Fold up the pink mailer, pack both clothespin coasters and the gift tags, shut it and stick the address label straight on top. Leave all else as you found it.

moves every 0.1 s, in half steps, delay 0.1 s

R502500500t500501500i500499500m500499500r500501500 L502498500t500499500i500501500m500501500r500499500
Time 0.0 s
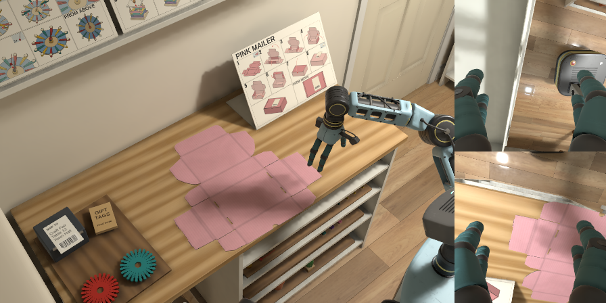C549 R578815516500600500435500424112t519434631i519566631m481566631r481434631e652778503 L509830363500600500565500576112t519566631i519434631m481434631r481566631e571790319

R502494500t500512500i500488500m500488500r500512500 L510492512t500488500i500512500m500512500r500488500
R504484499 L522480535t500488500i500512500m500512500r500488500
R504482499t500511499i500489499m500489499r500511499 L533476559t500489500i500511500m500511500r500489500
R504488501t500511499i500490499m500490499r500510499 L537478581t500489500i500511500m500511500r500489500
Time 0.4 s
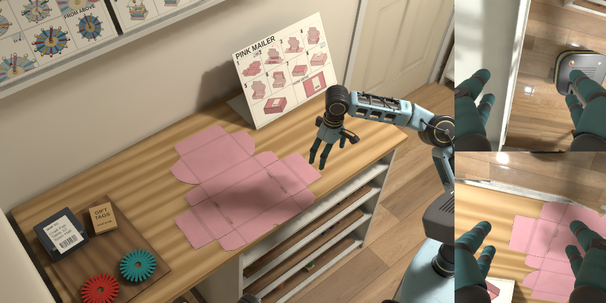C549 R578814516500600500435500424092t519446631i519554631m481554631r481446631e651778503 L512827368500600500565500576093t519554631i519445631m481445631r481555631e570788321

Rt500504501i500495501m500495501r500505501 L536486591t500496501i500506501m500506501r500494501
Rt500516500i500476500m500476500r500524500 L535490597t500485500i500523500m500523500r500477500
Rt500506501i500492501m500492501r500508501 L535490597t500497499i500503499m500503499r500497499e486460549
Rt500517499i500476498m500476498r500524498 L536490599t500501499i500498499m500498499r500502499
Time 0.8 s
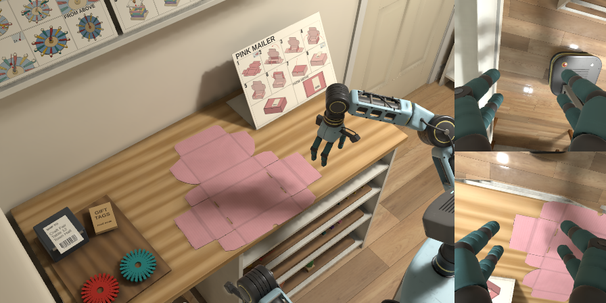C549 R578813516500600500435500424062t519460632i519538632m481538632r481462632e651778503 L519825387500600499565501576067t519543631i519459632m481459632r481541632e567782328

R504498499t500495499i500507499m500507499r500493499 L536490599t500504499i500494499m500494499r500506499
L536490599e477474555
Rt500490500 L528492578e475488541
hold
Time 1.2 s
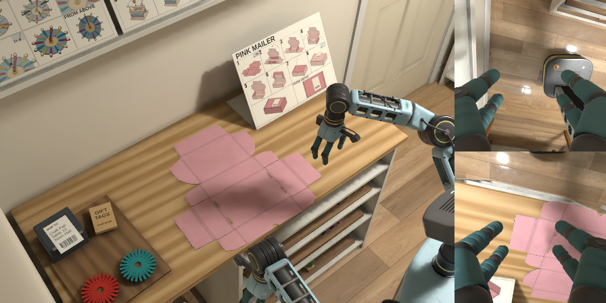C549 R578813516500600500435500424072t519455631i519543631m481543631r481457631e651778503 L524823403500600499565501576075t519546631i519455631m481455631r481545631e564776338

L507498515
hold
Ri500501500m500501500r500499500
hold
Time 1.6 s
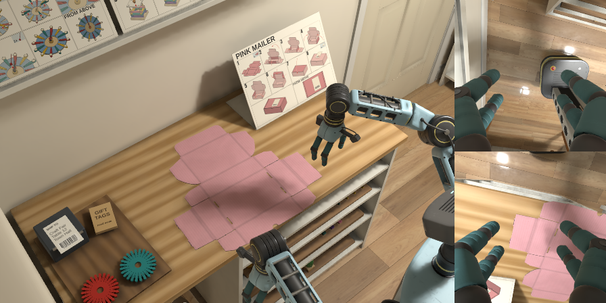C549 R578813516500600500435500424075t519454631i519545631m481545631r481455631e651778503 L524823403500600500565500576075t519546631i519455631m481455631r481545631e563777338

hold
hold
R504498499 L504496499
hold
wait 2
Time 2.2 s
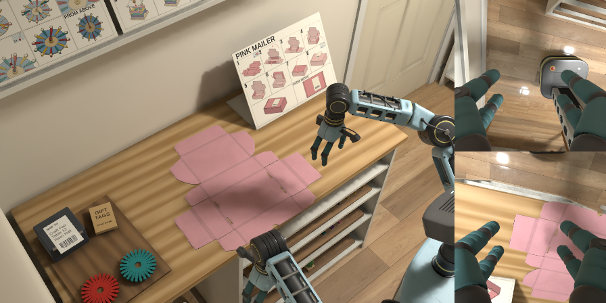C549 R578813516500600500435500424075t519454631i519545631m481545631r481455631e651777503 L524823403500600500565500576075t519546631i519455631m481455631r481545631e564777338

hold
R502498502 L502496500
R502490502e498490500 L502488500e498490502
R504478499e500478500 L502478500e498478500
R504466499e500464500 L502466500e498464500
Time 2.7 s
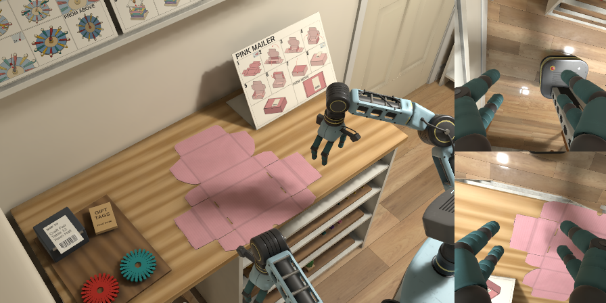C549 R578811516500600500435500424075t519454631i519545631m481545631r481455631e651776502 L524821404500600500565500576075t519546631i519455631m481455631r481545631e564775338

R504454499e498456500 L504454499e498456502
R502444500e496452499 L504444499e500450502
R502438500e493450497 L502438500e501446504
R502440500e495450497 L502438500e501446504
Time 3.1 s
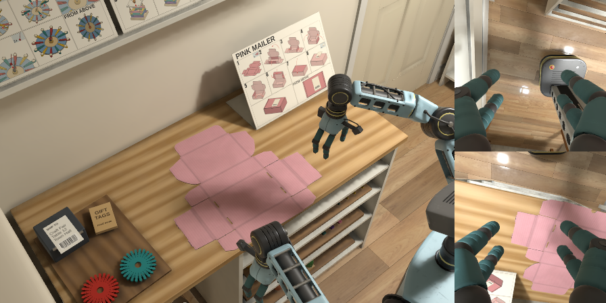C549 R578801516500600500435500424075t519454631i519545631m481545631r481455631e651767502 L524811403500600500565500576075t519546631i519455631m481455631r481545631e564767338

R502444500e496450499 L502444500e501448504
R502448500e498450500 L502448500e498448502
R502448500e498450500 L502448500e498448502
R504448499e498450500 L502446500e498448502
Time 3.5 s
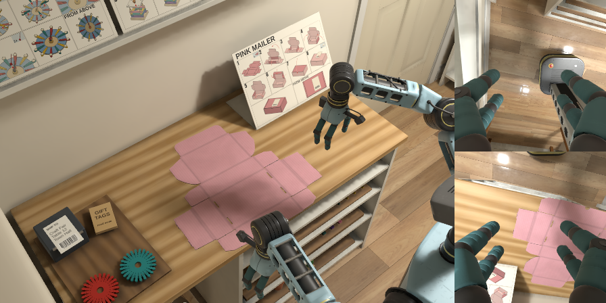C549 R578791516500600500435500424075t519454631i519545631m481545631r481455631e651758502 L524801403500600500565500576075t519546631i519455631m481455631r481545631e564757339

R504450499e500450500 L504448499e498450502
R504448499e498450500 L504448499e500450502
R502450500e498452500 L504450499e498450502
R502450500e498452500 L502450500e498450502
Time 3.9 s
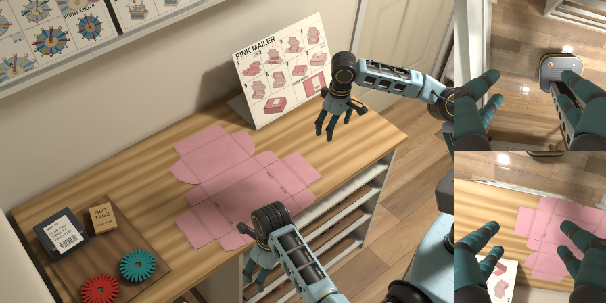C549 R578782516500600500435500424075t519454631i519545631m481545631r481455631e651749502 L524792403500600500565500576075t519546631i519455631m481455631r481545631e564748338

R502450500e498452500 L502448500e498450502
R504452499e498450500 L502450500e498450502
R504450499e498450500 L504450499e498450502
R504448499e498450500 L504448499e498448502
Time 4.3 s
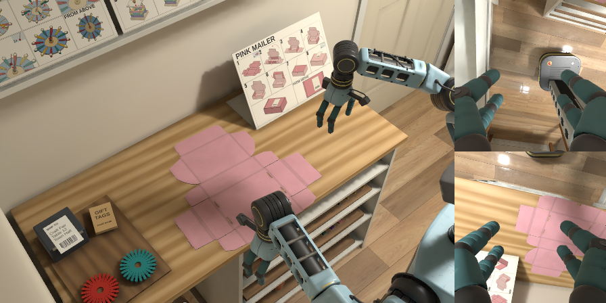C549 R578774516500600500435500424075t519454631i519545631m481545631r481455631e651740502 L524784403500600500565500576075t519546631i519455631m481455631r481545631e564739338

R502446500e498450500 L502446500e498448502
R502448500e498450500 L502448500e498448502
R502450500e498450500 L502450500e498448502
R504450499e498450500 L504448499e500448502
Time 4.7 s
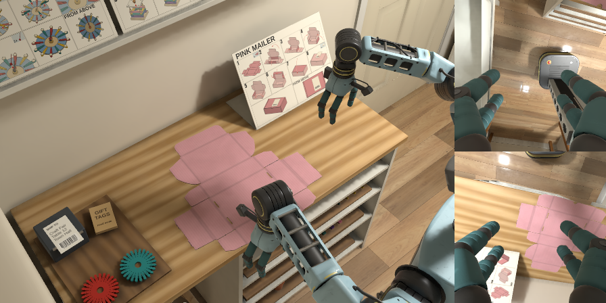C549 R578765516500600500435500424075t519454631i519545631m481545631r481455631e651731502 L524775403500600500565500576075t519546631i519455631m481455631r481545631e564730338

R504452499e498450500 L504450499e500448502
R504458499e500452502 L504458499e498450500
R504468499e501460504 L502470500e496460501
Re500476502 L502482500
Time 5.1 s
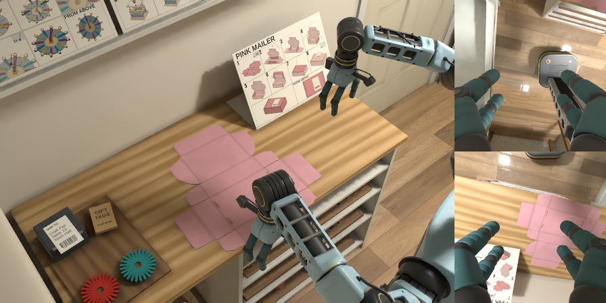C549 R578758516500600500435500424075t519454631i519545631m481545631r481455631e651722502 L524768403500600500565500576075t519546631i519455631m481455631r481545631e564721338

R502492500
hold
hold
hold
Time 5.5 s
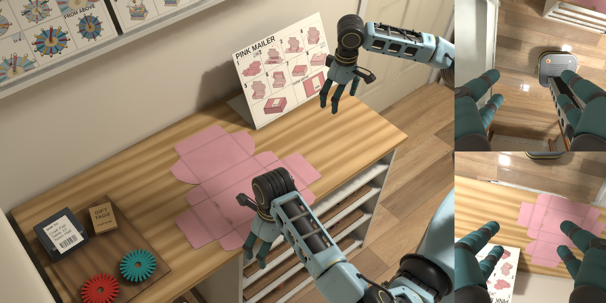C549 R578757516500600500435500424075t519454631i519545631m481545631r481455631e651721502 L524767403500600500565500576075t519546631i519455631m481455631r481545631e563720338

B501501499
B507506493
B517515483
B529524473
B538530466
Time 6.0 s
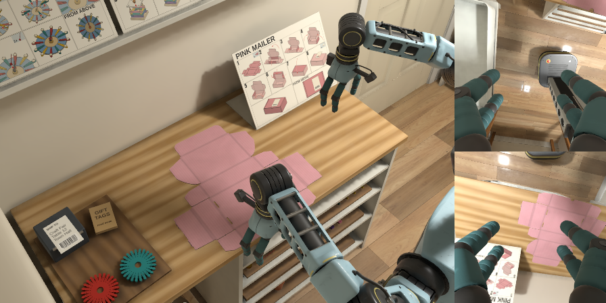C549 R578756518500600500432500426075t519454631i519545631m481545631r481455631e646721502 L520766408500600500568500574075t519546631i519455631m481455631r481545631e551720343

B543534461
B544535459
B542534460
R512496498 B536530465
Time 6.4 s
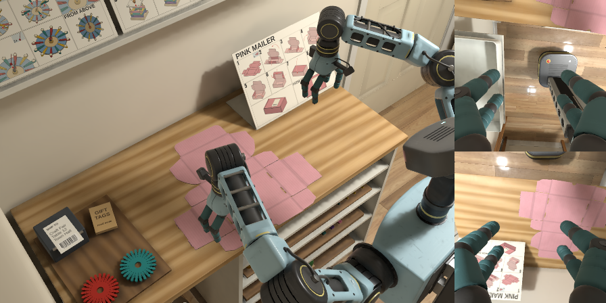C549 R564757529501600500423500436075t519454631i519545631m481545631r481455631e634721503 L492767428501600500577500564075t519546631i519455631m481455631r481545631e520720356

B528523474
B517514484
hold
hold
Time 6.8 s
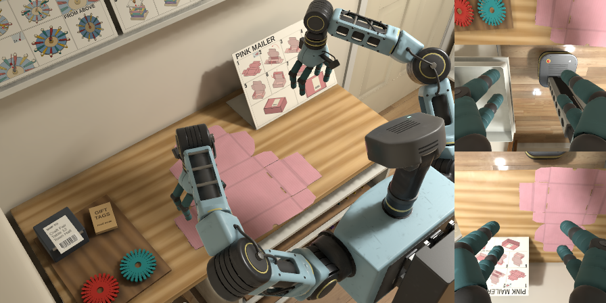C549 R560757534501600500420500441075t519454631i519545631m481545631r481455631e630721504 L482767436501600500580500559075t519546631i519455631m481455631r481545631e507720363

hold
hold
hold
hold
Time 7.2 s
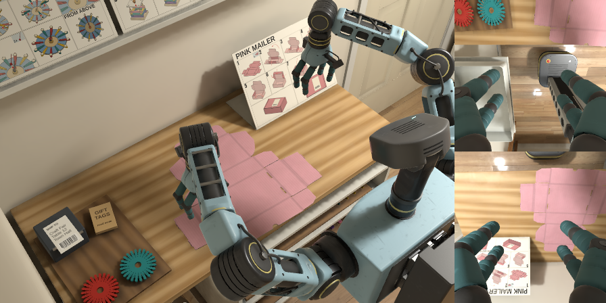C549 R562756533500600500420500440075t519454631i519545631m481545631r481455631e629721504 L484766436500600500580500560075t519546631i519455631m481455631r481545631e508720364

hold
hold
hold
R504504499
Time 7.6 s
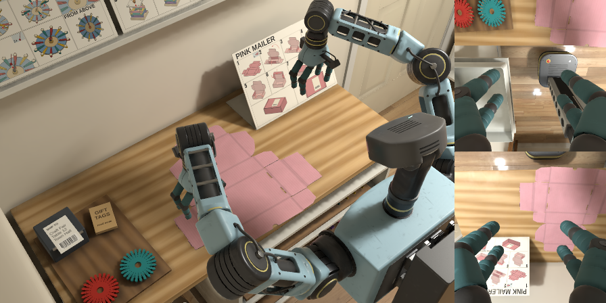C549 R561757534500600500420500440075t519454631i519545631m481545631r481455631e630721504 L484767436500600500580500560075t519546631i519455631m481455631r481545631e508720363

R498524502497498496500
R494554503495496495500e493530528
R494588503492494491500e493550544
R496618501490492490500e496572558
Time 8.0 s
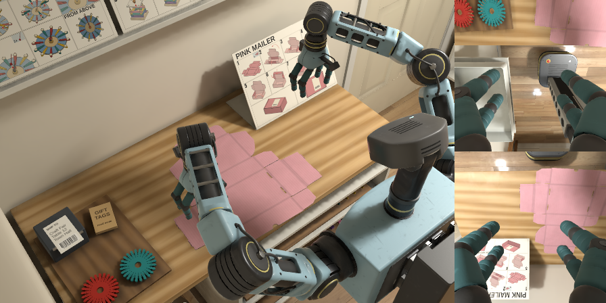C549 R560763534503600498421501439075t519454631i519545631m481545631r481455631e629725508 L484767436500600500580500560075t519546631i519455631m481455631r481545631e508720364

R499644496488490490500e499592565
R501660492489490494500e506612568
R504666487490492500500e516626566
R509664484492496503500e524636557
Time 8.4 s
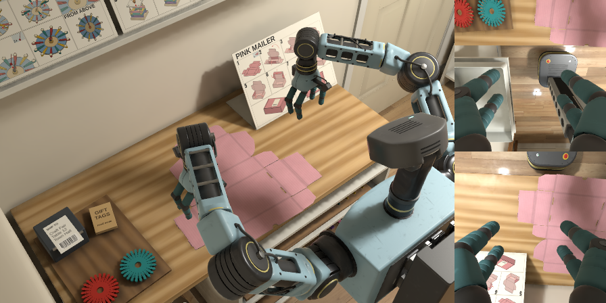C549 R560793533509599491425501434075t519454631i519545631m481545631r481455631e630743520 L484767436500600500580500560075t519546631i519455631m481455631r481545631e508720363

R517654483494500509500e539642546
R524640486498506513500e544638531
R529624491500510514500e554630517 Le499500504
R532606496505514515500e554620505
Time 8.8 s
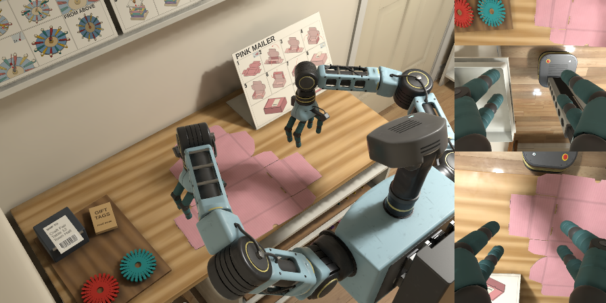C549 R562816531504599489424496435075t519454631i519545631m481545631r481455631e637768526 L484767436500600500580500560075t519546631i519455631m481455631r481545631e508721363

R533584502506514513500e556598496
R531568505508514513500e551578491
R527548505508512509500e541560489
R521532504505510505500e529538491
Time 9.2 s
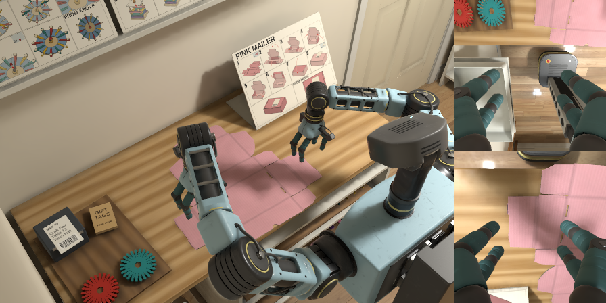C549 R567831531495600493419492441075t519454631i519545631m481545631r481455631e647783525 L484767436500600500580500560075t519546631i519455631m481455631r481545631e508720363

R513516502505506503500e517518495
R506506499e504510497
Re500500500
hold
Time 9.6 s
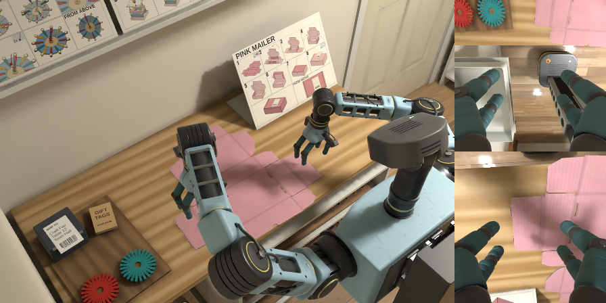C549 R569834532493600495418491444075t519454631i519545631m481545631r481455631e649786525 L484767436500600500580500560075t519546631i519455631m481455631r481545631e507720363

hold
hold
L502500500502500500500
L503504504507496495500
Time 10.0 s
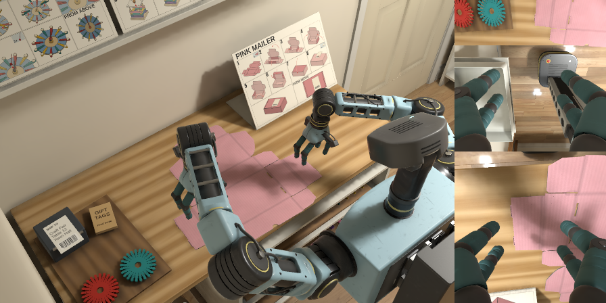C549 R569834532493600495418491444075t519454631i519545631m481545631r481455631e649785525 L484767436500600500580500560075t519546631i519455631m481455631r481545631e507720363

L506508511516488489500e496508490
L510514521529478479500e496514478
L514516534543468468500e494524467
L515512548557456455500e490536457
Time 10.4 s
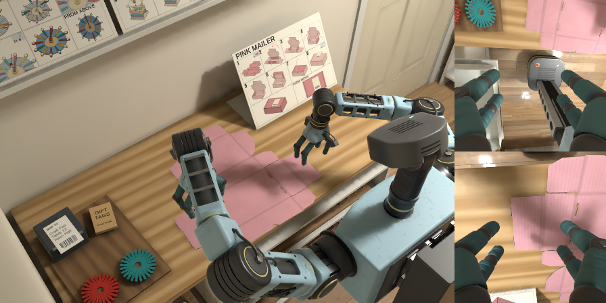C549 R569834532493600495418491444075t519454631i519545631m481545631r481455631e649785525 L486769441513597521569476568075t519546631i519455631m481454631r481545631e507723360

L513502563567444442500e485550450
L505488574574432426500e482562446
L492472583580420411500e478574447
L470460582579408395500e475586450
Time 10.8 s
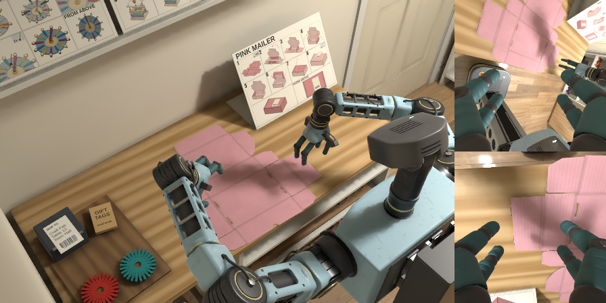C549 R569834532493600495418491444075t519454631i519545631m481545631r481455631e649785525 L486766456532564569514424564075t519546631i519454631m481454631r481545631e504733351

L442458577576400377500e472598456
R502500500 L416474567566396358500e467606471
L399512558552396343500e463612486
L400568552533400332500
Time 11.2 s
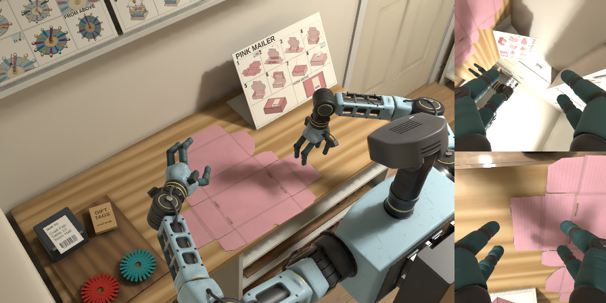C549 R569834532493600495418491444075t519454631i519545631m481545631r481455631e649785525 L473761468513515598430431520075t519546631i519454631m481454631r481545631e499750345

L424632550512408325500
L466690547488416327500
L511726541466424341500
L543738525442434368500e455584569
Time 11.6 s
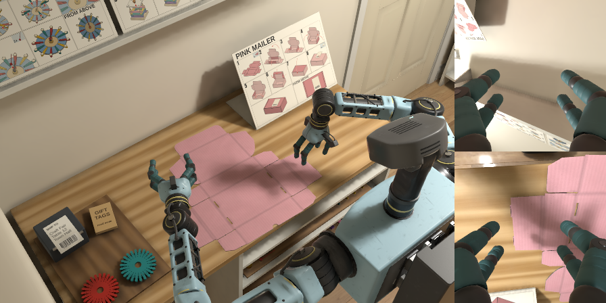C549 R569834532493600496418492444075t519454631i519545631m481545631r481455631e649785525 L463796477474529592413534464075t519546631i519454631m481454631r481545631e491768350

L556724506422450402500e458574583
L549692491409470435500e458546597
L535646482404492462500e462528606
L520600476405512478500e467510611
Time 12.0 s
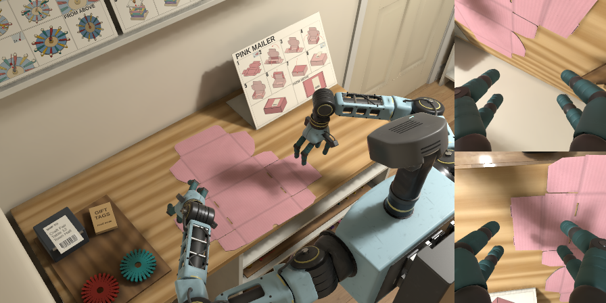C549 R569834532493600496418492444075t519454631i519545631m481545631r481455631e649785525 L470827476479575563437539433075t519546631i519454631m481454631r481545631e484778365

L516562475412528483500
L517528479424536483500
L519504482438540482500
L520490486452538482500e494490572
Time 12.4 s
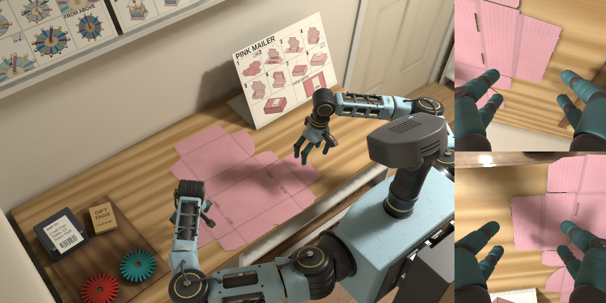C549 R569834532493600496418492444075t519454631i519545631m481545631r481455631e649785525 L473836471496597522426513433075t519546631i519454631m481454631r481545631e481778382

L518484489467532484500e498488555
L515486491478522488500e499490541
L509490494487512494500
hold
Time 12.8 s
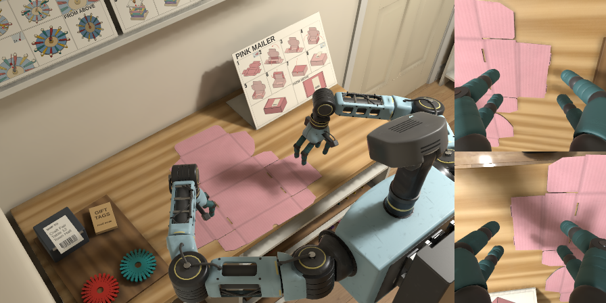C549 R569834532493600495418491444075t519454631i519545631m481545631r481455631e649785525 L476834469507600505417509444075t519546631i519454631m481454631r481545631e480776389

hold
hold
R496514501 L499514504
R492530503 L498530511
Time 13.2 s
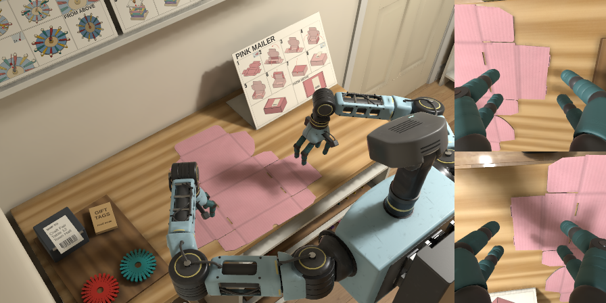C549 R569836532493600495418491444075t519454631i519545631m481545631r481455631e649785525 L476835469507600505417508444075t519546631i519454631m481454631r481545631e480777390

R489542506498502500500 L497542515
R487544508 L497544517502500500500
R487544508 L497544515
R489542508 L497544515
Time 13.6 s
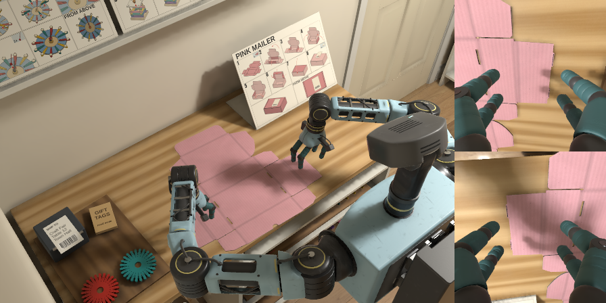C549 R567843534493600494417491445075t519454631i519545631m481545631r481455631e646788524 L475843472507600505417509444075t519546631i519454631m481454631r481545631e481780394

R491540508 L494542513
R496540511 L492540510500500500500
R498542513 L491540508
R498540511 L491538506
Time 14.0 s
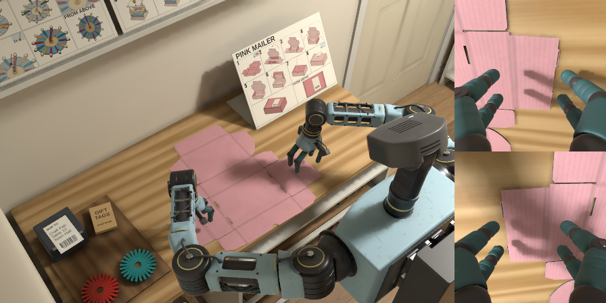C549 R565850536493600494417491445075t519454631i519545631m481545631r481455631e644791523 L473850474508600505417509444075t519546631i519454631m481454631r481545631e482783397

R499532506 L495534505
R501526504 L498526500
R502520500 L500522498
R502518500 L502518498
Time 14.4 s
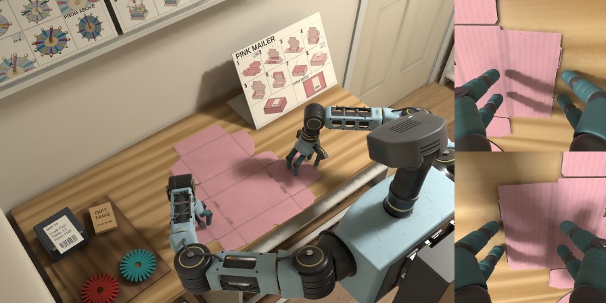C549 R565856537493600495417491445075t519454631i519545631m481545631r481455631e643793523 L472856475508600505417509444075t519546631i519454631m481454631r481545631e482785398

R502512498
L502504500
L502504500
hold
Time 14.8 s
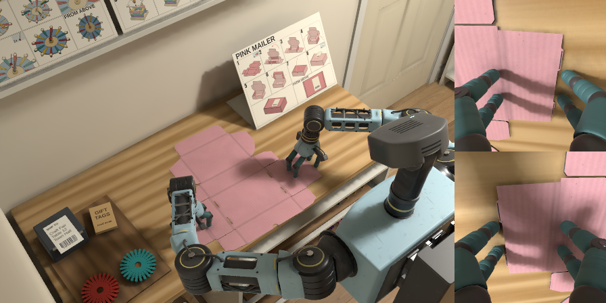C549 R565857537493600495417491445075t519454631i519545631m481545631r481455631e643794522 L472857475507600505417509444075t519546631i519454631m481454631r481546631e483785399

hold
R499504496r500499500 L504502501t500500501
R495502495 L507502503
R493502493 L509500505
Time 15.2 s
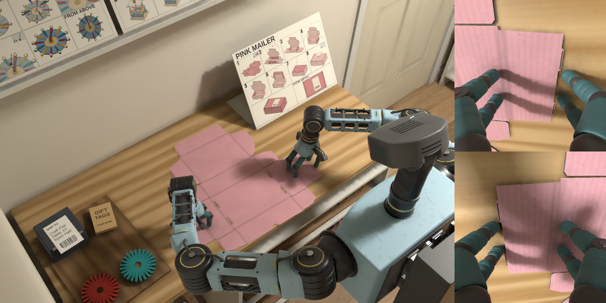C549 R565857537493600495417492445076t519453631i519545631m481545631r481454631e643794522 L473857475507600505417508444077t519547631i519454631m481454631r481546631e483785399

R495500493t500502500 L511500504
R505500491 L518500499t500498500i500502500m500502500r500498500
R518500489r500502500 L529500493t500494500i500508500m500508500r500492500e497494492
R540500485500498500500t500502500 L546500482502498498500t500493500i500510500m500510500r500490500
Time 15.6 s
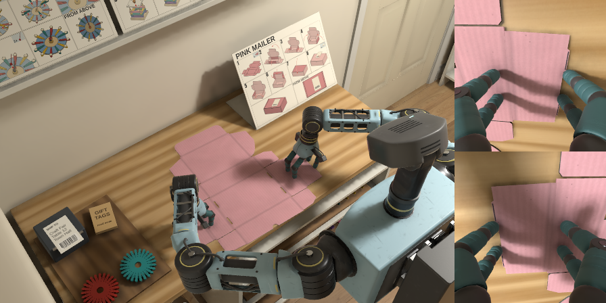C549 R565857535493600495417491445075t518454631i519545631m481545631r481453631e643794522 L476857475507600504417508444072t518546631i519458631m481458631r481544631e482785399

R557500480 L563500475t500492500r500489500
R567500476498498500500r500502500 L574500471502496498500t500493500i500508500m500508500r500488500
R569500476498498500500 L578500470t500497500i500499500m500499500r500497500
R569502478498498500500 L576502470t500501500i500496500m500496500r500502500
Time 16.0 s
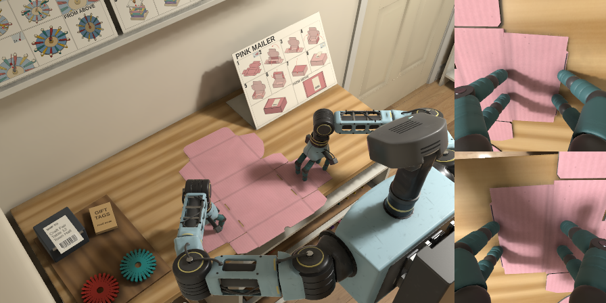C549 R575857532493600495418492444074t518455631i519545631m481545631r481454631e654793522 L486856471506600505418508443059t518540631i519465631m481465631r481537631e482784393

R569502478498498500500 L576502470500498498500t500497500i500502500m500502500r500496500
R569502478498498500500 L576502470i500503500m500503500r500496500
R569502478498496500500 L578502468500498498500t500497500i500503500m500503500
R569502476 L578502468500496498500r500498500
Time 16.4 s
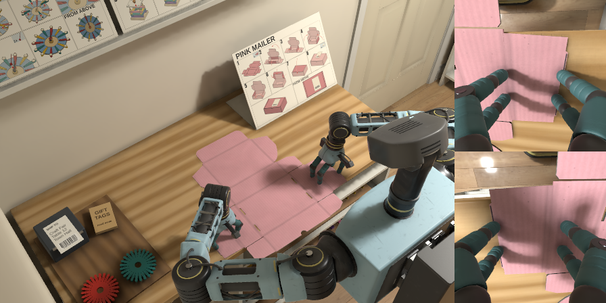C549 R587857528493600495419491442074t518455631i519545631m481545631r481454631e666791520 L499857466506600505419508442058t518540631i519465631m481465631r481537631e481785390

R569502476t501500500r500501501 L576500470i500499500m500499500
R569502476498498500500 L576500470t500499500
R567502476 L572500471500498498500e500500498
R555500480498498500500 L561500475r500499500
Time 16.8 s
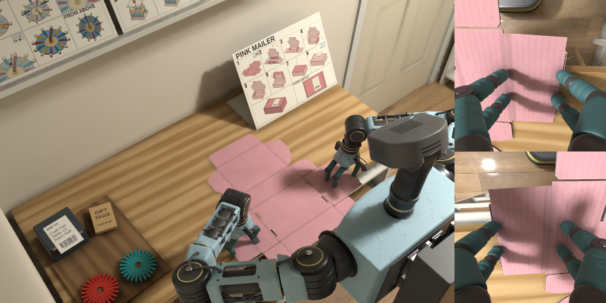C549 R599857525493600495420491441074t519455631i519545631m481545631r481454631e677786516 L512856461506600505420508441059t518540631i519465631m481465631r481537631e482786388

R542502484t500500501 L543500480
R530498497r500502500 L520498484i500499500
R523496504 L500496486m500499500
R515496505t499499500 L492496489t500505500i500491500m500491500r500508500
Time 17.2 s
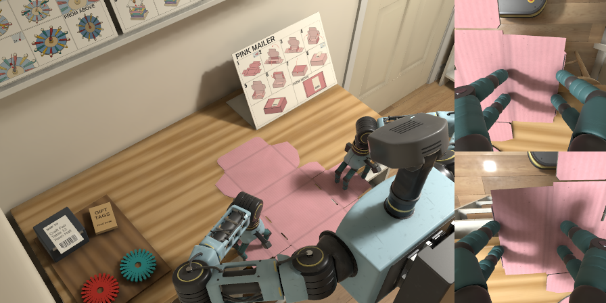C549 R605856524493600494420491441074t519455632i519545631m481545631r481455631e682783513 L517856458507600505420508440058t518539631i519464631m481465631r481536631e482785387

R509498503500500500500r500499500 Lt500503500i500494500m500493500r500506500
Lt500506500i500492500m500491500r500508500
Li500495500m500495500
hold
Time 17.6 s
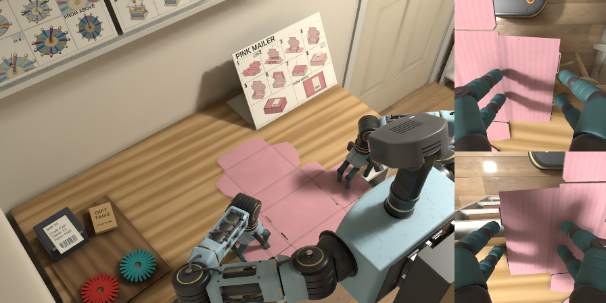C549 R606856524493600494420491441075t518454632i519545631m481545631r481455631e683783513 L517856457507600505420509440072t518545631i519457631m481456631r481544631e482785386

hold
hold
R500498498
R499498496 L500500498
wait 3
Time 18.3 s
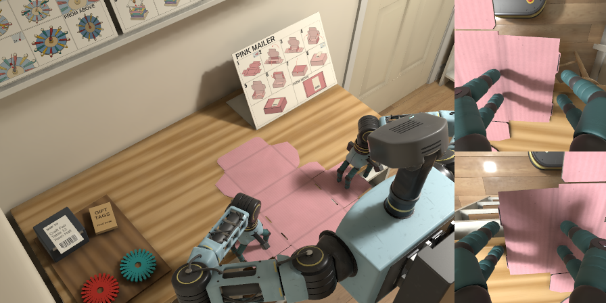C549 R606856524493600494420491441075t518454632i519545631m481545631r481455631e683783513 L516856457507600505420509440075t518546631i519455631m481455631r481545631e482785386

R506494497494500509500t500505500i500494500m500494500r500505500 L500494490508498490500t500493500i500505500m500505500r500494500
R513488496487500517500t500511500i500488500m500488500r500511500 L499488484515498481500t500487500i500511500m500511500r500488500
R519484495482500524500t500511500r500511500 L498486478518500475500t500488500i500511500m500511500r500488500
R522484496482500525500t500511500i500488500m500488500r500511500 L496484478520500474500t500488500i500512500m500512500r500488500
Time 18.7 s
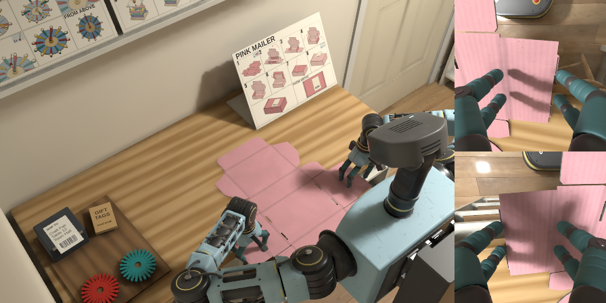C549 R608855523485598488421481442057t518463632i519536631m481536631r481463632e687780510 L517855455516598512422520441056t518535631i519463631m481463631r481536631e482784379

R522484498481500528500t500512500i500488500m500488500r500512500 L494486477520500474500t500488500i500512500m500512500r500488500
R524486500480500526500t500512500i500488500m500488500r500512500 L494488477520500474500t500489500i500512500m500512500r500488500
R527488501480500526500t500504499i500494499m500494499r500506499 L492488475520500474500t500497499i500506499m500506499r500494499
R527490501482500525500t500514495i500479493m500479493r500521493 L491490473520500474500t500487496i500521493m500521493r500479493
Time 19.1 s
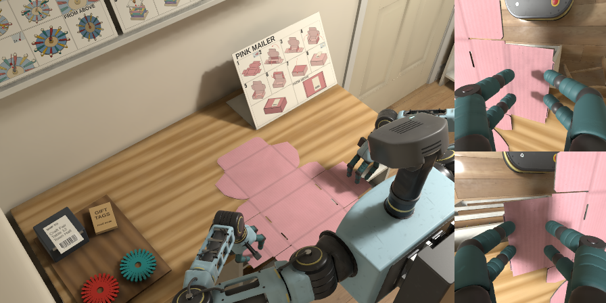C549 R612852523467591475427459446032t518476631i519524631m481524631r481475631e693774505 L516852451533591525427541445031t518523630i519476631m481476631r481523631e484780367

R526496499482500525500t500505498i500493498m500493498r500507498 L492496475518500475500t500496499i500507498m500507498r500494498
R524500496482500524500t500513496i500483494m500483494r500518494 L496502476518500476500t500488497i500518494m500518494r500483494
R522506496484500523500t500496503i500507503m500507503r500494503 L496506478516500477500t500505502i500494503m500494503r500507503
R522508496484500523500t500495503r500493503 L498508476516500477500t500505502
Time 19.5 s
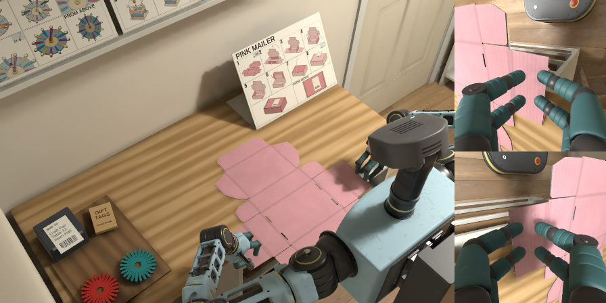C549 R615852523456583467433445450009t518486628i519511627m481511627r481489628e696771502 L515852448544583533434555450009t518514629i519489627m481489627r481511627e487777359

R521508494484500523500 L498508476516500477500
R521508494483500521500 L498510478517500479500
R521510492483500521500 L500510478517500479500
R519508495483500521500 L500510480517500479500
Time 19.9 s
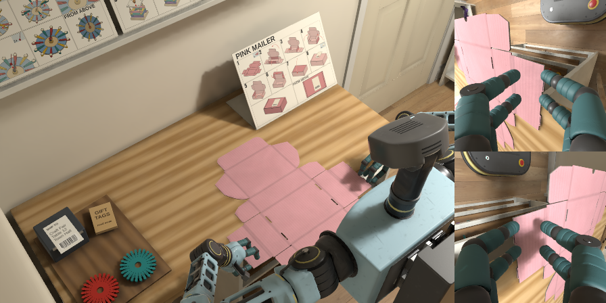C549 R619853521444571458443430457026t518479631i519521631m481521631r481479631e697771502 L515854444556571542443570457025t518521631i519480631m481479631r481521631e489776355

R513506496489502516500 L500506486512500486500
L499504492507500493500
hold
L502500498
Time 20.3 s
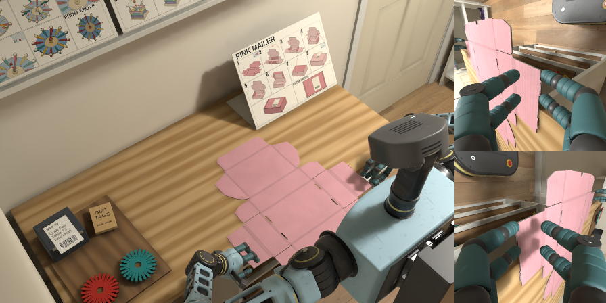C549 R620854521440566456446425461026t518479631i519521631m481521631r481479631e696772502 L515854443560567545447575460025t518521631i519479631m481479631r481521631e489776354

hold
R500502500 L502500500
R498512502495498507500 L498512502505500493500
R495526505490498514500 L495524505512500486500
R494532503489500516500 L497532507513500483500
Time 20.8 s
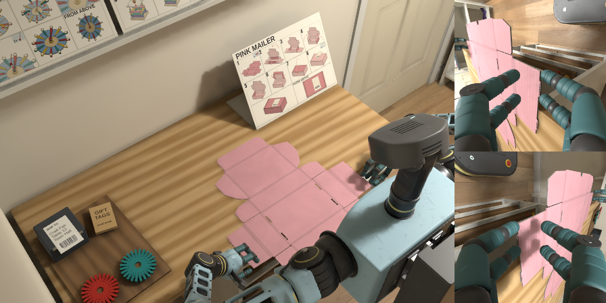C549 R620856522438563453449422462026t518479631i519521631m481521631r481479631e695774503 L515856443562563547450578462025t518521631i519479631m481479631r481521631e488778355

R494530499490500512500 L501530506510500488500
R490520492495500507500 L513520506
R483508485 L520508511502500498500
R478500479 L525500514
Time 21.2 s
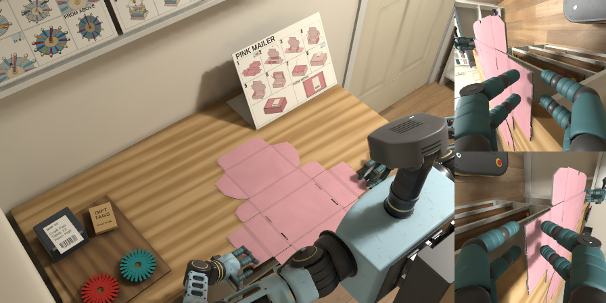C549 R617860520435557450454418466026t518479631i519521631m481521631r481479631e693778505 L517860445566557549454582466025t518521631i519479631m481479631r481521631e488781358

R476498480 L523498516
L516498511
hold
hold
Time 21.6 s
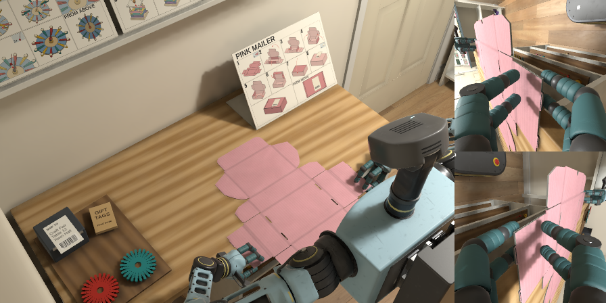C549 R615860519435557451454418466026t518479631i519521631m481521631r481479631e693778505 L519860447566557549454582466025t518521631i519479631m481479631r481521631e487782359

hold
R506500501t500506500i500495500m500495500r500505500 L497500494t500496500i500505500m500505500r500496500
R509500505 L492500491
R509498505t500506500i500495500m500495500r500505500 L492498491t500496500i500505500m500505500r500496500
Rt500506500i500495500m500495500r500505500 L495498495t500496500i500505500m500505500r500496500
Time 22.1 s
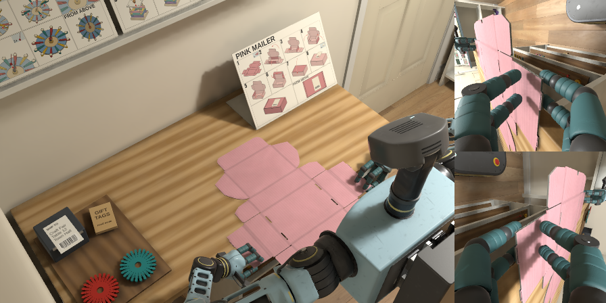C549 R616860519435557451454418466016t518485631i519517631m481517631r481484631e693778505 L518860446566557549454582466017t518517631i519484631m481484631r481517631e487782359

Rt500506500i500495500m500495500r500505500 Lt500496500i500505500m500505500r500496500
R500496500t500506500i500495500m500495500r500505500 L500498498t500496500i500505500m500505500r500496500
Rt500506499i500495500m500495500r500505500 L502496498t500496500i500505500m500505500r500496500
R500496498t500506499i500495500m500495500r500505500 L502494498t500496500i500505500m500505500r500496500
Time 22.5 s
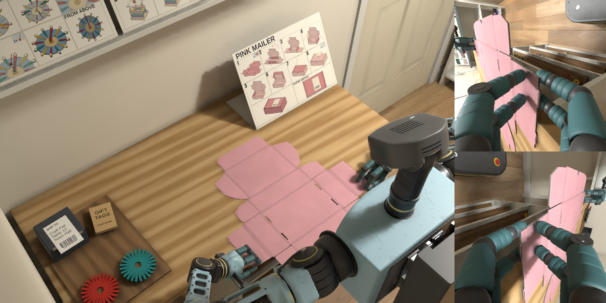C549 R616859520435557451454418466004t518491632i519512631m481512631r481489631e693778505 L518859446566557549454582466007t518512631i519489631m481489631r481513631e487782359

R502496498t500501499i500499500m500499500r500505500 Lt500496500i500505500m500505500r500496500
R500494498r500505500 L502494500t500501500i500501500m500501500r500496500
R497484496t500505498i500494497m500493497r500504498 L504484501t500497498i500505497m500505497r500496498
R495472493502500498500t500511496i500485494m500485494r500512494 L507472503498500502500t500491496i500514493m500514493r500488494
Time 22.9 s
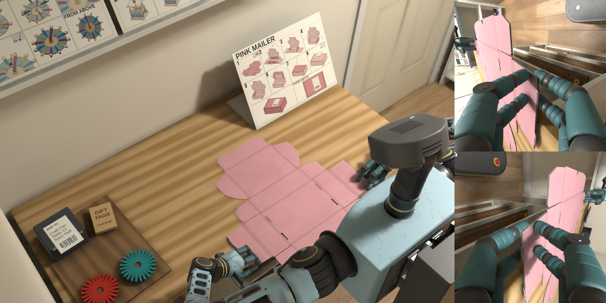C549 R616858519435557451454418466003t518492631i519511631m481511631r481492632e693777505 L518858446566557549454582466004t518511631i519492631m481491631r481511631e488781358

R488462488508500488500t500515493i500478489m500478489r500519489 L514462508492500510500t500486494i500520489m500520489r500480490
R483458485515500479500t500515492i500478488m500478488r500520488 L518460511485500521500t500486493i500520489m500520489r500480489
R477466486520500474500i500480489 L515466516480500526500t500487494i500518490r500481490
R474476488520500474500 L509476517481500528500
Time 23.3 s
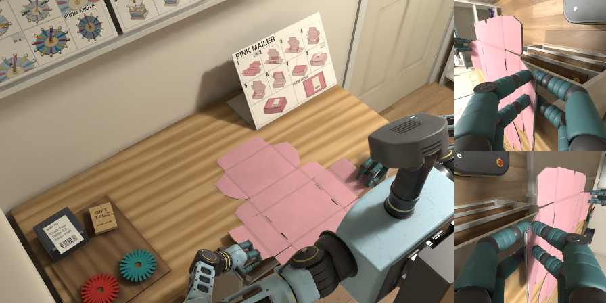C549 R614852518440565454448424461000t518494630i519508630m481508630r481494630e696772502 L520852448561565546448576461000t518508630i519495630m481494630r481508629e488778357

R470484493520500474500t500513493i500480489r500518490 L503484518481500528500
R468488493519500472500 L501490518481500528500
R468490493519500472500 L501490518481500528500
R468490493519500472500 L501490518479500528500e483502540
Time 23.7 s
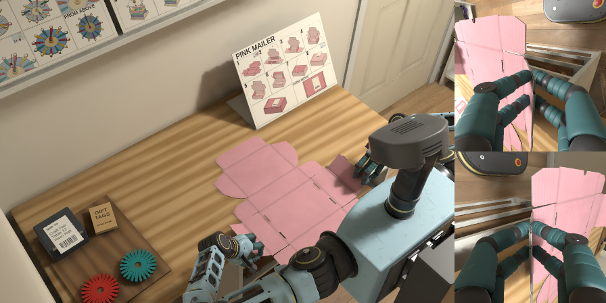C549 R610850517452580463436440452000t518495630i519508630m481508630r481495629e695772503 L520850450549579537437561452000t518508629i519495630m481494630r481508629e486778360

R460492495523500470500 L496492521477500530500
R449494497525500467500 L486494527475500533500
R441496500526500465500e440542551 L483496529474500535500
R439498501528502465500e423544556 L481498532472500537500
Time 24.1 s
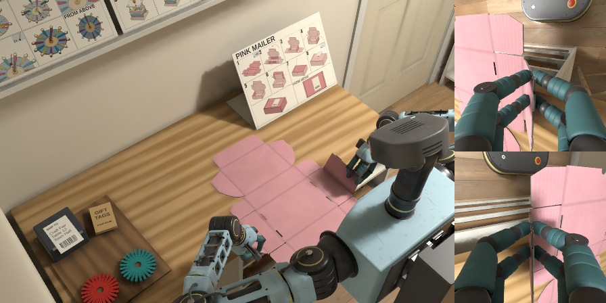C549 R603848517468591475427460445000t518495629i519508631m481508630r481495629e689778509 L518848454533591524427541445000t518508629i519494630m481494630r481508629e483779370

R437500501528500465500e410548556 L482500534472500537500
R437502501528500465500e398546555 L482500534472500537500
R435504501528500463500e385546551 L480502534472500537500
R436506503528502463500t500511495i500478488m500478488r500516491 L480500534472500537500
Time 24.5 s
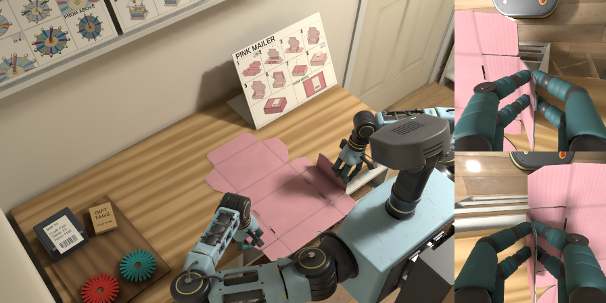C549 R592847518492599493421490440000t518496629i519509631m481509631r481496629e672785519 L513848459509599506420511440000t518509630i519495630m481494630r481509630e481781386

R437504501528502463500 L482500534472500537500
R441502500528500465500 L483500531472500537500m500517491
R449502497527500467500 L488504526474500537500
R454504494525500467500t500511496i500477487m500477487r500515493 L492508522476500537500
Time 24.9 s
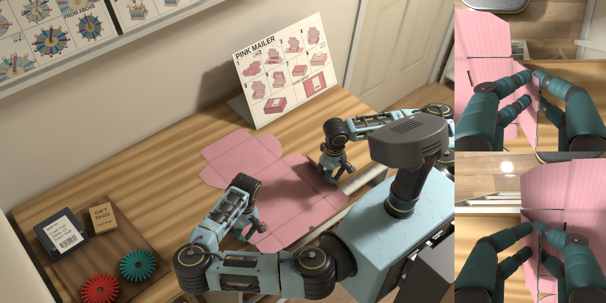C549 R582848519515598510421517441000t518496629i519509631m481509631r481496629e650790523 L510847465487599489421484441000t518510630i519495629m481495629r481510630e482781403

R458506493525500469500e391498501 L496512521476500535500t500486493i500516492m500516492r500479489
R460508491523498472500e394486496 L498516521477500532500
R461512489517498481500e418480496 L505522519484500523500
R467516485e440482494 L513528518
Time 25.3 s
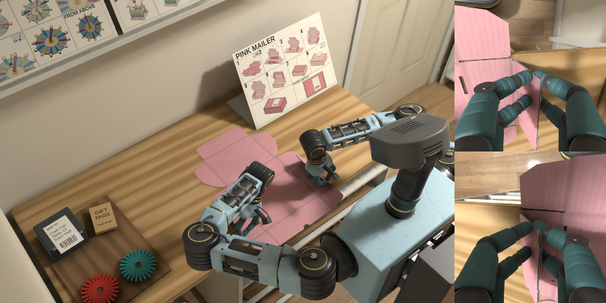C549 R577849518532592523426539445000t518496630i519509631m481509631r481495629e632789523 L509848468469592477426462444000t518511630i519497628m481496628r481510630e487781416

R475516484504500497500e465490496 L513528514i500516491m500516491r500479489
R484510489498500502500 L507526507500500498500
R498498498490500514500 L493516493508500486500
R510488508482500525500 L478506481518500475500
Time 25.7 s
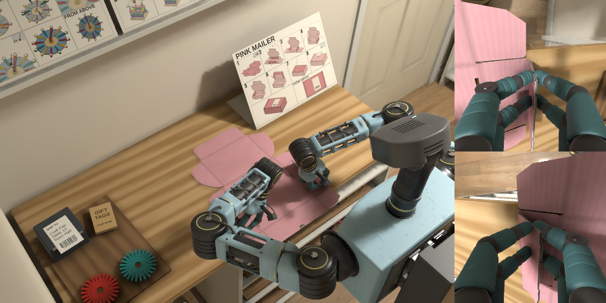C549 R574851517533592523427540445000t518496630i519509631m481509631r481495629e629787523 L512849471468592476427460445000t518510630i519497628m481497628r481510630e489782419

R520482513476500535500 L469498475524500465500
R523482516474500537500 L467496473528500463500
R523488516474500535500 L471498475526500465500
R521494515475500533500t500510496i500475485m500476486r500514493 L476500478525500467500
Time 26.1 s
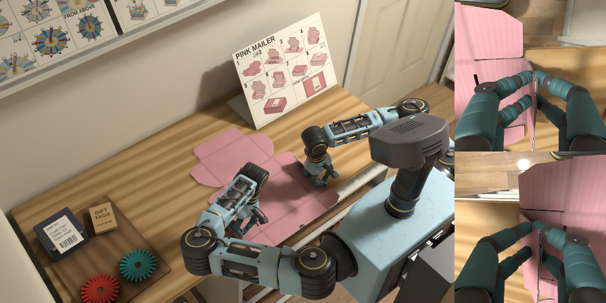C549 R577848519514599510421517441000t518496630i519509631m481509631r481496629e646786525 L507848467487599490421483441000t518510630i519497628m481497628r481510630e482781402

R521498515477500530500 L480502481523500470500
R521502515479500530500 L481502483521500470500
R523504514479500530500 L481502483521500470500
R521506515477500530500 L481500485521500470500
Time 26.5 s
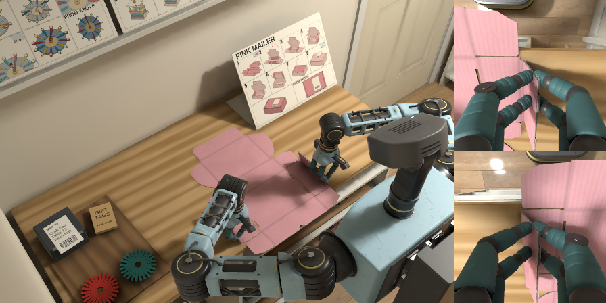C549 R580847522493600494420491440000t518496630i519509631m481509631r481496629e660785523 L504848464508600506421510440000t518510630i519497628m481497628r481510630e481781388

R521506515477502530500 L481502483521500472500
R520508513479502528500i500476486m500475485 L481500485522500474500
R514508510487502520500 L486500488515500481500
R509508505494500509500
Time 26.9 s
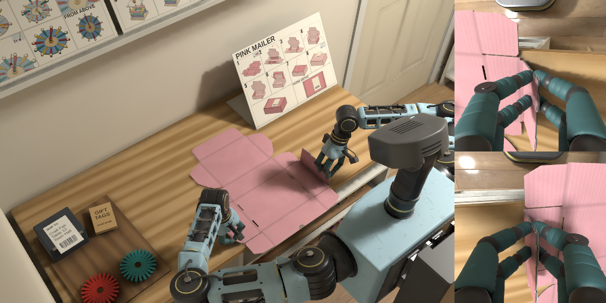C549 R583847524477596482423470443000t518495630i519509631m481509631r481495629e671784520 L501848462524596518424530443000t518510630i519497628m481497628r481510630e481781378

hold
hold
hold
hold
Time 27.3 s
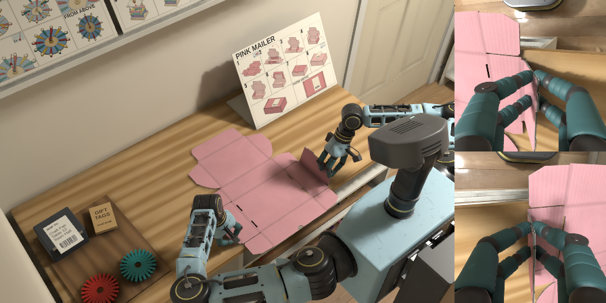C549 R584847524476595481424469443000t518495630i519508631m481508631r481495629e671784519 L501848462525595519424531443000t518510630i519497628m481497628r481510630e482781377

R504504499495500507500t500508496i500482490m500482490r500511495 L497498494505500493500t500489495i500512494m500512494r500484492
R507502503490500512500t500503499i500493497m500493497r500504498 L492498491510500488500t500496499i500504498m500504498r500494498
R511500504489502516500t500499500i500501500m500501500r500499500 L488496490512500486500t500501500i500499500m500499500r500501500
R513494506490502514500t500497500i500503500m500503500r500497500 L490492490510500486500t500503500i500497500m500497500r500503500
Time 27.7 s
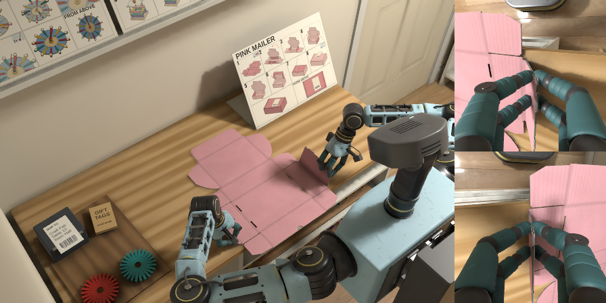C549 R584848525471593478425464444000t518494631i519509631m481509631r481494630e674784518 L500848462529593522426537444000t518511631i519496629m481496629r481511631e482781374

R516480509494500511500t500495500i500505500m500505500r500495500 L486478488508500490500t500505500i500496500m500495500r500505500
R519464513t500481500i500517499m500517499r500482500 L483464485t500518500i500478501m500478501r500518500
R521454515497500505500t500471500i500527500m500527500r500472501 L481454483504500497500t500528500i500467502m500468502r500528500
R517450517t500473500i500525500m500525500r500472501 L485452484t500522500i500471502m500472502r500523500
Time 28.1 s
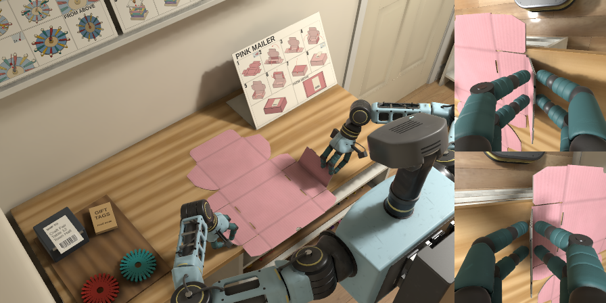C549 R587842527465590474428457446032t518476631i519524631m481524631r481479631e678782516 L497842459534590526428543446034t518528631i519478630m481478630r481526631e483779369

R499452539499502504500 L511462494498498511500m500482501
R476454561501502506500 L541478503492498526500i500492500e495488515
R461456578502504510500 L561486512492498536500
R454456585502504510500 L567488513490496538500i500498500
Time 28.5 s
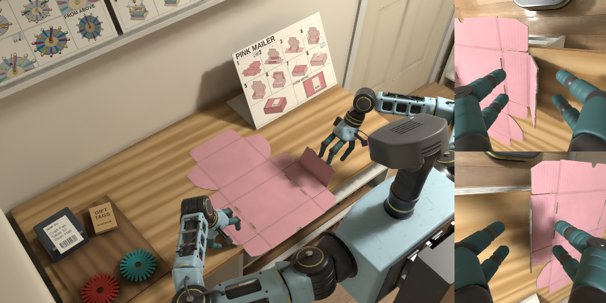C549 R585835534463589474428454447063t518460631i519539631m481539631r481461631e675781518 L500838459526593524425535444063t518540631i519461631m481461631r481539631e482777370

R454456585502504512500 L569488512492496538500r500501500
R453458579502504512500 L569488510492496538500
R457474565500508520500 L569490512492496538500
R458492550499514531500 L570492514492496538500
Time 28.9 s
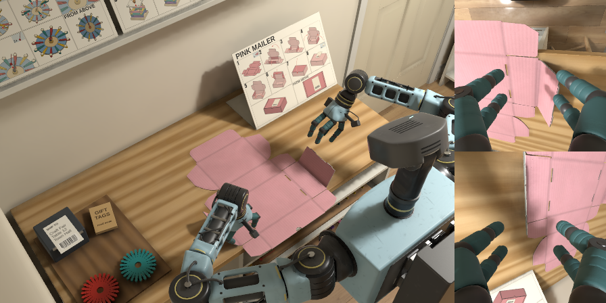C549 R577827549456586475431449449064t518460631i519540631m481540631r481460631e665782522 L511836461502598520420514441064t518540631i519460631m481460631r481540631e480778382

R460506539497516539500 L575508521499498529500
R462510535497518541500 L580524529505498517500
R463512535497518541500 L585538534508500509500
R461512533497518541500e493528495 L584542536509500506500e526532593
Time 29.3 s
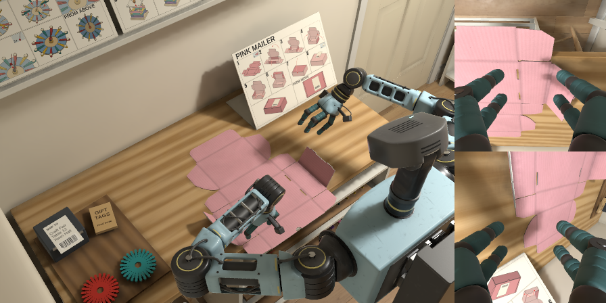C549 R569828557436573477440433456064t518460631i519540631m481540631r481460631e664787521 L524838466486597519420500440064t518540631i519460631m481460631r481540631e482782400

R461514533495516541500e487530494 L584544536509500506500
R461512533495516541500 L586544538509500506500
R461514533495518541500 L586544538511502504500
R459514534495518540500 L581540534511502504500
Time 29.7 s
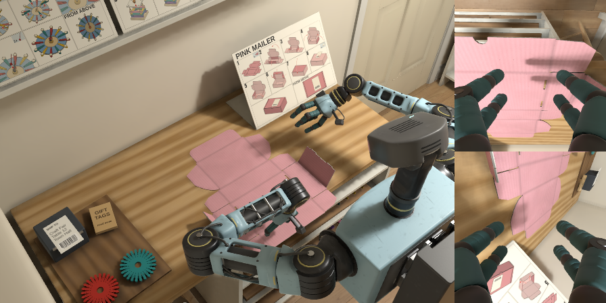C549 R560830564416551483457417465064t518460631i519540631m481540631r481460631e661793520 L541847474481595524420500439064t518540631i519460631m481460631r481540631e489788417

R459514534495518540500 L555528523
R459512532495518540500
R459512532495518541500 L506504499
R458520528497516539500
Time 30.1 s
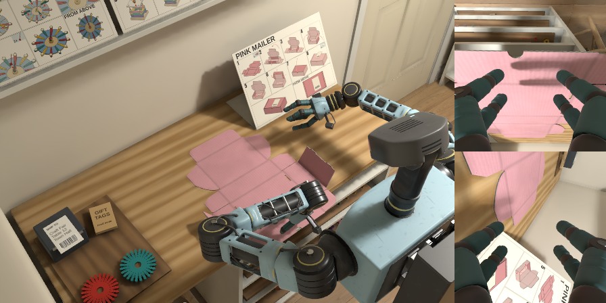C549 R553831571405529490475408472064t518460631i519540631m481540631r481460631e653802518 L548851477480594528420500440064t518540631i519460631m481460631r481540631e494792423

R456550516497510527500
R457576499498502513500 L500500498500500500500
R468566489
hold
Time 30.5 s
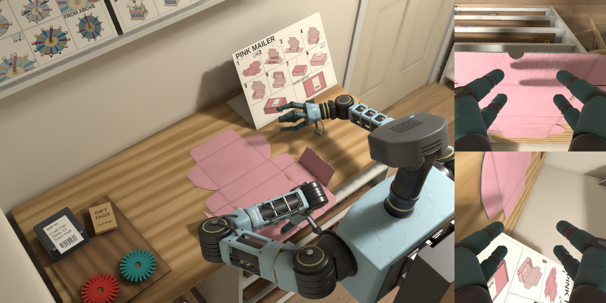C549 R546840573402517492486405474064t518460631i519540631m481540631r481460631e639807515 L548851477480594528420500440064t518540631i519460631m481460631r481540631e494792423

hold
hold
hold
L500518498
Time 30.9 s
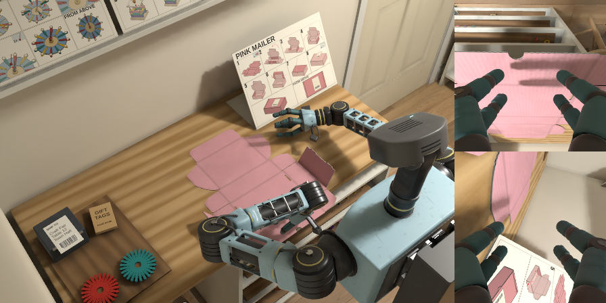C549 R545842572402517492485405473064t518460631i519540631m481540631r481460631e638808515 L548851477480594528420500440064t518540631i519460631m481460631r481540631e494792423

L500534498
L500536498
L500526498
L500516498
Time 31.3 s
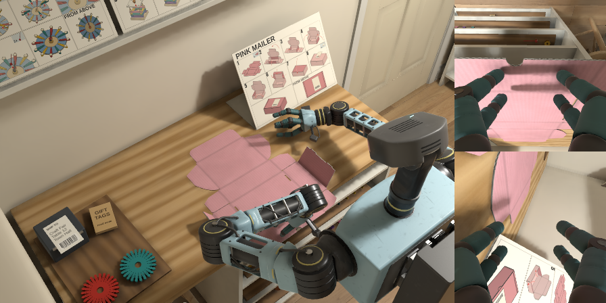C549 R545843573402518492485405474064t518460631i519540631m481540631r481460631e638808515 L548856477480594527420500440064t518540631i519460631m481460631r481540631e495794423

L500516498
L500516498t500501500
L500516498
L500516498
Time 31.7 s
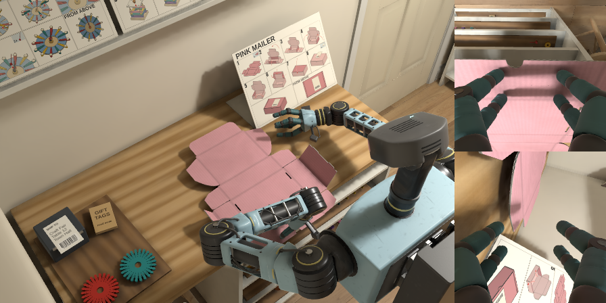C549 R545843573402518492485405474064t518460631i519540631m481540631r481460631e638808515 L548858477480594527420500440064t518540631i519460631m481460631r481540631e495795422

R497496494 L499514496t501501501i500499500
R481498483500498500500 L499512496m500499500
R460500470
R447502463
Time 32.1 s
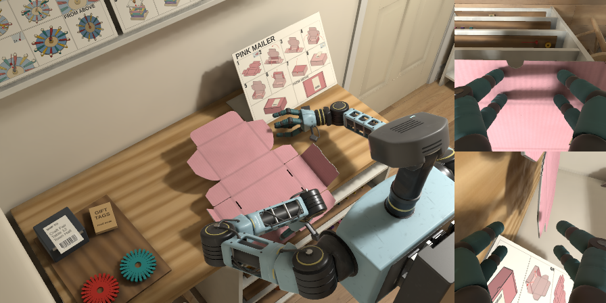C549 R544842571402517492485405473064t518460631i519540631m481540631r481460631e637808514 L548859477479594528420500440066t519541631i519459631m481460631r481541631e495796422

R442502459e489508494
R442500459 Lr500500501
R442498459 Lm500499500
R444500459
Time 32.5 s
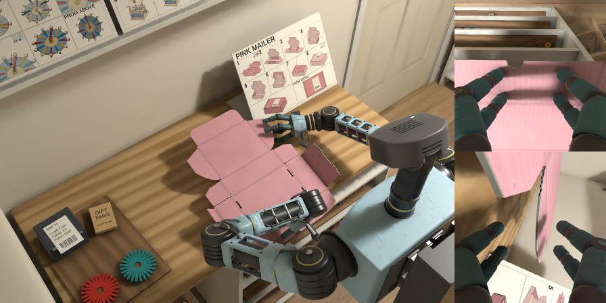C549 R533843564402517492485405473064t518460631i519540631m481540631r481460631e634810513 L548859477479594528420500440065t519541632i519459631m481460631r481540631e495796422

R444502459 Lt500500499
R449500462
R456498469
R472494481 Lm500499501
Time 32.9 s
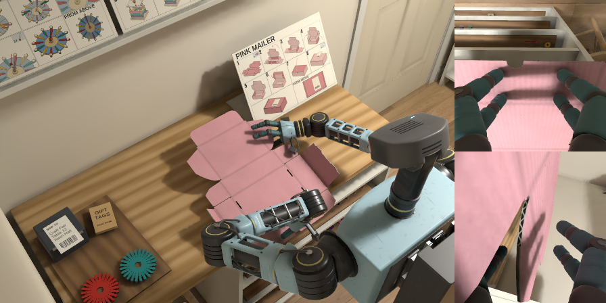C549 R524843557402517491485405473064t518460631i519540631m481540631r481460631e630811511 L548859477479594528420500440066t519541631i519459631m481460631r481540631e495796423

R488490490 L500508498i500501500
R497488496 L498502500500498498500m500499501
R500488498 L498494500
Rr500499500 L498488500502500500500
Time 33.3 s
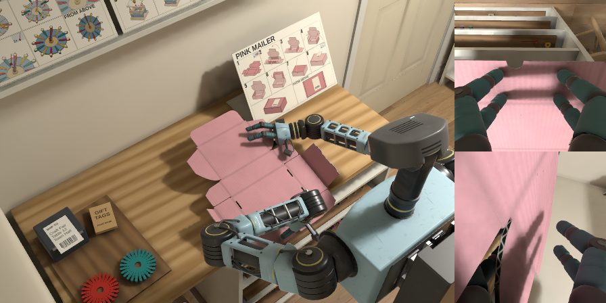C549 R521842556402518492485405474064t518460631i519540631m481540631r481460631e630811511 L548859477479594528420500440065t519541631i519459631m481460631r481540631e495796422

R502494498 L498482500502500502500e496488503
L498478498e497484505
L498474502505500503500m500501500
L488456514514500512500
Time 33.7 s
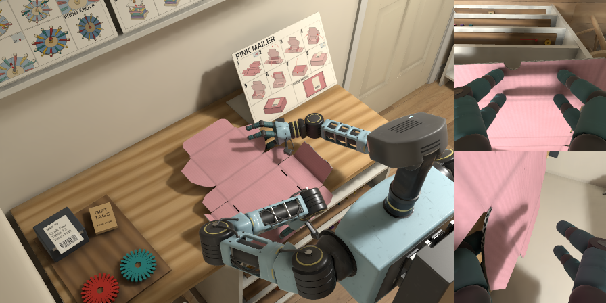C549 R521841556402518492485405473064t518460631i519540631m481540631r481459631e631811511 L548856477478593529420500440065t519541631i519460631m481458632r481541632e495794423

L473442533526500520500
Rr500501500 L454454551533500525500
L440480563535500526500
L429500571535500526500
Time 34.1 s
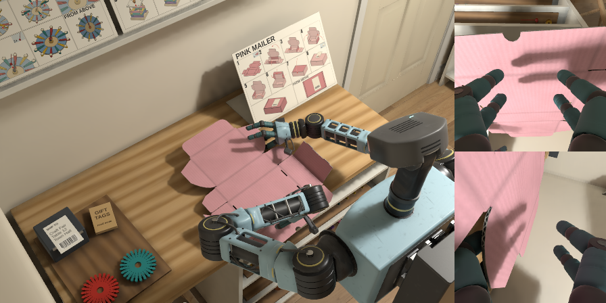C549 R521841556402518492485405474064t518460631i519540631m481540631r481459631e631811511 L540848486466583545420500440065t519541631i519460631m481459632r481541632e494790424

R500498498 L429508569533500525500
L450514549523500516500e500498500
L472522527
L490524512
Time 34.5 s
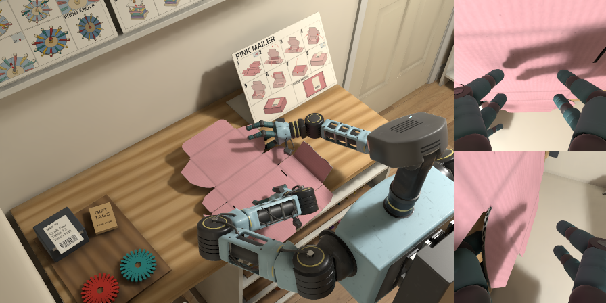C549 R521841556402518492485405474064t518460631i519540631m481540631r481459631e631811511 L531850496458572556420500439065t519541631i519460631m481459632r481541632e493790423

Rr500502500 L495526505
L495528505
L493530505t500499501
Rr500500499 L495524505i500499500
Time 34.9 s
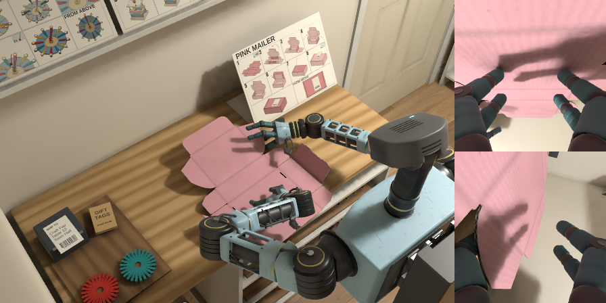C549 R521841556402517492485405473066t518458631i519540631m481540631r481460631e630811511 L530853497458571556420500440065t519541630i519460631m481459632r481541632e494792424

Rr500499500
hold
Rt501502501
Rt501503501
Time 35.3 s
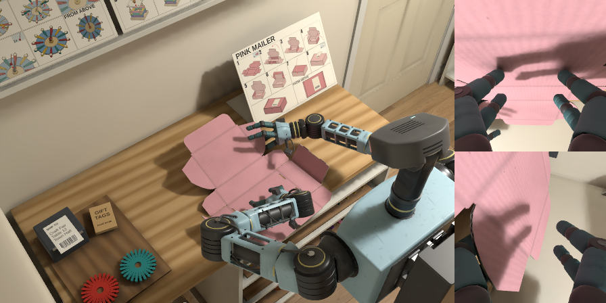C549 R521841556402517492486405473066t518458631i519540631m481540631r481459631e630811511 L530854497457571556421500439065t518542631i519460631m481459632r481541632e494792424

R500498498502498500500 Lt501498501i500498501
R499494492511492504500
R497492484517486507500t500504500 Lt501497501
R494490479524482510500 Li500497501
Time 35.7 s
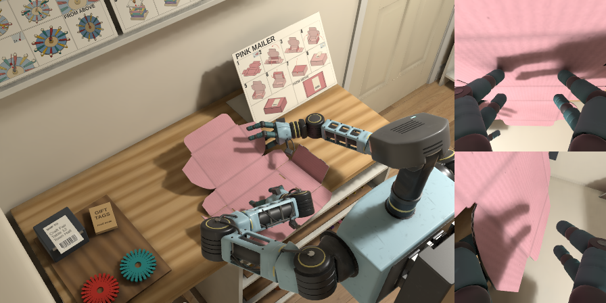C549 R522840555402515489489406468066t519458631i519540631m481540631r481459631e629811511 L530854497457571556421500439065t518542631i519461631m481459632r481541632e494792424

R494488475526478510500
R494488475526478512500t499504500
R494488475526478512500 L496518501t501496501
R493490473526478512500r500501500 Li500496501
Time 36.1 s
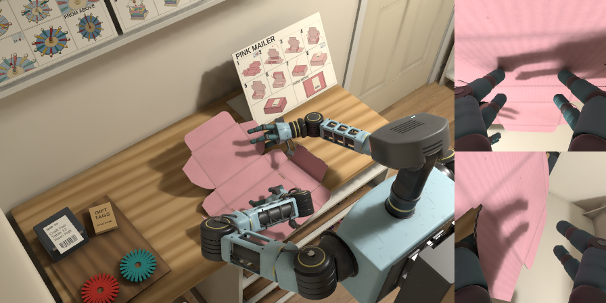C549 R521838550403511477502413450064t518460631i519540631m481540631r481458631e626810510 L529854498457571556421500439064t518542631i519461631m481459632r481541632e494792424

R495488472528476509500r500502500 L498518498500502500500i500495501
R501482471530474507500 Lt501497500i500501500m500504500r500496500
R509476472529470505500r500504501 Lt500493499i500507499m500509499r500491499
R516470473531468503500 Lt500490499i500513498m500514498r500485498
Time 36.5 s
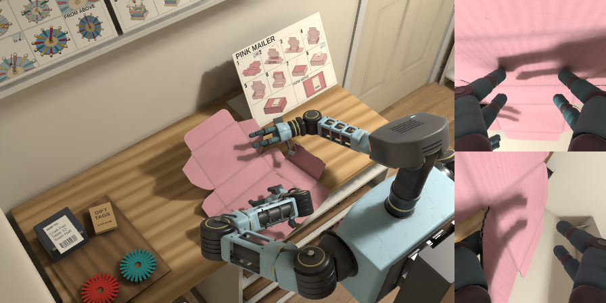C549 R522836547406511466513422438064t518460631i519540631m481540631r481457631e623808511 L529854498457570556421501439064t518543631i519463631m481462632r481537631e494792424

R519468472531466501500r500504501e498468523 Li500510499r500489498
R519470472532468496500t501502500 Lt501493500i500506500m500503500r500497500
R518474475533470494500r500503500 Lt501497500i500503500m500496500r500504500
R518478475533470490500r500503500 Lt501498500i500501501m500493501r500507501
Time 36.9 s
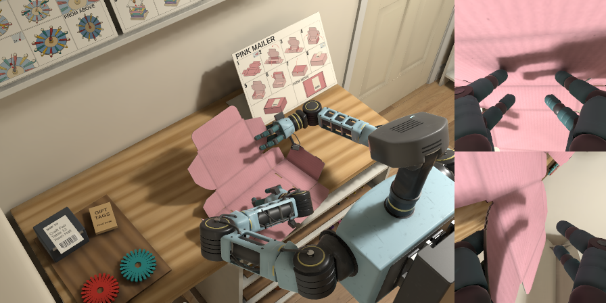C549 R526832543414519452525435428063t519461631i519540631m481540631r481460631e625804515 L529854499457570557421501439058t517538631i519464630m481470630r481529630e494792424

R518480476533472490500 Lt501499501i500500501m500494501r500507501
R518480475532472488500t500501499 Lt501500501i500499501m500495501
R518482475533472490500r500501500 Lm500496500r500504500
R518484475533476492500t500500499 Lt501501500i500498500r500503500
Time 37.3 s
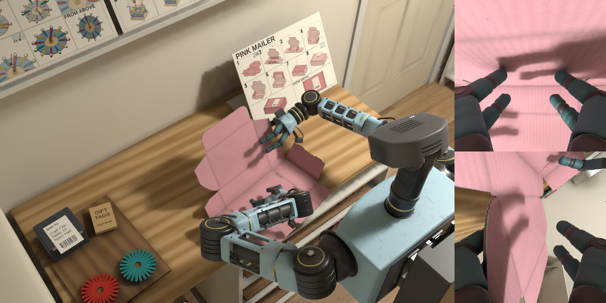C549 R529829539424534444535448422063t519461631i519540631m481540631r481461631e627800518 L529854498457570557421501439058t517538631i519464631m481464631r481536631e494792424

R518488473532482494500r500499500 Lm500498500
R519490472532486496500 Lm500498500r500502500
R521490472532486498500t500500501 Lt501501500i500497501
R521492472532486498500r500499500
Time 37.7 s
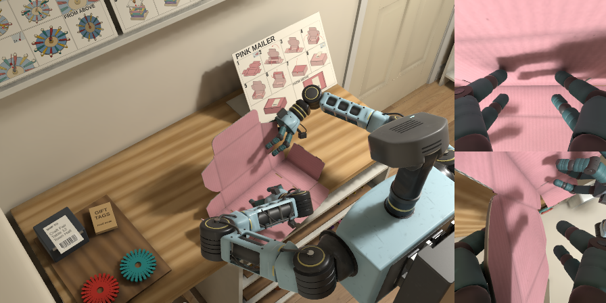C549 R533827534431548445543465416064t519460631i519540631m481540631r481461631e633798520 L529854498457570557421501439058t517538631i519464630m481462631r481538631e494792424

R521492472530488499500t500499501r500499500
R521494472530490499500r500498500
R521496472532490498500e540484509 Lt501502501
R521500472534492496500t499500500
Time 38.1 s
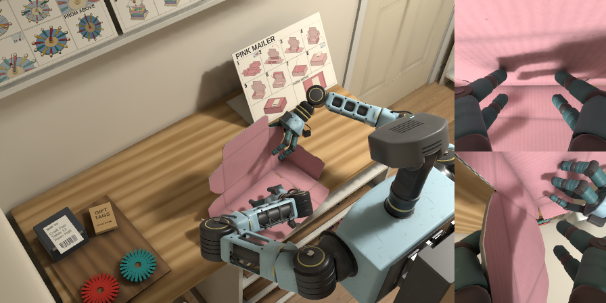C549 R537826530435557450547479414065t519459631i519540631m481540631r481460631e641797521 L529854498457570557421501439058t517538631i519464631m481461631r481538631e494792423

R519500472534492496500 Lr500501500
R519500470532492496500
R519500470532494498500
R525506467534496506500t500501499
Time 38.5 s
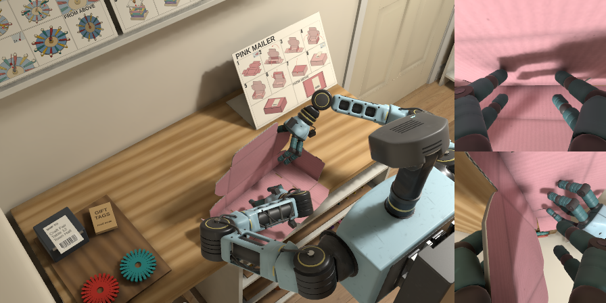C549 R541827525437567460551496414065t518459631i519540631m481540631r481459631e648794522 L529854498457570557421501439058t517538631i519464631m481461631r481539631e494792424

R528514465533498516500
R532518462533500525500
R532518462531500527500
R528520465529500525500
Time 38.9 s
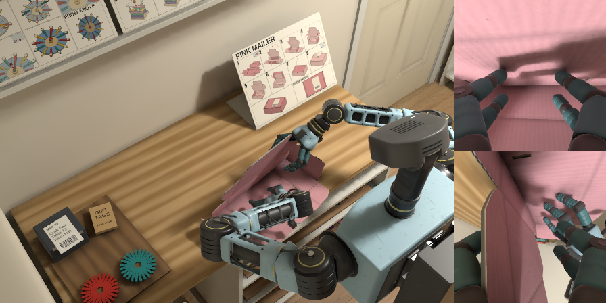C549 R547830519428565475549523416064t518460630i519540631m481540631r481459631e660795520 L529854498457570557421501439058t517538631i519464631m481461631r481539631e494792424

R525522467527500524500
R523524470524500522500t501499501
R521526472524500522500
R521526472524500522500
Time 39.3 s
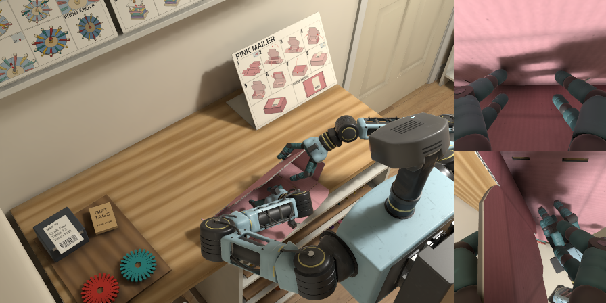C549 R551833515420558484546540421065t519459631i519540631m481540631r481459631e670795516 L529854498457570557421501439058t517538631i519464631m481461631r481539631e494792424

R519526472524500522500
R518524476522500521500
R515520481519500517500
R508512488
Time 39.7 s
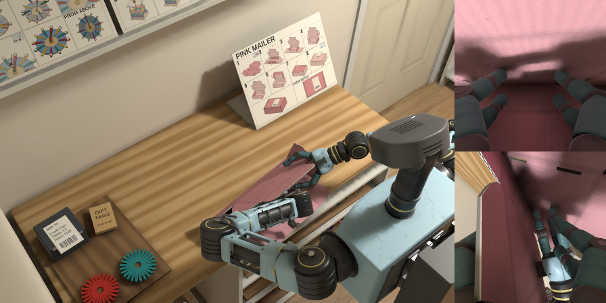C549 R554838511413549492539558428065t519459631i519540631m481540631r481459631e676796513 L529854498457570557421501439058t517538631i519464631m481461631r481539631e494792424

R499500496502500500500t500501500
R490490510490500490500
R481480520481500483500
R476476525474500478500t499500499
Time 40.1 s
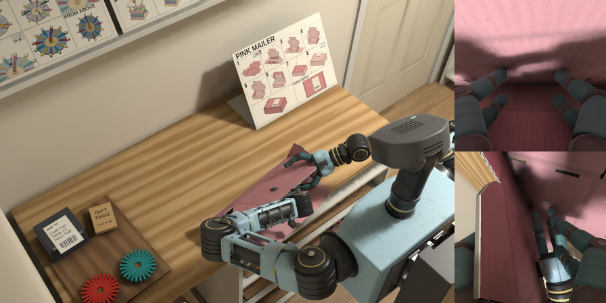C549 R552836512416553488543550425064t519460631i519540631m481540631r481459631e675795514 L529854498457570557421501439058t517538631i519464631m481461631r481539631e494792424

R474472527472500477500
R474472527472500477500e452490527
R474472527473500476500
R474474527473500476500
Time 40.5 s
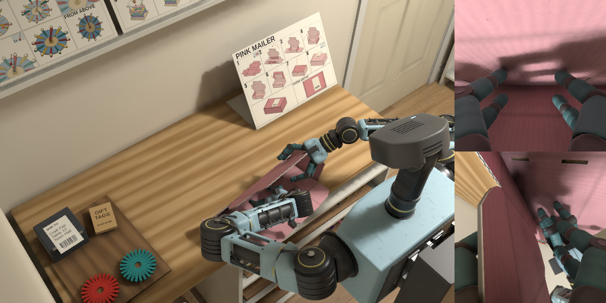C549 R549832517424561479548532418065t518460630i519540631m481540631r481459631e666794518 L529854498457570557421501439058t517538631i519464631m481461631r481539631e494792424

R474474527472500477500t500500501
R473478529470500481500
R471484531467502485500
R469488532465502488500
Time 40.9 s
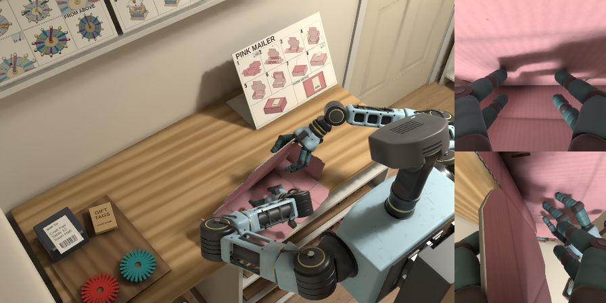C549 R544828522432565467551510414065t518459631i519540631m481540631r481459631e656794521 L529854498457570557421501439058t517538631i519464631m481461631r481539631e494792424

R469490532464504490500
R469492532464504490500
R469492534464504490500
R469496534462506494500
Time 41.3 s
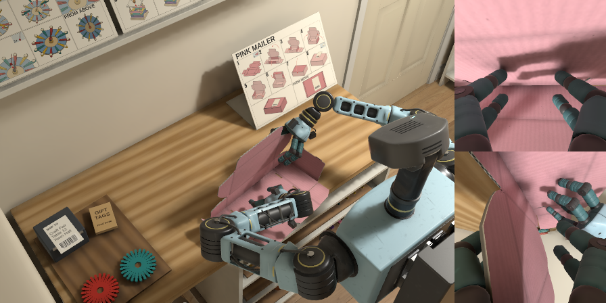C549 R539826528435561454549487414065t518459631i519540631m481540631r481459631e644795522 L529854498457570557421501439058t517538631i519464631m481461631r481539631e494792424

R471502531463510498500
R479504520474510501500
hold
Rt501500499
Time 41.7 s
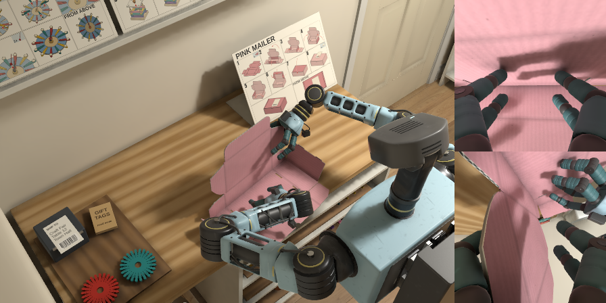C549 R535826532434552446545471416065t518459631i519540631m481540631r481459631e637797521 L529854498457570557421501439058t517538631i519464631m481461631r481539631e494792424

hold
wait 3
R498500500
Rt500500501
hold
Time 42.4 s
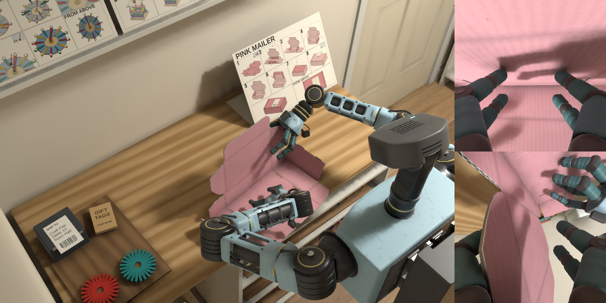C549 R535827532433552447545471415065t519460630i519540631m481540631r481459631e637797521 L529854498457570557421501439058t517538631i519464631m481461631r481539631e494792424

hold
hold
R488502510486506500500t499500500
R479506520472510501500
R481506520474508501500
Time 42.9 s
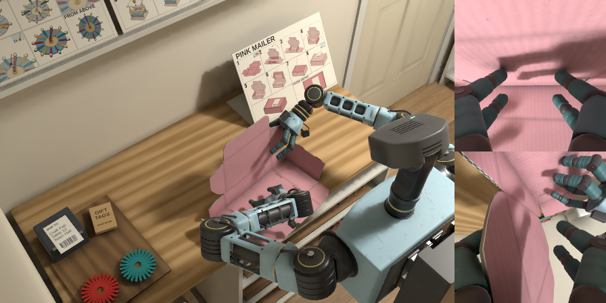C549 R534827533432550446543467416065t519459631i519540631m481540631r481459631e634797520 L529854498457570557421501439058t517538631i519464631m481461631r481539631e494792424

hold
R496500501496502501500
hold
Rt500500499
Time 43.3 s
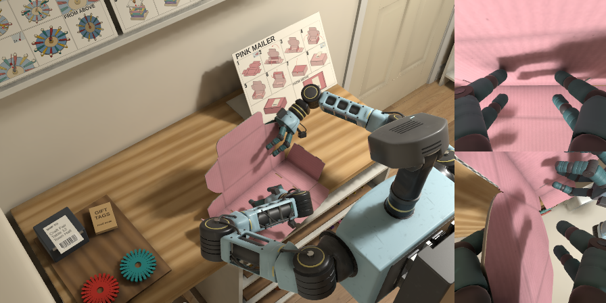C549 R532827535431544443542460418065t518459631i519540631m481540631r481459631e631798520 L529854498457570557421501439058t517538631i519464631m481461631r481539631e494792424

R504498501t500494499i500507500m500507500r500494500 L501516494
R524490520t501479499i500518500m500518500r500482500 L501512494
R545480539t501473499i500525500m500525500r500476500 L501510494
R562474554t500482500e524476512 L501506496
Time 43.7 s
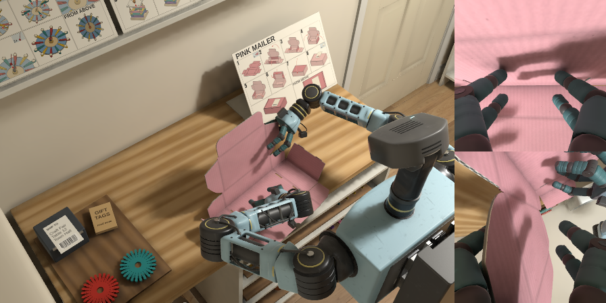C549 R534826537430544443541460418088t519446631i519551632m481551632r481449632e633797520 L529854498457570557421501439058t517538631i519463631m481461631r481539631e494792424

R567474555502502498500t500493500 L501502496
R554484543502512489500 L501498496t501502500
R538494530505522481500 L501492494
R526504522508530474500 L501484496
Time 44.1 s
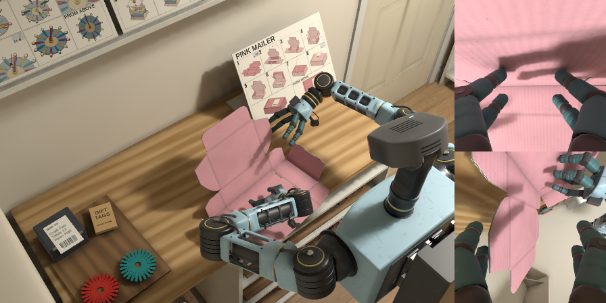C549 R545823547429549449534459415112t519434631i519566631m481566631r481434631e640793523 L529854498458571556420500440061t518539631i519462631m481461631r481539631e494792423

R524506520507534472500 L500478498498500498500t500501500i500498500m500498500r500501500
R524508518507534472500 L496484503488498492500t500501500
R524506520507534472500 L493494507479498483500
R524508520507534470500 L490500510472496477500r500501500
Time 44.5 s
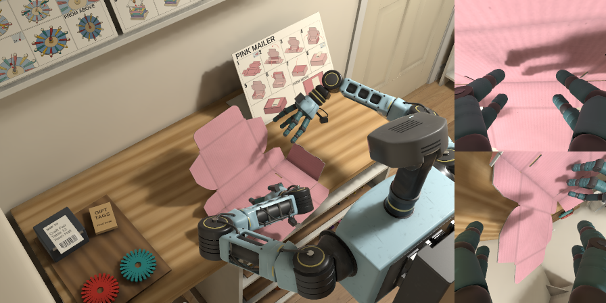C549 R550825552430563466508460409112t519434631i519566631m481566631r481434631e649790523 L529851498460576552421500439063t518540631i519460631m481460631r481540631e493790423

R522508521507534470500 L490502512469496473500e497480507
R522508519509534470500 L490502512467496473500
R522506519509532470500e509470506 L490502512467496473500
R522506521509534472500 L490502512469498471500
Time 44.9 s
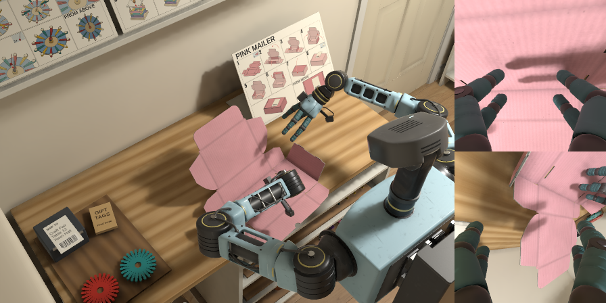C549 R553826556436575482484464408112t519434631i519566631m481566631r481434631e653786524 L527852500471588536422500437064t518540631i519460631m481460631r481540631e493787425

R522506521507534472500 L490502510469496471500
R522508521507534472500 L490502510469496473500
R520508521507534470500 L490502512467496473500
R520508521509534470500 L490504512467496473500
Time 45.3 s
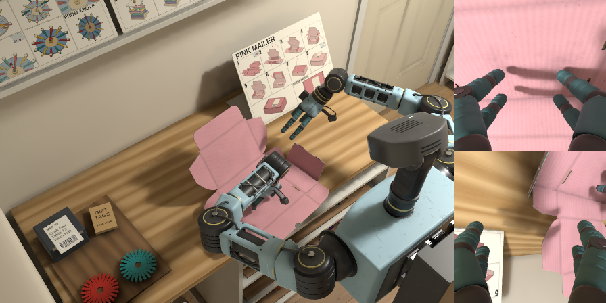C549 R557828560448585497460473413112t519434631i519566631m481566631r481434631e653782525 L526853502486598517424501435064t518540631i519460631m481460631r481540631e496786428

R520506521509534470500 L492506512471498475500
R522508519509534470500 L495514507481498483500
R520508519507534470500 L496520503
R520508519507534470500 L500522498
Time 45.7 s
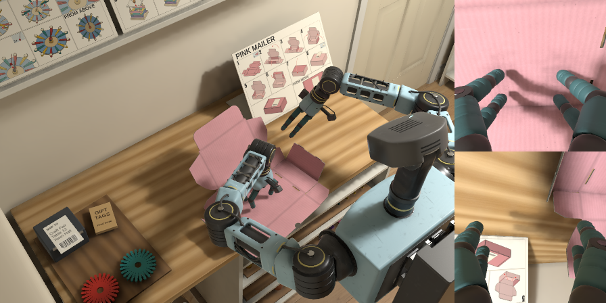C549 R562830565466593511438486423112t519434631i519566631m481566631r481434631e649779526 L525855504500600500425500434064t518540631i519460631m481460631r481540631e500788432

R516510522509532470500 L499518496
R496526523513522471500 L499516496
R476542523518510475500 L500514498i500499500
R472536515515502483500
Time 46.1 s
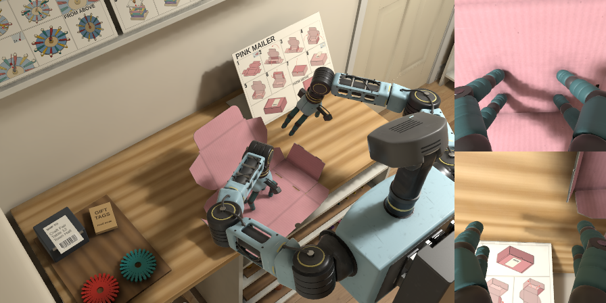C549 R563833569485597521425503434112t519434631i519566631m481566631r481434631e640779526 L525857504500600500425500434064t518540631i519460631m481460631r481540631e500789433

R481520507
hold
L499514496500500500500
R500500498500500500500 Li500498500
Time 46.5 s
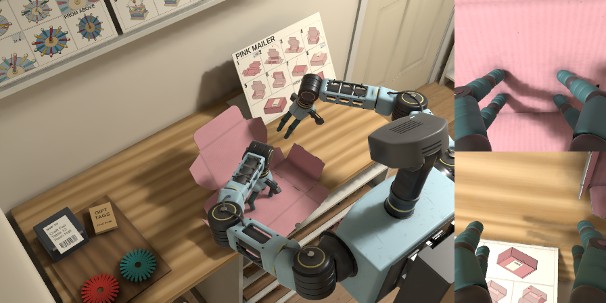C549 R561837571490596526425510435112t519434631i519566631m481566631r481434631e636780526 L525857504500600500425500434064t518540631i519460631m481460631r481540631e500789433

R496504499 Lm500499500
R479526508500498500500
R460550517500494500500
R447566523500492500500 Li500498500
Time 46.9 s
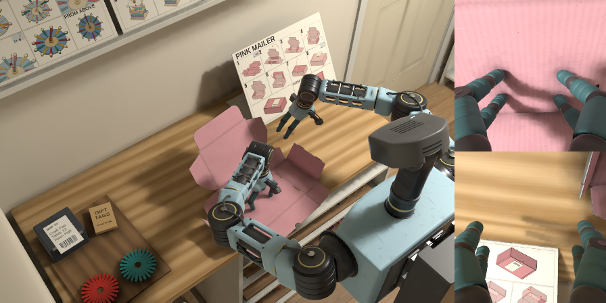C549 R559840572490596526425510434112t519434631i519566631m481566631r481434631e631781525 L525857504500600500425500434064t518540631i519460631m481460631r481540631e500789433

R443566520500492500500 Lt501501500
R445546498
R450522470e454506482 Li500497501r500501501
R481512451e507500503
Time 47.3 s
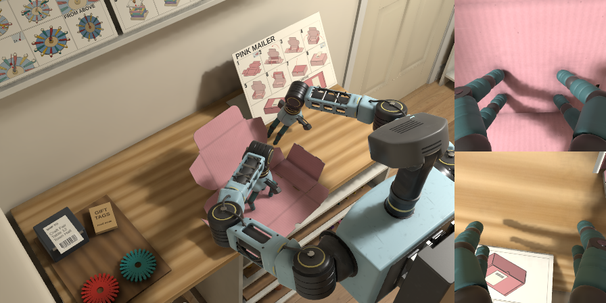C549 R548850573490596524428510431112t519434631i519566631m481566631r481434631e619785520 L525857504500600500425500434064t519540631i519460631m481460631r481540631e500789433

R517512444 Lt500501501
R543516442 L500514498
R548514441498500498500
R540496436493500493500
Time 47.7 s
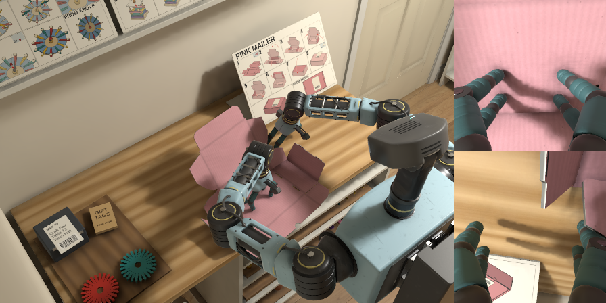C549 R553852563489596526428510431112t519434631i519566631m481566631r481434631e629785524 L525857504500600500425500434064t519541631i519460631m481459631r481540631e500789433

R529476434485500486500
R515468434483502485500 Li500496500r500501500
R507474438485502484500
R504480440485502486500 Lt499500500
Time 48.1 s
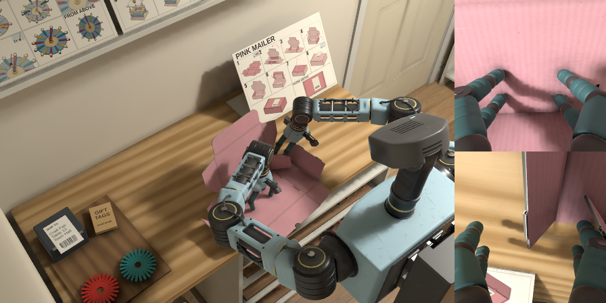C549 R557848551497598518428510431112t519434631i519566631m481566631r481434631e632784524 L525857504500600500425500434064t519541631i519460631m481459631r481540631e500789433

R502484443488500488500 Li500496500
R497490446488500490500 Lm500501500
R493496450490500490500i500501499 Li500495500
R490498453490502490500 Lt500499500
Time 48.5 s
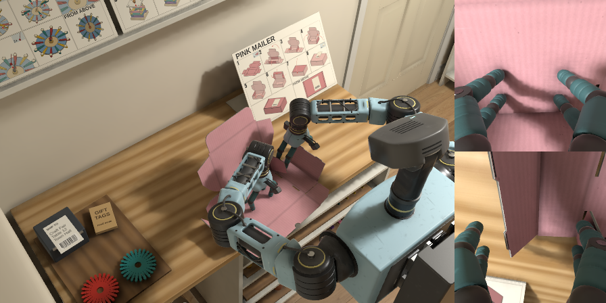C549 R557846542503599511428510431112t519434631i519566631m481565632r481434631e630783524 L525857504500600500425500434065t519541631i519460631m481459631r481540631e500789433

R486500454490502492500
R471506460
R458512471495500497500m500503498e451500486
R454516482
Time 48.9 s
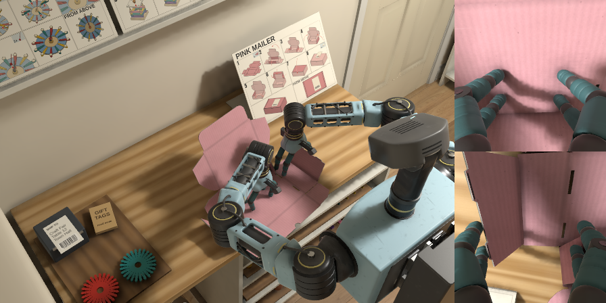C549 R554847535507599507428510431112t519434631i519566631m481564632r481433631e624784522 L525857504500600500425500434065t519541631i519460631m481459631r481540631e500789433

R460516491m500503498 Li500495501m500502501
R473512497
R490506500m500503499
R519492505 Lt499499500
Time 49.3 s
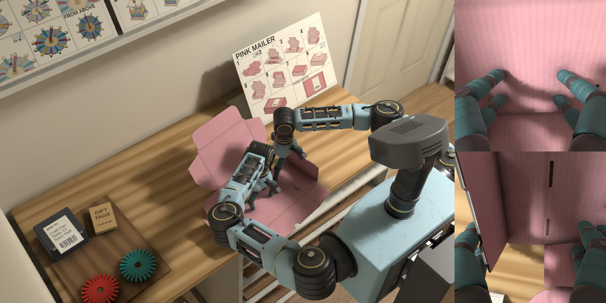C549 R548849533508599507428510431112t519434631i519566631m481566631r481433631e618784520 L525857504500600500425500434065t519541631i519460631m481459631r481540631e500789433

R545482512 Li500495500
R554480531505500505500 Lm500503500r500502501
R552486544510498508500 Li500495500
R556494521516498507500m500499501 Li500495500r500503501
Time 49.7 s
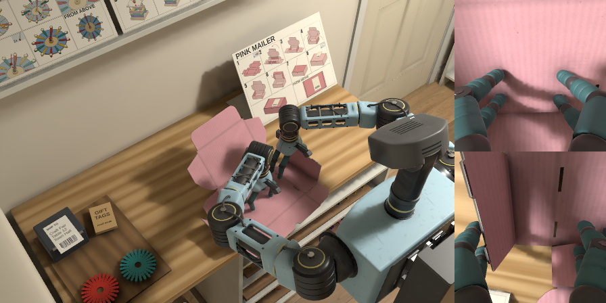C549 R555846538505599510428510431112t519434631i519566631m481568630r481434631e628783524 L525857504500600500425500434066t518541631i519459631m481459631r481540631e500789433

R564500483519496507500m500498501 Lm500503500
R571502453521496506500
R573502442521496506500 Lt500499501i500496500
R575502440521498506500 Lt501499501
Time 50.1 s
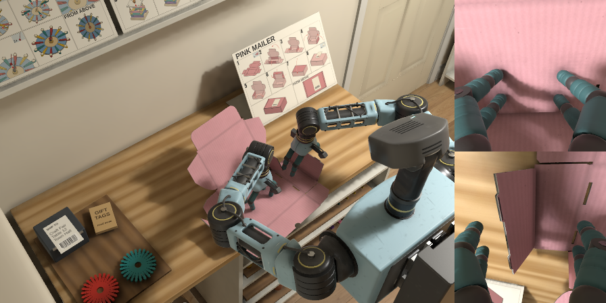C549 R566846534500598521429515431112t519434631i519566631m481567631r481434631e643783526 L525857504500600500425500434066t518541631i519459631m481459631r481541631e500789433

R570504439521498506500e566496496 Lm500503500
R552514424526496510500e546504496 Li500498500
R530524405531492515500
R513530392534490518500 Lr500501500
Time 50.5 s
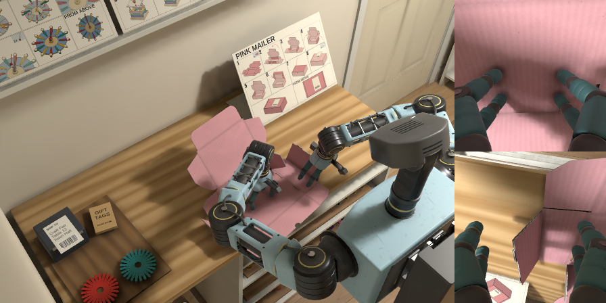C549 R578848521492592538430522432112t519434631i519566631m481566631r481434631e652784525 L525857504500600500425500434068t518541631i519457631m481460631r481541632e501789433

R507530389534490520500 Lt501498500i500499500
R505530389532490523500
R507530389532488523500 Li500501500
R510538386534488518500
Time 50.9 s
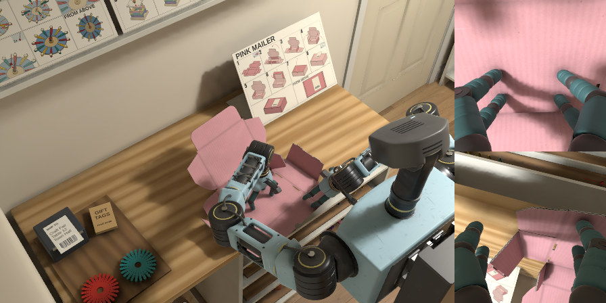C549 R578851504479582553430525433112t519434631i519562632m481566631r481434631e646794522 L525857504500600500425500434068t519541631i519457631m481460631r481541631e500789433

R506538397536488518500e412578459 Lr500500499
R500536429525492514500i500501500e433556465 Li500502500m500500501
R496540466 Lt500498500r500499500
R493546495
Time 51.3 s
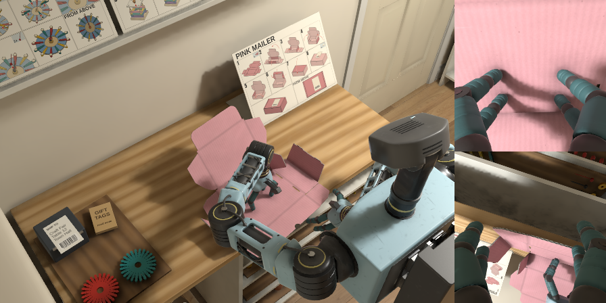C549 R579858488467568565432531434112t519434631i519566631m481566631r481434631e634805516 L525857504500600500425500434066t519540631i519458631m481461631r481541631e501789433

R493544507 Li500502500m500499500
R488530514 Li500501500
R483512519
R484490515
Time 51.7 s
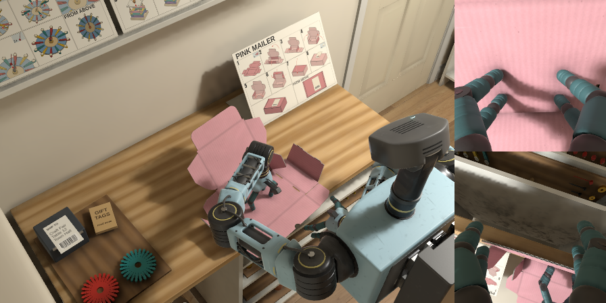C549 R577865490467568566432531434112t519434631i519566631m481566631r481434631e634806516 L525857504500600500425500434065t519540631i519459631m481460631r481541631e500789433

R492474510 Lr500499500
R495462505495502497500
R496456503493504493500 Lt500499500i500501500
R494458503488506490500
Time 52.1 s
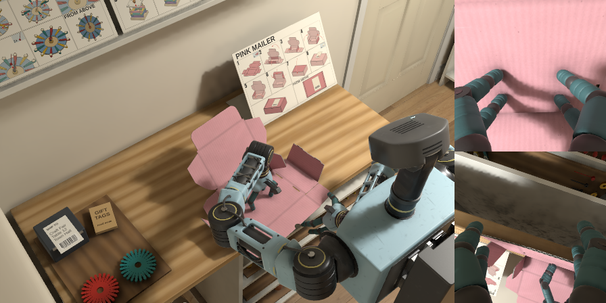C549 R576860491468569565432531434112t519434631i519566631m481566631r481434631e634803517 L525857504500600500425500434065t519540631i519459631m481460631r481541631e500789433

R491460506485506486500 Li500502501m500499501
R489462508483508485500 Lt500499501r500498501
R487464508483508483500 Lm500498501
R486466511481510485500
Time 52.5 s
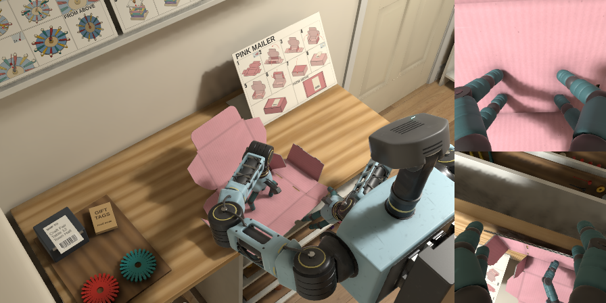C549 R575853492479579558433531433112t519434631i519566631m481566631r481434631e634801519 L525857504500600500425500434065t519540631i519459631m481460631r481541631e500789433

R484470513480510489500e500480510
R488480510485508495500
Li500503500
Lt499500500r500498500
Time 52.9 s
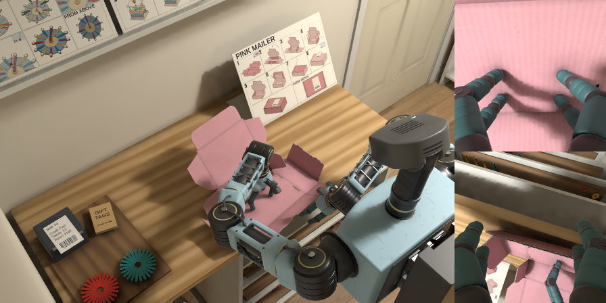C549 R574850493485585551432529432112t519434631i519566631m481566631r481434631e634798520 L525857504500600500425500434065t519540631i519459631m481460631r481541631e500789433

Lm500497500
hold
R497498505498502500500
R492492510491506497500
R486484513485508495500
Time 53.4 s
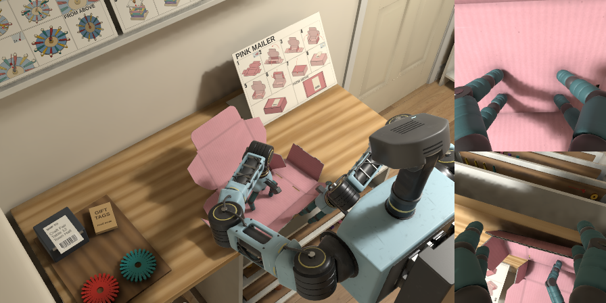C549 R574849493486585550432528432112t519434631i519566631m481566631r481434631e634798520 L525857504500600500425500434065t518540631i519459631m481460631r481541631e500789433

R483482517478508492500m500499501 Li500503500r500498500
R479484522474508492500 Lt500500501
R480486524473508495500 Lm500496500r500497500
R478488526471510495500
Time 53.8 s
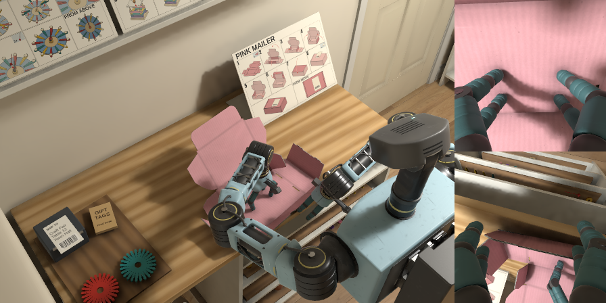C549 R571846496492593537431521431112t519434631i519566631m481567631r481434631e636796521 L525857504500600500425500434065t518540631i519459631m481460631r481540631e501789433

R478492526470508493500 Li500503500r500498500
R478496526470508493500 Lt501500500
R478498526470506493500m500497501
R477500528470506493500 Lr500500501
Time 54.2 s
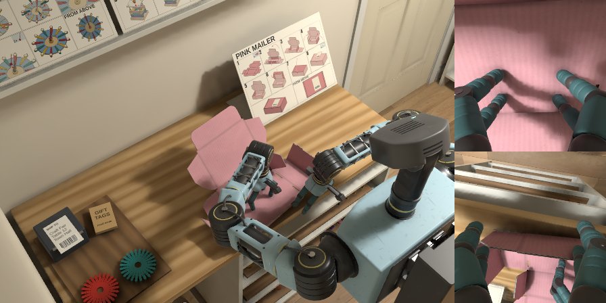C549 R568845499496598521430513430112t519434631i519566631m481567631r481434631e638794522 L525857504500600500425500434064t519540631i519460631m481460631r481539631e501789433

R471504533469506495500 Lt500501500r500501500
R466510538469504497500 Lm500496500
R465516541477504498500 Lm500496500
R466520536m500497500
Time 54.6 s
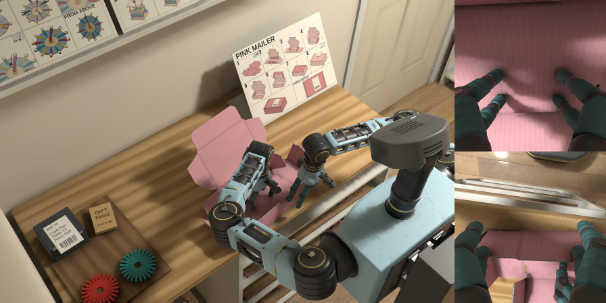C549 R563846504500600502429502430112t519434631i519566631m481567631r481434631e636795522 L525857504500600500425500434065t519541631i519460631m481459631r481539631e501789433

R471524531 Lr500501500
R476524527m500496501
R483520519 Li500502500
Lm500499500
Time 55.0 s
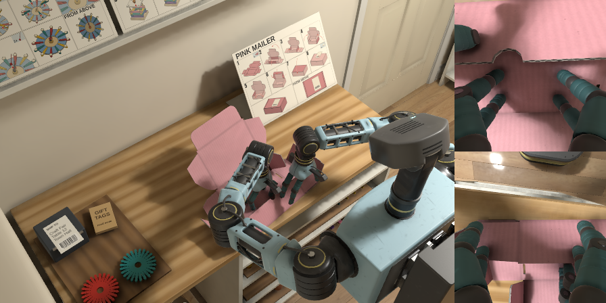C549 R558849509501600499429500430112t519434631i519566631m481566631r481433631e633795521 L525857504500600500425500434064t518541631i519460631m481457631r481540631e501789433

R506498497 Lr500501500
R519484480 Lt501500500i500501500m500501500
R534476464508502501500 Li500500501r500501501
R544476452518502501500 Lm500502501r500501501
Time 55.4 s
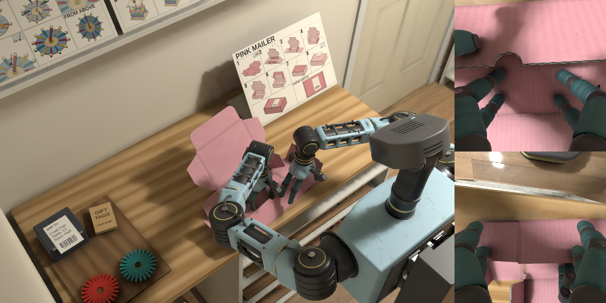C549 R561847507499600501429500430112t519434631i519566631m481566631r481434631e636795522 L525857504500600500425500434064t519541631i519461631m481457631r481541631e501789433

R542488452529500501500
R537498457535498504500 Li500499501
R532502462538496506500m500499501 Lt500499501m500503500
R528504465536496508500m500501500e494500499 Li500498501
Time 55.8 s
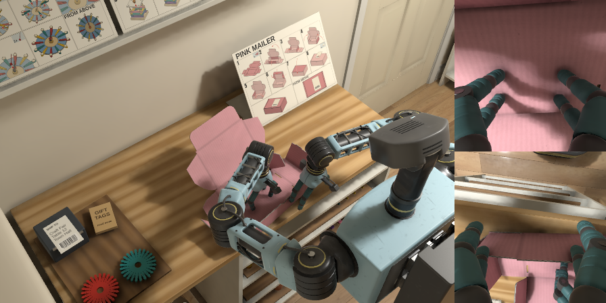C549 R567845500497598518429511430112t519434631i519566631m481564632r481434631e638795522 L525857504500600500425500434064t519541631i519461631m481457631r481541631e500789433

R518502476525498506500m500502500 Lm500504500
Rm500502499 Li500498500
Lt500499500
R500500498 Li500497500
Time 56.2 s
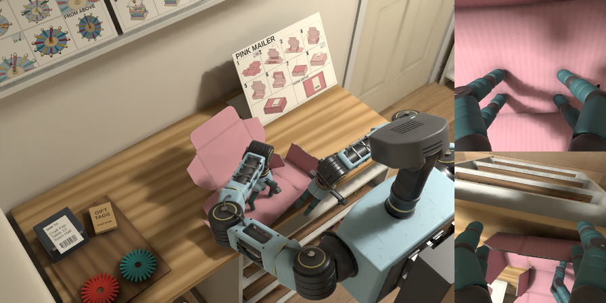C549 R570845497493595532429518432112t519434631i519566631m481566631r481434631e637795522 L525857504500600500425500434064t519541631i519461631m481459631r481540631e501789433

hold
R505500503498500498500
R533506529491502495500 Li500496500
R565512558482504491500
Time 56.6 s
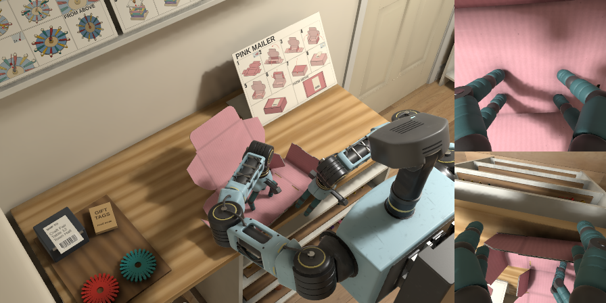C549 R572846498495595530429518432112t519434631i519566631m481566631r481434631e640794522 L525857504500600500425500434064t519541631i519461631m481459631r481540631e501789433

R587514576475504486500
R592514583473504484500 Lt499499500m500503499
R592514583473504484500 Lr500502500
R585516580475504486500 Li500496500m500503500
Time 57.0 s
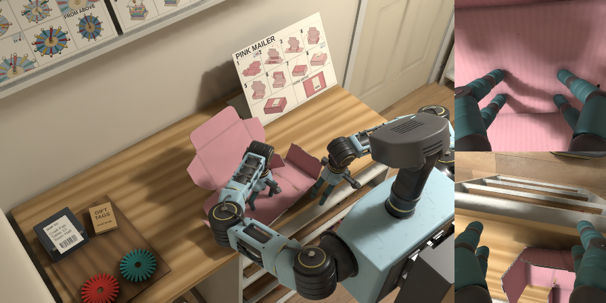C549 R588848512503599515429513431112t519434631i519566631m481566631r481434631e660789522 L525857504500600500425500434064t519541631i519460631m481461631r481540631e500789433

R548516567482504491500 Lm500500501
R505516550 Li500496501m500498501
R470514538
R457512534 Lr500502501
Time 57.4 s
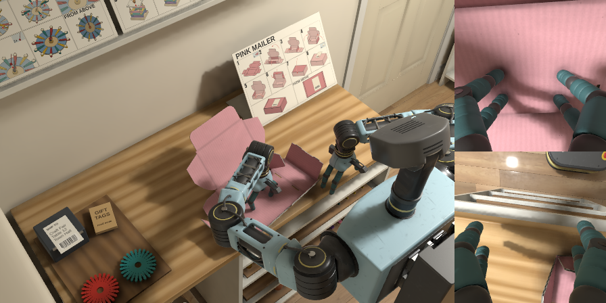C549 R592851522507600506428509431112t519434631i519566631m481566631r481434631e664788521 L525857504500600500425500434065t518540631i519460631m481461631r481540631e500789433

R445498532 Lm500497501r500503501
R434486530 Lm500497500
R431482522 Li500496500
R432484516m500501500e435500509 Lm500496500
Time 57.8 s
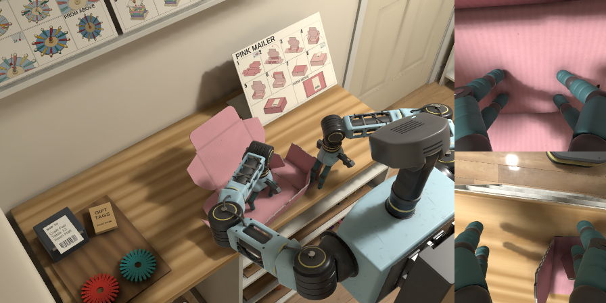C549 R581850528508600506428510431112t519434631i519566631m481565631r481434631e654789523 L525857504500600500425500434064t518540631i519460631m481460631r481540631e500789433

R437488511e436498507
R439490509e440496504 Lm500497500
R443494502 Lt501500500
R449496497m500502499
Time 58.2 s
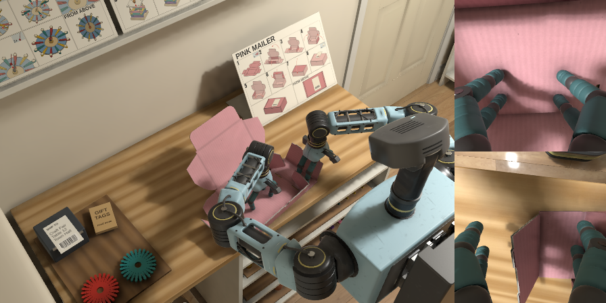C549 R571848529508599506428510431112t519434631i519566631m481565632r481434631e643789524 L525857504500600500425500434064t518540631i519460631m481459631r481540631e500789433

R452500492
R453500488 Lm500499500
R461502472i500504499 Lr500504500
R470506459
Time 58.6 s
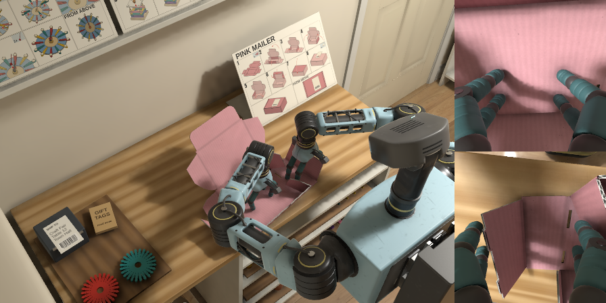C549 R563848527508599506428510431112t519433631i519564632m481567631r481434631e635790523 L525857504500600500425500434064t519540631i519460631m481458631r481540631e500789433

R481510452m500499500 Lm500500501
R490510457i500503498 Lt500500501m500501500
R497508470
R502504487
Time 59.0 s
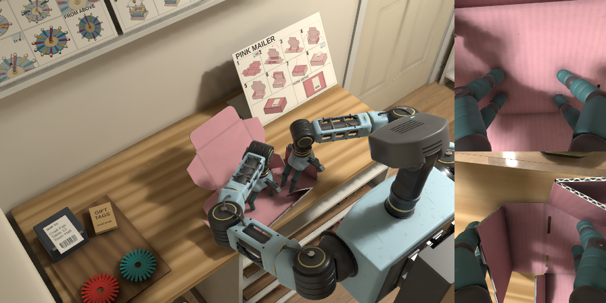C549 R561850520507599507428510431112t519433631i519566631m481566631r481434631e633792522 L525857504500600500425500434065t519540631i519459631m481458631r481541631e500789433

R503496520i500502499 Li500496500
R510490547t500501501 Lr500501500
R530488556t500501500i500501500 Lm500502500
R547492547i500500501 Lt499500500
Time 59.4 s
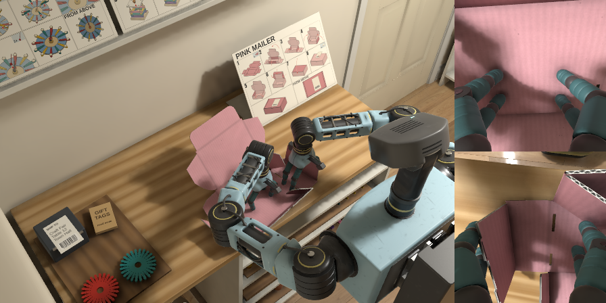C549 R564849527507600506428510431112t519434631i519568630m481566631r481434631e635790523 L525857504500600500425500434066t519540631i519458631m481458631r481543631e501789433

R541496527i500499501 Lr500499500
Ri500498501 Lm500503500
Rt500499500 Lr500498500
Li500498501
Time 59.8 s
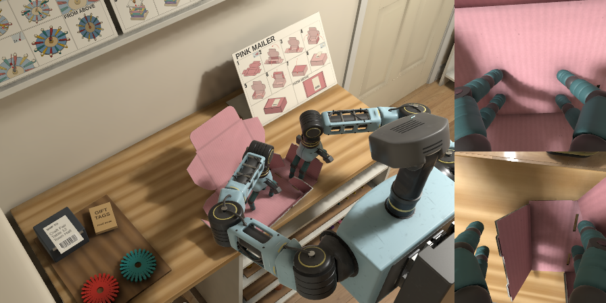C549 R568848529507600507428510431112t519434631i519566631m481566631r481434631e640790524 L525857504500600500425500434066t519540631i519458631m481458631r481543631e501789433

Lm500503501r500497501
R500498500t500506500i500494500m500493500r500506500 L497510496t500507501i500492501m500497501r500504501
R502490502t500512500i500488500m500487500r500512500 L491488497502494500500t499522500i500477499m500482501r500518500
R505480505t500512500i500489500m500488500r500511500 L487462494500490500500t500532497i500467496m500470498r500529498
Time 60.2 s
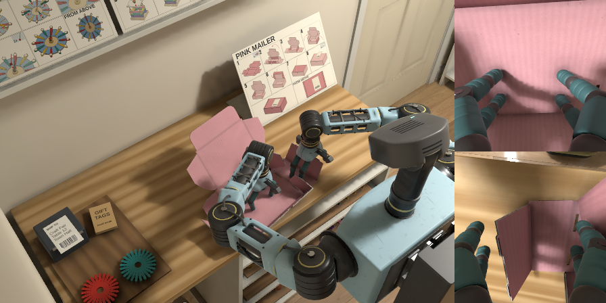C549 R568848529507600507428510431105t519440631i519561632m481560631r481439632e641790524 L524857504500600500426500433080t518548632i519451632m481455632r481547632e500789433

R507474505t500512500i500489500m500488500r500511500 L485430484i500475496m500471496
R507468505t500512500i500489500m500488500r500511500 L491408473t500508499i500492499m500487498r500511499e470458479
R501458506t500512500i500489500m500488500r500511500 L494402465500498500500t500498501i500503501m500499500r500500501e467454473
R494450511t500512500i500490500m500488500r500510500 L487406462t500495502m500504501r500497501
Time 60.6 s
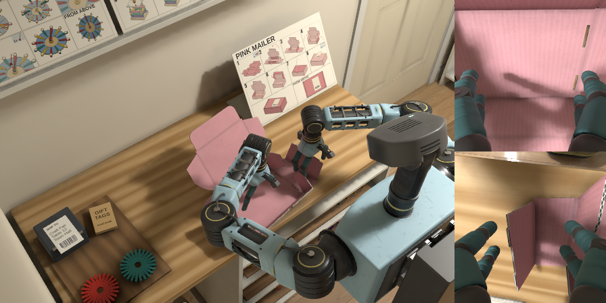C549 R569841531507600507428510431073t519457631i519546632m481543631r481454632e642787524 L522841500500600501428501430112t518568630i519432630m481431630r481568631e495783429

R488444512t500512500i500490500m500488500r500511500 L460432458501500504500
R481446509498500500500t500511500i500489500m500488500r500511500 L429462454501500508500
R459462485492500510500t500505500i500489500m500495500r500511500e472486501 L407482447502500512500
R436480460483500519500t500504500i500496500m500495500r500504500e465498498 L399490445502500512500
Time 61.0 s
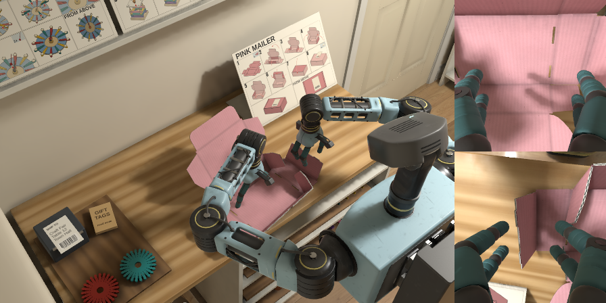C549 R564833531504600503428505431050t519468631i519534632m481533631r481466632e639784525 L510834492495600502428498430112t518566631i519434631m481434631r481566631e488778420

R419494441476500527500i500495500r500505500 L399492445502500514500
R416500436474500527500t500505499i500495499m500493499r500505499 L399492447502500514500
R419502433476500525500t500501500i500497500m500499500r500503500 L400492449502500514500
R425502432479500522500i500498500r500501500 L400492449502500514500e481484436
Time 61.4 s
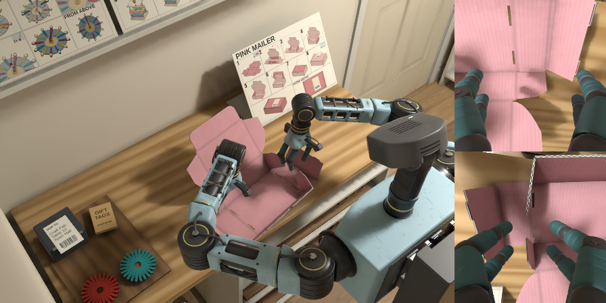C549 R550833521491599490429487431043t519472631i519530631m481528631r481470631e631787524 L493833484489599504428495430112t518566631i519434631m481434631r481566631e483777407

R429502431483500519500 L401492446502500514500
R431504429485500519500t500499500 L402494450502500514500
R431502429485500519500 L403504479504502511500
R436506434485500517500 L404518509506502511500
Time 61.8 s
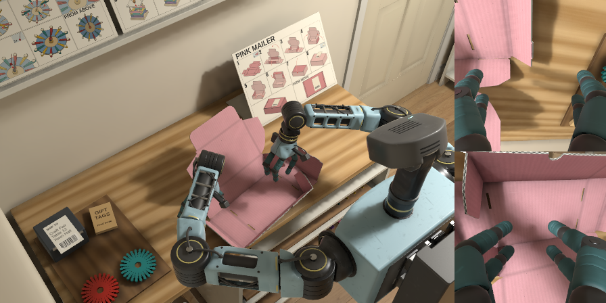C549 R537833509481596481431473433043t519470631i519530631m481530631r481470631e624791521 L475832476481598506429491430112t518566631i519434631m481434631r481566631e480775396

R456524455488500512500 L406528531508502511500
R480546477 L413530536510500510500
R497558492e503520491 L441520525508500509500
R504560497
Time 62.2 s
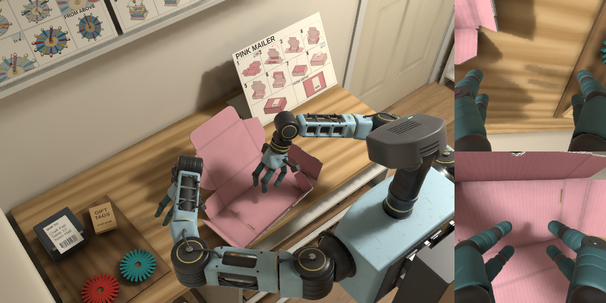C549 R531841503476594475432466435044t519470631i519530631m481530631r481470631e621795518 L459837481476597511429490431112t518566631i519434631m481434631r481566631e481777399

R506556499
R504552499 L502500500
R502548500
R502544500
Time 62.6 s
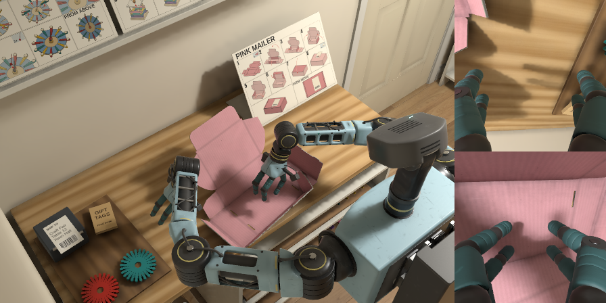C549 R531849503476594475432465435044t519470631i519530631m481530631r481470631e621798517 L458837482475596512429490431112t518566631i519434631m481434631r481566631e481777399

R504536497
R504526497 L504498499
R502520500
R502518500
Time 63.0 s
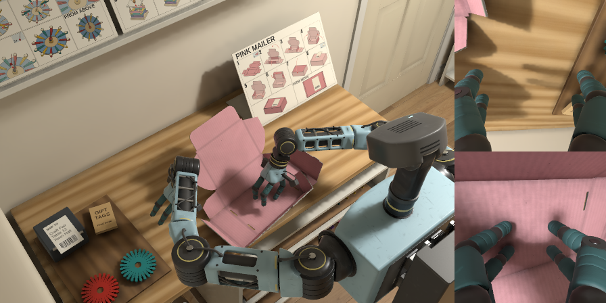C549 R531854503475594476432466435043t519471631i519530631m481530631r481471631e621800516 L458837482475596512429490430112t518566631i519434631m481434631r481566631e481777399

Rr500499500
hold
Rt500497501r500497501
Rt500496501r500496501
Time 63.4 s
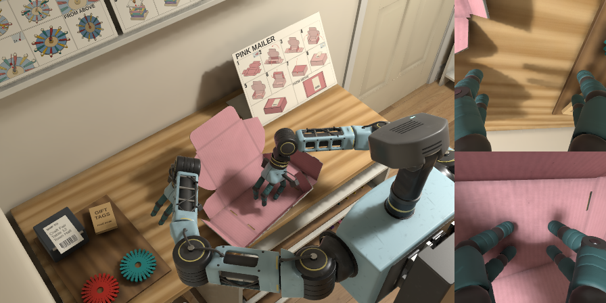C549 R532855503476594477432467435041t519473630i519530631m481530631r481473630e621800516 L459837482475596512429490430112t518566631i519434631m481434631r481566631e481777400

Rr500495502
Rt500495502r500494502
hold
Rt500494502r500494502 L500500502
Rr500493502
Rt500494502
hold
Rt500493501r500493501
Rr500492501
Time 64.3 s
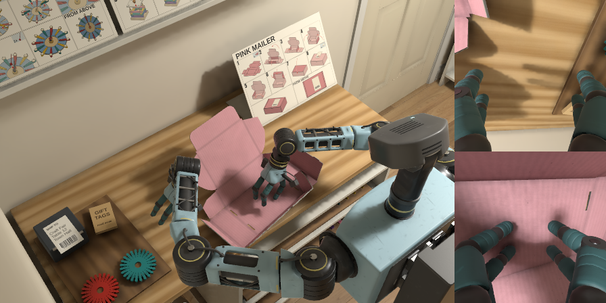C549 R531855503476594477432467435042t519471631i519530631m481530631r481471631e621800516 L459837482475596512429490430112t518566631i519434631m481434631r481566631e481777400

hold
Rt500493501r500492501 L499512504
L494536511500498500500
Rr500492501 L491558516
Rt500493501 L489568518
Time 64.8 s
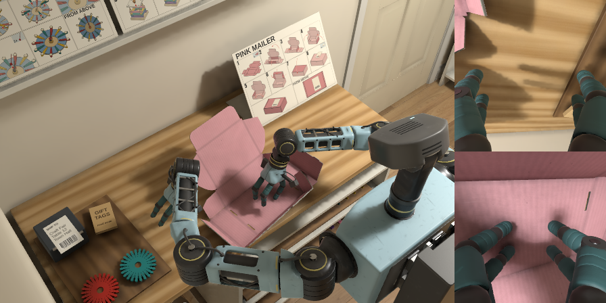C549 R531854503476594477432467435043t519471631i519530631m481530631r481471631e621800516 L457844483475596511429490430112t518566631i519434631m481434631r481566631e482779402

L502558524500498502500
Rr500492501 L522534535
L543516527
Rr500492501 L556512496500500500500e498502490
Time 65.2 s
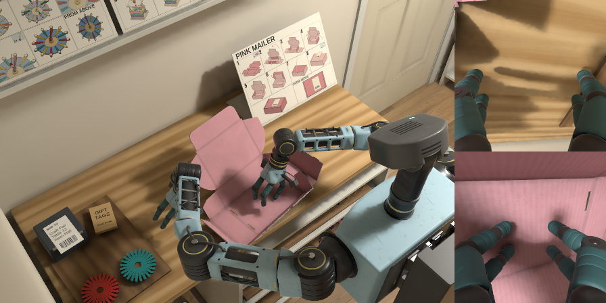C549 R531855503476594477432467435043t519471631i519530631m481530631r481471631e621800516 L462850488475596511430490429112t518566631i519434631m481434631r481566631e484783407

Rt500493501 L561516467e490496467
L560518451e488496453
Rr500491502 L563506452495500495500e491498463
Rt500492502 L565482466488498488500
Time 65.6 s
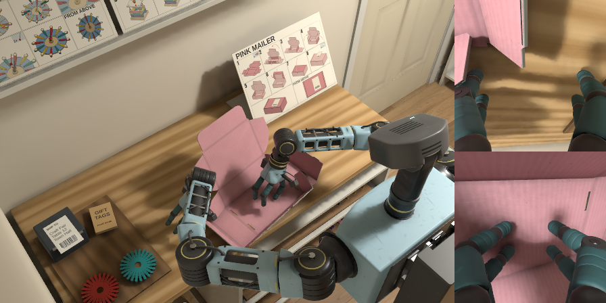C549 R531854503476594477432467435043t519470631i519530631m481530631r481470631e621800516 L471852481475596511430490429112t518566631i519434631m481434631r481566631e482782401

L564468481485498484500
Rt499493501 L561468491485498484500
Rr500491501 L558476496485500486500i500500501
L559482498488500488500
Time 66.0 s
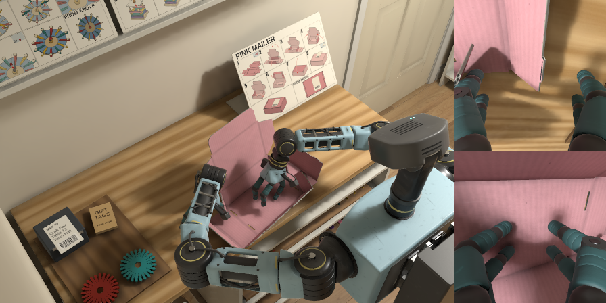C549 R531854503476594477432467435044t519470631i519530631m481530631r481470631e621800516 L482847478483599503430490429112t518566631i519434631m481434631r481566631e482781402

L557486500488498490500
L551492503490498490500
L548496508490500490500i500498499
L546500510490500490500
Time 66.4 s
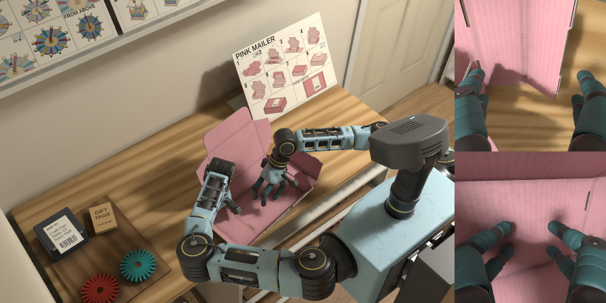C549 R531854503476594477432467435044t519470631i519530631m481530631r481470631e621800516 L491846478490599496430490429112t518566631i519435632m481435631r481566631e483781406

L542504521493500493500i500499499
L535510537
L526514544498500498500m500497500
Rt500493501 L516518544m500497499r500498500
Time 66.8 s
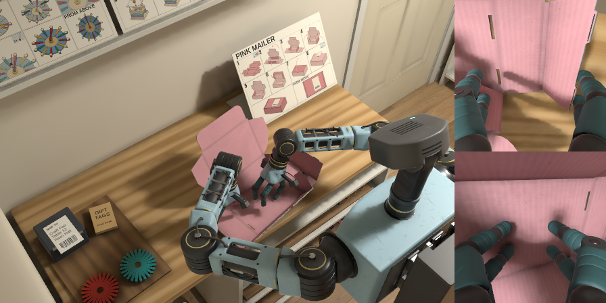C549 R531854503476594477432467435044t519470631i519530631m481530631r481470631e621800516 L498847484493599493430490429112t518566631i519434631m481435632r481568631e486783413

L508516533m500497499r500498501
L502512522r500498501
L497500496t501500500r500499500
L492484467e482486467
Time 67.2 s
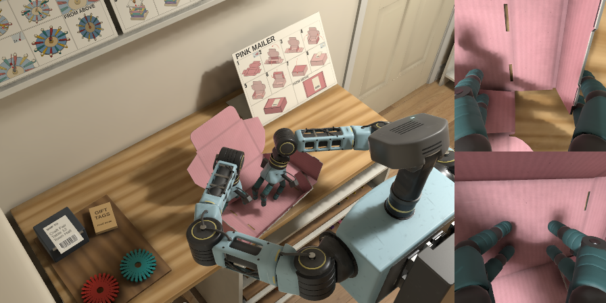C549 R531854503476594477432467435044t519470631i519530631m481530631r481470631e621800516 L499849487493599492430490430112t518566631i519434631m481434631r481566631e488784417

L479478449502500502500e475482448
L458480448507500505500e473480438
L457480453505500505500e477482439
L479470451t499500500m500501500e483484448
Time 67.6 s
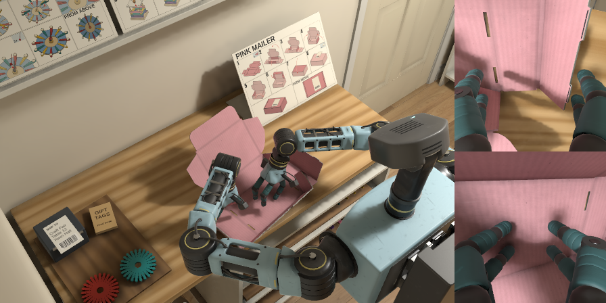C549 R531854503476594477432467435044t519470631i519530631m481530631r481470631e621800516 L493845478491599496430491429112t519566631i519434631m481433631r481566631e483781406

Rr500490501 L505460448496500499500
L521454446493498495500
L531462436
L545476423
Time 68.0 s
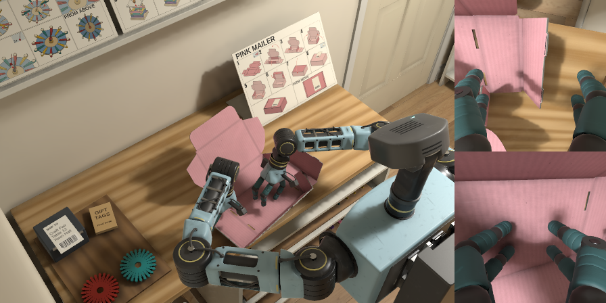C549 R531854503476594477432467435044t519470631i519530631m481530631r481470631e621800516 L496837466492599494430490429112t518566631i519434631m481434631r481566631e481778398

L556490413
L563496408
L565498405
L565498405
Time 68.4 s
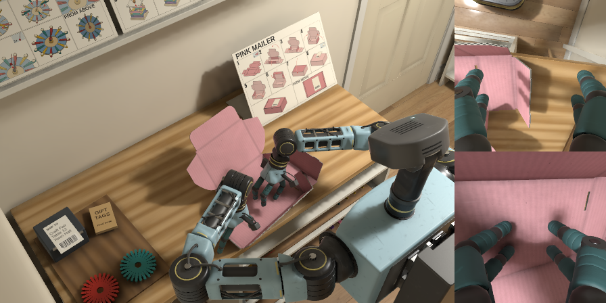C549 R531854503476594477432467435044t519470631i519530631m481530631r481470631e621800516 L507836450492599494430490429112t518566631i519434631m481434631r481566631e480777385

L554512417
L538538440
L524562461
Rt499493501 L516574473497500496500
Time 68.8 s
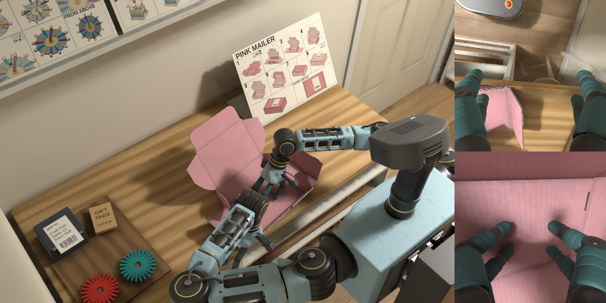C549 R531854503476594477432467435044t519470631i519530631m481530631r481470631e620800515 L513844439492599493430490429112t518566631i519434631m481434631r481566631e481779377

L504564487e503514495
L487544508e500504510
L473526529e498502521
L466516540
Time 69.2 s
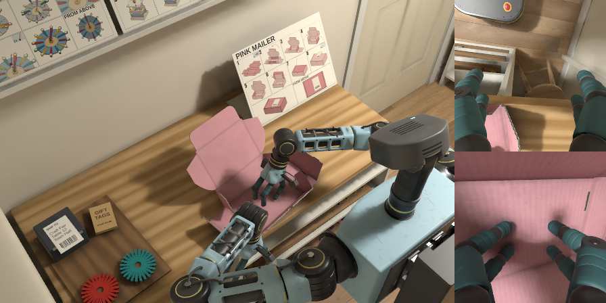C549 R531854503476594477432467435044t518470631i519530631m481530631r481470631e620800516 L511851440493600493430490429112t518566631i519434631m481434631r481566631e481780378

L466506551
L468488562
L474478570
L484478570
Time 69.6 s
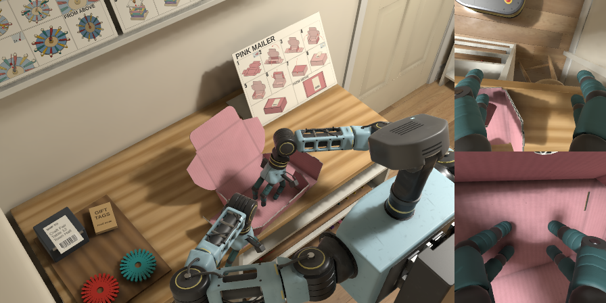C549 R531854503476594477432467435044t518470631i519530631m481530631r481470631e620800516 L505850450494600492430490429112t518566631i519434631m481434631r481566631e481781385

L489484565
L493488562m500499500
L496492560
Rt500494501 L501496555
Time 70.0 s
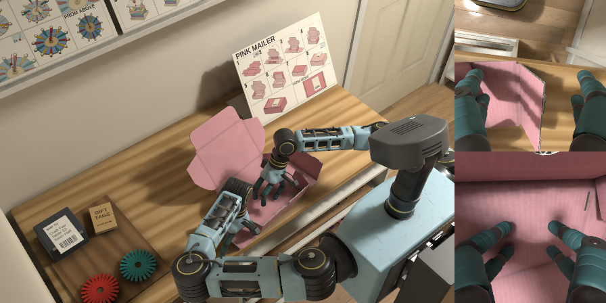C549 R531854503476594477432467435044t518470631i519530631m481530631r481470631e621800516 L503848461494600492430490429112t518566631i519434631m481435631r481566631e481782395

L507498550
L510498547m500498500
L520502543m500499500
L536506534m500501500
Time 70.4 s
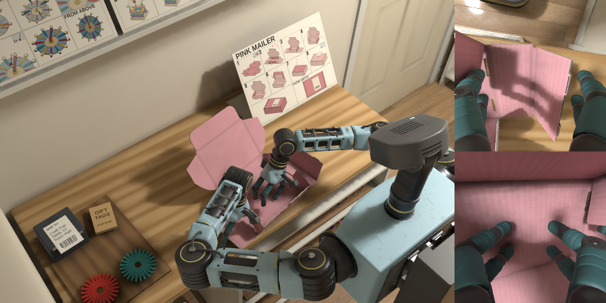C549 R531854503476594477432467435044t519470631i519530631m481530631r481470631e621800516 L506848470493600492430490429112t518566631i519436632m481433631r481566631e483783403

L541508523m500501500
Li500497499
hold
Lt501498501i500497499
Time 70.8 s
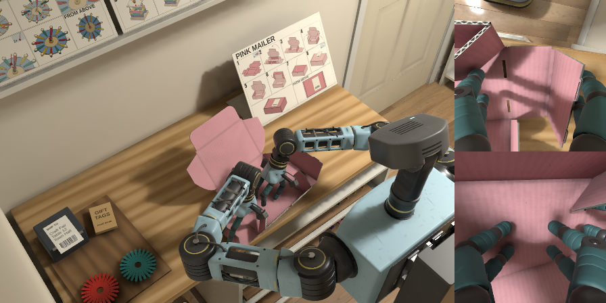C549 R531854503476594477432467435044t519470631i519530631m481530631r481470631e621800516 L510849473493600493430490429112t518567631i519435632m481434631r481566631e484784407

Li500497499
hold
L508502501
L521506502i500498499
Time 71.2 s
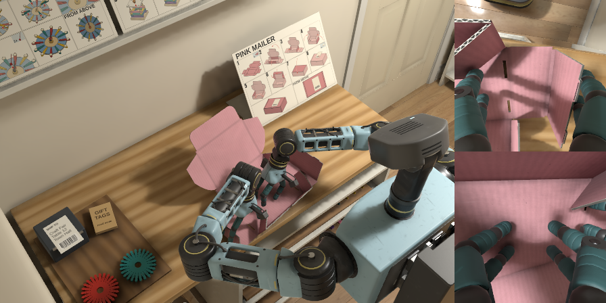C549 R531854503476594477432467435044t519470631i519530631m481530631r481470631e621800516 L511849472493600493430490429112t519566631i519433631m481434631r481566631e484784407

L527508501
L521506502
L498500498
L464492494i500499499
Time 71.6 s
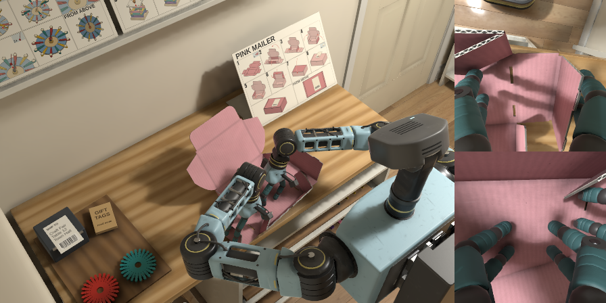C549 R531854503476594477432467435044t519470631i519530631m481530631r481470631e621800516 L513850473493600493430490429112t519566631i519433631m481434631r481566631e485785408

L446486481t499499500e486480464
L446488461t499500500
L464492456i500501500
L482498469t500501500i500501501
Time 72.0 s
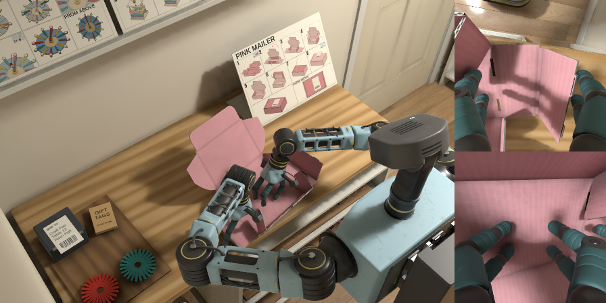C549 R531854503476594477432467435044t519470631i519530631m481530631r481470631e621800516 L504847466493600493430491429112t518566631i519433630m481434631r481566631e482782400

Rr500491502 Li500501501
hold
hold
Rr500490502
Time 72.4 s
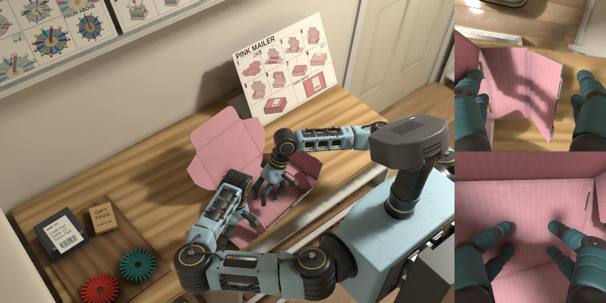C549 R531854503476594477432467435043t519470631i519530631m481530631r481470631e621800516 L504848465493600493430490429112t518566631i519434631m481434631r481566631e482782398

L500500500502500500500t500495500i500505500m500505500r500494500
L490502500510500490500
L481502497521500480500r500495500
L473502495527500471500t500496500i500504500m500504500r500495500
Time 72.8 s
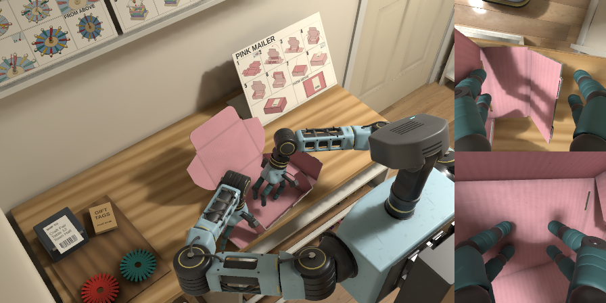C549 R531854503476594477432467435043t519470631i519530631m481530631r481471631e621800516 L502848465499600498430498429107t518561631i519439631m481439631r481560631e481782394

L470502493531500470500t500496500i500504500m500504500r500495500
L468504493531500468500t500496500i500504500m500504500r500495500
Rt499494501 L470502493531500470500t500496500i500504500m500504500r500495500
L470502493531500470500t500496500i500504500m500504500r500495500
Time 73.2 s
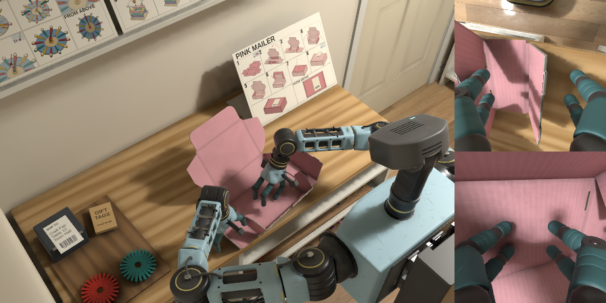C549 R531854503476594477432467435044t519470631i519530631m481530631r481470631e621800516 L497848464518597517432525431097t518556632i519443631m481443631r481554631e481782380

Rr500489501 L470504493531500470500t500496500i500504500m500504500r500495500
L471504495533500468500t500496500i500504500m500504500r500495500
L471504495531500470500t500496500i500504500m500504500r500495500
L479502498521498480500t500496500i500504500m500504500r500495500
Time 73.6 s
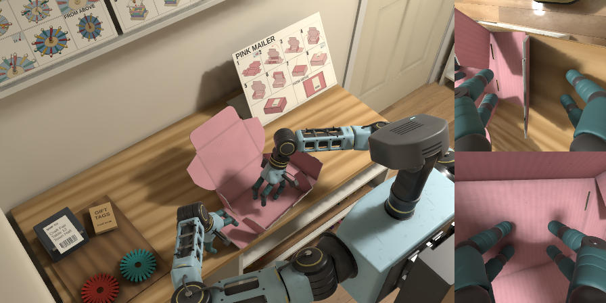C549 R531854503476594477432467435044t518470631i519530631m481530631r481470631e621800516 L492849463537585537440552440086t518550632i519448631m481448631r481548631e483782371

Lt500496500i500504500m500504500r500495500
Lt500496500i500504500m500504500r500495500
Lt500496500i500504500m500504500r500495500
L500500502500500500500t500496500i500504500m500504500r500495500
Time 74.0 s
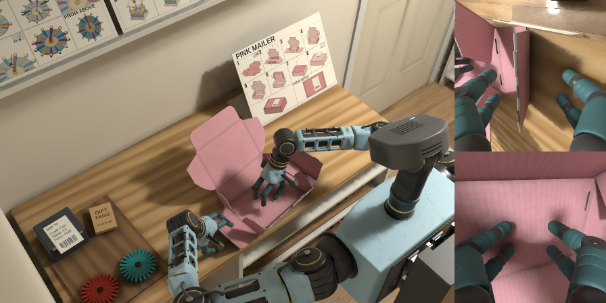C549 R531854503476594477432467435044t518470631i519530631m481530631r481470631e621800516 L491849463539583539441555441078t518546632i519452631m481452631r481543631e483782370

Lt500496500i500504500m500504500r500495500
Lt500496500i500504500m500504500r500495500
Lt500496500i500504500m500504500r500495500
Lt500496500i500504500m500504500r500495500
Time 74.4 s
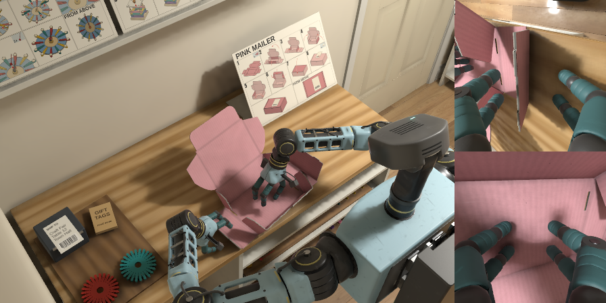C549 R531854503476594477432467435044t518470631i519530631m481530631r481470631e621800516 L491849463539583539442555441069t518541631i519456631m481456631r481538631e483782370

Rt500494501 Lt500496500i500504500m500504500r500495500
Lt500496500i500504500m500504500r500495500
L502500500t500495500i500505500m500505500r500495500
Lt500495500i500505500r500495500
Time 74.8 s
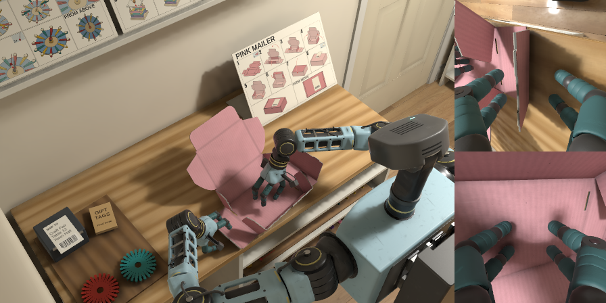C549 R531854503476594477432467435044t519470631i519530631m481530631r481470631e621800516 L491849463539583539442555441059t518536632i519461631m481461631r481532631e483782370

Lt500495500i500505500m500505500r500495500
Lt500495500i500505500m500505500r500495500
Lt500495500i500505500m500505500r500495500
Lt500494500i500505500m500505500r500495500
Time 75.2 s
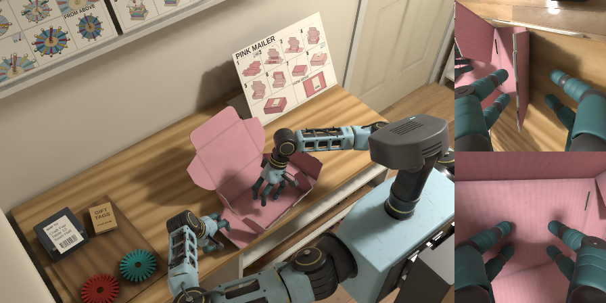C549 R531854503476594477432467435044t519470631i519530631m481530631r481470631e621800516 L491849463539583539442555441046t518529632i519467631m481467631r481526631e483782370

Lt500494500i500505500m500505500r500495500
Lt500494500i500505500m500505500r500495500
Lt500494500i500506500m500506500r500495500
Lt500494500i500506500m500506500r500495500
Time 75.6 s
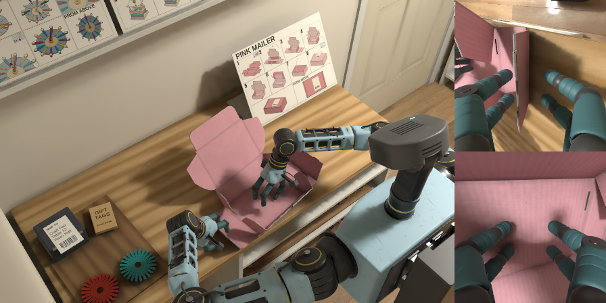C549 R531854503476594477432467435044t519470631i519530631m481530631r481470631e621800516 L491849463539583539442555441035t518523632i519472631m481472632r481521631e483782370

Rr500489501 Lt500494500i500506500m500506500r500495500
Lt500494500i500506500m500506500r500495500
Lt500494500i500506500m500506500r500495500
Lt500494500i500506500m500506500r500495500
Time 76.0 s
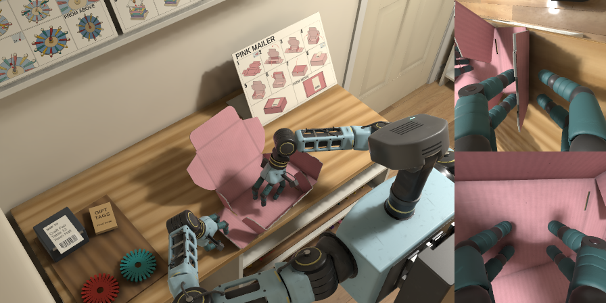C549 R531854503476594477432467435044t519470631i519530631m481530631r481470631e621800516 L491849463539583539442555441020t518515632i519479631m481479631r481515631e483782370

Lt500494500i500506500m500506500r500495500
Lt500494500i500506500m500506500r500495500
Lt500494500i500506500m500506500r500495500
Lt500494500i500506500m500506500r500495500
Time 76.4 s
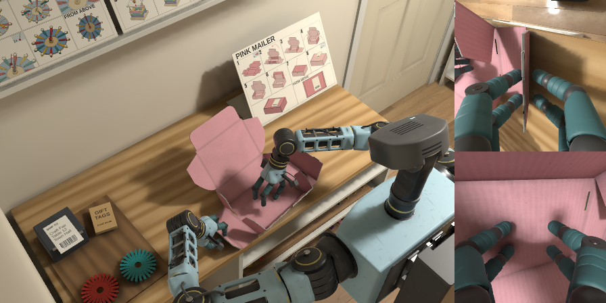C549 R531854503476594477432467435044t519470631i519530631m481530631r481470631e621800516 L491849463539583539442555441006t518508632i519486632m481485632r481510631e483782370

Li500506500m500506500r500495500
Li500506500m500506500r500496500
Lt500496498i500505498m500505498r500496498
Lt500490495i500512494m500512494r500489494
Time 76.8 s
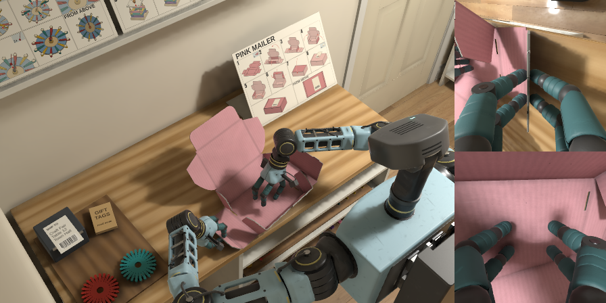C549 R531854503476594477432467435044t519470631i519530631m481530631r481470631e621800516 L491849463539583539441555441000t518506632i519490632m481489632r481506631e483782369

Lt500485491i500520489m500520489r500481489
Lt500484491i500522488m500522488r500480488
Lr500481489
Lr500482489
L502496502498500502500
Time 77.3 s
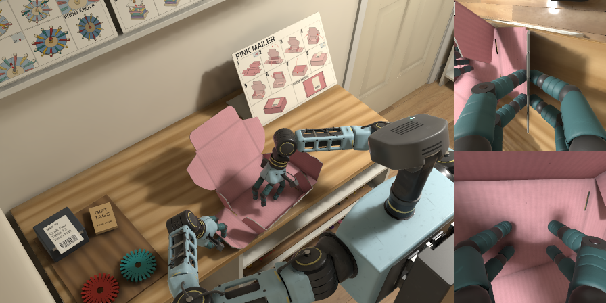C549 R531854503476594477432467435044t519470631i519530631m481530631r481470631e621800516 L491849463539583539441555441000t518504631i519491631m481491631r481504630e483782370

L507488507492500510500
Rt500495501 L512476512481500518500
L517468517476500523500
L520466519472500527500
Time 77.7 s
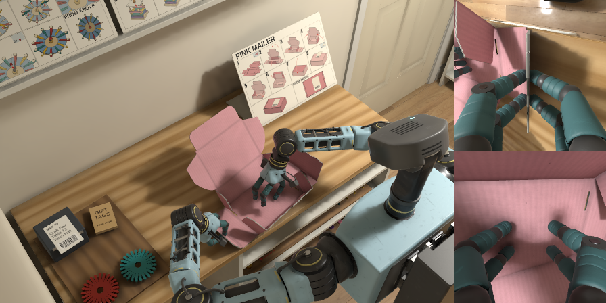C549 R531854503476594477432467435044t519470631i519530631m481530631r481470631e621800516 L493845465530591530436542436000t518504631i519491631m481491631r481504630e482781373

L522466522472500527500e488486559
L523466524471500530500e490488569
L525466526469500530500e492486581
L525466526469500532500
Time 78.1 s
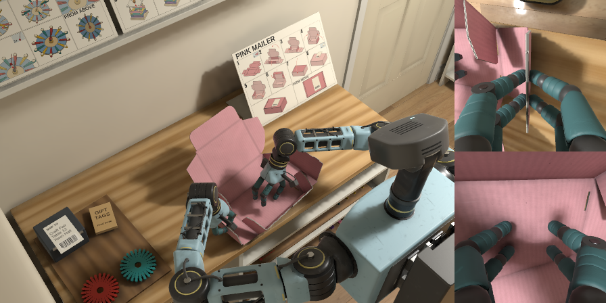C549 R531854503476594477432467435044t519470631i519530631m481530631r481470631e621800516 L497839468513598512431518430000t518504631i519491631m481491631r481504630e481779384

L527468528469500532500
L530472529469500530500
L530476533469500530500
L530478531471500530500
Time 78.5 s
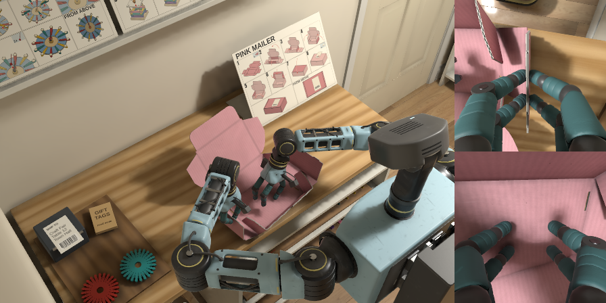C549 R531854503476594477432467434044t519470631i519530631m481530631r481470631e621800516 L500835472497600496429494429000t518504631i519491631m481491631r481504630e482777402

L530478531478500524500
L527480528485500517500i500522488r500483490
L527484526490498512500
L527484528491500508500
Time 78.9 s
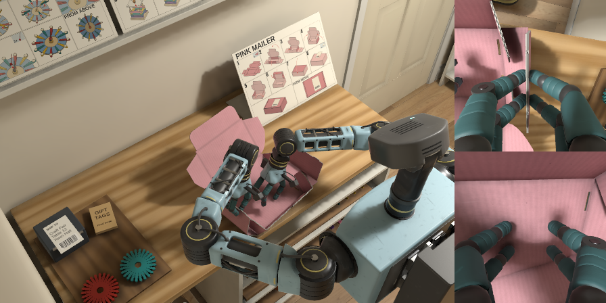C549 R531854503476594477432467434044t519470631i519530631m481530631r481470631e621800516 L505832477484597484431478431000t518504631i519491631m481491631r481504630e486775415

L535486535495500505500
L539488540
Rr500488501 L542492543
L538496540
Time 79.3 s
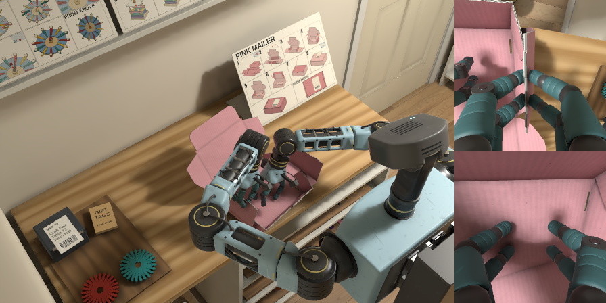C549 R531854503476594477432467434044t519470631i519530631m481530631r481470631e621800516 L511830483482597481432474432000t518504631i519490631m481490631r481504630e490775424

L527498528
L513500514
L490502492t500486493i500523487m500522488r500484492
L473504474
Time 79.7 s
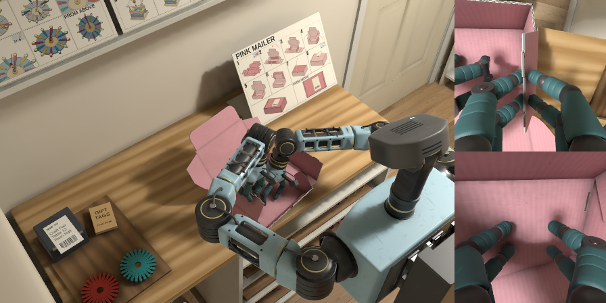C549 R531854503476594477432466434043t519470631i519530631m481530631r481470631e621800516 L514829486482597482432474432000t518504631i519490631m481490631r481504630e492775427

L463506462
Rt499494501 L458508459502500500500e471496452
L461512460505498495500
L463516464508498490500
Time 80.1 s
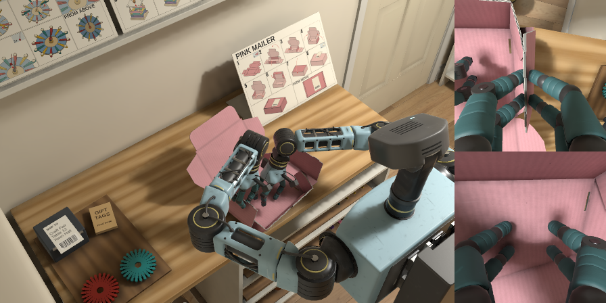C549 R531854503476594477432467434043t518470631i519530631m481530631r481470631e621800516 L507831479483597483432476431000t518504631i519490631m481490631r481504630e487775419

L465520465512498488500
L468520467512500488500
L478514478508500490500
Rt500494501
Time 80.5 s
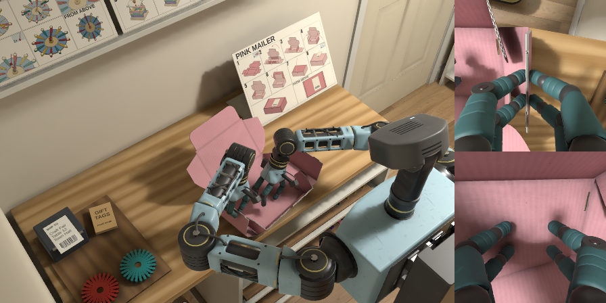C549 R531854503476594477432467434044t518470631i519530631m481530631r481470631e621800516 L502834474490599490430486430000t518504631i519491631m481490631r481504630e483777407

hold
L500500500
hold
R504514499
R502500502498498502500
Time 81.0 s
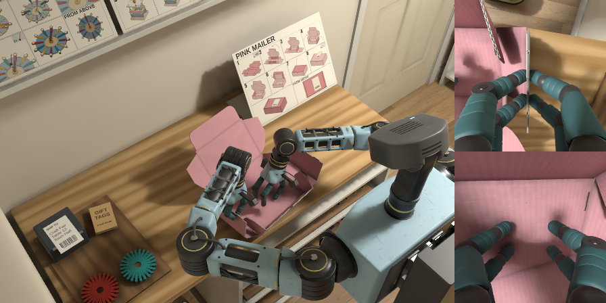C549 R531854503476594477432467434044t519470631i519530631m481530631r481470631e621800516 L501834473491599491430487430000t518504631i519491631m481491631r481504630e483777406

R502482502
R502460502498498502500
R502440500t500499500i500499500m500498500r500496500
R502430498t500508498i500491498m500491498r500513498
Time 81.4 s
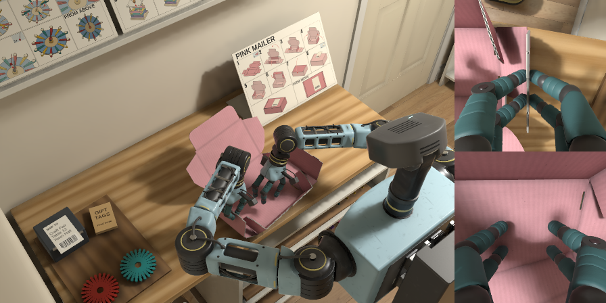C549 R531849503476594476433466434049t519465632i519530631m481530631r481460632e621798517 L501834474491599490430487430000t518504631i519491631m481491631r481504630e483777406

R504430501502500498500t500515497i500483496m500483496r500524496
R521440527508498490500t500518496i500477493m500478493r500530493
R538450556515498483500t500498501i500508501m500507501r500499500e503454518
R552456576521500478500r500490502
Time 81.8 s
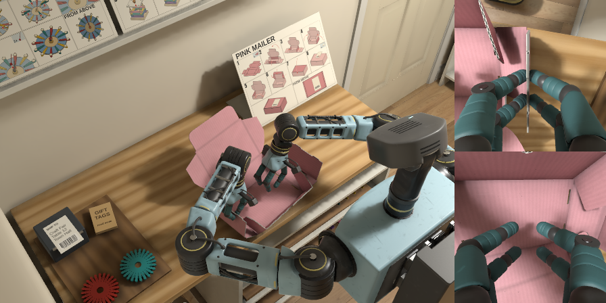C549 R535837510481597481432474432025t519476630i519518629m481518629r481480629e621792519 L501834474491599490430487430000t518504631i519491631m481491631r481504630e483777406

R555462582522500478500m500516504
R548478579521500478500
R539494574519500480500 L502500500
R533508571517500481500i500501500
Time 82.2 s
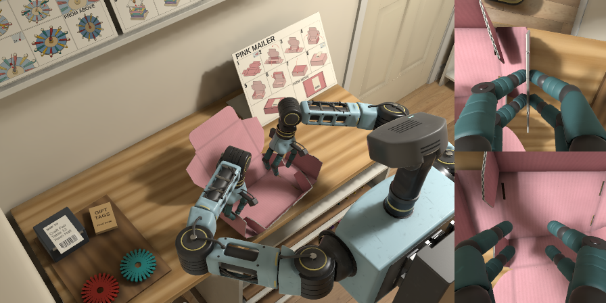C549 R543833522492599492430489430043t519470631i519530631m481529631r481471631e623786522 L501834474491599490430487430000t518504631i519491631m481491631r481504630e483776406

R530514566517500483500
R522526545
R512536520
R505546505
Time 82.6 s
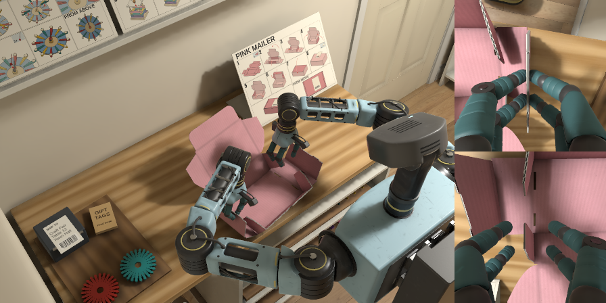C549 R546838531500600499429499429043t519470631i519530631m481529631r481470631e623785522 L501834474491599490430487430000t518504631i519491631m481491631r481504630e483777406

R502544500
R502530498
R502514498
hold
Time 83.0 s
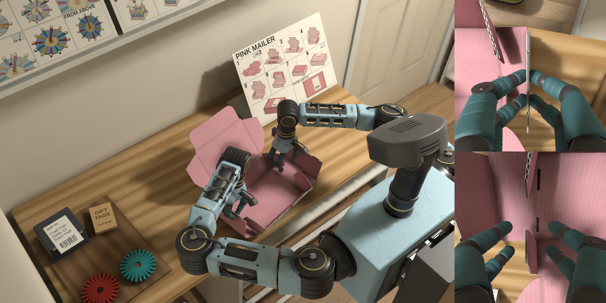C549 R546844531500600499429500429043t519470631i519530631m481529631r481470631e623788521 L501834474491599490430487430000t518504631i519491631m481491631r481504630e483777406

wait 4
R504498499
hold
hold
hold
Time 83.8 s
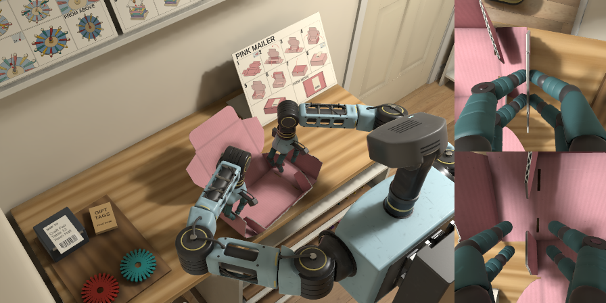C549 R547844531500600499429500429043t519470631i519530631m481529631r481470631e623788521 L501834474491599490430487430000t518504631i519491631m481491631r481504630e483777406

Rm500494500r500505500
hold
Rm500491498r500509498
Rm500491498r500509498
Rm500491498r500509498
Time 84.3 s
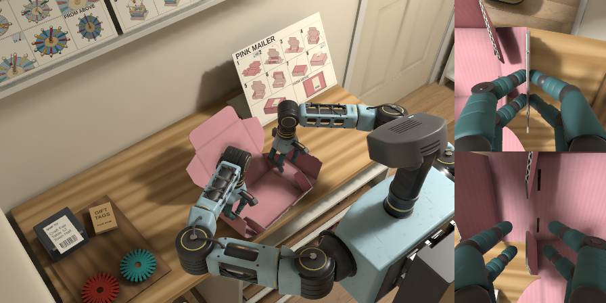C549 R547844531500600499429500429043t519470631i519530631m481522631r481477630e623788521 L501834474491599490430487430000t518504631i519491631m481491631r481504630e483777406

Rm500491498r500509498
Rm500491497r500508497
Rm500492497r500508497
Rm500492496r500508497
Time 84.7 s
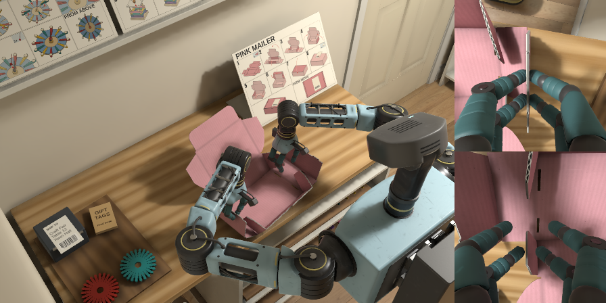C549 R547844531500600499429500429043t519470631i519530631m481512628r481487627e623788521 L501834474491599490430487430000t518504631i519491631m481491631r481504630e483777406

Rm500493497
Rm500493498r500506498
Rm500494498r500506498
Rm500494498
hold
Rm500494497
hold
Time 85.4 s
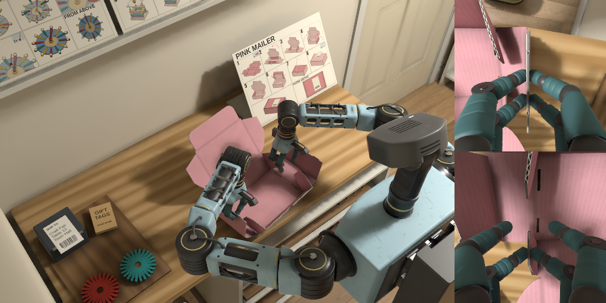C549 R547844531500600499429500429043t519470631i519530631m481507626r481491626e623788521 L501834474491599490430487430000t518504631i519491631m481491631r481504630e483777406

hold
R503500495
R505502485
R510506474
R513512467
R515516467
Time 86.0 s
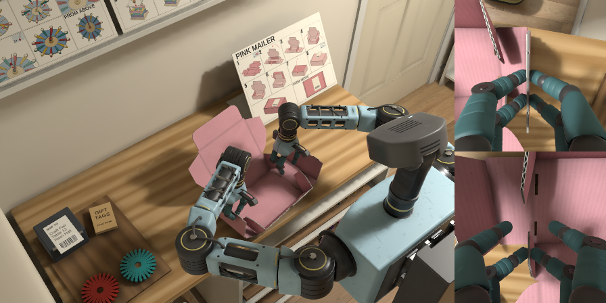C549 R548845528500600500429500429043t519470631i519530631m481507626r481491626e625789521 L501835474491599490430487430000t518504631i519491631m481491631r481504630e483777406

R513518467
R513520469
R516522475e508506501
R517522479
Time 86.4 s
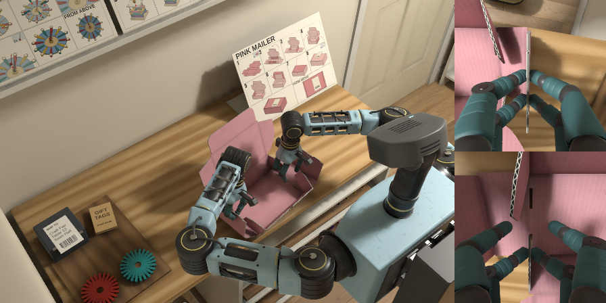C549 R550848523500600500429500429043t519470631i519530631m481506626r481491626e627791521 L501834474491599490430487430000t518504631i519491631m481491631r481504630e483777406

R512516488
hold
hold
hold
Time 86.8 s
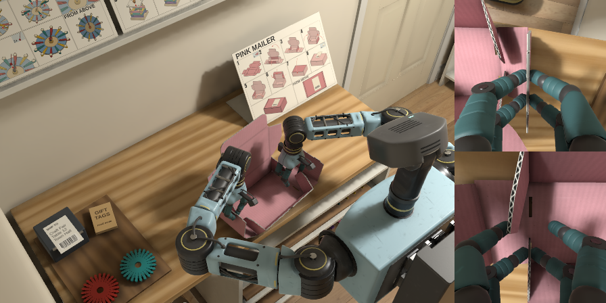C549 R551850521500600500429500429043t519470631i519530631m481506626r481491626e628791521 L501834474491599490430487430000t518504631i519491631m481491631r481504630e483776406

Rt500510499i500494500
Rt500509501i500496501
Rt500511499i500491498
R502500498t500511498i500491498
Rt500512498i500491498
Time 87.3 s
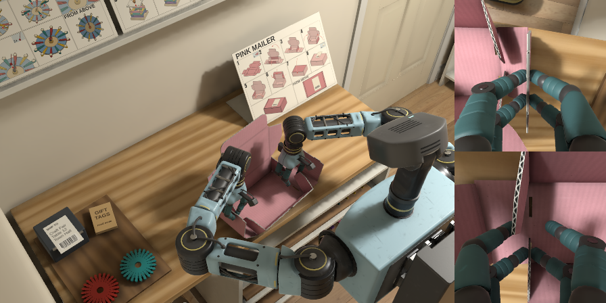C549 R551850521500600500429500429023t519483631i519522630m481506626r481491626e628791521 L501834474491599490430487430000t518504631i519491631m481491631r481504630e483776406

Rt500510498i500491498
Rt500510497i500491497
Rt500510497i500492497 Lm500522487r500485491
hold
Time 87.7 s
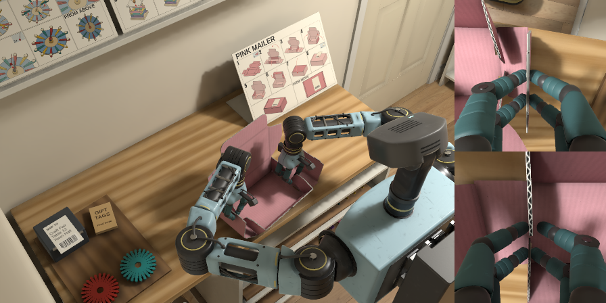C549 R551850521500600500429500429003t519494628i519513628m481506626r481491626e628791521 L501834474491599490430487430000t518504631i519491631m481491631r481504630e483776406

Rt500508498i500493498
Rt500510496i500492496
Rt500511495 L502498498500498500500
Rt500512493
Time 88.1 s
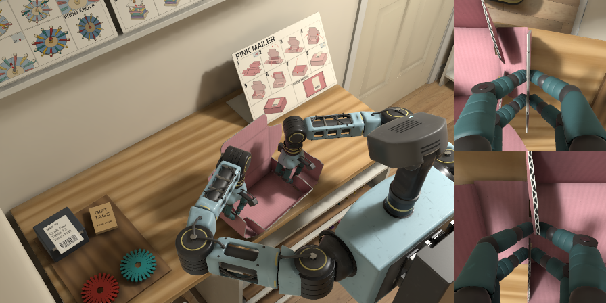C549 R551850521500600500429500429000t519499628i519514628m481506626r481491626e628791521 L501834474491599490430487430000t518504631i519491631m481491631r481504630e483776406

Rt500513492i500490496
Rt500513491i500491497r500505498
Rm500495498
hold
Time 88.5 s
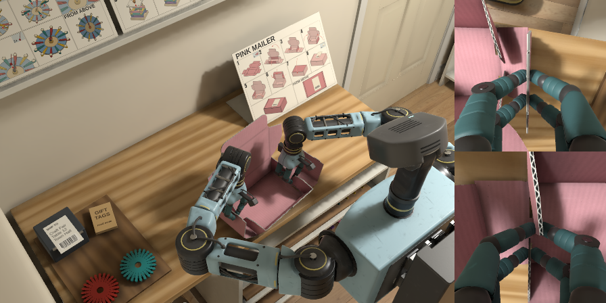C549 R551851521500600500429500429000t518501627i519515628m481506626r481491626e628792521 L501834474491599490430486430000t518504631i519491631m481491631r481504630e483776406

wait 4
R500500500502500502500
R498506502507500507500 Lr500485492
R497510505512500510500
R497514505512500512500
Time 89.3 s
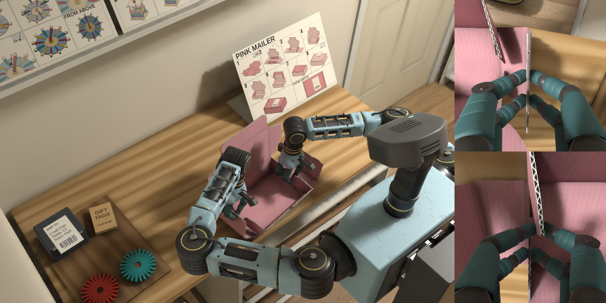C549 R551851522497600502429500429000t518502626i519516628m481506626r481491626e629792522 L501834474491599490430486430000t518504631i519491631m481491631r481504630e483776406

R497516505513500514500
R497518505515500514500
R497518505515500514500
R496520503515502514500
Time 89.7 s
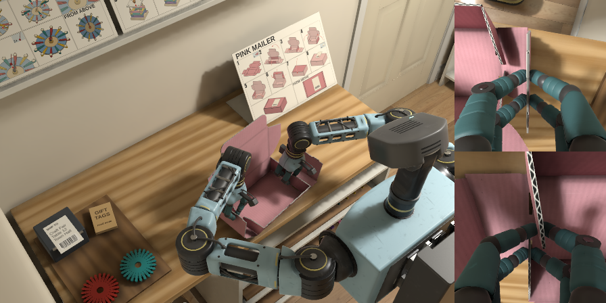C549 R550853523489599511429500429000t518503625i519517629m481506626r481491626e632793522 L501834473491599490430487429000t518504631i519491631m481491631r481504630e483776406

R498518502512502512500
R500514502
R502510500507500507500
R502506498515500514500
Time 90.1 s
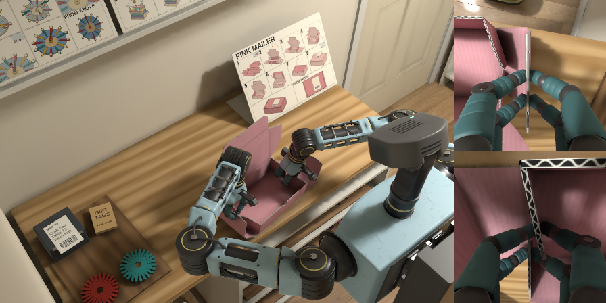C549 R549855523483597517429500430000t518504624i519518629m481506626r481491626e635794522 L501834473491599490430486429000t518504631i519491631m481491631r481504630e483776406

R504504497517500517500
hold
hold
R502502498502500502500
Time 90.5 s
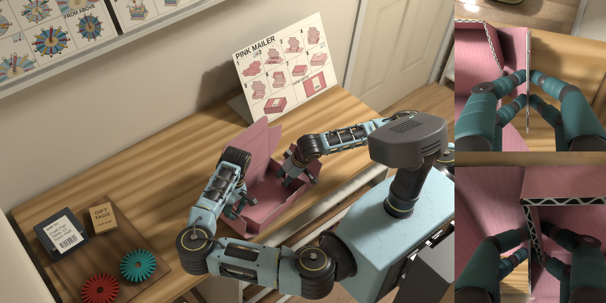C549 R549855523475594524429499429000t518504624i519518629m481507626r481491626e638795522 L501834474491599490430486429000t518504631i519491631m481491631r481504630e483776406

hold
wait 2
L502500500t500492496i500513494m500513494r500492496
Lt500499500i500501500m500501500r500499500
Lt500502500i500498500m500498500r500502500
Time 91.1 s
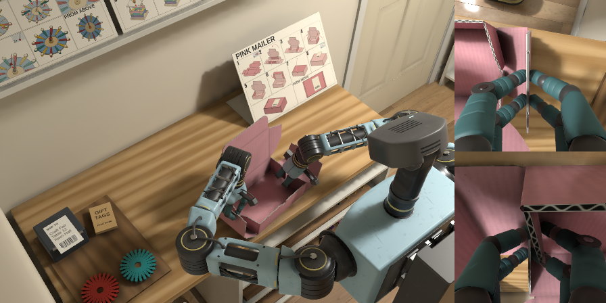C549 R549855523475594525429499429000t518504624i519518629m481507626r481491626e638795522 L501834474491599490430486429000t518505631i519491631m481491631r481505630e483776406

Lt500504500i500496500m500496500r500504500
Lt500511499i500491499m500491499r500509500
Lt500524499i500479499m500479499r500522500
Lt500521500i500483500m500483500r500521501
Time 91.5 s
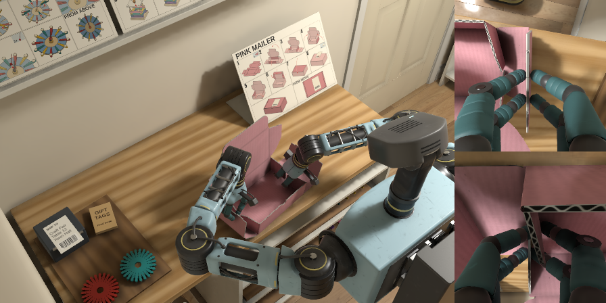C549 R549855523475594525429499429000t518504624i519518629m481506626r481491626e638795522 L501835474491599490431487429012t518513631i519484631m481484631r481511631e483777406

Lt500513500i500489500m500489500
Lm500497500
hold
hold
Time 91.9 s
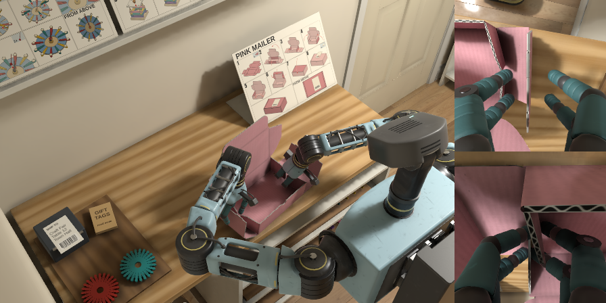C549 R549855523475594525429499429000t518504624i519518629m481506626r481491626e638795522 L501835474491599490431487429044t518530631i519470631m481470631r481529631e483777406

L500494498
L500484498
L500472498
L500464498
L499460496
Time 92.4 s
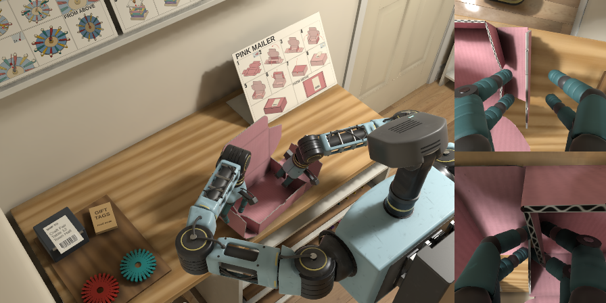C549 R549855523475594525429499429000t518504624i519518629m481506626r481491626e638795522 L501831474491599490431487429044t518530631i519470631m481470631r481529631e483775406

L496466489506500499500
L487482472519500495500
L478496457531498491500
L475504448537498489500
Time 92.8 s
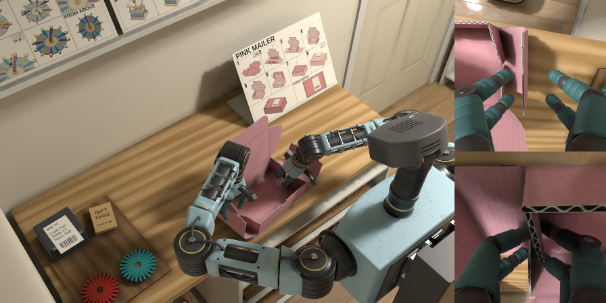C549 R549855523475594524429499429000t518504624i519518629m481506626r481491626e638795522 L500827471492600497430493429044t518530631i519470631m481470631r481529631e481774397

L474506446539498489500
L475506448539498489500
L475506448541498489500
L475506448541498489500
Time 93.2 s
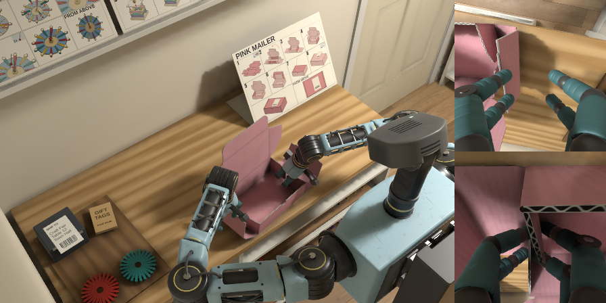C549 R549855523475594525429499429000t518504624i519518629m481506626r481491626e638795522 L495828462499598521432515429044t518530631i519470631m481470631r481530631e482774372

L478514457536498488500
L489530473529498483500
L499544492523500480500
L502554500519502478500
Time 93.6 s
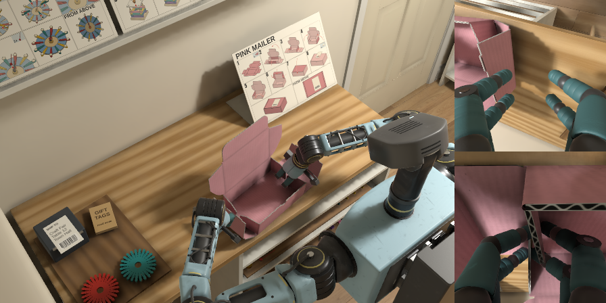C549 R549855523475594525429500429000t518504624i519518629m481506626r481491626e638795522 L492831456507591542435536433044t518530631i519470631m481470631r481530631e487773357

L507550507518502476500
L517542513522502474500
L524532522523502472500
L527526526525502471500
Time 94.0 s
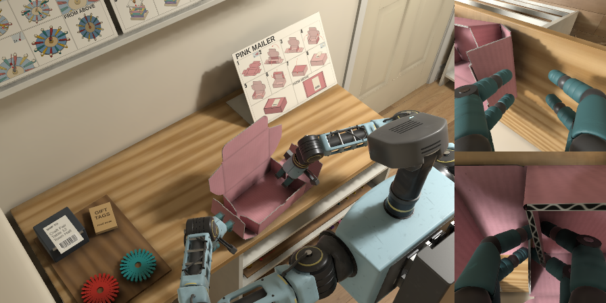C549 R549855523475594525429500429000t518504624i519518629m481506626r481491626e638795522 L494840459523581554442556441044t518530631i519470631m481470631r481530631e488774356

L527522528523502472500
L527518526521504472500
L527514526520504474500
L525512524520504476500
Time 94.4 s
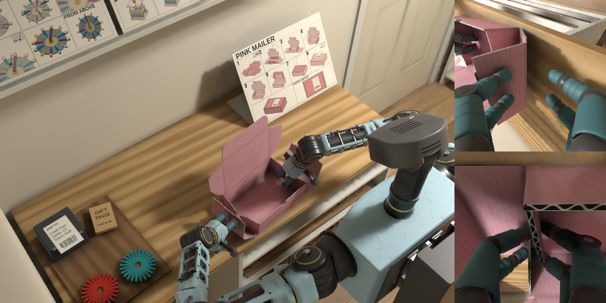C549 R549855523475594525429500429000t518504624i519518629m481506626r481491626e638795522 L499844464537568563452572451044t518530631i519470631m481470631r481530631e487777359

L525512526520504476500
L525510524519504478500
L525510526515504481500
L525510524515504483500
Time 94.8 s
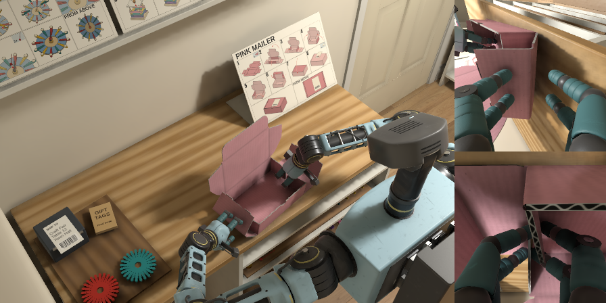C549 R549855523475594525429500429000t518504624i519518629m481506626r481491626e638795522 L503845468546556569461582459044t518530631i519470631m481470631r481530631e486781362

L527504524
L526490522500500500500e493498517
L526480522492498510500i500501500
L524478520488496514500
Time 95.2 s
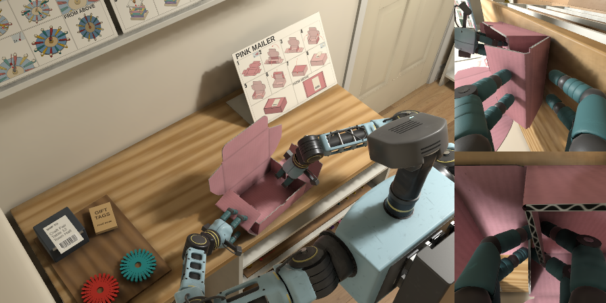C549 R549855523475594525429500429000t518504624i519518629m481506626r481491626e638795522 L507845472550551570464586463045t518530631i519469631m481470631r481530631e485782365

L521482517487496517500
L519484517487496517500
L517486517487496517500
L519490517487496517500
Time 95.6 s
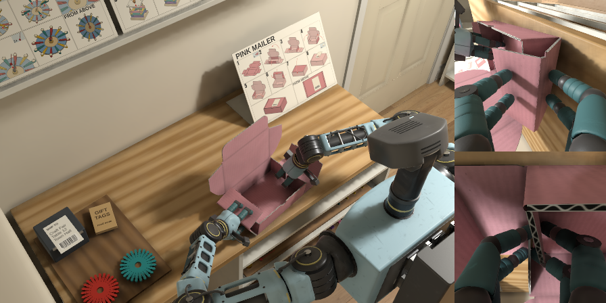C549 R549855523475594525429500429000t518504624i519518629m481506626r481491626e638795522 L511842476542562566456578455044t518530631i519470631m481470631r481530631e483780368

L520490519487496519500
L522492519487498519500
L519496517485498521500
L517504515482496524500t500498500i500501501
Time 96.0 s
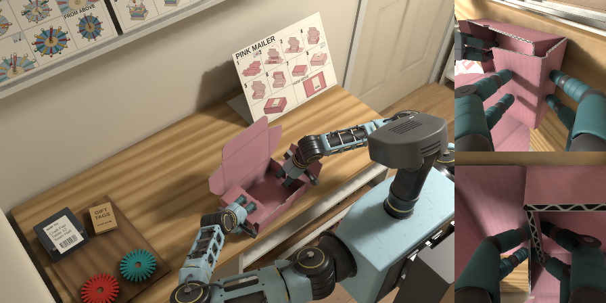C549 R549855523475594525429500429000t518504624i519518629m481506626r481491626e638795522 L514841479534572561449568448045t518531631i519470631m481470631r481530631e482778374

L515510514479496528500
L512514512475496531500
L512516510473496533500e494494572
L510518508473496533500e497492578
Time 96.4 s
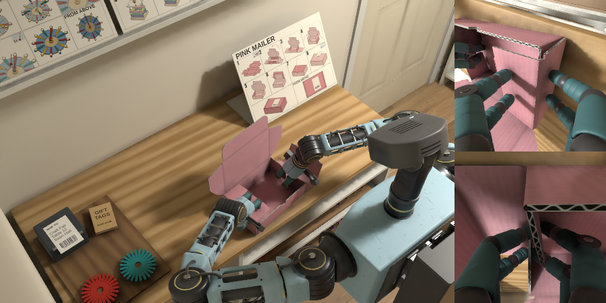C549 R549855523475594525429500429000t518504624i519518629m481506626r481491626e638795522 L516844481518585550439550438044t518530631i519470632m481470631r481530631e480777383

L510520508472496535500i500501499
L509520506470498536500
L507518505475498529500
L507512503485500519500
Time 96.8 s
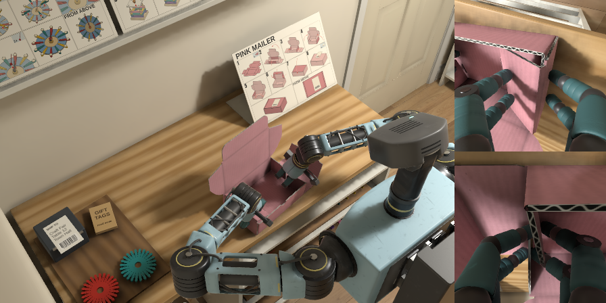C549 R549855523475594525429500429000t518504624i519518629m481506626r481491626e638795522 L516847482502593537433528432043t518530631i519470631m481470631r481530631e481776397

hold
L502502498496500503500
Lt501499500
hold
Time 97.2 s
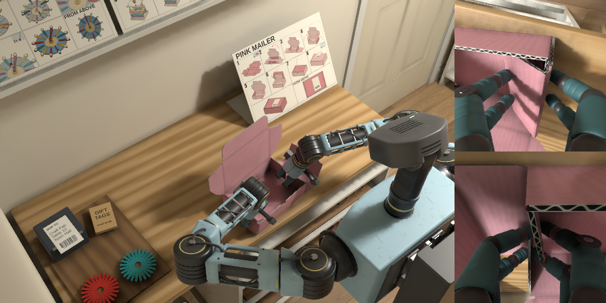C549 R549855523475594525429500429000t518504624i519518629m481506626r481491626e638795522 L516848482496595532432521430043t519530631i519470631m481470631r481530631e481776400

hold
L502504498498500502500m500505500r500495500
L502510498495500505500t499500500
L499514496493500507500r500494500
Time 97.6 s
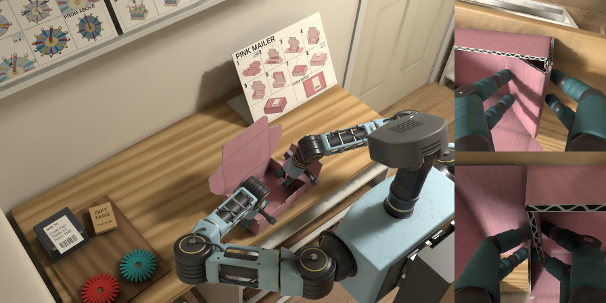C549 R549855523475594525429500429000t518504624i519518629m481506626r481491626e638795522 L517848482495595531431520430043t519530631i519470631m481473631r481527631e481776401

L495514493492500510500m500505500r500499500
L495514493492500510500i500499500m500505500
L495514495492500510500m500501500
L497514494490500510500t500494499i500509499m500507498r500490498
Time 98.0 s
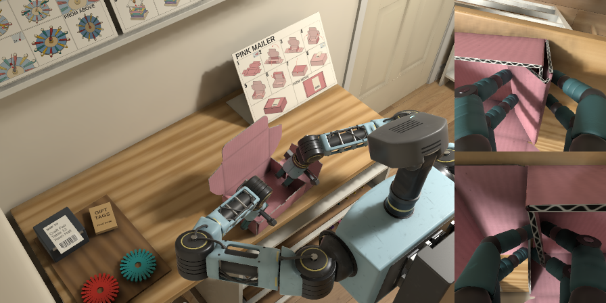C549 R549855523475594525429499429000t518504624i519518629m481506626r481491626e638795522 L515851481489596526430511429043t518529631i519470631m481476631r481525631e482777404

L497512494490500510500
L495510495t500494499i500509499m500508498r500490498
L495506493497500505500t500495499i500508498m500508498r500493498
L495504493497500505500t500495499i500508498m500509498r500492498
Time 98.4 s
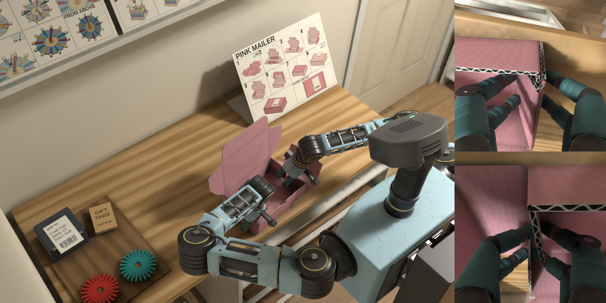C549 R549855523475594525429499429000t518504624i519518629m481506626r481491626e638795522 L515853480486597522430506429028t518523630i519478630m481481630r481516630e483777406

L495504493t500494499i500509498m500510498r500492498
L497504494t500495499i500509498m500511497r500491497
L499504496498500502500t500495499i500509498m500511497r500491497
L499504496i500509497m500512496r500490496
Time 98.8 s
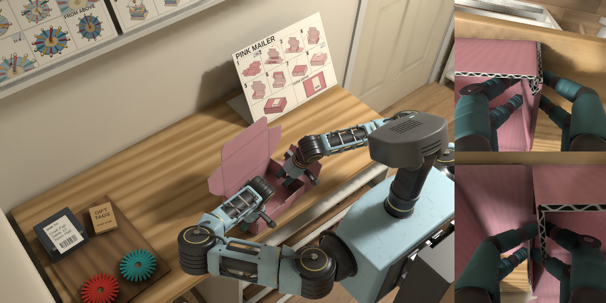C549 R549855523475594525429499429000t518504624i519518629m481506626r481491626e638795522 L514854479484596521430503429016t518516629i519483629m481485629r481513629e483777407

L499504496498500502500t500497499i500509497m500512496r500489496
L499506496496500503500t500497499i500510496m500513495r500488495
Lt500496499i500511496m500514494r500487495
L502506498t500496499i500511496m500515494r500486495
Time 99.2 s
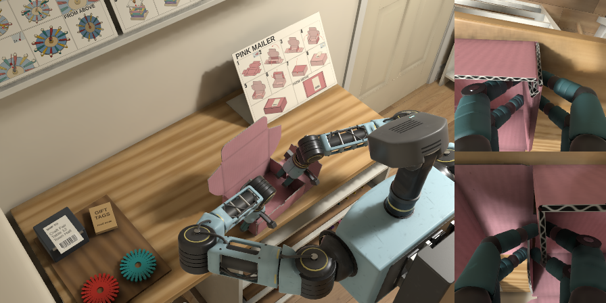C549 R549855523475594525429499429000t518504624i519518629m481506626r481491626e638795522 L514854479482596519430501428012t518514628i519485629m481486629r481512628e483777408

L502506498498500500500t500496498i500512495m500516493r500486494
L502506498t500496498i500513494m500517492r500485493
Lt500495498i500513494m500518492r500484493
Lt500495498i500514493m500519491r500483492
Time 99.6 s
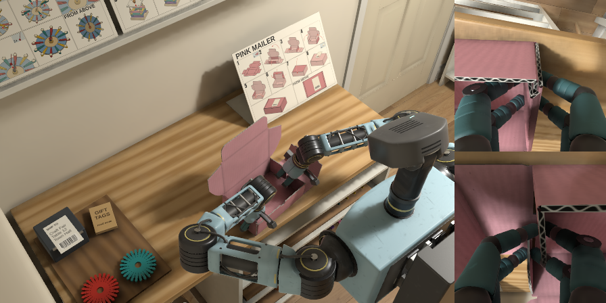C549 R549855523475594525429499429000t518504624i519518629m481506626r481491626e638795522 L514854479482596519430501428010t518513628i519487628m481487629r481511628e483777408

Lt500494498i500515494m500519491r500482492
Li500515493m500520490r500481491
Lt500493497i500516492m500521489r500480490
Lt500492497i500517492m500522489r500479490
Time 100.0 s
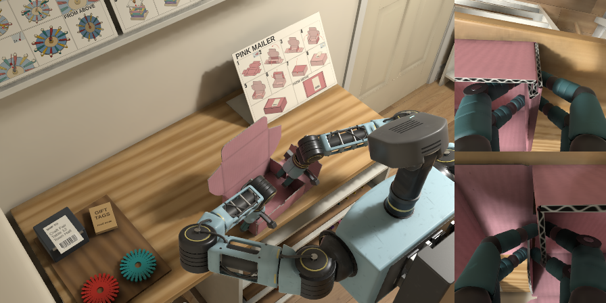C549 R549855523475594525429499429000t518504624i519518629m481506626r481491626e638795522 L514854479481596519430501428009t518512627i519488628m481488629r481511628e483777408

L502504498503500495500i500518491m500523488r500478489
L502504498515500483500t500492497m500523487r500478489
L499504496524502473500t500492496i500518490m500524486r500478488
L499504494531502468500t500491496i500519489m500525485r500477487e486508423
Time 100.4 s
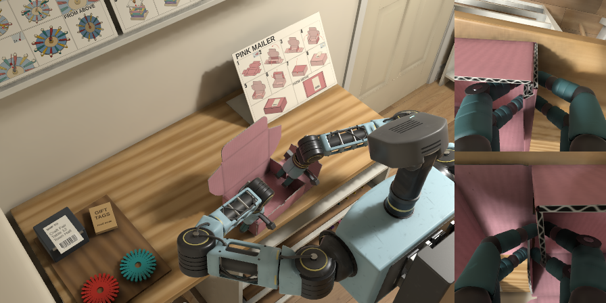C549 R549855523475594525429499429000t518504624i519518629m481506626r481491626e638795522 L513855479491596528431514429004t518510626i519490628m481488629r481508626e482778402

L499504494533500468500t500491496i500520489m500527484
L499504496533500468500i500520488m500529482
L499502496529500470500t501491496i500521487m500531480r500479489
L499502496521500478500t501490496i500523485m500533477
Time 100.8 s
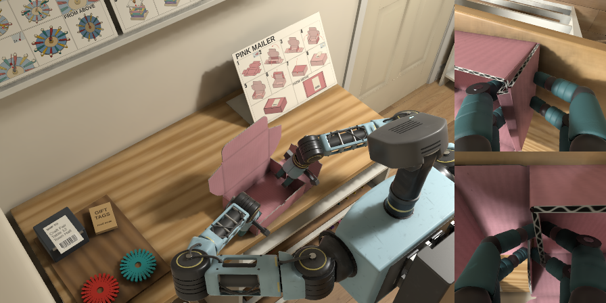C549 R549855523475594525429500429000t518504624i519518629m481506626r481491626e638795522 L513855478506590543435536433004t518510625i519490628m481487630r481505625e480779389

L500500498510500490500i500524484m500535475r500480489
L502500500498500502500m500535475
L504500501488500512500m500534477
L505498503482498515500t500491497m500535474r500481490
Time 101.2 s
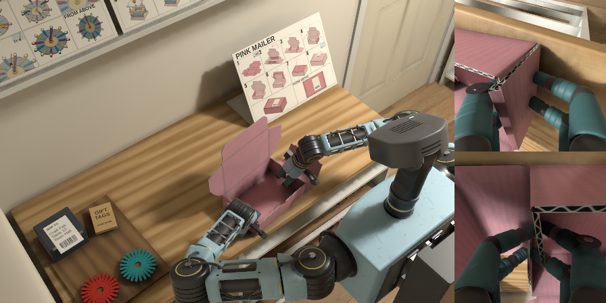C549 R549855523475594525429500429000t518504624i519518629m481506626r481491626e638795522 L513855478507590544435537434003t519509625i519490628m481487630r481505625e481780388

L505498503481498518500
L505500503481498518500
L505500503481500520500
L505500503481500520500
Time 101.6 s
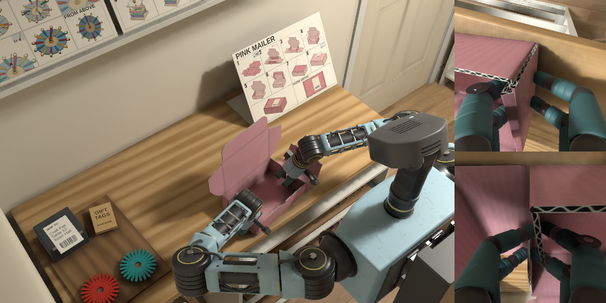C549 R549855523475594525429500429000t518504624i519518629m481506626r481491626e638795522 L513855478494595532431519430003t518510626i519490628m481488629r481507626e481779396

L505500503479500520500r500478488e511490561
L505500503477500520500
L505500503481500518500m500532476r500476486
L504502501488500512500m500531477
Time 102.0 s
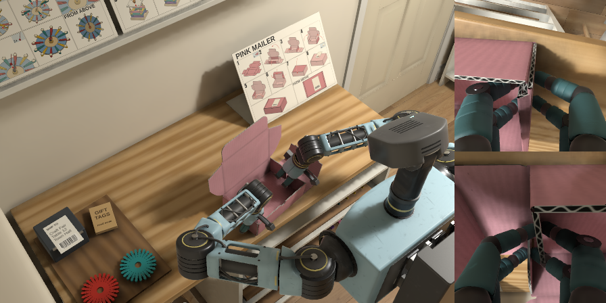C549 R549855523475594525429500429000t518504624i519518629m481506626r481491626e638795522 L514854479484596521431504428003t518510627i519490627m481490628r481508627e483777406

Li500523485m500531478r500475485
Lr500474484
hold
Lm500530478
Rt500499501i500493498m500497499r500503499
Rt500499500i500499500m500499500r500501500
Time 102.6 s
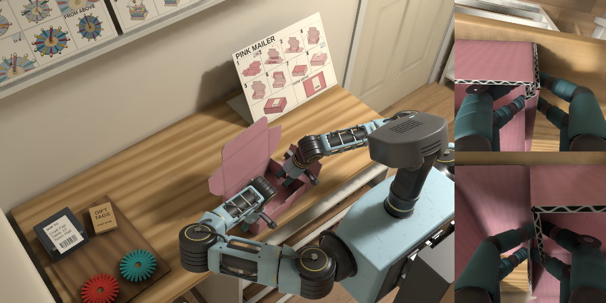C549 R549855523475594525429500429000t518504624i519518629m481506626r481491626e638795522 L514855479481596519431500428003t518510627i519491627m481490628r481509627e483777408

R502500500i500501500m500501500r500499500
R502496500t500501499
R502484500
R502462498r500501500
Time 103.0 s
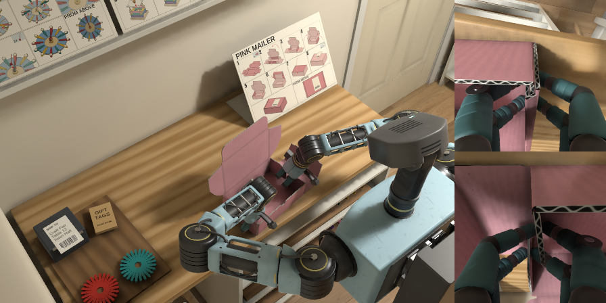C549 R550855523475594525429500429002t518502625i519520630m481508626r481490627e639795522 L514855479481596519431500428003t518510627i519491627m481490628r481509627e483777408

R503444495i500499500m500499500
R505436495t500502500i500498500 Li500522486
R504430497t500502499 Lt500489495
R498414502i500498499r500502499 Li500521487m500529480r500473483
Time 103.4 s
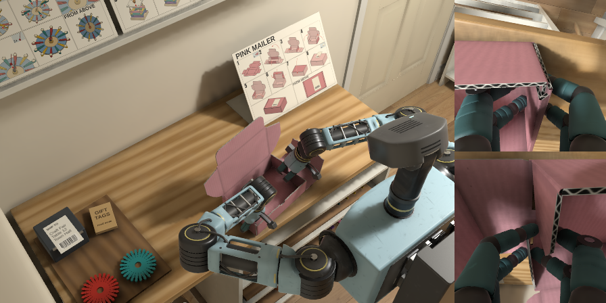C549 R550842523475593525429500429000t518503625i519520630m481508627r481490627e639791523 L514855479481596519431500428003t518511627i519492626m481491627r481510628e483777408

R497418505m500499499e488462510 Lr500471482
R496446503i500498499
Rm500498499 L502500500t500487494i500520489m500526482r500469480
Rt500501499r500502499 Lt500487493i500519489r500468478
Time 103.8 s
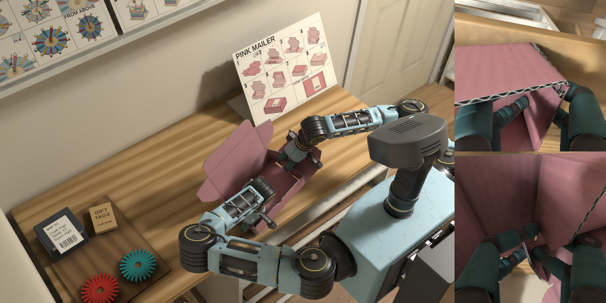C549 R549834523475594525429500429000t518504624i519520630m481509627r481490627e638786525 L514855479481596519431501428003t518512628i519492626m481493627r481512629e483777408

Ri500497499
R502498500m500497498
R495496495494500501500t501492505i500496499m500502502r500499502
R479490483478498504500t501496503i500488497m500494499r500506499
R463486474467496508500t500503499i500481493m500487495r500514494
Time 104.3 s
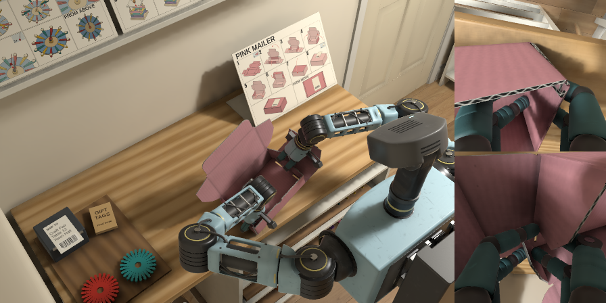C549 R549833523475594523429498429002t519500627i519518629m481509627r481489628e637786524 L514855479482596519431501428004t518512628i519492626m481493627r481512629e483777408

R456486469459494509500t500508495i500485494m500488495r500513494
R454486468457494510500t500509496i500490497m500491497r500509497 Li500519490m500525483r500467478
R454484468455494510500t500508496i500494498m500493497r500505499
R449486462456496514500t500507497i500493498m500488494r500508498
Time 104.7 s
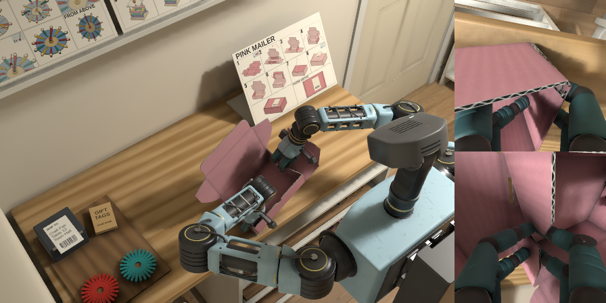C549 R540831517470595496432475431000t518501627i519512629m481511630r481490628e633788523 L514855479482597519431501428004t519512628i519492626m481494626r481513629e483777408

R436492450461496521500t500505498i500488495m500484492r500515494 Li500518490m500523484
R424500440466498528500i500486493m500482490r500521491
R417504433469498534500t500505497 L505500503500504500500i500517491m500521486r500466477
R421506441471500533500t500508496i500485493m500489494r500514493 Lm500526482
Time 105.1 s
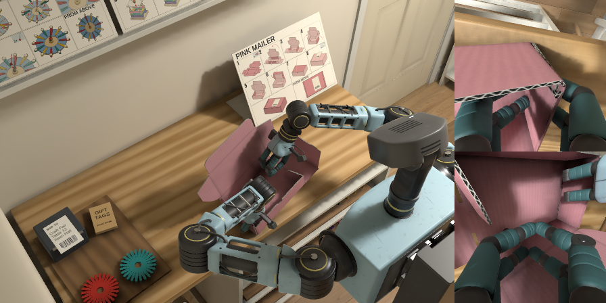C549 R527830507457587475438452438000t518501627i519512628m481504627r481493628e626793520 L514855479481596519431501428003t518510627i519491627m481489628r481508627e483777408

R423504441471500533500 Li500520489m500530480r500473481
R446504457478500526500t500495504i500501503m500504505r500498504
Lt500489495
Ri500499502m500502503r500499503
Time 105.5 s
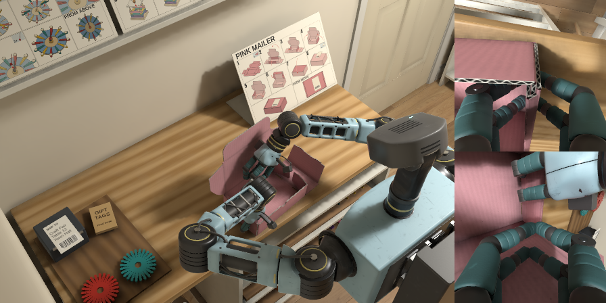C549 R516830499445576464446435446000t518499629i519513630m481506629r481492629e622799517 L514855479482596519430501429003t518510627i519491627m481490628r481508627e483777408

R500500498500502502500i500496501m500497501r500503501
Ri500495500r500505500
Ri500495500
Ri500494500
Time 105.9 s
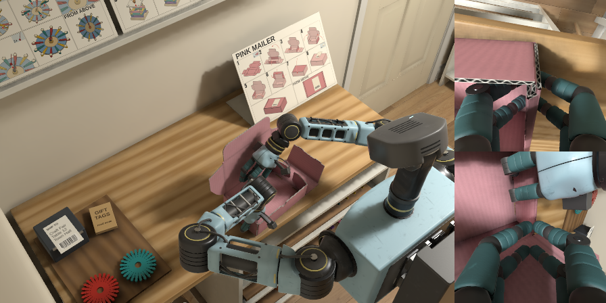C549 R516830499444575464447434447000t518495631i519510632m481506632r481493632e622800516 L514855479482596519430501429003t518510627i519491627m481490628r481508627e483777408

Rt500504498i500493497m500492497r500508497 L502500500
Rt500508496i500488494m500486493r500513493
Rt500511494i500484491m500482490r500518490
Rt500514493i500480489m500478488r500522488
Rt500514492i500479487m500477486r500522486
Rt500510495i500485492m500483491r500517491
R497500494498500502500t500502498i500496497m500494496r500506496
R485502486493500507500t500500499i500498498m500496497r500503497
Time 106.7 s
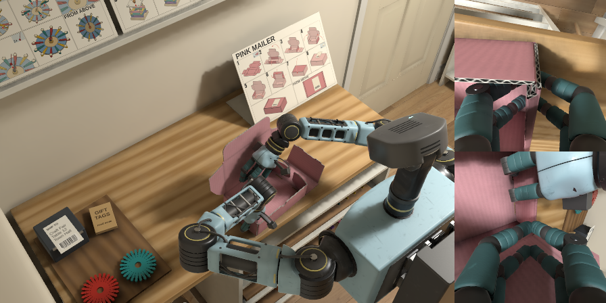C549 R515830499444574464447434447000t518496630i519508631m481505631r481494631e622800516 L514855479482597519430501428003t518510627i519491627m481490628r481508627e483777408

R462502470484500515500i500498498m500497497
R444506457479500522500r500504498
R445514455485500517500
R459522461
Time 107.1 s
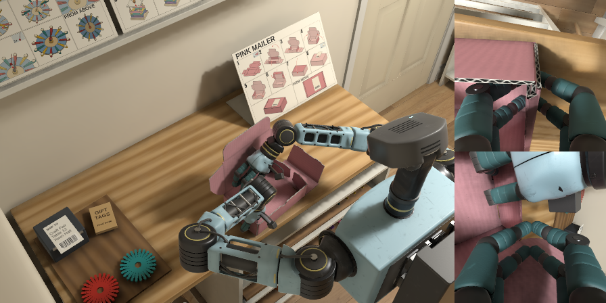C549 R506832492437564457454424454000t518495630i519508630m481506630r481493630e618804512 L514855479482597519430501428003t518510627i519491627m481490628r481508627e483777408

R469528465m500496499 Lm500530479r500472481
R474530470
R485530482
R497528492
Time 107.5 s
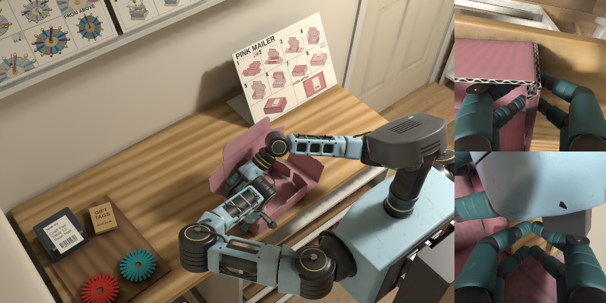C549 R502838488436564457455424454000t518495630i519509630m481506631r481493631e613806508 L514855479482597519430501429003t518510627i519491627m481490628r481508627e483777408

R504528499
R507528503r500504498
R507532503
R504536501t500501500i500490497m500491496r500508497
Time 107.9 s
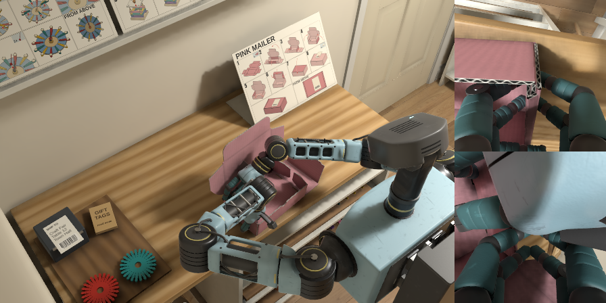C549 R502840488436563457455423454000t518501627i519512631m481507631r481496629e614807507 L514855479482596519430501428003t518510627i519491627m481490628r481508627e483777408

R504534501t500504498i500481491m500482490r500514492
R502530500500500500500t500505498i500474487m500475486r500517490
Ri500473486m500473485
hold
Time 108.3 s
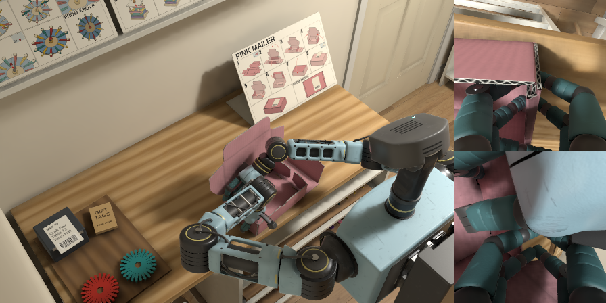C549 R503841488436563457455423454000t518507624i519514632m481510632r481501626e614808507 L514855479481596519430500428003t518510627i519491627m481490628r481508627e483777409

Ri500472486
Rr500514493 L498500500
Rt501502499
Ri500471486m500472485
hold
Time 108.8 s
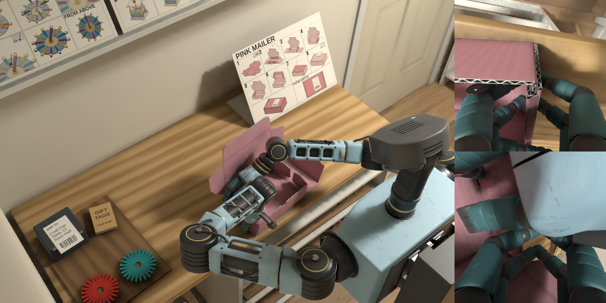C549 R503841488436563457455423454000t518507625i519514632m481511633r481502627e614808507 L514855479482596519430500429003t518510627i519491627m481490628r481508627e483777408

Rr500514492 Lt500491496i500516492m500525484r500477485
Lt500497498i500506497m500510495r500490495
Rm500471484 Lt500501500i500499500m500499500r500501500
Lt500503500i500497500m500497500r500503500
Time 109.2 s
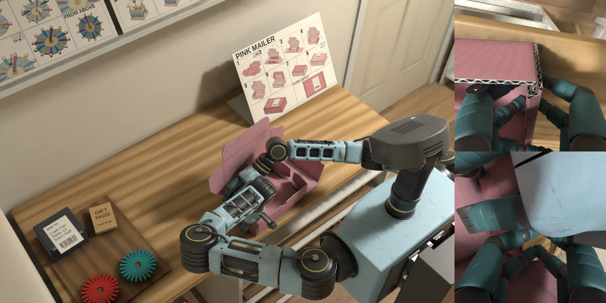C549 R503841488436563457455423454000t518507625i519514632m481510633r481502627e614808507 L514855479482597519430501429006t518511627i519490628m481488628r481510627e483777408

Lt500504500i500496500m500496500r500504500
L500500500m500497500r500503500
hold
Lt500503502i500495501m500495501r500506501
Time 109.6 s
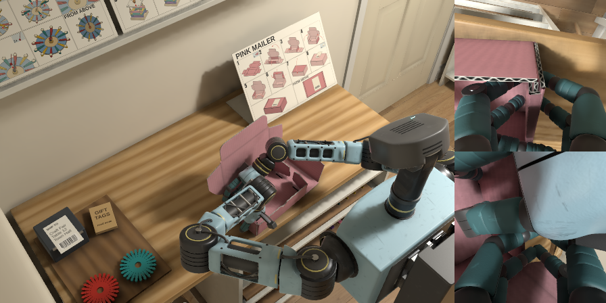C549 R503842488436563457455423454000t518507625i519514632m481510633r481502627e614808507 L514855479482597519430501429013t518515627i519486628m481485628r481513628e483777408

Lt500505503i500493502m500494502r500508502
Lt500506503i500492503m500493502r500508503
Lt500505502r500506502
Rt500503499 Lt500504501i500496501
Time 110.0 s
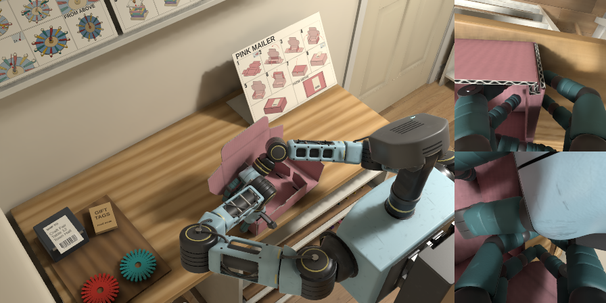C549 R503842488436563457455423454000t518506625i519514632m481510633r481502627e614808507 L514855479482597519430501429026t518521630i519479630m481478630r481521630e483777408

Li500497501m500498501r500503501
Lt500502501
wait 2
R499512496t500501499i500473487m500473485r500512493 L500500500
R497504494t500493503i500482493m500484492r500502499 L502500498
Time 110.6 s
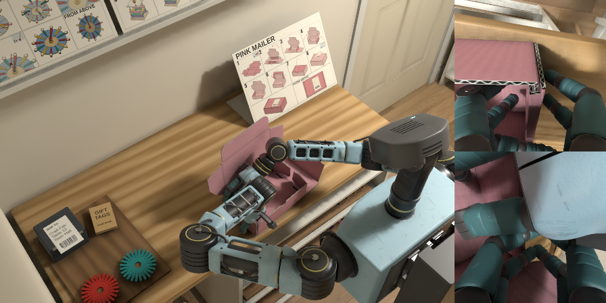C549 R503842488436563457455423454000t518506625i519514632m481510633r481502627e614808507 L514855479482597519430501429032t518524631i519476631m481476631r481524631e483777408

R495496493t500484506i500494498m500497497r500490503 L502498498
R495490493t500481506i500500499m500504498r500485504
R499484496t501480505i500501499r500487503
R507480503t501481505r500490502
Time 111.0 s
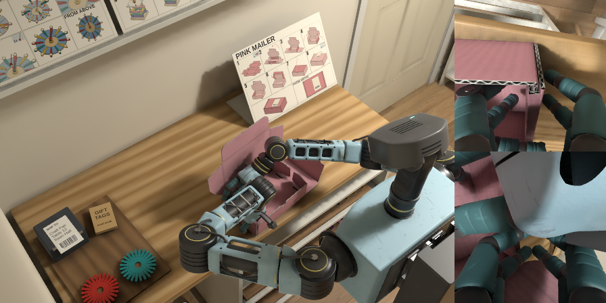C549 R502839487436564457455424454003t518494629i519513631m481512631r481490630e613807507 L514854479482597519430501429032t518524631i519476631m481476631r481524631e483777408

R528482519t501484504m500502500
R553480537t500487503r500498500
R579468545
R593456545502500498500 L504496499
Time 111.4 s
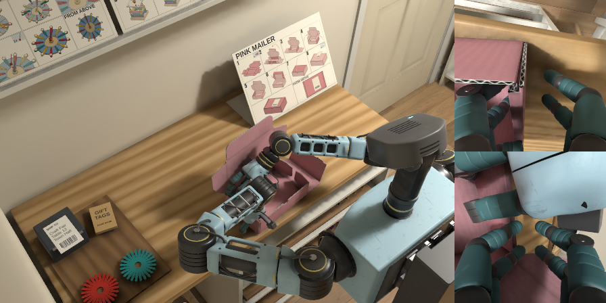C549 R509836493436564457455424454019t519479632i519514631m481514631r481486631e621807511 L514854479482597519430501429032t518524631i519476631m481476631r481524631e483777408

R584456540510498488500t500503499 L504480499
R569468537520498476500t500508499 L504464499
R557478535525496469500t500508499 L502452498
R551482536528496465500 L500446498
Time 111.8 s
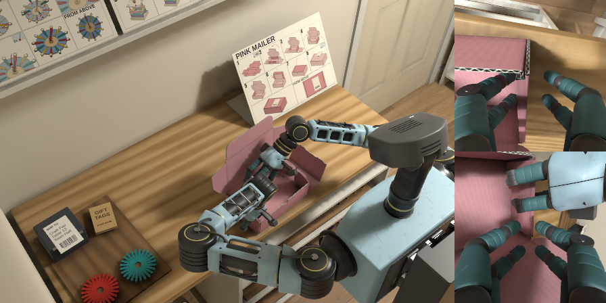C549 R522830500443574463447433447014t519484632i519514631m481514631r481486631e629802517 L514849479482597519430501429032t518524631i519476631m481476631r481524631e483775407

R551482536528496465500e492444524 L500428498
R553482537530498464500 L502414500498500500500
R555482537530498464500 L504430511496502489500
R553482535530498464500 L509460527496502476500
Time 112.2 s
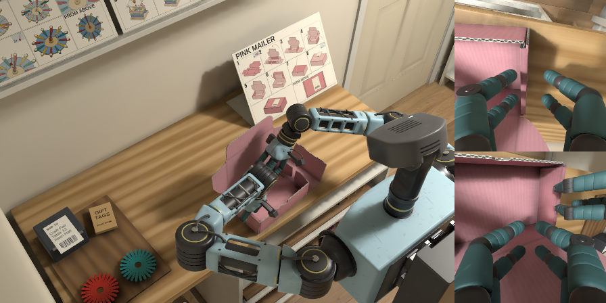C549 R533827507463591479436459435012t519486631i519514631m481514631r481486631e628793521 L515835480486597518430502429032t518524631i519476631m481476631r481524631e482770406

R551482536530498464500 L509482537496502468500
R551486538528496465500 L511490541498504466500
R559490548516496475500 L512490543498504464500
R568496561502498486500 L516494542498504466500
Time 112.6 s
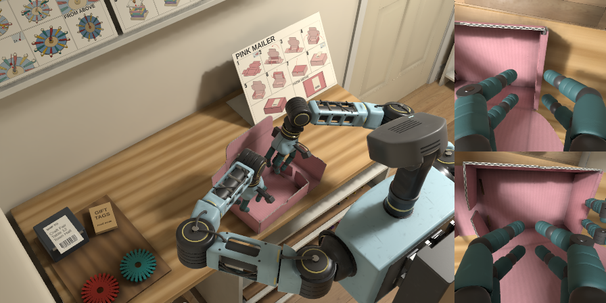C549 R541825514480598491432479430012t519486631i519514631m481514631r481486631e628786523 L516834486504599516430514430032t518524631i519476631m481476631r481524631e483771408

R574500572491498495500 L531514547505502471500
R576504576487498498500 L546536553510500478500e514526534
R576506576487498498500 L557550557515500483500
R574508572488498500500 L556554555516500485500
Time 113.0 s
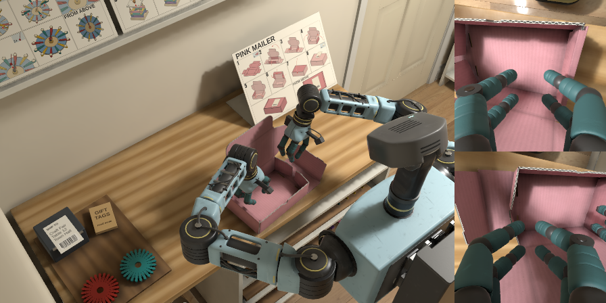C549 R554826527482597485432476430012t519486631i519514631m481514631r481486631e639786525 L523838496520596519433527431032t518524631i519476631m481476631r481524631e485775414

R569522567489500504500 L541558535512500490500
R564540562487500508500 L519560517
R561552558488500512500e552510495 L507562503
R556556553488500512500e543512492 L502558498
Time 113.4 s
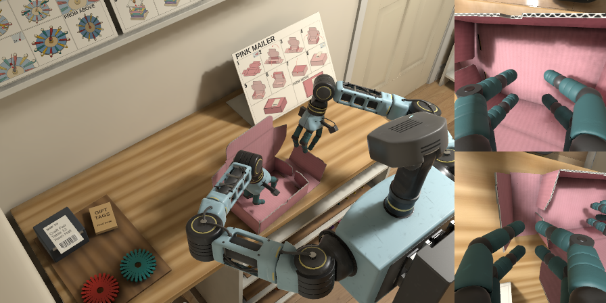C549 R566832539477595477434467432012t519486631i519514631m481514631r481486631e649788524 L528849501524594524434534433032t518524631i519476631m481476631r481524631e488782418

R534556531 L501546496
R507558505497500505500 L499532496
R489560486 L499522496
R484556480500500500500 L499516496
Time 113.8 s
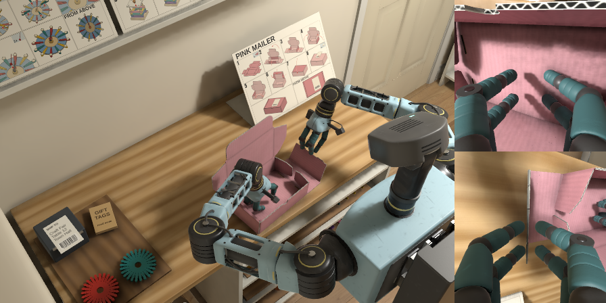C549 R569842542474593473435462434012t519486631i519514631m481514631r481486631e652791523 L529855501524594524434534433031t518523631i519476631m481476631r481523631e489785418

R489540486 L500516498
hold
Lt501504501r500504501
R498500500
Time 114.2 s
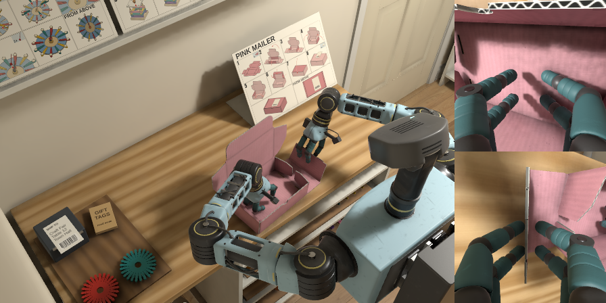C549 R568847540474593473435462434012t519486631i519514631m481514631r481485631e651794522 L528855501524594524434533433029t519521630i519476631m481476631r481521630e489785418

Lt501505502r500505502
R502498500t500506500i500495500m500495500r500505500 Lt500506502r500506502
R513498494502506498500 Lr500507502
R524498488504510497500t500506500i500495500r500505500 Lt500507502r500507502
R523500490t500506500i500495500m500495500r500505500 Lr500508503
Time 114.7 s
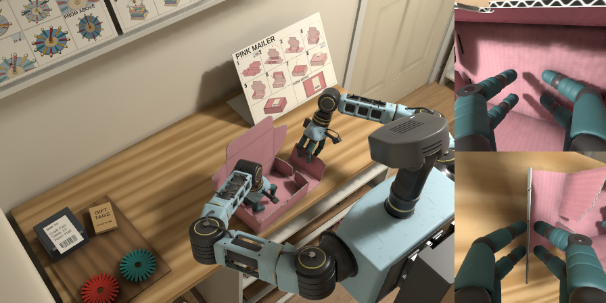C549 R569847540474593474434463435004t519491632i519510631m481510631r481489631e653793522 L528855501523594524434533433029t519522630i519476631m481476631r481521630e489785418

R513500494i500495500m500495500r500505500 Lt500507503
Rt500501499i500500499m500499500r500505500 Lt500507503r500508503
Rt500507496i500492496m500492496r500507496 Lt500508503r500509502
Rt500512493i500483491m500484491r500515491 Lt500508502
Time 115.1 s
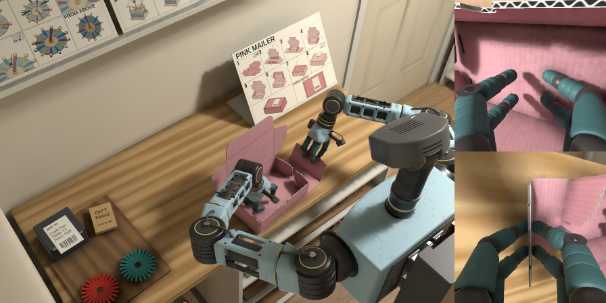C549 R571847539474593476432464436001t519493632i519509632m481509632r481492632e655793521 L528855501523594524434533433030t519522631i519476631m481476631r481522631e489785418

Rt500516492i500477487m500477487r500520488
Rm500478488 Lr500510502
Ri500478488m500479488 Lt500509502
hold
R500498498500502498500 Lr500510502
R495488495507502493500 Lr500511502
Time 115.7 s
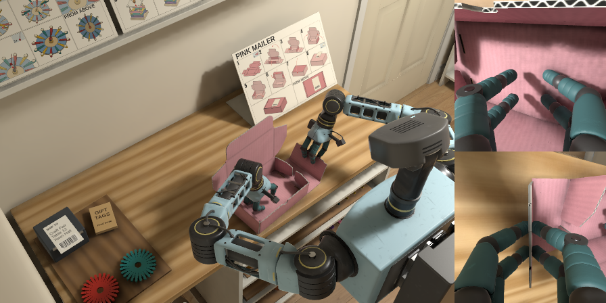C549 R571847539474593476432464436000t519494631i519508631m481507631r481494630e655793521 L528855501524594524434533433031t519523631i519476631m481476631r481523631e489785418

R490480492512500486500 Lt500509502
R488472488517500481500
R485470486519500478500 Lt500509502
R483470485519500478500 Lr500511501
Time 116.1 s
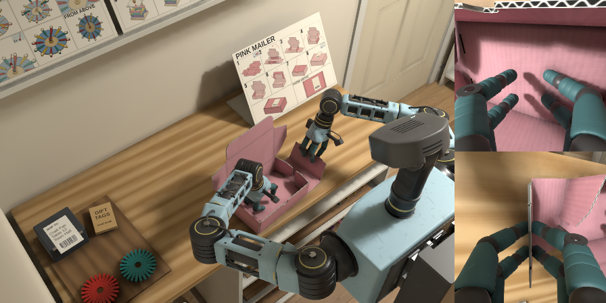C549 R569843537483597484429477434000t519494631i519507630m481507631r481494630e651791523 L529855501524594524434533433031t519523631i519476631m481476631r481523631e489785418

R480470481521500478500 Lr500512501
R480470479521500478500 Lt500510502
R478470479521500478500
R476470478521500478500
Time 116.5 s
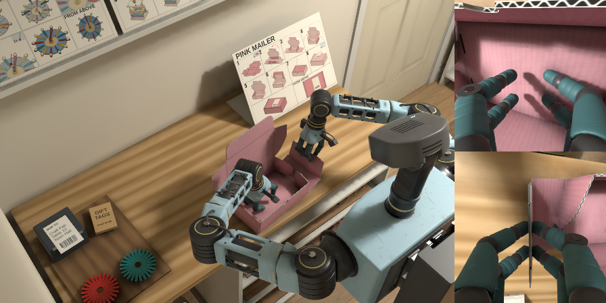C549 R566838534496600497427495432000t519494631i519508631m481507631r481494630e644789524 L529855501524594524434533433032t519524631i519476631m481476631r481524631e489785419

R473472476520500476500
R473474474520502476500
R473474474521502478500 Lr500510502
R473476474517500483500e442478496 Lt499510502
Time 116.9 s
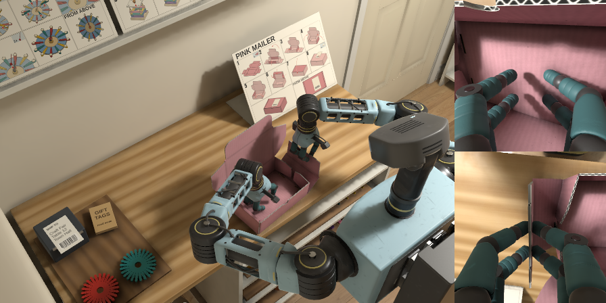C549 R563835531509599508427512432000t519494631i519507631m481507631r481494630e632786524 L529855501524594524434533433032t519524631i519476631m481476631r481524631e489785419

R473480474514500485500e446472495
R473482474510500488500e455464496
R471484475508500490500e456464493
R466484467e452466490
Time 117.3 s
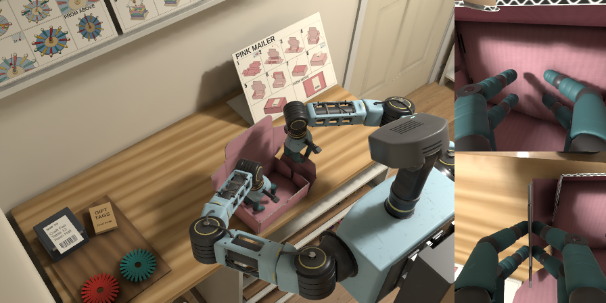C549 R558831526518597517429524434000t519494631i519507631m481507631r481494630e624781523 L529855501524594524434533433032t519524631i519476631m481476631r481524631e489785419

R459486463e455472488
R456488459e457478485
R461494462e459480485
R473496472e470480489
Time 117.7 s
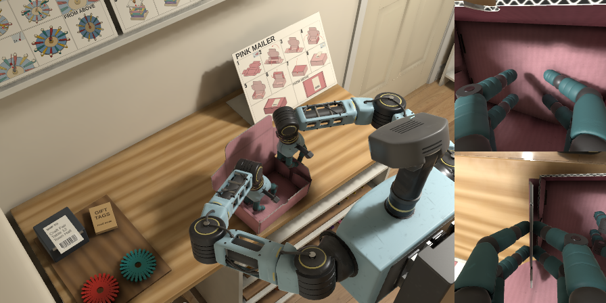C549 R551830521519597518429526434000t519494631i519508631m481507631r481494630e616776521 L529855501524594524434533433032t519524631i519476631m481476631r481525631e489785419

R488496488e489488496
R507496505 Lr500510503
R524498522 Lr500509503
R536500534
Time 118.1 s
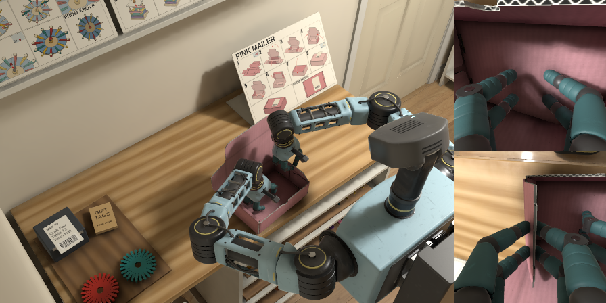C549 R550830519519597518429526434000t519495631i519508631m481508631r481494630e616775521 L529855501524594524434533433032t519524631i519476631m481476631r481525631e489785418

R541504539t500514493m500478487r500518490
R541510537495500505500
R539514536492500510500
R536520534488502512500
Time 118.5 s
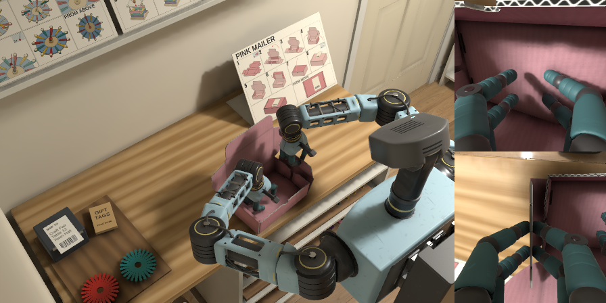C549 R557831526517597516429523433000t519495631i519508631m481507631r481494630e625776524 L529855501523594524434534433032t518524631i519476631m481476631r481524631e489785418

R534520531488502512500 Lr500509502
R522514522
R510506510497500505500 Lt500509501
hold
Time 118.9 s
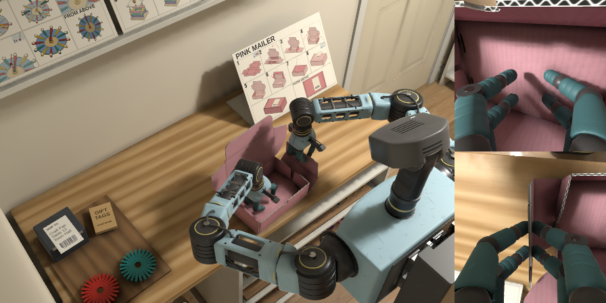C549 R563834531510599509427514433000t519494631i519508631m481507630r481494630e633778525 L529855501523594524434533433032t519524631i519476631m481476631r481524631e489785418

hold
hold
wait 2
R498502502
hold
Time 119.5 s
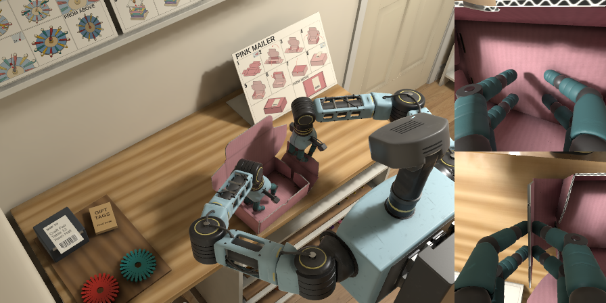C549 R563834531510599509428514433000t519494631i519507631m481507630r481494630e633778525 L529855501523594524434533433032t519524631i519476631m481476631r481524631e489785418

hold
hold
Rt500507497i500488495m500488495r500510496
Rt499500500i500501500m500501500r500501500
Rt500498500i500502500m500502500r500498500
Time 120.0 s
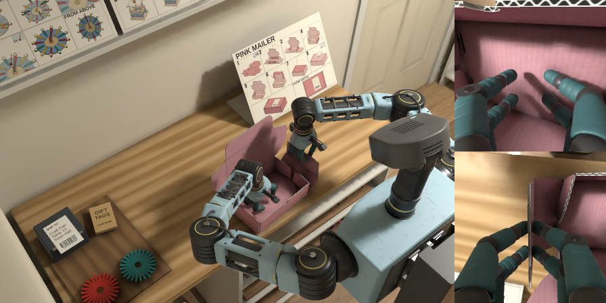C549 R563835531510599509428514433000t519494631i519508631m481508631r481493631e633778525 L529855501523594524434533433032t519524631i519476631m481476631r481524631e489785418

Rt500496500i500504500m500504500r500496500 Lr500509502
Rt500489499i500510499m500510499r500489499 Lr500509501
Rt500477500i500522500m500522500r500477500
Rt500481500i500518500m500518500r500481500
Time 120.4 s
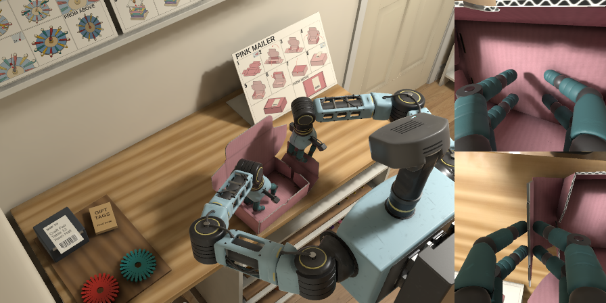C549 R562834531510599510427514433013t518486631i519515631m481515631r481486631e633778525 L529855501523594524434533433032t519524631i519476631m481476631r481524631e489785418

hold
Ri500504500 Lr500509502
Lt500509502
R498500500
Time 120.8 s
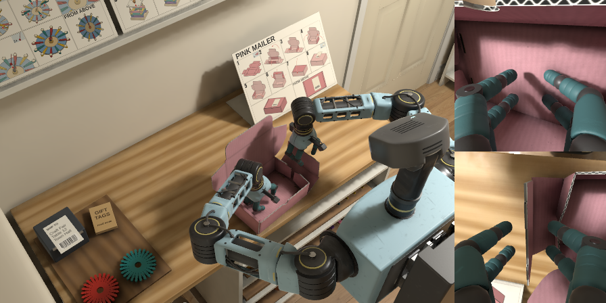C549 R562834531510599510427514433044t518470631i519530631m481530631r481470631e633778525 L529855501523594524434533433032t519524631i519476631m481476631r481524631e489785419

R498496500
R498486500
R500472500
R500464502
R502460502
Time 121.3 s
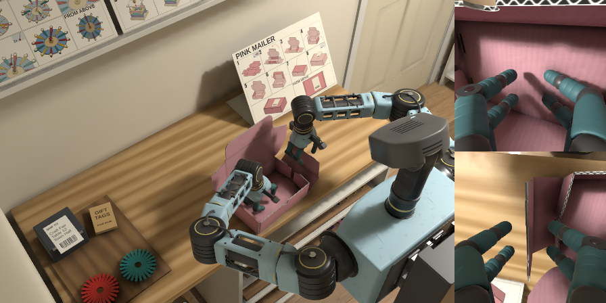C549 R562831531510599510427514433044t518470631i519530631m481530631r481470631e633776526 L529855501523594524434533433032t519524631i519476631m481476631r481524631e489785418

R511468506497500507500 Lt500509503
R527484514493500519500 Lr500509503
R540498519491502532500e594504504
R549506524490502538500e617504498
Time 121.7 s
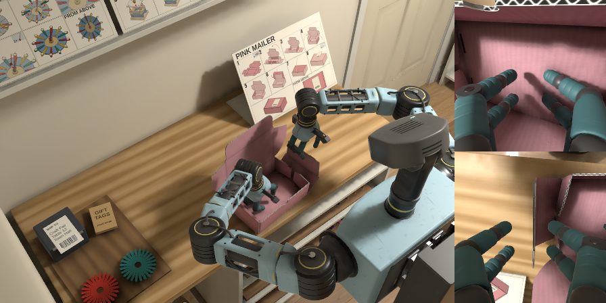C549 R566827533500600507426505433044t518470631i519530631m481530631r481470631e642776526 L528855501524594524434534433032t519524632i519476631m481476631r481524631e489785418

R551508524489502541500e616510488 Lr500509502
R551508524489502541500e616510480
R551508524489502541500 Le502506502
R551508524491502540500 Lt500509501
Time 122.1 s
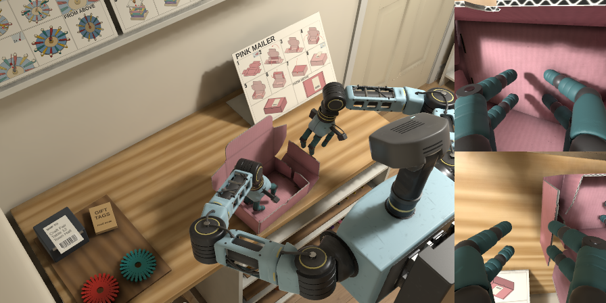C549 R575828537475597501427482434044t518470631i519530631m481530631r481470631e663777523 L529855501523594524434533433032t519524632i519476631m481476631r481524632e489785418

R540514521488502535500
R522532512484500527500 Lr500508501
R505548503481500522500
R496556499479500520500
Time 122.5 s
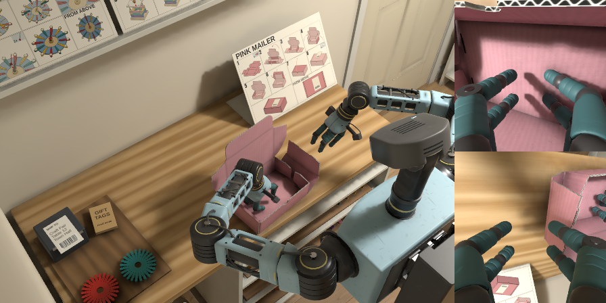C549 R580832540459591494432465436044t518470631i519530631m481530631r481470631e675778519 L529855501523594524434533433032t519525631i519476631m481476631r481525631e489784419

R490552492477500520500
R483540485474498523500
R476532478472496525500 Lt500508501
R471528475472496525500
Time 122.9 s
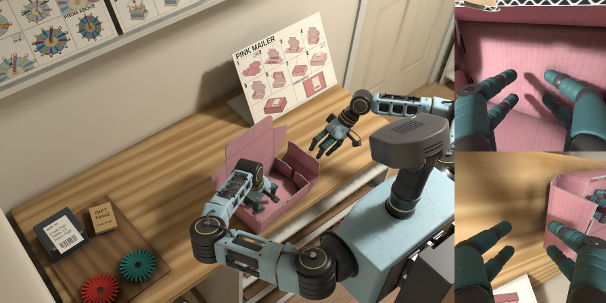C549 R577840538447583480438447442044t518470631i519530631m481530631r481470631e675782518 L529855501523594524434533433032t519524631i519476631m481476631r481525631e489784419

R469524473472498525500
R471518475474498523500
R473514476475496521500
R474512478477496520500 Lr500507502
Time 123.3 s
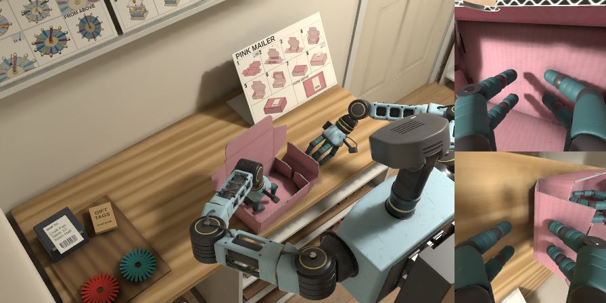C549 R572844533436569466448429452044t518470631i519530631m481530631r481470631e672787518 L529855501523594524434533433032t519524631i519476631m481476631r481524631e489784419

R473512476477496518500
R473514476481496518500
R471512475482496515500 Lt500508502
R473512476482496515500
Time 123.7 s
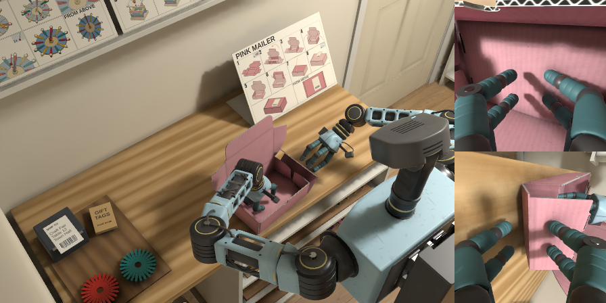C549 R568846529430556456458418461044t518470631i519530631m481530631r481470631e669793517 L529855501523594524434533433032t519524631i519476631m481476631r481524631e489784419

R473502476
R475490476502502500500
R476480478510504490500
R478480479516504487500
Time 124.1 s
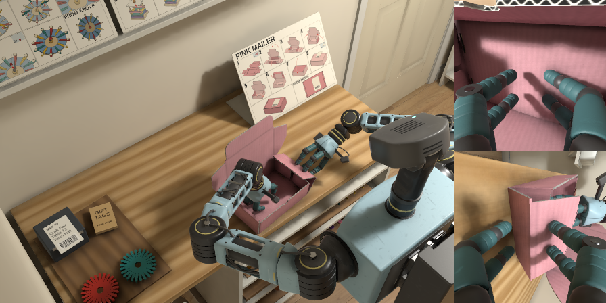C549 R563845525428551453462414465044t518470631i519530631m481530631r481470631e667794518 L529855501523594524434533433032t519524631i519476631m481476631r481524631e489784419

R481484483516502485500
R481486483516502487500
R481488483516504487500
R480490481516504487500t500501500
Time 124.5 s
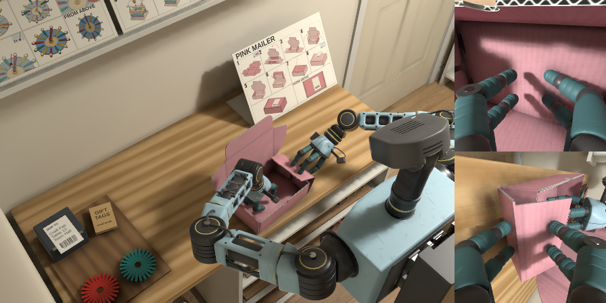C549 R560842521433563460453423457045t518469631i519530631m481530631r481470631e667791519 L529855501523594524434533433032t519524631i519476631m481476631r481524631e489784419

R480490481516504487500e484476513 Lr500507502
R478492479518502485500
R480498481519502482500 Lt499508502
R483506485525502479500t500503499
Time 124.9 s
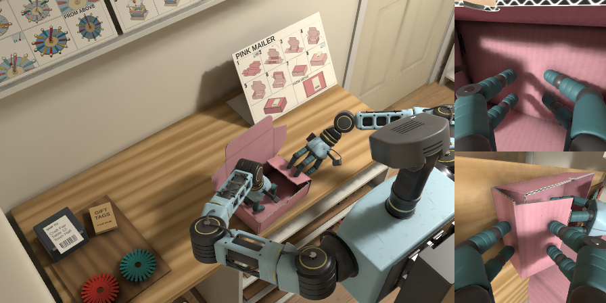C549 R557841519437571468447431451046t518468631i519530631m481530631r481470631e664787521 L529855501523594524434533433032t519524631i519476631m481476631r481524631e489784419

R485512486526504477500
R487516486530504474500
R488518488530504472500
R488520490532502472500
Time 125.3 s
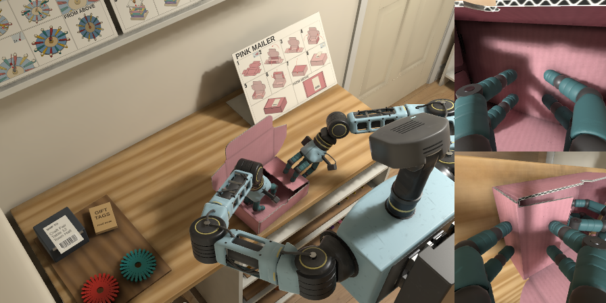C549 R555844517450585484436451441044t518470630i519530631m481530631r481470631e657784524 L529855501523594524434533433032t518524631i519476631m481476631r481524631e489784419

R488520490533502470500t500501501 Lt500507502
R490522492535502469500 Lr500506502
R491518494528502475500
hold
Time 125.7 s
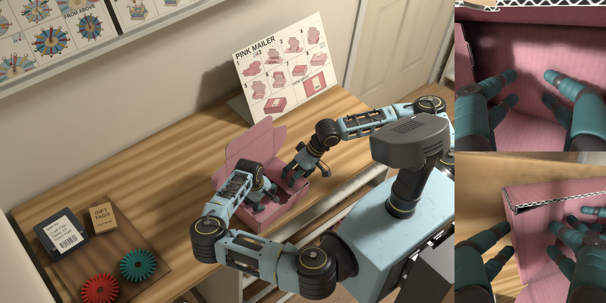C549 R554847516464593500430473434045t518469631i519530631m481530631r481470631e647783525 L528855501523594524434533433032t519524631i519476631m481476631r481524631e489784419

R498508498507500493500t501503500
Lr500507502
Lt500508502
Rt500503500
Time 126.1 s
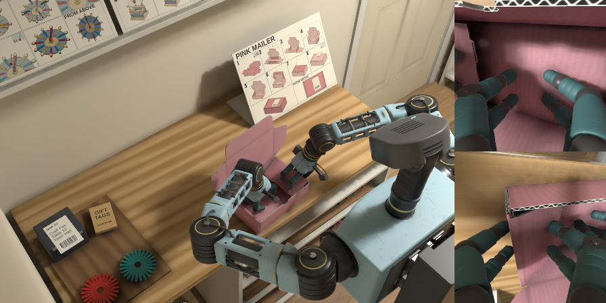C549 R554848516468595505428479433045t519469631i519530631m481530631r481470631e645783525 L528855501523594524434533433031t519524631i519476631m481476631r481524631e489784419

hold
R498508498t499501499m500495500r500505500
R499512496503502495500
R502516498507502493500t500501500r500501500 Lt500509502r500507502
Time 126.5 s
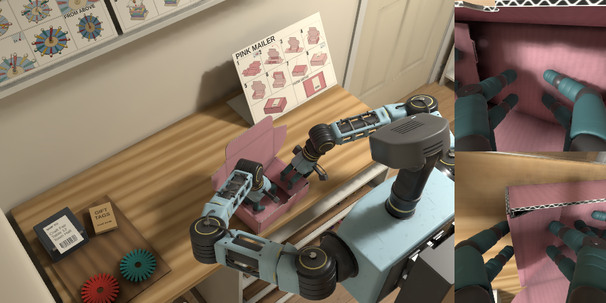C549 R554848516469595506428480433045t518469631i519530631m481527631r481471631e645783525 L528855501523594524434533433032t519524631i519476631m481476631r481524631e489784419

R502518500509502492500t500500501m500495500r500499500
R504518501508500490500m500495500
R507518503508500490500
R507518503508500488500t500500499m500499500
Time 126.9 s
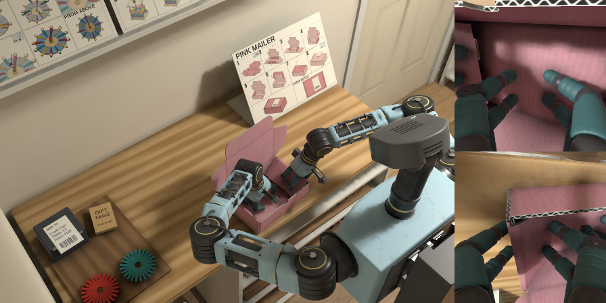C549 R554850516473596511427487433045t518469632i519530631m481523631r481471631e642784525 L528855501523594524434533433031t519524631i519476631m481476631r481524631e489784419

R505518503508500488500t500507498i500491498m500492498r500509498 Lr500508502
R505516503508500490500
R507512505t500506499i500491498
R507510507503500495500t500504499i500493499m500493498r500506499 Lt500509501r500508501
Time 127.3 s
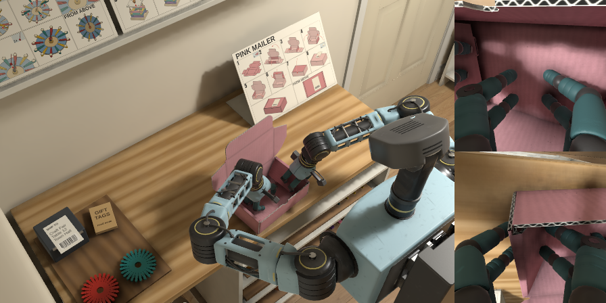C549 R555853517478596516426494433032t518476630i519524630m481518630r481478629e640784525 L528855501523594524434534433031t519524631i519476631m481476631r481524631e489784419

R509508506501500496500t500505499i500493499m500492498r500506499e500492502
R507506505501500496500t500505499i500493499m500491498r500507499e496496501
R505504503t500505500i500492499m500490498r500507499e496496501
R505506503502500498500t500504500i500491498m500489497r500507499 Lt500510502
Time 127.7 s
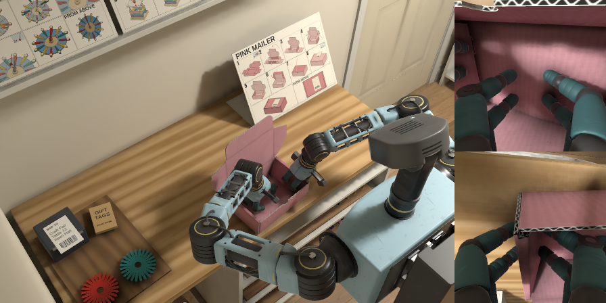C549 R556853517480596517426496432023t518481629i519521630m481517630r481482629e639783525 L528855501524594524434534433031t519523631i519476631m481476631r481523631e489785419

R505508503502500498500t500504499i500490497m500488496r500508498
R505510503501500496500t500504498i500489496m500486495r500509496 Lr500509502
R505510503501500496500t500505498i500487495m500485494r500510496
R505512503501500496500i500486495m500484494r500512496
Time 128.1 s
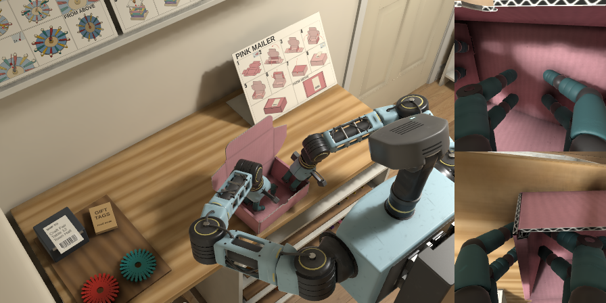C549 R556853517481596518426498432021t518482629i519520629m481516629r481483629e639783525 L528855501524594524434534433031t519523631i519476631m481476631r481523631e489785419

R507512505503500495500t500506498i500485495m500483493r500513495
Rt500507498i500485495m500482494r500514495 Lt500511502
R505512503t500507498i500484495m500482493r500515494
Rt500508497i500482493m500480492r500516493
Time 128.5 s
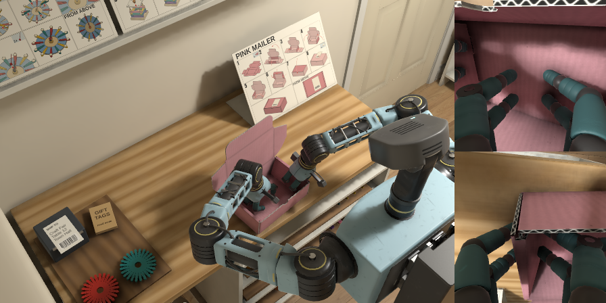C549 R556853517481596519426499432020t518483629i519519629m481515629r481483629e638783525 L528855501524594524434534433032t519524631i519476631m481476631r481524631e489785419

Rt500509497i500481493m500479491r500518492 Lr500510503
Rm500478491r500519492
Rt500510496i500479492m500477490r500520491
R507512505494500503500t500511496i500478491m500476489r500521490
R507512505484500513500t500512495i500477490m500475488r500522489 Lt500511502
R509512506474500523500i500476490m500474488r500523489
R509512506469500530500t500513495i500475489m500473487r500524489 Lr500510502
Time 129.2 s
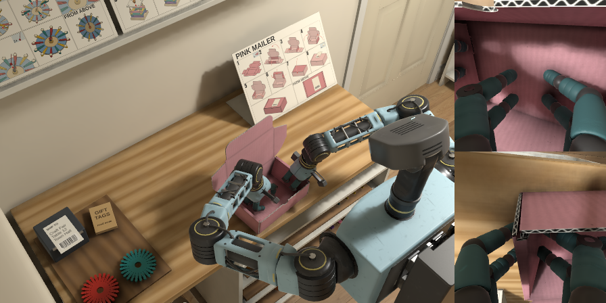C549 R556854518476596514427492432019t518483628i519518629m481516629r481484628e643784525 L528855501523594525434534433032t519524631i519476631m481476631r481524631e489785419

R509514506469500532500t500513495i500474488m500471485r500523489
R509514505469502532500t500513495i500473486m500468482r500522489
R507512505472502527500i500471485m500466480
R504510501479502520500m500466479r500519490
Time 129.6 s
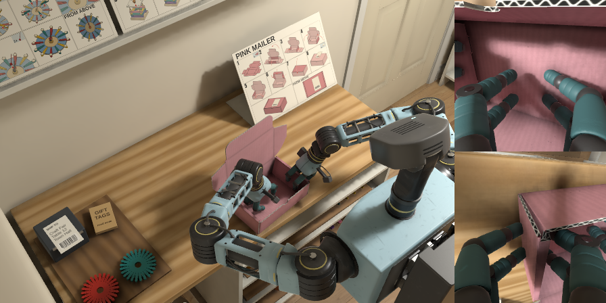C549 R557854518458591497431466436009t518487626i519513628m481514629r481490626e655786524 L529855501523594524434534433033t519525631i519476631m481476631r481525631e489784419

R500506500492500510500t501514495i500479487m500468480r500520490
R500506498503500495500t501515495i500477487m500467479r500521490
R497506496512502486500t500515494i500476485m500465477r500521489
R495506495515502481500t500515494i500474483m500464475 Lr500508502
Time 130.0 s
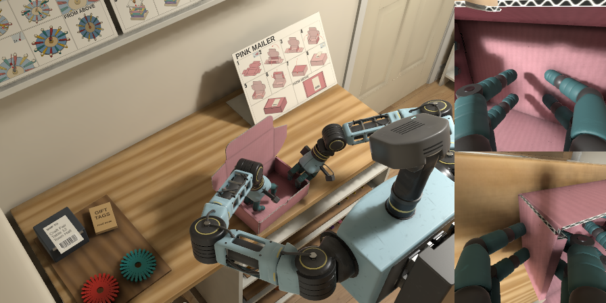C549 R557854519455589494433462437004t519489626i519510628m481512630r481493626e655786524 L529855501523594524434533433033t519525631i519476631m481476631r481525631e489784419

R495506495517502481500 Lt499509502
R495506495517502481500
R495506495519502478500
R495506495519500478500i500474482r500523486e450490505
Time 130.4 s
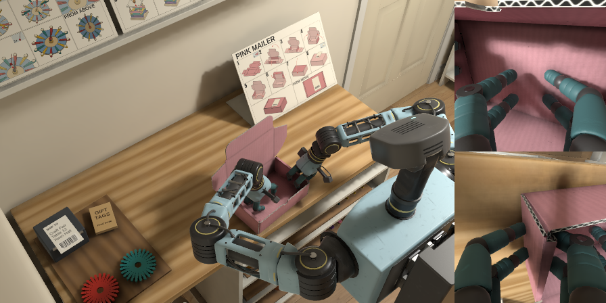C549 R557854518466594504428477434004t518489627i519509627m481510629r481492627e649785525 L529855501523594524434533433033t518525631i519476631m481476631r481525631e489784419

R495506495518500476500 Lt500508502
R495506495520500476500i500475483m500468477r500525485
R495506497517500479500 Lr500508501
hold
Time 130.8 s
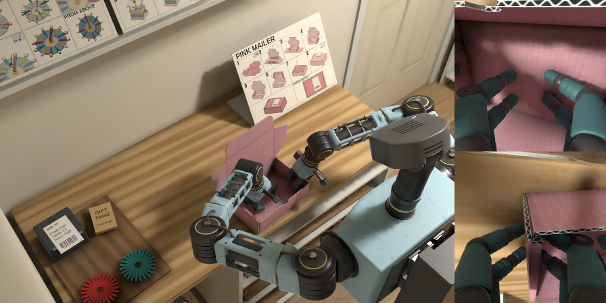C549 R557854518479596516427495432003t518489627i519508627m481508628r481489627e640783525 L529855501523594524434533433032t519524631i519476631m481476631r481524631e489784419

Rm500470479r500528484 Lr500508501
hold
hold
L508482499502506500500t500497501i500505500m500505500r500497501
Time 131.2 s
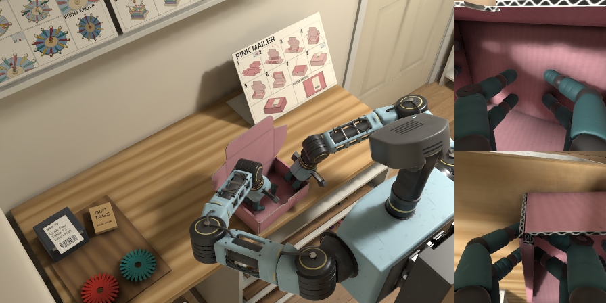C549 R557854518482596519426500432003t519488628i519508626m481508628r481489628e638783525 L529855501524594524434533433032t518524631i519476631m481476631r481524631e489784419

L514448500502510500500t500495500r500495500
L509420505504510497500t500493499i500505500m500505500
L499414504504506497500t500492499i500505500m500505500r500493499
L493416505503502495500t500494500i500505500m500505500r500494500e491466494
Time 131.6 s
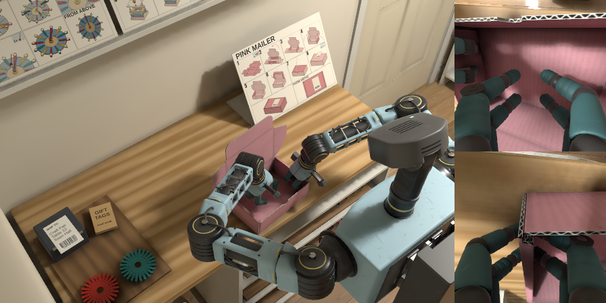C549 R556854518482596519426500432003t519488628i519508626m481508628r481489628e639783525 L530844501525594524431535437020t518518631i519481631m481482631r481520631e488781418

L494424509505500495500t500495500i500505500m500505500r500494500e493468495
L506446525514498489500t500494500i500505500m500505500r500495500
L522470543524496484500t500494500i500505500m500505500r500494500
L534488555531494478500t500494500i500505500m500505500r500494500
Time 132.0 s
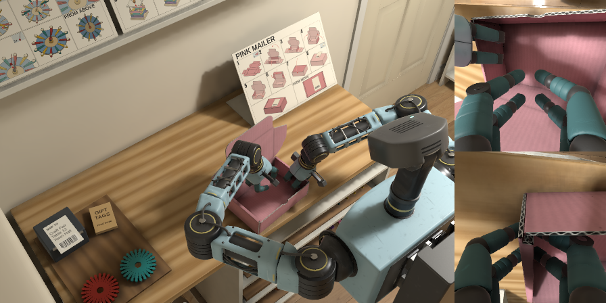C549 R556854518482596519426500432003t519488628i519508626m481508628r481489628e639783525 L530833506531590531434543439007t518511631i519487631m481487631r481513631e487777417

Rm500471480r500528483 L539494560535492478500t500494500i500505500m500505500r500495500
L541496562537492477500t500495500i500505500m500505500r500494500
L541494562537492477500i500505500m500505500r500494500
L541494562537492477500t500498499i500502499m500502499r500498499
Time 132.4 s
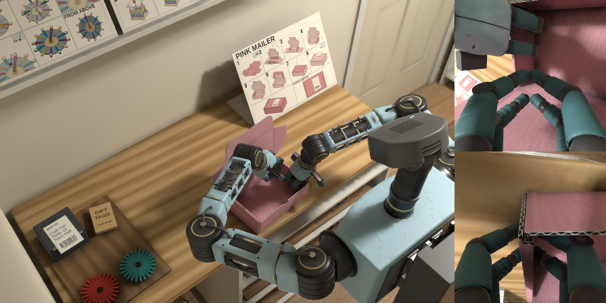C549 R556854518482596519426500432003t519488628i519508626m481508628r481489628e639783525 L538832517540577550443564448000t518505632i519492632m481492631r481507632e489784418

L541496558535492478500t500488494i500517492m500517492r500484492e517536513
L539508548524494484500t500493497i500509496m500509496r500491496e520528521
L535522537513496492500t500496499i500506498m500505498r500495498
L534530531t500497499i500505498m500504498r500496498
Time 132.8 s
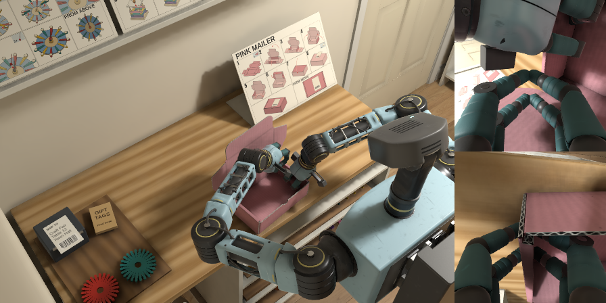C549 R556854518482596519426500432003t519488628i519508626m481508628r481489628e639783525 L545833527545564562452576456000t518504631i519492631m481494631r481506631e492789422

L531534525t500497498
L519532517i500505498m500504498r500496498
L507530505t500497498
L502528498
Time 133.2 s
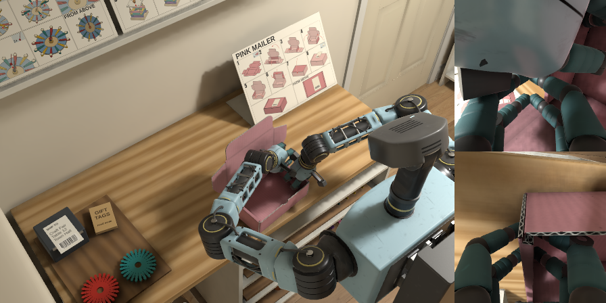C549 R556854518482596519426500432003t519488628i519508626m481508628r481489628e638783525 L548838530545563562453577457000t518505631i519492631m481493631r481506631e496792425

L497528494t500497499
L497530494t500498499i500504498
L497534496t500492495i500519489m500517490r500483490
L497532496t500485490i500533478m500531479r500472480
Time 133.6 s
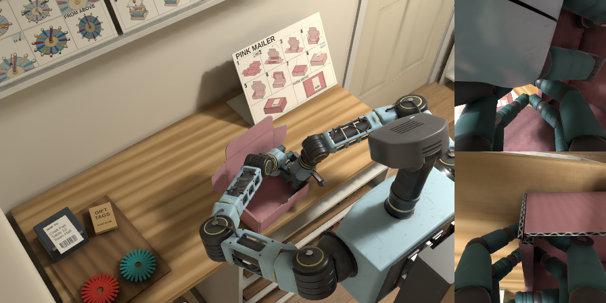C549 R556854518482596520426500432003t518488628i519508626m481508628r481489628e638783525 L548841530546563563453577457000t518498628i519488632m481492631r481503629e496793425

L500528498t500483487i500541470m500538471r500468474
Lt500485489r500470476
Lr500471478
Lt500486491r500472478
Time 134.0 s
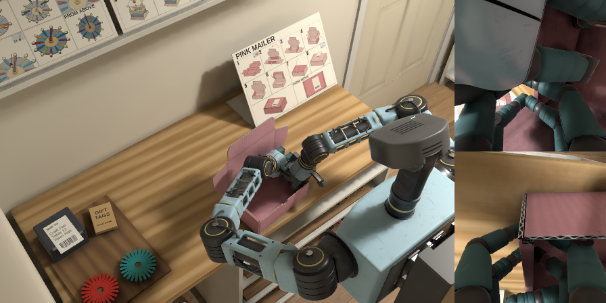C549 R556854518482596520426500432003t518488628i519508626m481508628r481489628e638783525 L547842530546563563453577457000t518495625i519488632m481491632r481499627e496794425

R500500500500500500500
Li500542470m500539470
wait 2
Rt500514493i500478486m500475484r500525486
Rt500506497i500490495m500489494r500511495
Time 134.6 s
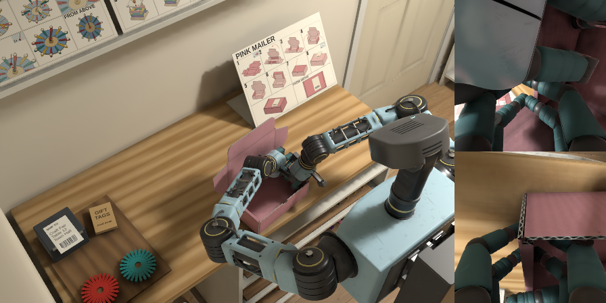C549 R556854518482596520426500433003t518488628i519508627m481508628r481489628e638783525 L547842530546563563453577457000t518495625i519488632m481491632r481499627e496794425

Rt500499500i500501500m500501500r500499500
Rt500497500i500503500m500503500r500497500
Rt500496500i500504500m500504500r500496500
Rt500492502i500509502m500511501r500492502
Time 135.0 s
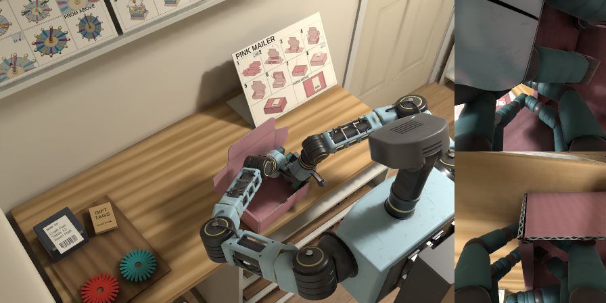C549 R556854518482596520426500432011t518485628i519512627m481512629r481485628e638783525 L548842530546563563453577457000t518495625i519488632m481491632r481499627e496794425

Rt500491503i500510503m500511502r500490503
Rt500494502i500509503m500509502r500493502
Rt500497501i500506502m500505501r500496501
Ri500504502m500503501
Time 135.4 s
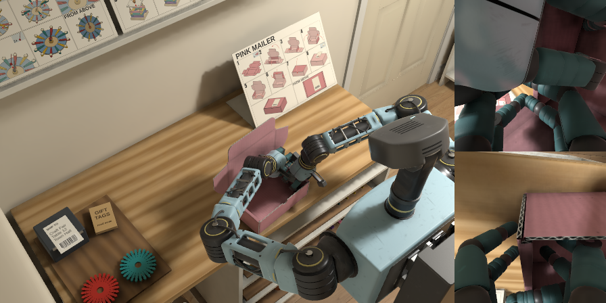C549 R556854518482596520426500432029t518477630i519522631m481522631r481477630e638783525 L548842530546563563453577457000t518495625i519488632m481491632r481499627e496794425

Rt500499501i500503501r500499501
hold
Rm500501500
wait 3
R500504500 L502512502
R502506498 L505504503
R502506498498500498500 L507496505
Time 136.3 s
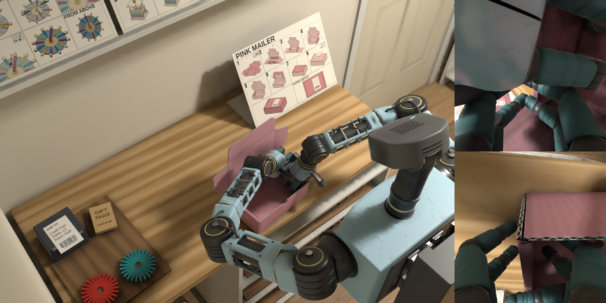C549 R556855518482596520426500432031t518476631i519524631m481524631r481476631e638784525 L548842530546563562453577456000t518495626i519488632m481491632r481499627e496794425

L507490505t501485490r500472478
L504480501
L497472492
L478472469
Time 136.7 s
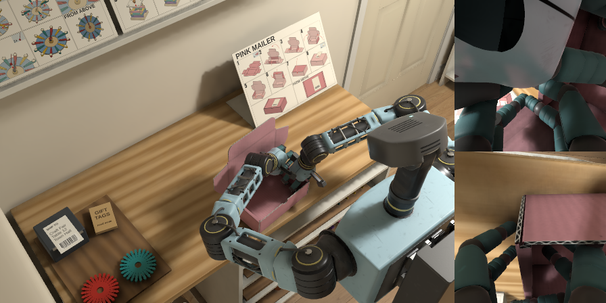C549 R557855518483597519426500432031t518476631i519524631m481524631r481476631e638784525 L548838530545564563453577456000t519497627i519489632m481491632r481499627e496793425

L460476446
R500498498 L452468423
R500498498 L454456413498502502500t500486490i500538473m500536474r500475481
R503492495501500504500 L466458423490502510500t500492494i500530482m500528482r500483488e464458445
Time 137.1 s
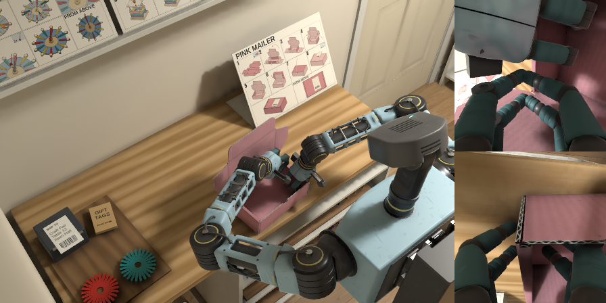C549 R556855518483597519426500432031t518476631i519524631m481524631r481476631e638783525 L540833519545564563452576456000t519497627i519489632m481491632r481499627e488790413

R506488491499500506500 L477468441479502518500t500498498i500521489m500519489r500491494
R510486490499500508500 L484480456470504526500t500503501i500510495m500509495r500500499
R511486492497500507500 L483484462466504528500t500505502i500505498m500504498r500504501
R510486490497500507500 L483484462467504530500t500504502r500503501
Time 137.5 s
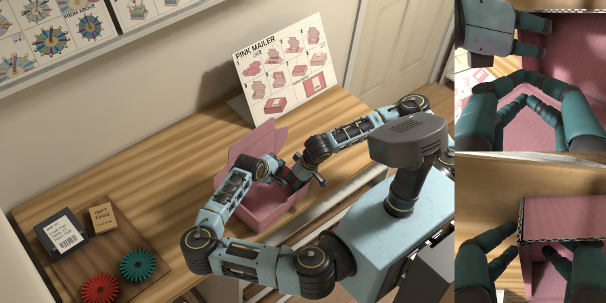C549 R558853517479596518426496432031t518476631i519524631m481524631r481476631e641783525 L536829510536577552442562447000t519502628i519490632m481491631r481503628e485781411

R508484490497500507500 L483482460467502530500t500503501i500504498
R508484488497500509500 L483484458467502530500
R508484488497500509500 L483484460467502530500
R507490493 L483484460467502530500
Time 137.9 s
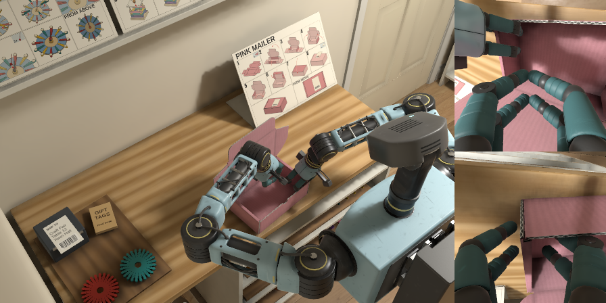C549 R559850515474595516427491433031t518476631i519524631m481524631r481476631e645782526 L532826501520592533432537437000t519505629i519491631m481492631r481506629e486774415

L485484462466502528500
L489490473477502520500t500503502i500501501m500500501r500503502
L496494487488502510500
L499498494t500502501m500501501
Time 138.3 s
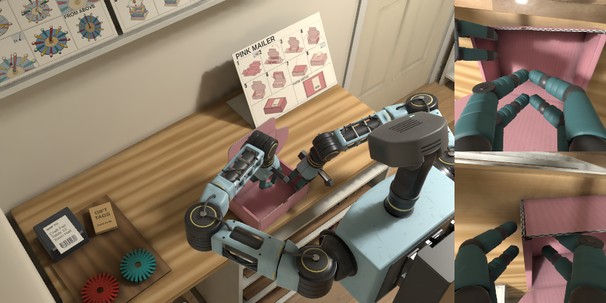C549 R559849515473595516427491433031t518476631i519524631m481524631r481476631e646782526 L530825497510597521428522434000t519507630i519492632m481492631r481508630e487770419

Lt500499500i500502500r500500501
Lm500502500r500498500
Lt500502500i500502499m500501499r500501500
Lt500493495i500517491m500516491r500487492
R502498498 L502500498t500483489i500530480m500529480r500473482
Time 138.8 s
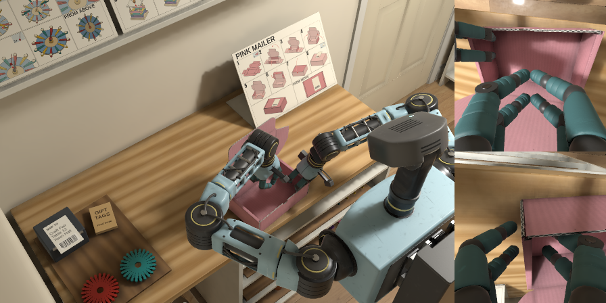C549 R559849515473595516427491433031t518476631i519524631m481524631r481476631e646782526 L530825497510597520428521434000t519507630i519495631m481495631r481507630e487770419

R503498495 L501500496t500481488i500531477m500531477r500471479
Lt500488493i500522486m500522486r500480488
Lt500495497i500512493m500512493r500490494
L502498498t500502501i500502499m500502499r500500499
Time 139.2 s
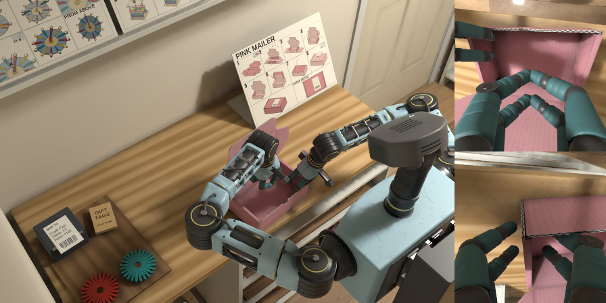C549 R559849515473595516427491433031t518476631i519524631m481524631r481476631e646782526 L530825497510597520428521434000t519507629i519496630m481496630r481507629e487770419

Lt500502501i500501499m500501499r500501500
Li500501499
Rt500506500i500495500m500495500r500506500e498500500 L486498480498500502500t500506502i500496502m500496502r500504502e494490487
L459496450493500507500t500527506i500472507m500472507r500526506
Rt500506500i500495500r500506500 L434492422490500510500t500548504i500446504m500447504r500548504
R500498498t500506500i500495500m500495500r500506500 L421492406488500512500t500550499i500443499m500443499r500554499
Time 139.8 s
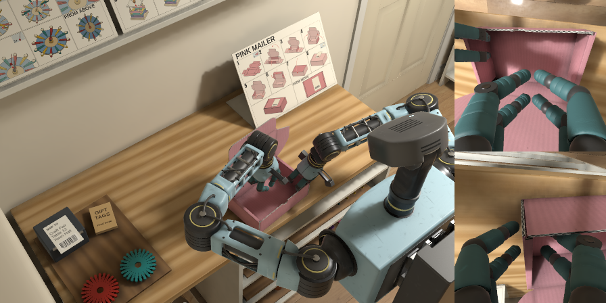C549 R560849515473595516427491433023t518481631i519520631m481520631r481481631e646782526 L526824492507598518427518434027t519525634i519481635m481481635r481521634e485768413

Rt500506500i500495500m500495500r500506500 L418492403488500512500t500534495i500460494
Rt500501500i500495500r500506500 L420494402488500512500t500515496i500481494m500480494r500520495
Ri500495500m500495500r500506500 L418492405488500512500t500504498m500494496
Ri500495500m500495500r500506500 L418492405486500513500i500499498r500502499e490492410
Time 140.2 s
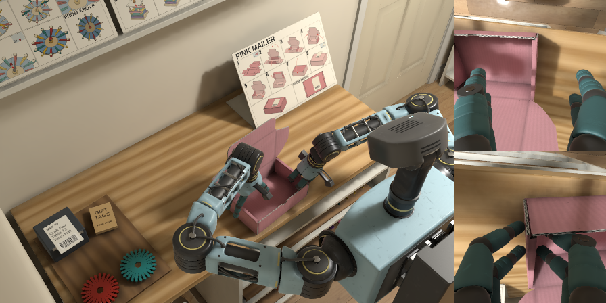C549 R559849515473595516427491433013t518485631i519514631m481515631r481488631e646782526 L509823473499599512426507433112t519567631i519433632m481433632r481567631e480767396

Rt500499500i500495500r500506500 L434494422488500512500m500500499e496490430
Ri500499500m500498500r500501500 L461496452r500499500
Rt500507498i500492497m500492497r500510496
Rt500512495i500484492m500484493r500518491 Lt500499500r500499500
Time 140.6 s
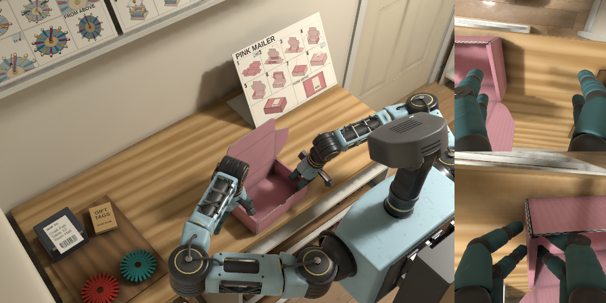C549 R559849514473595516427491433012t518484631i519512632m481513631r481489632e646782526 L501822463494600507426501433112t519567631i519434631m481433631r481567631e480766386

Rt500515493i500478488m500478488r500524486
hold
Rt500511495 B503503500
Rr500522488 B513510500
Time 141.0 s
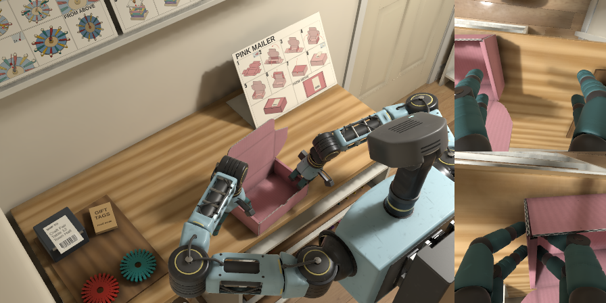C549 R559849515473595516427491433004t518490629i519510630m481511630r481491631e646782526 L500822463494600507426500433112t519566631i519434631m481433631r481566631e479766387

B525520501
R492502501 B534527501
B537530501
B533527501
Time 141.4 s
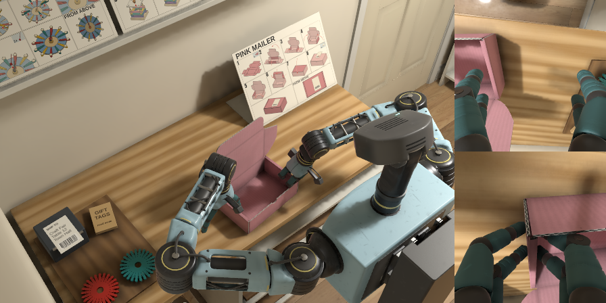C549 R545849518473595516427491432004t518489629i519509630m481511630r481491631e629782530 L486822467494600506426500433112t519566631i519434631m481433631r481566631e463766391

B524520501
B512510500
hold
hold
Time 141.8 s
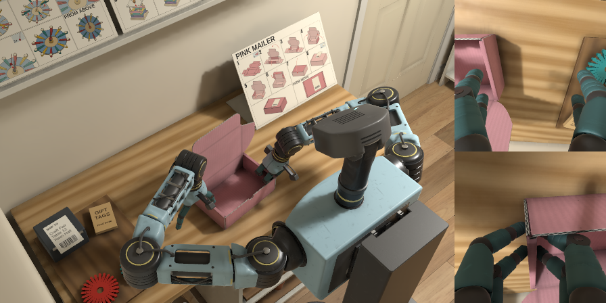C549 R533849521474595516427491432004t518489629i519509630m481511630r481491631e621782532 L474823469494600507426500433112t519566631i519434631m481433631r481566631e455766393

L504498499
hold
hold
hold
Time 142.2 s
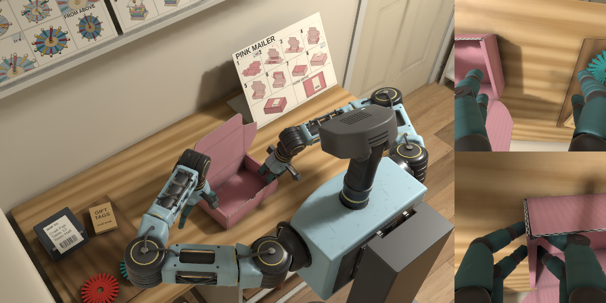C549 R534849521474595516427491432004t518489629i519509630m481511630r481491631e621782532 L475822469494600506426500433112t519566631i519434631m481433631r481566631e455766393

hold
R506498497
R508498497500504500500
R523500492500512500500
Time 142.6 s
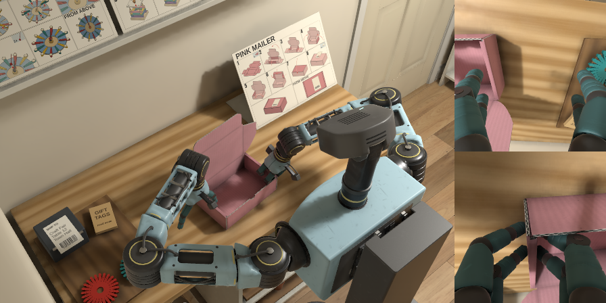C549 R534849521474595516426491433004t518489629i519509630m481511630r481491631e621782532 L475822469494600507426500433112t519566631i519434631m481433631r481566631e455766393

R536500488500520500500
R534500488500520500500
R523498492
hold
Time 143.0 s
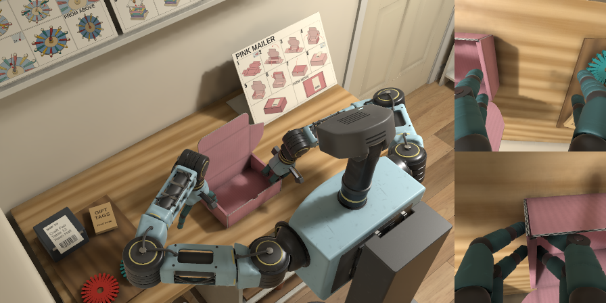C549 R539849519475595519420491441004t518489629i519509630m481511630r481491631e624782532 L475822469494600507426500433112t519566631i519434631m481433631r481566631e455766393

hold
hold
hold
Rt500508497i500485493m500484492r500517491 L481506483498514500500
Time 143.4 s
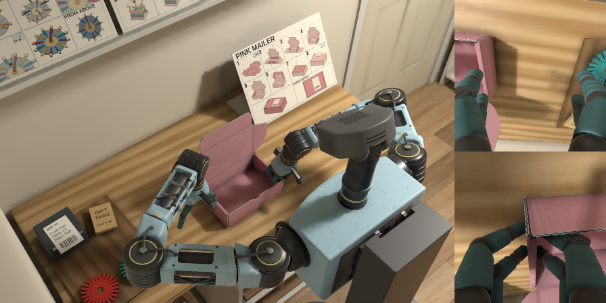C549 R540849519476595519420491441004t518489629i519509630m481511630r481491631e624782532 L475822469494600507426500433112t519566631i519434631m481433631r481566631e455766393

Rt500503499i500495498m500494498r500506498 L458514467498528498500
Rt500499500i500501500m500501500r500499500 L441520455496536499500
Rt500497500i500503500m500503500r500497500 L437522454496538499500
Rt500495500i500505500m500505500r500495500 L437522454496540501500
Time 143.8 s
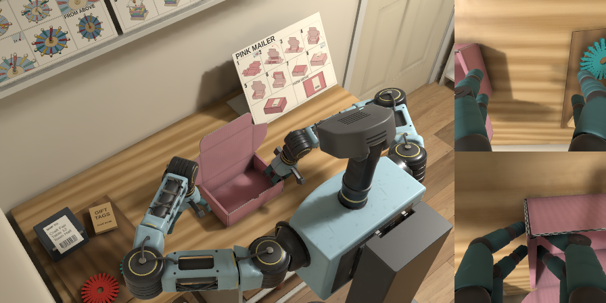C549 R540849519476595519420491441009t518487630i519512631m481514631r481488632e624782532 L465826462496600505413500451112t519566631i519433631m481433631r481566631e455768384

R502498500t500485501i500515500m500514500r500483499 L437522454496540501500
R502488500t500488501m500512500r500485499 L437522454496540501500
R502476500i500510500r500490499 L437520454496540499500
R504458497 L439522454496540499500
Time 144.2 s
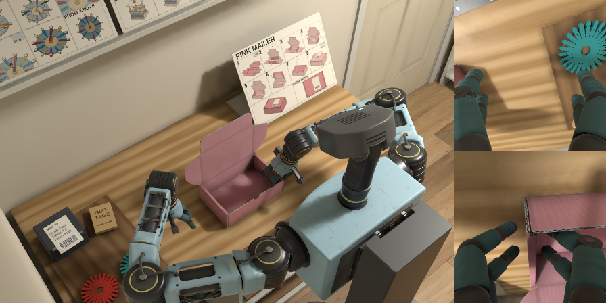C549 R540846519476595519420491441035t518474631i519525631m481525631r481474631e625782532 L453830454499600504403500474112t519566631i519433631m481433631r481566631e457770376

R507444495m500501500r500499500 L439522454496540501500
R507436493 L439520454496538501500
R509434494 L439520454494538501500
R526440510499490494500 L439520456494540501500
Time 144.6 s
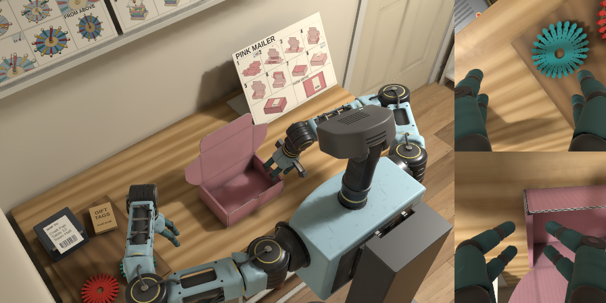C549 R540837518475595519420491441036t518474631i519526631m481526631r481474631e626778532 L443834446500600502400500495112t519566631i519433631m481433631r481566631e459771371

R543448527496478487500 L442520459496538501500
R558454539495472483500 L460512470498526500500
R562456542495470481500
R562454542495468481500
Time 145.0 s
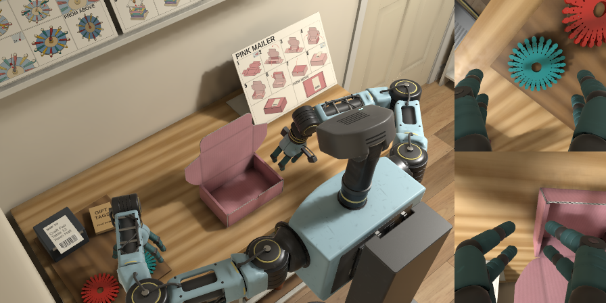C549 R549828523481597514429496430036t518474631i519526631m481526631r481474631e634773531 L435837441501600500401500513112t519566631i519433631m481433631r481566631e459771369

R558458539495470481500
R541470527496480487500
R520486513497490492500 L502500500
R507496505
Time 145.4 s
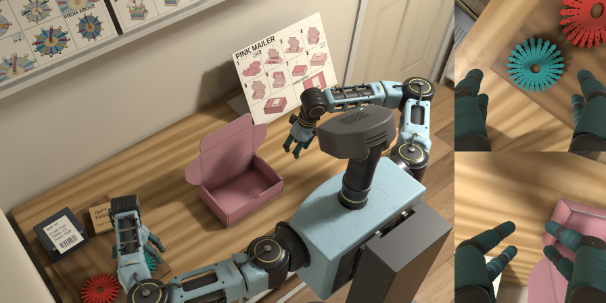C549 R557822529488599509439499421036t518474631i519526631m481526631r481474631e640770530 L435836441500600500401500513112t519566631i519433631m481433631r481566631e459771369

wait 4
L502498500
hold
hold
L500520498
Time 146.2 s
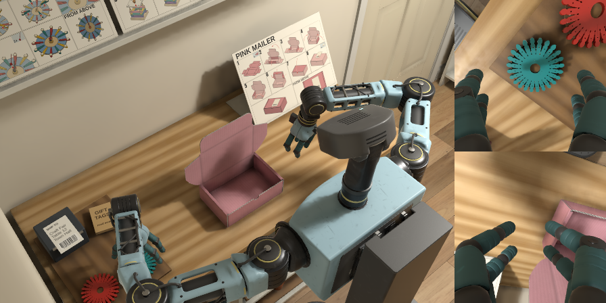C549 R557822529489599508439500421036t518474631i519526631m481526631r481474631e639770530 L435837441500600500401500513112t519566631i519433631m481433631r481566631e459771369

L495542495
L492560491
L490562492
L495550495
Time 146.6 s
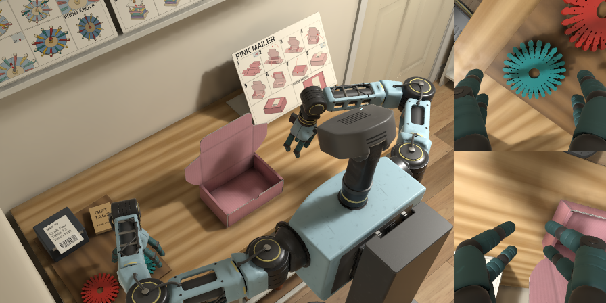C549 R557822529489599508439500421036t518474631i519526631m481526631r481474631e639770530 L434844440500600500401500513112t519566631i519433631m481433631r481566631e459773370

L500536498e495500509
L502526498
L502520498
L502514498
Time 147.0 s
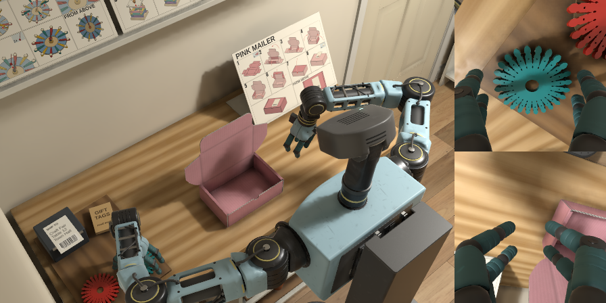C549 R557822529489599508439500421036t518474631i519526631m481526631r481474631e639770530 L433852440500600500401500513112t519566631i519433631m481433631r481566631e459773371

hold
hold
hold
Lt500494500i500506500m500506500r500494500
Lt500487500i500512500m500513500r500488500
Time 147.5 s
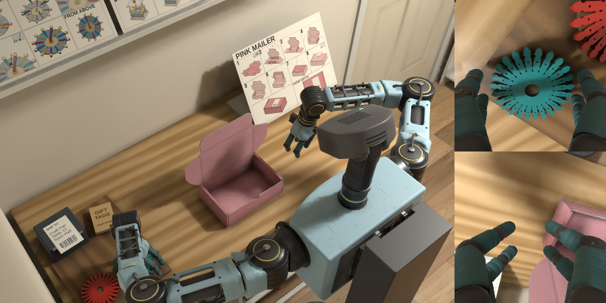C549 R557822529489599508439500421036t518474631i519526631m481526631r481474631e639770530 L433853440500600500401500513112t519566631i519434631m481434631r481566631e459773371

Lt500488500i500512500r500488500
Lt500495500i500511500m500510500r500490500
Li500501500m500501500r500501500
Lt500494502i500507502m500507502r500494502
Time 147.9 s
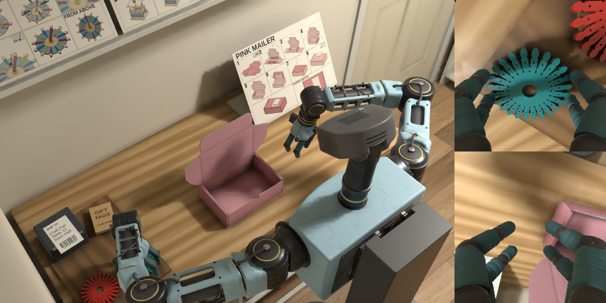C549 R557822529489599508439500421036t518474631i519526631m481526631r481474631e639770530 L433853440500600500401500513098t519557631i519442631m481443631r481557631e459773371

Lt500488502i500514503m500513503r500486503
Lt500486502i500519503m500519503r500481502
Li500519502
hold
Lm500518502r500484501
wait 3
L502496500
L502484500
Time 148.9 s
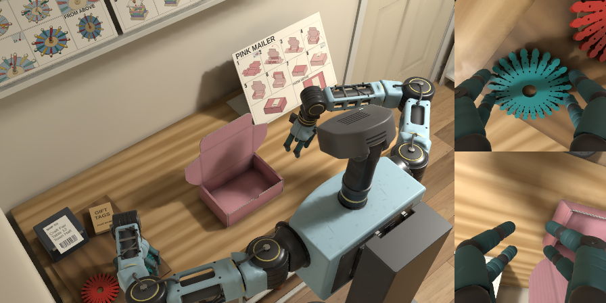C549 R557822529489599508439500421036t518474631i519526631m481526631r481474631e639770530 L433852440500600500401500513095t519555631i519443631m481444632r481554632e459773371

L502468500
L505458503500492500500
L507454505500482500500
L509454506500478500500
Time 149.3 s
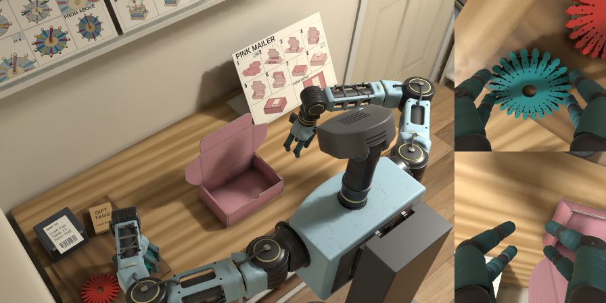C549 R557822529489599508439500421036t518474631i519526631m481526631r481474631e639770530 L434845440500600500400500506095t519555631i519443631m481444632r481554632e459772370

L514454510500474500500
L530452529500470500500
L549450550500466500500
L564448562498464500500
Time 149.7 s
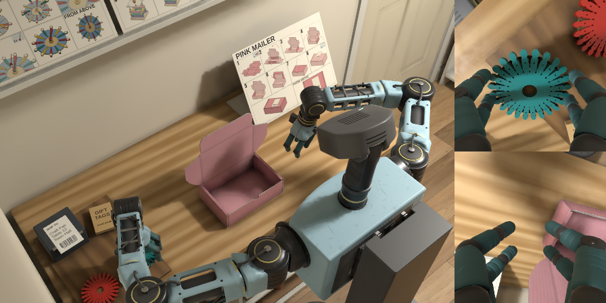C549 R557822529489599508439500421036t518474631i519526631m481526631r481474631e639770530 L438838445499600500400500490095t519555631i519443631m481444632r481554632e458771372

L569450567500464500500
L575466570500470498500e484490558
L584482573500476498500e484492568
L590494574500480498500e491494575
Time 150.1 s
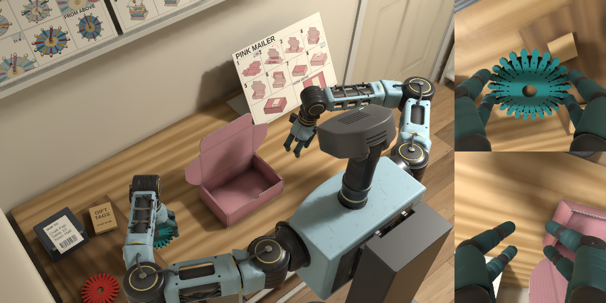C549 R557822529489599508439500421036t518474631i519526631m481526631r481474631e639770530 L451832458500600500404499471095t519555631i519443631m481444632r481554632e456769382

L592498575502482500500e493494578
L590500575502482500500
L590500574502484500500
L590498574502484500500
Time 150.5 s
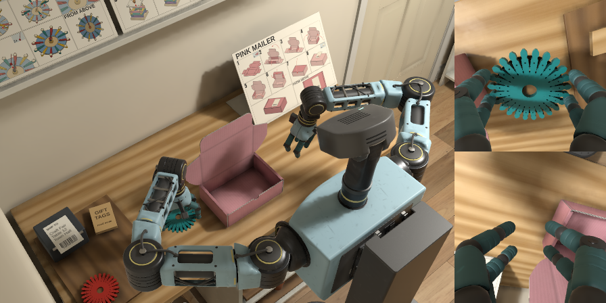C549 R557822529489599508439500421036t518474631i519526631m481526631r481474631e639770530 L469832473499600500409499459095t519555631i519443631m481444632r481554632e455769396

L590498574502482500500
L590500575502482498500
L590500575502482498500e524500599
L590498575502482500500e534498600
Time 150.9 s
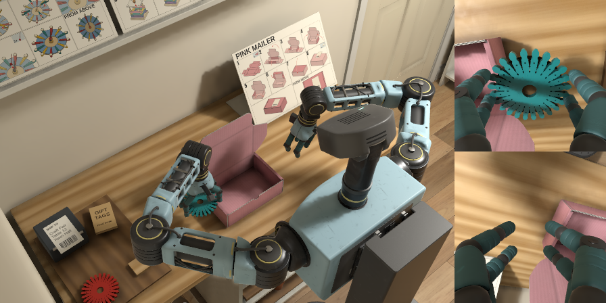C549 R557822529489599508439500421036t518474631i519526631m481526631r481474631e639770530 L483832485500600500413500450095t519555631i519443631m481444632r481554632e458769413

Re498492502 L590498574502482500500e541496596
L590498574502484500500
L590500574502484500500
L592516571
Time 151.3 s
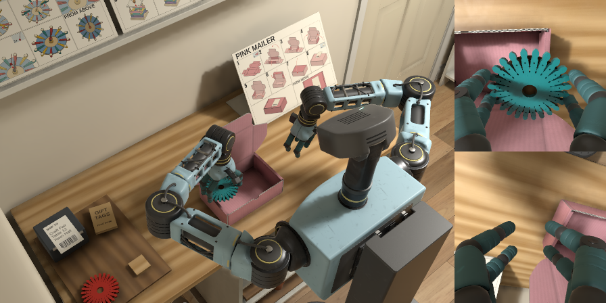C549 R557822529489599508439500421036t518474631i519526631m481526631r481474631e639769530 L499832499500600499419499441095t519555631i519443631m481444632r481554632e465769431

L587534568502494500500
L566560549
L540578530
R499498496 L516578509e522536519
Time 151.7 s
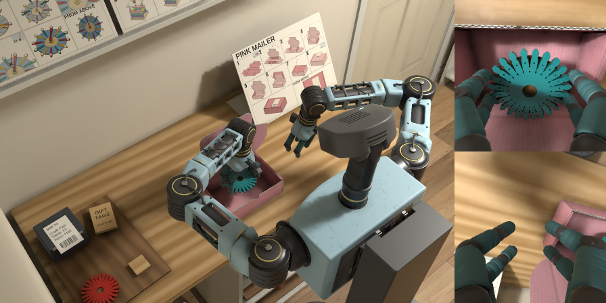C549 R557822529488599508439499421036t518474631i519526631m481526631r481474631e639769530 L512841509499600499421499439095t519555631i519443631m481444632r481554632e475775443

L504566501e512524508
L500556498e506524501
L499550496e506526501
L497538496e504520499
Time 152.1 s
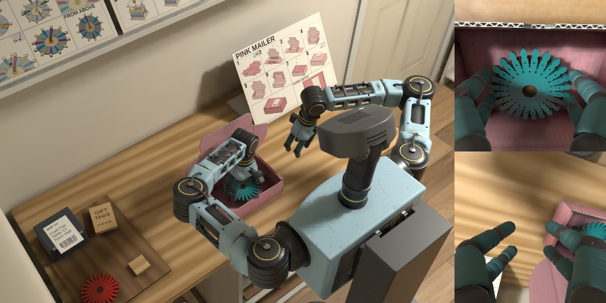C549 R557822529488599508439500421036t518474631i519526631m481526631r481474631e640769530 L513852509500600499421499439095t519555631i519443631m481444632r481554632e477779444

L497526496
L498518498i501520502m501518502r501484502
L500516498
hold
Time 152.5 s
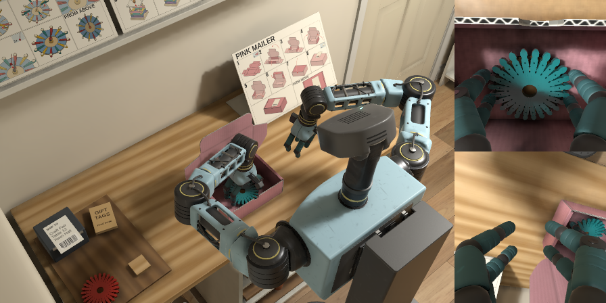C549 R557822529488599508439499421036t518474631i519526631m481526631r481474631e640769530 L512856509500600500421500439095t519555631i519443631m481444632r481554632e478781444

hold
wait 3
L497500496
hold
hold
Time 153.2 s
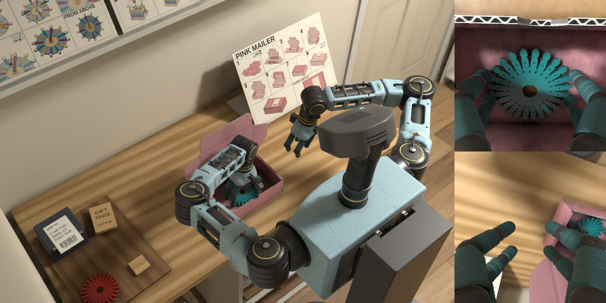C549 R557822529488599508439499421036t518474631i519526631m481526631r481474631e640769530 L512857509500600500421500439095t519555631i519443631m481444632r481554632e478782444

hold
Lt500494501i500510502m500509501r500492501
Lt500501500i500501500m500501500r500501500
Lt500502500i500498500m500498500r500502500
Lt500504500i500496500m500496500r500504500
Lt500509500i500492500m500492500r500509500
Lt500509500i500492500m500491500r500510500
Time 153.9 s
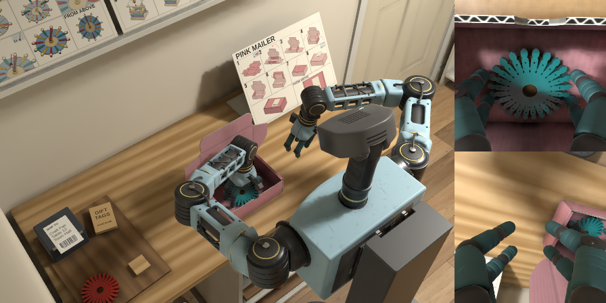C549 R557822529488599508439499421036t518474631i519526631m481526631r481474631e640769530 L512857509500600500421500439106t519561631i519439631m481440632r481559632e478782444

Li500495500m500491499
Lt500501500m500494499r500503499
Lm500498499
Lm500502500
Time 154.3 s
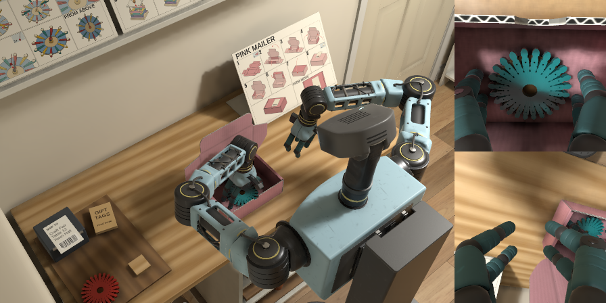C549 R557822529488599508439499421036t518474631i519526631m481526631r481474631e640769530 L512857509500600500421500439112t519566631i519434631m481432631r481566631e478782444

L499496496
L499492496
L499478496
L500456498
L499432496
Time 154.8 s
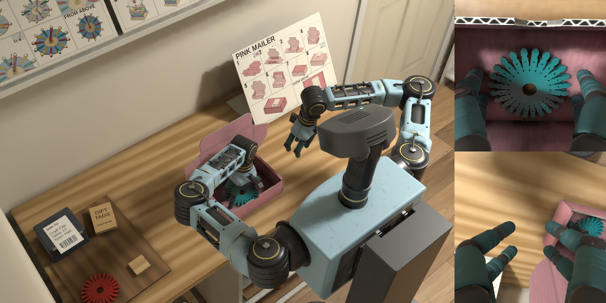C549 R557822529488599508439499421036t518474631i519526631m481526631r481474631e640769530 L512855509500600500421500439112t519566631i519433631m481434631r481566631e477780443

L499410492
L493408483
L481424471e473462476
L471442462e468466467
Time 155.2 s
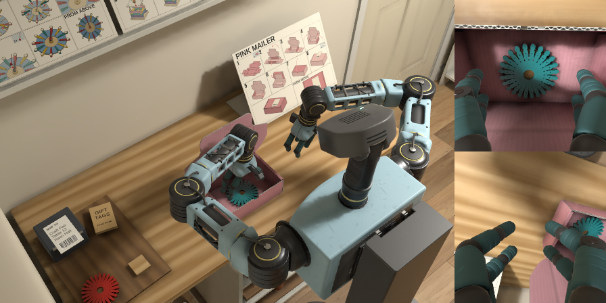C549 R557822529488599508439499421036t518474631i519526631m481526631r481474631e640769530 L511839507500600500421500439112t519566631i519433631m481434631r481566631e473773441

L466452459
L455462453
L439474442
L425488430
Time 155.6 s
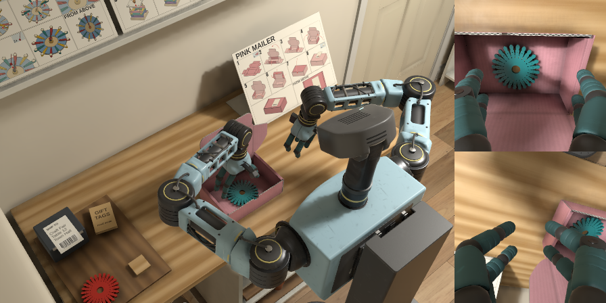C549 R557822529488599508439499421036t518474631i519526631m481526631r481474631e640769530 L505832500500600501421500439112t519566631i519433631m481434631r481566631e466769432

L415494423
L413494422e460492412
L413494424
L415494423
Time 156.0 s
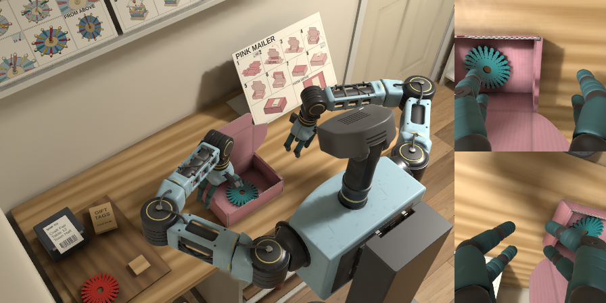C549 R557822529488599508439499421036t518474631i519526631m481526631r481474631e640769530 L488830486500600501421500439112t519566631i519433631m481434631r481566631e458768415

L417496423
L413498422
L411502422
L407506423e497500411
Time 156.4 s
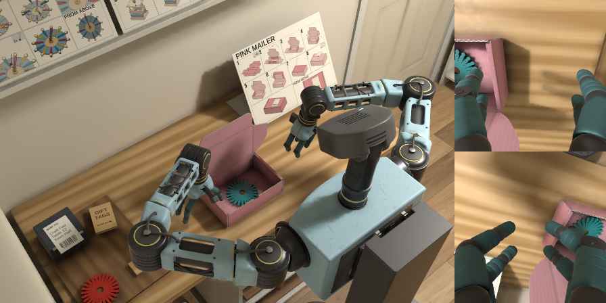C549 R557822529488599508439499421036t518474631i519526631m481526631r481474631e640769530 L475830474500600501421500439112t519566631i519433631m481434631r481566631e455769398

L407510421e501502414
L407510421e507502422
L407510421e509504425
L409510423
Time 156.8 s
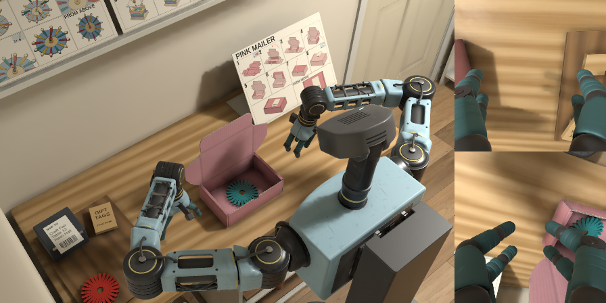C549 R557822529489599508439499421036t518474631i519526631m481526631r481474631e640769530 L456831459500600500421500439112t519566631i519433631m481434631r481566631e456769382

L409510423
L409508423
L407508423
L410508425
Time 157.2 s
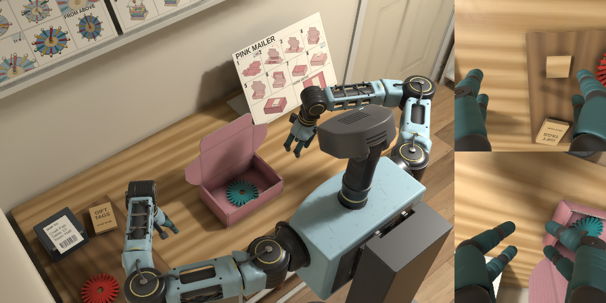C549 R557822529489599508439500421036t518474631i519526631m481526631r481474631e639769530 L441833447500600500421501439112t519566631i519433631m481434631r481566631e459770371

L410508425
L410508425
L407508423
L407508423
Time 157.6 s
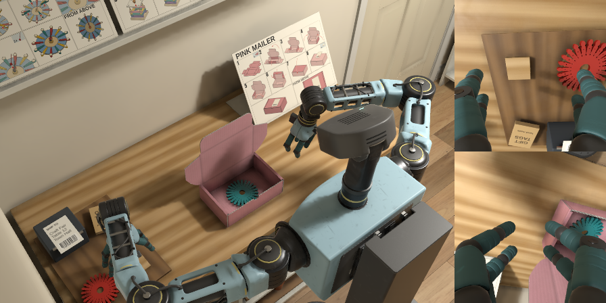C549 R557822529489599508439500421036t518474631i519526631m481526631r481474631e639769530 L425835433501600500421501439112t519566631i519434631m481434631r481566631e461771366

L410508425
L426504440
L459502463
L485500486
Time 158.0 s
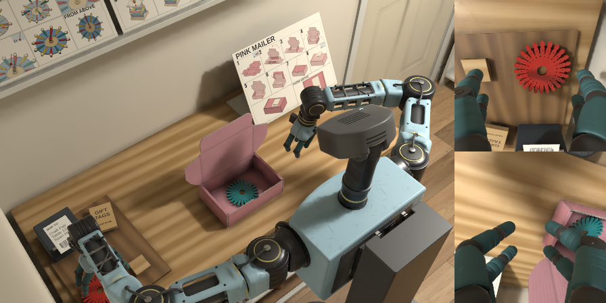C549 R557822529489599508439500421036t518474631i519526631m481526631r481474631e639769530 L409836421501600500421501439112t519566631i519434631m481434631r481566631e461771365

hold
hold
hold
L502498500
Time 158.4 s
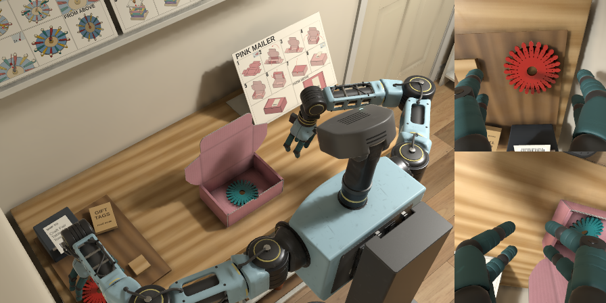C549 R557822529489599508439500421036t518474631i519526631m481526631r481474631e639769530 L409837420500600500421500439112t519566631i519434631m481434631r481566631e461771365

hold
L504496501
hold
hold
hold
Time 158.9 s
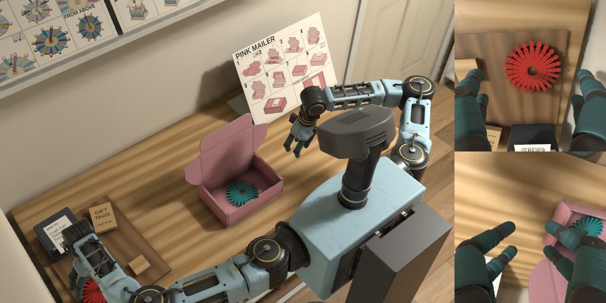C549 R557822529489599508439500421036t518474631i519526631m481526631r481474631e639769530 L409836421500600500421500439112t519566631i519434631m481434631r481566631e461771365

L502522498
L501544496
L501560496
L501560496
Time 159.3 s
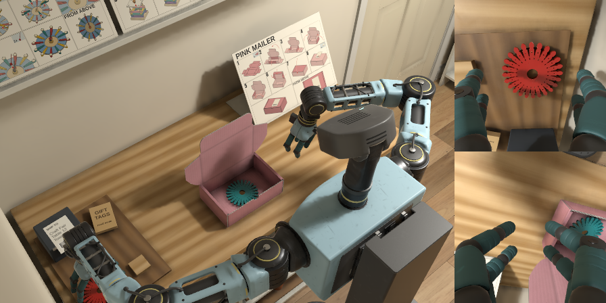C549 R557822529489599508439500421036t518474631i519526631m481526631r481474631e639769530 L409843420500600500421500439112t519566631i519434631m481434631r481566631e461772366

L502550498
L502536498
L502526498
L502522500
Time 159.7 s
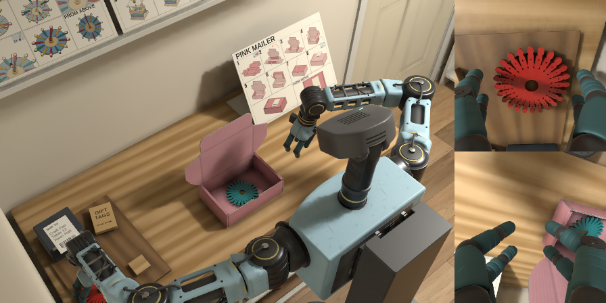C549 R557822529489599508439500421036t518474631i519526631m481526631r481474631e639769530 L408851420500600500421500439112t519566631i519434631m481434631r481566631e460773367

L504514499
hold
hold
hold
Lt499488500i500512500m500512500r500488500
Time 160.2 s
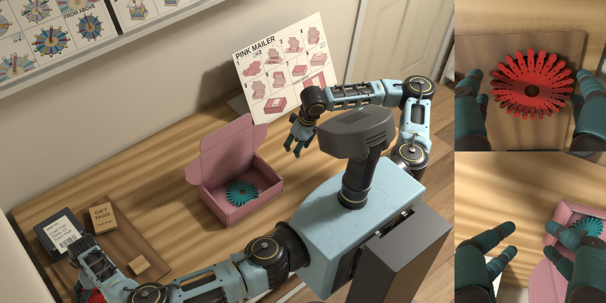C549 R557822529489599508439500421036t518474631i519526631m481526631r481474631e639769530 L409853420500600500421500439112t519566631i519434631m481434631r481566631e460774368

Lr500487500
Lt500489500i500511500m500512500r500488500
Lt500501500i500501500m500501501r500499501
L502498500t500498501i500504502m500510503r500493503
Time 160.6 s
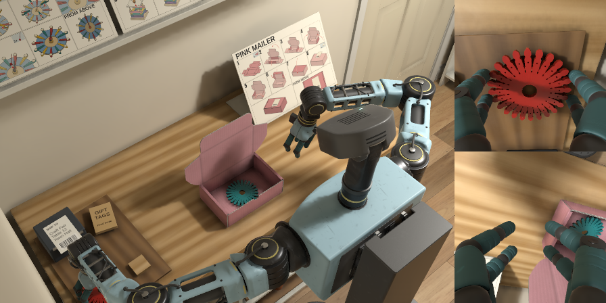C549 R557822529489599508439500421036t518474631i519526631m481526631r481474631e639769530 L408853420500600500421500439096t519556631i519443631m481440630r481558631e460774368

Lt500493502i500511503m500517504r500485504
Lt500489502i500515503m500521503r500481503
hold
Li500514502m500519503
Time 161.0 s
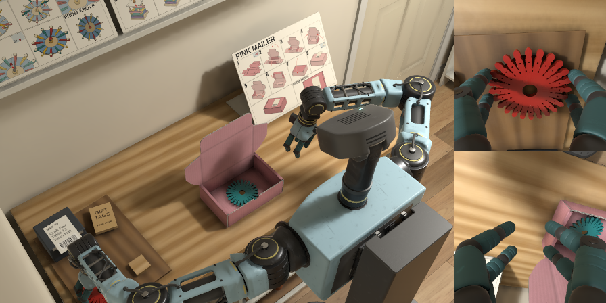C549 R557822529489599508439500421036t518474631i519526631m481526631r481474631e639769530 L408853420500600500421500439090t519553632i519446633m481442632r481558632e460774368

hold
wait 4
L502490500
L502476500
L505454503
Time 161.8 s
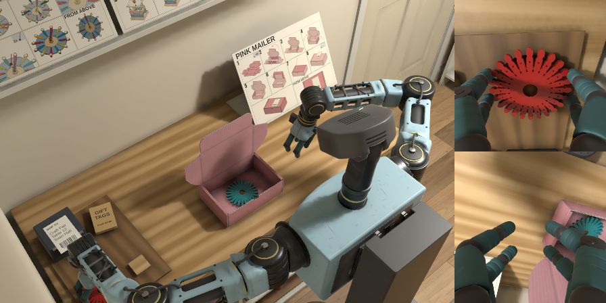C549 R557822529489599508439500421036t518474631i519526631m481526631r481474631e639769530 L408850420500600500421500439090t519553632i519447633m481442632r481558632e460773367

L510432508
L524428520
L541438537
L556454551
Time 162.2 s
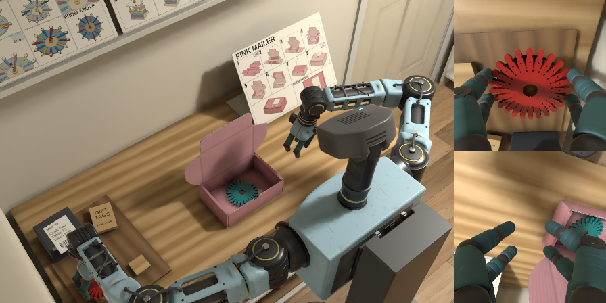C549 R557822529489599508439500421036t518474631i519526631m481526631r481474631e639769530 L412840423499600500421500439090t519553632i519447633m481442632r481558632e461772365

L561462556
L563464558
L563464558
L570472563
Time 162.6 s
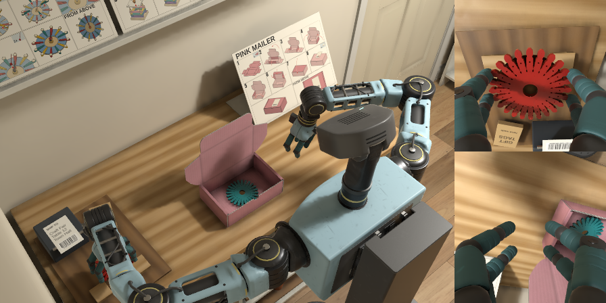C549 R557822529489599508439500421036t518474631i519526631m481526631r481474631e639769530 L424833435499600500421499439090t519553632i519447633m481442632r481558632e460771367

L579482569
L590492575
L595498579e482498548
L597500578
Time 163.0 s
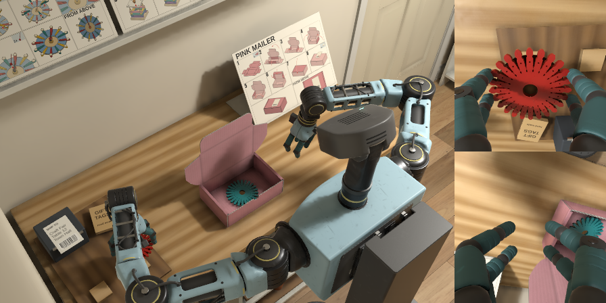C549 R557822529489599508439500421036t518474631i519526631m481526631r481474631e639769530 L439831449499600500421499439090t519553632i519447633m481442632r481558632e458771373

L597498578
L597498578
L597498578
L597500578
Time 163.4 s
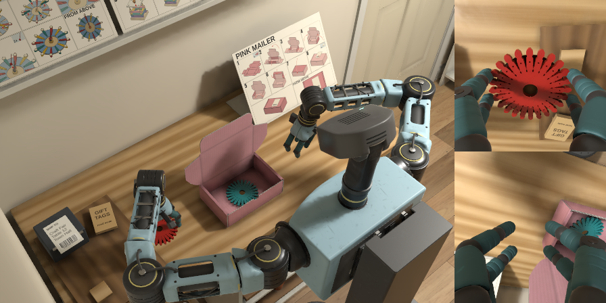C549 R557822529489599508439500421036t518474631i519526631m481526631r481474631e639769530 L454831461499600499421499439090t519553632i519447633m481442632r481558632e455772385

L597500576e495500588
L597500576
L595498577
L595498579
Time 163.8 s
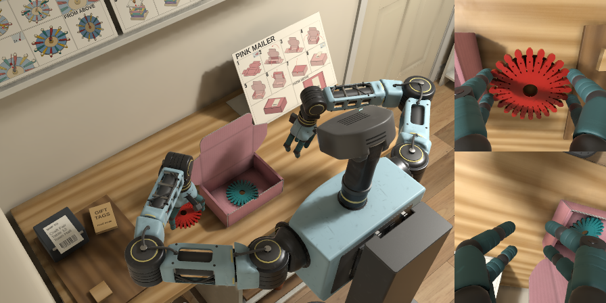C549 R557822529489599508439500421036t518474631i519526631m481526631r481474631e639770530 L471832475499600499421499439090t519553632i519447633m481442632r481558632e455772401

L595498579
L595500579
L597498576
L597498576e544502600
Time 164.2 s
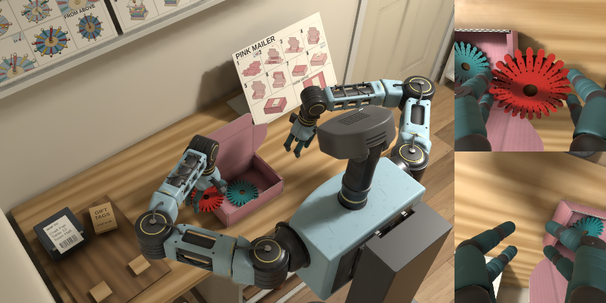C549 R557822529489599508439500421036t518474631i519526631m481526631r481474631e639770530 L488832490499600499421499439090t519553632i519447633m481442632r481558632e460773419

L595498577e552500599
L595508577e559506595
L594526573e564514588
L579548559
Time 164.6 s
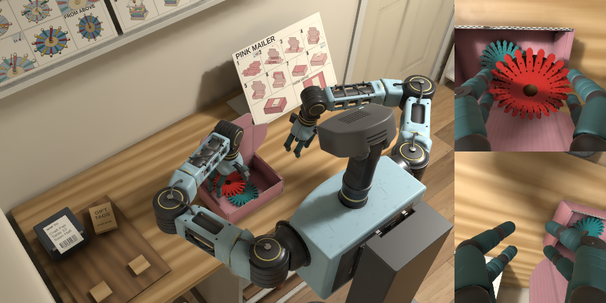C549 R557822529489599508439500421036t518474631i519526631m481526631r481474631e639769530 L505833504499600499421499439090t519553632i519447633m481442632r481558632e470774437

L554570539
L528576519
L509566506
L500552498
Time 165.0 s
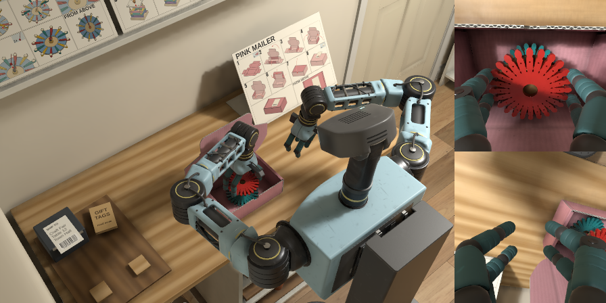C549 R557822529489599508439500421036t518474631i519526631m481526631r481474631e639769530 L513847509500600499421499439090t519553632i519447633m481442632r481558632e476780443

L497544496
L498538498
L500528498
L499520496
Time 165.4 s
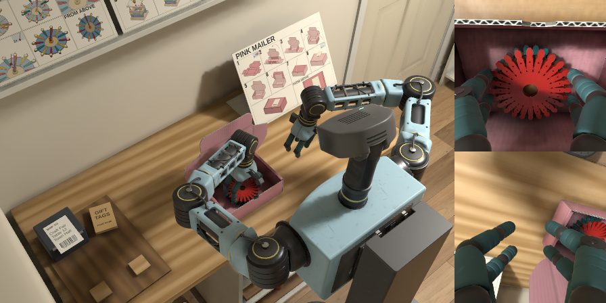C549 R557822529488599508439499421036t518474631i519526631m481526631r481474631e640769530 L513853510500600500421500439090t519553632i519447633m481442632r481558632e477784443

L499516496
L497512496
hold
L500502498
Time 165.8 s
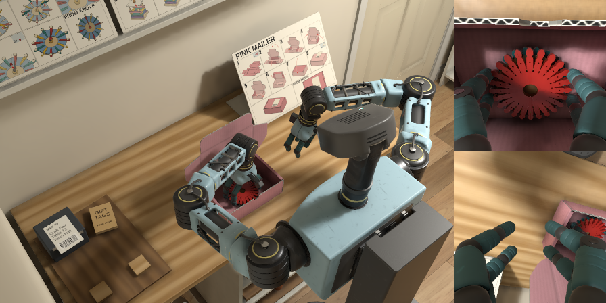C549 R557822529488599508439499421036t518474631i519526631m481526631r481474631e640769530 L512855509500600500421500439090t519553632i519447633m481442632r481558632e478785443

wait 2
Lt499496501i500506501m500509502r500491502
Lt500499500i500499500m500499500r500499500
Lt500502500i500498500m500498500r500502500
Lt500504500i500496500m500496500r500504500
Lt500510500i500493500m500495500r500506500
Lt499512499i500492499m500495500r500505500
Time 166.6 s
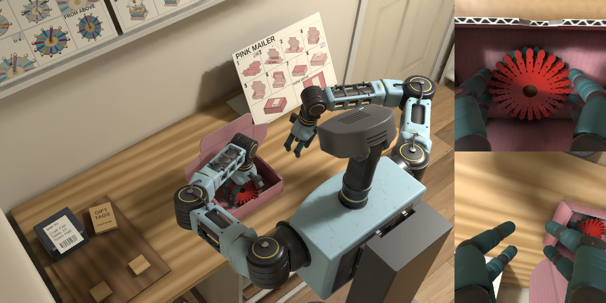C549 R557822529489599508439499421036t518474631i519526631m481526631r481474631e639769530 L512855509500600500421500439101t520558632i519442633m481437631r481563632e478785443

Lt499507499i500493499
Li500496499
hold
Li500499499
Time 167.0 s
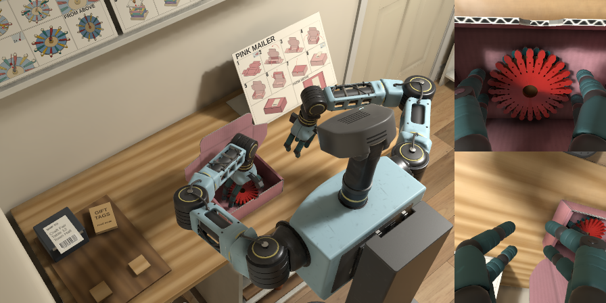C549 R557822529488599508439499421036t518474631i519526631m481526631r481474631e640769530 L512855509500600500421500439112t519565632i519435632m481434631r481566631e478785443

L500496498
L500494498t500501500
L499478496i500499500
L499456496e494476501
L499452496e494470503
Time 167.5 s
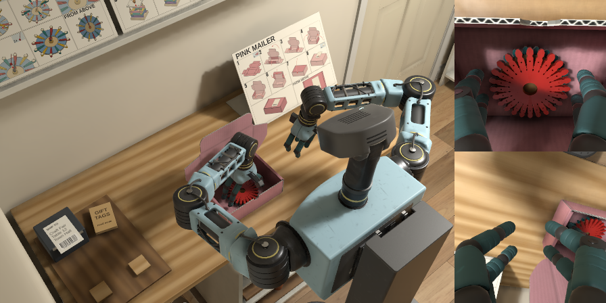C549 R557822529488599508439499421036t518474631i519526631m481526631r481474631e640769530 L512852509500600500421500439112t519566631i519434631m481434631r481566631e477783443

L500466498e499482504
hold
hold
hold
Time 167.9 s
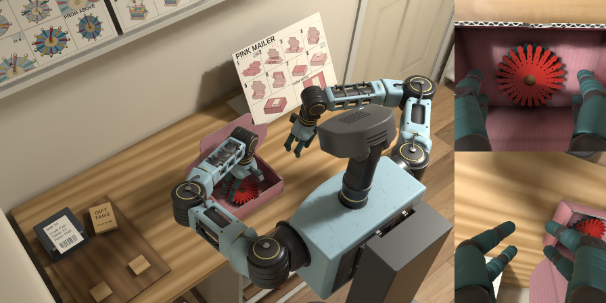C549 R557822529488599508439499421036t518474631i519526631m481526631r481474631e640769530 L512848509500600500421500439112t519566631i519434631m481434631r481566631e476781443

hold
hold
L499500496
L499500494
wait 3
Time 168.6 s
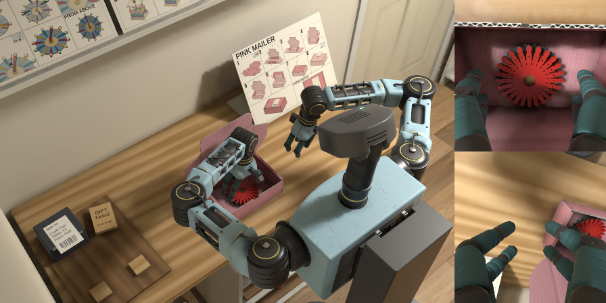C549 R557822529488599508439499421036t518474631i519526631m481526631r481474631e640769530 L512848509500600500421500439112t519566631i519434631m481434631r481566631e476781442

L499460494t500494500i500506500m500506500r500494500
L494424487t500488500i500512500m500512500r500488500
L473410464
L451422440t500491499i500510499m500510499r500491499
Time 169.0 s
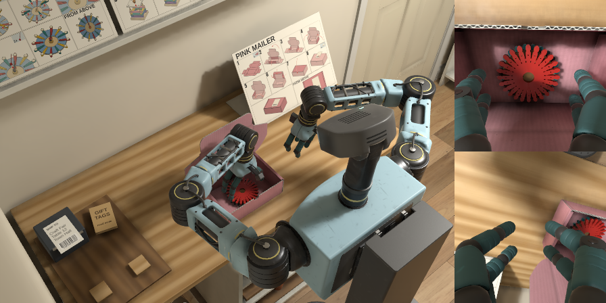C549 R557822529488599508439499421036t518474631i519526631m481526631r481474631e640769530 L511840508500600500421500439100t519558632i519442632m481442632r481558632e473777440

L430448425t500498500i500504501m500504501r500496501e440474425
L421472422t500498500i500503500m500503500r500497500e443482417
L415486423t500497500i500505500m500505500r500495500e448488412
L415492423t500492501i500512501m500512501r500488501e456492412
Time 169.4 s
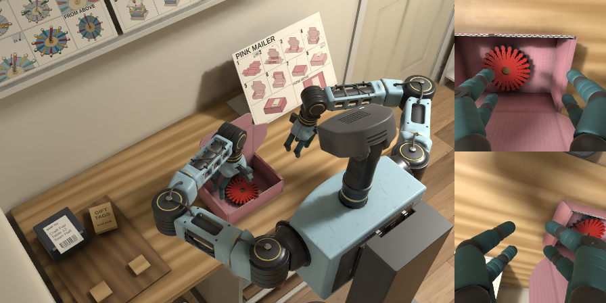C549 R557822529488599508439499421036t518474631i519526631m481526631r481474631e640769530 L500831496500600501421500439088t519553632i519448632m481448632r481552632e463773426

L415492423t500499500i500502500m500502500r500499500
L415492423i500497499m500497499r500503499
L415494423t500503499
L414496426
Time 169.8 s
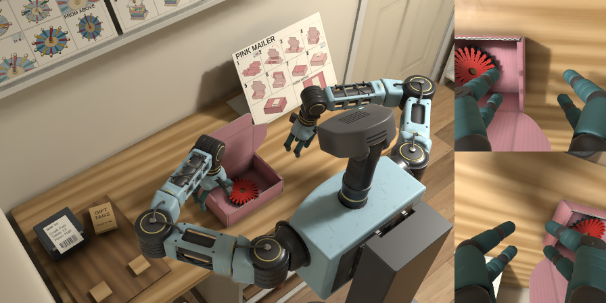C549 R557822529488599508439499421036t518474631i519526631m481526631r481474631e640769530 L483830481500600501421500439084t519550631i519451631m481451631r481549631e456772409

L412496436503500504500
L408498449507500507500
L406498460510500510500
L406498464512500512500
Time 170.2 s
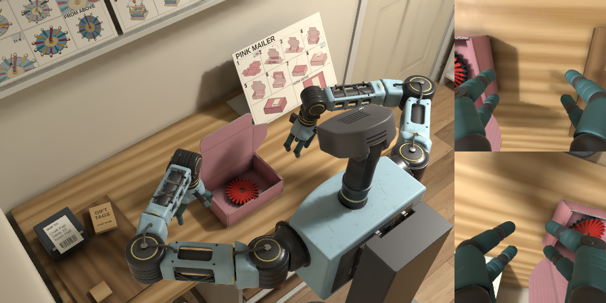C549 R557822529488599508439499421036t518474631i519526631m481526631r481474631e640769530 L468830472498600504421501439086t519551631i519449631m481449631r481551631e455772393

L407496466512500512500
L407496466512500512500
L404498464512500512500
L405498468514500512500e508494452
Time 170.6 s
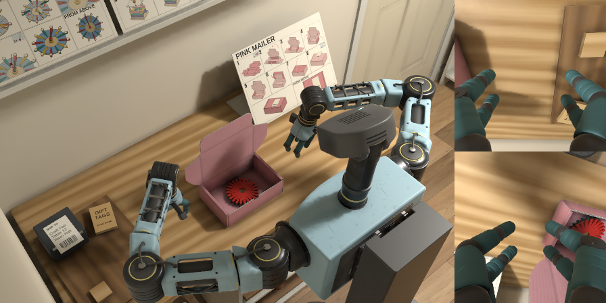C549 R557822529489599508439499421036t518474631i519526631m481526631r481474631e640769530 L449829466490599512420500439086t519551631i519449631m481449631r481551631e456772382

L405500482512500510500e505494473
L404500497510498508500
L402502509507498507500
L401502513507500507500
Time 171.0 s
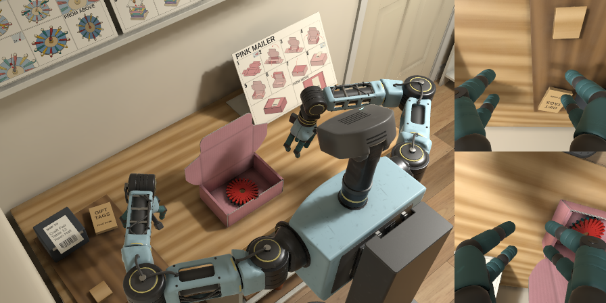C549 R557822529489599508439500421036t518474631i519526631m481526631r481474631e639769530 L433829464486597518421500439086t519551631i519449631m481449631r481551631e456771379

L401502515507500507500
L403502517507502507500
L416508533510514508500
L430516553512528508500
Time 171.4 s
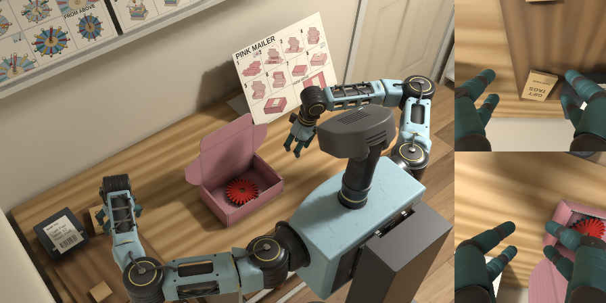C549 R557822529489599508439500421036t518474631i519526631m481526631r481474631e639769530 L415830467484596522420500440086t519551631i519449631m481449631r481551631e455773386

L438520566512538508500
L445518567512538508500
L464512547507528507500
hold
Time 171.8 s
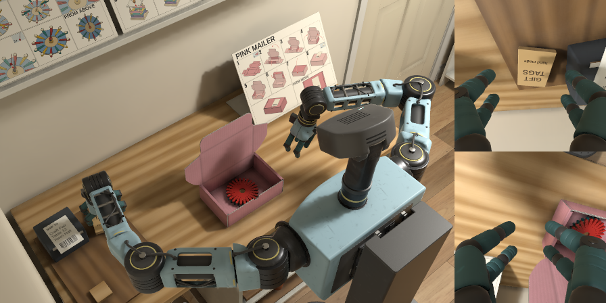C549 R557822529489599508439500421036t518474631i519526631m481526631r481474631e639769530 L403834479487594532408501460086t519551631i519449631m481449631r481551631e455776398

L499500506
hold
hold
hold
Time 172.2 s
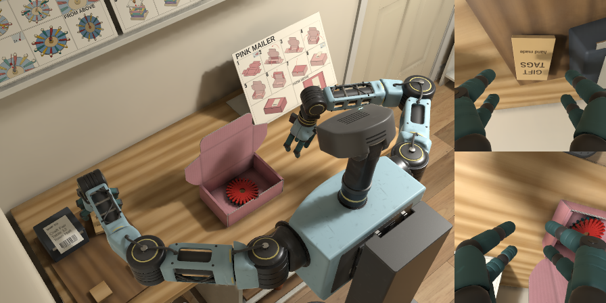C549 R557822529489599508439500421036t518474631i519526631m481526631r481474631e640769530 L403834479486593533407500462086t519551631i519449631m481449631r481551631e455776399

R502500500
L502498502
L505498503
hold
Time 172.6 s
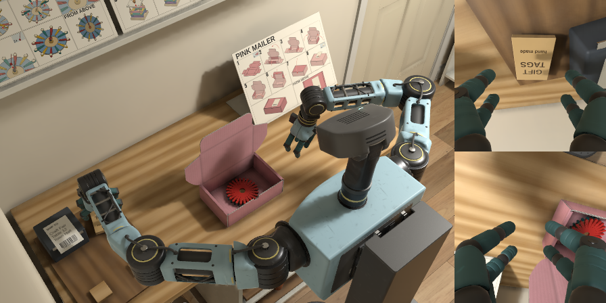C549 R557822529489599508439500421036t518474631i519526631m481526631r481474631e640769530 L403834480486593533407500462086t519551631i519449631m481449631r481551631e455776400

hold
hold
hold
L499520504509500503500e500506500
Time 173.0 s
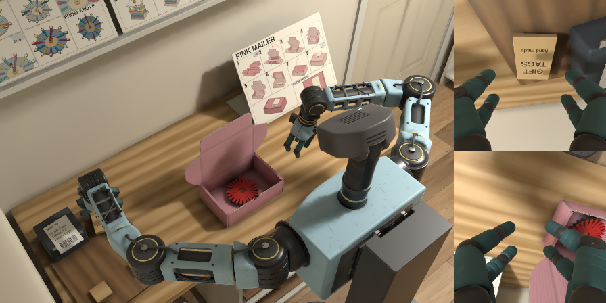C549 R557822529489599508439500421036t518474631i519526631m481526631r481474631e640769530 L403834480486593533407500462086t519551631i519449631m481449631r481551631e455776400

L496542511517500507500e501514492
L494558513522500508500
L494558513522500508500
L494544511516500507500
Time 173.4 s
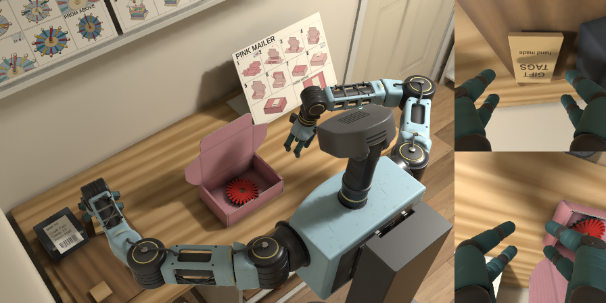C549 R557822529489599508439500421036t518474631i519526631m481526631r481474631e640769530 L401844483482588544407500462086t519551631i519449631m481449631r481551631e456779398

L495530509509500505500
L497520507
L497516507
L497514507
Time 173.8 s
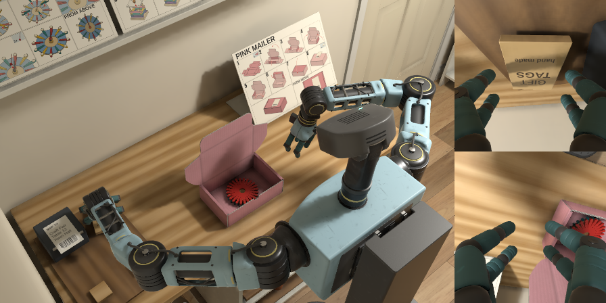C549 R557822529489599508439500421036t518474631i519526631m481526631r481474631e640769530 L400848485481587546407500462086t519551631i519449631m481449631r481551631e456782400

L495512507
L499508504
hold
hold
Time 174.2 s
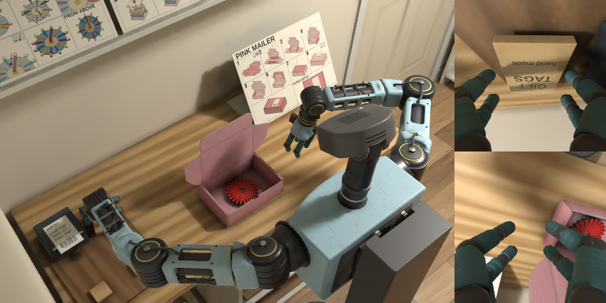C549 R557822529489599508439500421036t518474631i519526631m481526631r481474631e640769530 L400850486481587546407500462086t519551631i519449631m481449631r481551631e457783402

L502498498
hold
Lt500494500i500507500m500507500r500494500
Lt500488500i500513500m500513500r500488500
Lt500488500i500513500m500513500r500488500
Lt500499500i500502500m500502500r500499500
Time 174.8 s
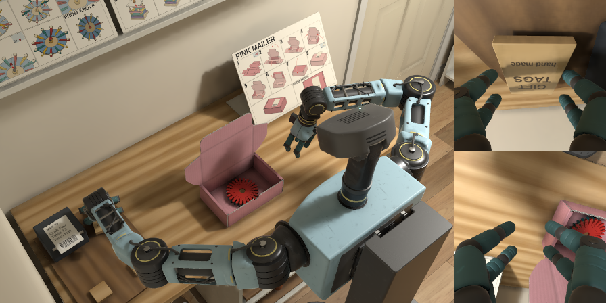C549 R557822529489599508439500421036t518474631i519526631m481526631r481474631e640769530 L399850486481587546407500462070t519543631i519457631m481457631r481544631e457783402

Lt500496500i500507500m500506500r500494500
Lt500492499i500514499m500512499r500488499
Lt500488499i500519498m500517498r500483498
hold
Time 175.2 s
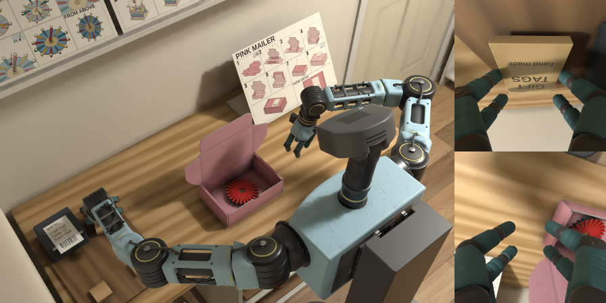C549 R557822529489599508439500421036t518474631i519526631m481526631r481474631e640769530 L399850486481587546407500462065t519541631i519459631m481467631r481534631e457783402

Lt500485499i500522497m500512498r500488498
Lm500506499r500493499
Lt500488499i500518498m500501500r500499500
Lt500491499i500514499m500495501r500505501
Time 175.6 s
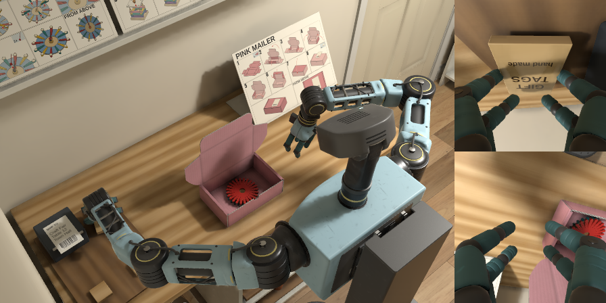C549 R557822529489599508439500421036t518474631i519526631m481526631r481474631e640769530 L399850486481587546407500462064t519540631i519460631m481479629r481522629e457783402

Lt500493500i500512500m500492502r500508502
Lt500494500i500510500m500491502r500509502
Lt500495500i500509500m500493501r500507501
Lt500493500i500511499m500497500r500503500
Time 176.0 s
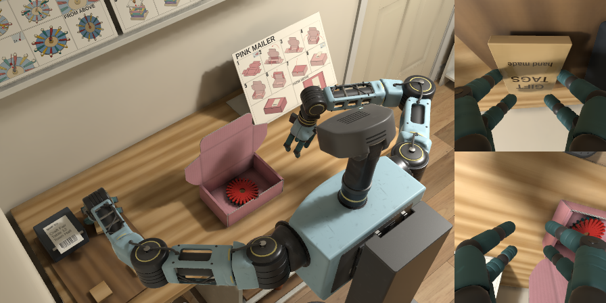C549 R557822529489599508439500421036t518474631i519526631m481526631r481474631e640769530 L399850486481587546407500462065t519540631i519459631m481471631r481530631e457783402

L502496500t500490499i500516498m500504499r500496499
L502484500t500486499i500522497m500511498r500489498
L504468497i500523497m500511498r500489498
L512448486i500521498m500506499r500493499
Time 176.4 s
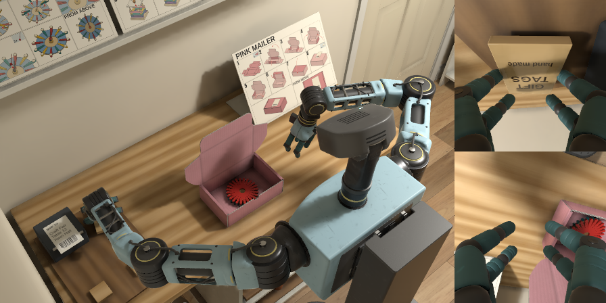C549 R557822529489599508439500421036t518474631i519526631m481526631r481474631e640769530 L399849486481587546407500462064t519540631i519459631m481476630r481525630e456782401

L520436476t500489499i500517498m500498500r500501500
L527430467t500492499i500514499m500493501r500507501
L530432462t500493500i500511500m500491502r500509502
L542444452500494498500t500494500i500509500m500492502r500509502
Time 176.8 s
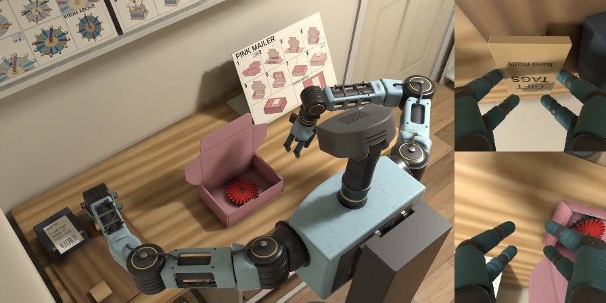C549 R557822529489599508439500421036t518474631i519526631m481526631r481474631e640769530 L403838482480586546408499462064t519540631i519459631m481475630r481525630e455777391

L557458441500486498500t500495500m500494501r500506501
L569468431500480498500t500492500i500514499m500501500r500500499
L575472432500480500500t500488499i500520498m500507499r500493499
L582480449500482500500t500486499i500523497m500511498r500489498
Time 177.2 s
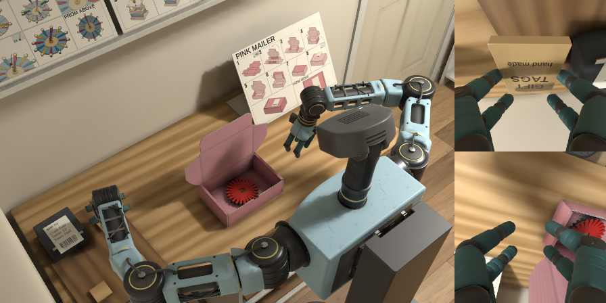C549 R557822529489599508439500421036t518474631i519526631m481526631r481474631e640769530 L412830471476586544411499454065t519540631i519459631m481470631r481531631e457774375

L588490470500484498500t500486498
L593498484500486498500t500488499i500519497m500503499r500497499
L596502489500486498500t500491499i500515498m500496500r500504500
L597502487500486498500t500493500i500512499m500492501r500508501
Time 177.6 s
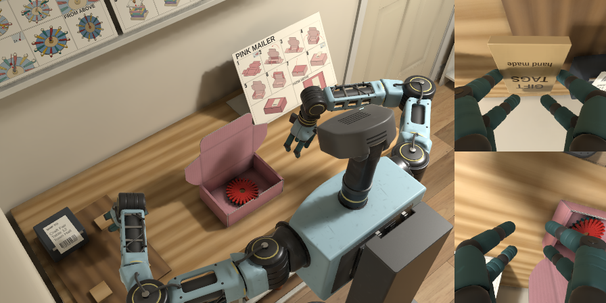C549 R557822529489599508439500421036t518474631i519526631m481526631r481474631e639769530 L427828466471586542416499445064t519539631i519459631m481479629r481522629e460772368

L600500491500486498500t500495500i500511500m500491502r500509502
L603500510i500509500m500492502r500508502
L612500535t500493499i500511499m500497500r500503500e481504544
L617500551t500490499i500518498m500505499r500495499
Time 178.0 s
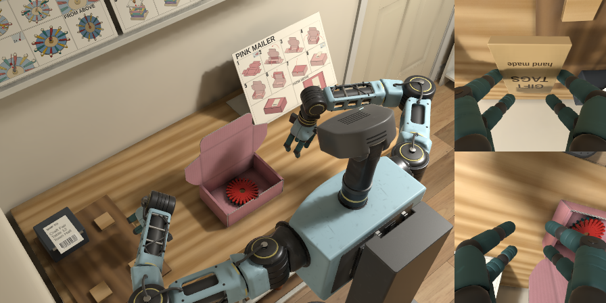C549 R557822529489599508439500421036t518474631i519526631m481526631r481474631e639769530 L447829467469586540421500439065t519540631i519458631m481469631r481532631e459773369

L618498556t500487499i500523497m500511498r500489498
L617500555t500486499i500523497m500511498r500489498
L615498555t500488499i500520498m500505499r500495499
L606498559t500490499i500516498m500497500r500503500
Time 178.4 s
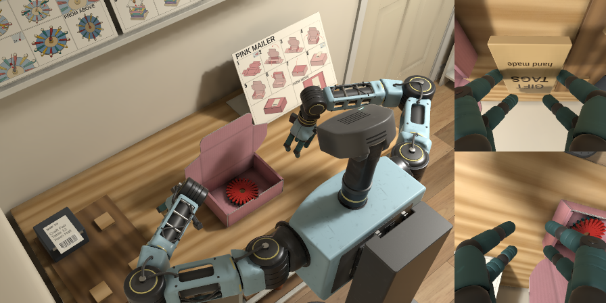C549 R557822529489599508439500421036t518474631i519526631m481526631r481474631e639769530 L465829476469586539421499439064t519539631i519459631m481479629r481522629e455775385

L595498565t500493499i500513499m500492501r500508501e498512614
L589500568t500494500i500511500m500491502r500509502e506508617
L585500568t500495500i500509499m500492501r500508501
L585498566t500494500i500510500m500496501r500504501
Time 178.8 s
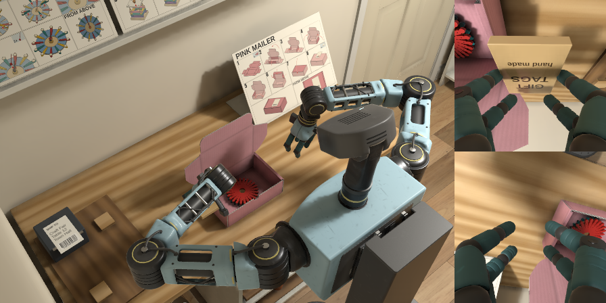C549 R557822529489599508439500421036t518474631i519526631m481526631r481474631e639769530 L482829488469587539421499439065t519540631i519459631m481472630r481529630e456777406

L585498566t500491499i500516498m500503499r500497499
L585498566t500487499i500521497m500510498r500490498
L583502569t500486499i500523497m500511498r500489498
L581518569i500521497m500507499r500493499
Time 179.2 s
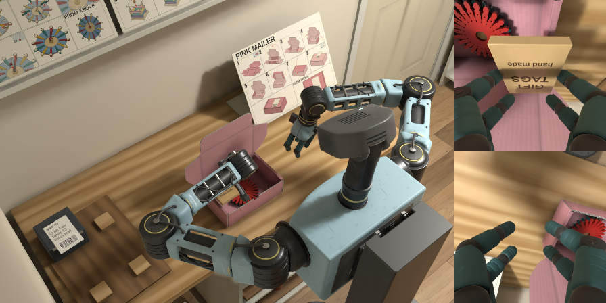C549 R557822529489599508439500421036t518474631i519526631m481526631r481474631e639769530 L497829500469587539421499439064t519540631i519459631m481475630r481526630e463779425

L577538568t500489499i500517498m500499500r500501500
L557558549t500492499i500514499m500494501r500506501e549528558
L533572529t500493500i500511500m500491502r500509502e532528531
L514572508t500494500i500509500m500492502r500508502
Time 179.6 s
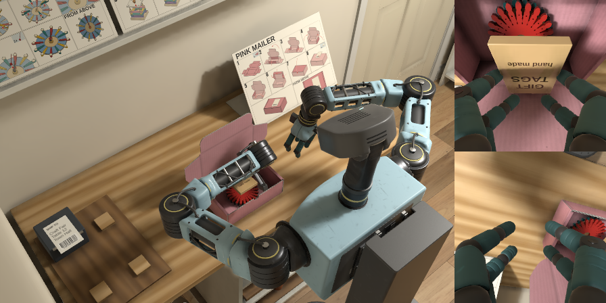C549 R557822529489599508439500421036t518474631i519526631m481526631r481474631e640769530 L510838512469587539421499439065t519540631i519459631m481474630r481527630e472784437

L502566500t500495500m500493501r500507501
L499548496t500493500i500513499m500499500r500501500
L499532496t500489499i500518498m500506499r500494499
L499520496t500486499i500522497m500511498r500489498
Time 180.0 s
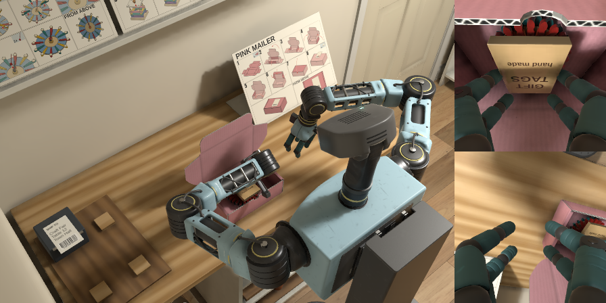C549 R557822529489599508439500421036t518474631i519526631m481526631r481474631e640769530 L510847512469587539421499439065t519540631i519459631m481469631r481531631e474788437

L497516496i500523497m500510498r500490498
Lt500488499i500520498m500504499r500496499
L500504498t500491499i500516498m500497500r500503500
Lt500493499i500513499m500492501r500508501
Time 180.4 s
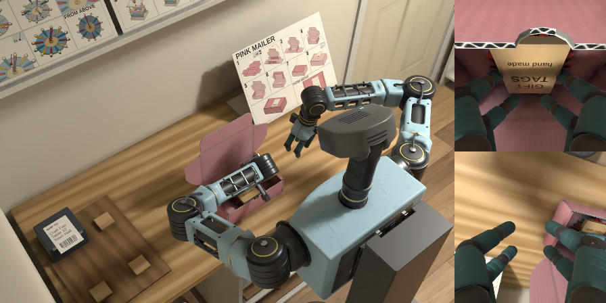C549 R557822529488599508439499421036t518474631i519526631m481526631r481474631e640769530 L510850512469586540421500439064t519539631i519459631m481479629r481522629e474789437

Lt500494500i500511500m500491502r500509502
Lt500495500i500509499m500492501r500508501
Lt500493500i500511500m500497501r500503501
Lt500490499i500516498m500504499r500496499
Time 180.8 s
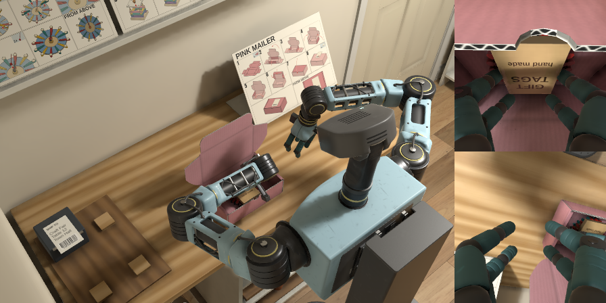C549 R557822529488599508439499421036t518474631i519526631m481526631r481474631e640769530 L510850512469587540421500439065t519540631i519459631m481470631r481531631e474789437

L497500496t500486499i500521497m500511498r500489498
L497500494t500485499i500522497m500511498r500489498
Lt500487499i500520498m500506499r500494499
Lt500490499i500517498m500498500r500502500
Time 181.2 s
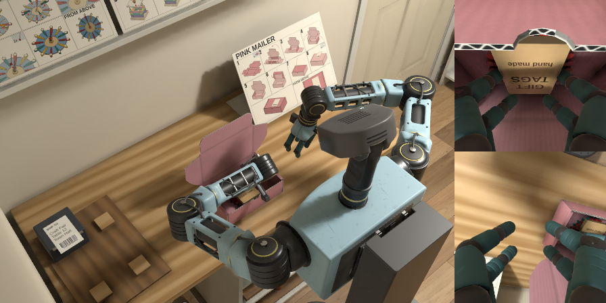C549 R557822529488599508439499421036t518474631i519526631m481526631r481474631e640769530 L510850512469587540421500439064t519539631i519459631m481479629r481521629e473789437

Lt500492499i500513499m500493501r500507501
Lt500494500i500511500m500491502r500509502
Lt500495500i500509499m500492501r500508501
Lt500497500i500505500m500498500r500502500
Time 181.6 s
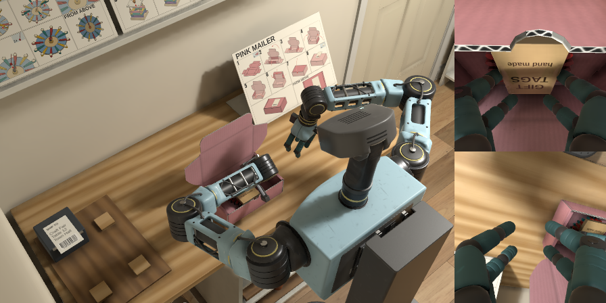C549 R557822529488599508439499421036t518474631i519526631m481526631r481474631e640769530 L510850512469587540421500439065t519540631i519459631m481472630r481528630e473789437

Lt500499500i500501500m500505499r500495499
Lt500502500i500498500m500504499r500496499
Lt500504500i500496500m500500499r500500499
Lt500510500i500490500m500485501r500515501
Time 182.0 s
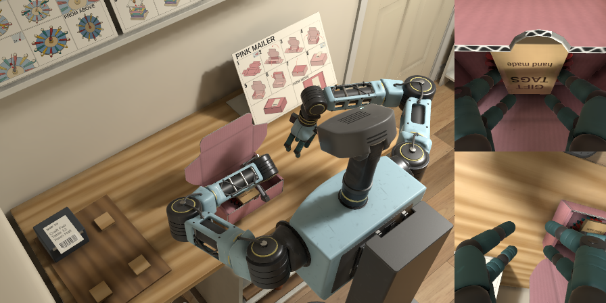C549 R557822529488599508439499421036t518474631i519526631m481526631r481474631e640769530 L510850512469587540421500439069t519541631i519457631m481474630r481527630e473789437

Lt500513500i500486500m500476501r500523501
Lt500507500i500493500m500479501r500520501
Lt500501500i500499500r500513500
Li500503500m500494500r500506500
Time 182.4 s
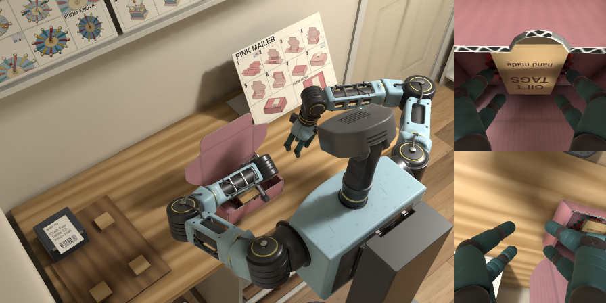C549 R557822529488599508439499421036t518474631i519526631m481526631r481474631e640769530 L510850512469587540421500439089t519552631i519447631m481452631r481548631e473789437

hold
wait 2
L500496498
L500492498
L501478496
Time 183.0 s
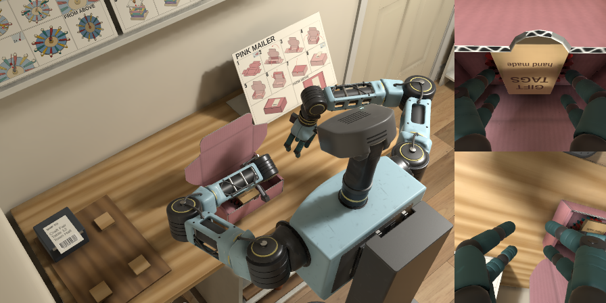C549 R557822529488599508439499421036t518474631i519526631m481526631r481474631e640769530 L510850512469587540421500439086t519551631i519449631m481449631r481551631e473789437

L503458493
L505434491
L506416489
L506424489
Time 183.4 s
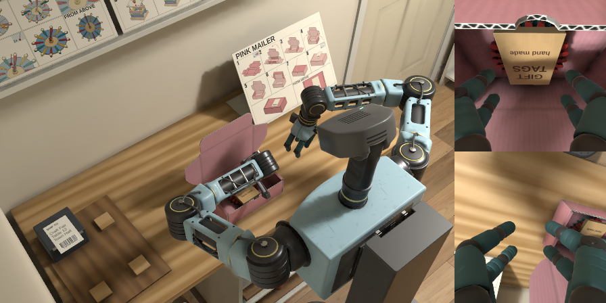C549 R557822529488599508439499421036t518474631i519526631m481526631r481474631e640769530 L511842511469586540421500439086t519551631i519449631m481449631r481551631e472785437

L503454493
L501482496
hold
L500498498
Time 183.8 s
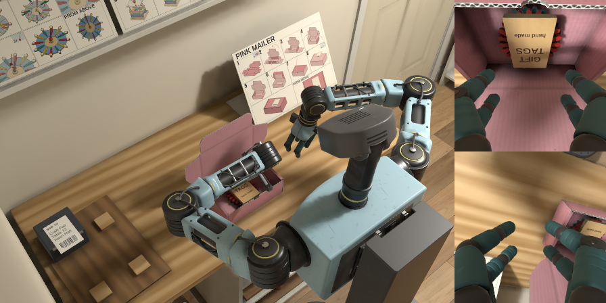C549 R557822529489599508439499421036t518474631i519526631m481526631r481474631e640769530 L511834510469587540421500439086t519551631i519449631m481449631r481551631e472783437

hold
R492476499500492498500t500504500i500496500m500496500r500504500 L496486490495500497500t500488500i500512500m500512500r500488500
R478438504499478496500 L490464475486500488500e486478488
R465402506499466494500t500504500i500496500m500496500r500504500 L483446462479500483500t500489500i500512500m500512500r500488500
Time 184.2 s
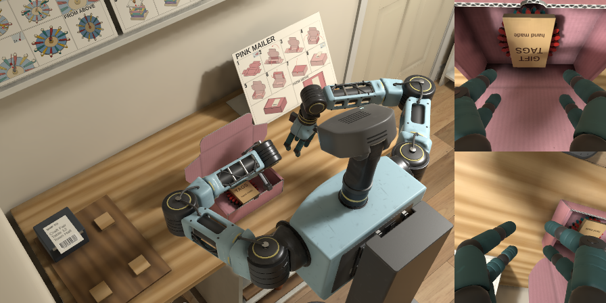C549 R556818529489599507443500418031t518477631i519524631m481523631r481476631e638768530 L511831509471588537421500439070t519542631i519456631m481457631r481543631e471782436

R457384508497460492500t500501500i500499500m500499500r500501500 L480438457474500480500t500488500i500512500m500512500r500488500
R457402510497458494500t500504499i500493498m500493498r500507498 L476438457475508482500t500488500i500512500m500512500r500488500
R464442516498456500500t500502500i500498500m500498500r500502500 L471440464480522487500t500488500i500512500m500512500r500488500
R471476521499454506500t500505499i500493498m500493498r500507498 L468444469484534491500t500488500i500512500m500512500r500488500
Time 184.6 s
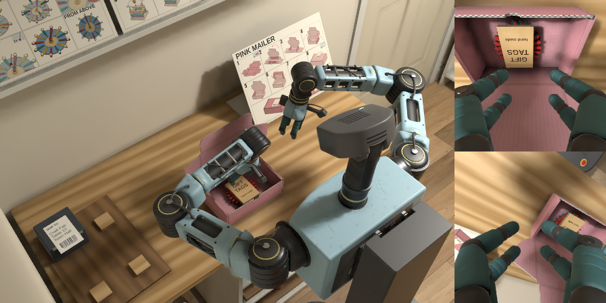C549 R548802532491600503466500406023t518480630i519519630m481519630r481481630e628762532 L507821502482595525418500443043t519528631i519469631m481470631r481530631e466777431

R474494525499454508500t500499501i500502501m500502501r500498501 L467444471485540495500t500494500i500511500m500505500r500493500
R476498527499454508500t500504499i500494499m500494499r500506499 L467446473485542495500t500495500i500506500m500506500r500495500
R474500527502454510500t500498500i500502501m500503501r500498501e488504502 L465446474485542495500t500498499i500502499m500503499
R474500525502456510500t500498501i500502501r500498501e488502502 L465446474487542494500t500494498i500506498m500509498r500492498
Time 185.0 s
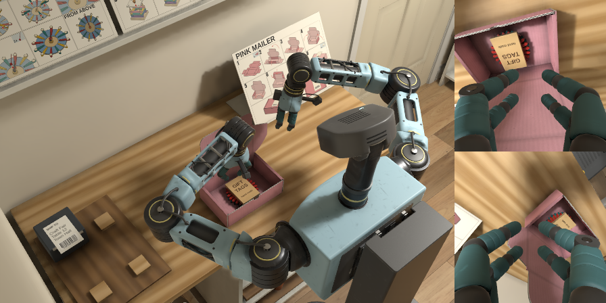C549 R543801537485599498498498400019t518482630i519517630m481517630r481483630e626763533 L500810496493598519405499469025t519520631i519479631m481478631r481522631e462773425

R474500525502456510500t500497501e484500501 L465446474487542494500t500498499i500504499m500503499r500497499
R476498525499456508500m500502501 L464456480489542496500t500495499i500508498m500507498r500493498e489484482
R476498525499454508500 L464474492496542499500t500502501i500498501m500498501r500501501e493492485
R474498527499454508500 L462486503500542500500i500497501m500498501r500502501e491494483
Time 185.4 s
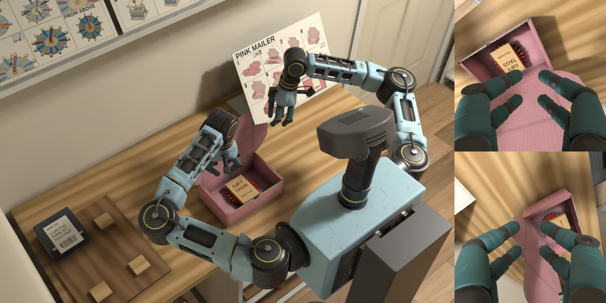C549 R539801541482598493522497403024t518480631i519519631m481520631r481480631e623763533 L495803494499599515400500492017t519517630i519484630m481483630r481517630e460770421

R474500525502454510500 L463494507504544499500
R476500527502456510500 L463496507504544497500
R476500525502456510500 L463496507506544497500
R481498520501464508500 L463496509506544499500
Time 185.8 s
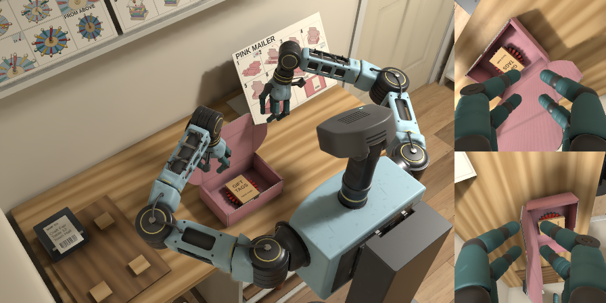C549 R534801546479597487549499413024t518480631i519520631m481520631r481480631e618764533 L488803495505599516402502519023t519520631i519480631m481481631r481520631e459770418

R488498510501478504500 L461496509506544499500
R496500503500492502500 L461496509506544499500
L463496509506544499500
L463496509506544499500
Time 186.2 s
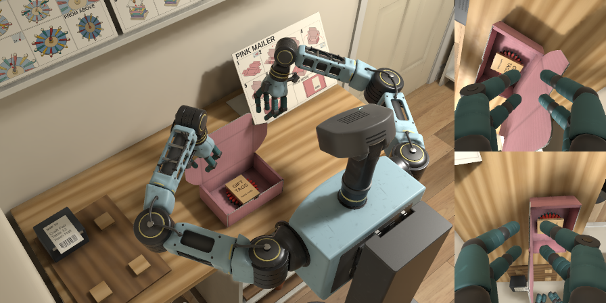C549 R532801548479597485557500418024t518480631i519520631m481520631r481480631e616765533 L480802498512598517412502548023t519520631i519480631m481480631r481520631e458771416

L463496509504544499500
L463496509504544499500
L463496509506544499500
L463496509506542499500
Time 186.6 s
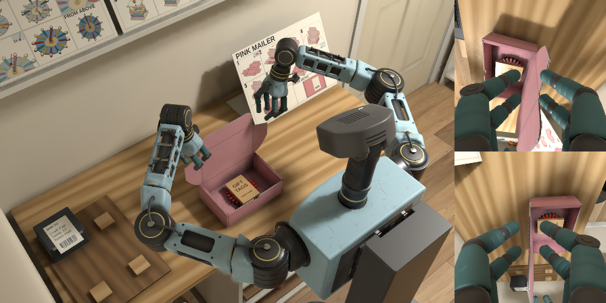C549 R532801548479597485557500418024t518480631i519520631m481520631r481480631e616765533 L474802499517597516427502568023t519520631i519480631m481480631r481520631e459771417

L463496509506542499500
L471496507504536499500
hold
hold
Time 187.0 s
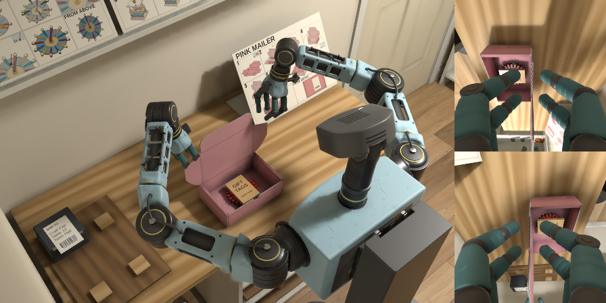C549 R532801548479597485557500418024t518480631i519520631m481520631r481480631e616765533 L469801501521597514444500583023t519520631i519480631m481480631r481520631e460771420

R502498498
hold
hold
hold
hold
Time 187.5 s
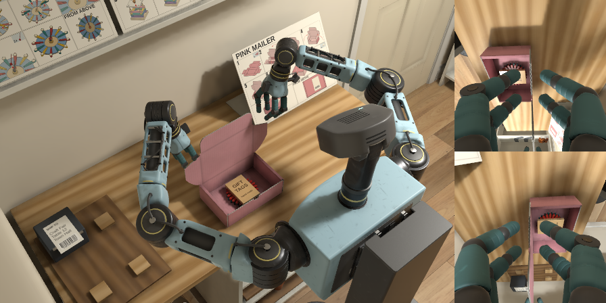C549 R532801548479597485557500418024t518480631i519520631m481520631r481480631e616765533 L469801501521597514444500583023t519520631i519480631m481480631r481520631e460771420

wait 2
R497524492 L509524503500498500500e500502502
R492550489 L515550505500496500500
R487568486500502500500 L517568507500494500500
R487570486 L517570507502494500500
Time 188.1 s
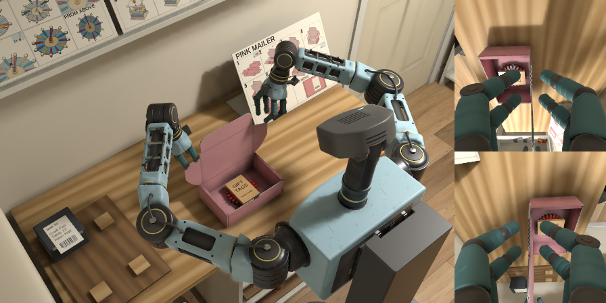C549 R531807547479597485557500418024t518480631i519520631m481520631r481480631e615768533 L470806502521597514442500582023t519520631i519480631m481480631r481520631e460773419

R490556488 L515558505
R494540491 L513540504
R497530492 L509528503
R497524494 L508524501
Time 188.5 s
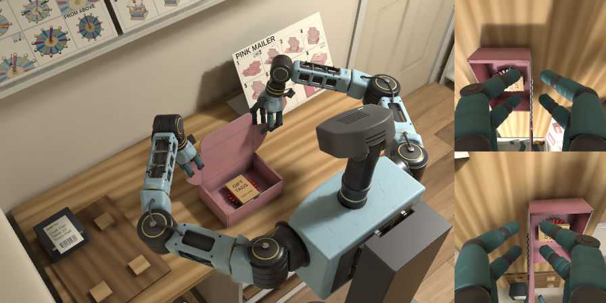C549 R529817545479597486556500417024t518480631i519520631m481520631r481480631e615772533 L472817503521597516441500580023t519520631i519480631m481480631r481520631e460777419

R497516496 L504516501
L502508500
hold
hold
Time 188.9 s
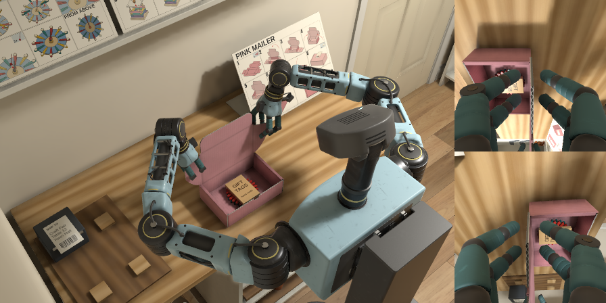C549 R529819545478597486556500417024t518480631i519520631m481520631r481480631e615772533 L473819504521597516441500580023t519520631i519480631m481480631r481520631e460778419

hold
Rt500505500i500495500m500495500r500505500 Lt500496500i500504500m500504500r500495500
hold
Rt500505500i500495500m500495500 Lt500495500i500504500m500504500
Rt500505500i500495500m500495500r500505500 Lt500495500i500504500m500504500r500495500
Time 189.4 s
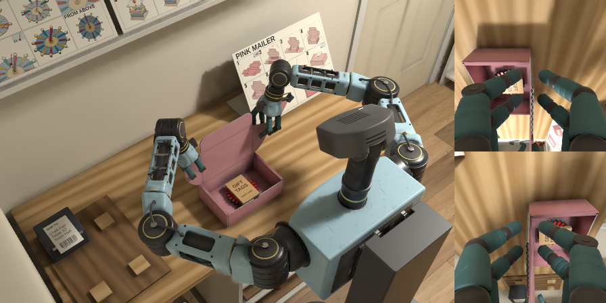C549 R529819545478597486556500417015t518484631i519515631m481516631r481485631e615772533 L473819504521597516440500580016t519516631i519484631m481484631r481516631e460778419

Rt500505500i500495500m500495500r500505500 Lt500495500i500504500m500504500r500495500
Rt500505500i500495500m500495500r500505500 Lt500495500i500504500m500504500
Rt500505500i500495500m500495500r500505500 Lt500495500i500504500m500504500r500495500
Rt500505500i500495500m500495500r500505500 Lt500495500i500504500m500504500r500495500
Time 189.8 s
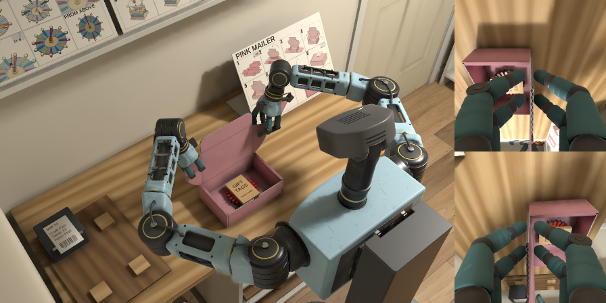C549 R529819545478597486556500417004t518490631i519510631m481510631r481490631e615772533 L473819504521597516441500580005t519509631i519488631m481488631r481511631e460778419

Rt500505500i500495500m500495500r500505500 Lt500495500i500504500m500504500r500495500
Rt500501500i500499500r500503500 Lt500496500i500504500m500504500r500495500
Rt500505497i500492496m500492496r500507496 Lt500499500i500501500m500501500r500499500
Rt500510495i500485492m500485492r500514493 Lt500495498i500508497m500507497r500493497
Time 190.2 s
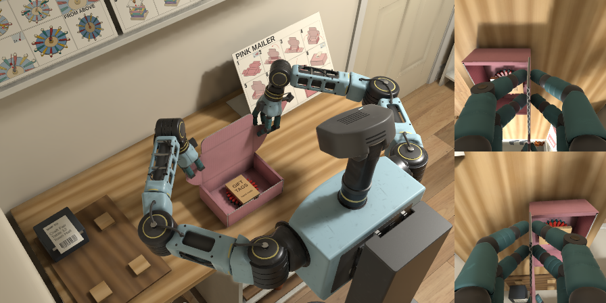C549 R529819545478597486556500417000t518492631i519508631m481508632r481492631e615772533 L473819504521597516441500580000t519506632i519490632m481490631r481507632e460778419

Rt500513493i500480489m500481489r500518490 Lt500491495i500515493m500514493r500486493
Ri500482490 Lt500488493i500519490m500519490r500481489
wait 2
Lr500483491
R502500498
L502500498
hold
R503498495500508500500 L503498495500492500500
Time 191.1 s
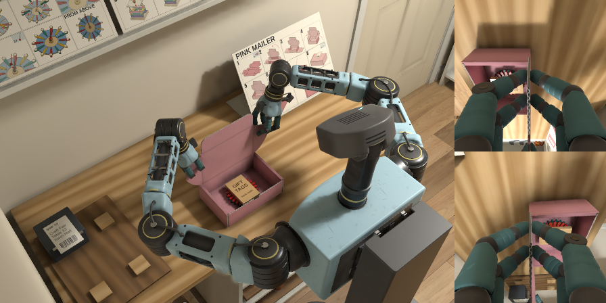C549 R529819545478597486556500417000t518493630i519507631m481507631r481493631e615773533 L473819504521597516440500580000t519505630i519492631m481492630r481506631e460778419

R505498491500522500500 L507498493500478500500
R506498489500534500500 L508498490500466500500
R508498486500540500500 L510498488500458500500
R506498487500540500500 L510498490500458500500
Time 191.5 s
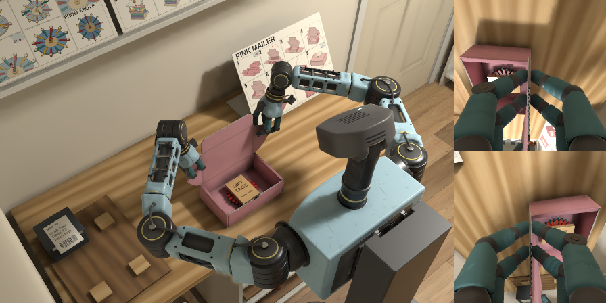C549 R529819544476597490541500409000t518493631i519507630m481507631r481493630e618773533 L474819502518597519427500569000t519505630i519492630m481492630r481506630e459779416

R504498489500538500500e512492500 L511498492500460500500
R504498489500536500500 L511498492500462500500
R502498487500536500500 L511498492500464500500
R504500487500536500500 L511498494500464500500
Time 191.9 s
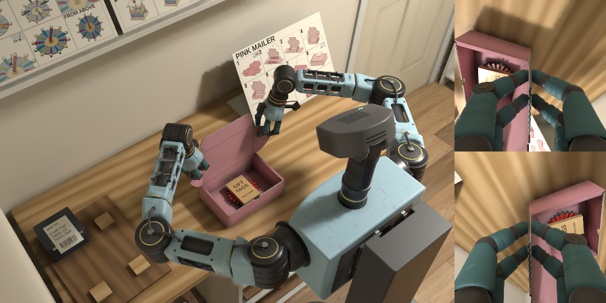C549 R530819542475597495522501402000t518493631i519506630m481507631r481493630e620771533 L475819501513597523414499552000t519506630i519492630m481492630r481506630e458779414

R504498487500536500500 L511498494500464500500
R502498487498534500500 L511500494500464500500
R502498487498534500500 L511500494500464500500
R502500487500534502500 L511498494500464498500
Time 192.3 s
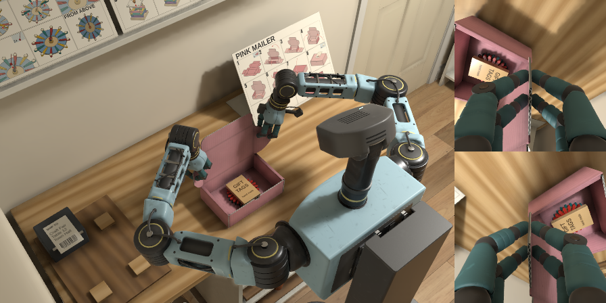C549 R530819540474597500500500400000t518493631i519506630m481507631r481493630e621771533 L477819501508597525405499532000t519506630i519492630m481492630r481506630e458779413

R502498487500536502500 L511498494500464498500
R500498488500536500500 L513498496500464500500
R500498488500536500500 L513500496500462500500e501494506
R498498488500536500500 L513498496500462500500
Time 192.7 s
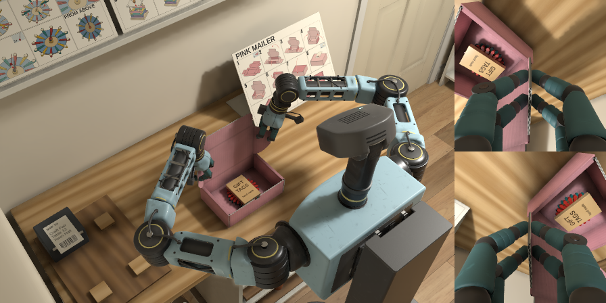C549 R530819539475597506479500402000t518493631i519506630m481508631r481494630e621771533 L479819500502597526400500510000t519506630i519492630m481492631r481505630e458779413

R500498486500536500500 L514498498500462500500
R498498486500538500500 L514498498500462500500
R498500488500538502500 L512498500500462500500
R496500489500536502500e484492501 L512498500500464500500
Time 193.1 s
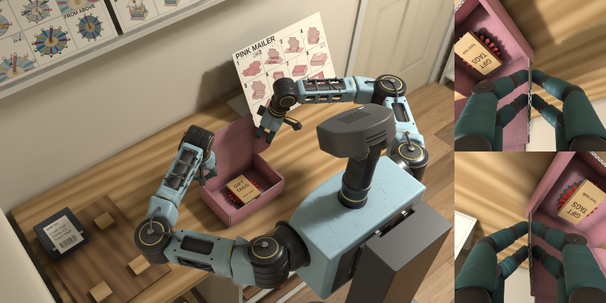C549 R530819537477597512457501410000t518493631i519506630m481508631r481494630e619771533 L481819500496597525401499486000t519506630i519492630m481492631r481505630e459778415

R496500489500536500500 L512498500500464500500
R496498489500536500500 L514498500500462500500
R496498489500536500500 L513500502502462500500
R496498489500538502500 L513500502502462500500
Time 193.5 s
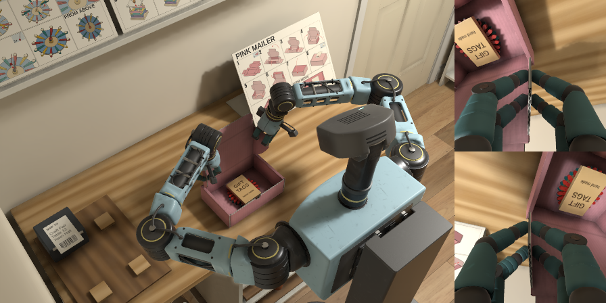C549 R529819535480597517438501421000t518493631i519506630m481508631r481494630e616770533 L483819500490597524407499464000t519506630i519492630m481492631r481505630e460779418

R494498489500540502500 L513498502500460500500
R492498489500542500500 L513498504500458500500
R492498489498542500500 L513498506500456500500
R492500491500542500500 L513498506500456500500e513496530
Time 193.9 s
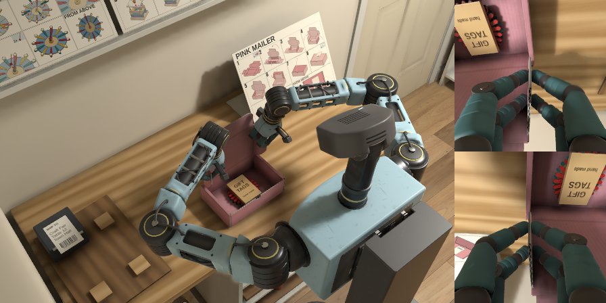C549 R527819533485597521419500441000t518493631i519506630m481508631r481494630e611769533 L485819501484597520420500440000t519506630i519492630m481491631r481505630e461779422

R490500492500540502500 L511498506500458500500e513494528
R490498492500540502500 L511498506500458500500
R490498492500540500500 L511500506502460500500
R493498493500532500500 L509500505502466500500
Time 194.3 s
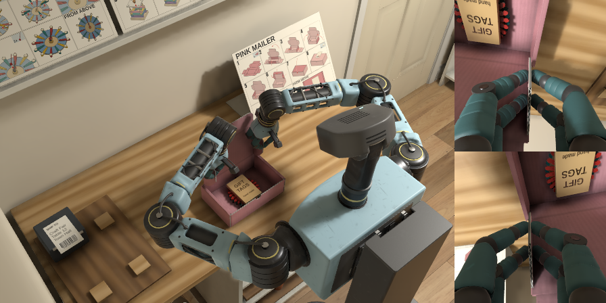C549 R526819532489597524408500460000t518493631i519506630m481508631r481494630e606769532 L486819503480597516436499423000t519506630i519492630m481491631r481505630e464778427

Ri500484492m500480489r500515492
R499498496500508502500 L504498499500492500500
hold
hold
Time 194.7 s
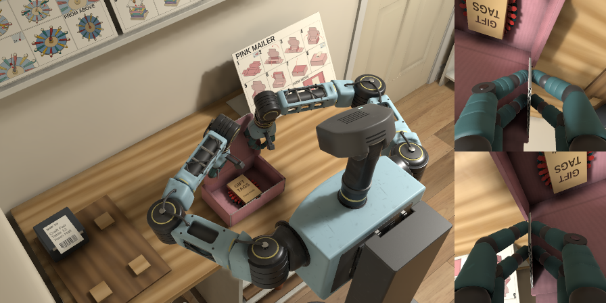C549 R525819532492597525404500471000t518493631i519507630m481508631r481494630e604769532 L487819503478597514445500416000t519506630i519492630m481491631r481505630e465779428

hold
R506498501500488500500t500506497i500491496m500490495r500508496 L497498494500512500500t500494497i500508496m500510495r500492496
R509498503500474500500t500499500i500499500m500501500r500501500 L493498493500524500500t500501500i500501500m500499500r500499500
R513498504500466500500t500498500i500502500m500502500r500498500 L492498489500534500500t500502500i500498500m500498500r500502500
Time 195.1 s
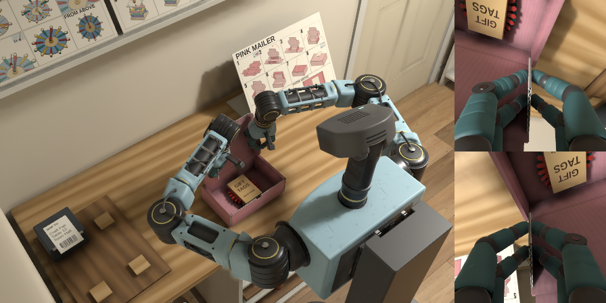C549 R525819532491597524406500467000t518492631i519507630m481508631r481494630e606770532 L487819503479597515442500419000t519506630i519492630m481491631r481505630e464779427

R513500506502464500500t500497500i500504500m500504500r500496500 L492498489500536500500t500504500i500496500m500496500r500504500
R513500506502462500500t500491500i500511500m500510500r500489500 L492500489500538500500t500510500i500489500m500490500r500512500
R511500506500462500500t500487499i500512500m500512499r500487500e525496504 L490500490500538500500t500514500i500489501m500488500r500514500
R511498506500464500500t500487499m500508499 L490500492500536500500t500513499m500493500
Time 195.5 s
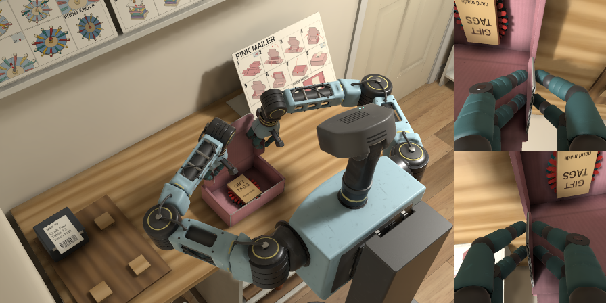C549 R527819533485596522417500444017t518482631i519515631m481517631r481485631e611770533 L485819501483597520423500436018t519518631i519484631m481482631r481515631e461779422

R510498508500466500500t500491499m500504500 L488498492500534500500t500509499
R510498510500466500500i500503500 L488498492500532500500t500503500i500498500
R510500510500468500500t500502500 L487498494500532500500t500497501
R510500510500468500500t500504501 L487498494500534500500
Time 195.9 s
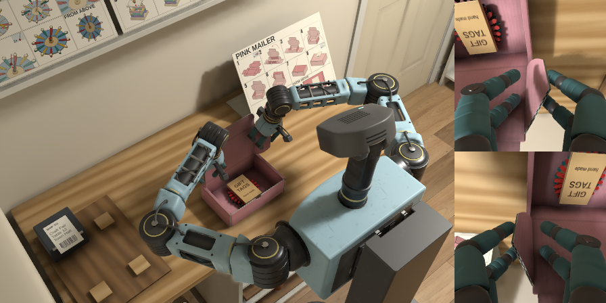C549 R529819535481596519429500429031t518474630i519521631m481521631r481479631e616770533 L483819500487597523413500451030t519526631i519480631m481479631r481521631e460779418

R510498508500468500500t500505501 L487498494500532500500t500496500
R509488506500474500500 L490490492500526500500
R511476502500482500500 L496478490500518500500
R513452496 L502452486
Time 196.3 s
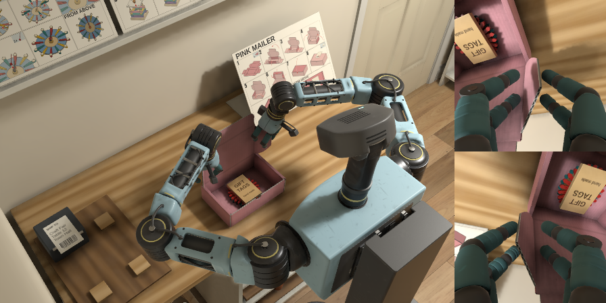C549 R530818537478597515443500418026t518479631i519521631m481521631r481479631e619769533 L481818500492597524405500468026t519521631i519479631m481479631r481521631e459778415

R516432489 L505430481
R520418486 L506416477
R520418486 L508418476e498464502
R514442489 L507442483e498474498
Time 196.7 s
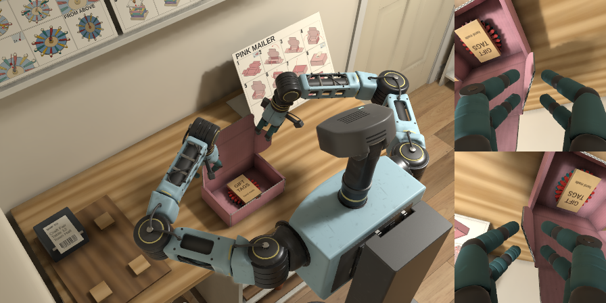C549 R533807535478596514445500416026t518479631i519521631m481521631r481479631e621765533 L481806496492596525404500471025t519521631i519479631m481479631r481521631e458773414

Le501486504
L502492498
hold
hold
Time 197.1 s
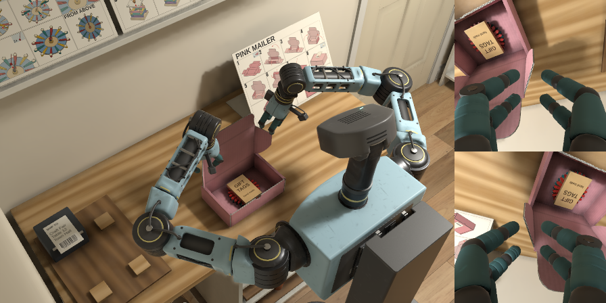C549 R534801534478597514445500416026t518479631i519521631m481521631r481479631e621764533 L482801495492597525404500471025t519521631i519479631m481479631r481521631e458771414

R505470493497498494500t500506500i500495500m500494500r500505500 L525516471498494498500t500502500i500498500m500498500r500502500
R506442489494498489500t500502500i500499500m500498500r500501500e475466496 L549532445496490499500
R508424486491498485500t500505498i500492498m500491497r500508498 L564544426493486497500i500498500
R503426485489500486500t500505500i500496500m500495500r500504500 L564548426493484497500e497516480
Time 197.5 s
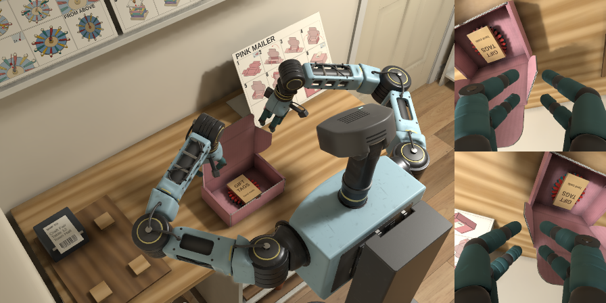C549 R535795533482598512446500416020t518482631i519519631m481518631r481481631e618759533 L487805490492597523406500467029t519523631i519478631m481478631r481523631e457774411

R479448485487506496500t500504501 L548560451497478496500e497520484
R451474484485514509500t500503501i500498501m500498501r500502501 L531572482505474495500
R432492484483520519500t500503501i500497501m500497501r500503501 L519580503510472496500
R426498483483522521500t500501500i500498500m500499500r500502500 L512582508513472496500
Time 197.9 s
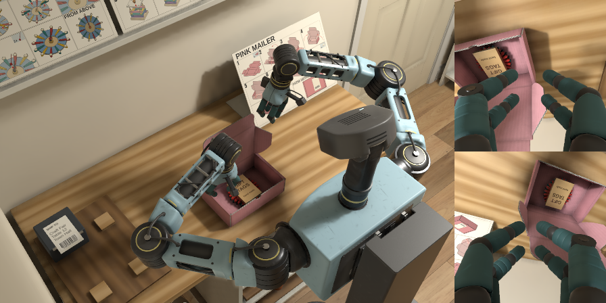C549 R530787531483598504442493419011t518487631i519515631m481513631r481486631e611757532 L495816482490597522411502454030t519523631i519477631m481477631r481523631e457778409

R426500483484524523500t500506497i500493497m500492497r500507497 L512582508514472498500
R427498480484524525500t500501500i500498500m500499500r500502500 L512582508514474498500
R427498480482524525500 L509582505510482498500
R430500482484522523500t500498501e469510495 L507582503
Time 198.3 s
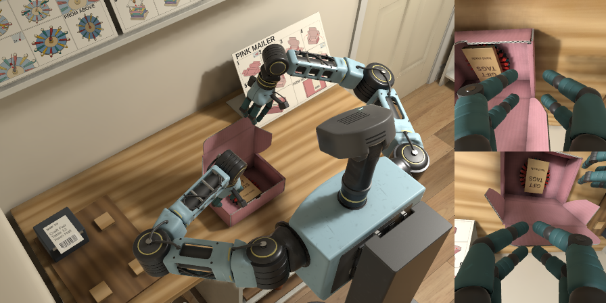C549 R516787528470595497433477429004t518490631i519510630m481509630r481490630e604759531 L497831485488595528420507441030t519523631i519477631m481477631r481523631e458786408

R451500488489516516500e483506497 L502580500
L502574498
R495500497 L502550498
L504524497
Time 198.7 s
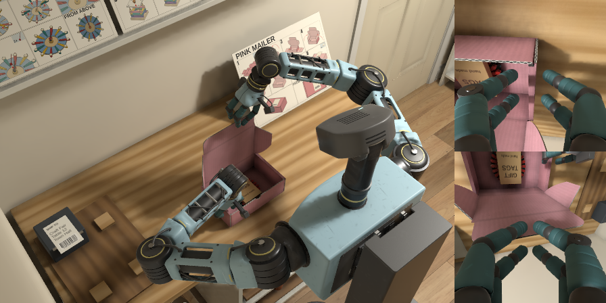C549 R508787526462592494429467437006t518489631i519511631m481511631r481489631e602759531 L497845485487595528421508439030t519523631i519477631m481477631r481523631e459791407

R502500498500500502500
hold
hold
R502512500502498502500 Lt500495500i500505500m500505500r500496500
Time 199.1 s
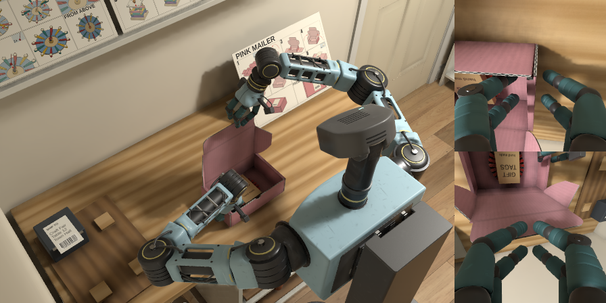C549 R508787526461592494430467437006t518489631i519511631m481511631r481489631e602760531 L497847485488595529421508439029t519523631i519477631m481477631r481523631e459791407

R500526500
R500534500502498502500 Li500505500m500505500r500496500
R498530502 Lt500495500i500505500m500505500r500496500
R498528502 Li500505500m500505500r500496500
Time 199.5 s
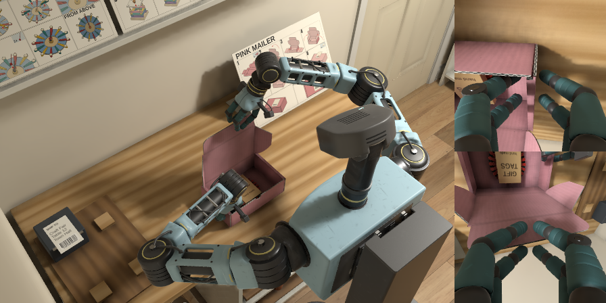C549 R507793526461592495431467436006t518489631i519511631m481511631r481489631e603762531 L497847485487595529421508439017t519516631i519483631m481483631r481518631e459791407

R499526504 Lt500495500i500505500m500505500r500496500
R498526502 Lt500495500i500505500m500505500r500496500
R498524502 Lt500500501i500505500m500505500r500496500
R502518498505500503500 Lt500501500i500505500m500505500r500496500
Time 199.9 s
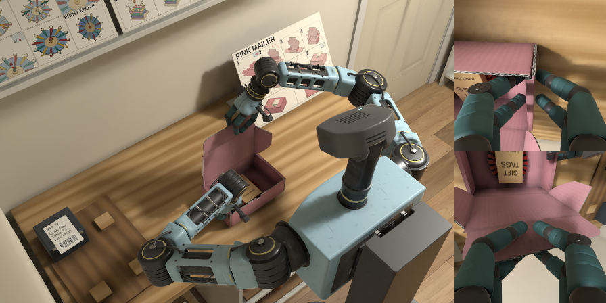C549 R507797527461592495431467436006t518489631i519511631m481511631r481489631e603765531 L497847485487595529421508439009t519513631i519488631m481488631r481514631e459791407

R507512493509500506500 Li500503500m500501500r500496500
R504510489518502511500 Lt500498499i500501499m500501499r500501500
R498510490527502514500 Lt500491497i500511495m500511495r500490496
R495512493531504515500 Lt500484494i500521489m500522489r500479490
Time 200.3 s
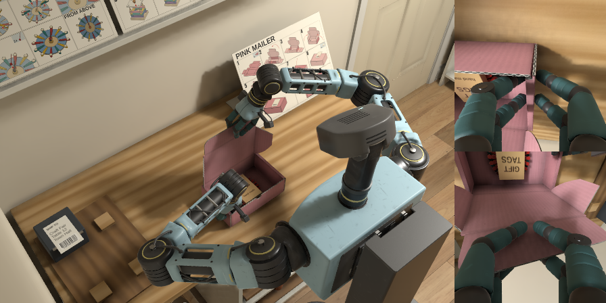C549 R507799526456590504432469433006t518489631i519511631m481511631r481489631e606765532 L497847485487595529421508439007t519513631i519490631m481490631r481513631e459791407

R492512491533504516500e513494502 Lt500481490i500528483m500528483r500472484
R492514491533504516500 Lt500482491m500527484r500474485
R495512493533504516500
R499512492532502519500
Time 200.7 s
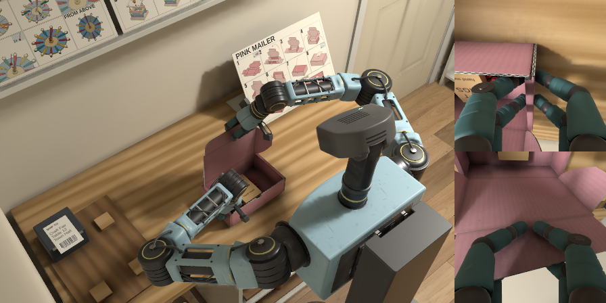C549 R505801525447581525433478429005t519490631i519511631m481511631r481489631e607765532 L497847485487595529421508439003t519511630i519491631m481491630r481511630e459791407

R501510492532502521500
R505508491530500523500t500499501
R503508493531500525500t500498501
R496510503531500527500r500501500
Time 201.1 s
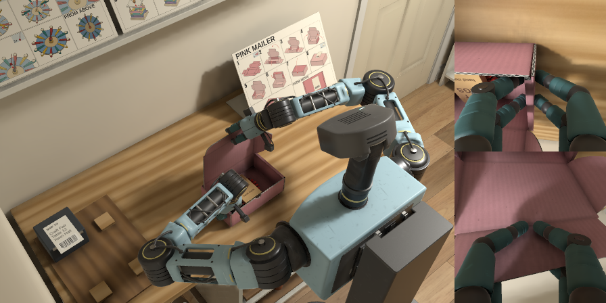C549 R506802525438569538435482426005t519490631i519511631m481511631r481488631e610766533 L497847485487595529421508439003t519511630i519491631m481491630r481511630e459791407

R490514510533500529500
R486514515531500527500t499497501
R487512517528500523500m500501500
R485512519522502519500r500502500
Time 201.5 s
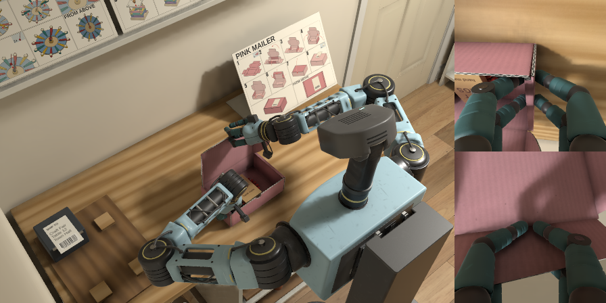C549 R503803527428550549438487422006t519490631i519511631m481511631r481488631e612771533 L497847485487595529421508439003t519511630i519491631m481491630r481511630e459791407

R481512522517502515500
R482512524514502512500
R482512524512500512500e494510499
R485512521515500514500t500497501e493518497
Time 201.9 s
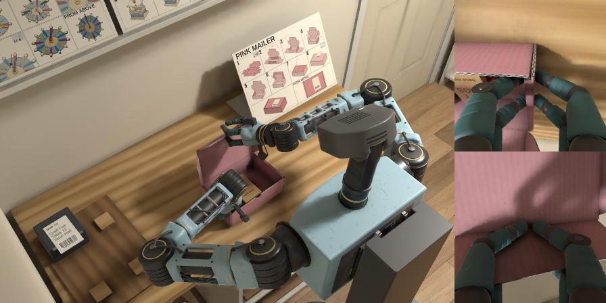C549 R500804531425538554439490421006t518489631i519511631m481511631r481489631e611774533 L497847485487595529421508439003t519511630i519491631m481491630r481511630e459791407

R489512516517500515500e495524497
R492514512519502515500e495530497
R492514512521502517500e495530497
R494514509521502517500
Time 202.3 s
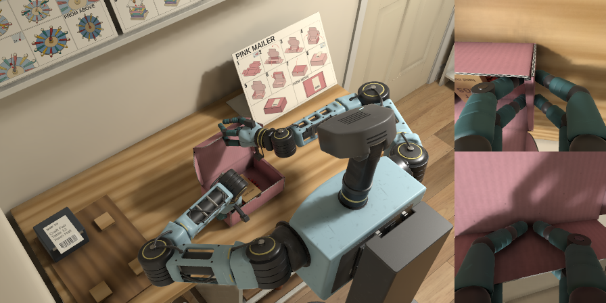C549 R498805533422527557440493421006t518489631i519511631m481511631r481489631e610778532 L497847485487595529421508439003t519511630i519491631m481491630r481511630e459791407

R495512507521500517500
R497512505519500517500
R497512505519502517500
R497512507521502517500
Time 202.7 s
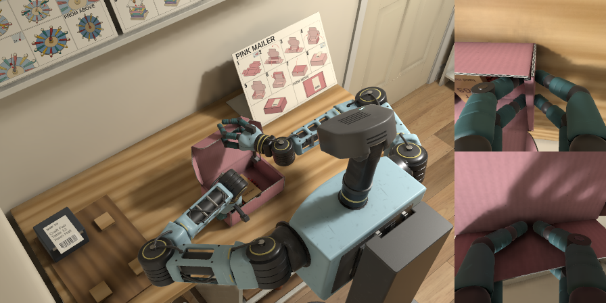C549 R497806534420512559440497420006t518489631i519511631m481511631r481490631e610783532 L497846485487595529421508439003t519511630i519491631m481491630r481511630e459791407

R499512506521502517500r500499500
R499512506521502517500t500497502m500499500
R499510504519500517500
R499508504514500512500t501497502
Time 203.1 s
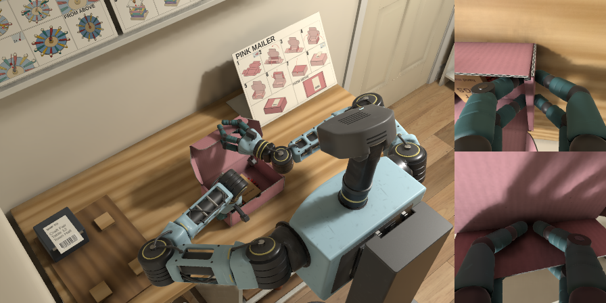C549 R497808535420495559441501420006t518489632i519511631m481511631r481489631e609787530 L497846485488595529421508439003t519511630i519491631m481491630r481511630e459791407

hold
hold
Rt500498500
hold
R502500502498502498500m500501500
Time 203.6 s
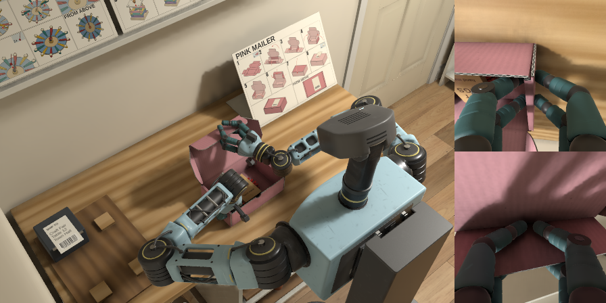C549 R497808535420493559441502419007t519488631i519511631m481511631r481489631e608788530 L497847485488595529421508439003t519511630i519491631m481491630r481511630e459791407

R513492492488502492500
R522484478476502482500r500500499e514468510
R529478469469502475500
R534474460465502474500t500501500
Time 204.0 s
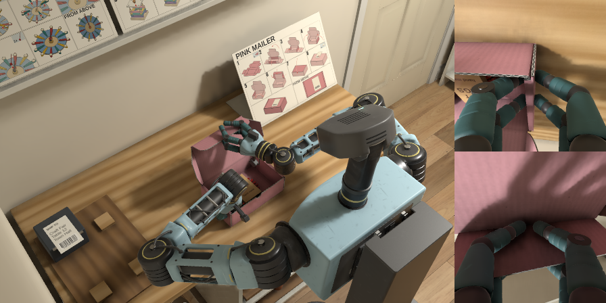C549 R500806532420507560440498420008t519487632i519511631m481511631r481490630e610784531 L497847485487595529421508439003t519511630i519491631m481491630r481511630e459791407

R546480441465500472500r500499500
R560486424465500472500t500502499
R553488432472500477500
R538484453479500483500r500499501e505476503
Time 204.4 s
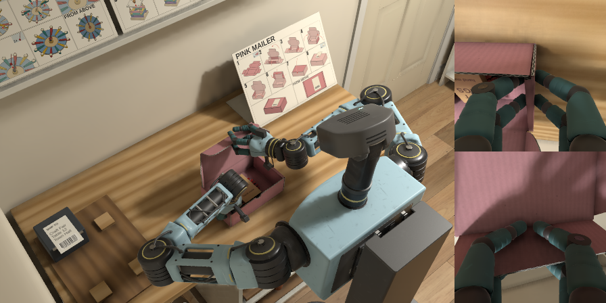C549 R508803520423532555439491421006t519489631i519511631m481511631r481489630e614779532 L497847485487595529421508439003t519511630i519491631m481491630r481511630e459791407

R523480472485500486500e498474502
R519476478486502488500r500500501e496472503
R518468476483500487500
R522460474481500487500r500501500
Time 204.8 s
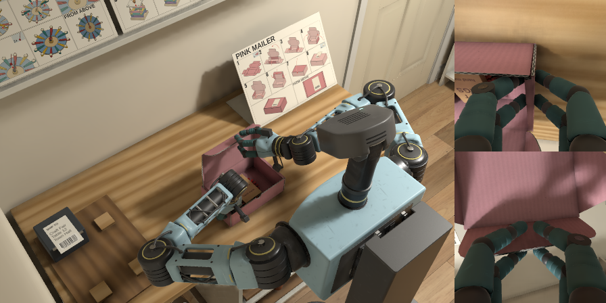C549 R512800516426543552438488422006t519489631i519511631m481511631r481488631e614774533 L497847485487595529421508439003t519511630i519491631m481491630r481511630e459791407

R521454472481500485500
R520456474483500485500
R513468481488500488500
hold
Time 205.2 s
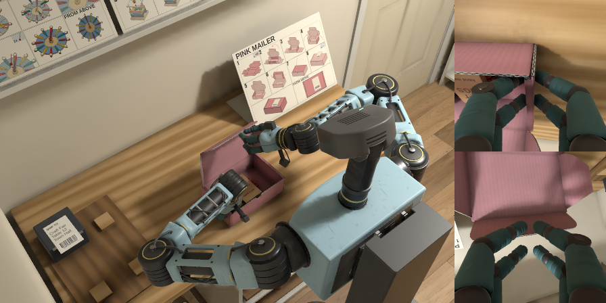C549 R516793511430554547437486423006t519489631i519511631m481511631r481489631e613769533 L497847485487595529421508439003t519511630i519491631m481491630r481511630e459791407

hold
hold
hold
R516494509487500496500t500488500i500512500m500512500r500488500 L501498496502498500500t500491496i500514493m500514493r500487494
R530486521474502492500t500476500i500524500m500524500r500476500 L501496496502496500500t500501500i500501500m500501500r500501500
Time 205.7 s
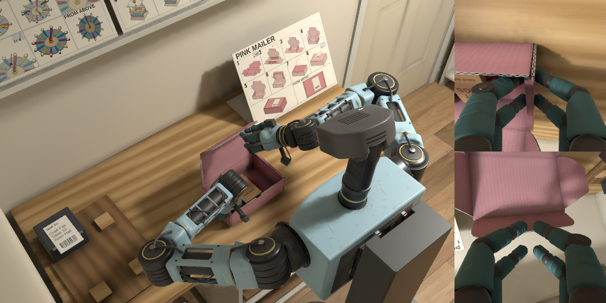C549 R516792511431557545437485424011t519487631i519513631m481513631r481487632e614768533 L497847485487595529422508439004t519511630i519491631m481491631r481511630e459791407

R540482530466502490500t500468500i500532500m500532500r500468500 L501490496500496500500t500502500i500498500m500498500r500502500
R540480532463502488500 L504482497t500504500i500496500m500496500r500504500
R540480532461502489500r500485499 L502464498t500510500i500487500m500488500r500510500
R538480532461502489500 L502446498t500524500i500475499m500475499r500522500
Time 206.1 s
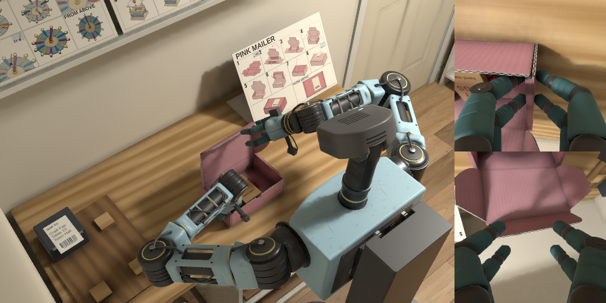C549 R522790516435568534435474429068t519457631i519541632m481542632r481459632e625767533 L497845484487595529423508437011t519515630i519488631m481487631r481514631e459790407

R538482532461502489500 L500434498t500530501i500468500m500468500r500530501
R538482532461502487500 L498430498502500498500t500522500i500476500m500476500r500524500
R540482532463502486500i500501500 L483428493502500489500
R536484532463500488500 L465428486504502477500e484464444
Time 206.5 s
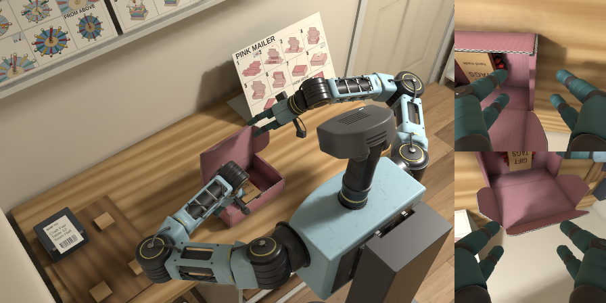C549 R530786522442580515431462438074t519455631i519545631m481545631r481454631e632767532 L496832484489595530423511437072t519545631i519457631m481457631r481543631e458786406

R519498541464494494500 L454426480507504468500e484460422
R503512552467488498500 L449426476508504466500
R492524560470484501500 L449426476508504466500
R489528565470482501500 L449426485508504466500
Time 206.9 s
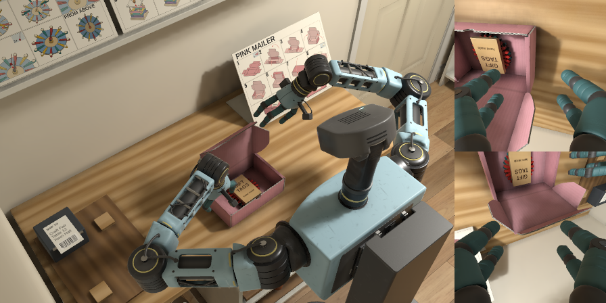C549 R532788531444583494434451443074t519455631i519545631m481545631r481454631e634769531 L488818480508594534425528440075t519546631i519455631m481455631r481545631e455779392

R487530565470482501500 L450430517510506466500
R487528565470482503500 L452434551512508465500
R487530565470484503500 L454436575514510465500
R489528563472484503500 L456438583516510467500
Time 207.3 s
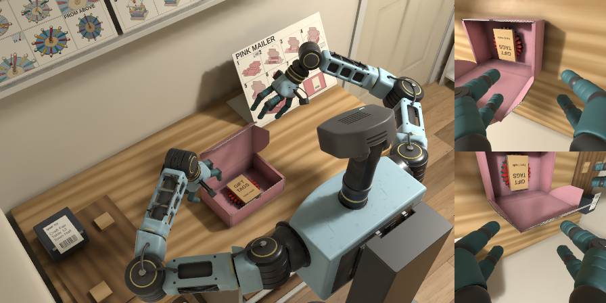C549 R530792541445579474440441446074t519455631i519545631m481545631r481454631e628774532 L481808485527589538430545445075t519546631i519455631m481455631r481546631e455778392

R493520542480490501500 L458438585516510467500
L461440578517508469500
L473458554511506480500
L488480524506502491500
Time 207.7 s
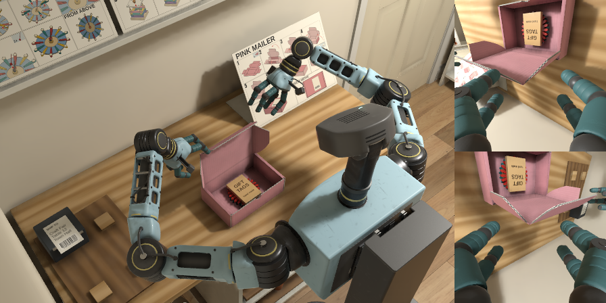C549 R528795548447575461444434450074t519455631i519545631m481545631r481454631e623775533 L473796501548576543439564454075t519546631i519455631m481455631r481546631e456779405

hold
hold
hold
R491516494498498498500 L511516504498498498500
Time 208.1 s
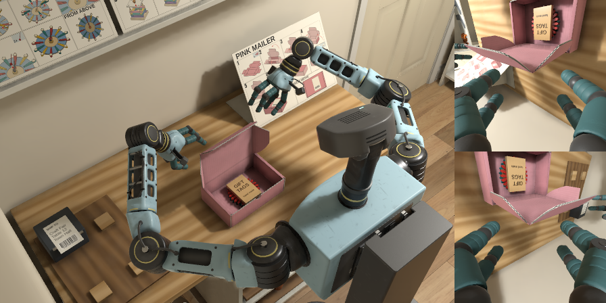C549 R529795547446575462443434450074t519455631i519545631m481545631r481454631e623775533 L472795502549575544439565455075t519546631i519455631m481455631r481546631e456779406

R481532487495498497500 L520532511495498497500
R475544482495498495500e474510501 L527544516495498495500
R474546480495498495500e478510500 L527546516495498495500e505512515
R487540472 L531540505
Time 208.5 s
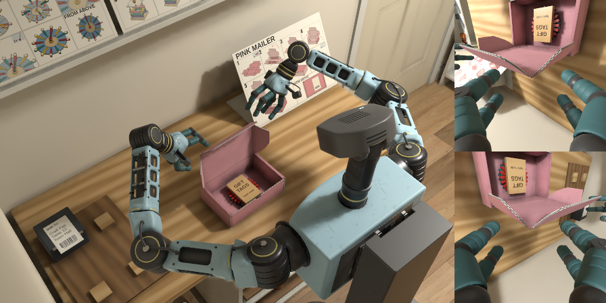C549 R525801545449576459443434451074t519455631i519545631m481545631r481454631e619777533 L476801504550575543441566453075t519546631i519455631m481455631r481546631e457781408

R500532464 L535532492498500498500
R499520462 L537520491
R492510465 L535510502
R485506470 L532504511
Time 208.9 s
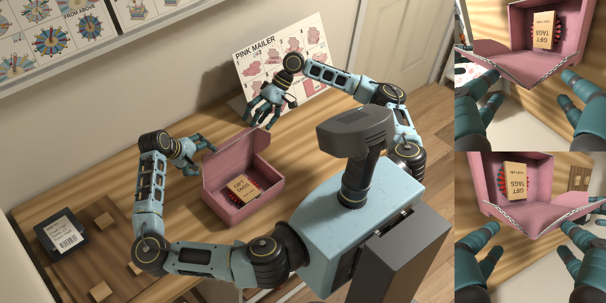C549 R524806540449576458442435451074t519455631i519545631m481545631r481454631e621779533 L482806504551575542442566452075t519546631i519455631m481455631r481546631e457783407

R481504473 L531504515
R481502473 L533502515t500499500
R483502471 L532502511
R493506471 L529506501502500502500
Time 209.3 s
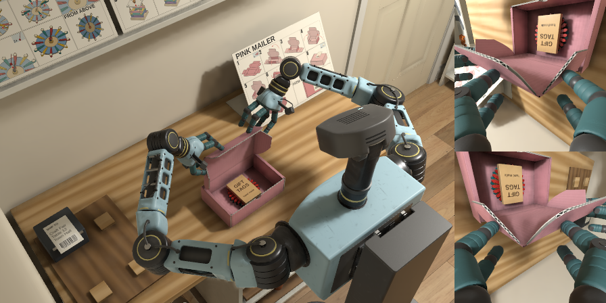C549 R520807535450576458442435451076t519454631i519546631m481545631r481454631e619780533 L487807507551576541442566452076t519547631i519455631m481455631r481546631e458783409

R505510473503500504500 L524510488505500503500
R516514475 L523514480505500503500t500497501
R520516474505500505500 L522516476507500505500
R523520472512500510500t500502501 L524522473512500510500
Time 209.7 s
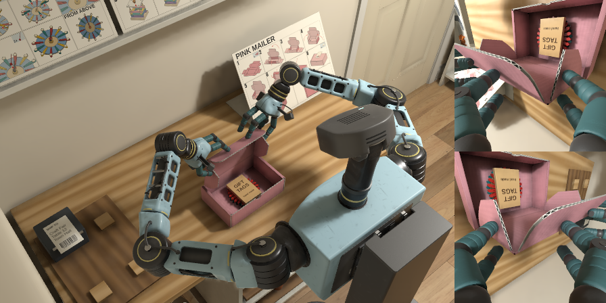C549 R521809530449576460443435450076t519453631i519546631m481545631r481454631e623781532 L491809505549576543441565453076t519546631i519454631m481455631r481546631e457785406

R527526467521500517500 L529526469521500517500
R530528462526500522500 L533528466526500520500
R530530460527500524500t499502500 L534530464528500521500
R526532463525500524500i500498500e564504481 L533532466526500522500
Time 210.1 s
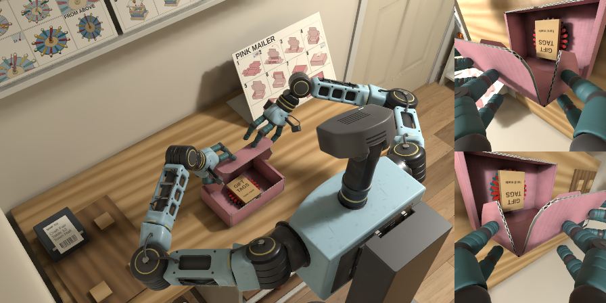C549 R526813525441575470449436442077t519454631i519547631m481545631r481454631e635783530 L495813500541575553434564461076t519546631i519454631m481455631r481546631e457786396

R525534467524500522500e559502479 L531536468526500520500
R523536468524500520500t500501500e553498480 L529538470524502518500
R523538470524500518500i500497500 L527538471522502519500
R524532475520502511500 L522534474513498518500
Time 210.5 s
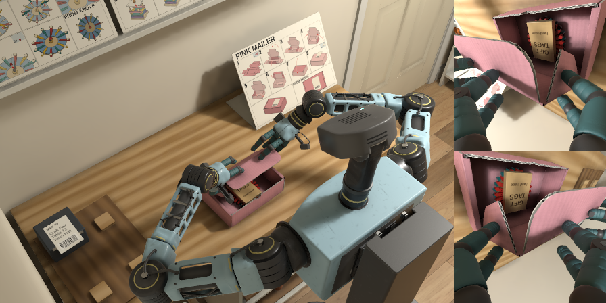C549 R530819519431570481457440432076t518455631i519547631m481545631r481454631e645783526 L500819494531570564426560471076t519546631i519454631m481455631r481546631e457787386

R523526482518504501500 L514528475505494517500t500498500r500499501
R522524488517508493500 L508526478499492516500
R521522492515508491500t501501500 L506524477497492517500
R523524494510508490500i500496501 L502522475492494512500
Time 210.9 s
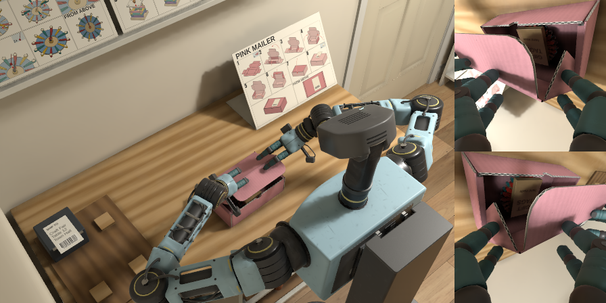C549 R534825516431572493455449427076t518455631i519547631m481545631r481454631e649783525 L502825490520572567420551469076t519544631i519452631m481455631r481545632e458788384

R524524496504506489500 L500522476489494506500t500501500i500503500
R524524496498504488500t500499500i500495501 L498524476486494500500
R524524498496504487500i500494501 L498524476486496498500i500503500
R522526496494502487500 L502526477487498496500i500503500
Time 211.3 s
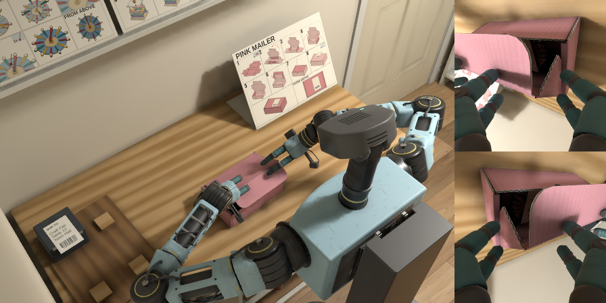C549 R539829516435576495449452428077t519455631i519547631m481545631r481454631e650783524 L502829485517577562420547463076t519545631i519453631m481455631r481545632e458788383

R519528493491502485500i500494500 L505528481487498494500i500504500
R517530491489502486500i500494500 L505528483484498493500
R515528491490502488500i500494500 L505526485484500493500
R511520494 L504518487
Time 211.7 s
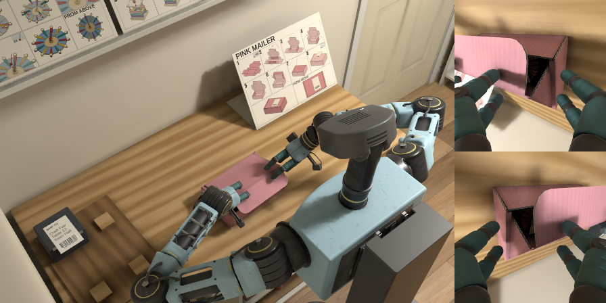C549 R542835515442581491445453432075t519454631i519545631m481545631r481454631e650783524 L503834482519581555422547458074t519545631i519455631m481455631r481545632e458789383

R506508497497500496500
R504502497 Li500500501
Li500499501
L502500500i500498500
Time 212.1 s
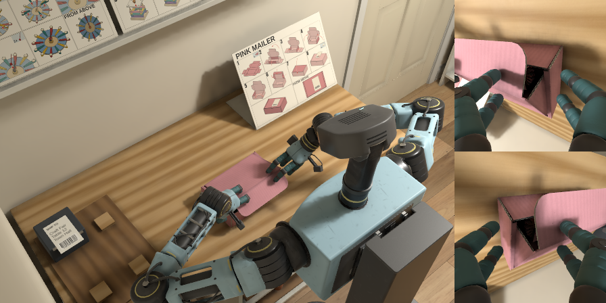C549 R543836514443582490444452432073t519454631i519544631m481545631r481454631e650784524 L503836481520582554423547458074t519545631i519455632m481455631r481545632e458789383

R502492500500500498500t500506500i500492500m500494500r500506500 L500492500498498498500t500496500i500504500m500504500r500497500
R507458505492500491500t500512500i500488500m500488500r500512500 L495458493490498492500
R514420510483500485500t500512500i500488500r500512500 L485426484483500487500t500496500m500504500e490460500
R515398505476500482500t500501500i500498500m500499500r500502500 L468428469483500485500t500496500i500504500m500505500r500496500
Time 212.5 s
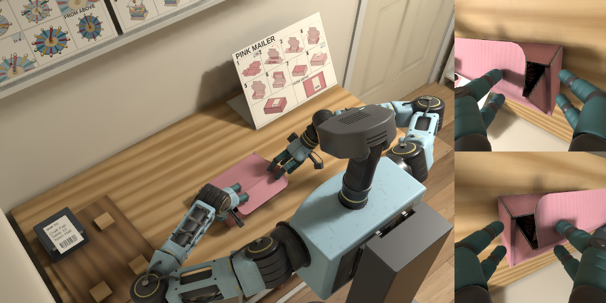C549 R544827516448584485441452436053t519466631i519534631m481536631r481464631e649781524 L501828479524584549425548454066t519541631i519459631m481458631r481543632e458786383

R511396496476496480500t500506499i500490499m500490499r500510499 L452454456485502486500t500496500i500504500
R498418486491486481500t500514498i500479496m500479496r500521496 L440476448488500488500t500496500i500504500m500505500r500496500
R485446482507474484500t500522495i500469491m500469491r500531491 L437488452488500490500t500495500i500505500m500505500r500496500
R476466480518466487500t500499501i500504501m500503501r500498501 L433502487492500487500t500495500i500505500m500505500r500496500
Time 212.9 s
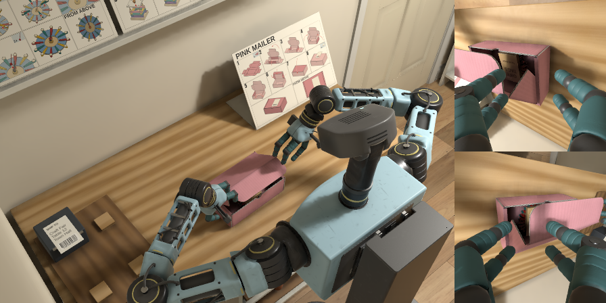C549 R544815514458588477441454434023t519478629i519517628m481518628r481481628e643778528 L492823472530585543428549451058t519537631i519463631m481463631r481539632e458779374

R475474482520464488500t500491502i500514503m500513503 L432516530495502485500t500495500i500505500m500505500r500496500
R476474482522464488500 L431526559499502484500t500495500i500505500m500505500r500496500
R476476482522464488500m500508501 L433530569501502484500t500495500i500505500m500505500r500495500
R476476480522464488500 L433530571501500484500t500494500i500505500m500505500r500495500
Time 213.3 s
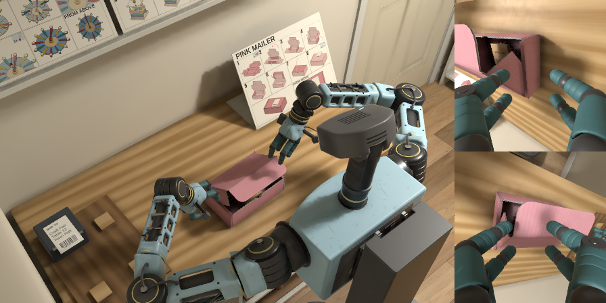C549 R540811511469593481455468417044t519469631i519530631m481530631r481471631e631776532 L480827480539583540433556451046t519530631i519468631m481468631r481534632e457783381

R476474480523464490500e431474510 L433530571501500484500t500494500i500506500m500505500r500494500
R476474480523464490500 L431530571501498484500t500494500i500506500m500506500r500494500
R478474481523464490500 L436532572503498483500t500494500i500506500m500506500r500494500
R478476481520464488500 L463542576507500484500t500494500i500506500m500506500r500494500
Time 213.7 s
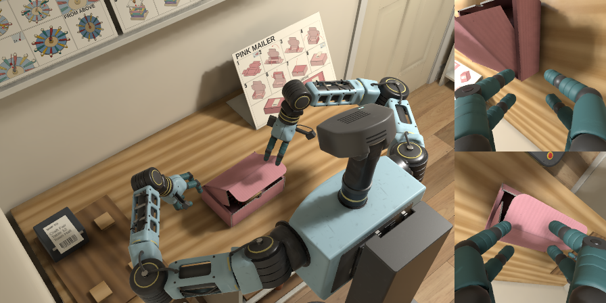C549 R535806508481598490476485404045t519469631i519531631m481531631r481470631e618772533 L467833494550576541441565451030t519522631i519476632m481475631r481527632e458789395

R476476480520464488500 L493554578513500483500t500494500i500506500m500506500r500494500
R476476480522464488500 L514562581517498481500t500494500i500506500m500506500r500493500
R476478480523464490500 L520560578517498483500t500494500i500506500m500506500r500493500
R472486477517460493500 L516542554512498488500t500494500i500506500m500506500r500493500
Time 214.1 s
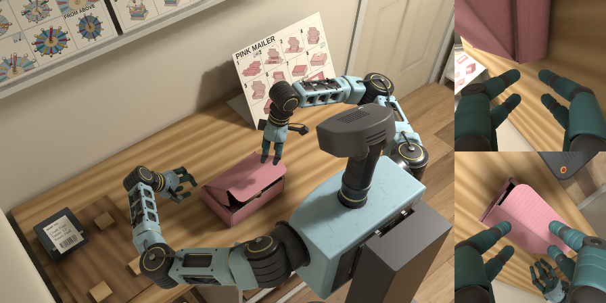C549 R531802505488599498495497400046t519469631i519531631m481531631r481470631e606767532 L468842507558567546448574457018t519516632i519482632m481481631r481521632e463797410

R465496474511458494500 L509522527t500494500i500506500m500506500r500493500
R460504470507456495500 Lt500494500i500506500m500506500r500493500
R458508471508456497500 Lt500494500i500506500m500506500r500493500
R458508471508456497500 Lt500494500i500506500m500506500r500493500
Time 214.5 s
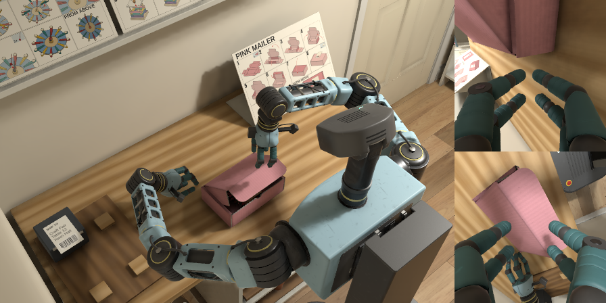C549 R524802500493600501521503402046t519469631i519531631m481531631r481470631e596766530 L469845510559564548450577459004t519508632i519488632m481488631r481513632e464799413

R458508471508456497500 Li500506499m500506499r500493499
R458508471506456497500 Li500506499m500506499r500493499
R456506471506456497500 Lt500496498i500506498m500505498r500494498
R459506473506456497500 Lt500495497i500507497m500505498r500494497
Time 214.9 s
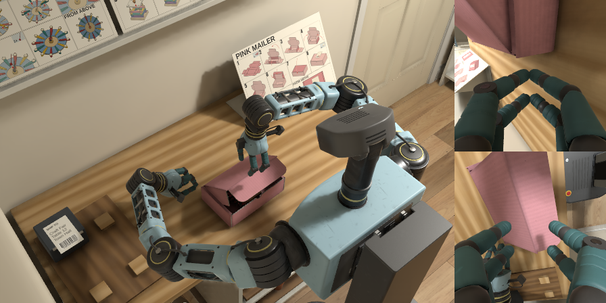C549 R516804495495600503548505412046t519469631i519531631m481531631r481470631e586765525 L469845510559564548450576459000t519505632i519492632m481493631r481506631e464799413

R461506474508458497500 Lt500496498r500495498
R474506480506472499500 Lt500496498r500495498
hold
hold
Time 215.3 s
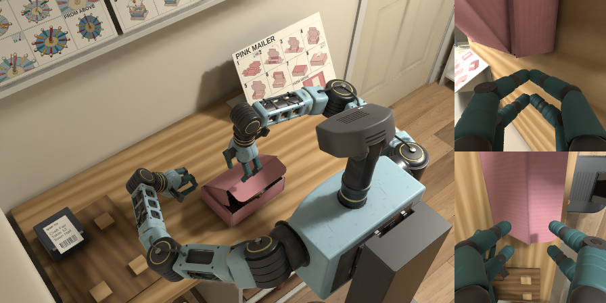C549 R510805492496600506564507423046t519469631i519531631m481531631r481470631e580765522 L468845510559564549450577459000t519505631i519493631m481493631r481506631e464799413

Li500506498
Lt500497499i500505498
hold
Lt500497498r500496498
R504498499 Lt500497498
hold
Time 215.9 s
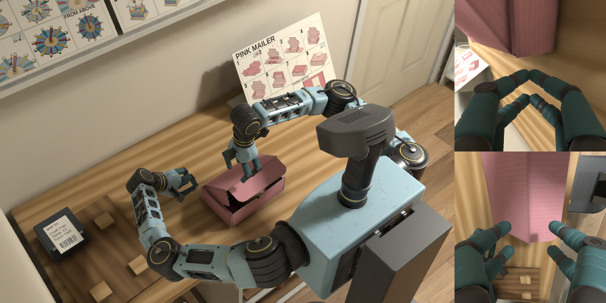C549 R510805492495600506563507423046t519469631i519531631m481531631r481470631e580765522 L468845510559564549450577459000t519505631i519493631m481493631r481506631e464799413

hold
Lm500504498
Li500504498
Lt500497499
hold
R509520494e505504503 L516506507t500498499i500504498e501500508
R520556484e509520506 L538520520502500498500e507508517
R523574482 L558532532504500497500
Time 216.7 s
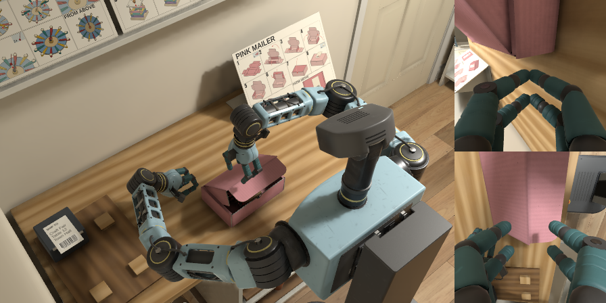C549 R511809491495600506563508423046t519469631i519531631m481531631r481470631e581766522 L471847512559564549451577459000t519505631i519493631m481493631r481506631e465799414

R516564487 L570538539503500495500
R507546495 L563534534504500497500
R504536497 L544522521
R502530498503500504500 L530512511m500503498
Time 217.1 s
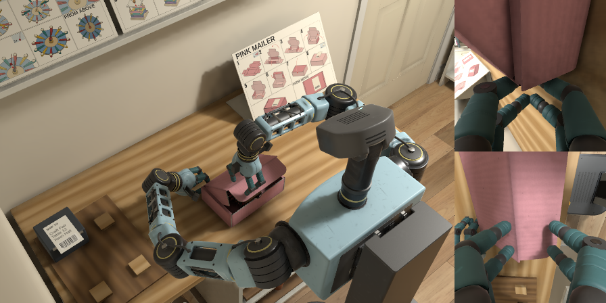C549 R513819489495600506563508423046t519469631i519531631m481531631r481470631e582771523 L481853518561562550452579461000t519505631i519493631m481493631r481506631e468803418

R504526497510500508500 L523508504r500497498
R504522499517500513500 L519506503
R502518502519500517500r500499500
R500516502519500517500 L506500501t500491495i500513493m500513494r500487493
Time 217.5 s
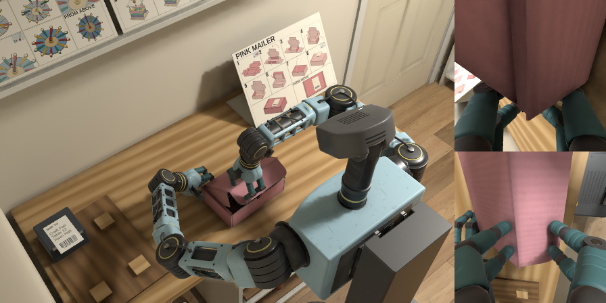C549 R513823489489598514563518424046t519469631i519532631m481532631r481469631e583772524 L484854519561562550452579461000t519505631i519493631m481493630r481506630e469804418

R498516502519500517500 Lt500484491i500523486m500523487r500477487
R495516507522500519500m500499500 Lt500482490i500527483m500526484r500474484
R492516514526500522500
R489518516528500521500
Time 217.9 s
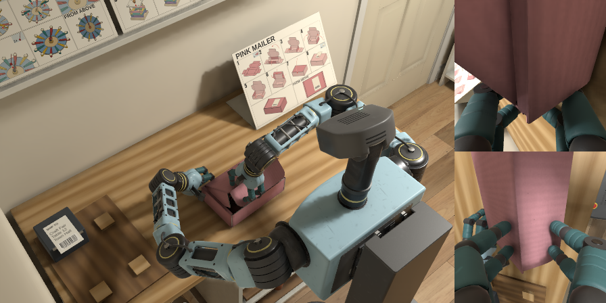C549 R512826491478594527560535428047t519469631i519532631m481533631r481469631e583772524 L484854519561562550452579461000t519504630i519494630m481495630r481505630e469804419

R488522514526500522500i500498500m500498500
R492526510521500517500m500497500
R499532504515500514500i500497499 Lt500482490
R502532500510500508500
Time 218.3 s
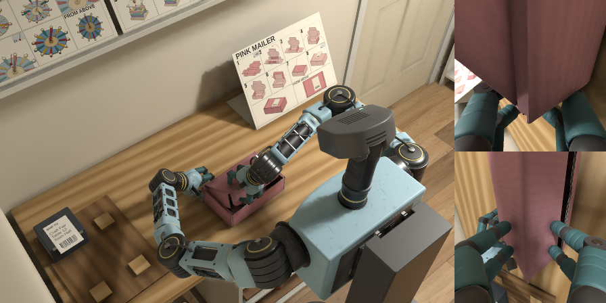C549 R510830493468586539555550433047t519469631i519532631m481532631r481469631e583773523 L484854519561562550452579461000t519504630i519494630m481495630r481505630e469804419

R504528497507500505500m500497500 Li500527483
R504520497505500503500i500498500m500497500
R506518497i500498500
R504514497502502502500
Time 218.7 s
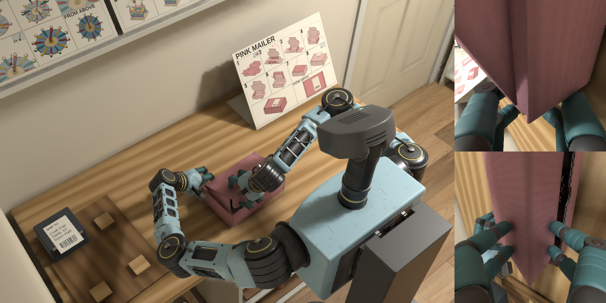C549 R510835492466584542554554435045t519469631i519531631m481531631r481469631e582775523 L484854519561562550452579461000t519504630i519494630m481495630r481505630e469804419

L504498497500500500500
R502504500
R502502500500500502500
Ri500499501
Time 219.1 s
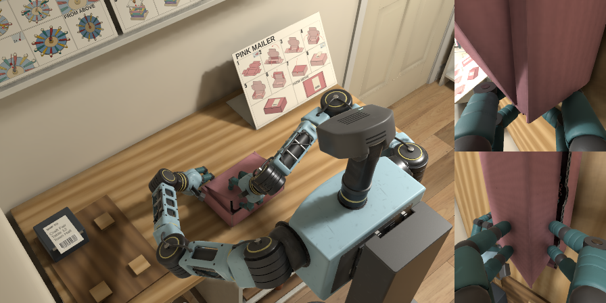C549 R511835492465584542553555435046t519469631i519530631m481531631r481469631e582775523 L484854519561562550452579461000t519504630i519494630m481495630r481505630e469804419

hold
hold
R506500499490500492500
R510500496481498483500
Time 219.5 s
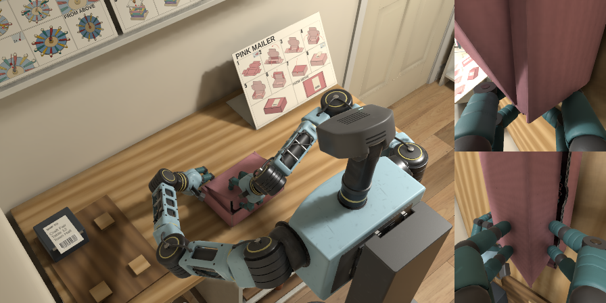C549 R511835492467586540555552434047t519468631i519531632m481531631r481468631e582775523 L484854519561562550452579461000t519504630i519494630m481495630r481505630e469804419

R511500494474498478500i500499500
R513502494472498477500r500502500
R511506494474498478500i500497499
R511508494476500480500t500505499i500493498m500494499r500508498 Lt500484492i500525486m500523487r500477486
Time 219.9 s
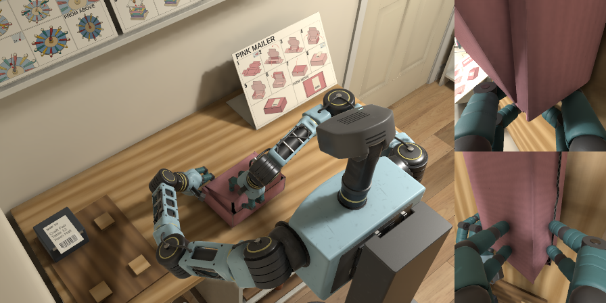C549 R513836491477594527561535429047t519467631i519530631m481529631r481467632e584776524 L484854519561562550452579461000t519504630i519494630m481495630r481505630e469804418

R507508495478500481500t500506499i500491498m500492498r500510498 Lt500482490i500527483m500525484r500474484
R507508495478500481500t500507499i500492498r500510498 L502498500i500527483
R507512495476500482500i500495499m500495499r500507499
R507516495474500480500t500503500i500497500m500497500r500505500
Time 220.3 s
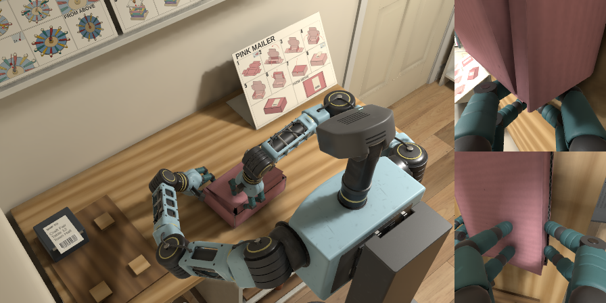C549 R514838490490599513564517425035t519473630i519523630m481524630r481473630e584778524 L484854519561562550452579461000t519503630i519494630m481495630r481505630e469804418

R505520495476500482500t500502500
R505520495479500483500i500500501r500502500e495512495 Lt500488494i500519490m500517491r500482490
R504518497t500498501i500506501m500505501r500498501 Lt500495498i500510496m500508497r500492496
R504514497i500507501r500497501 Lt500499499i500503498m500501499r500498499
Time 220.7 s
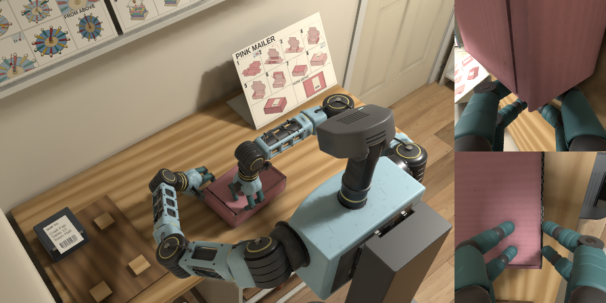C549 R514841489498600502565503424036t519473631i519525631m481525630r481474631e583780523 L484854519561562550452579461000t519504631i519493631m481494630r481505630e469804418

Rt500497500 Lt500499499i500503498r500499499
R502508500m500503500r500497500 Lt500499499
Ri500502500m500502500
hold
Rm500501500r500497501
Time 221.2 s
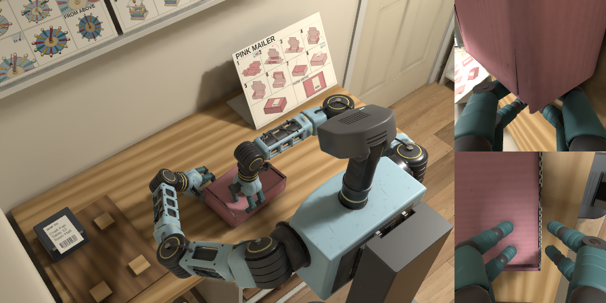C549 R514841489498600502565503424041t519472630i519529631m481529631r481473630e583780523 L484854519561562550452579461000t519505630i519492630m481493630r481507630e469804419

R502504500
R502498500e498496498 L500492500e501492504
R502486500e498484498 L500480500e501478504
R502468500e498466498 L502464500e501462504
R502450500t500498500i500502500m500502500r500497500e498452500 L504448497e500452502
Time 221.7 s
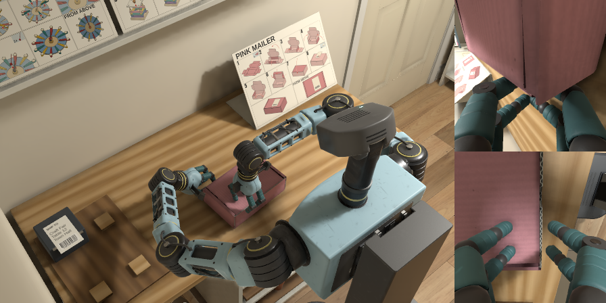C549 R514838489499600502565502424043t519470631i519529631m481529631r481471631e583777523 L484850519561562550452579461000t519505630i519492630m481493630r481507630e469801419

R504436499r500498500e498444500 L504436497r500497499e498446500
R504438499e500448500 L504438497e500448502
R502442500e498448500 L504442499e501448504
R502450500e498452498 L504450499m500503499e503450506
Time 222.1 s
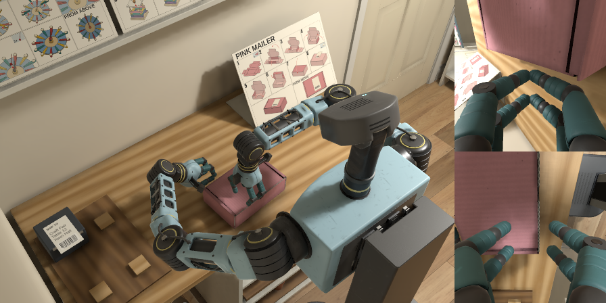C549 R514827489499600502565502424046t519469630i519531631m481531631r481469631e583768523 L484839519561562550452579461000t519505630i519492630m481493630r481506630e469791418

R502448500e498450498 L502448500e503450506
R502450500e498450498 L502450498i500503499e503450506
R502448500e498450498 L504448497e503448504
R502446500e498448498 L504446499e503448504
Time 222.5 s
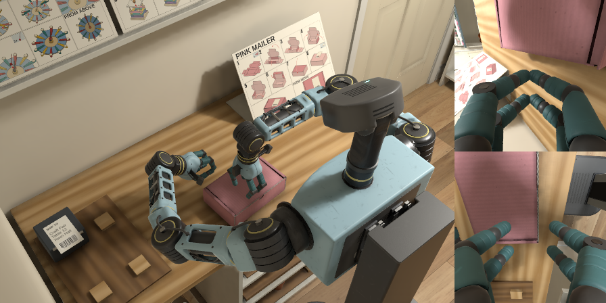C549 R514819489499600502565502424046t519469630i519531631m481531631r481469631e583759523 L484832519561562550452579461000t519505630i519492630m481493630r481506630e469782418

R502448498e498448498 L504446499e503448506
R504450497e498448498 L502448500e503448506
R504456499e500452498 L502456498e505450507
R504468499e500462498 L502468498e505460507
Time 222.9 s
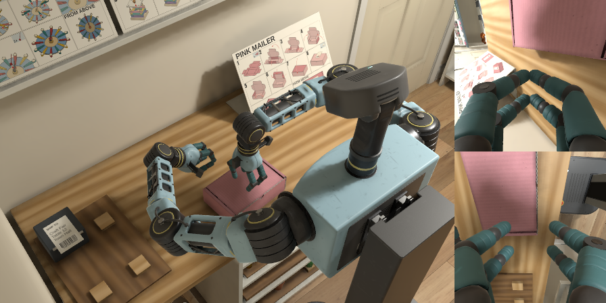C549 R514810489499600502565502424046t519469630i519531631m481531631r481469631e583749523 L484823519561562550452579461000t519505630i519492631m481493630r481506630e469773418

R502482500 L504482499r500496499
hold
hold
hold
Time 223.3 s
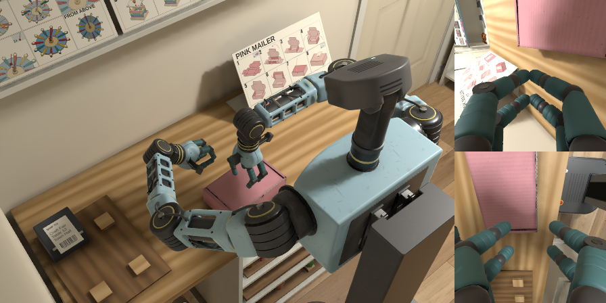C549 R514808489499600502565502424046t519469630i519531631m481531631r481469631e583747523 L484821519561562550452579461000t519505630i519492631m481493630r481506631e469770419

L495502497500496500500r500497498
L472516489496482501500
L431540476490460502500
L380564452484430503500m500504499
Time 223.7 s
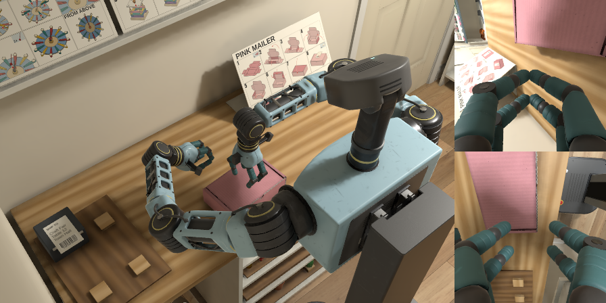C549 R514808489498600502565502424046t519469630i519531631m481531631r481469631e583747523 L479824518555563554456577454000t519505630i519492631m481493630r481506630e468771415

L330580420484404503500e472500401
L292582382489386504500e472490375
L274566345499376504500e475476360
L278538312511376506500e482462353
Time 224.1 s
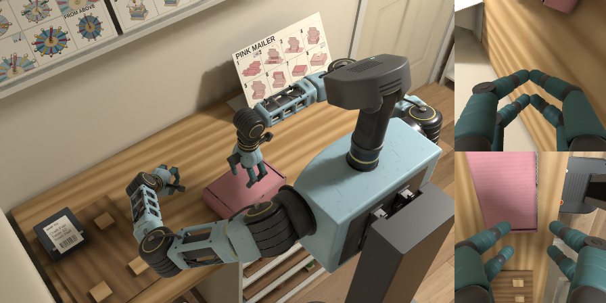C549 R514808489499600502565502424046t519469630i519531631m481531631r481469631e583747523 L444838500513569571494572431000t519505630i519492631m481493630r481507630e464770395

L299502294526388508500e491446355
L336470295534406510500e499434370
L377450310538426510500e505430391
L415442342536448510500
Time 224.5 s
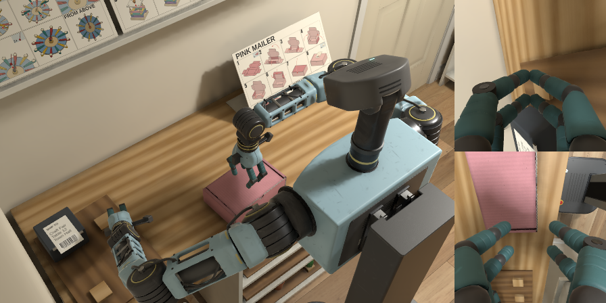C549 R514808489499600502565502424046t519469630i519531631m481531631r481469631e583747523 L411836465464555575528583452000t519505630i519492631m481494630r481507630e463758371

R504500501 L451446383532468507500
L475460429521482504500
L492478467
L498490490
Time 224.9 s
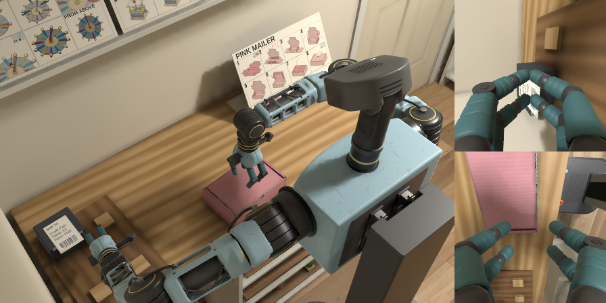C549 R514808489499600502565502424046t519469630i519531631m481531631r481469631e583747523 L404828449451543576531590469000t519505630i519492631m481494630r481507630e464751363

L502496498
hold
hold
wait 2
L506496501
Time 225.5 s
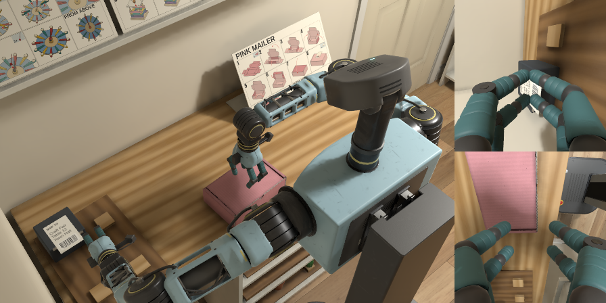C549 R514808489499600502565502424046t519469630i519531631m481531631r481469631e583747523 L404828448451543576531590469000t519505630i519492631m481494630r481507630e464751363

hold
Lt500498499i500504498
hold
hold
R487504529t500504500i500495500m500495500r500505500 L480502481497494505500t500500499i500502499m500501499r500498499
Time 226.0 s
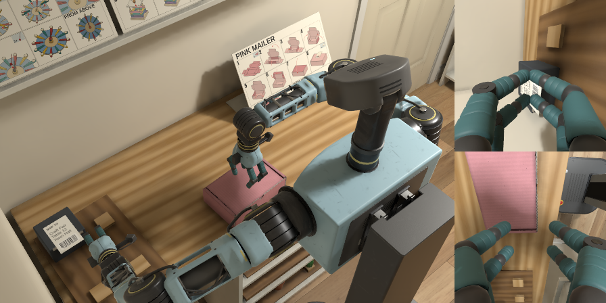C549 R514808489499600502565502424046t519469630i519531631m481531631r481469631e583747523 L404828449451543576531590469000t519505630i519493630m481494630r481507630e464751362

R472510558498500498500 L459506463495490507500t500507500i500495500m500495500r500505500
R461514580t500504500i500495500r500505500 L445510451492486510500t500514501i500488501m500488501r500512501
R458514585t500504500i500495500m500495500r500505500 L445510451492486510500t500515501i500486501m500486501r500514501
R456512587500500500500t500504500i500495500m500495500r500505500 L461506464493490507500t500510501
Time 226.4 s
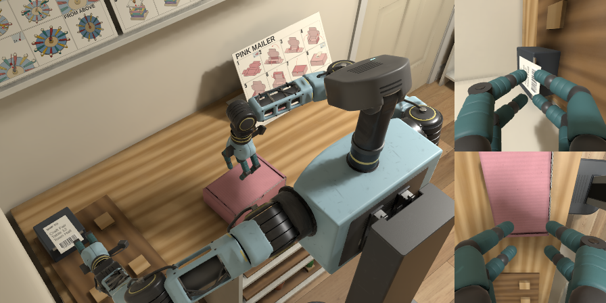C549 R508811501500600500565500424036t519473631i519526631m481526631r481474631e582748522 L395830441444543570529590468018t519518631i519484631m481484631r481516631e464752363

R459512580500500500500t500504500i500495500r500505500 Lt500504500i500495500m500495500r500505500
R475508555t500504500i500495500m500496500r500505500
R491504528t500504500i500495500m500496500r500505500 Lt500499500
R499500508t500504500i500495500m500496500r500505500 Li500501500
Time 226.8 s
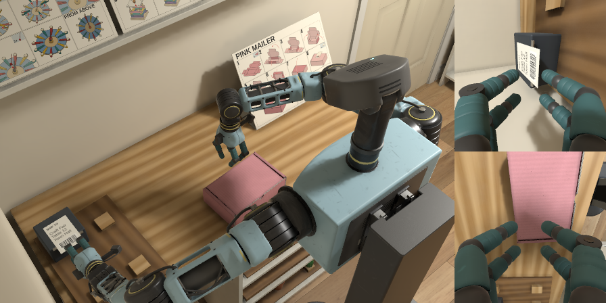C549 R502812512501600499565499424024t519479630i519519631m481520631r481481631e578748519 L393830439442544568528590467026t519521631i519479631m481480631r481521631e464752363

Rt500504500i500495500m500496500r500505500
Rt500504500i500495500m500496500r500505500 Lt500499500
Rt500504500i500495500m500496500r500505500
Rt500504500i500495500m500496500r500505500
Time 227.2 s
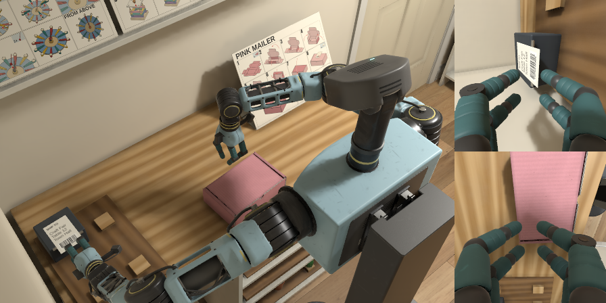C549 R502812512500600500565500424015t519483630i519514631m481516631r481486631e578748519 L393830439442544568528590467024t519520631i519480631m481480631r481521631e464752363

Ri500495500m500496500r500505500
Rt500504500i500495500m500496500r500505500
Ri500495500m500496500r500505500
Rt500504500i500495500m500496500r500505500
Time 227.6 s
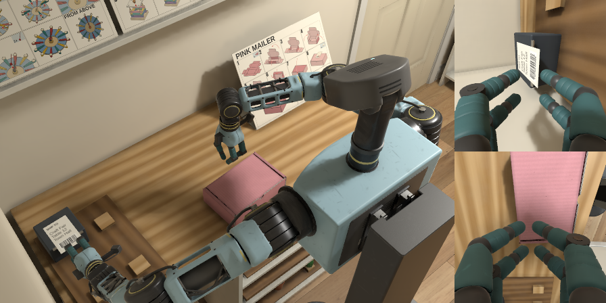C549 R502812512500600500565500424005t519488630i519509631m481512631r481492631e578748519 L393830439442544568528590467024t519520631i519480631m481480631r481521631e464752363

Rt500504500i500495500m500496500r500504500
Ri500497500m500501500r500503500
Rt500504500 L495514515507500507500
Rt500504500 L480536538519500517500
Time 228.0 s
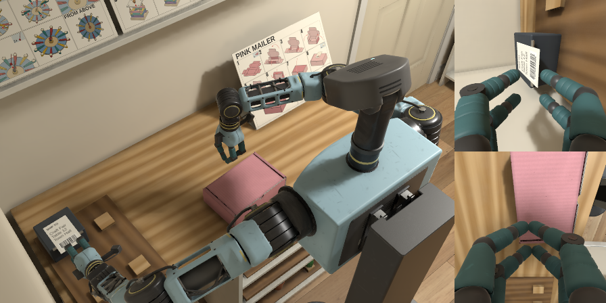C549 R502812512500600500565500424000t519491631i519505631m481511631r481495631e578748519 L392831439441542569527591468024t519520631i519480631m481480631r481521631e464753364

Rt500504500 L474548551526500522500
Rt500502499i500494498m500495499r500504498 L474544549524500520500r500499500
Rt500503498i500493497m500493498r500505498 L480530536517498513500
Rr500505498 L486516525
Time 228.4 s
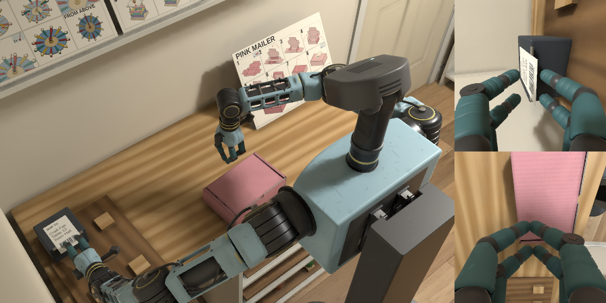C549 R502813512500600500565500424000t519493631i519505632m481510631r481496631e578748519 L387838448438526574517597481024t519520631i519480631m481479631r481520631e466769377

L491506516503498504500
Rt500503499 L494502511
L495500509
hold
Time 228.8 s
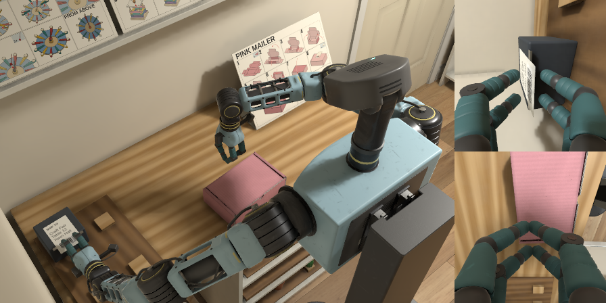C549 R502812512500600500565500424000t519492631i519505631m481509631r481496631e578748519 L385840450437524574516597482024t519520631i519480631m481479631r481520631e466772382

hold
Rt500503499
L504496499
Rm500496499r500504498 Lt500499500i500501500m500502500r500499500
Rt500502499 Lt500495500i500505500m500505500r500495500
Ri500495498 Lt500495500m500505500
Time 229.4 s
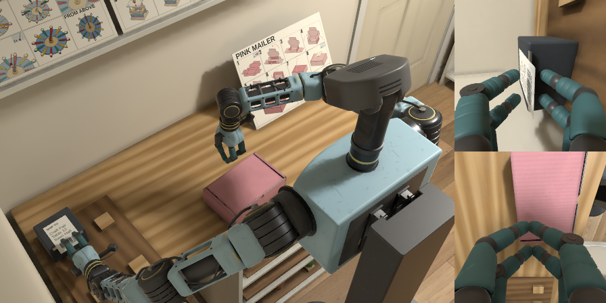C549 R502812512500600500565500424000t519492631i519505631m481509631r481496631e578748519 L385840451437524574516597482023t519519631i519480631m481480631r481519631e466772382

Rm500496498 Lt500495500i500505500m500505500r500495500
Lt500495500i500505500m500505500r500495500
Lt500495500i500505500m500505500r500495500
Lt500495500i500505500m500505500r500495500
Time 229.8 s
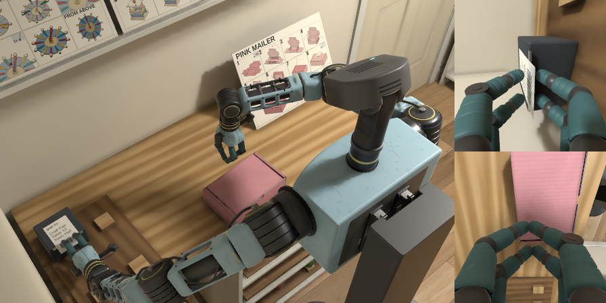C549 R502812512500600500565500424000t519492631i519505631m481509631r481497631e578748519 L385840451437524574516597482009t519512631i519487631m481487631r481512631e466772382

Lt500495500i500505500m500505500r500495500
Lt500495500i500505500m500505500r500495500
Lt500495500i500505500m500505500r500495500
Lt500498500i500503500m500503500r500498500
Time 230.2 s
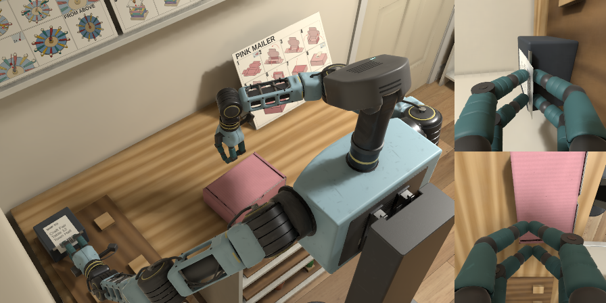C549 R502812512500600500565500424000t519492631i519505631m481509631r481497631e578748519 L385840451437524574516597482000t519507632i519491632m481492632r481507631e466772382

Lt500497498i500505497m500505497r500495497
Lt500494496i500510495m500510495r500491495
Ri500496497r500503498 Lt500492495i500513493m500513493r500488493
Li500512494
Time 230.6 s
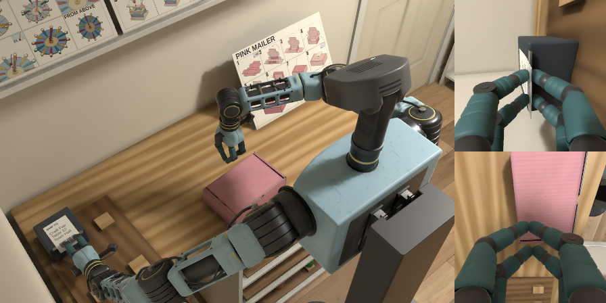C549 R502812512500600500565500424000t519492631i519505631m481509631r481496631e578748519 L385840451437524574516597482000t519506630i519493631m481493631r481506630e466772382

Rt500502499i500496498m500497499 Lr500489495
Lt500493497i500511495
hold
hold
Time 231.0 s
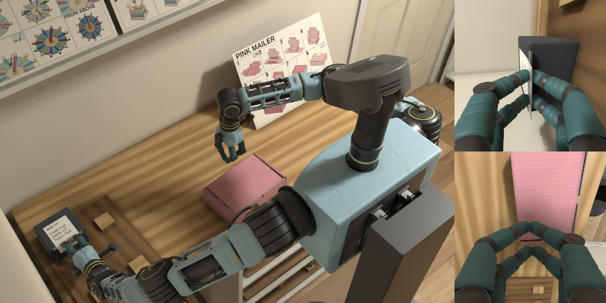C549 R502812512500600500565500424000t519492631i519505631m481509631r481496630e578748519 L385840451437524574516597482000t519505630i519493630m481493631r481505630e466772382

L504496499
L504492499
L504488499
Ri500496498 L504486499
L504478499
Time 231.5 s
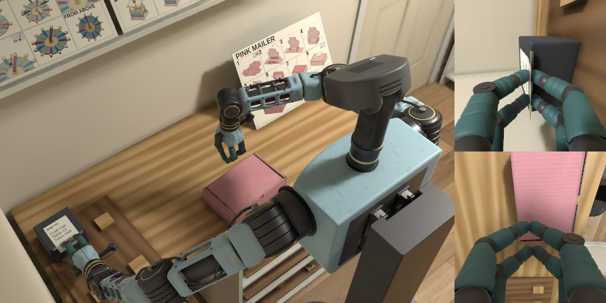C549 R502812512500600500565500424000t519492631i519505631m481509631r481496630e578748519 L385839451437524574516597482000t519505630i519493630m481493631r481505630e466771381

L504468499
Rt500501499 L502462500
L502460500
L500456502
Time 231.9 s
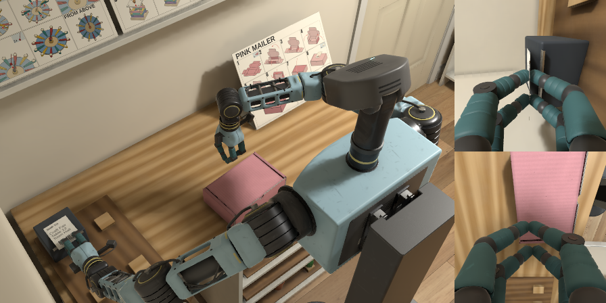C549 R502812512500600500565500424000t519492630i519505631m481509631r481496630e578748519 L384833451436524573516597482000t519505630i519493630m481493631r481505630e465767377

L501452504e489468484
L499446506
L499446506
L523456506
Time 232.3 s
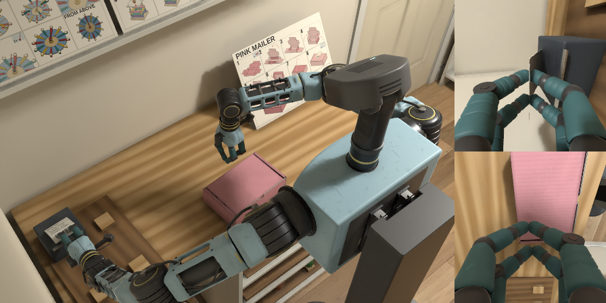C549 R502812512500600500565500424000t519491630i519505631m481509631r481496630e578748519 L384826452437524573516597482000t519505630i519493630m481493631r481505630e463761373

L564474507
Rt500502499 L597488509502502502500
L614496510
L618498512503500504500
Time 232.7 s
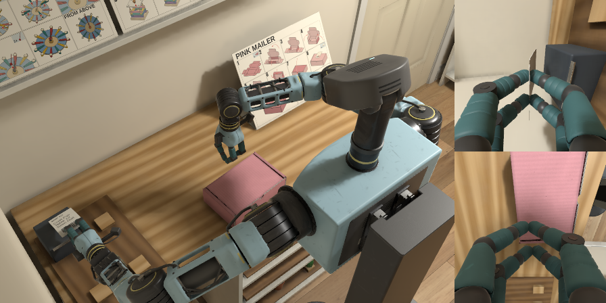C549 R502812512500600500565500424000t519492630i519505631m481509631r481496630e578748519 L395822453437523574516597482000t519505630i519493630m481493631r481505630e464757366

L618500512
L616500512
L616500510
L616500510502500502500
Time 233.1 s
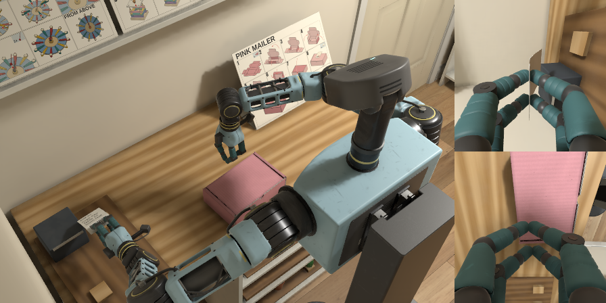C549 R502812512500600500565500424000t519492630i519505631m481509631r481496630e578748519 L415821455436522573515597483000t519505630i519493630m481493631r481505630e465755362

L616498510
L618498522505500503500
L622500535e505540517
L624500549
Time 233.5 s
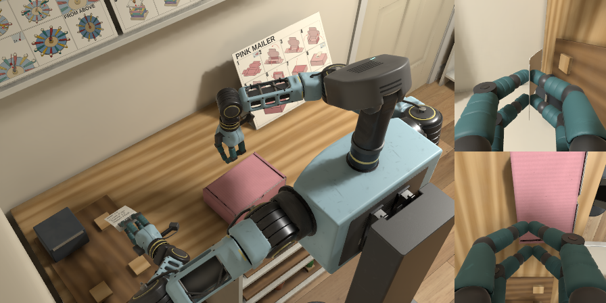C549 R502812512500600500565500424000t519492630i519505631m481509631r481496630e578748519 L435822458436521574514598484000t519505630i519493630m481493631r481505630e467758363

L625500555503500504500
L625502555
L625500553503500504500
L623500553
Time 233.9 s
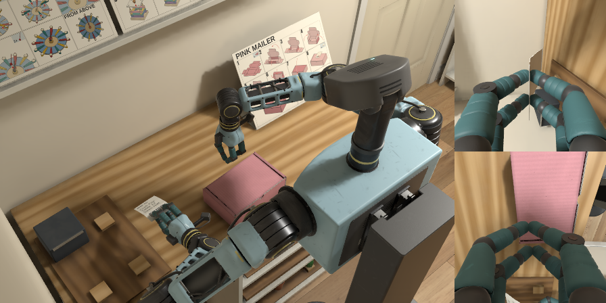C549 R502812512500600500565500424000t519492630i519505631m481509631r481496630e578748519 L457822468435519574512598486000t519505630i519493630m481493631r481505630e470771369

L623500555504500501500
L623500555504500501500e547580561
L625500555505500503500e554576566
L625500555
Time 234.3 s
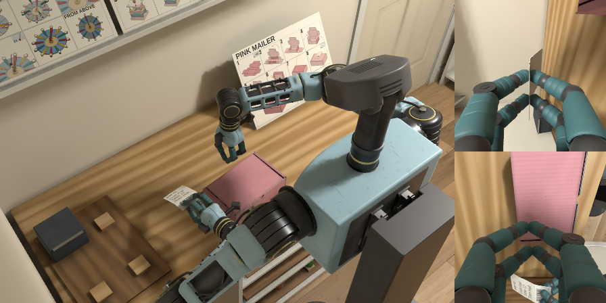C549 R502812512500600500565500424000t519492630i519505631m481509631r481496630e578748519 L479822477434517574511599488000t519505630i519493630m481493631r481505630e478786379

L625500555
L625500553502502502500
L625500553502502502500
L611502554502500502500e578540572
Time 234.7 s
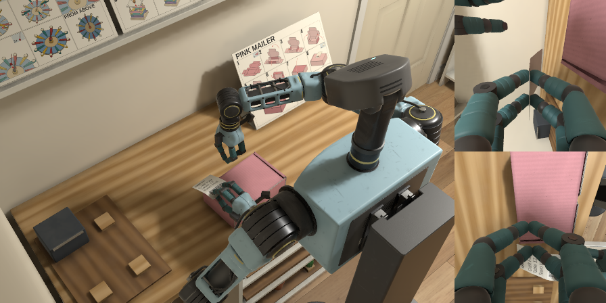C549 R502812512500600500565500424000t519492630i519505631m481509631r481496630e578748519 L501822487434514574510599489000t519505630i519493630m481493631r481505630e492797391

L591506555e569528569
L575508556e560518565
L564510554e557512559
L550516542
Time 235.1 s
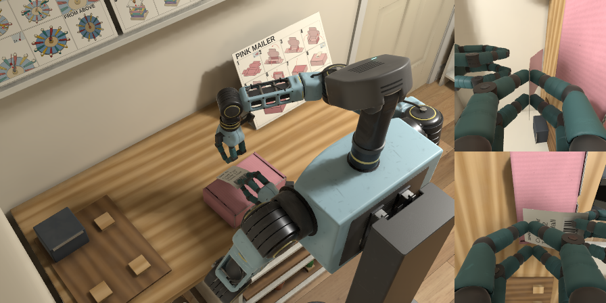C549 R502812512500600500565500424000t519492630i519505631m481509631r481496630e578748519 L517824498433513573509599490000t519505630i519493630m481493631r481505630e505801403

R502498498 L528522521
L511520506
hold
hold
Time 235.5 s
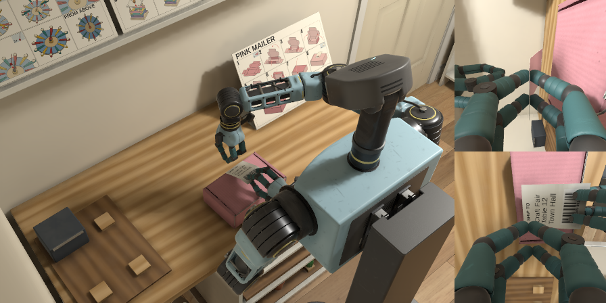C549 R502812512500600500565500424000t519492630i519505631m481509631r481496630e578748519 L522827502434513574509599490000t519505630i519493630m481493631r481505630e509802406

hold
hold
hold
hold
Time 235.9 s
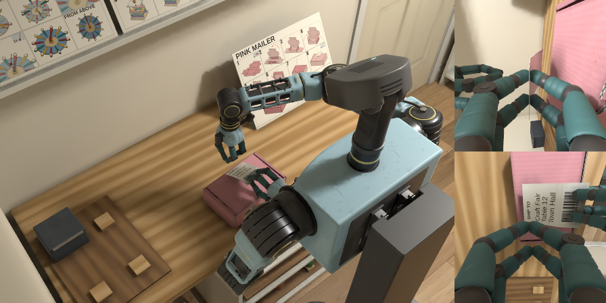C549 R502812512500600500565500424000t519492630i519505631m481509631r481496630e578748519 L522827502434514574509599490000t519505630i519493630m481493631r481505630e508802406

L500502498
L498502498
hold
hold
hold
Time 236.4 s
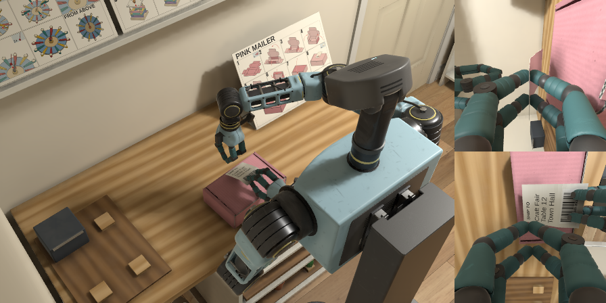C549 R502812512500600500565500424000t519492630i519505631m481509631r481496630e578748519 L521828502434514574509599490000t519505630i519493630m481493631r481505630e508802406

L500500500500498500500
R502502500 L500504500
R509516505 L500508500498498498500t500495498i500512494
R516534509500498500500 L502510500495498495500
R523546514 L502512500493500493500
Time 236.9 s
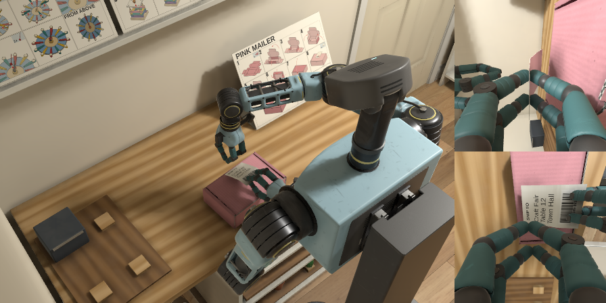C549 R503814513500600500565500424000t519492630i519505631m481509631r481496630e579749519 L521829502433515573510599489000t519505630i519493630m481493631r481505630e509802406

R523548516500498500500 L504512499492500491500
R525550516500498500500e515516505 L502512498492500491500
R523548514500496500500 L502512498490500492500
R516544509 L502512498490500492500
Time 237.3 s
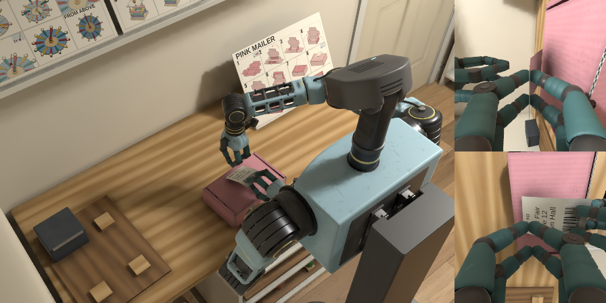C549 R507823516500600500566499425000t519492630i519505631m481509631r481496630e582753521 L521831502434522572515598484000t519505630i519493630m481493631r481505630e510802406

R509540503 L502514498488500490500
R504538499 L502512498488500490500
R502536498 L500512498488500488500
R502536498 L500512498481500483500
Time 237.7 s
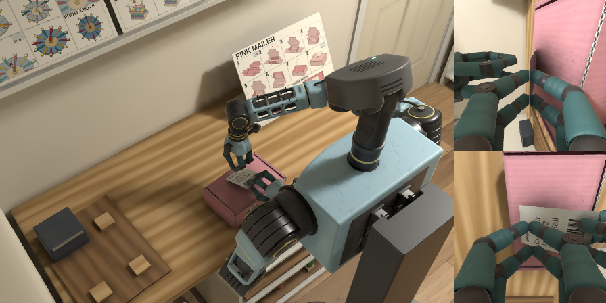C549 R508831517501600500567499425000t519492630i519505631m481509631r481496630e582756519 L521834502435531570521595477000t519505630i519493630m481493631r481505630e510802405

R502534498 L500510500476500478500
R502528498 L500506500480500481500
R504522497
R502518498
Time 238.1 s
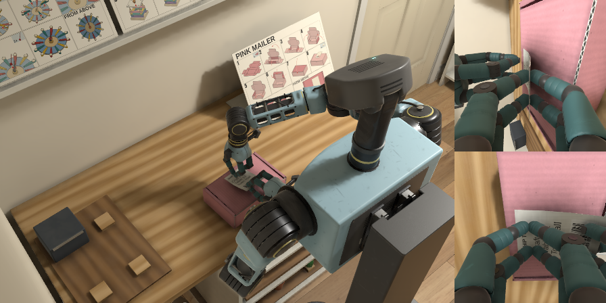C549 R508837517501600500567499426000t519492630i519505631m481509631r481496630e581759518 L521836502440546565531589466000t519505630i519493630m481493631r481505630e510802404

R501518496
R501518496
R504518497
R504516497
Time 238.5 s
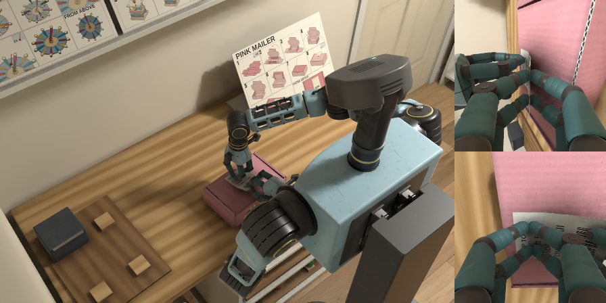C549 R509840516501600500567499425000t519492630i519505630m481509631r481496630e581760517 L521836502440547565532588466000t519505630i519493630m481493631r481505630e510802404

R504520497t500505498i500492496m500492496r500508496
Rt500512495i500482490m500482491r500518490
Rt500518491i500474483m500474484r500526483
R504518497
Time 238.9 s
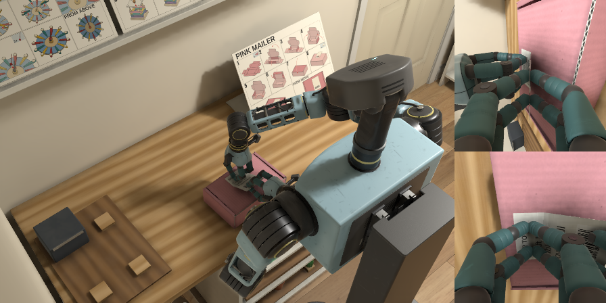C549 R509840516500600500567500426000t519493629i519504630m481508630r481498629e581761517 L521836502440546565532589466000t519505630i519493630m481493631r481505630e510802405

Rr500525484
Rt500500502i500501502m500499502r500498502
Lt500496498i500508496m500509495r500492496
Rt500501502 Lt500499500i500503499m500503499r500497499
Rt500503501m500496501 Lt500501500i500499500m500499500r500501500
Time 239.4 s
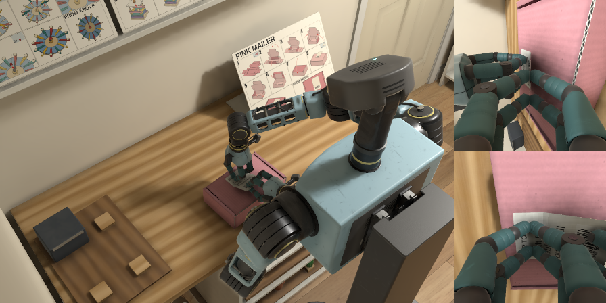C549 R509840516500600500567500426000t519493631i519505631m481508631r481496630e581761517 L521836502440546565532589466000t519506630i519493630m481493631r481505630e510802405

Rt500503499i500494498m500494498r500506498 Lt500503500i500497500m500497500r500503500
Rt500510495i500482491m500483491r500517491 Lt500505500i500495500m500495500r500505500
Rt500517491i500473483m500473484r500526484 Lt500511500i500491500m500491500r500511500
Rt500518490i500471482m500472483r500527482 Lt500511500r500511500
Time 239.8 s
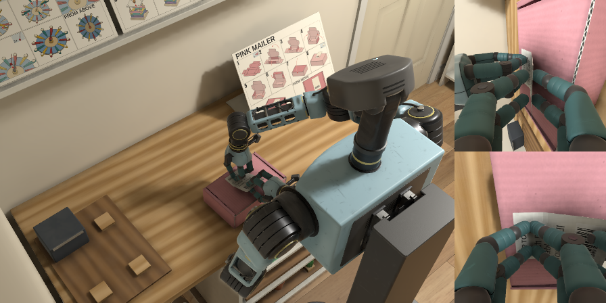C549 R509840516500600500567500426000t519494630i519505631m481507631r481497630e581761517 L521836502440546565532589466008t519512631i519488631m481488631r481511631e510802405

Ri500472482 Lt500509500r500510500
Lt500505500r500506500
Lr500504500
Lt500498499i500503499m500503499r500496499
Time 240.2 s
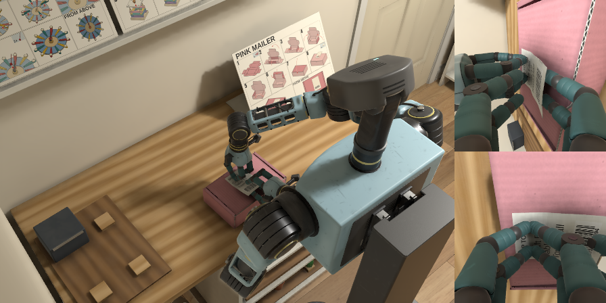C549 R509840516500600500567500426000t519495630i519505631m481507631r481497630e581761517 L521836502440546565531589466022t519522631i519483631m481483631r481521631e510802405

Lt500493498i500508497m500509497r500489497
Lt500490497i500513495m500513495r500484495
Li500510496r500488496
Lt500494499i500507498m500507498
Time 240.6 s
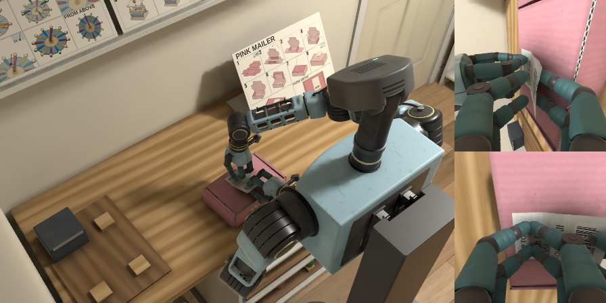C549 R509840516500600500567500426000t519495630i519505631m481507631r481497630e581761517 L521836502440546565531589466003t519513629i519494627m481494627r481511629e510802405

Lt500498500i500501500m500501500r500497499
Lt500500501i500498502m500498502r500500501
Lt500501501i500496503r500501501
Lt500501501i500496503m500497502
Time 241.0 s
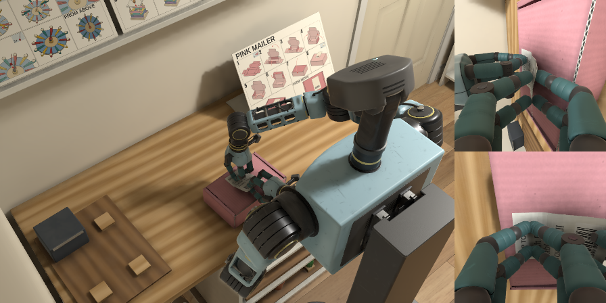C549 R509840516500600500567500426000t519495630i519505631m481507631r481497630e581761517 L521836502440546565532589466003t519513630i519494628m481494628r481510629e510802405

Li500497502m500497502r500501501
Lr500501501
Li500498501r500501501
hold
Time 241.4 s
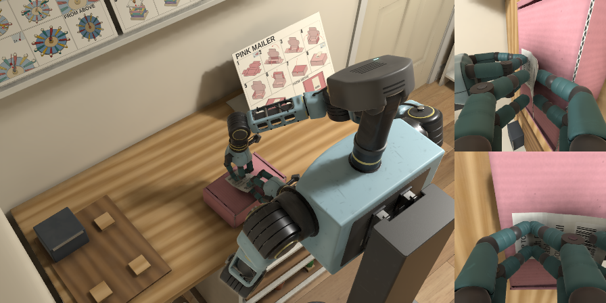C549 R509840516500600500567500426000t519495630i519505631m481507631r481497630e581761517 L521836502440546565532589466006t519513630i519491630m481491630r481511630e510802405

Lm500499501
hold
hold
Lm500499500
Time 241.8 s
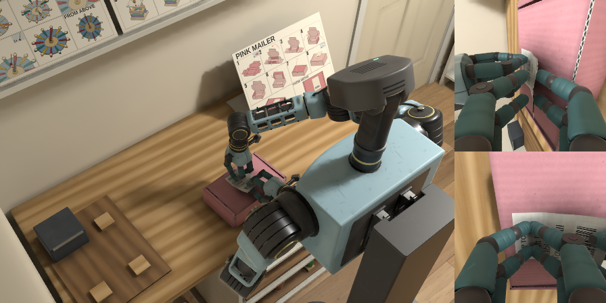C549 R509840516500600500567500426000t519495630i519505631m481507631r481497630e581761517 L521836502440546565532589466007t519513630i519490630m481490631r481512630e510802405

hold
L496502503r500501500
hold
hold
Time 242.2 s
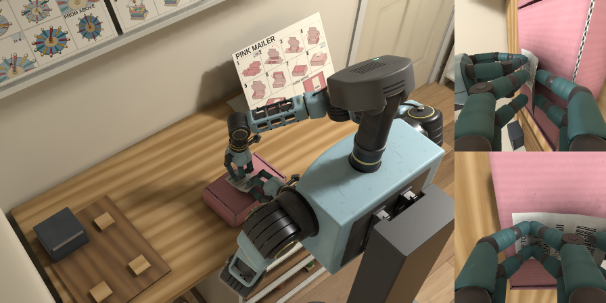C549 R509840516500600500567500426000t519495630i519505631m481507631r481497630e581761517 L521836502440546565532589466007t519513630i519490630m481490630r481512630e510802405

Lt500501500
hold
hold
L502500500
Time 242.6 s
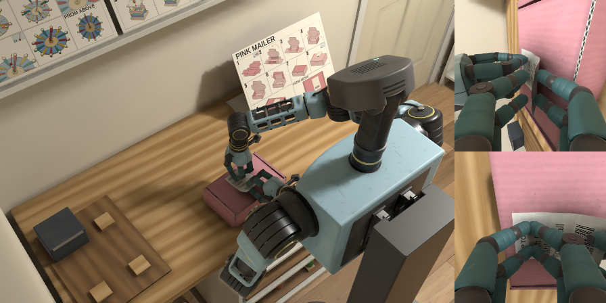C549 R509840516500600500567500426000t519495630i519505631m481507631r481497630e581761517 L521836502440546565532589466008t519514630i519490630m481490630r481512630e510802405

L504500497
L505500495
L505500495
L507500493t500499500
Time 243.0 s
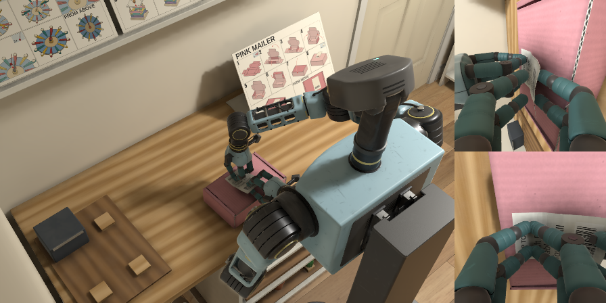C549 R509840516500600500567500426000t519495630i519505631m481507631r481497630e581761517 L522836501440546565531589466009t519515631i519490630m481490630r481513631e510802404

L506500491
L508500490i500499501e496500499
L510500488
L510500488
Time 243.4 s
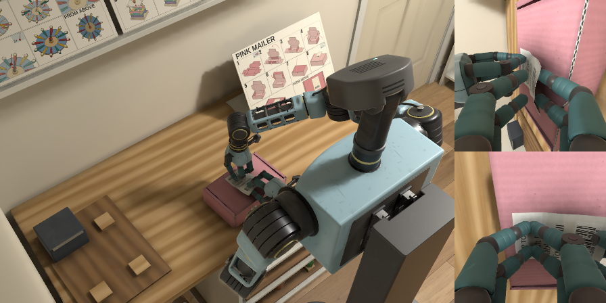C549 R509840516500600500567499425000t519495630i519505631m481507631r481497630e581761517 L522836501440546565531589466010t519516631i519489631m481490630r481514632e510802404

R502520500 L512500486
L515498483
L519498478
Rr500526483 L519498480
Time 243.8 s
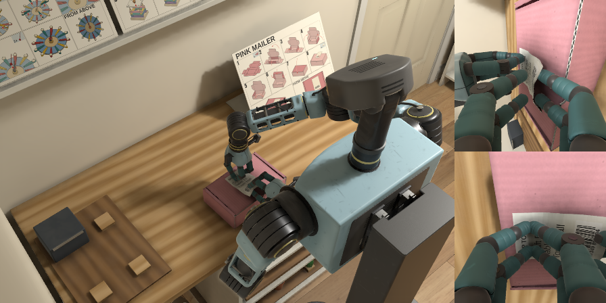C549 R509840516500600500567499426000t519495630i519504630m481507631r481497630e581761517 L525836498440546566531589466009t519514631i519489631m481490630r481513631e510802403

Lt500502500i500494500m500493501r500503500
hold
hold
Lt500501500r500502500
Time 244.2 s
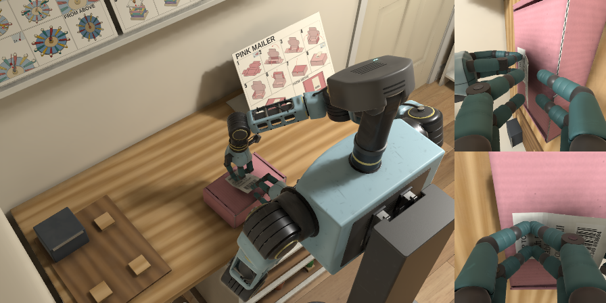C549 R509840516500600500567500426000t519495630i519504630m481507631r481497630e581761517 L525836498440546565532589466016t519516631i519484631m481484631r481516631e510803403

R498500500 L498500500
hold
hold
hold
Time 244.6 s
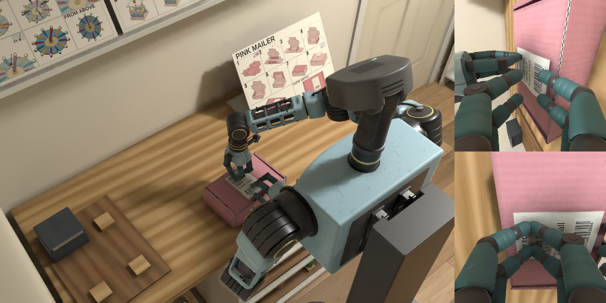C549 R508840516501600500567499426000t519495630i519505631m481507631r481497630e581761517 L525836498440547565532588466017t519517631i519483631m481483631r481517631e510803403

hold
R502498498
Rt500516490i500473482m500473483r500525483
Ri500474482m500474483
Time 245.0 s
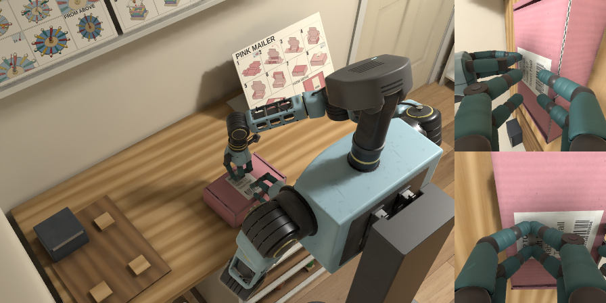C549 R508840516500600500567499426000t519495630i519505631m481507631r481497630e581761517 L525836498440547565532589466017t519517631i519483631m481483631r481517631e510803403

Rt500515491m500475483r500524483
Rt500514491i500475482
R502504498t500512492i500478485m500478485r500521485 L499494494
R504514497t500504496i500490492m500489492r500509492 L491484485
R506520497t500494500i500506499m500503499r500494499 L475472472
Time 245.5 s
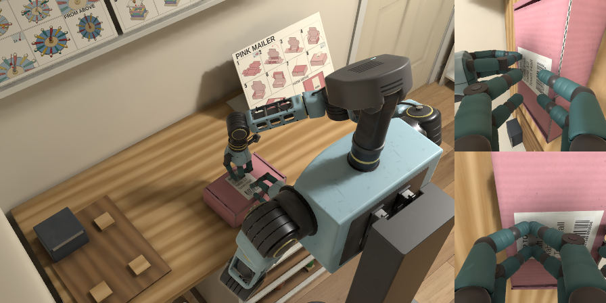C549 R508840516500600500567500426000t519493629i519504629m481507629r481497629e581761517 L524835497440547565532588466017t519517631i519483631m481483631r481517631e510803402

Rt500490502i500513502m500509502r500487502 L448464458
R504512499m500510503r500487503 L422464451
R502502500t500493502i500503501m500504501r500496501 L410472453
R507498495t500502499i500490496m500492496r500508496 L408482459
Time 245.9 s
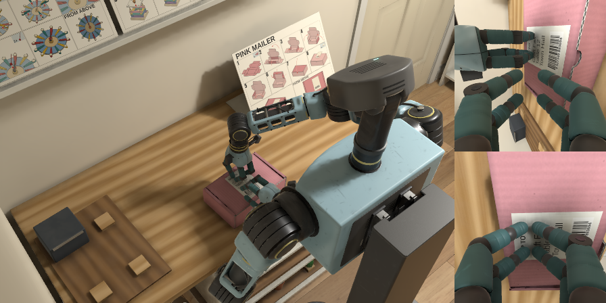C549 R509840516500600500567500426006t519488629i519511629m481511629r481490629e581761517 L513829489441547565532588466017t519517631i519483631m481483631r481517631e500800392

R521496478t500510495i500479489m500481489r500519490 L410488461e432466449
R529498469t500513494i500477487m500478488r500522488 L413488458e432460451
R524504475t500511495i500484490 L415486456
R514512487 L429486464
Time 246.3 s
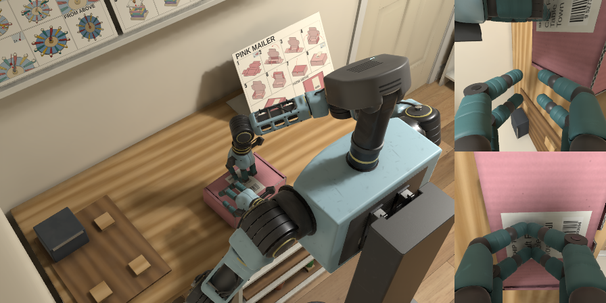C549 R512841512500600500567500426000t519491627i519502626m481506627r481496627e584761519 L497827482441547565532588466017t519517631i519483631m481483631r481517631e488793383

Rt500496504i500511505m500506504r500491504 L455492477
R502504500t500498501i500501501m500499500r500501500
R502498500t500505498i500489495m500488494r500512494
R507494495t500511494i500479488m500479488r500521488
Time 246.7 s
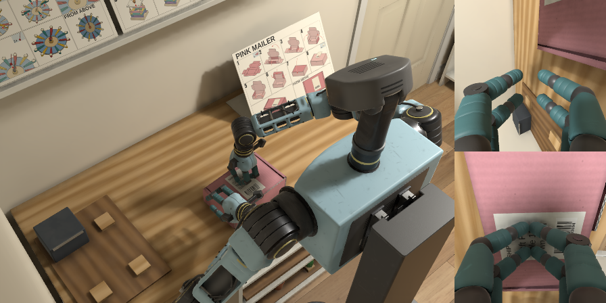C549 R512841512500600500567500426000t519491628i519503627m481507628r481495627e585761519 L491826479440547565532588466017t519517631i519483631m481483631r481517631e484790379

R514492485t500511495i500481489m500480489r500519489
R522494478i500484491m500481490r500518490
R526496473t500496503i500509504m500505503r500493503
R522502476t500498502i500502501m500499500r500500501
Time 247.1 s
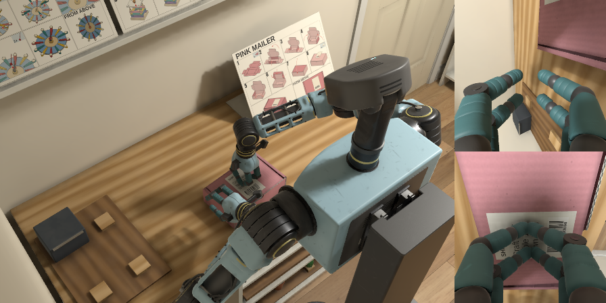C549 R515840509500600500567500426000t519491628i519503628m481507629r481495628e587761521 L491826479440546565532589466017t519517631i519483631m481483631r481517631e484790379

R514510485t500497503i500508504m500505503r500494503
R507514495t500501500i500498499m500496499r500503499
R504512497t500499501i500505502m500503502r500496502
R504508497i500504501m500503501r500496501
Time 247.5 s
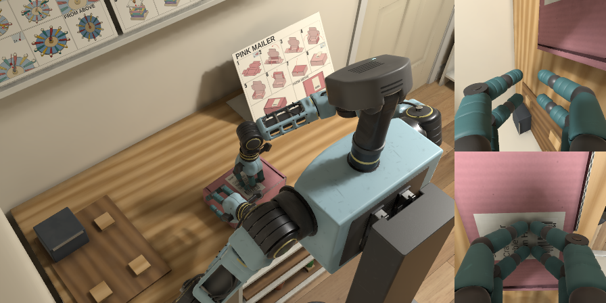C549 R517841507500600500567500425002t519490630i519508630m481508630r481493629e588762521 L491826479440546565532589466017t519517631i519483631m481483631r481517631e484790379

R504500497t500498502r500495502
R507496493m500504501r500494502
R514496485
R521496478t499499501m500501500r500498501
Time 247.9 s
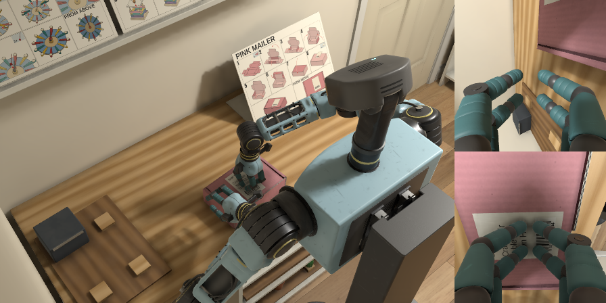C549 R517840506500600500567500426007t519488631i519511631m481512631r481488631e589762521 L491826479440547565532588466017t519517631i519483631m481483631r481517631e484790379

R526498473r500501500
R524502475t500501500
R516510485
R507512493 L502500500
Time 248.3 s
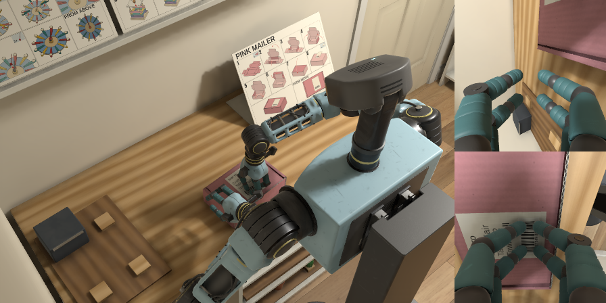C549 R521840502500600500567500426007t518488632i519511631m481512631r481488631e591762522 L491826479440546565532589466017t519517631i519483631m481483631r481517631e484790379

R504514497t500501499
hold
hold
R504512497
hold
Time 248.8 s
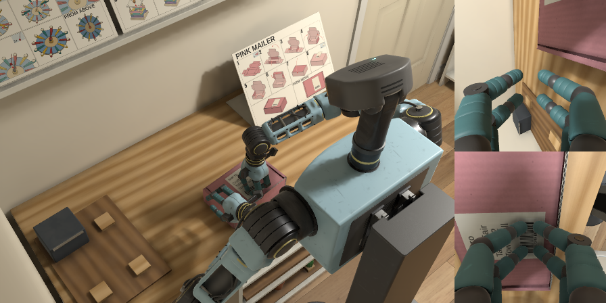C549 R521841502500600501567501425006t519489630i519511631m481512631r481489630e591762522 L491826479440546565532589466017t519517631i519483631m481483631r481517631e484790379

Rr500499501
Rt500499501
hold
Rr500498501
hold
L502498498
Rr500498501
Rr500498502
Rt500499502 L502500500
hold
Rt500493502i500506500m500505500r500491502 L500498498t500505500i500495500m500496500r500505500
R504504497t500478501i500518500m500517500r500477501 L485488486t500516500i500484500m500484500r500516500
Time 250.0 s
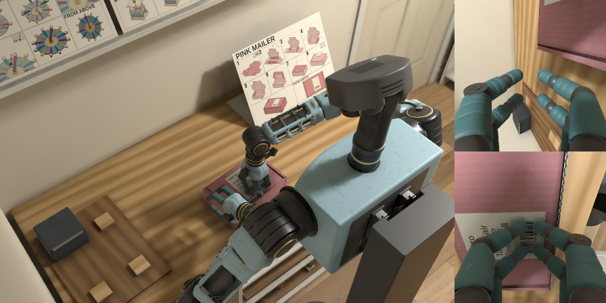C549 R521840502500600501567501426006t519489631i519511631m481512631r481489631e591762522 L491826479440546565532589466018t519517631i519483631m481483631r481517631e484790379

R504494497t500470499i500521500m500520500r500469499e498494502 L471478473
R499480504t500470499m500516500r500468499e499484506 L459470463
R495468507t500482498r500481498 L457466461t500504500
R495458507t500501500r500500499 L470474471
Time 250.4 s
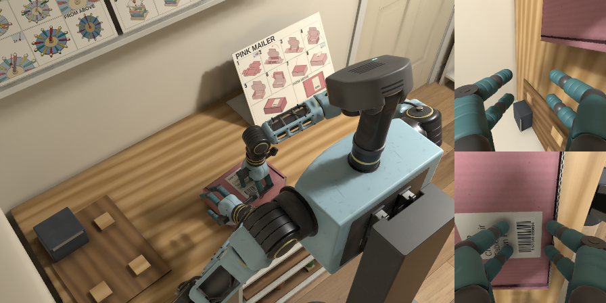C549 R521838503500600500567500426058t519457630i519532631m481531631r481458631e591760523 L485822473440547565532588466048t519532631i519468631m481467632r481532631e479784373

R499456508500502500500t500509500r500508500
R522452531500510500500t500510501r500509501
R547448559500518500500 L502498500
R568446577500524500500
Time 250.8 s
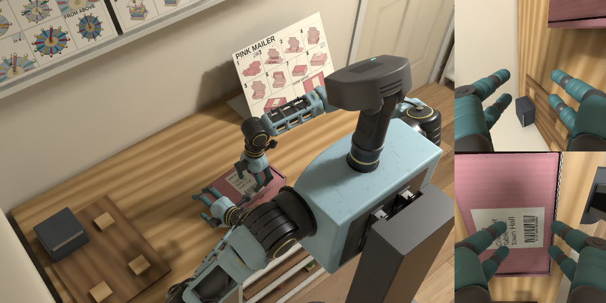C549 R522831506500600500564500423051t519466631i519533631m481532631r481465631e596756526 L483820471440547565532588466049t519533631i519467631m481467632r481533631e477781371

R576446584500528500500
R581458581500530500500r500501500
R583472577500532498500
R584482575500534498500e583476512
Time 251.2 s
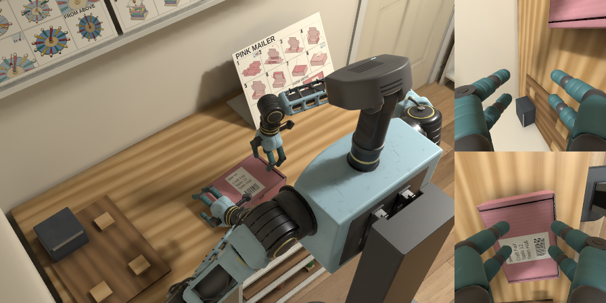C549 R537822522499600500548500412050t519467631i519533631m481533631r481467631e612752531 L483820472440547565532589466049t519533631i519467631m481467632r481533631e477781371

R584486575500536498500
R584486573500536498500
R586486572500536498500
R586486572500534500500
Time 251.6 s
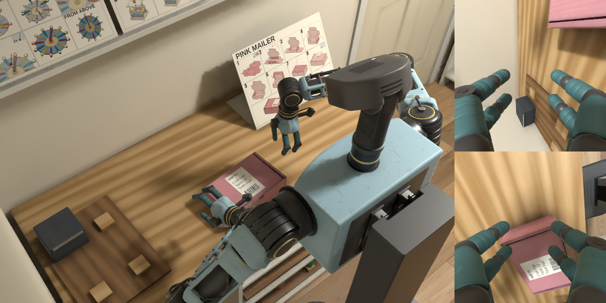C549 R552819536500600500527500404050t519467631i519533631m481533631r481467631e627748532 L483820472440547565532589466049t519533631i519467631m481467632r481533631e477781371

R582486571500534500500
R559490548500524500500
R530494523
R509498506502504498500
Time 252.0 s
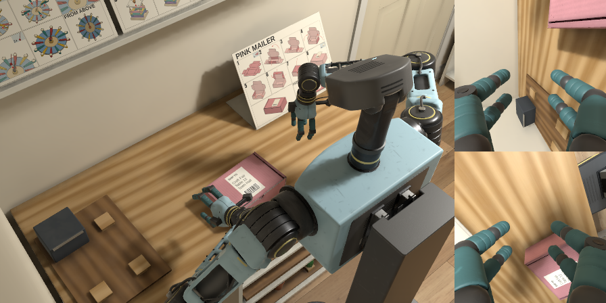C549 R563817545499600499512499401050t519467631i519533631m481533631r481467631e637746530 L483820472440546565532589466049t519533631i519467631m481467632r481533631e477781371

hold
hold
hold
hold
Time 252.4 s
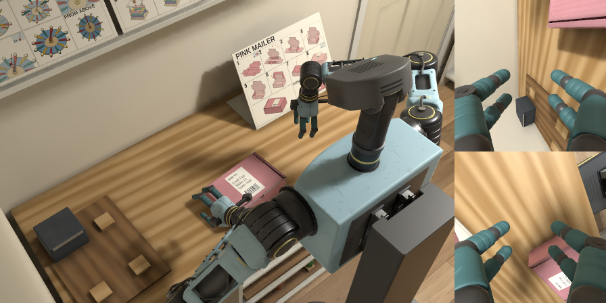C549 R563817546500600500511500401050t519467631i519533631m481533631r481467631e636746530 L483820472440547565532589466049t519533631i519467631m481467632r481533631e477781371

R499498496
L501500496
hold
hold
hold
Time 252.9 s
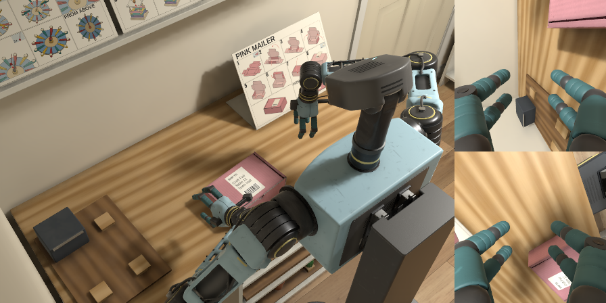C549 R563817545500600500511500401050t519467631i519533631m481533631r481467631e636746530 L483820471440547565532589466049t519533631i519467631m481467632r481533631e477781371

hold
hold
hold
hold
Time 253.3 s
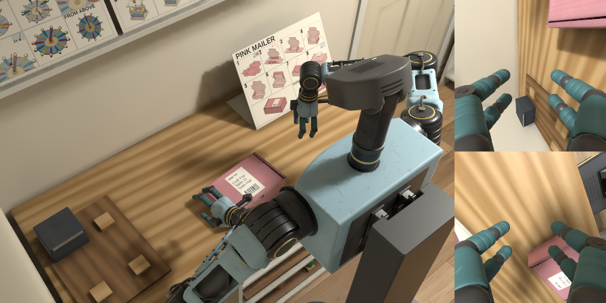C549 R563817545500600500511500401050t519467631i519533631m481533631r481467631e636746530 L483820471440547565532589466049t519533631i519467631m481467632r481533631e477781371

hold
hold
hold
hold
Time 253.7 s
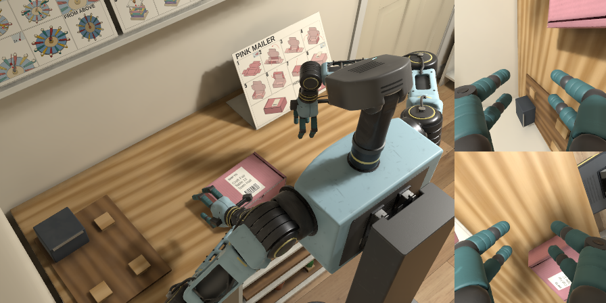C549 R563817545500600500511500401050t519467631i519533631m481533631r481467631e636746530 L483820471440547565532589466049t519533631i519467631m481467632r481533631e477781371

done
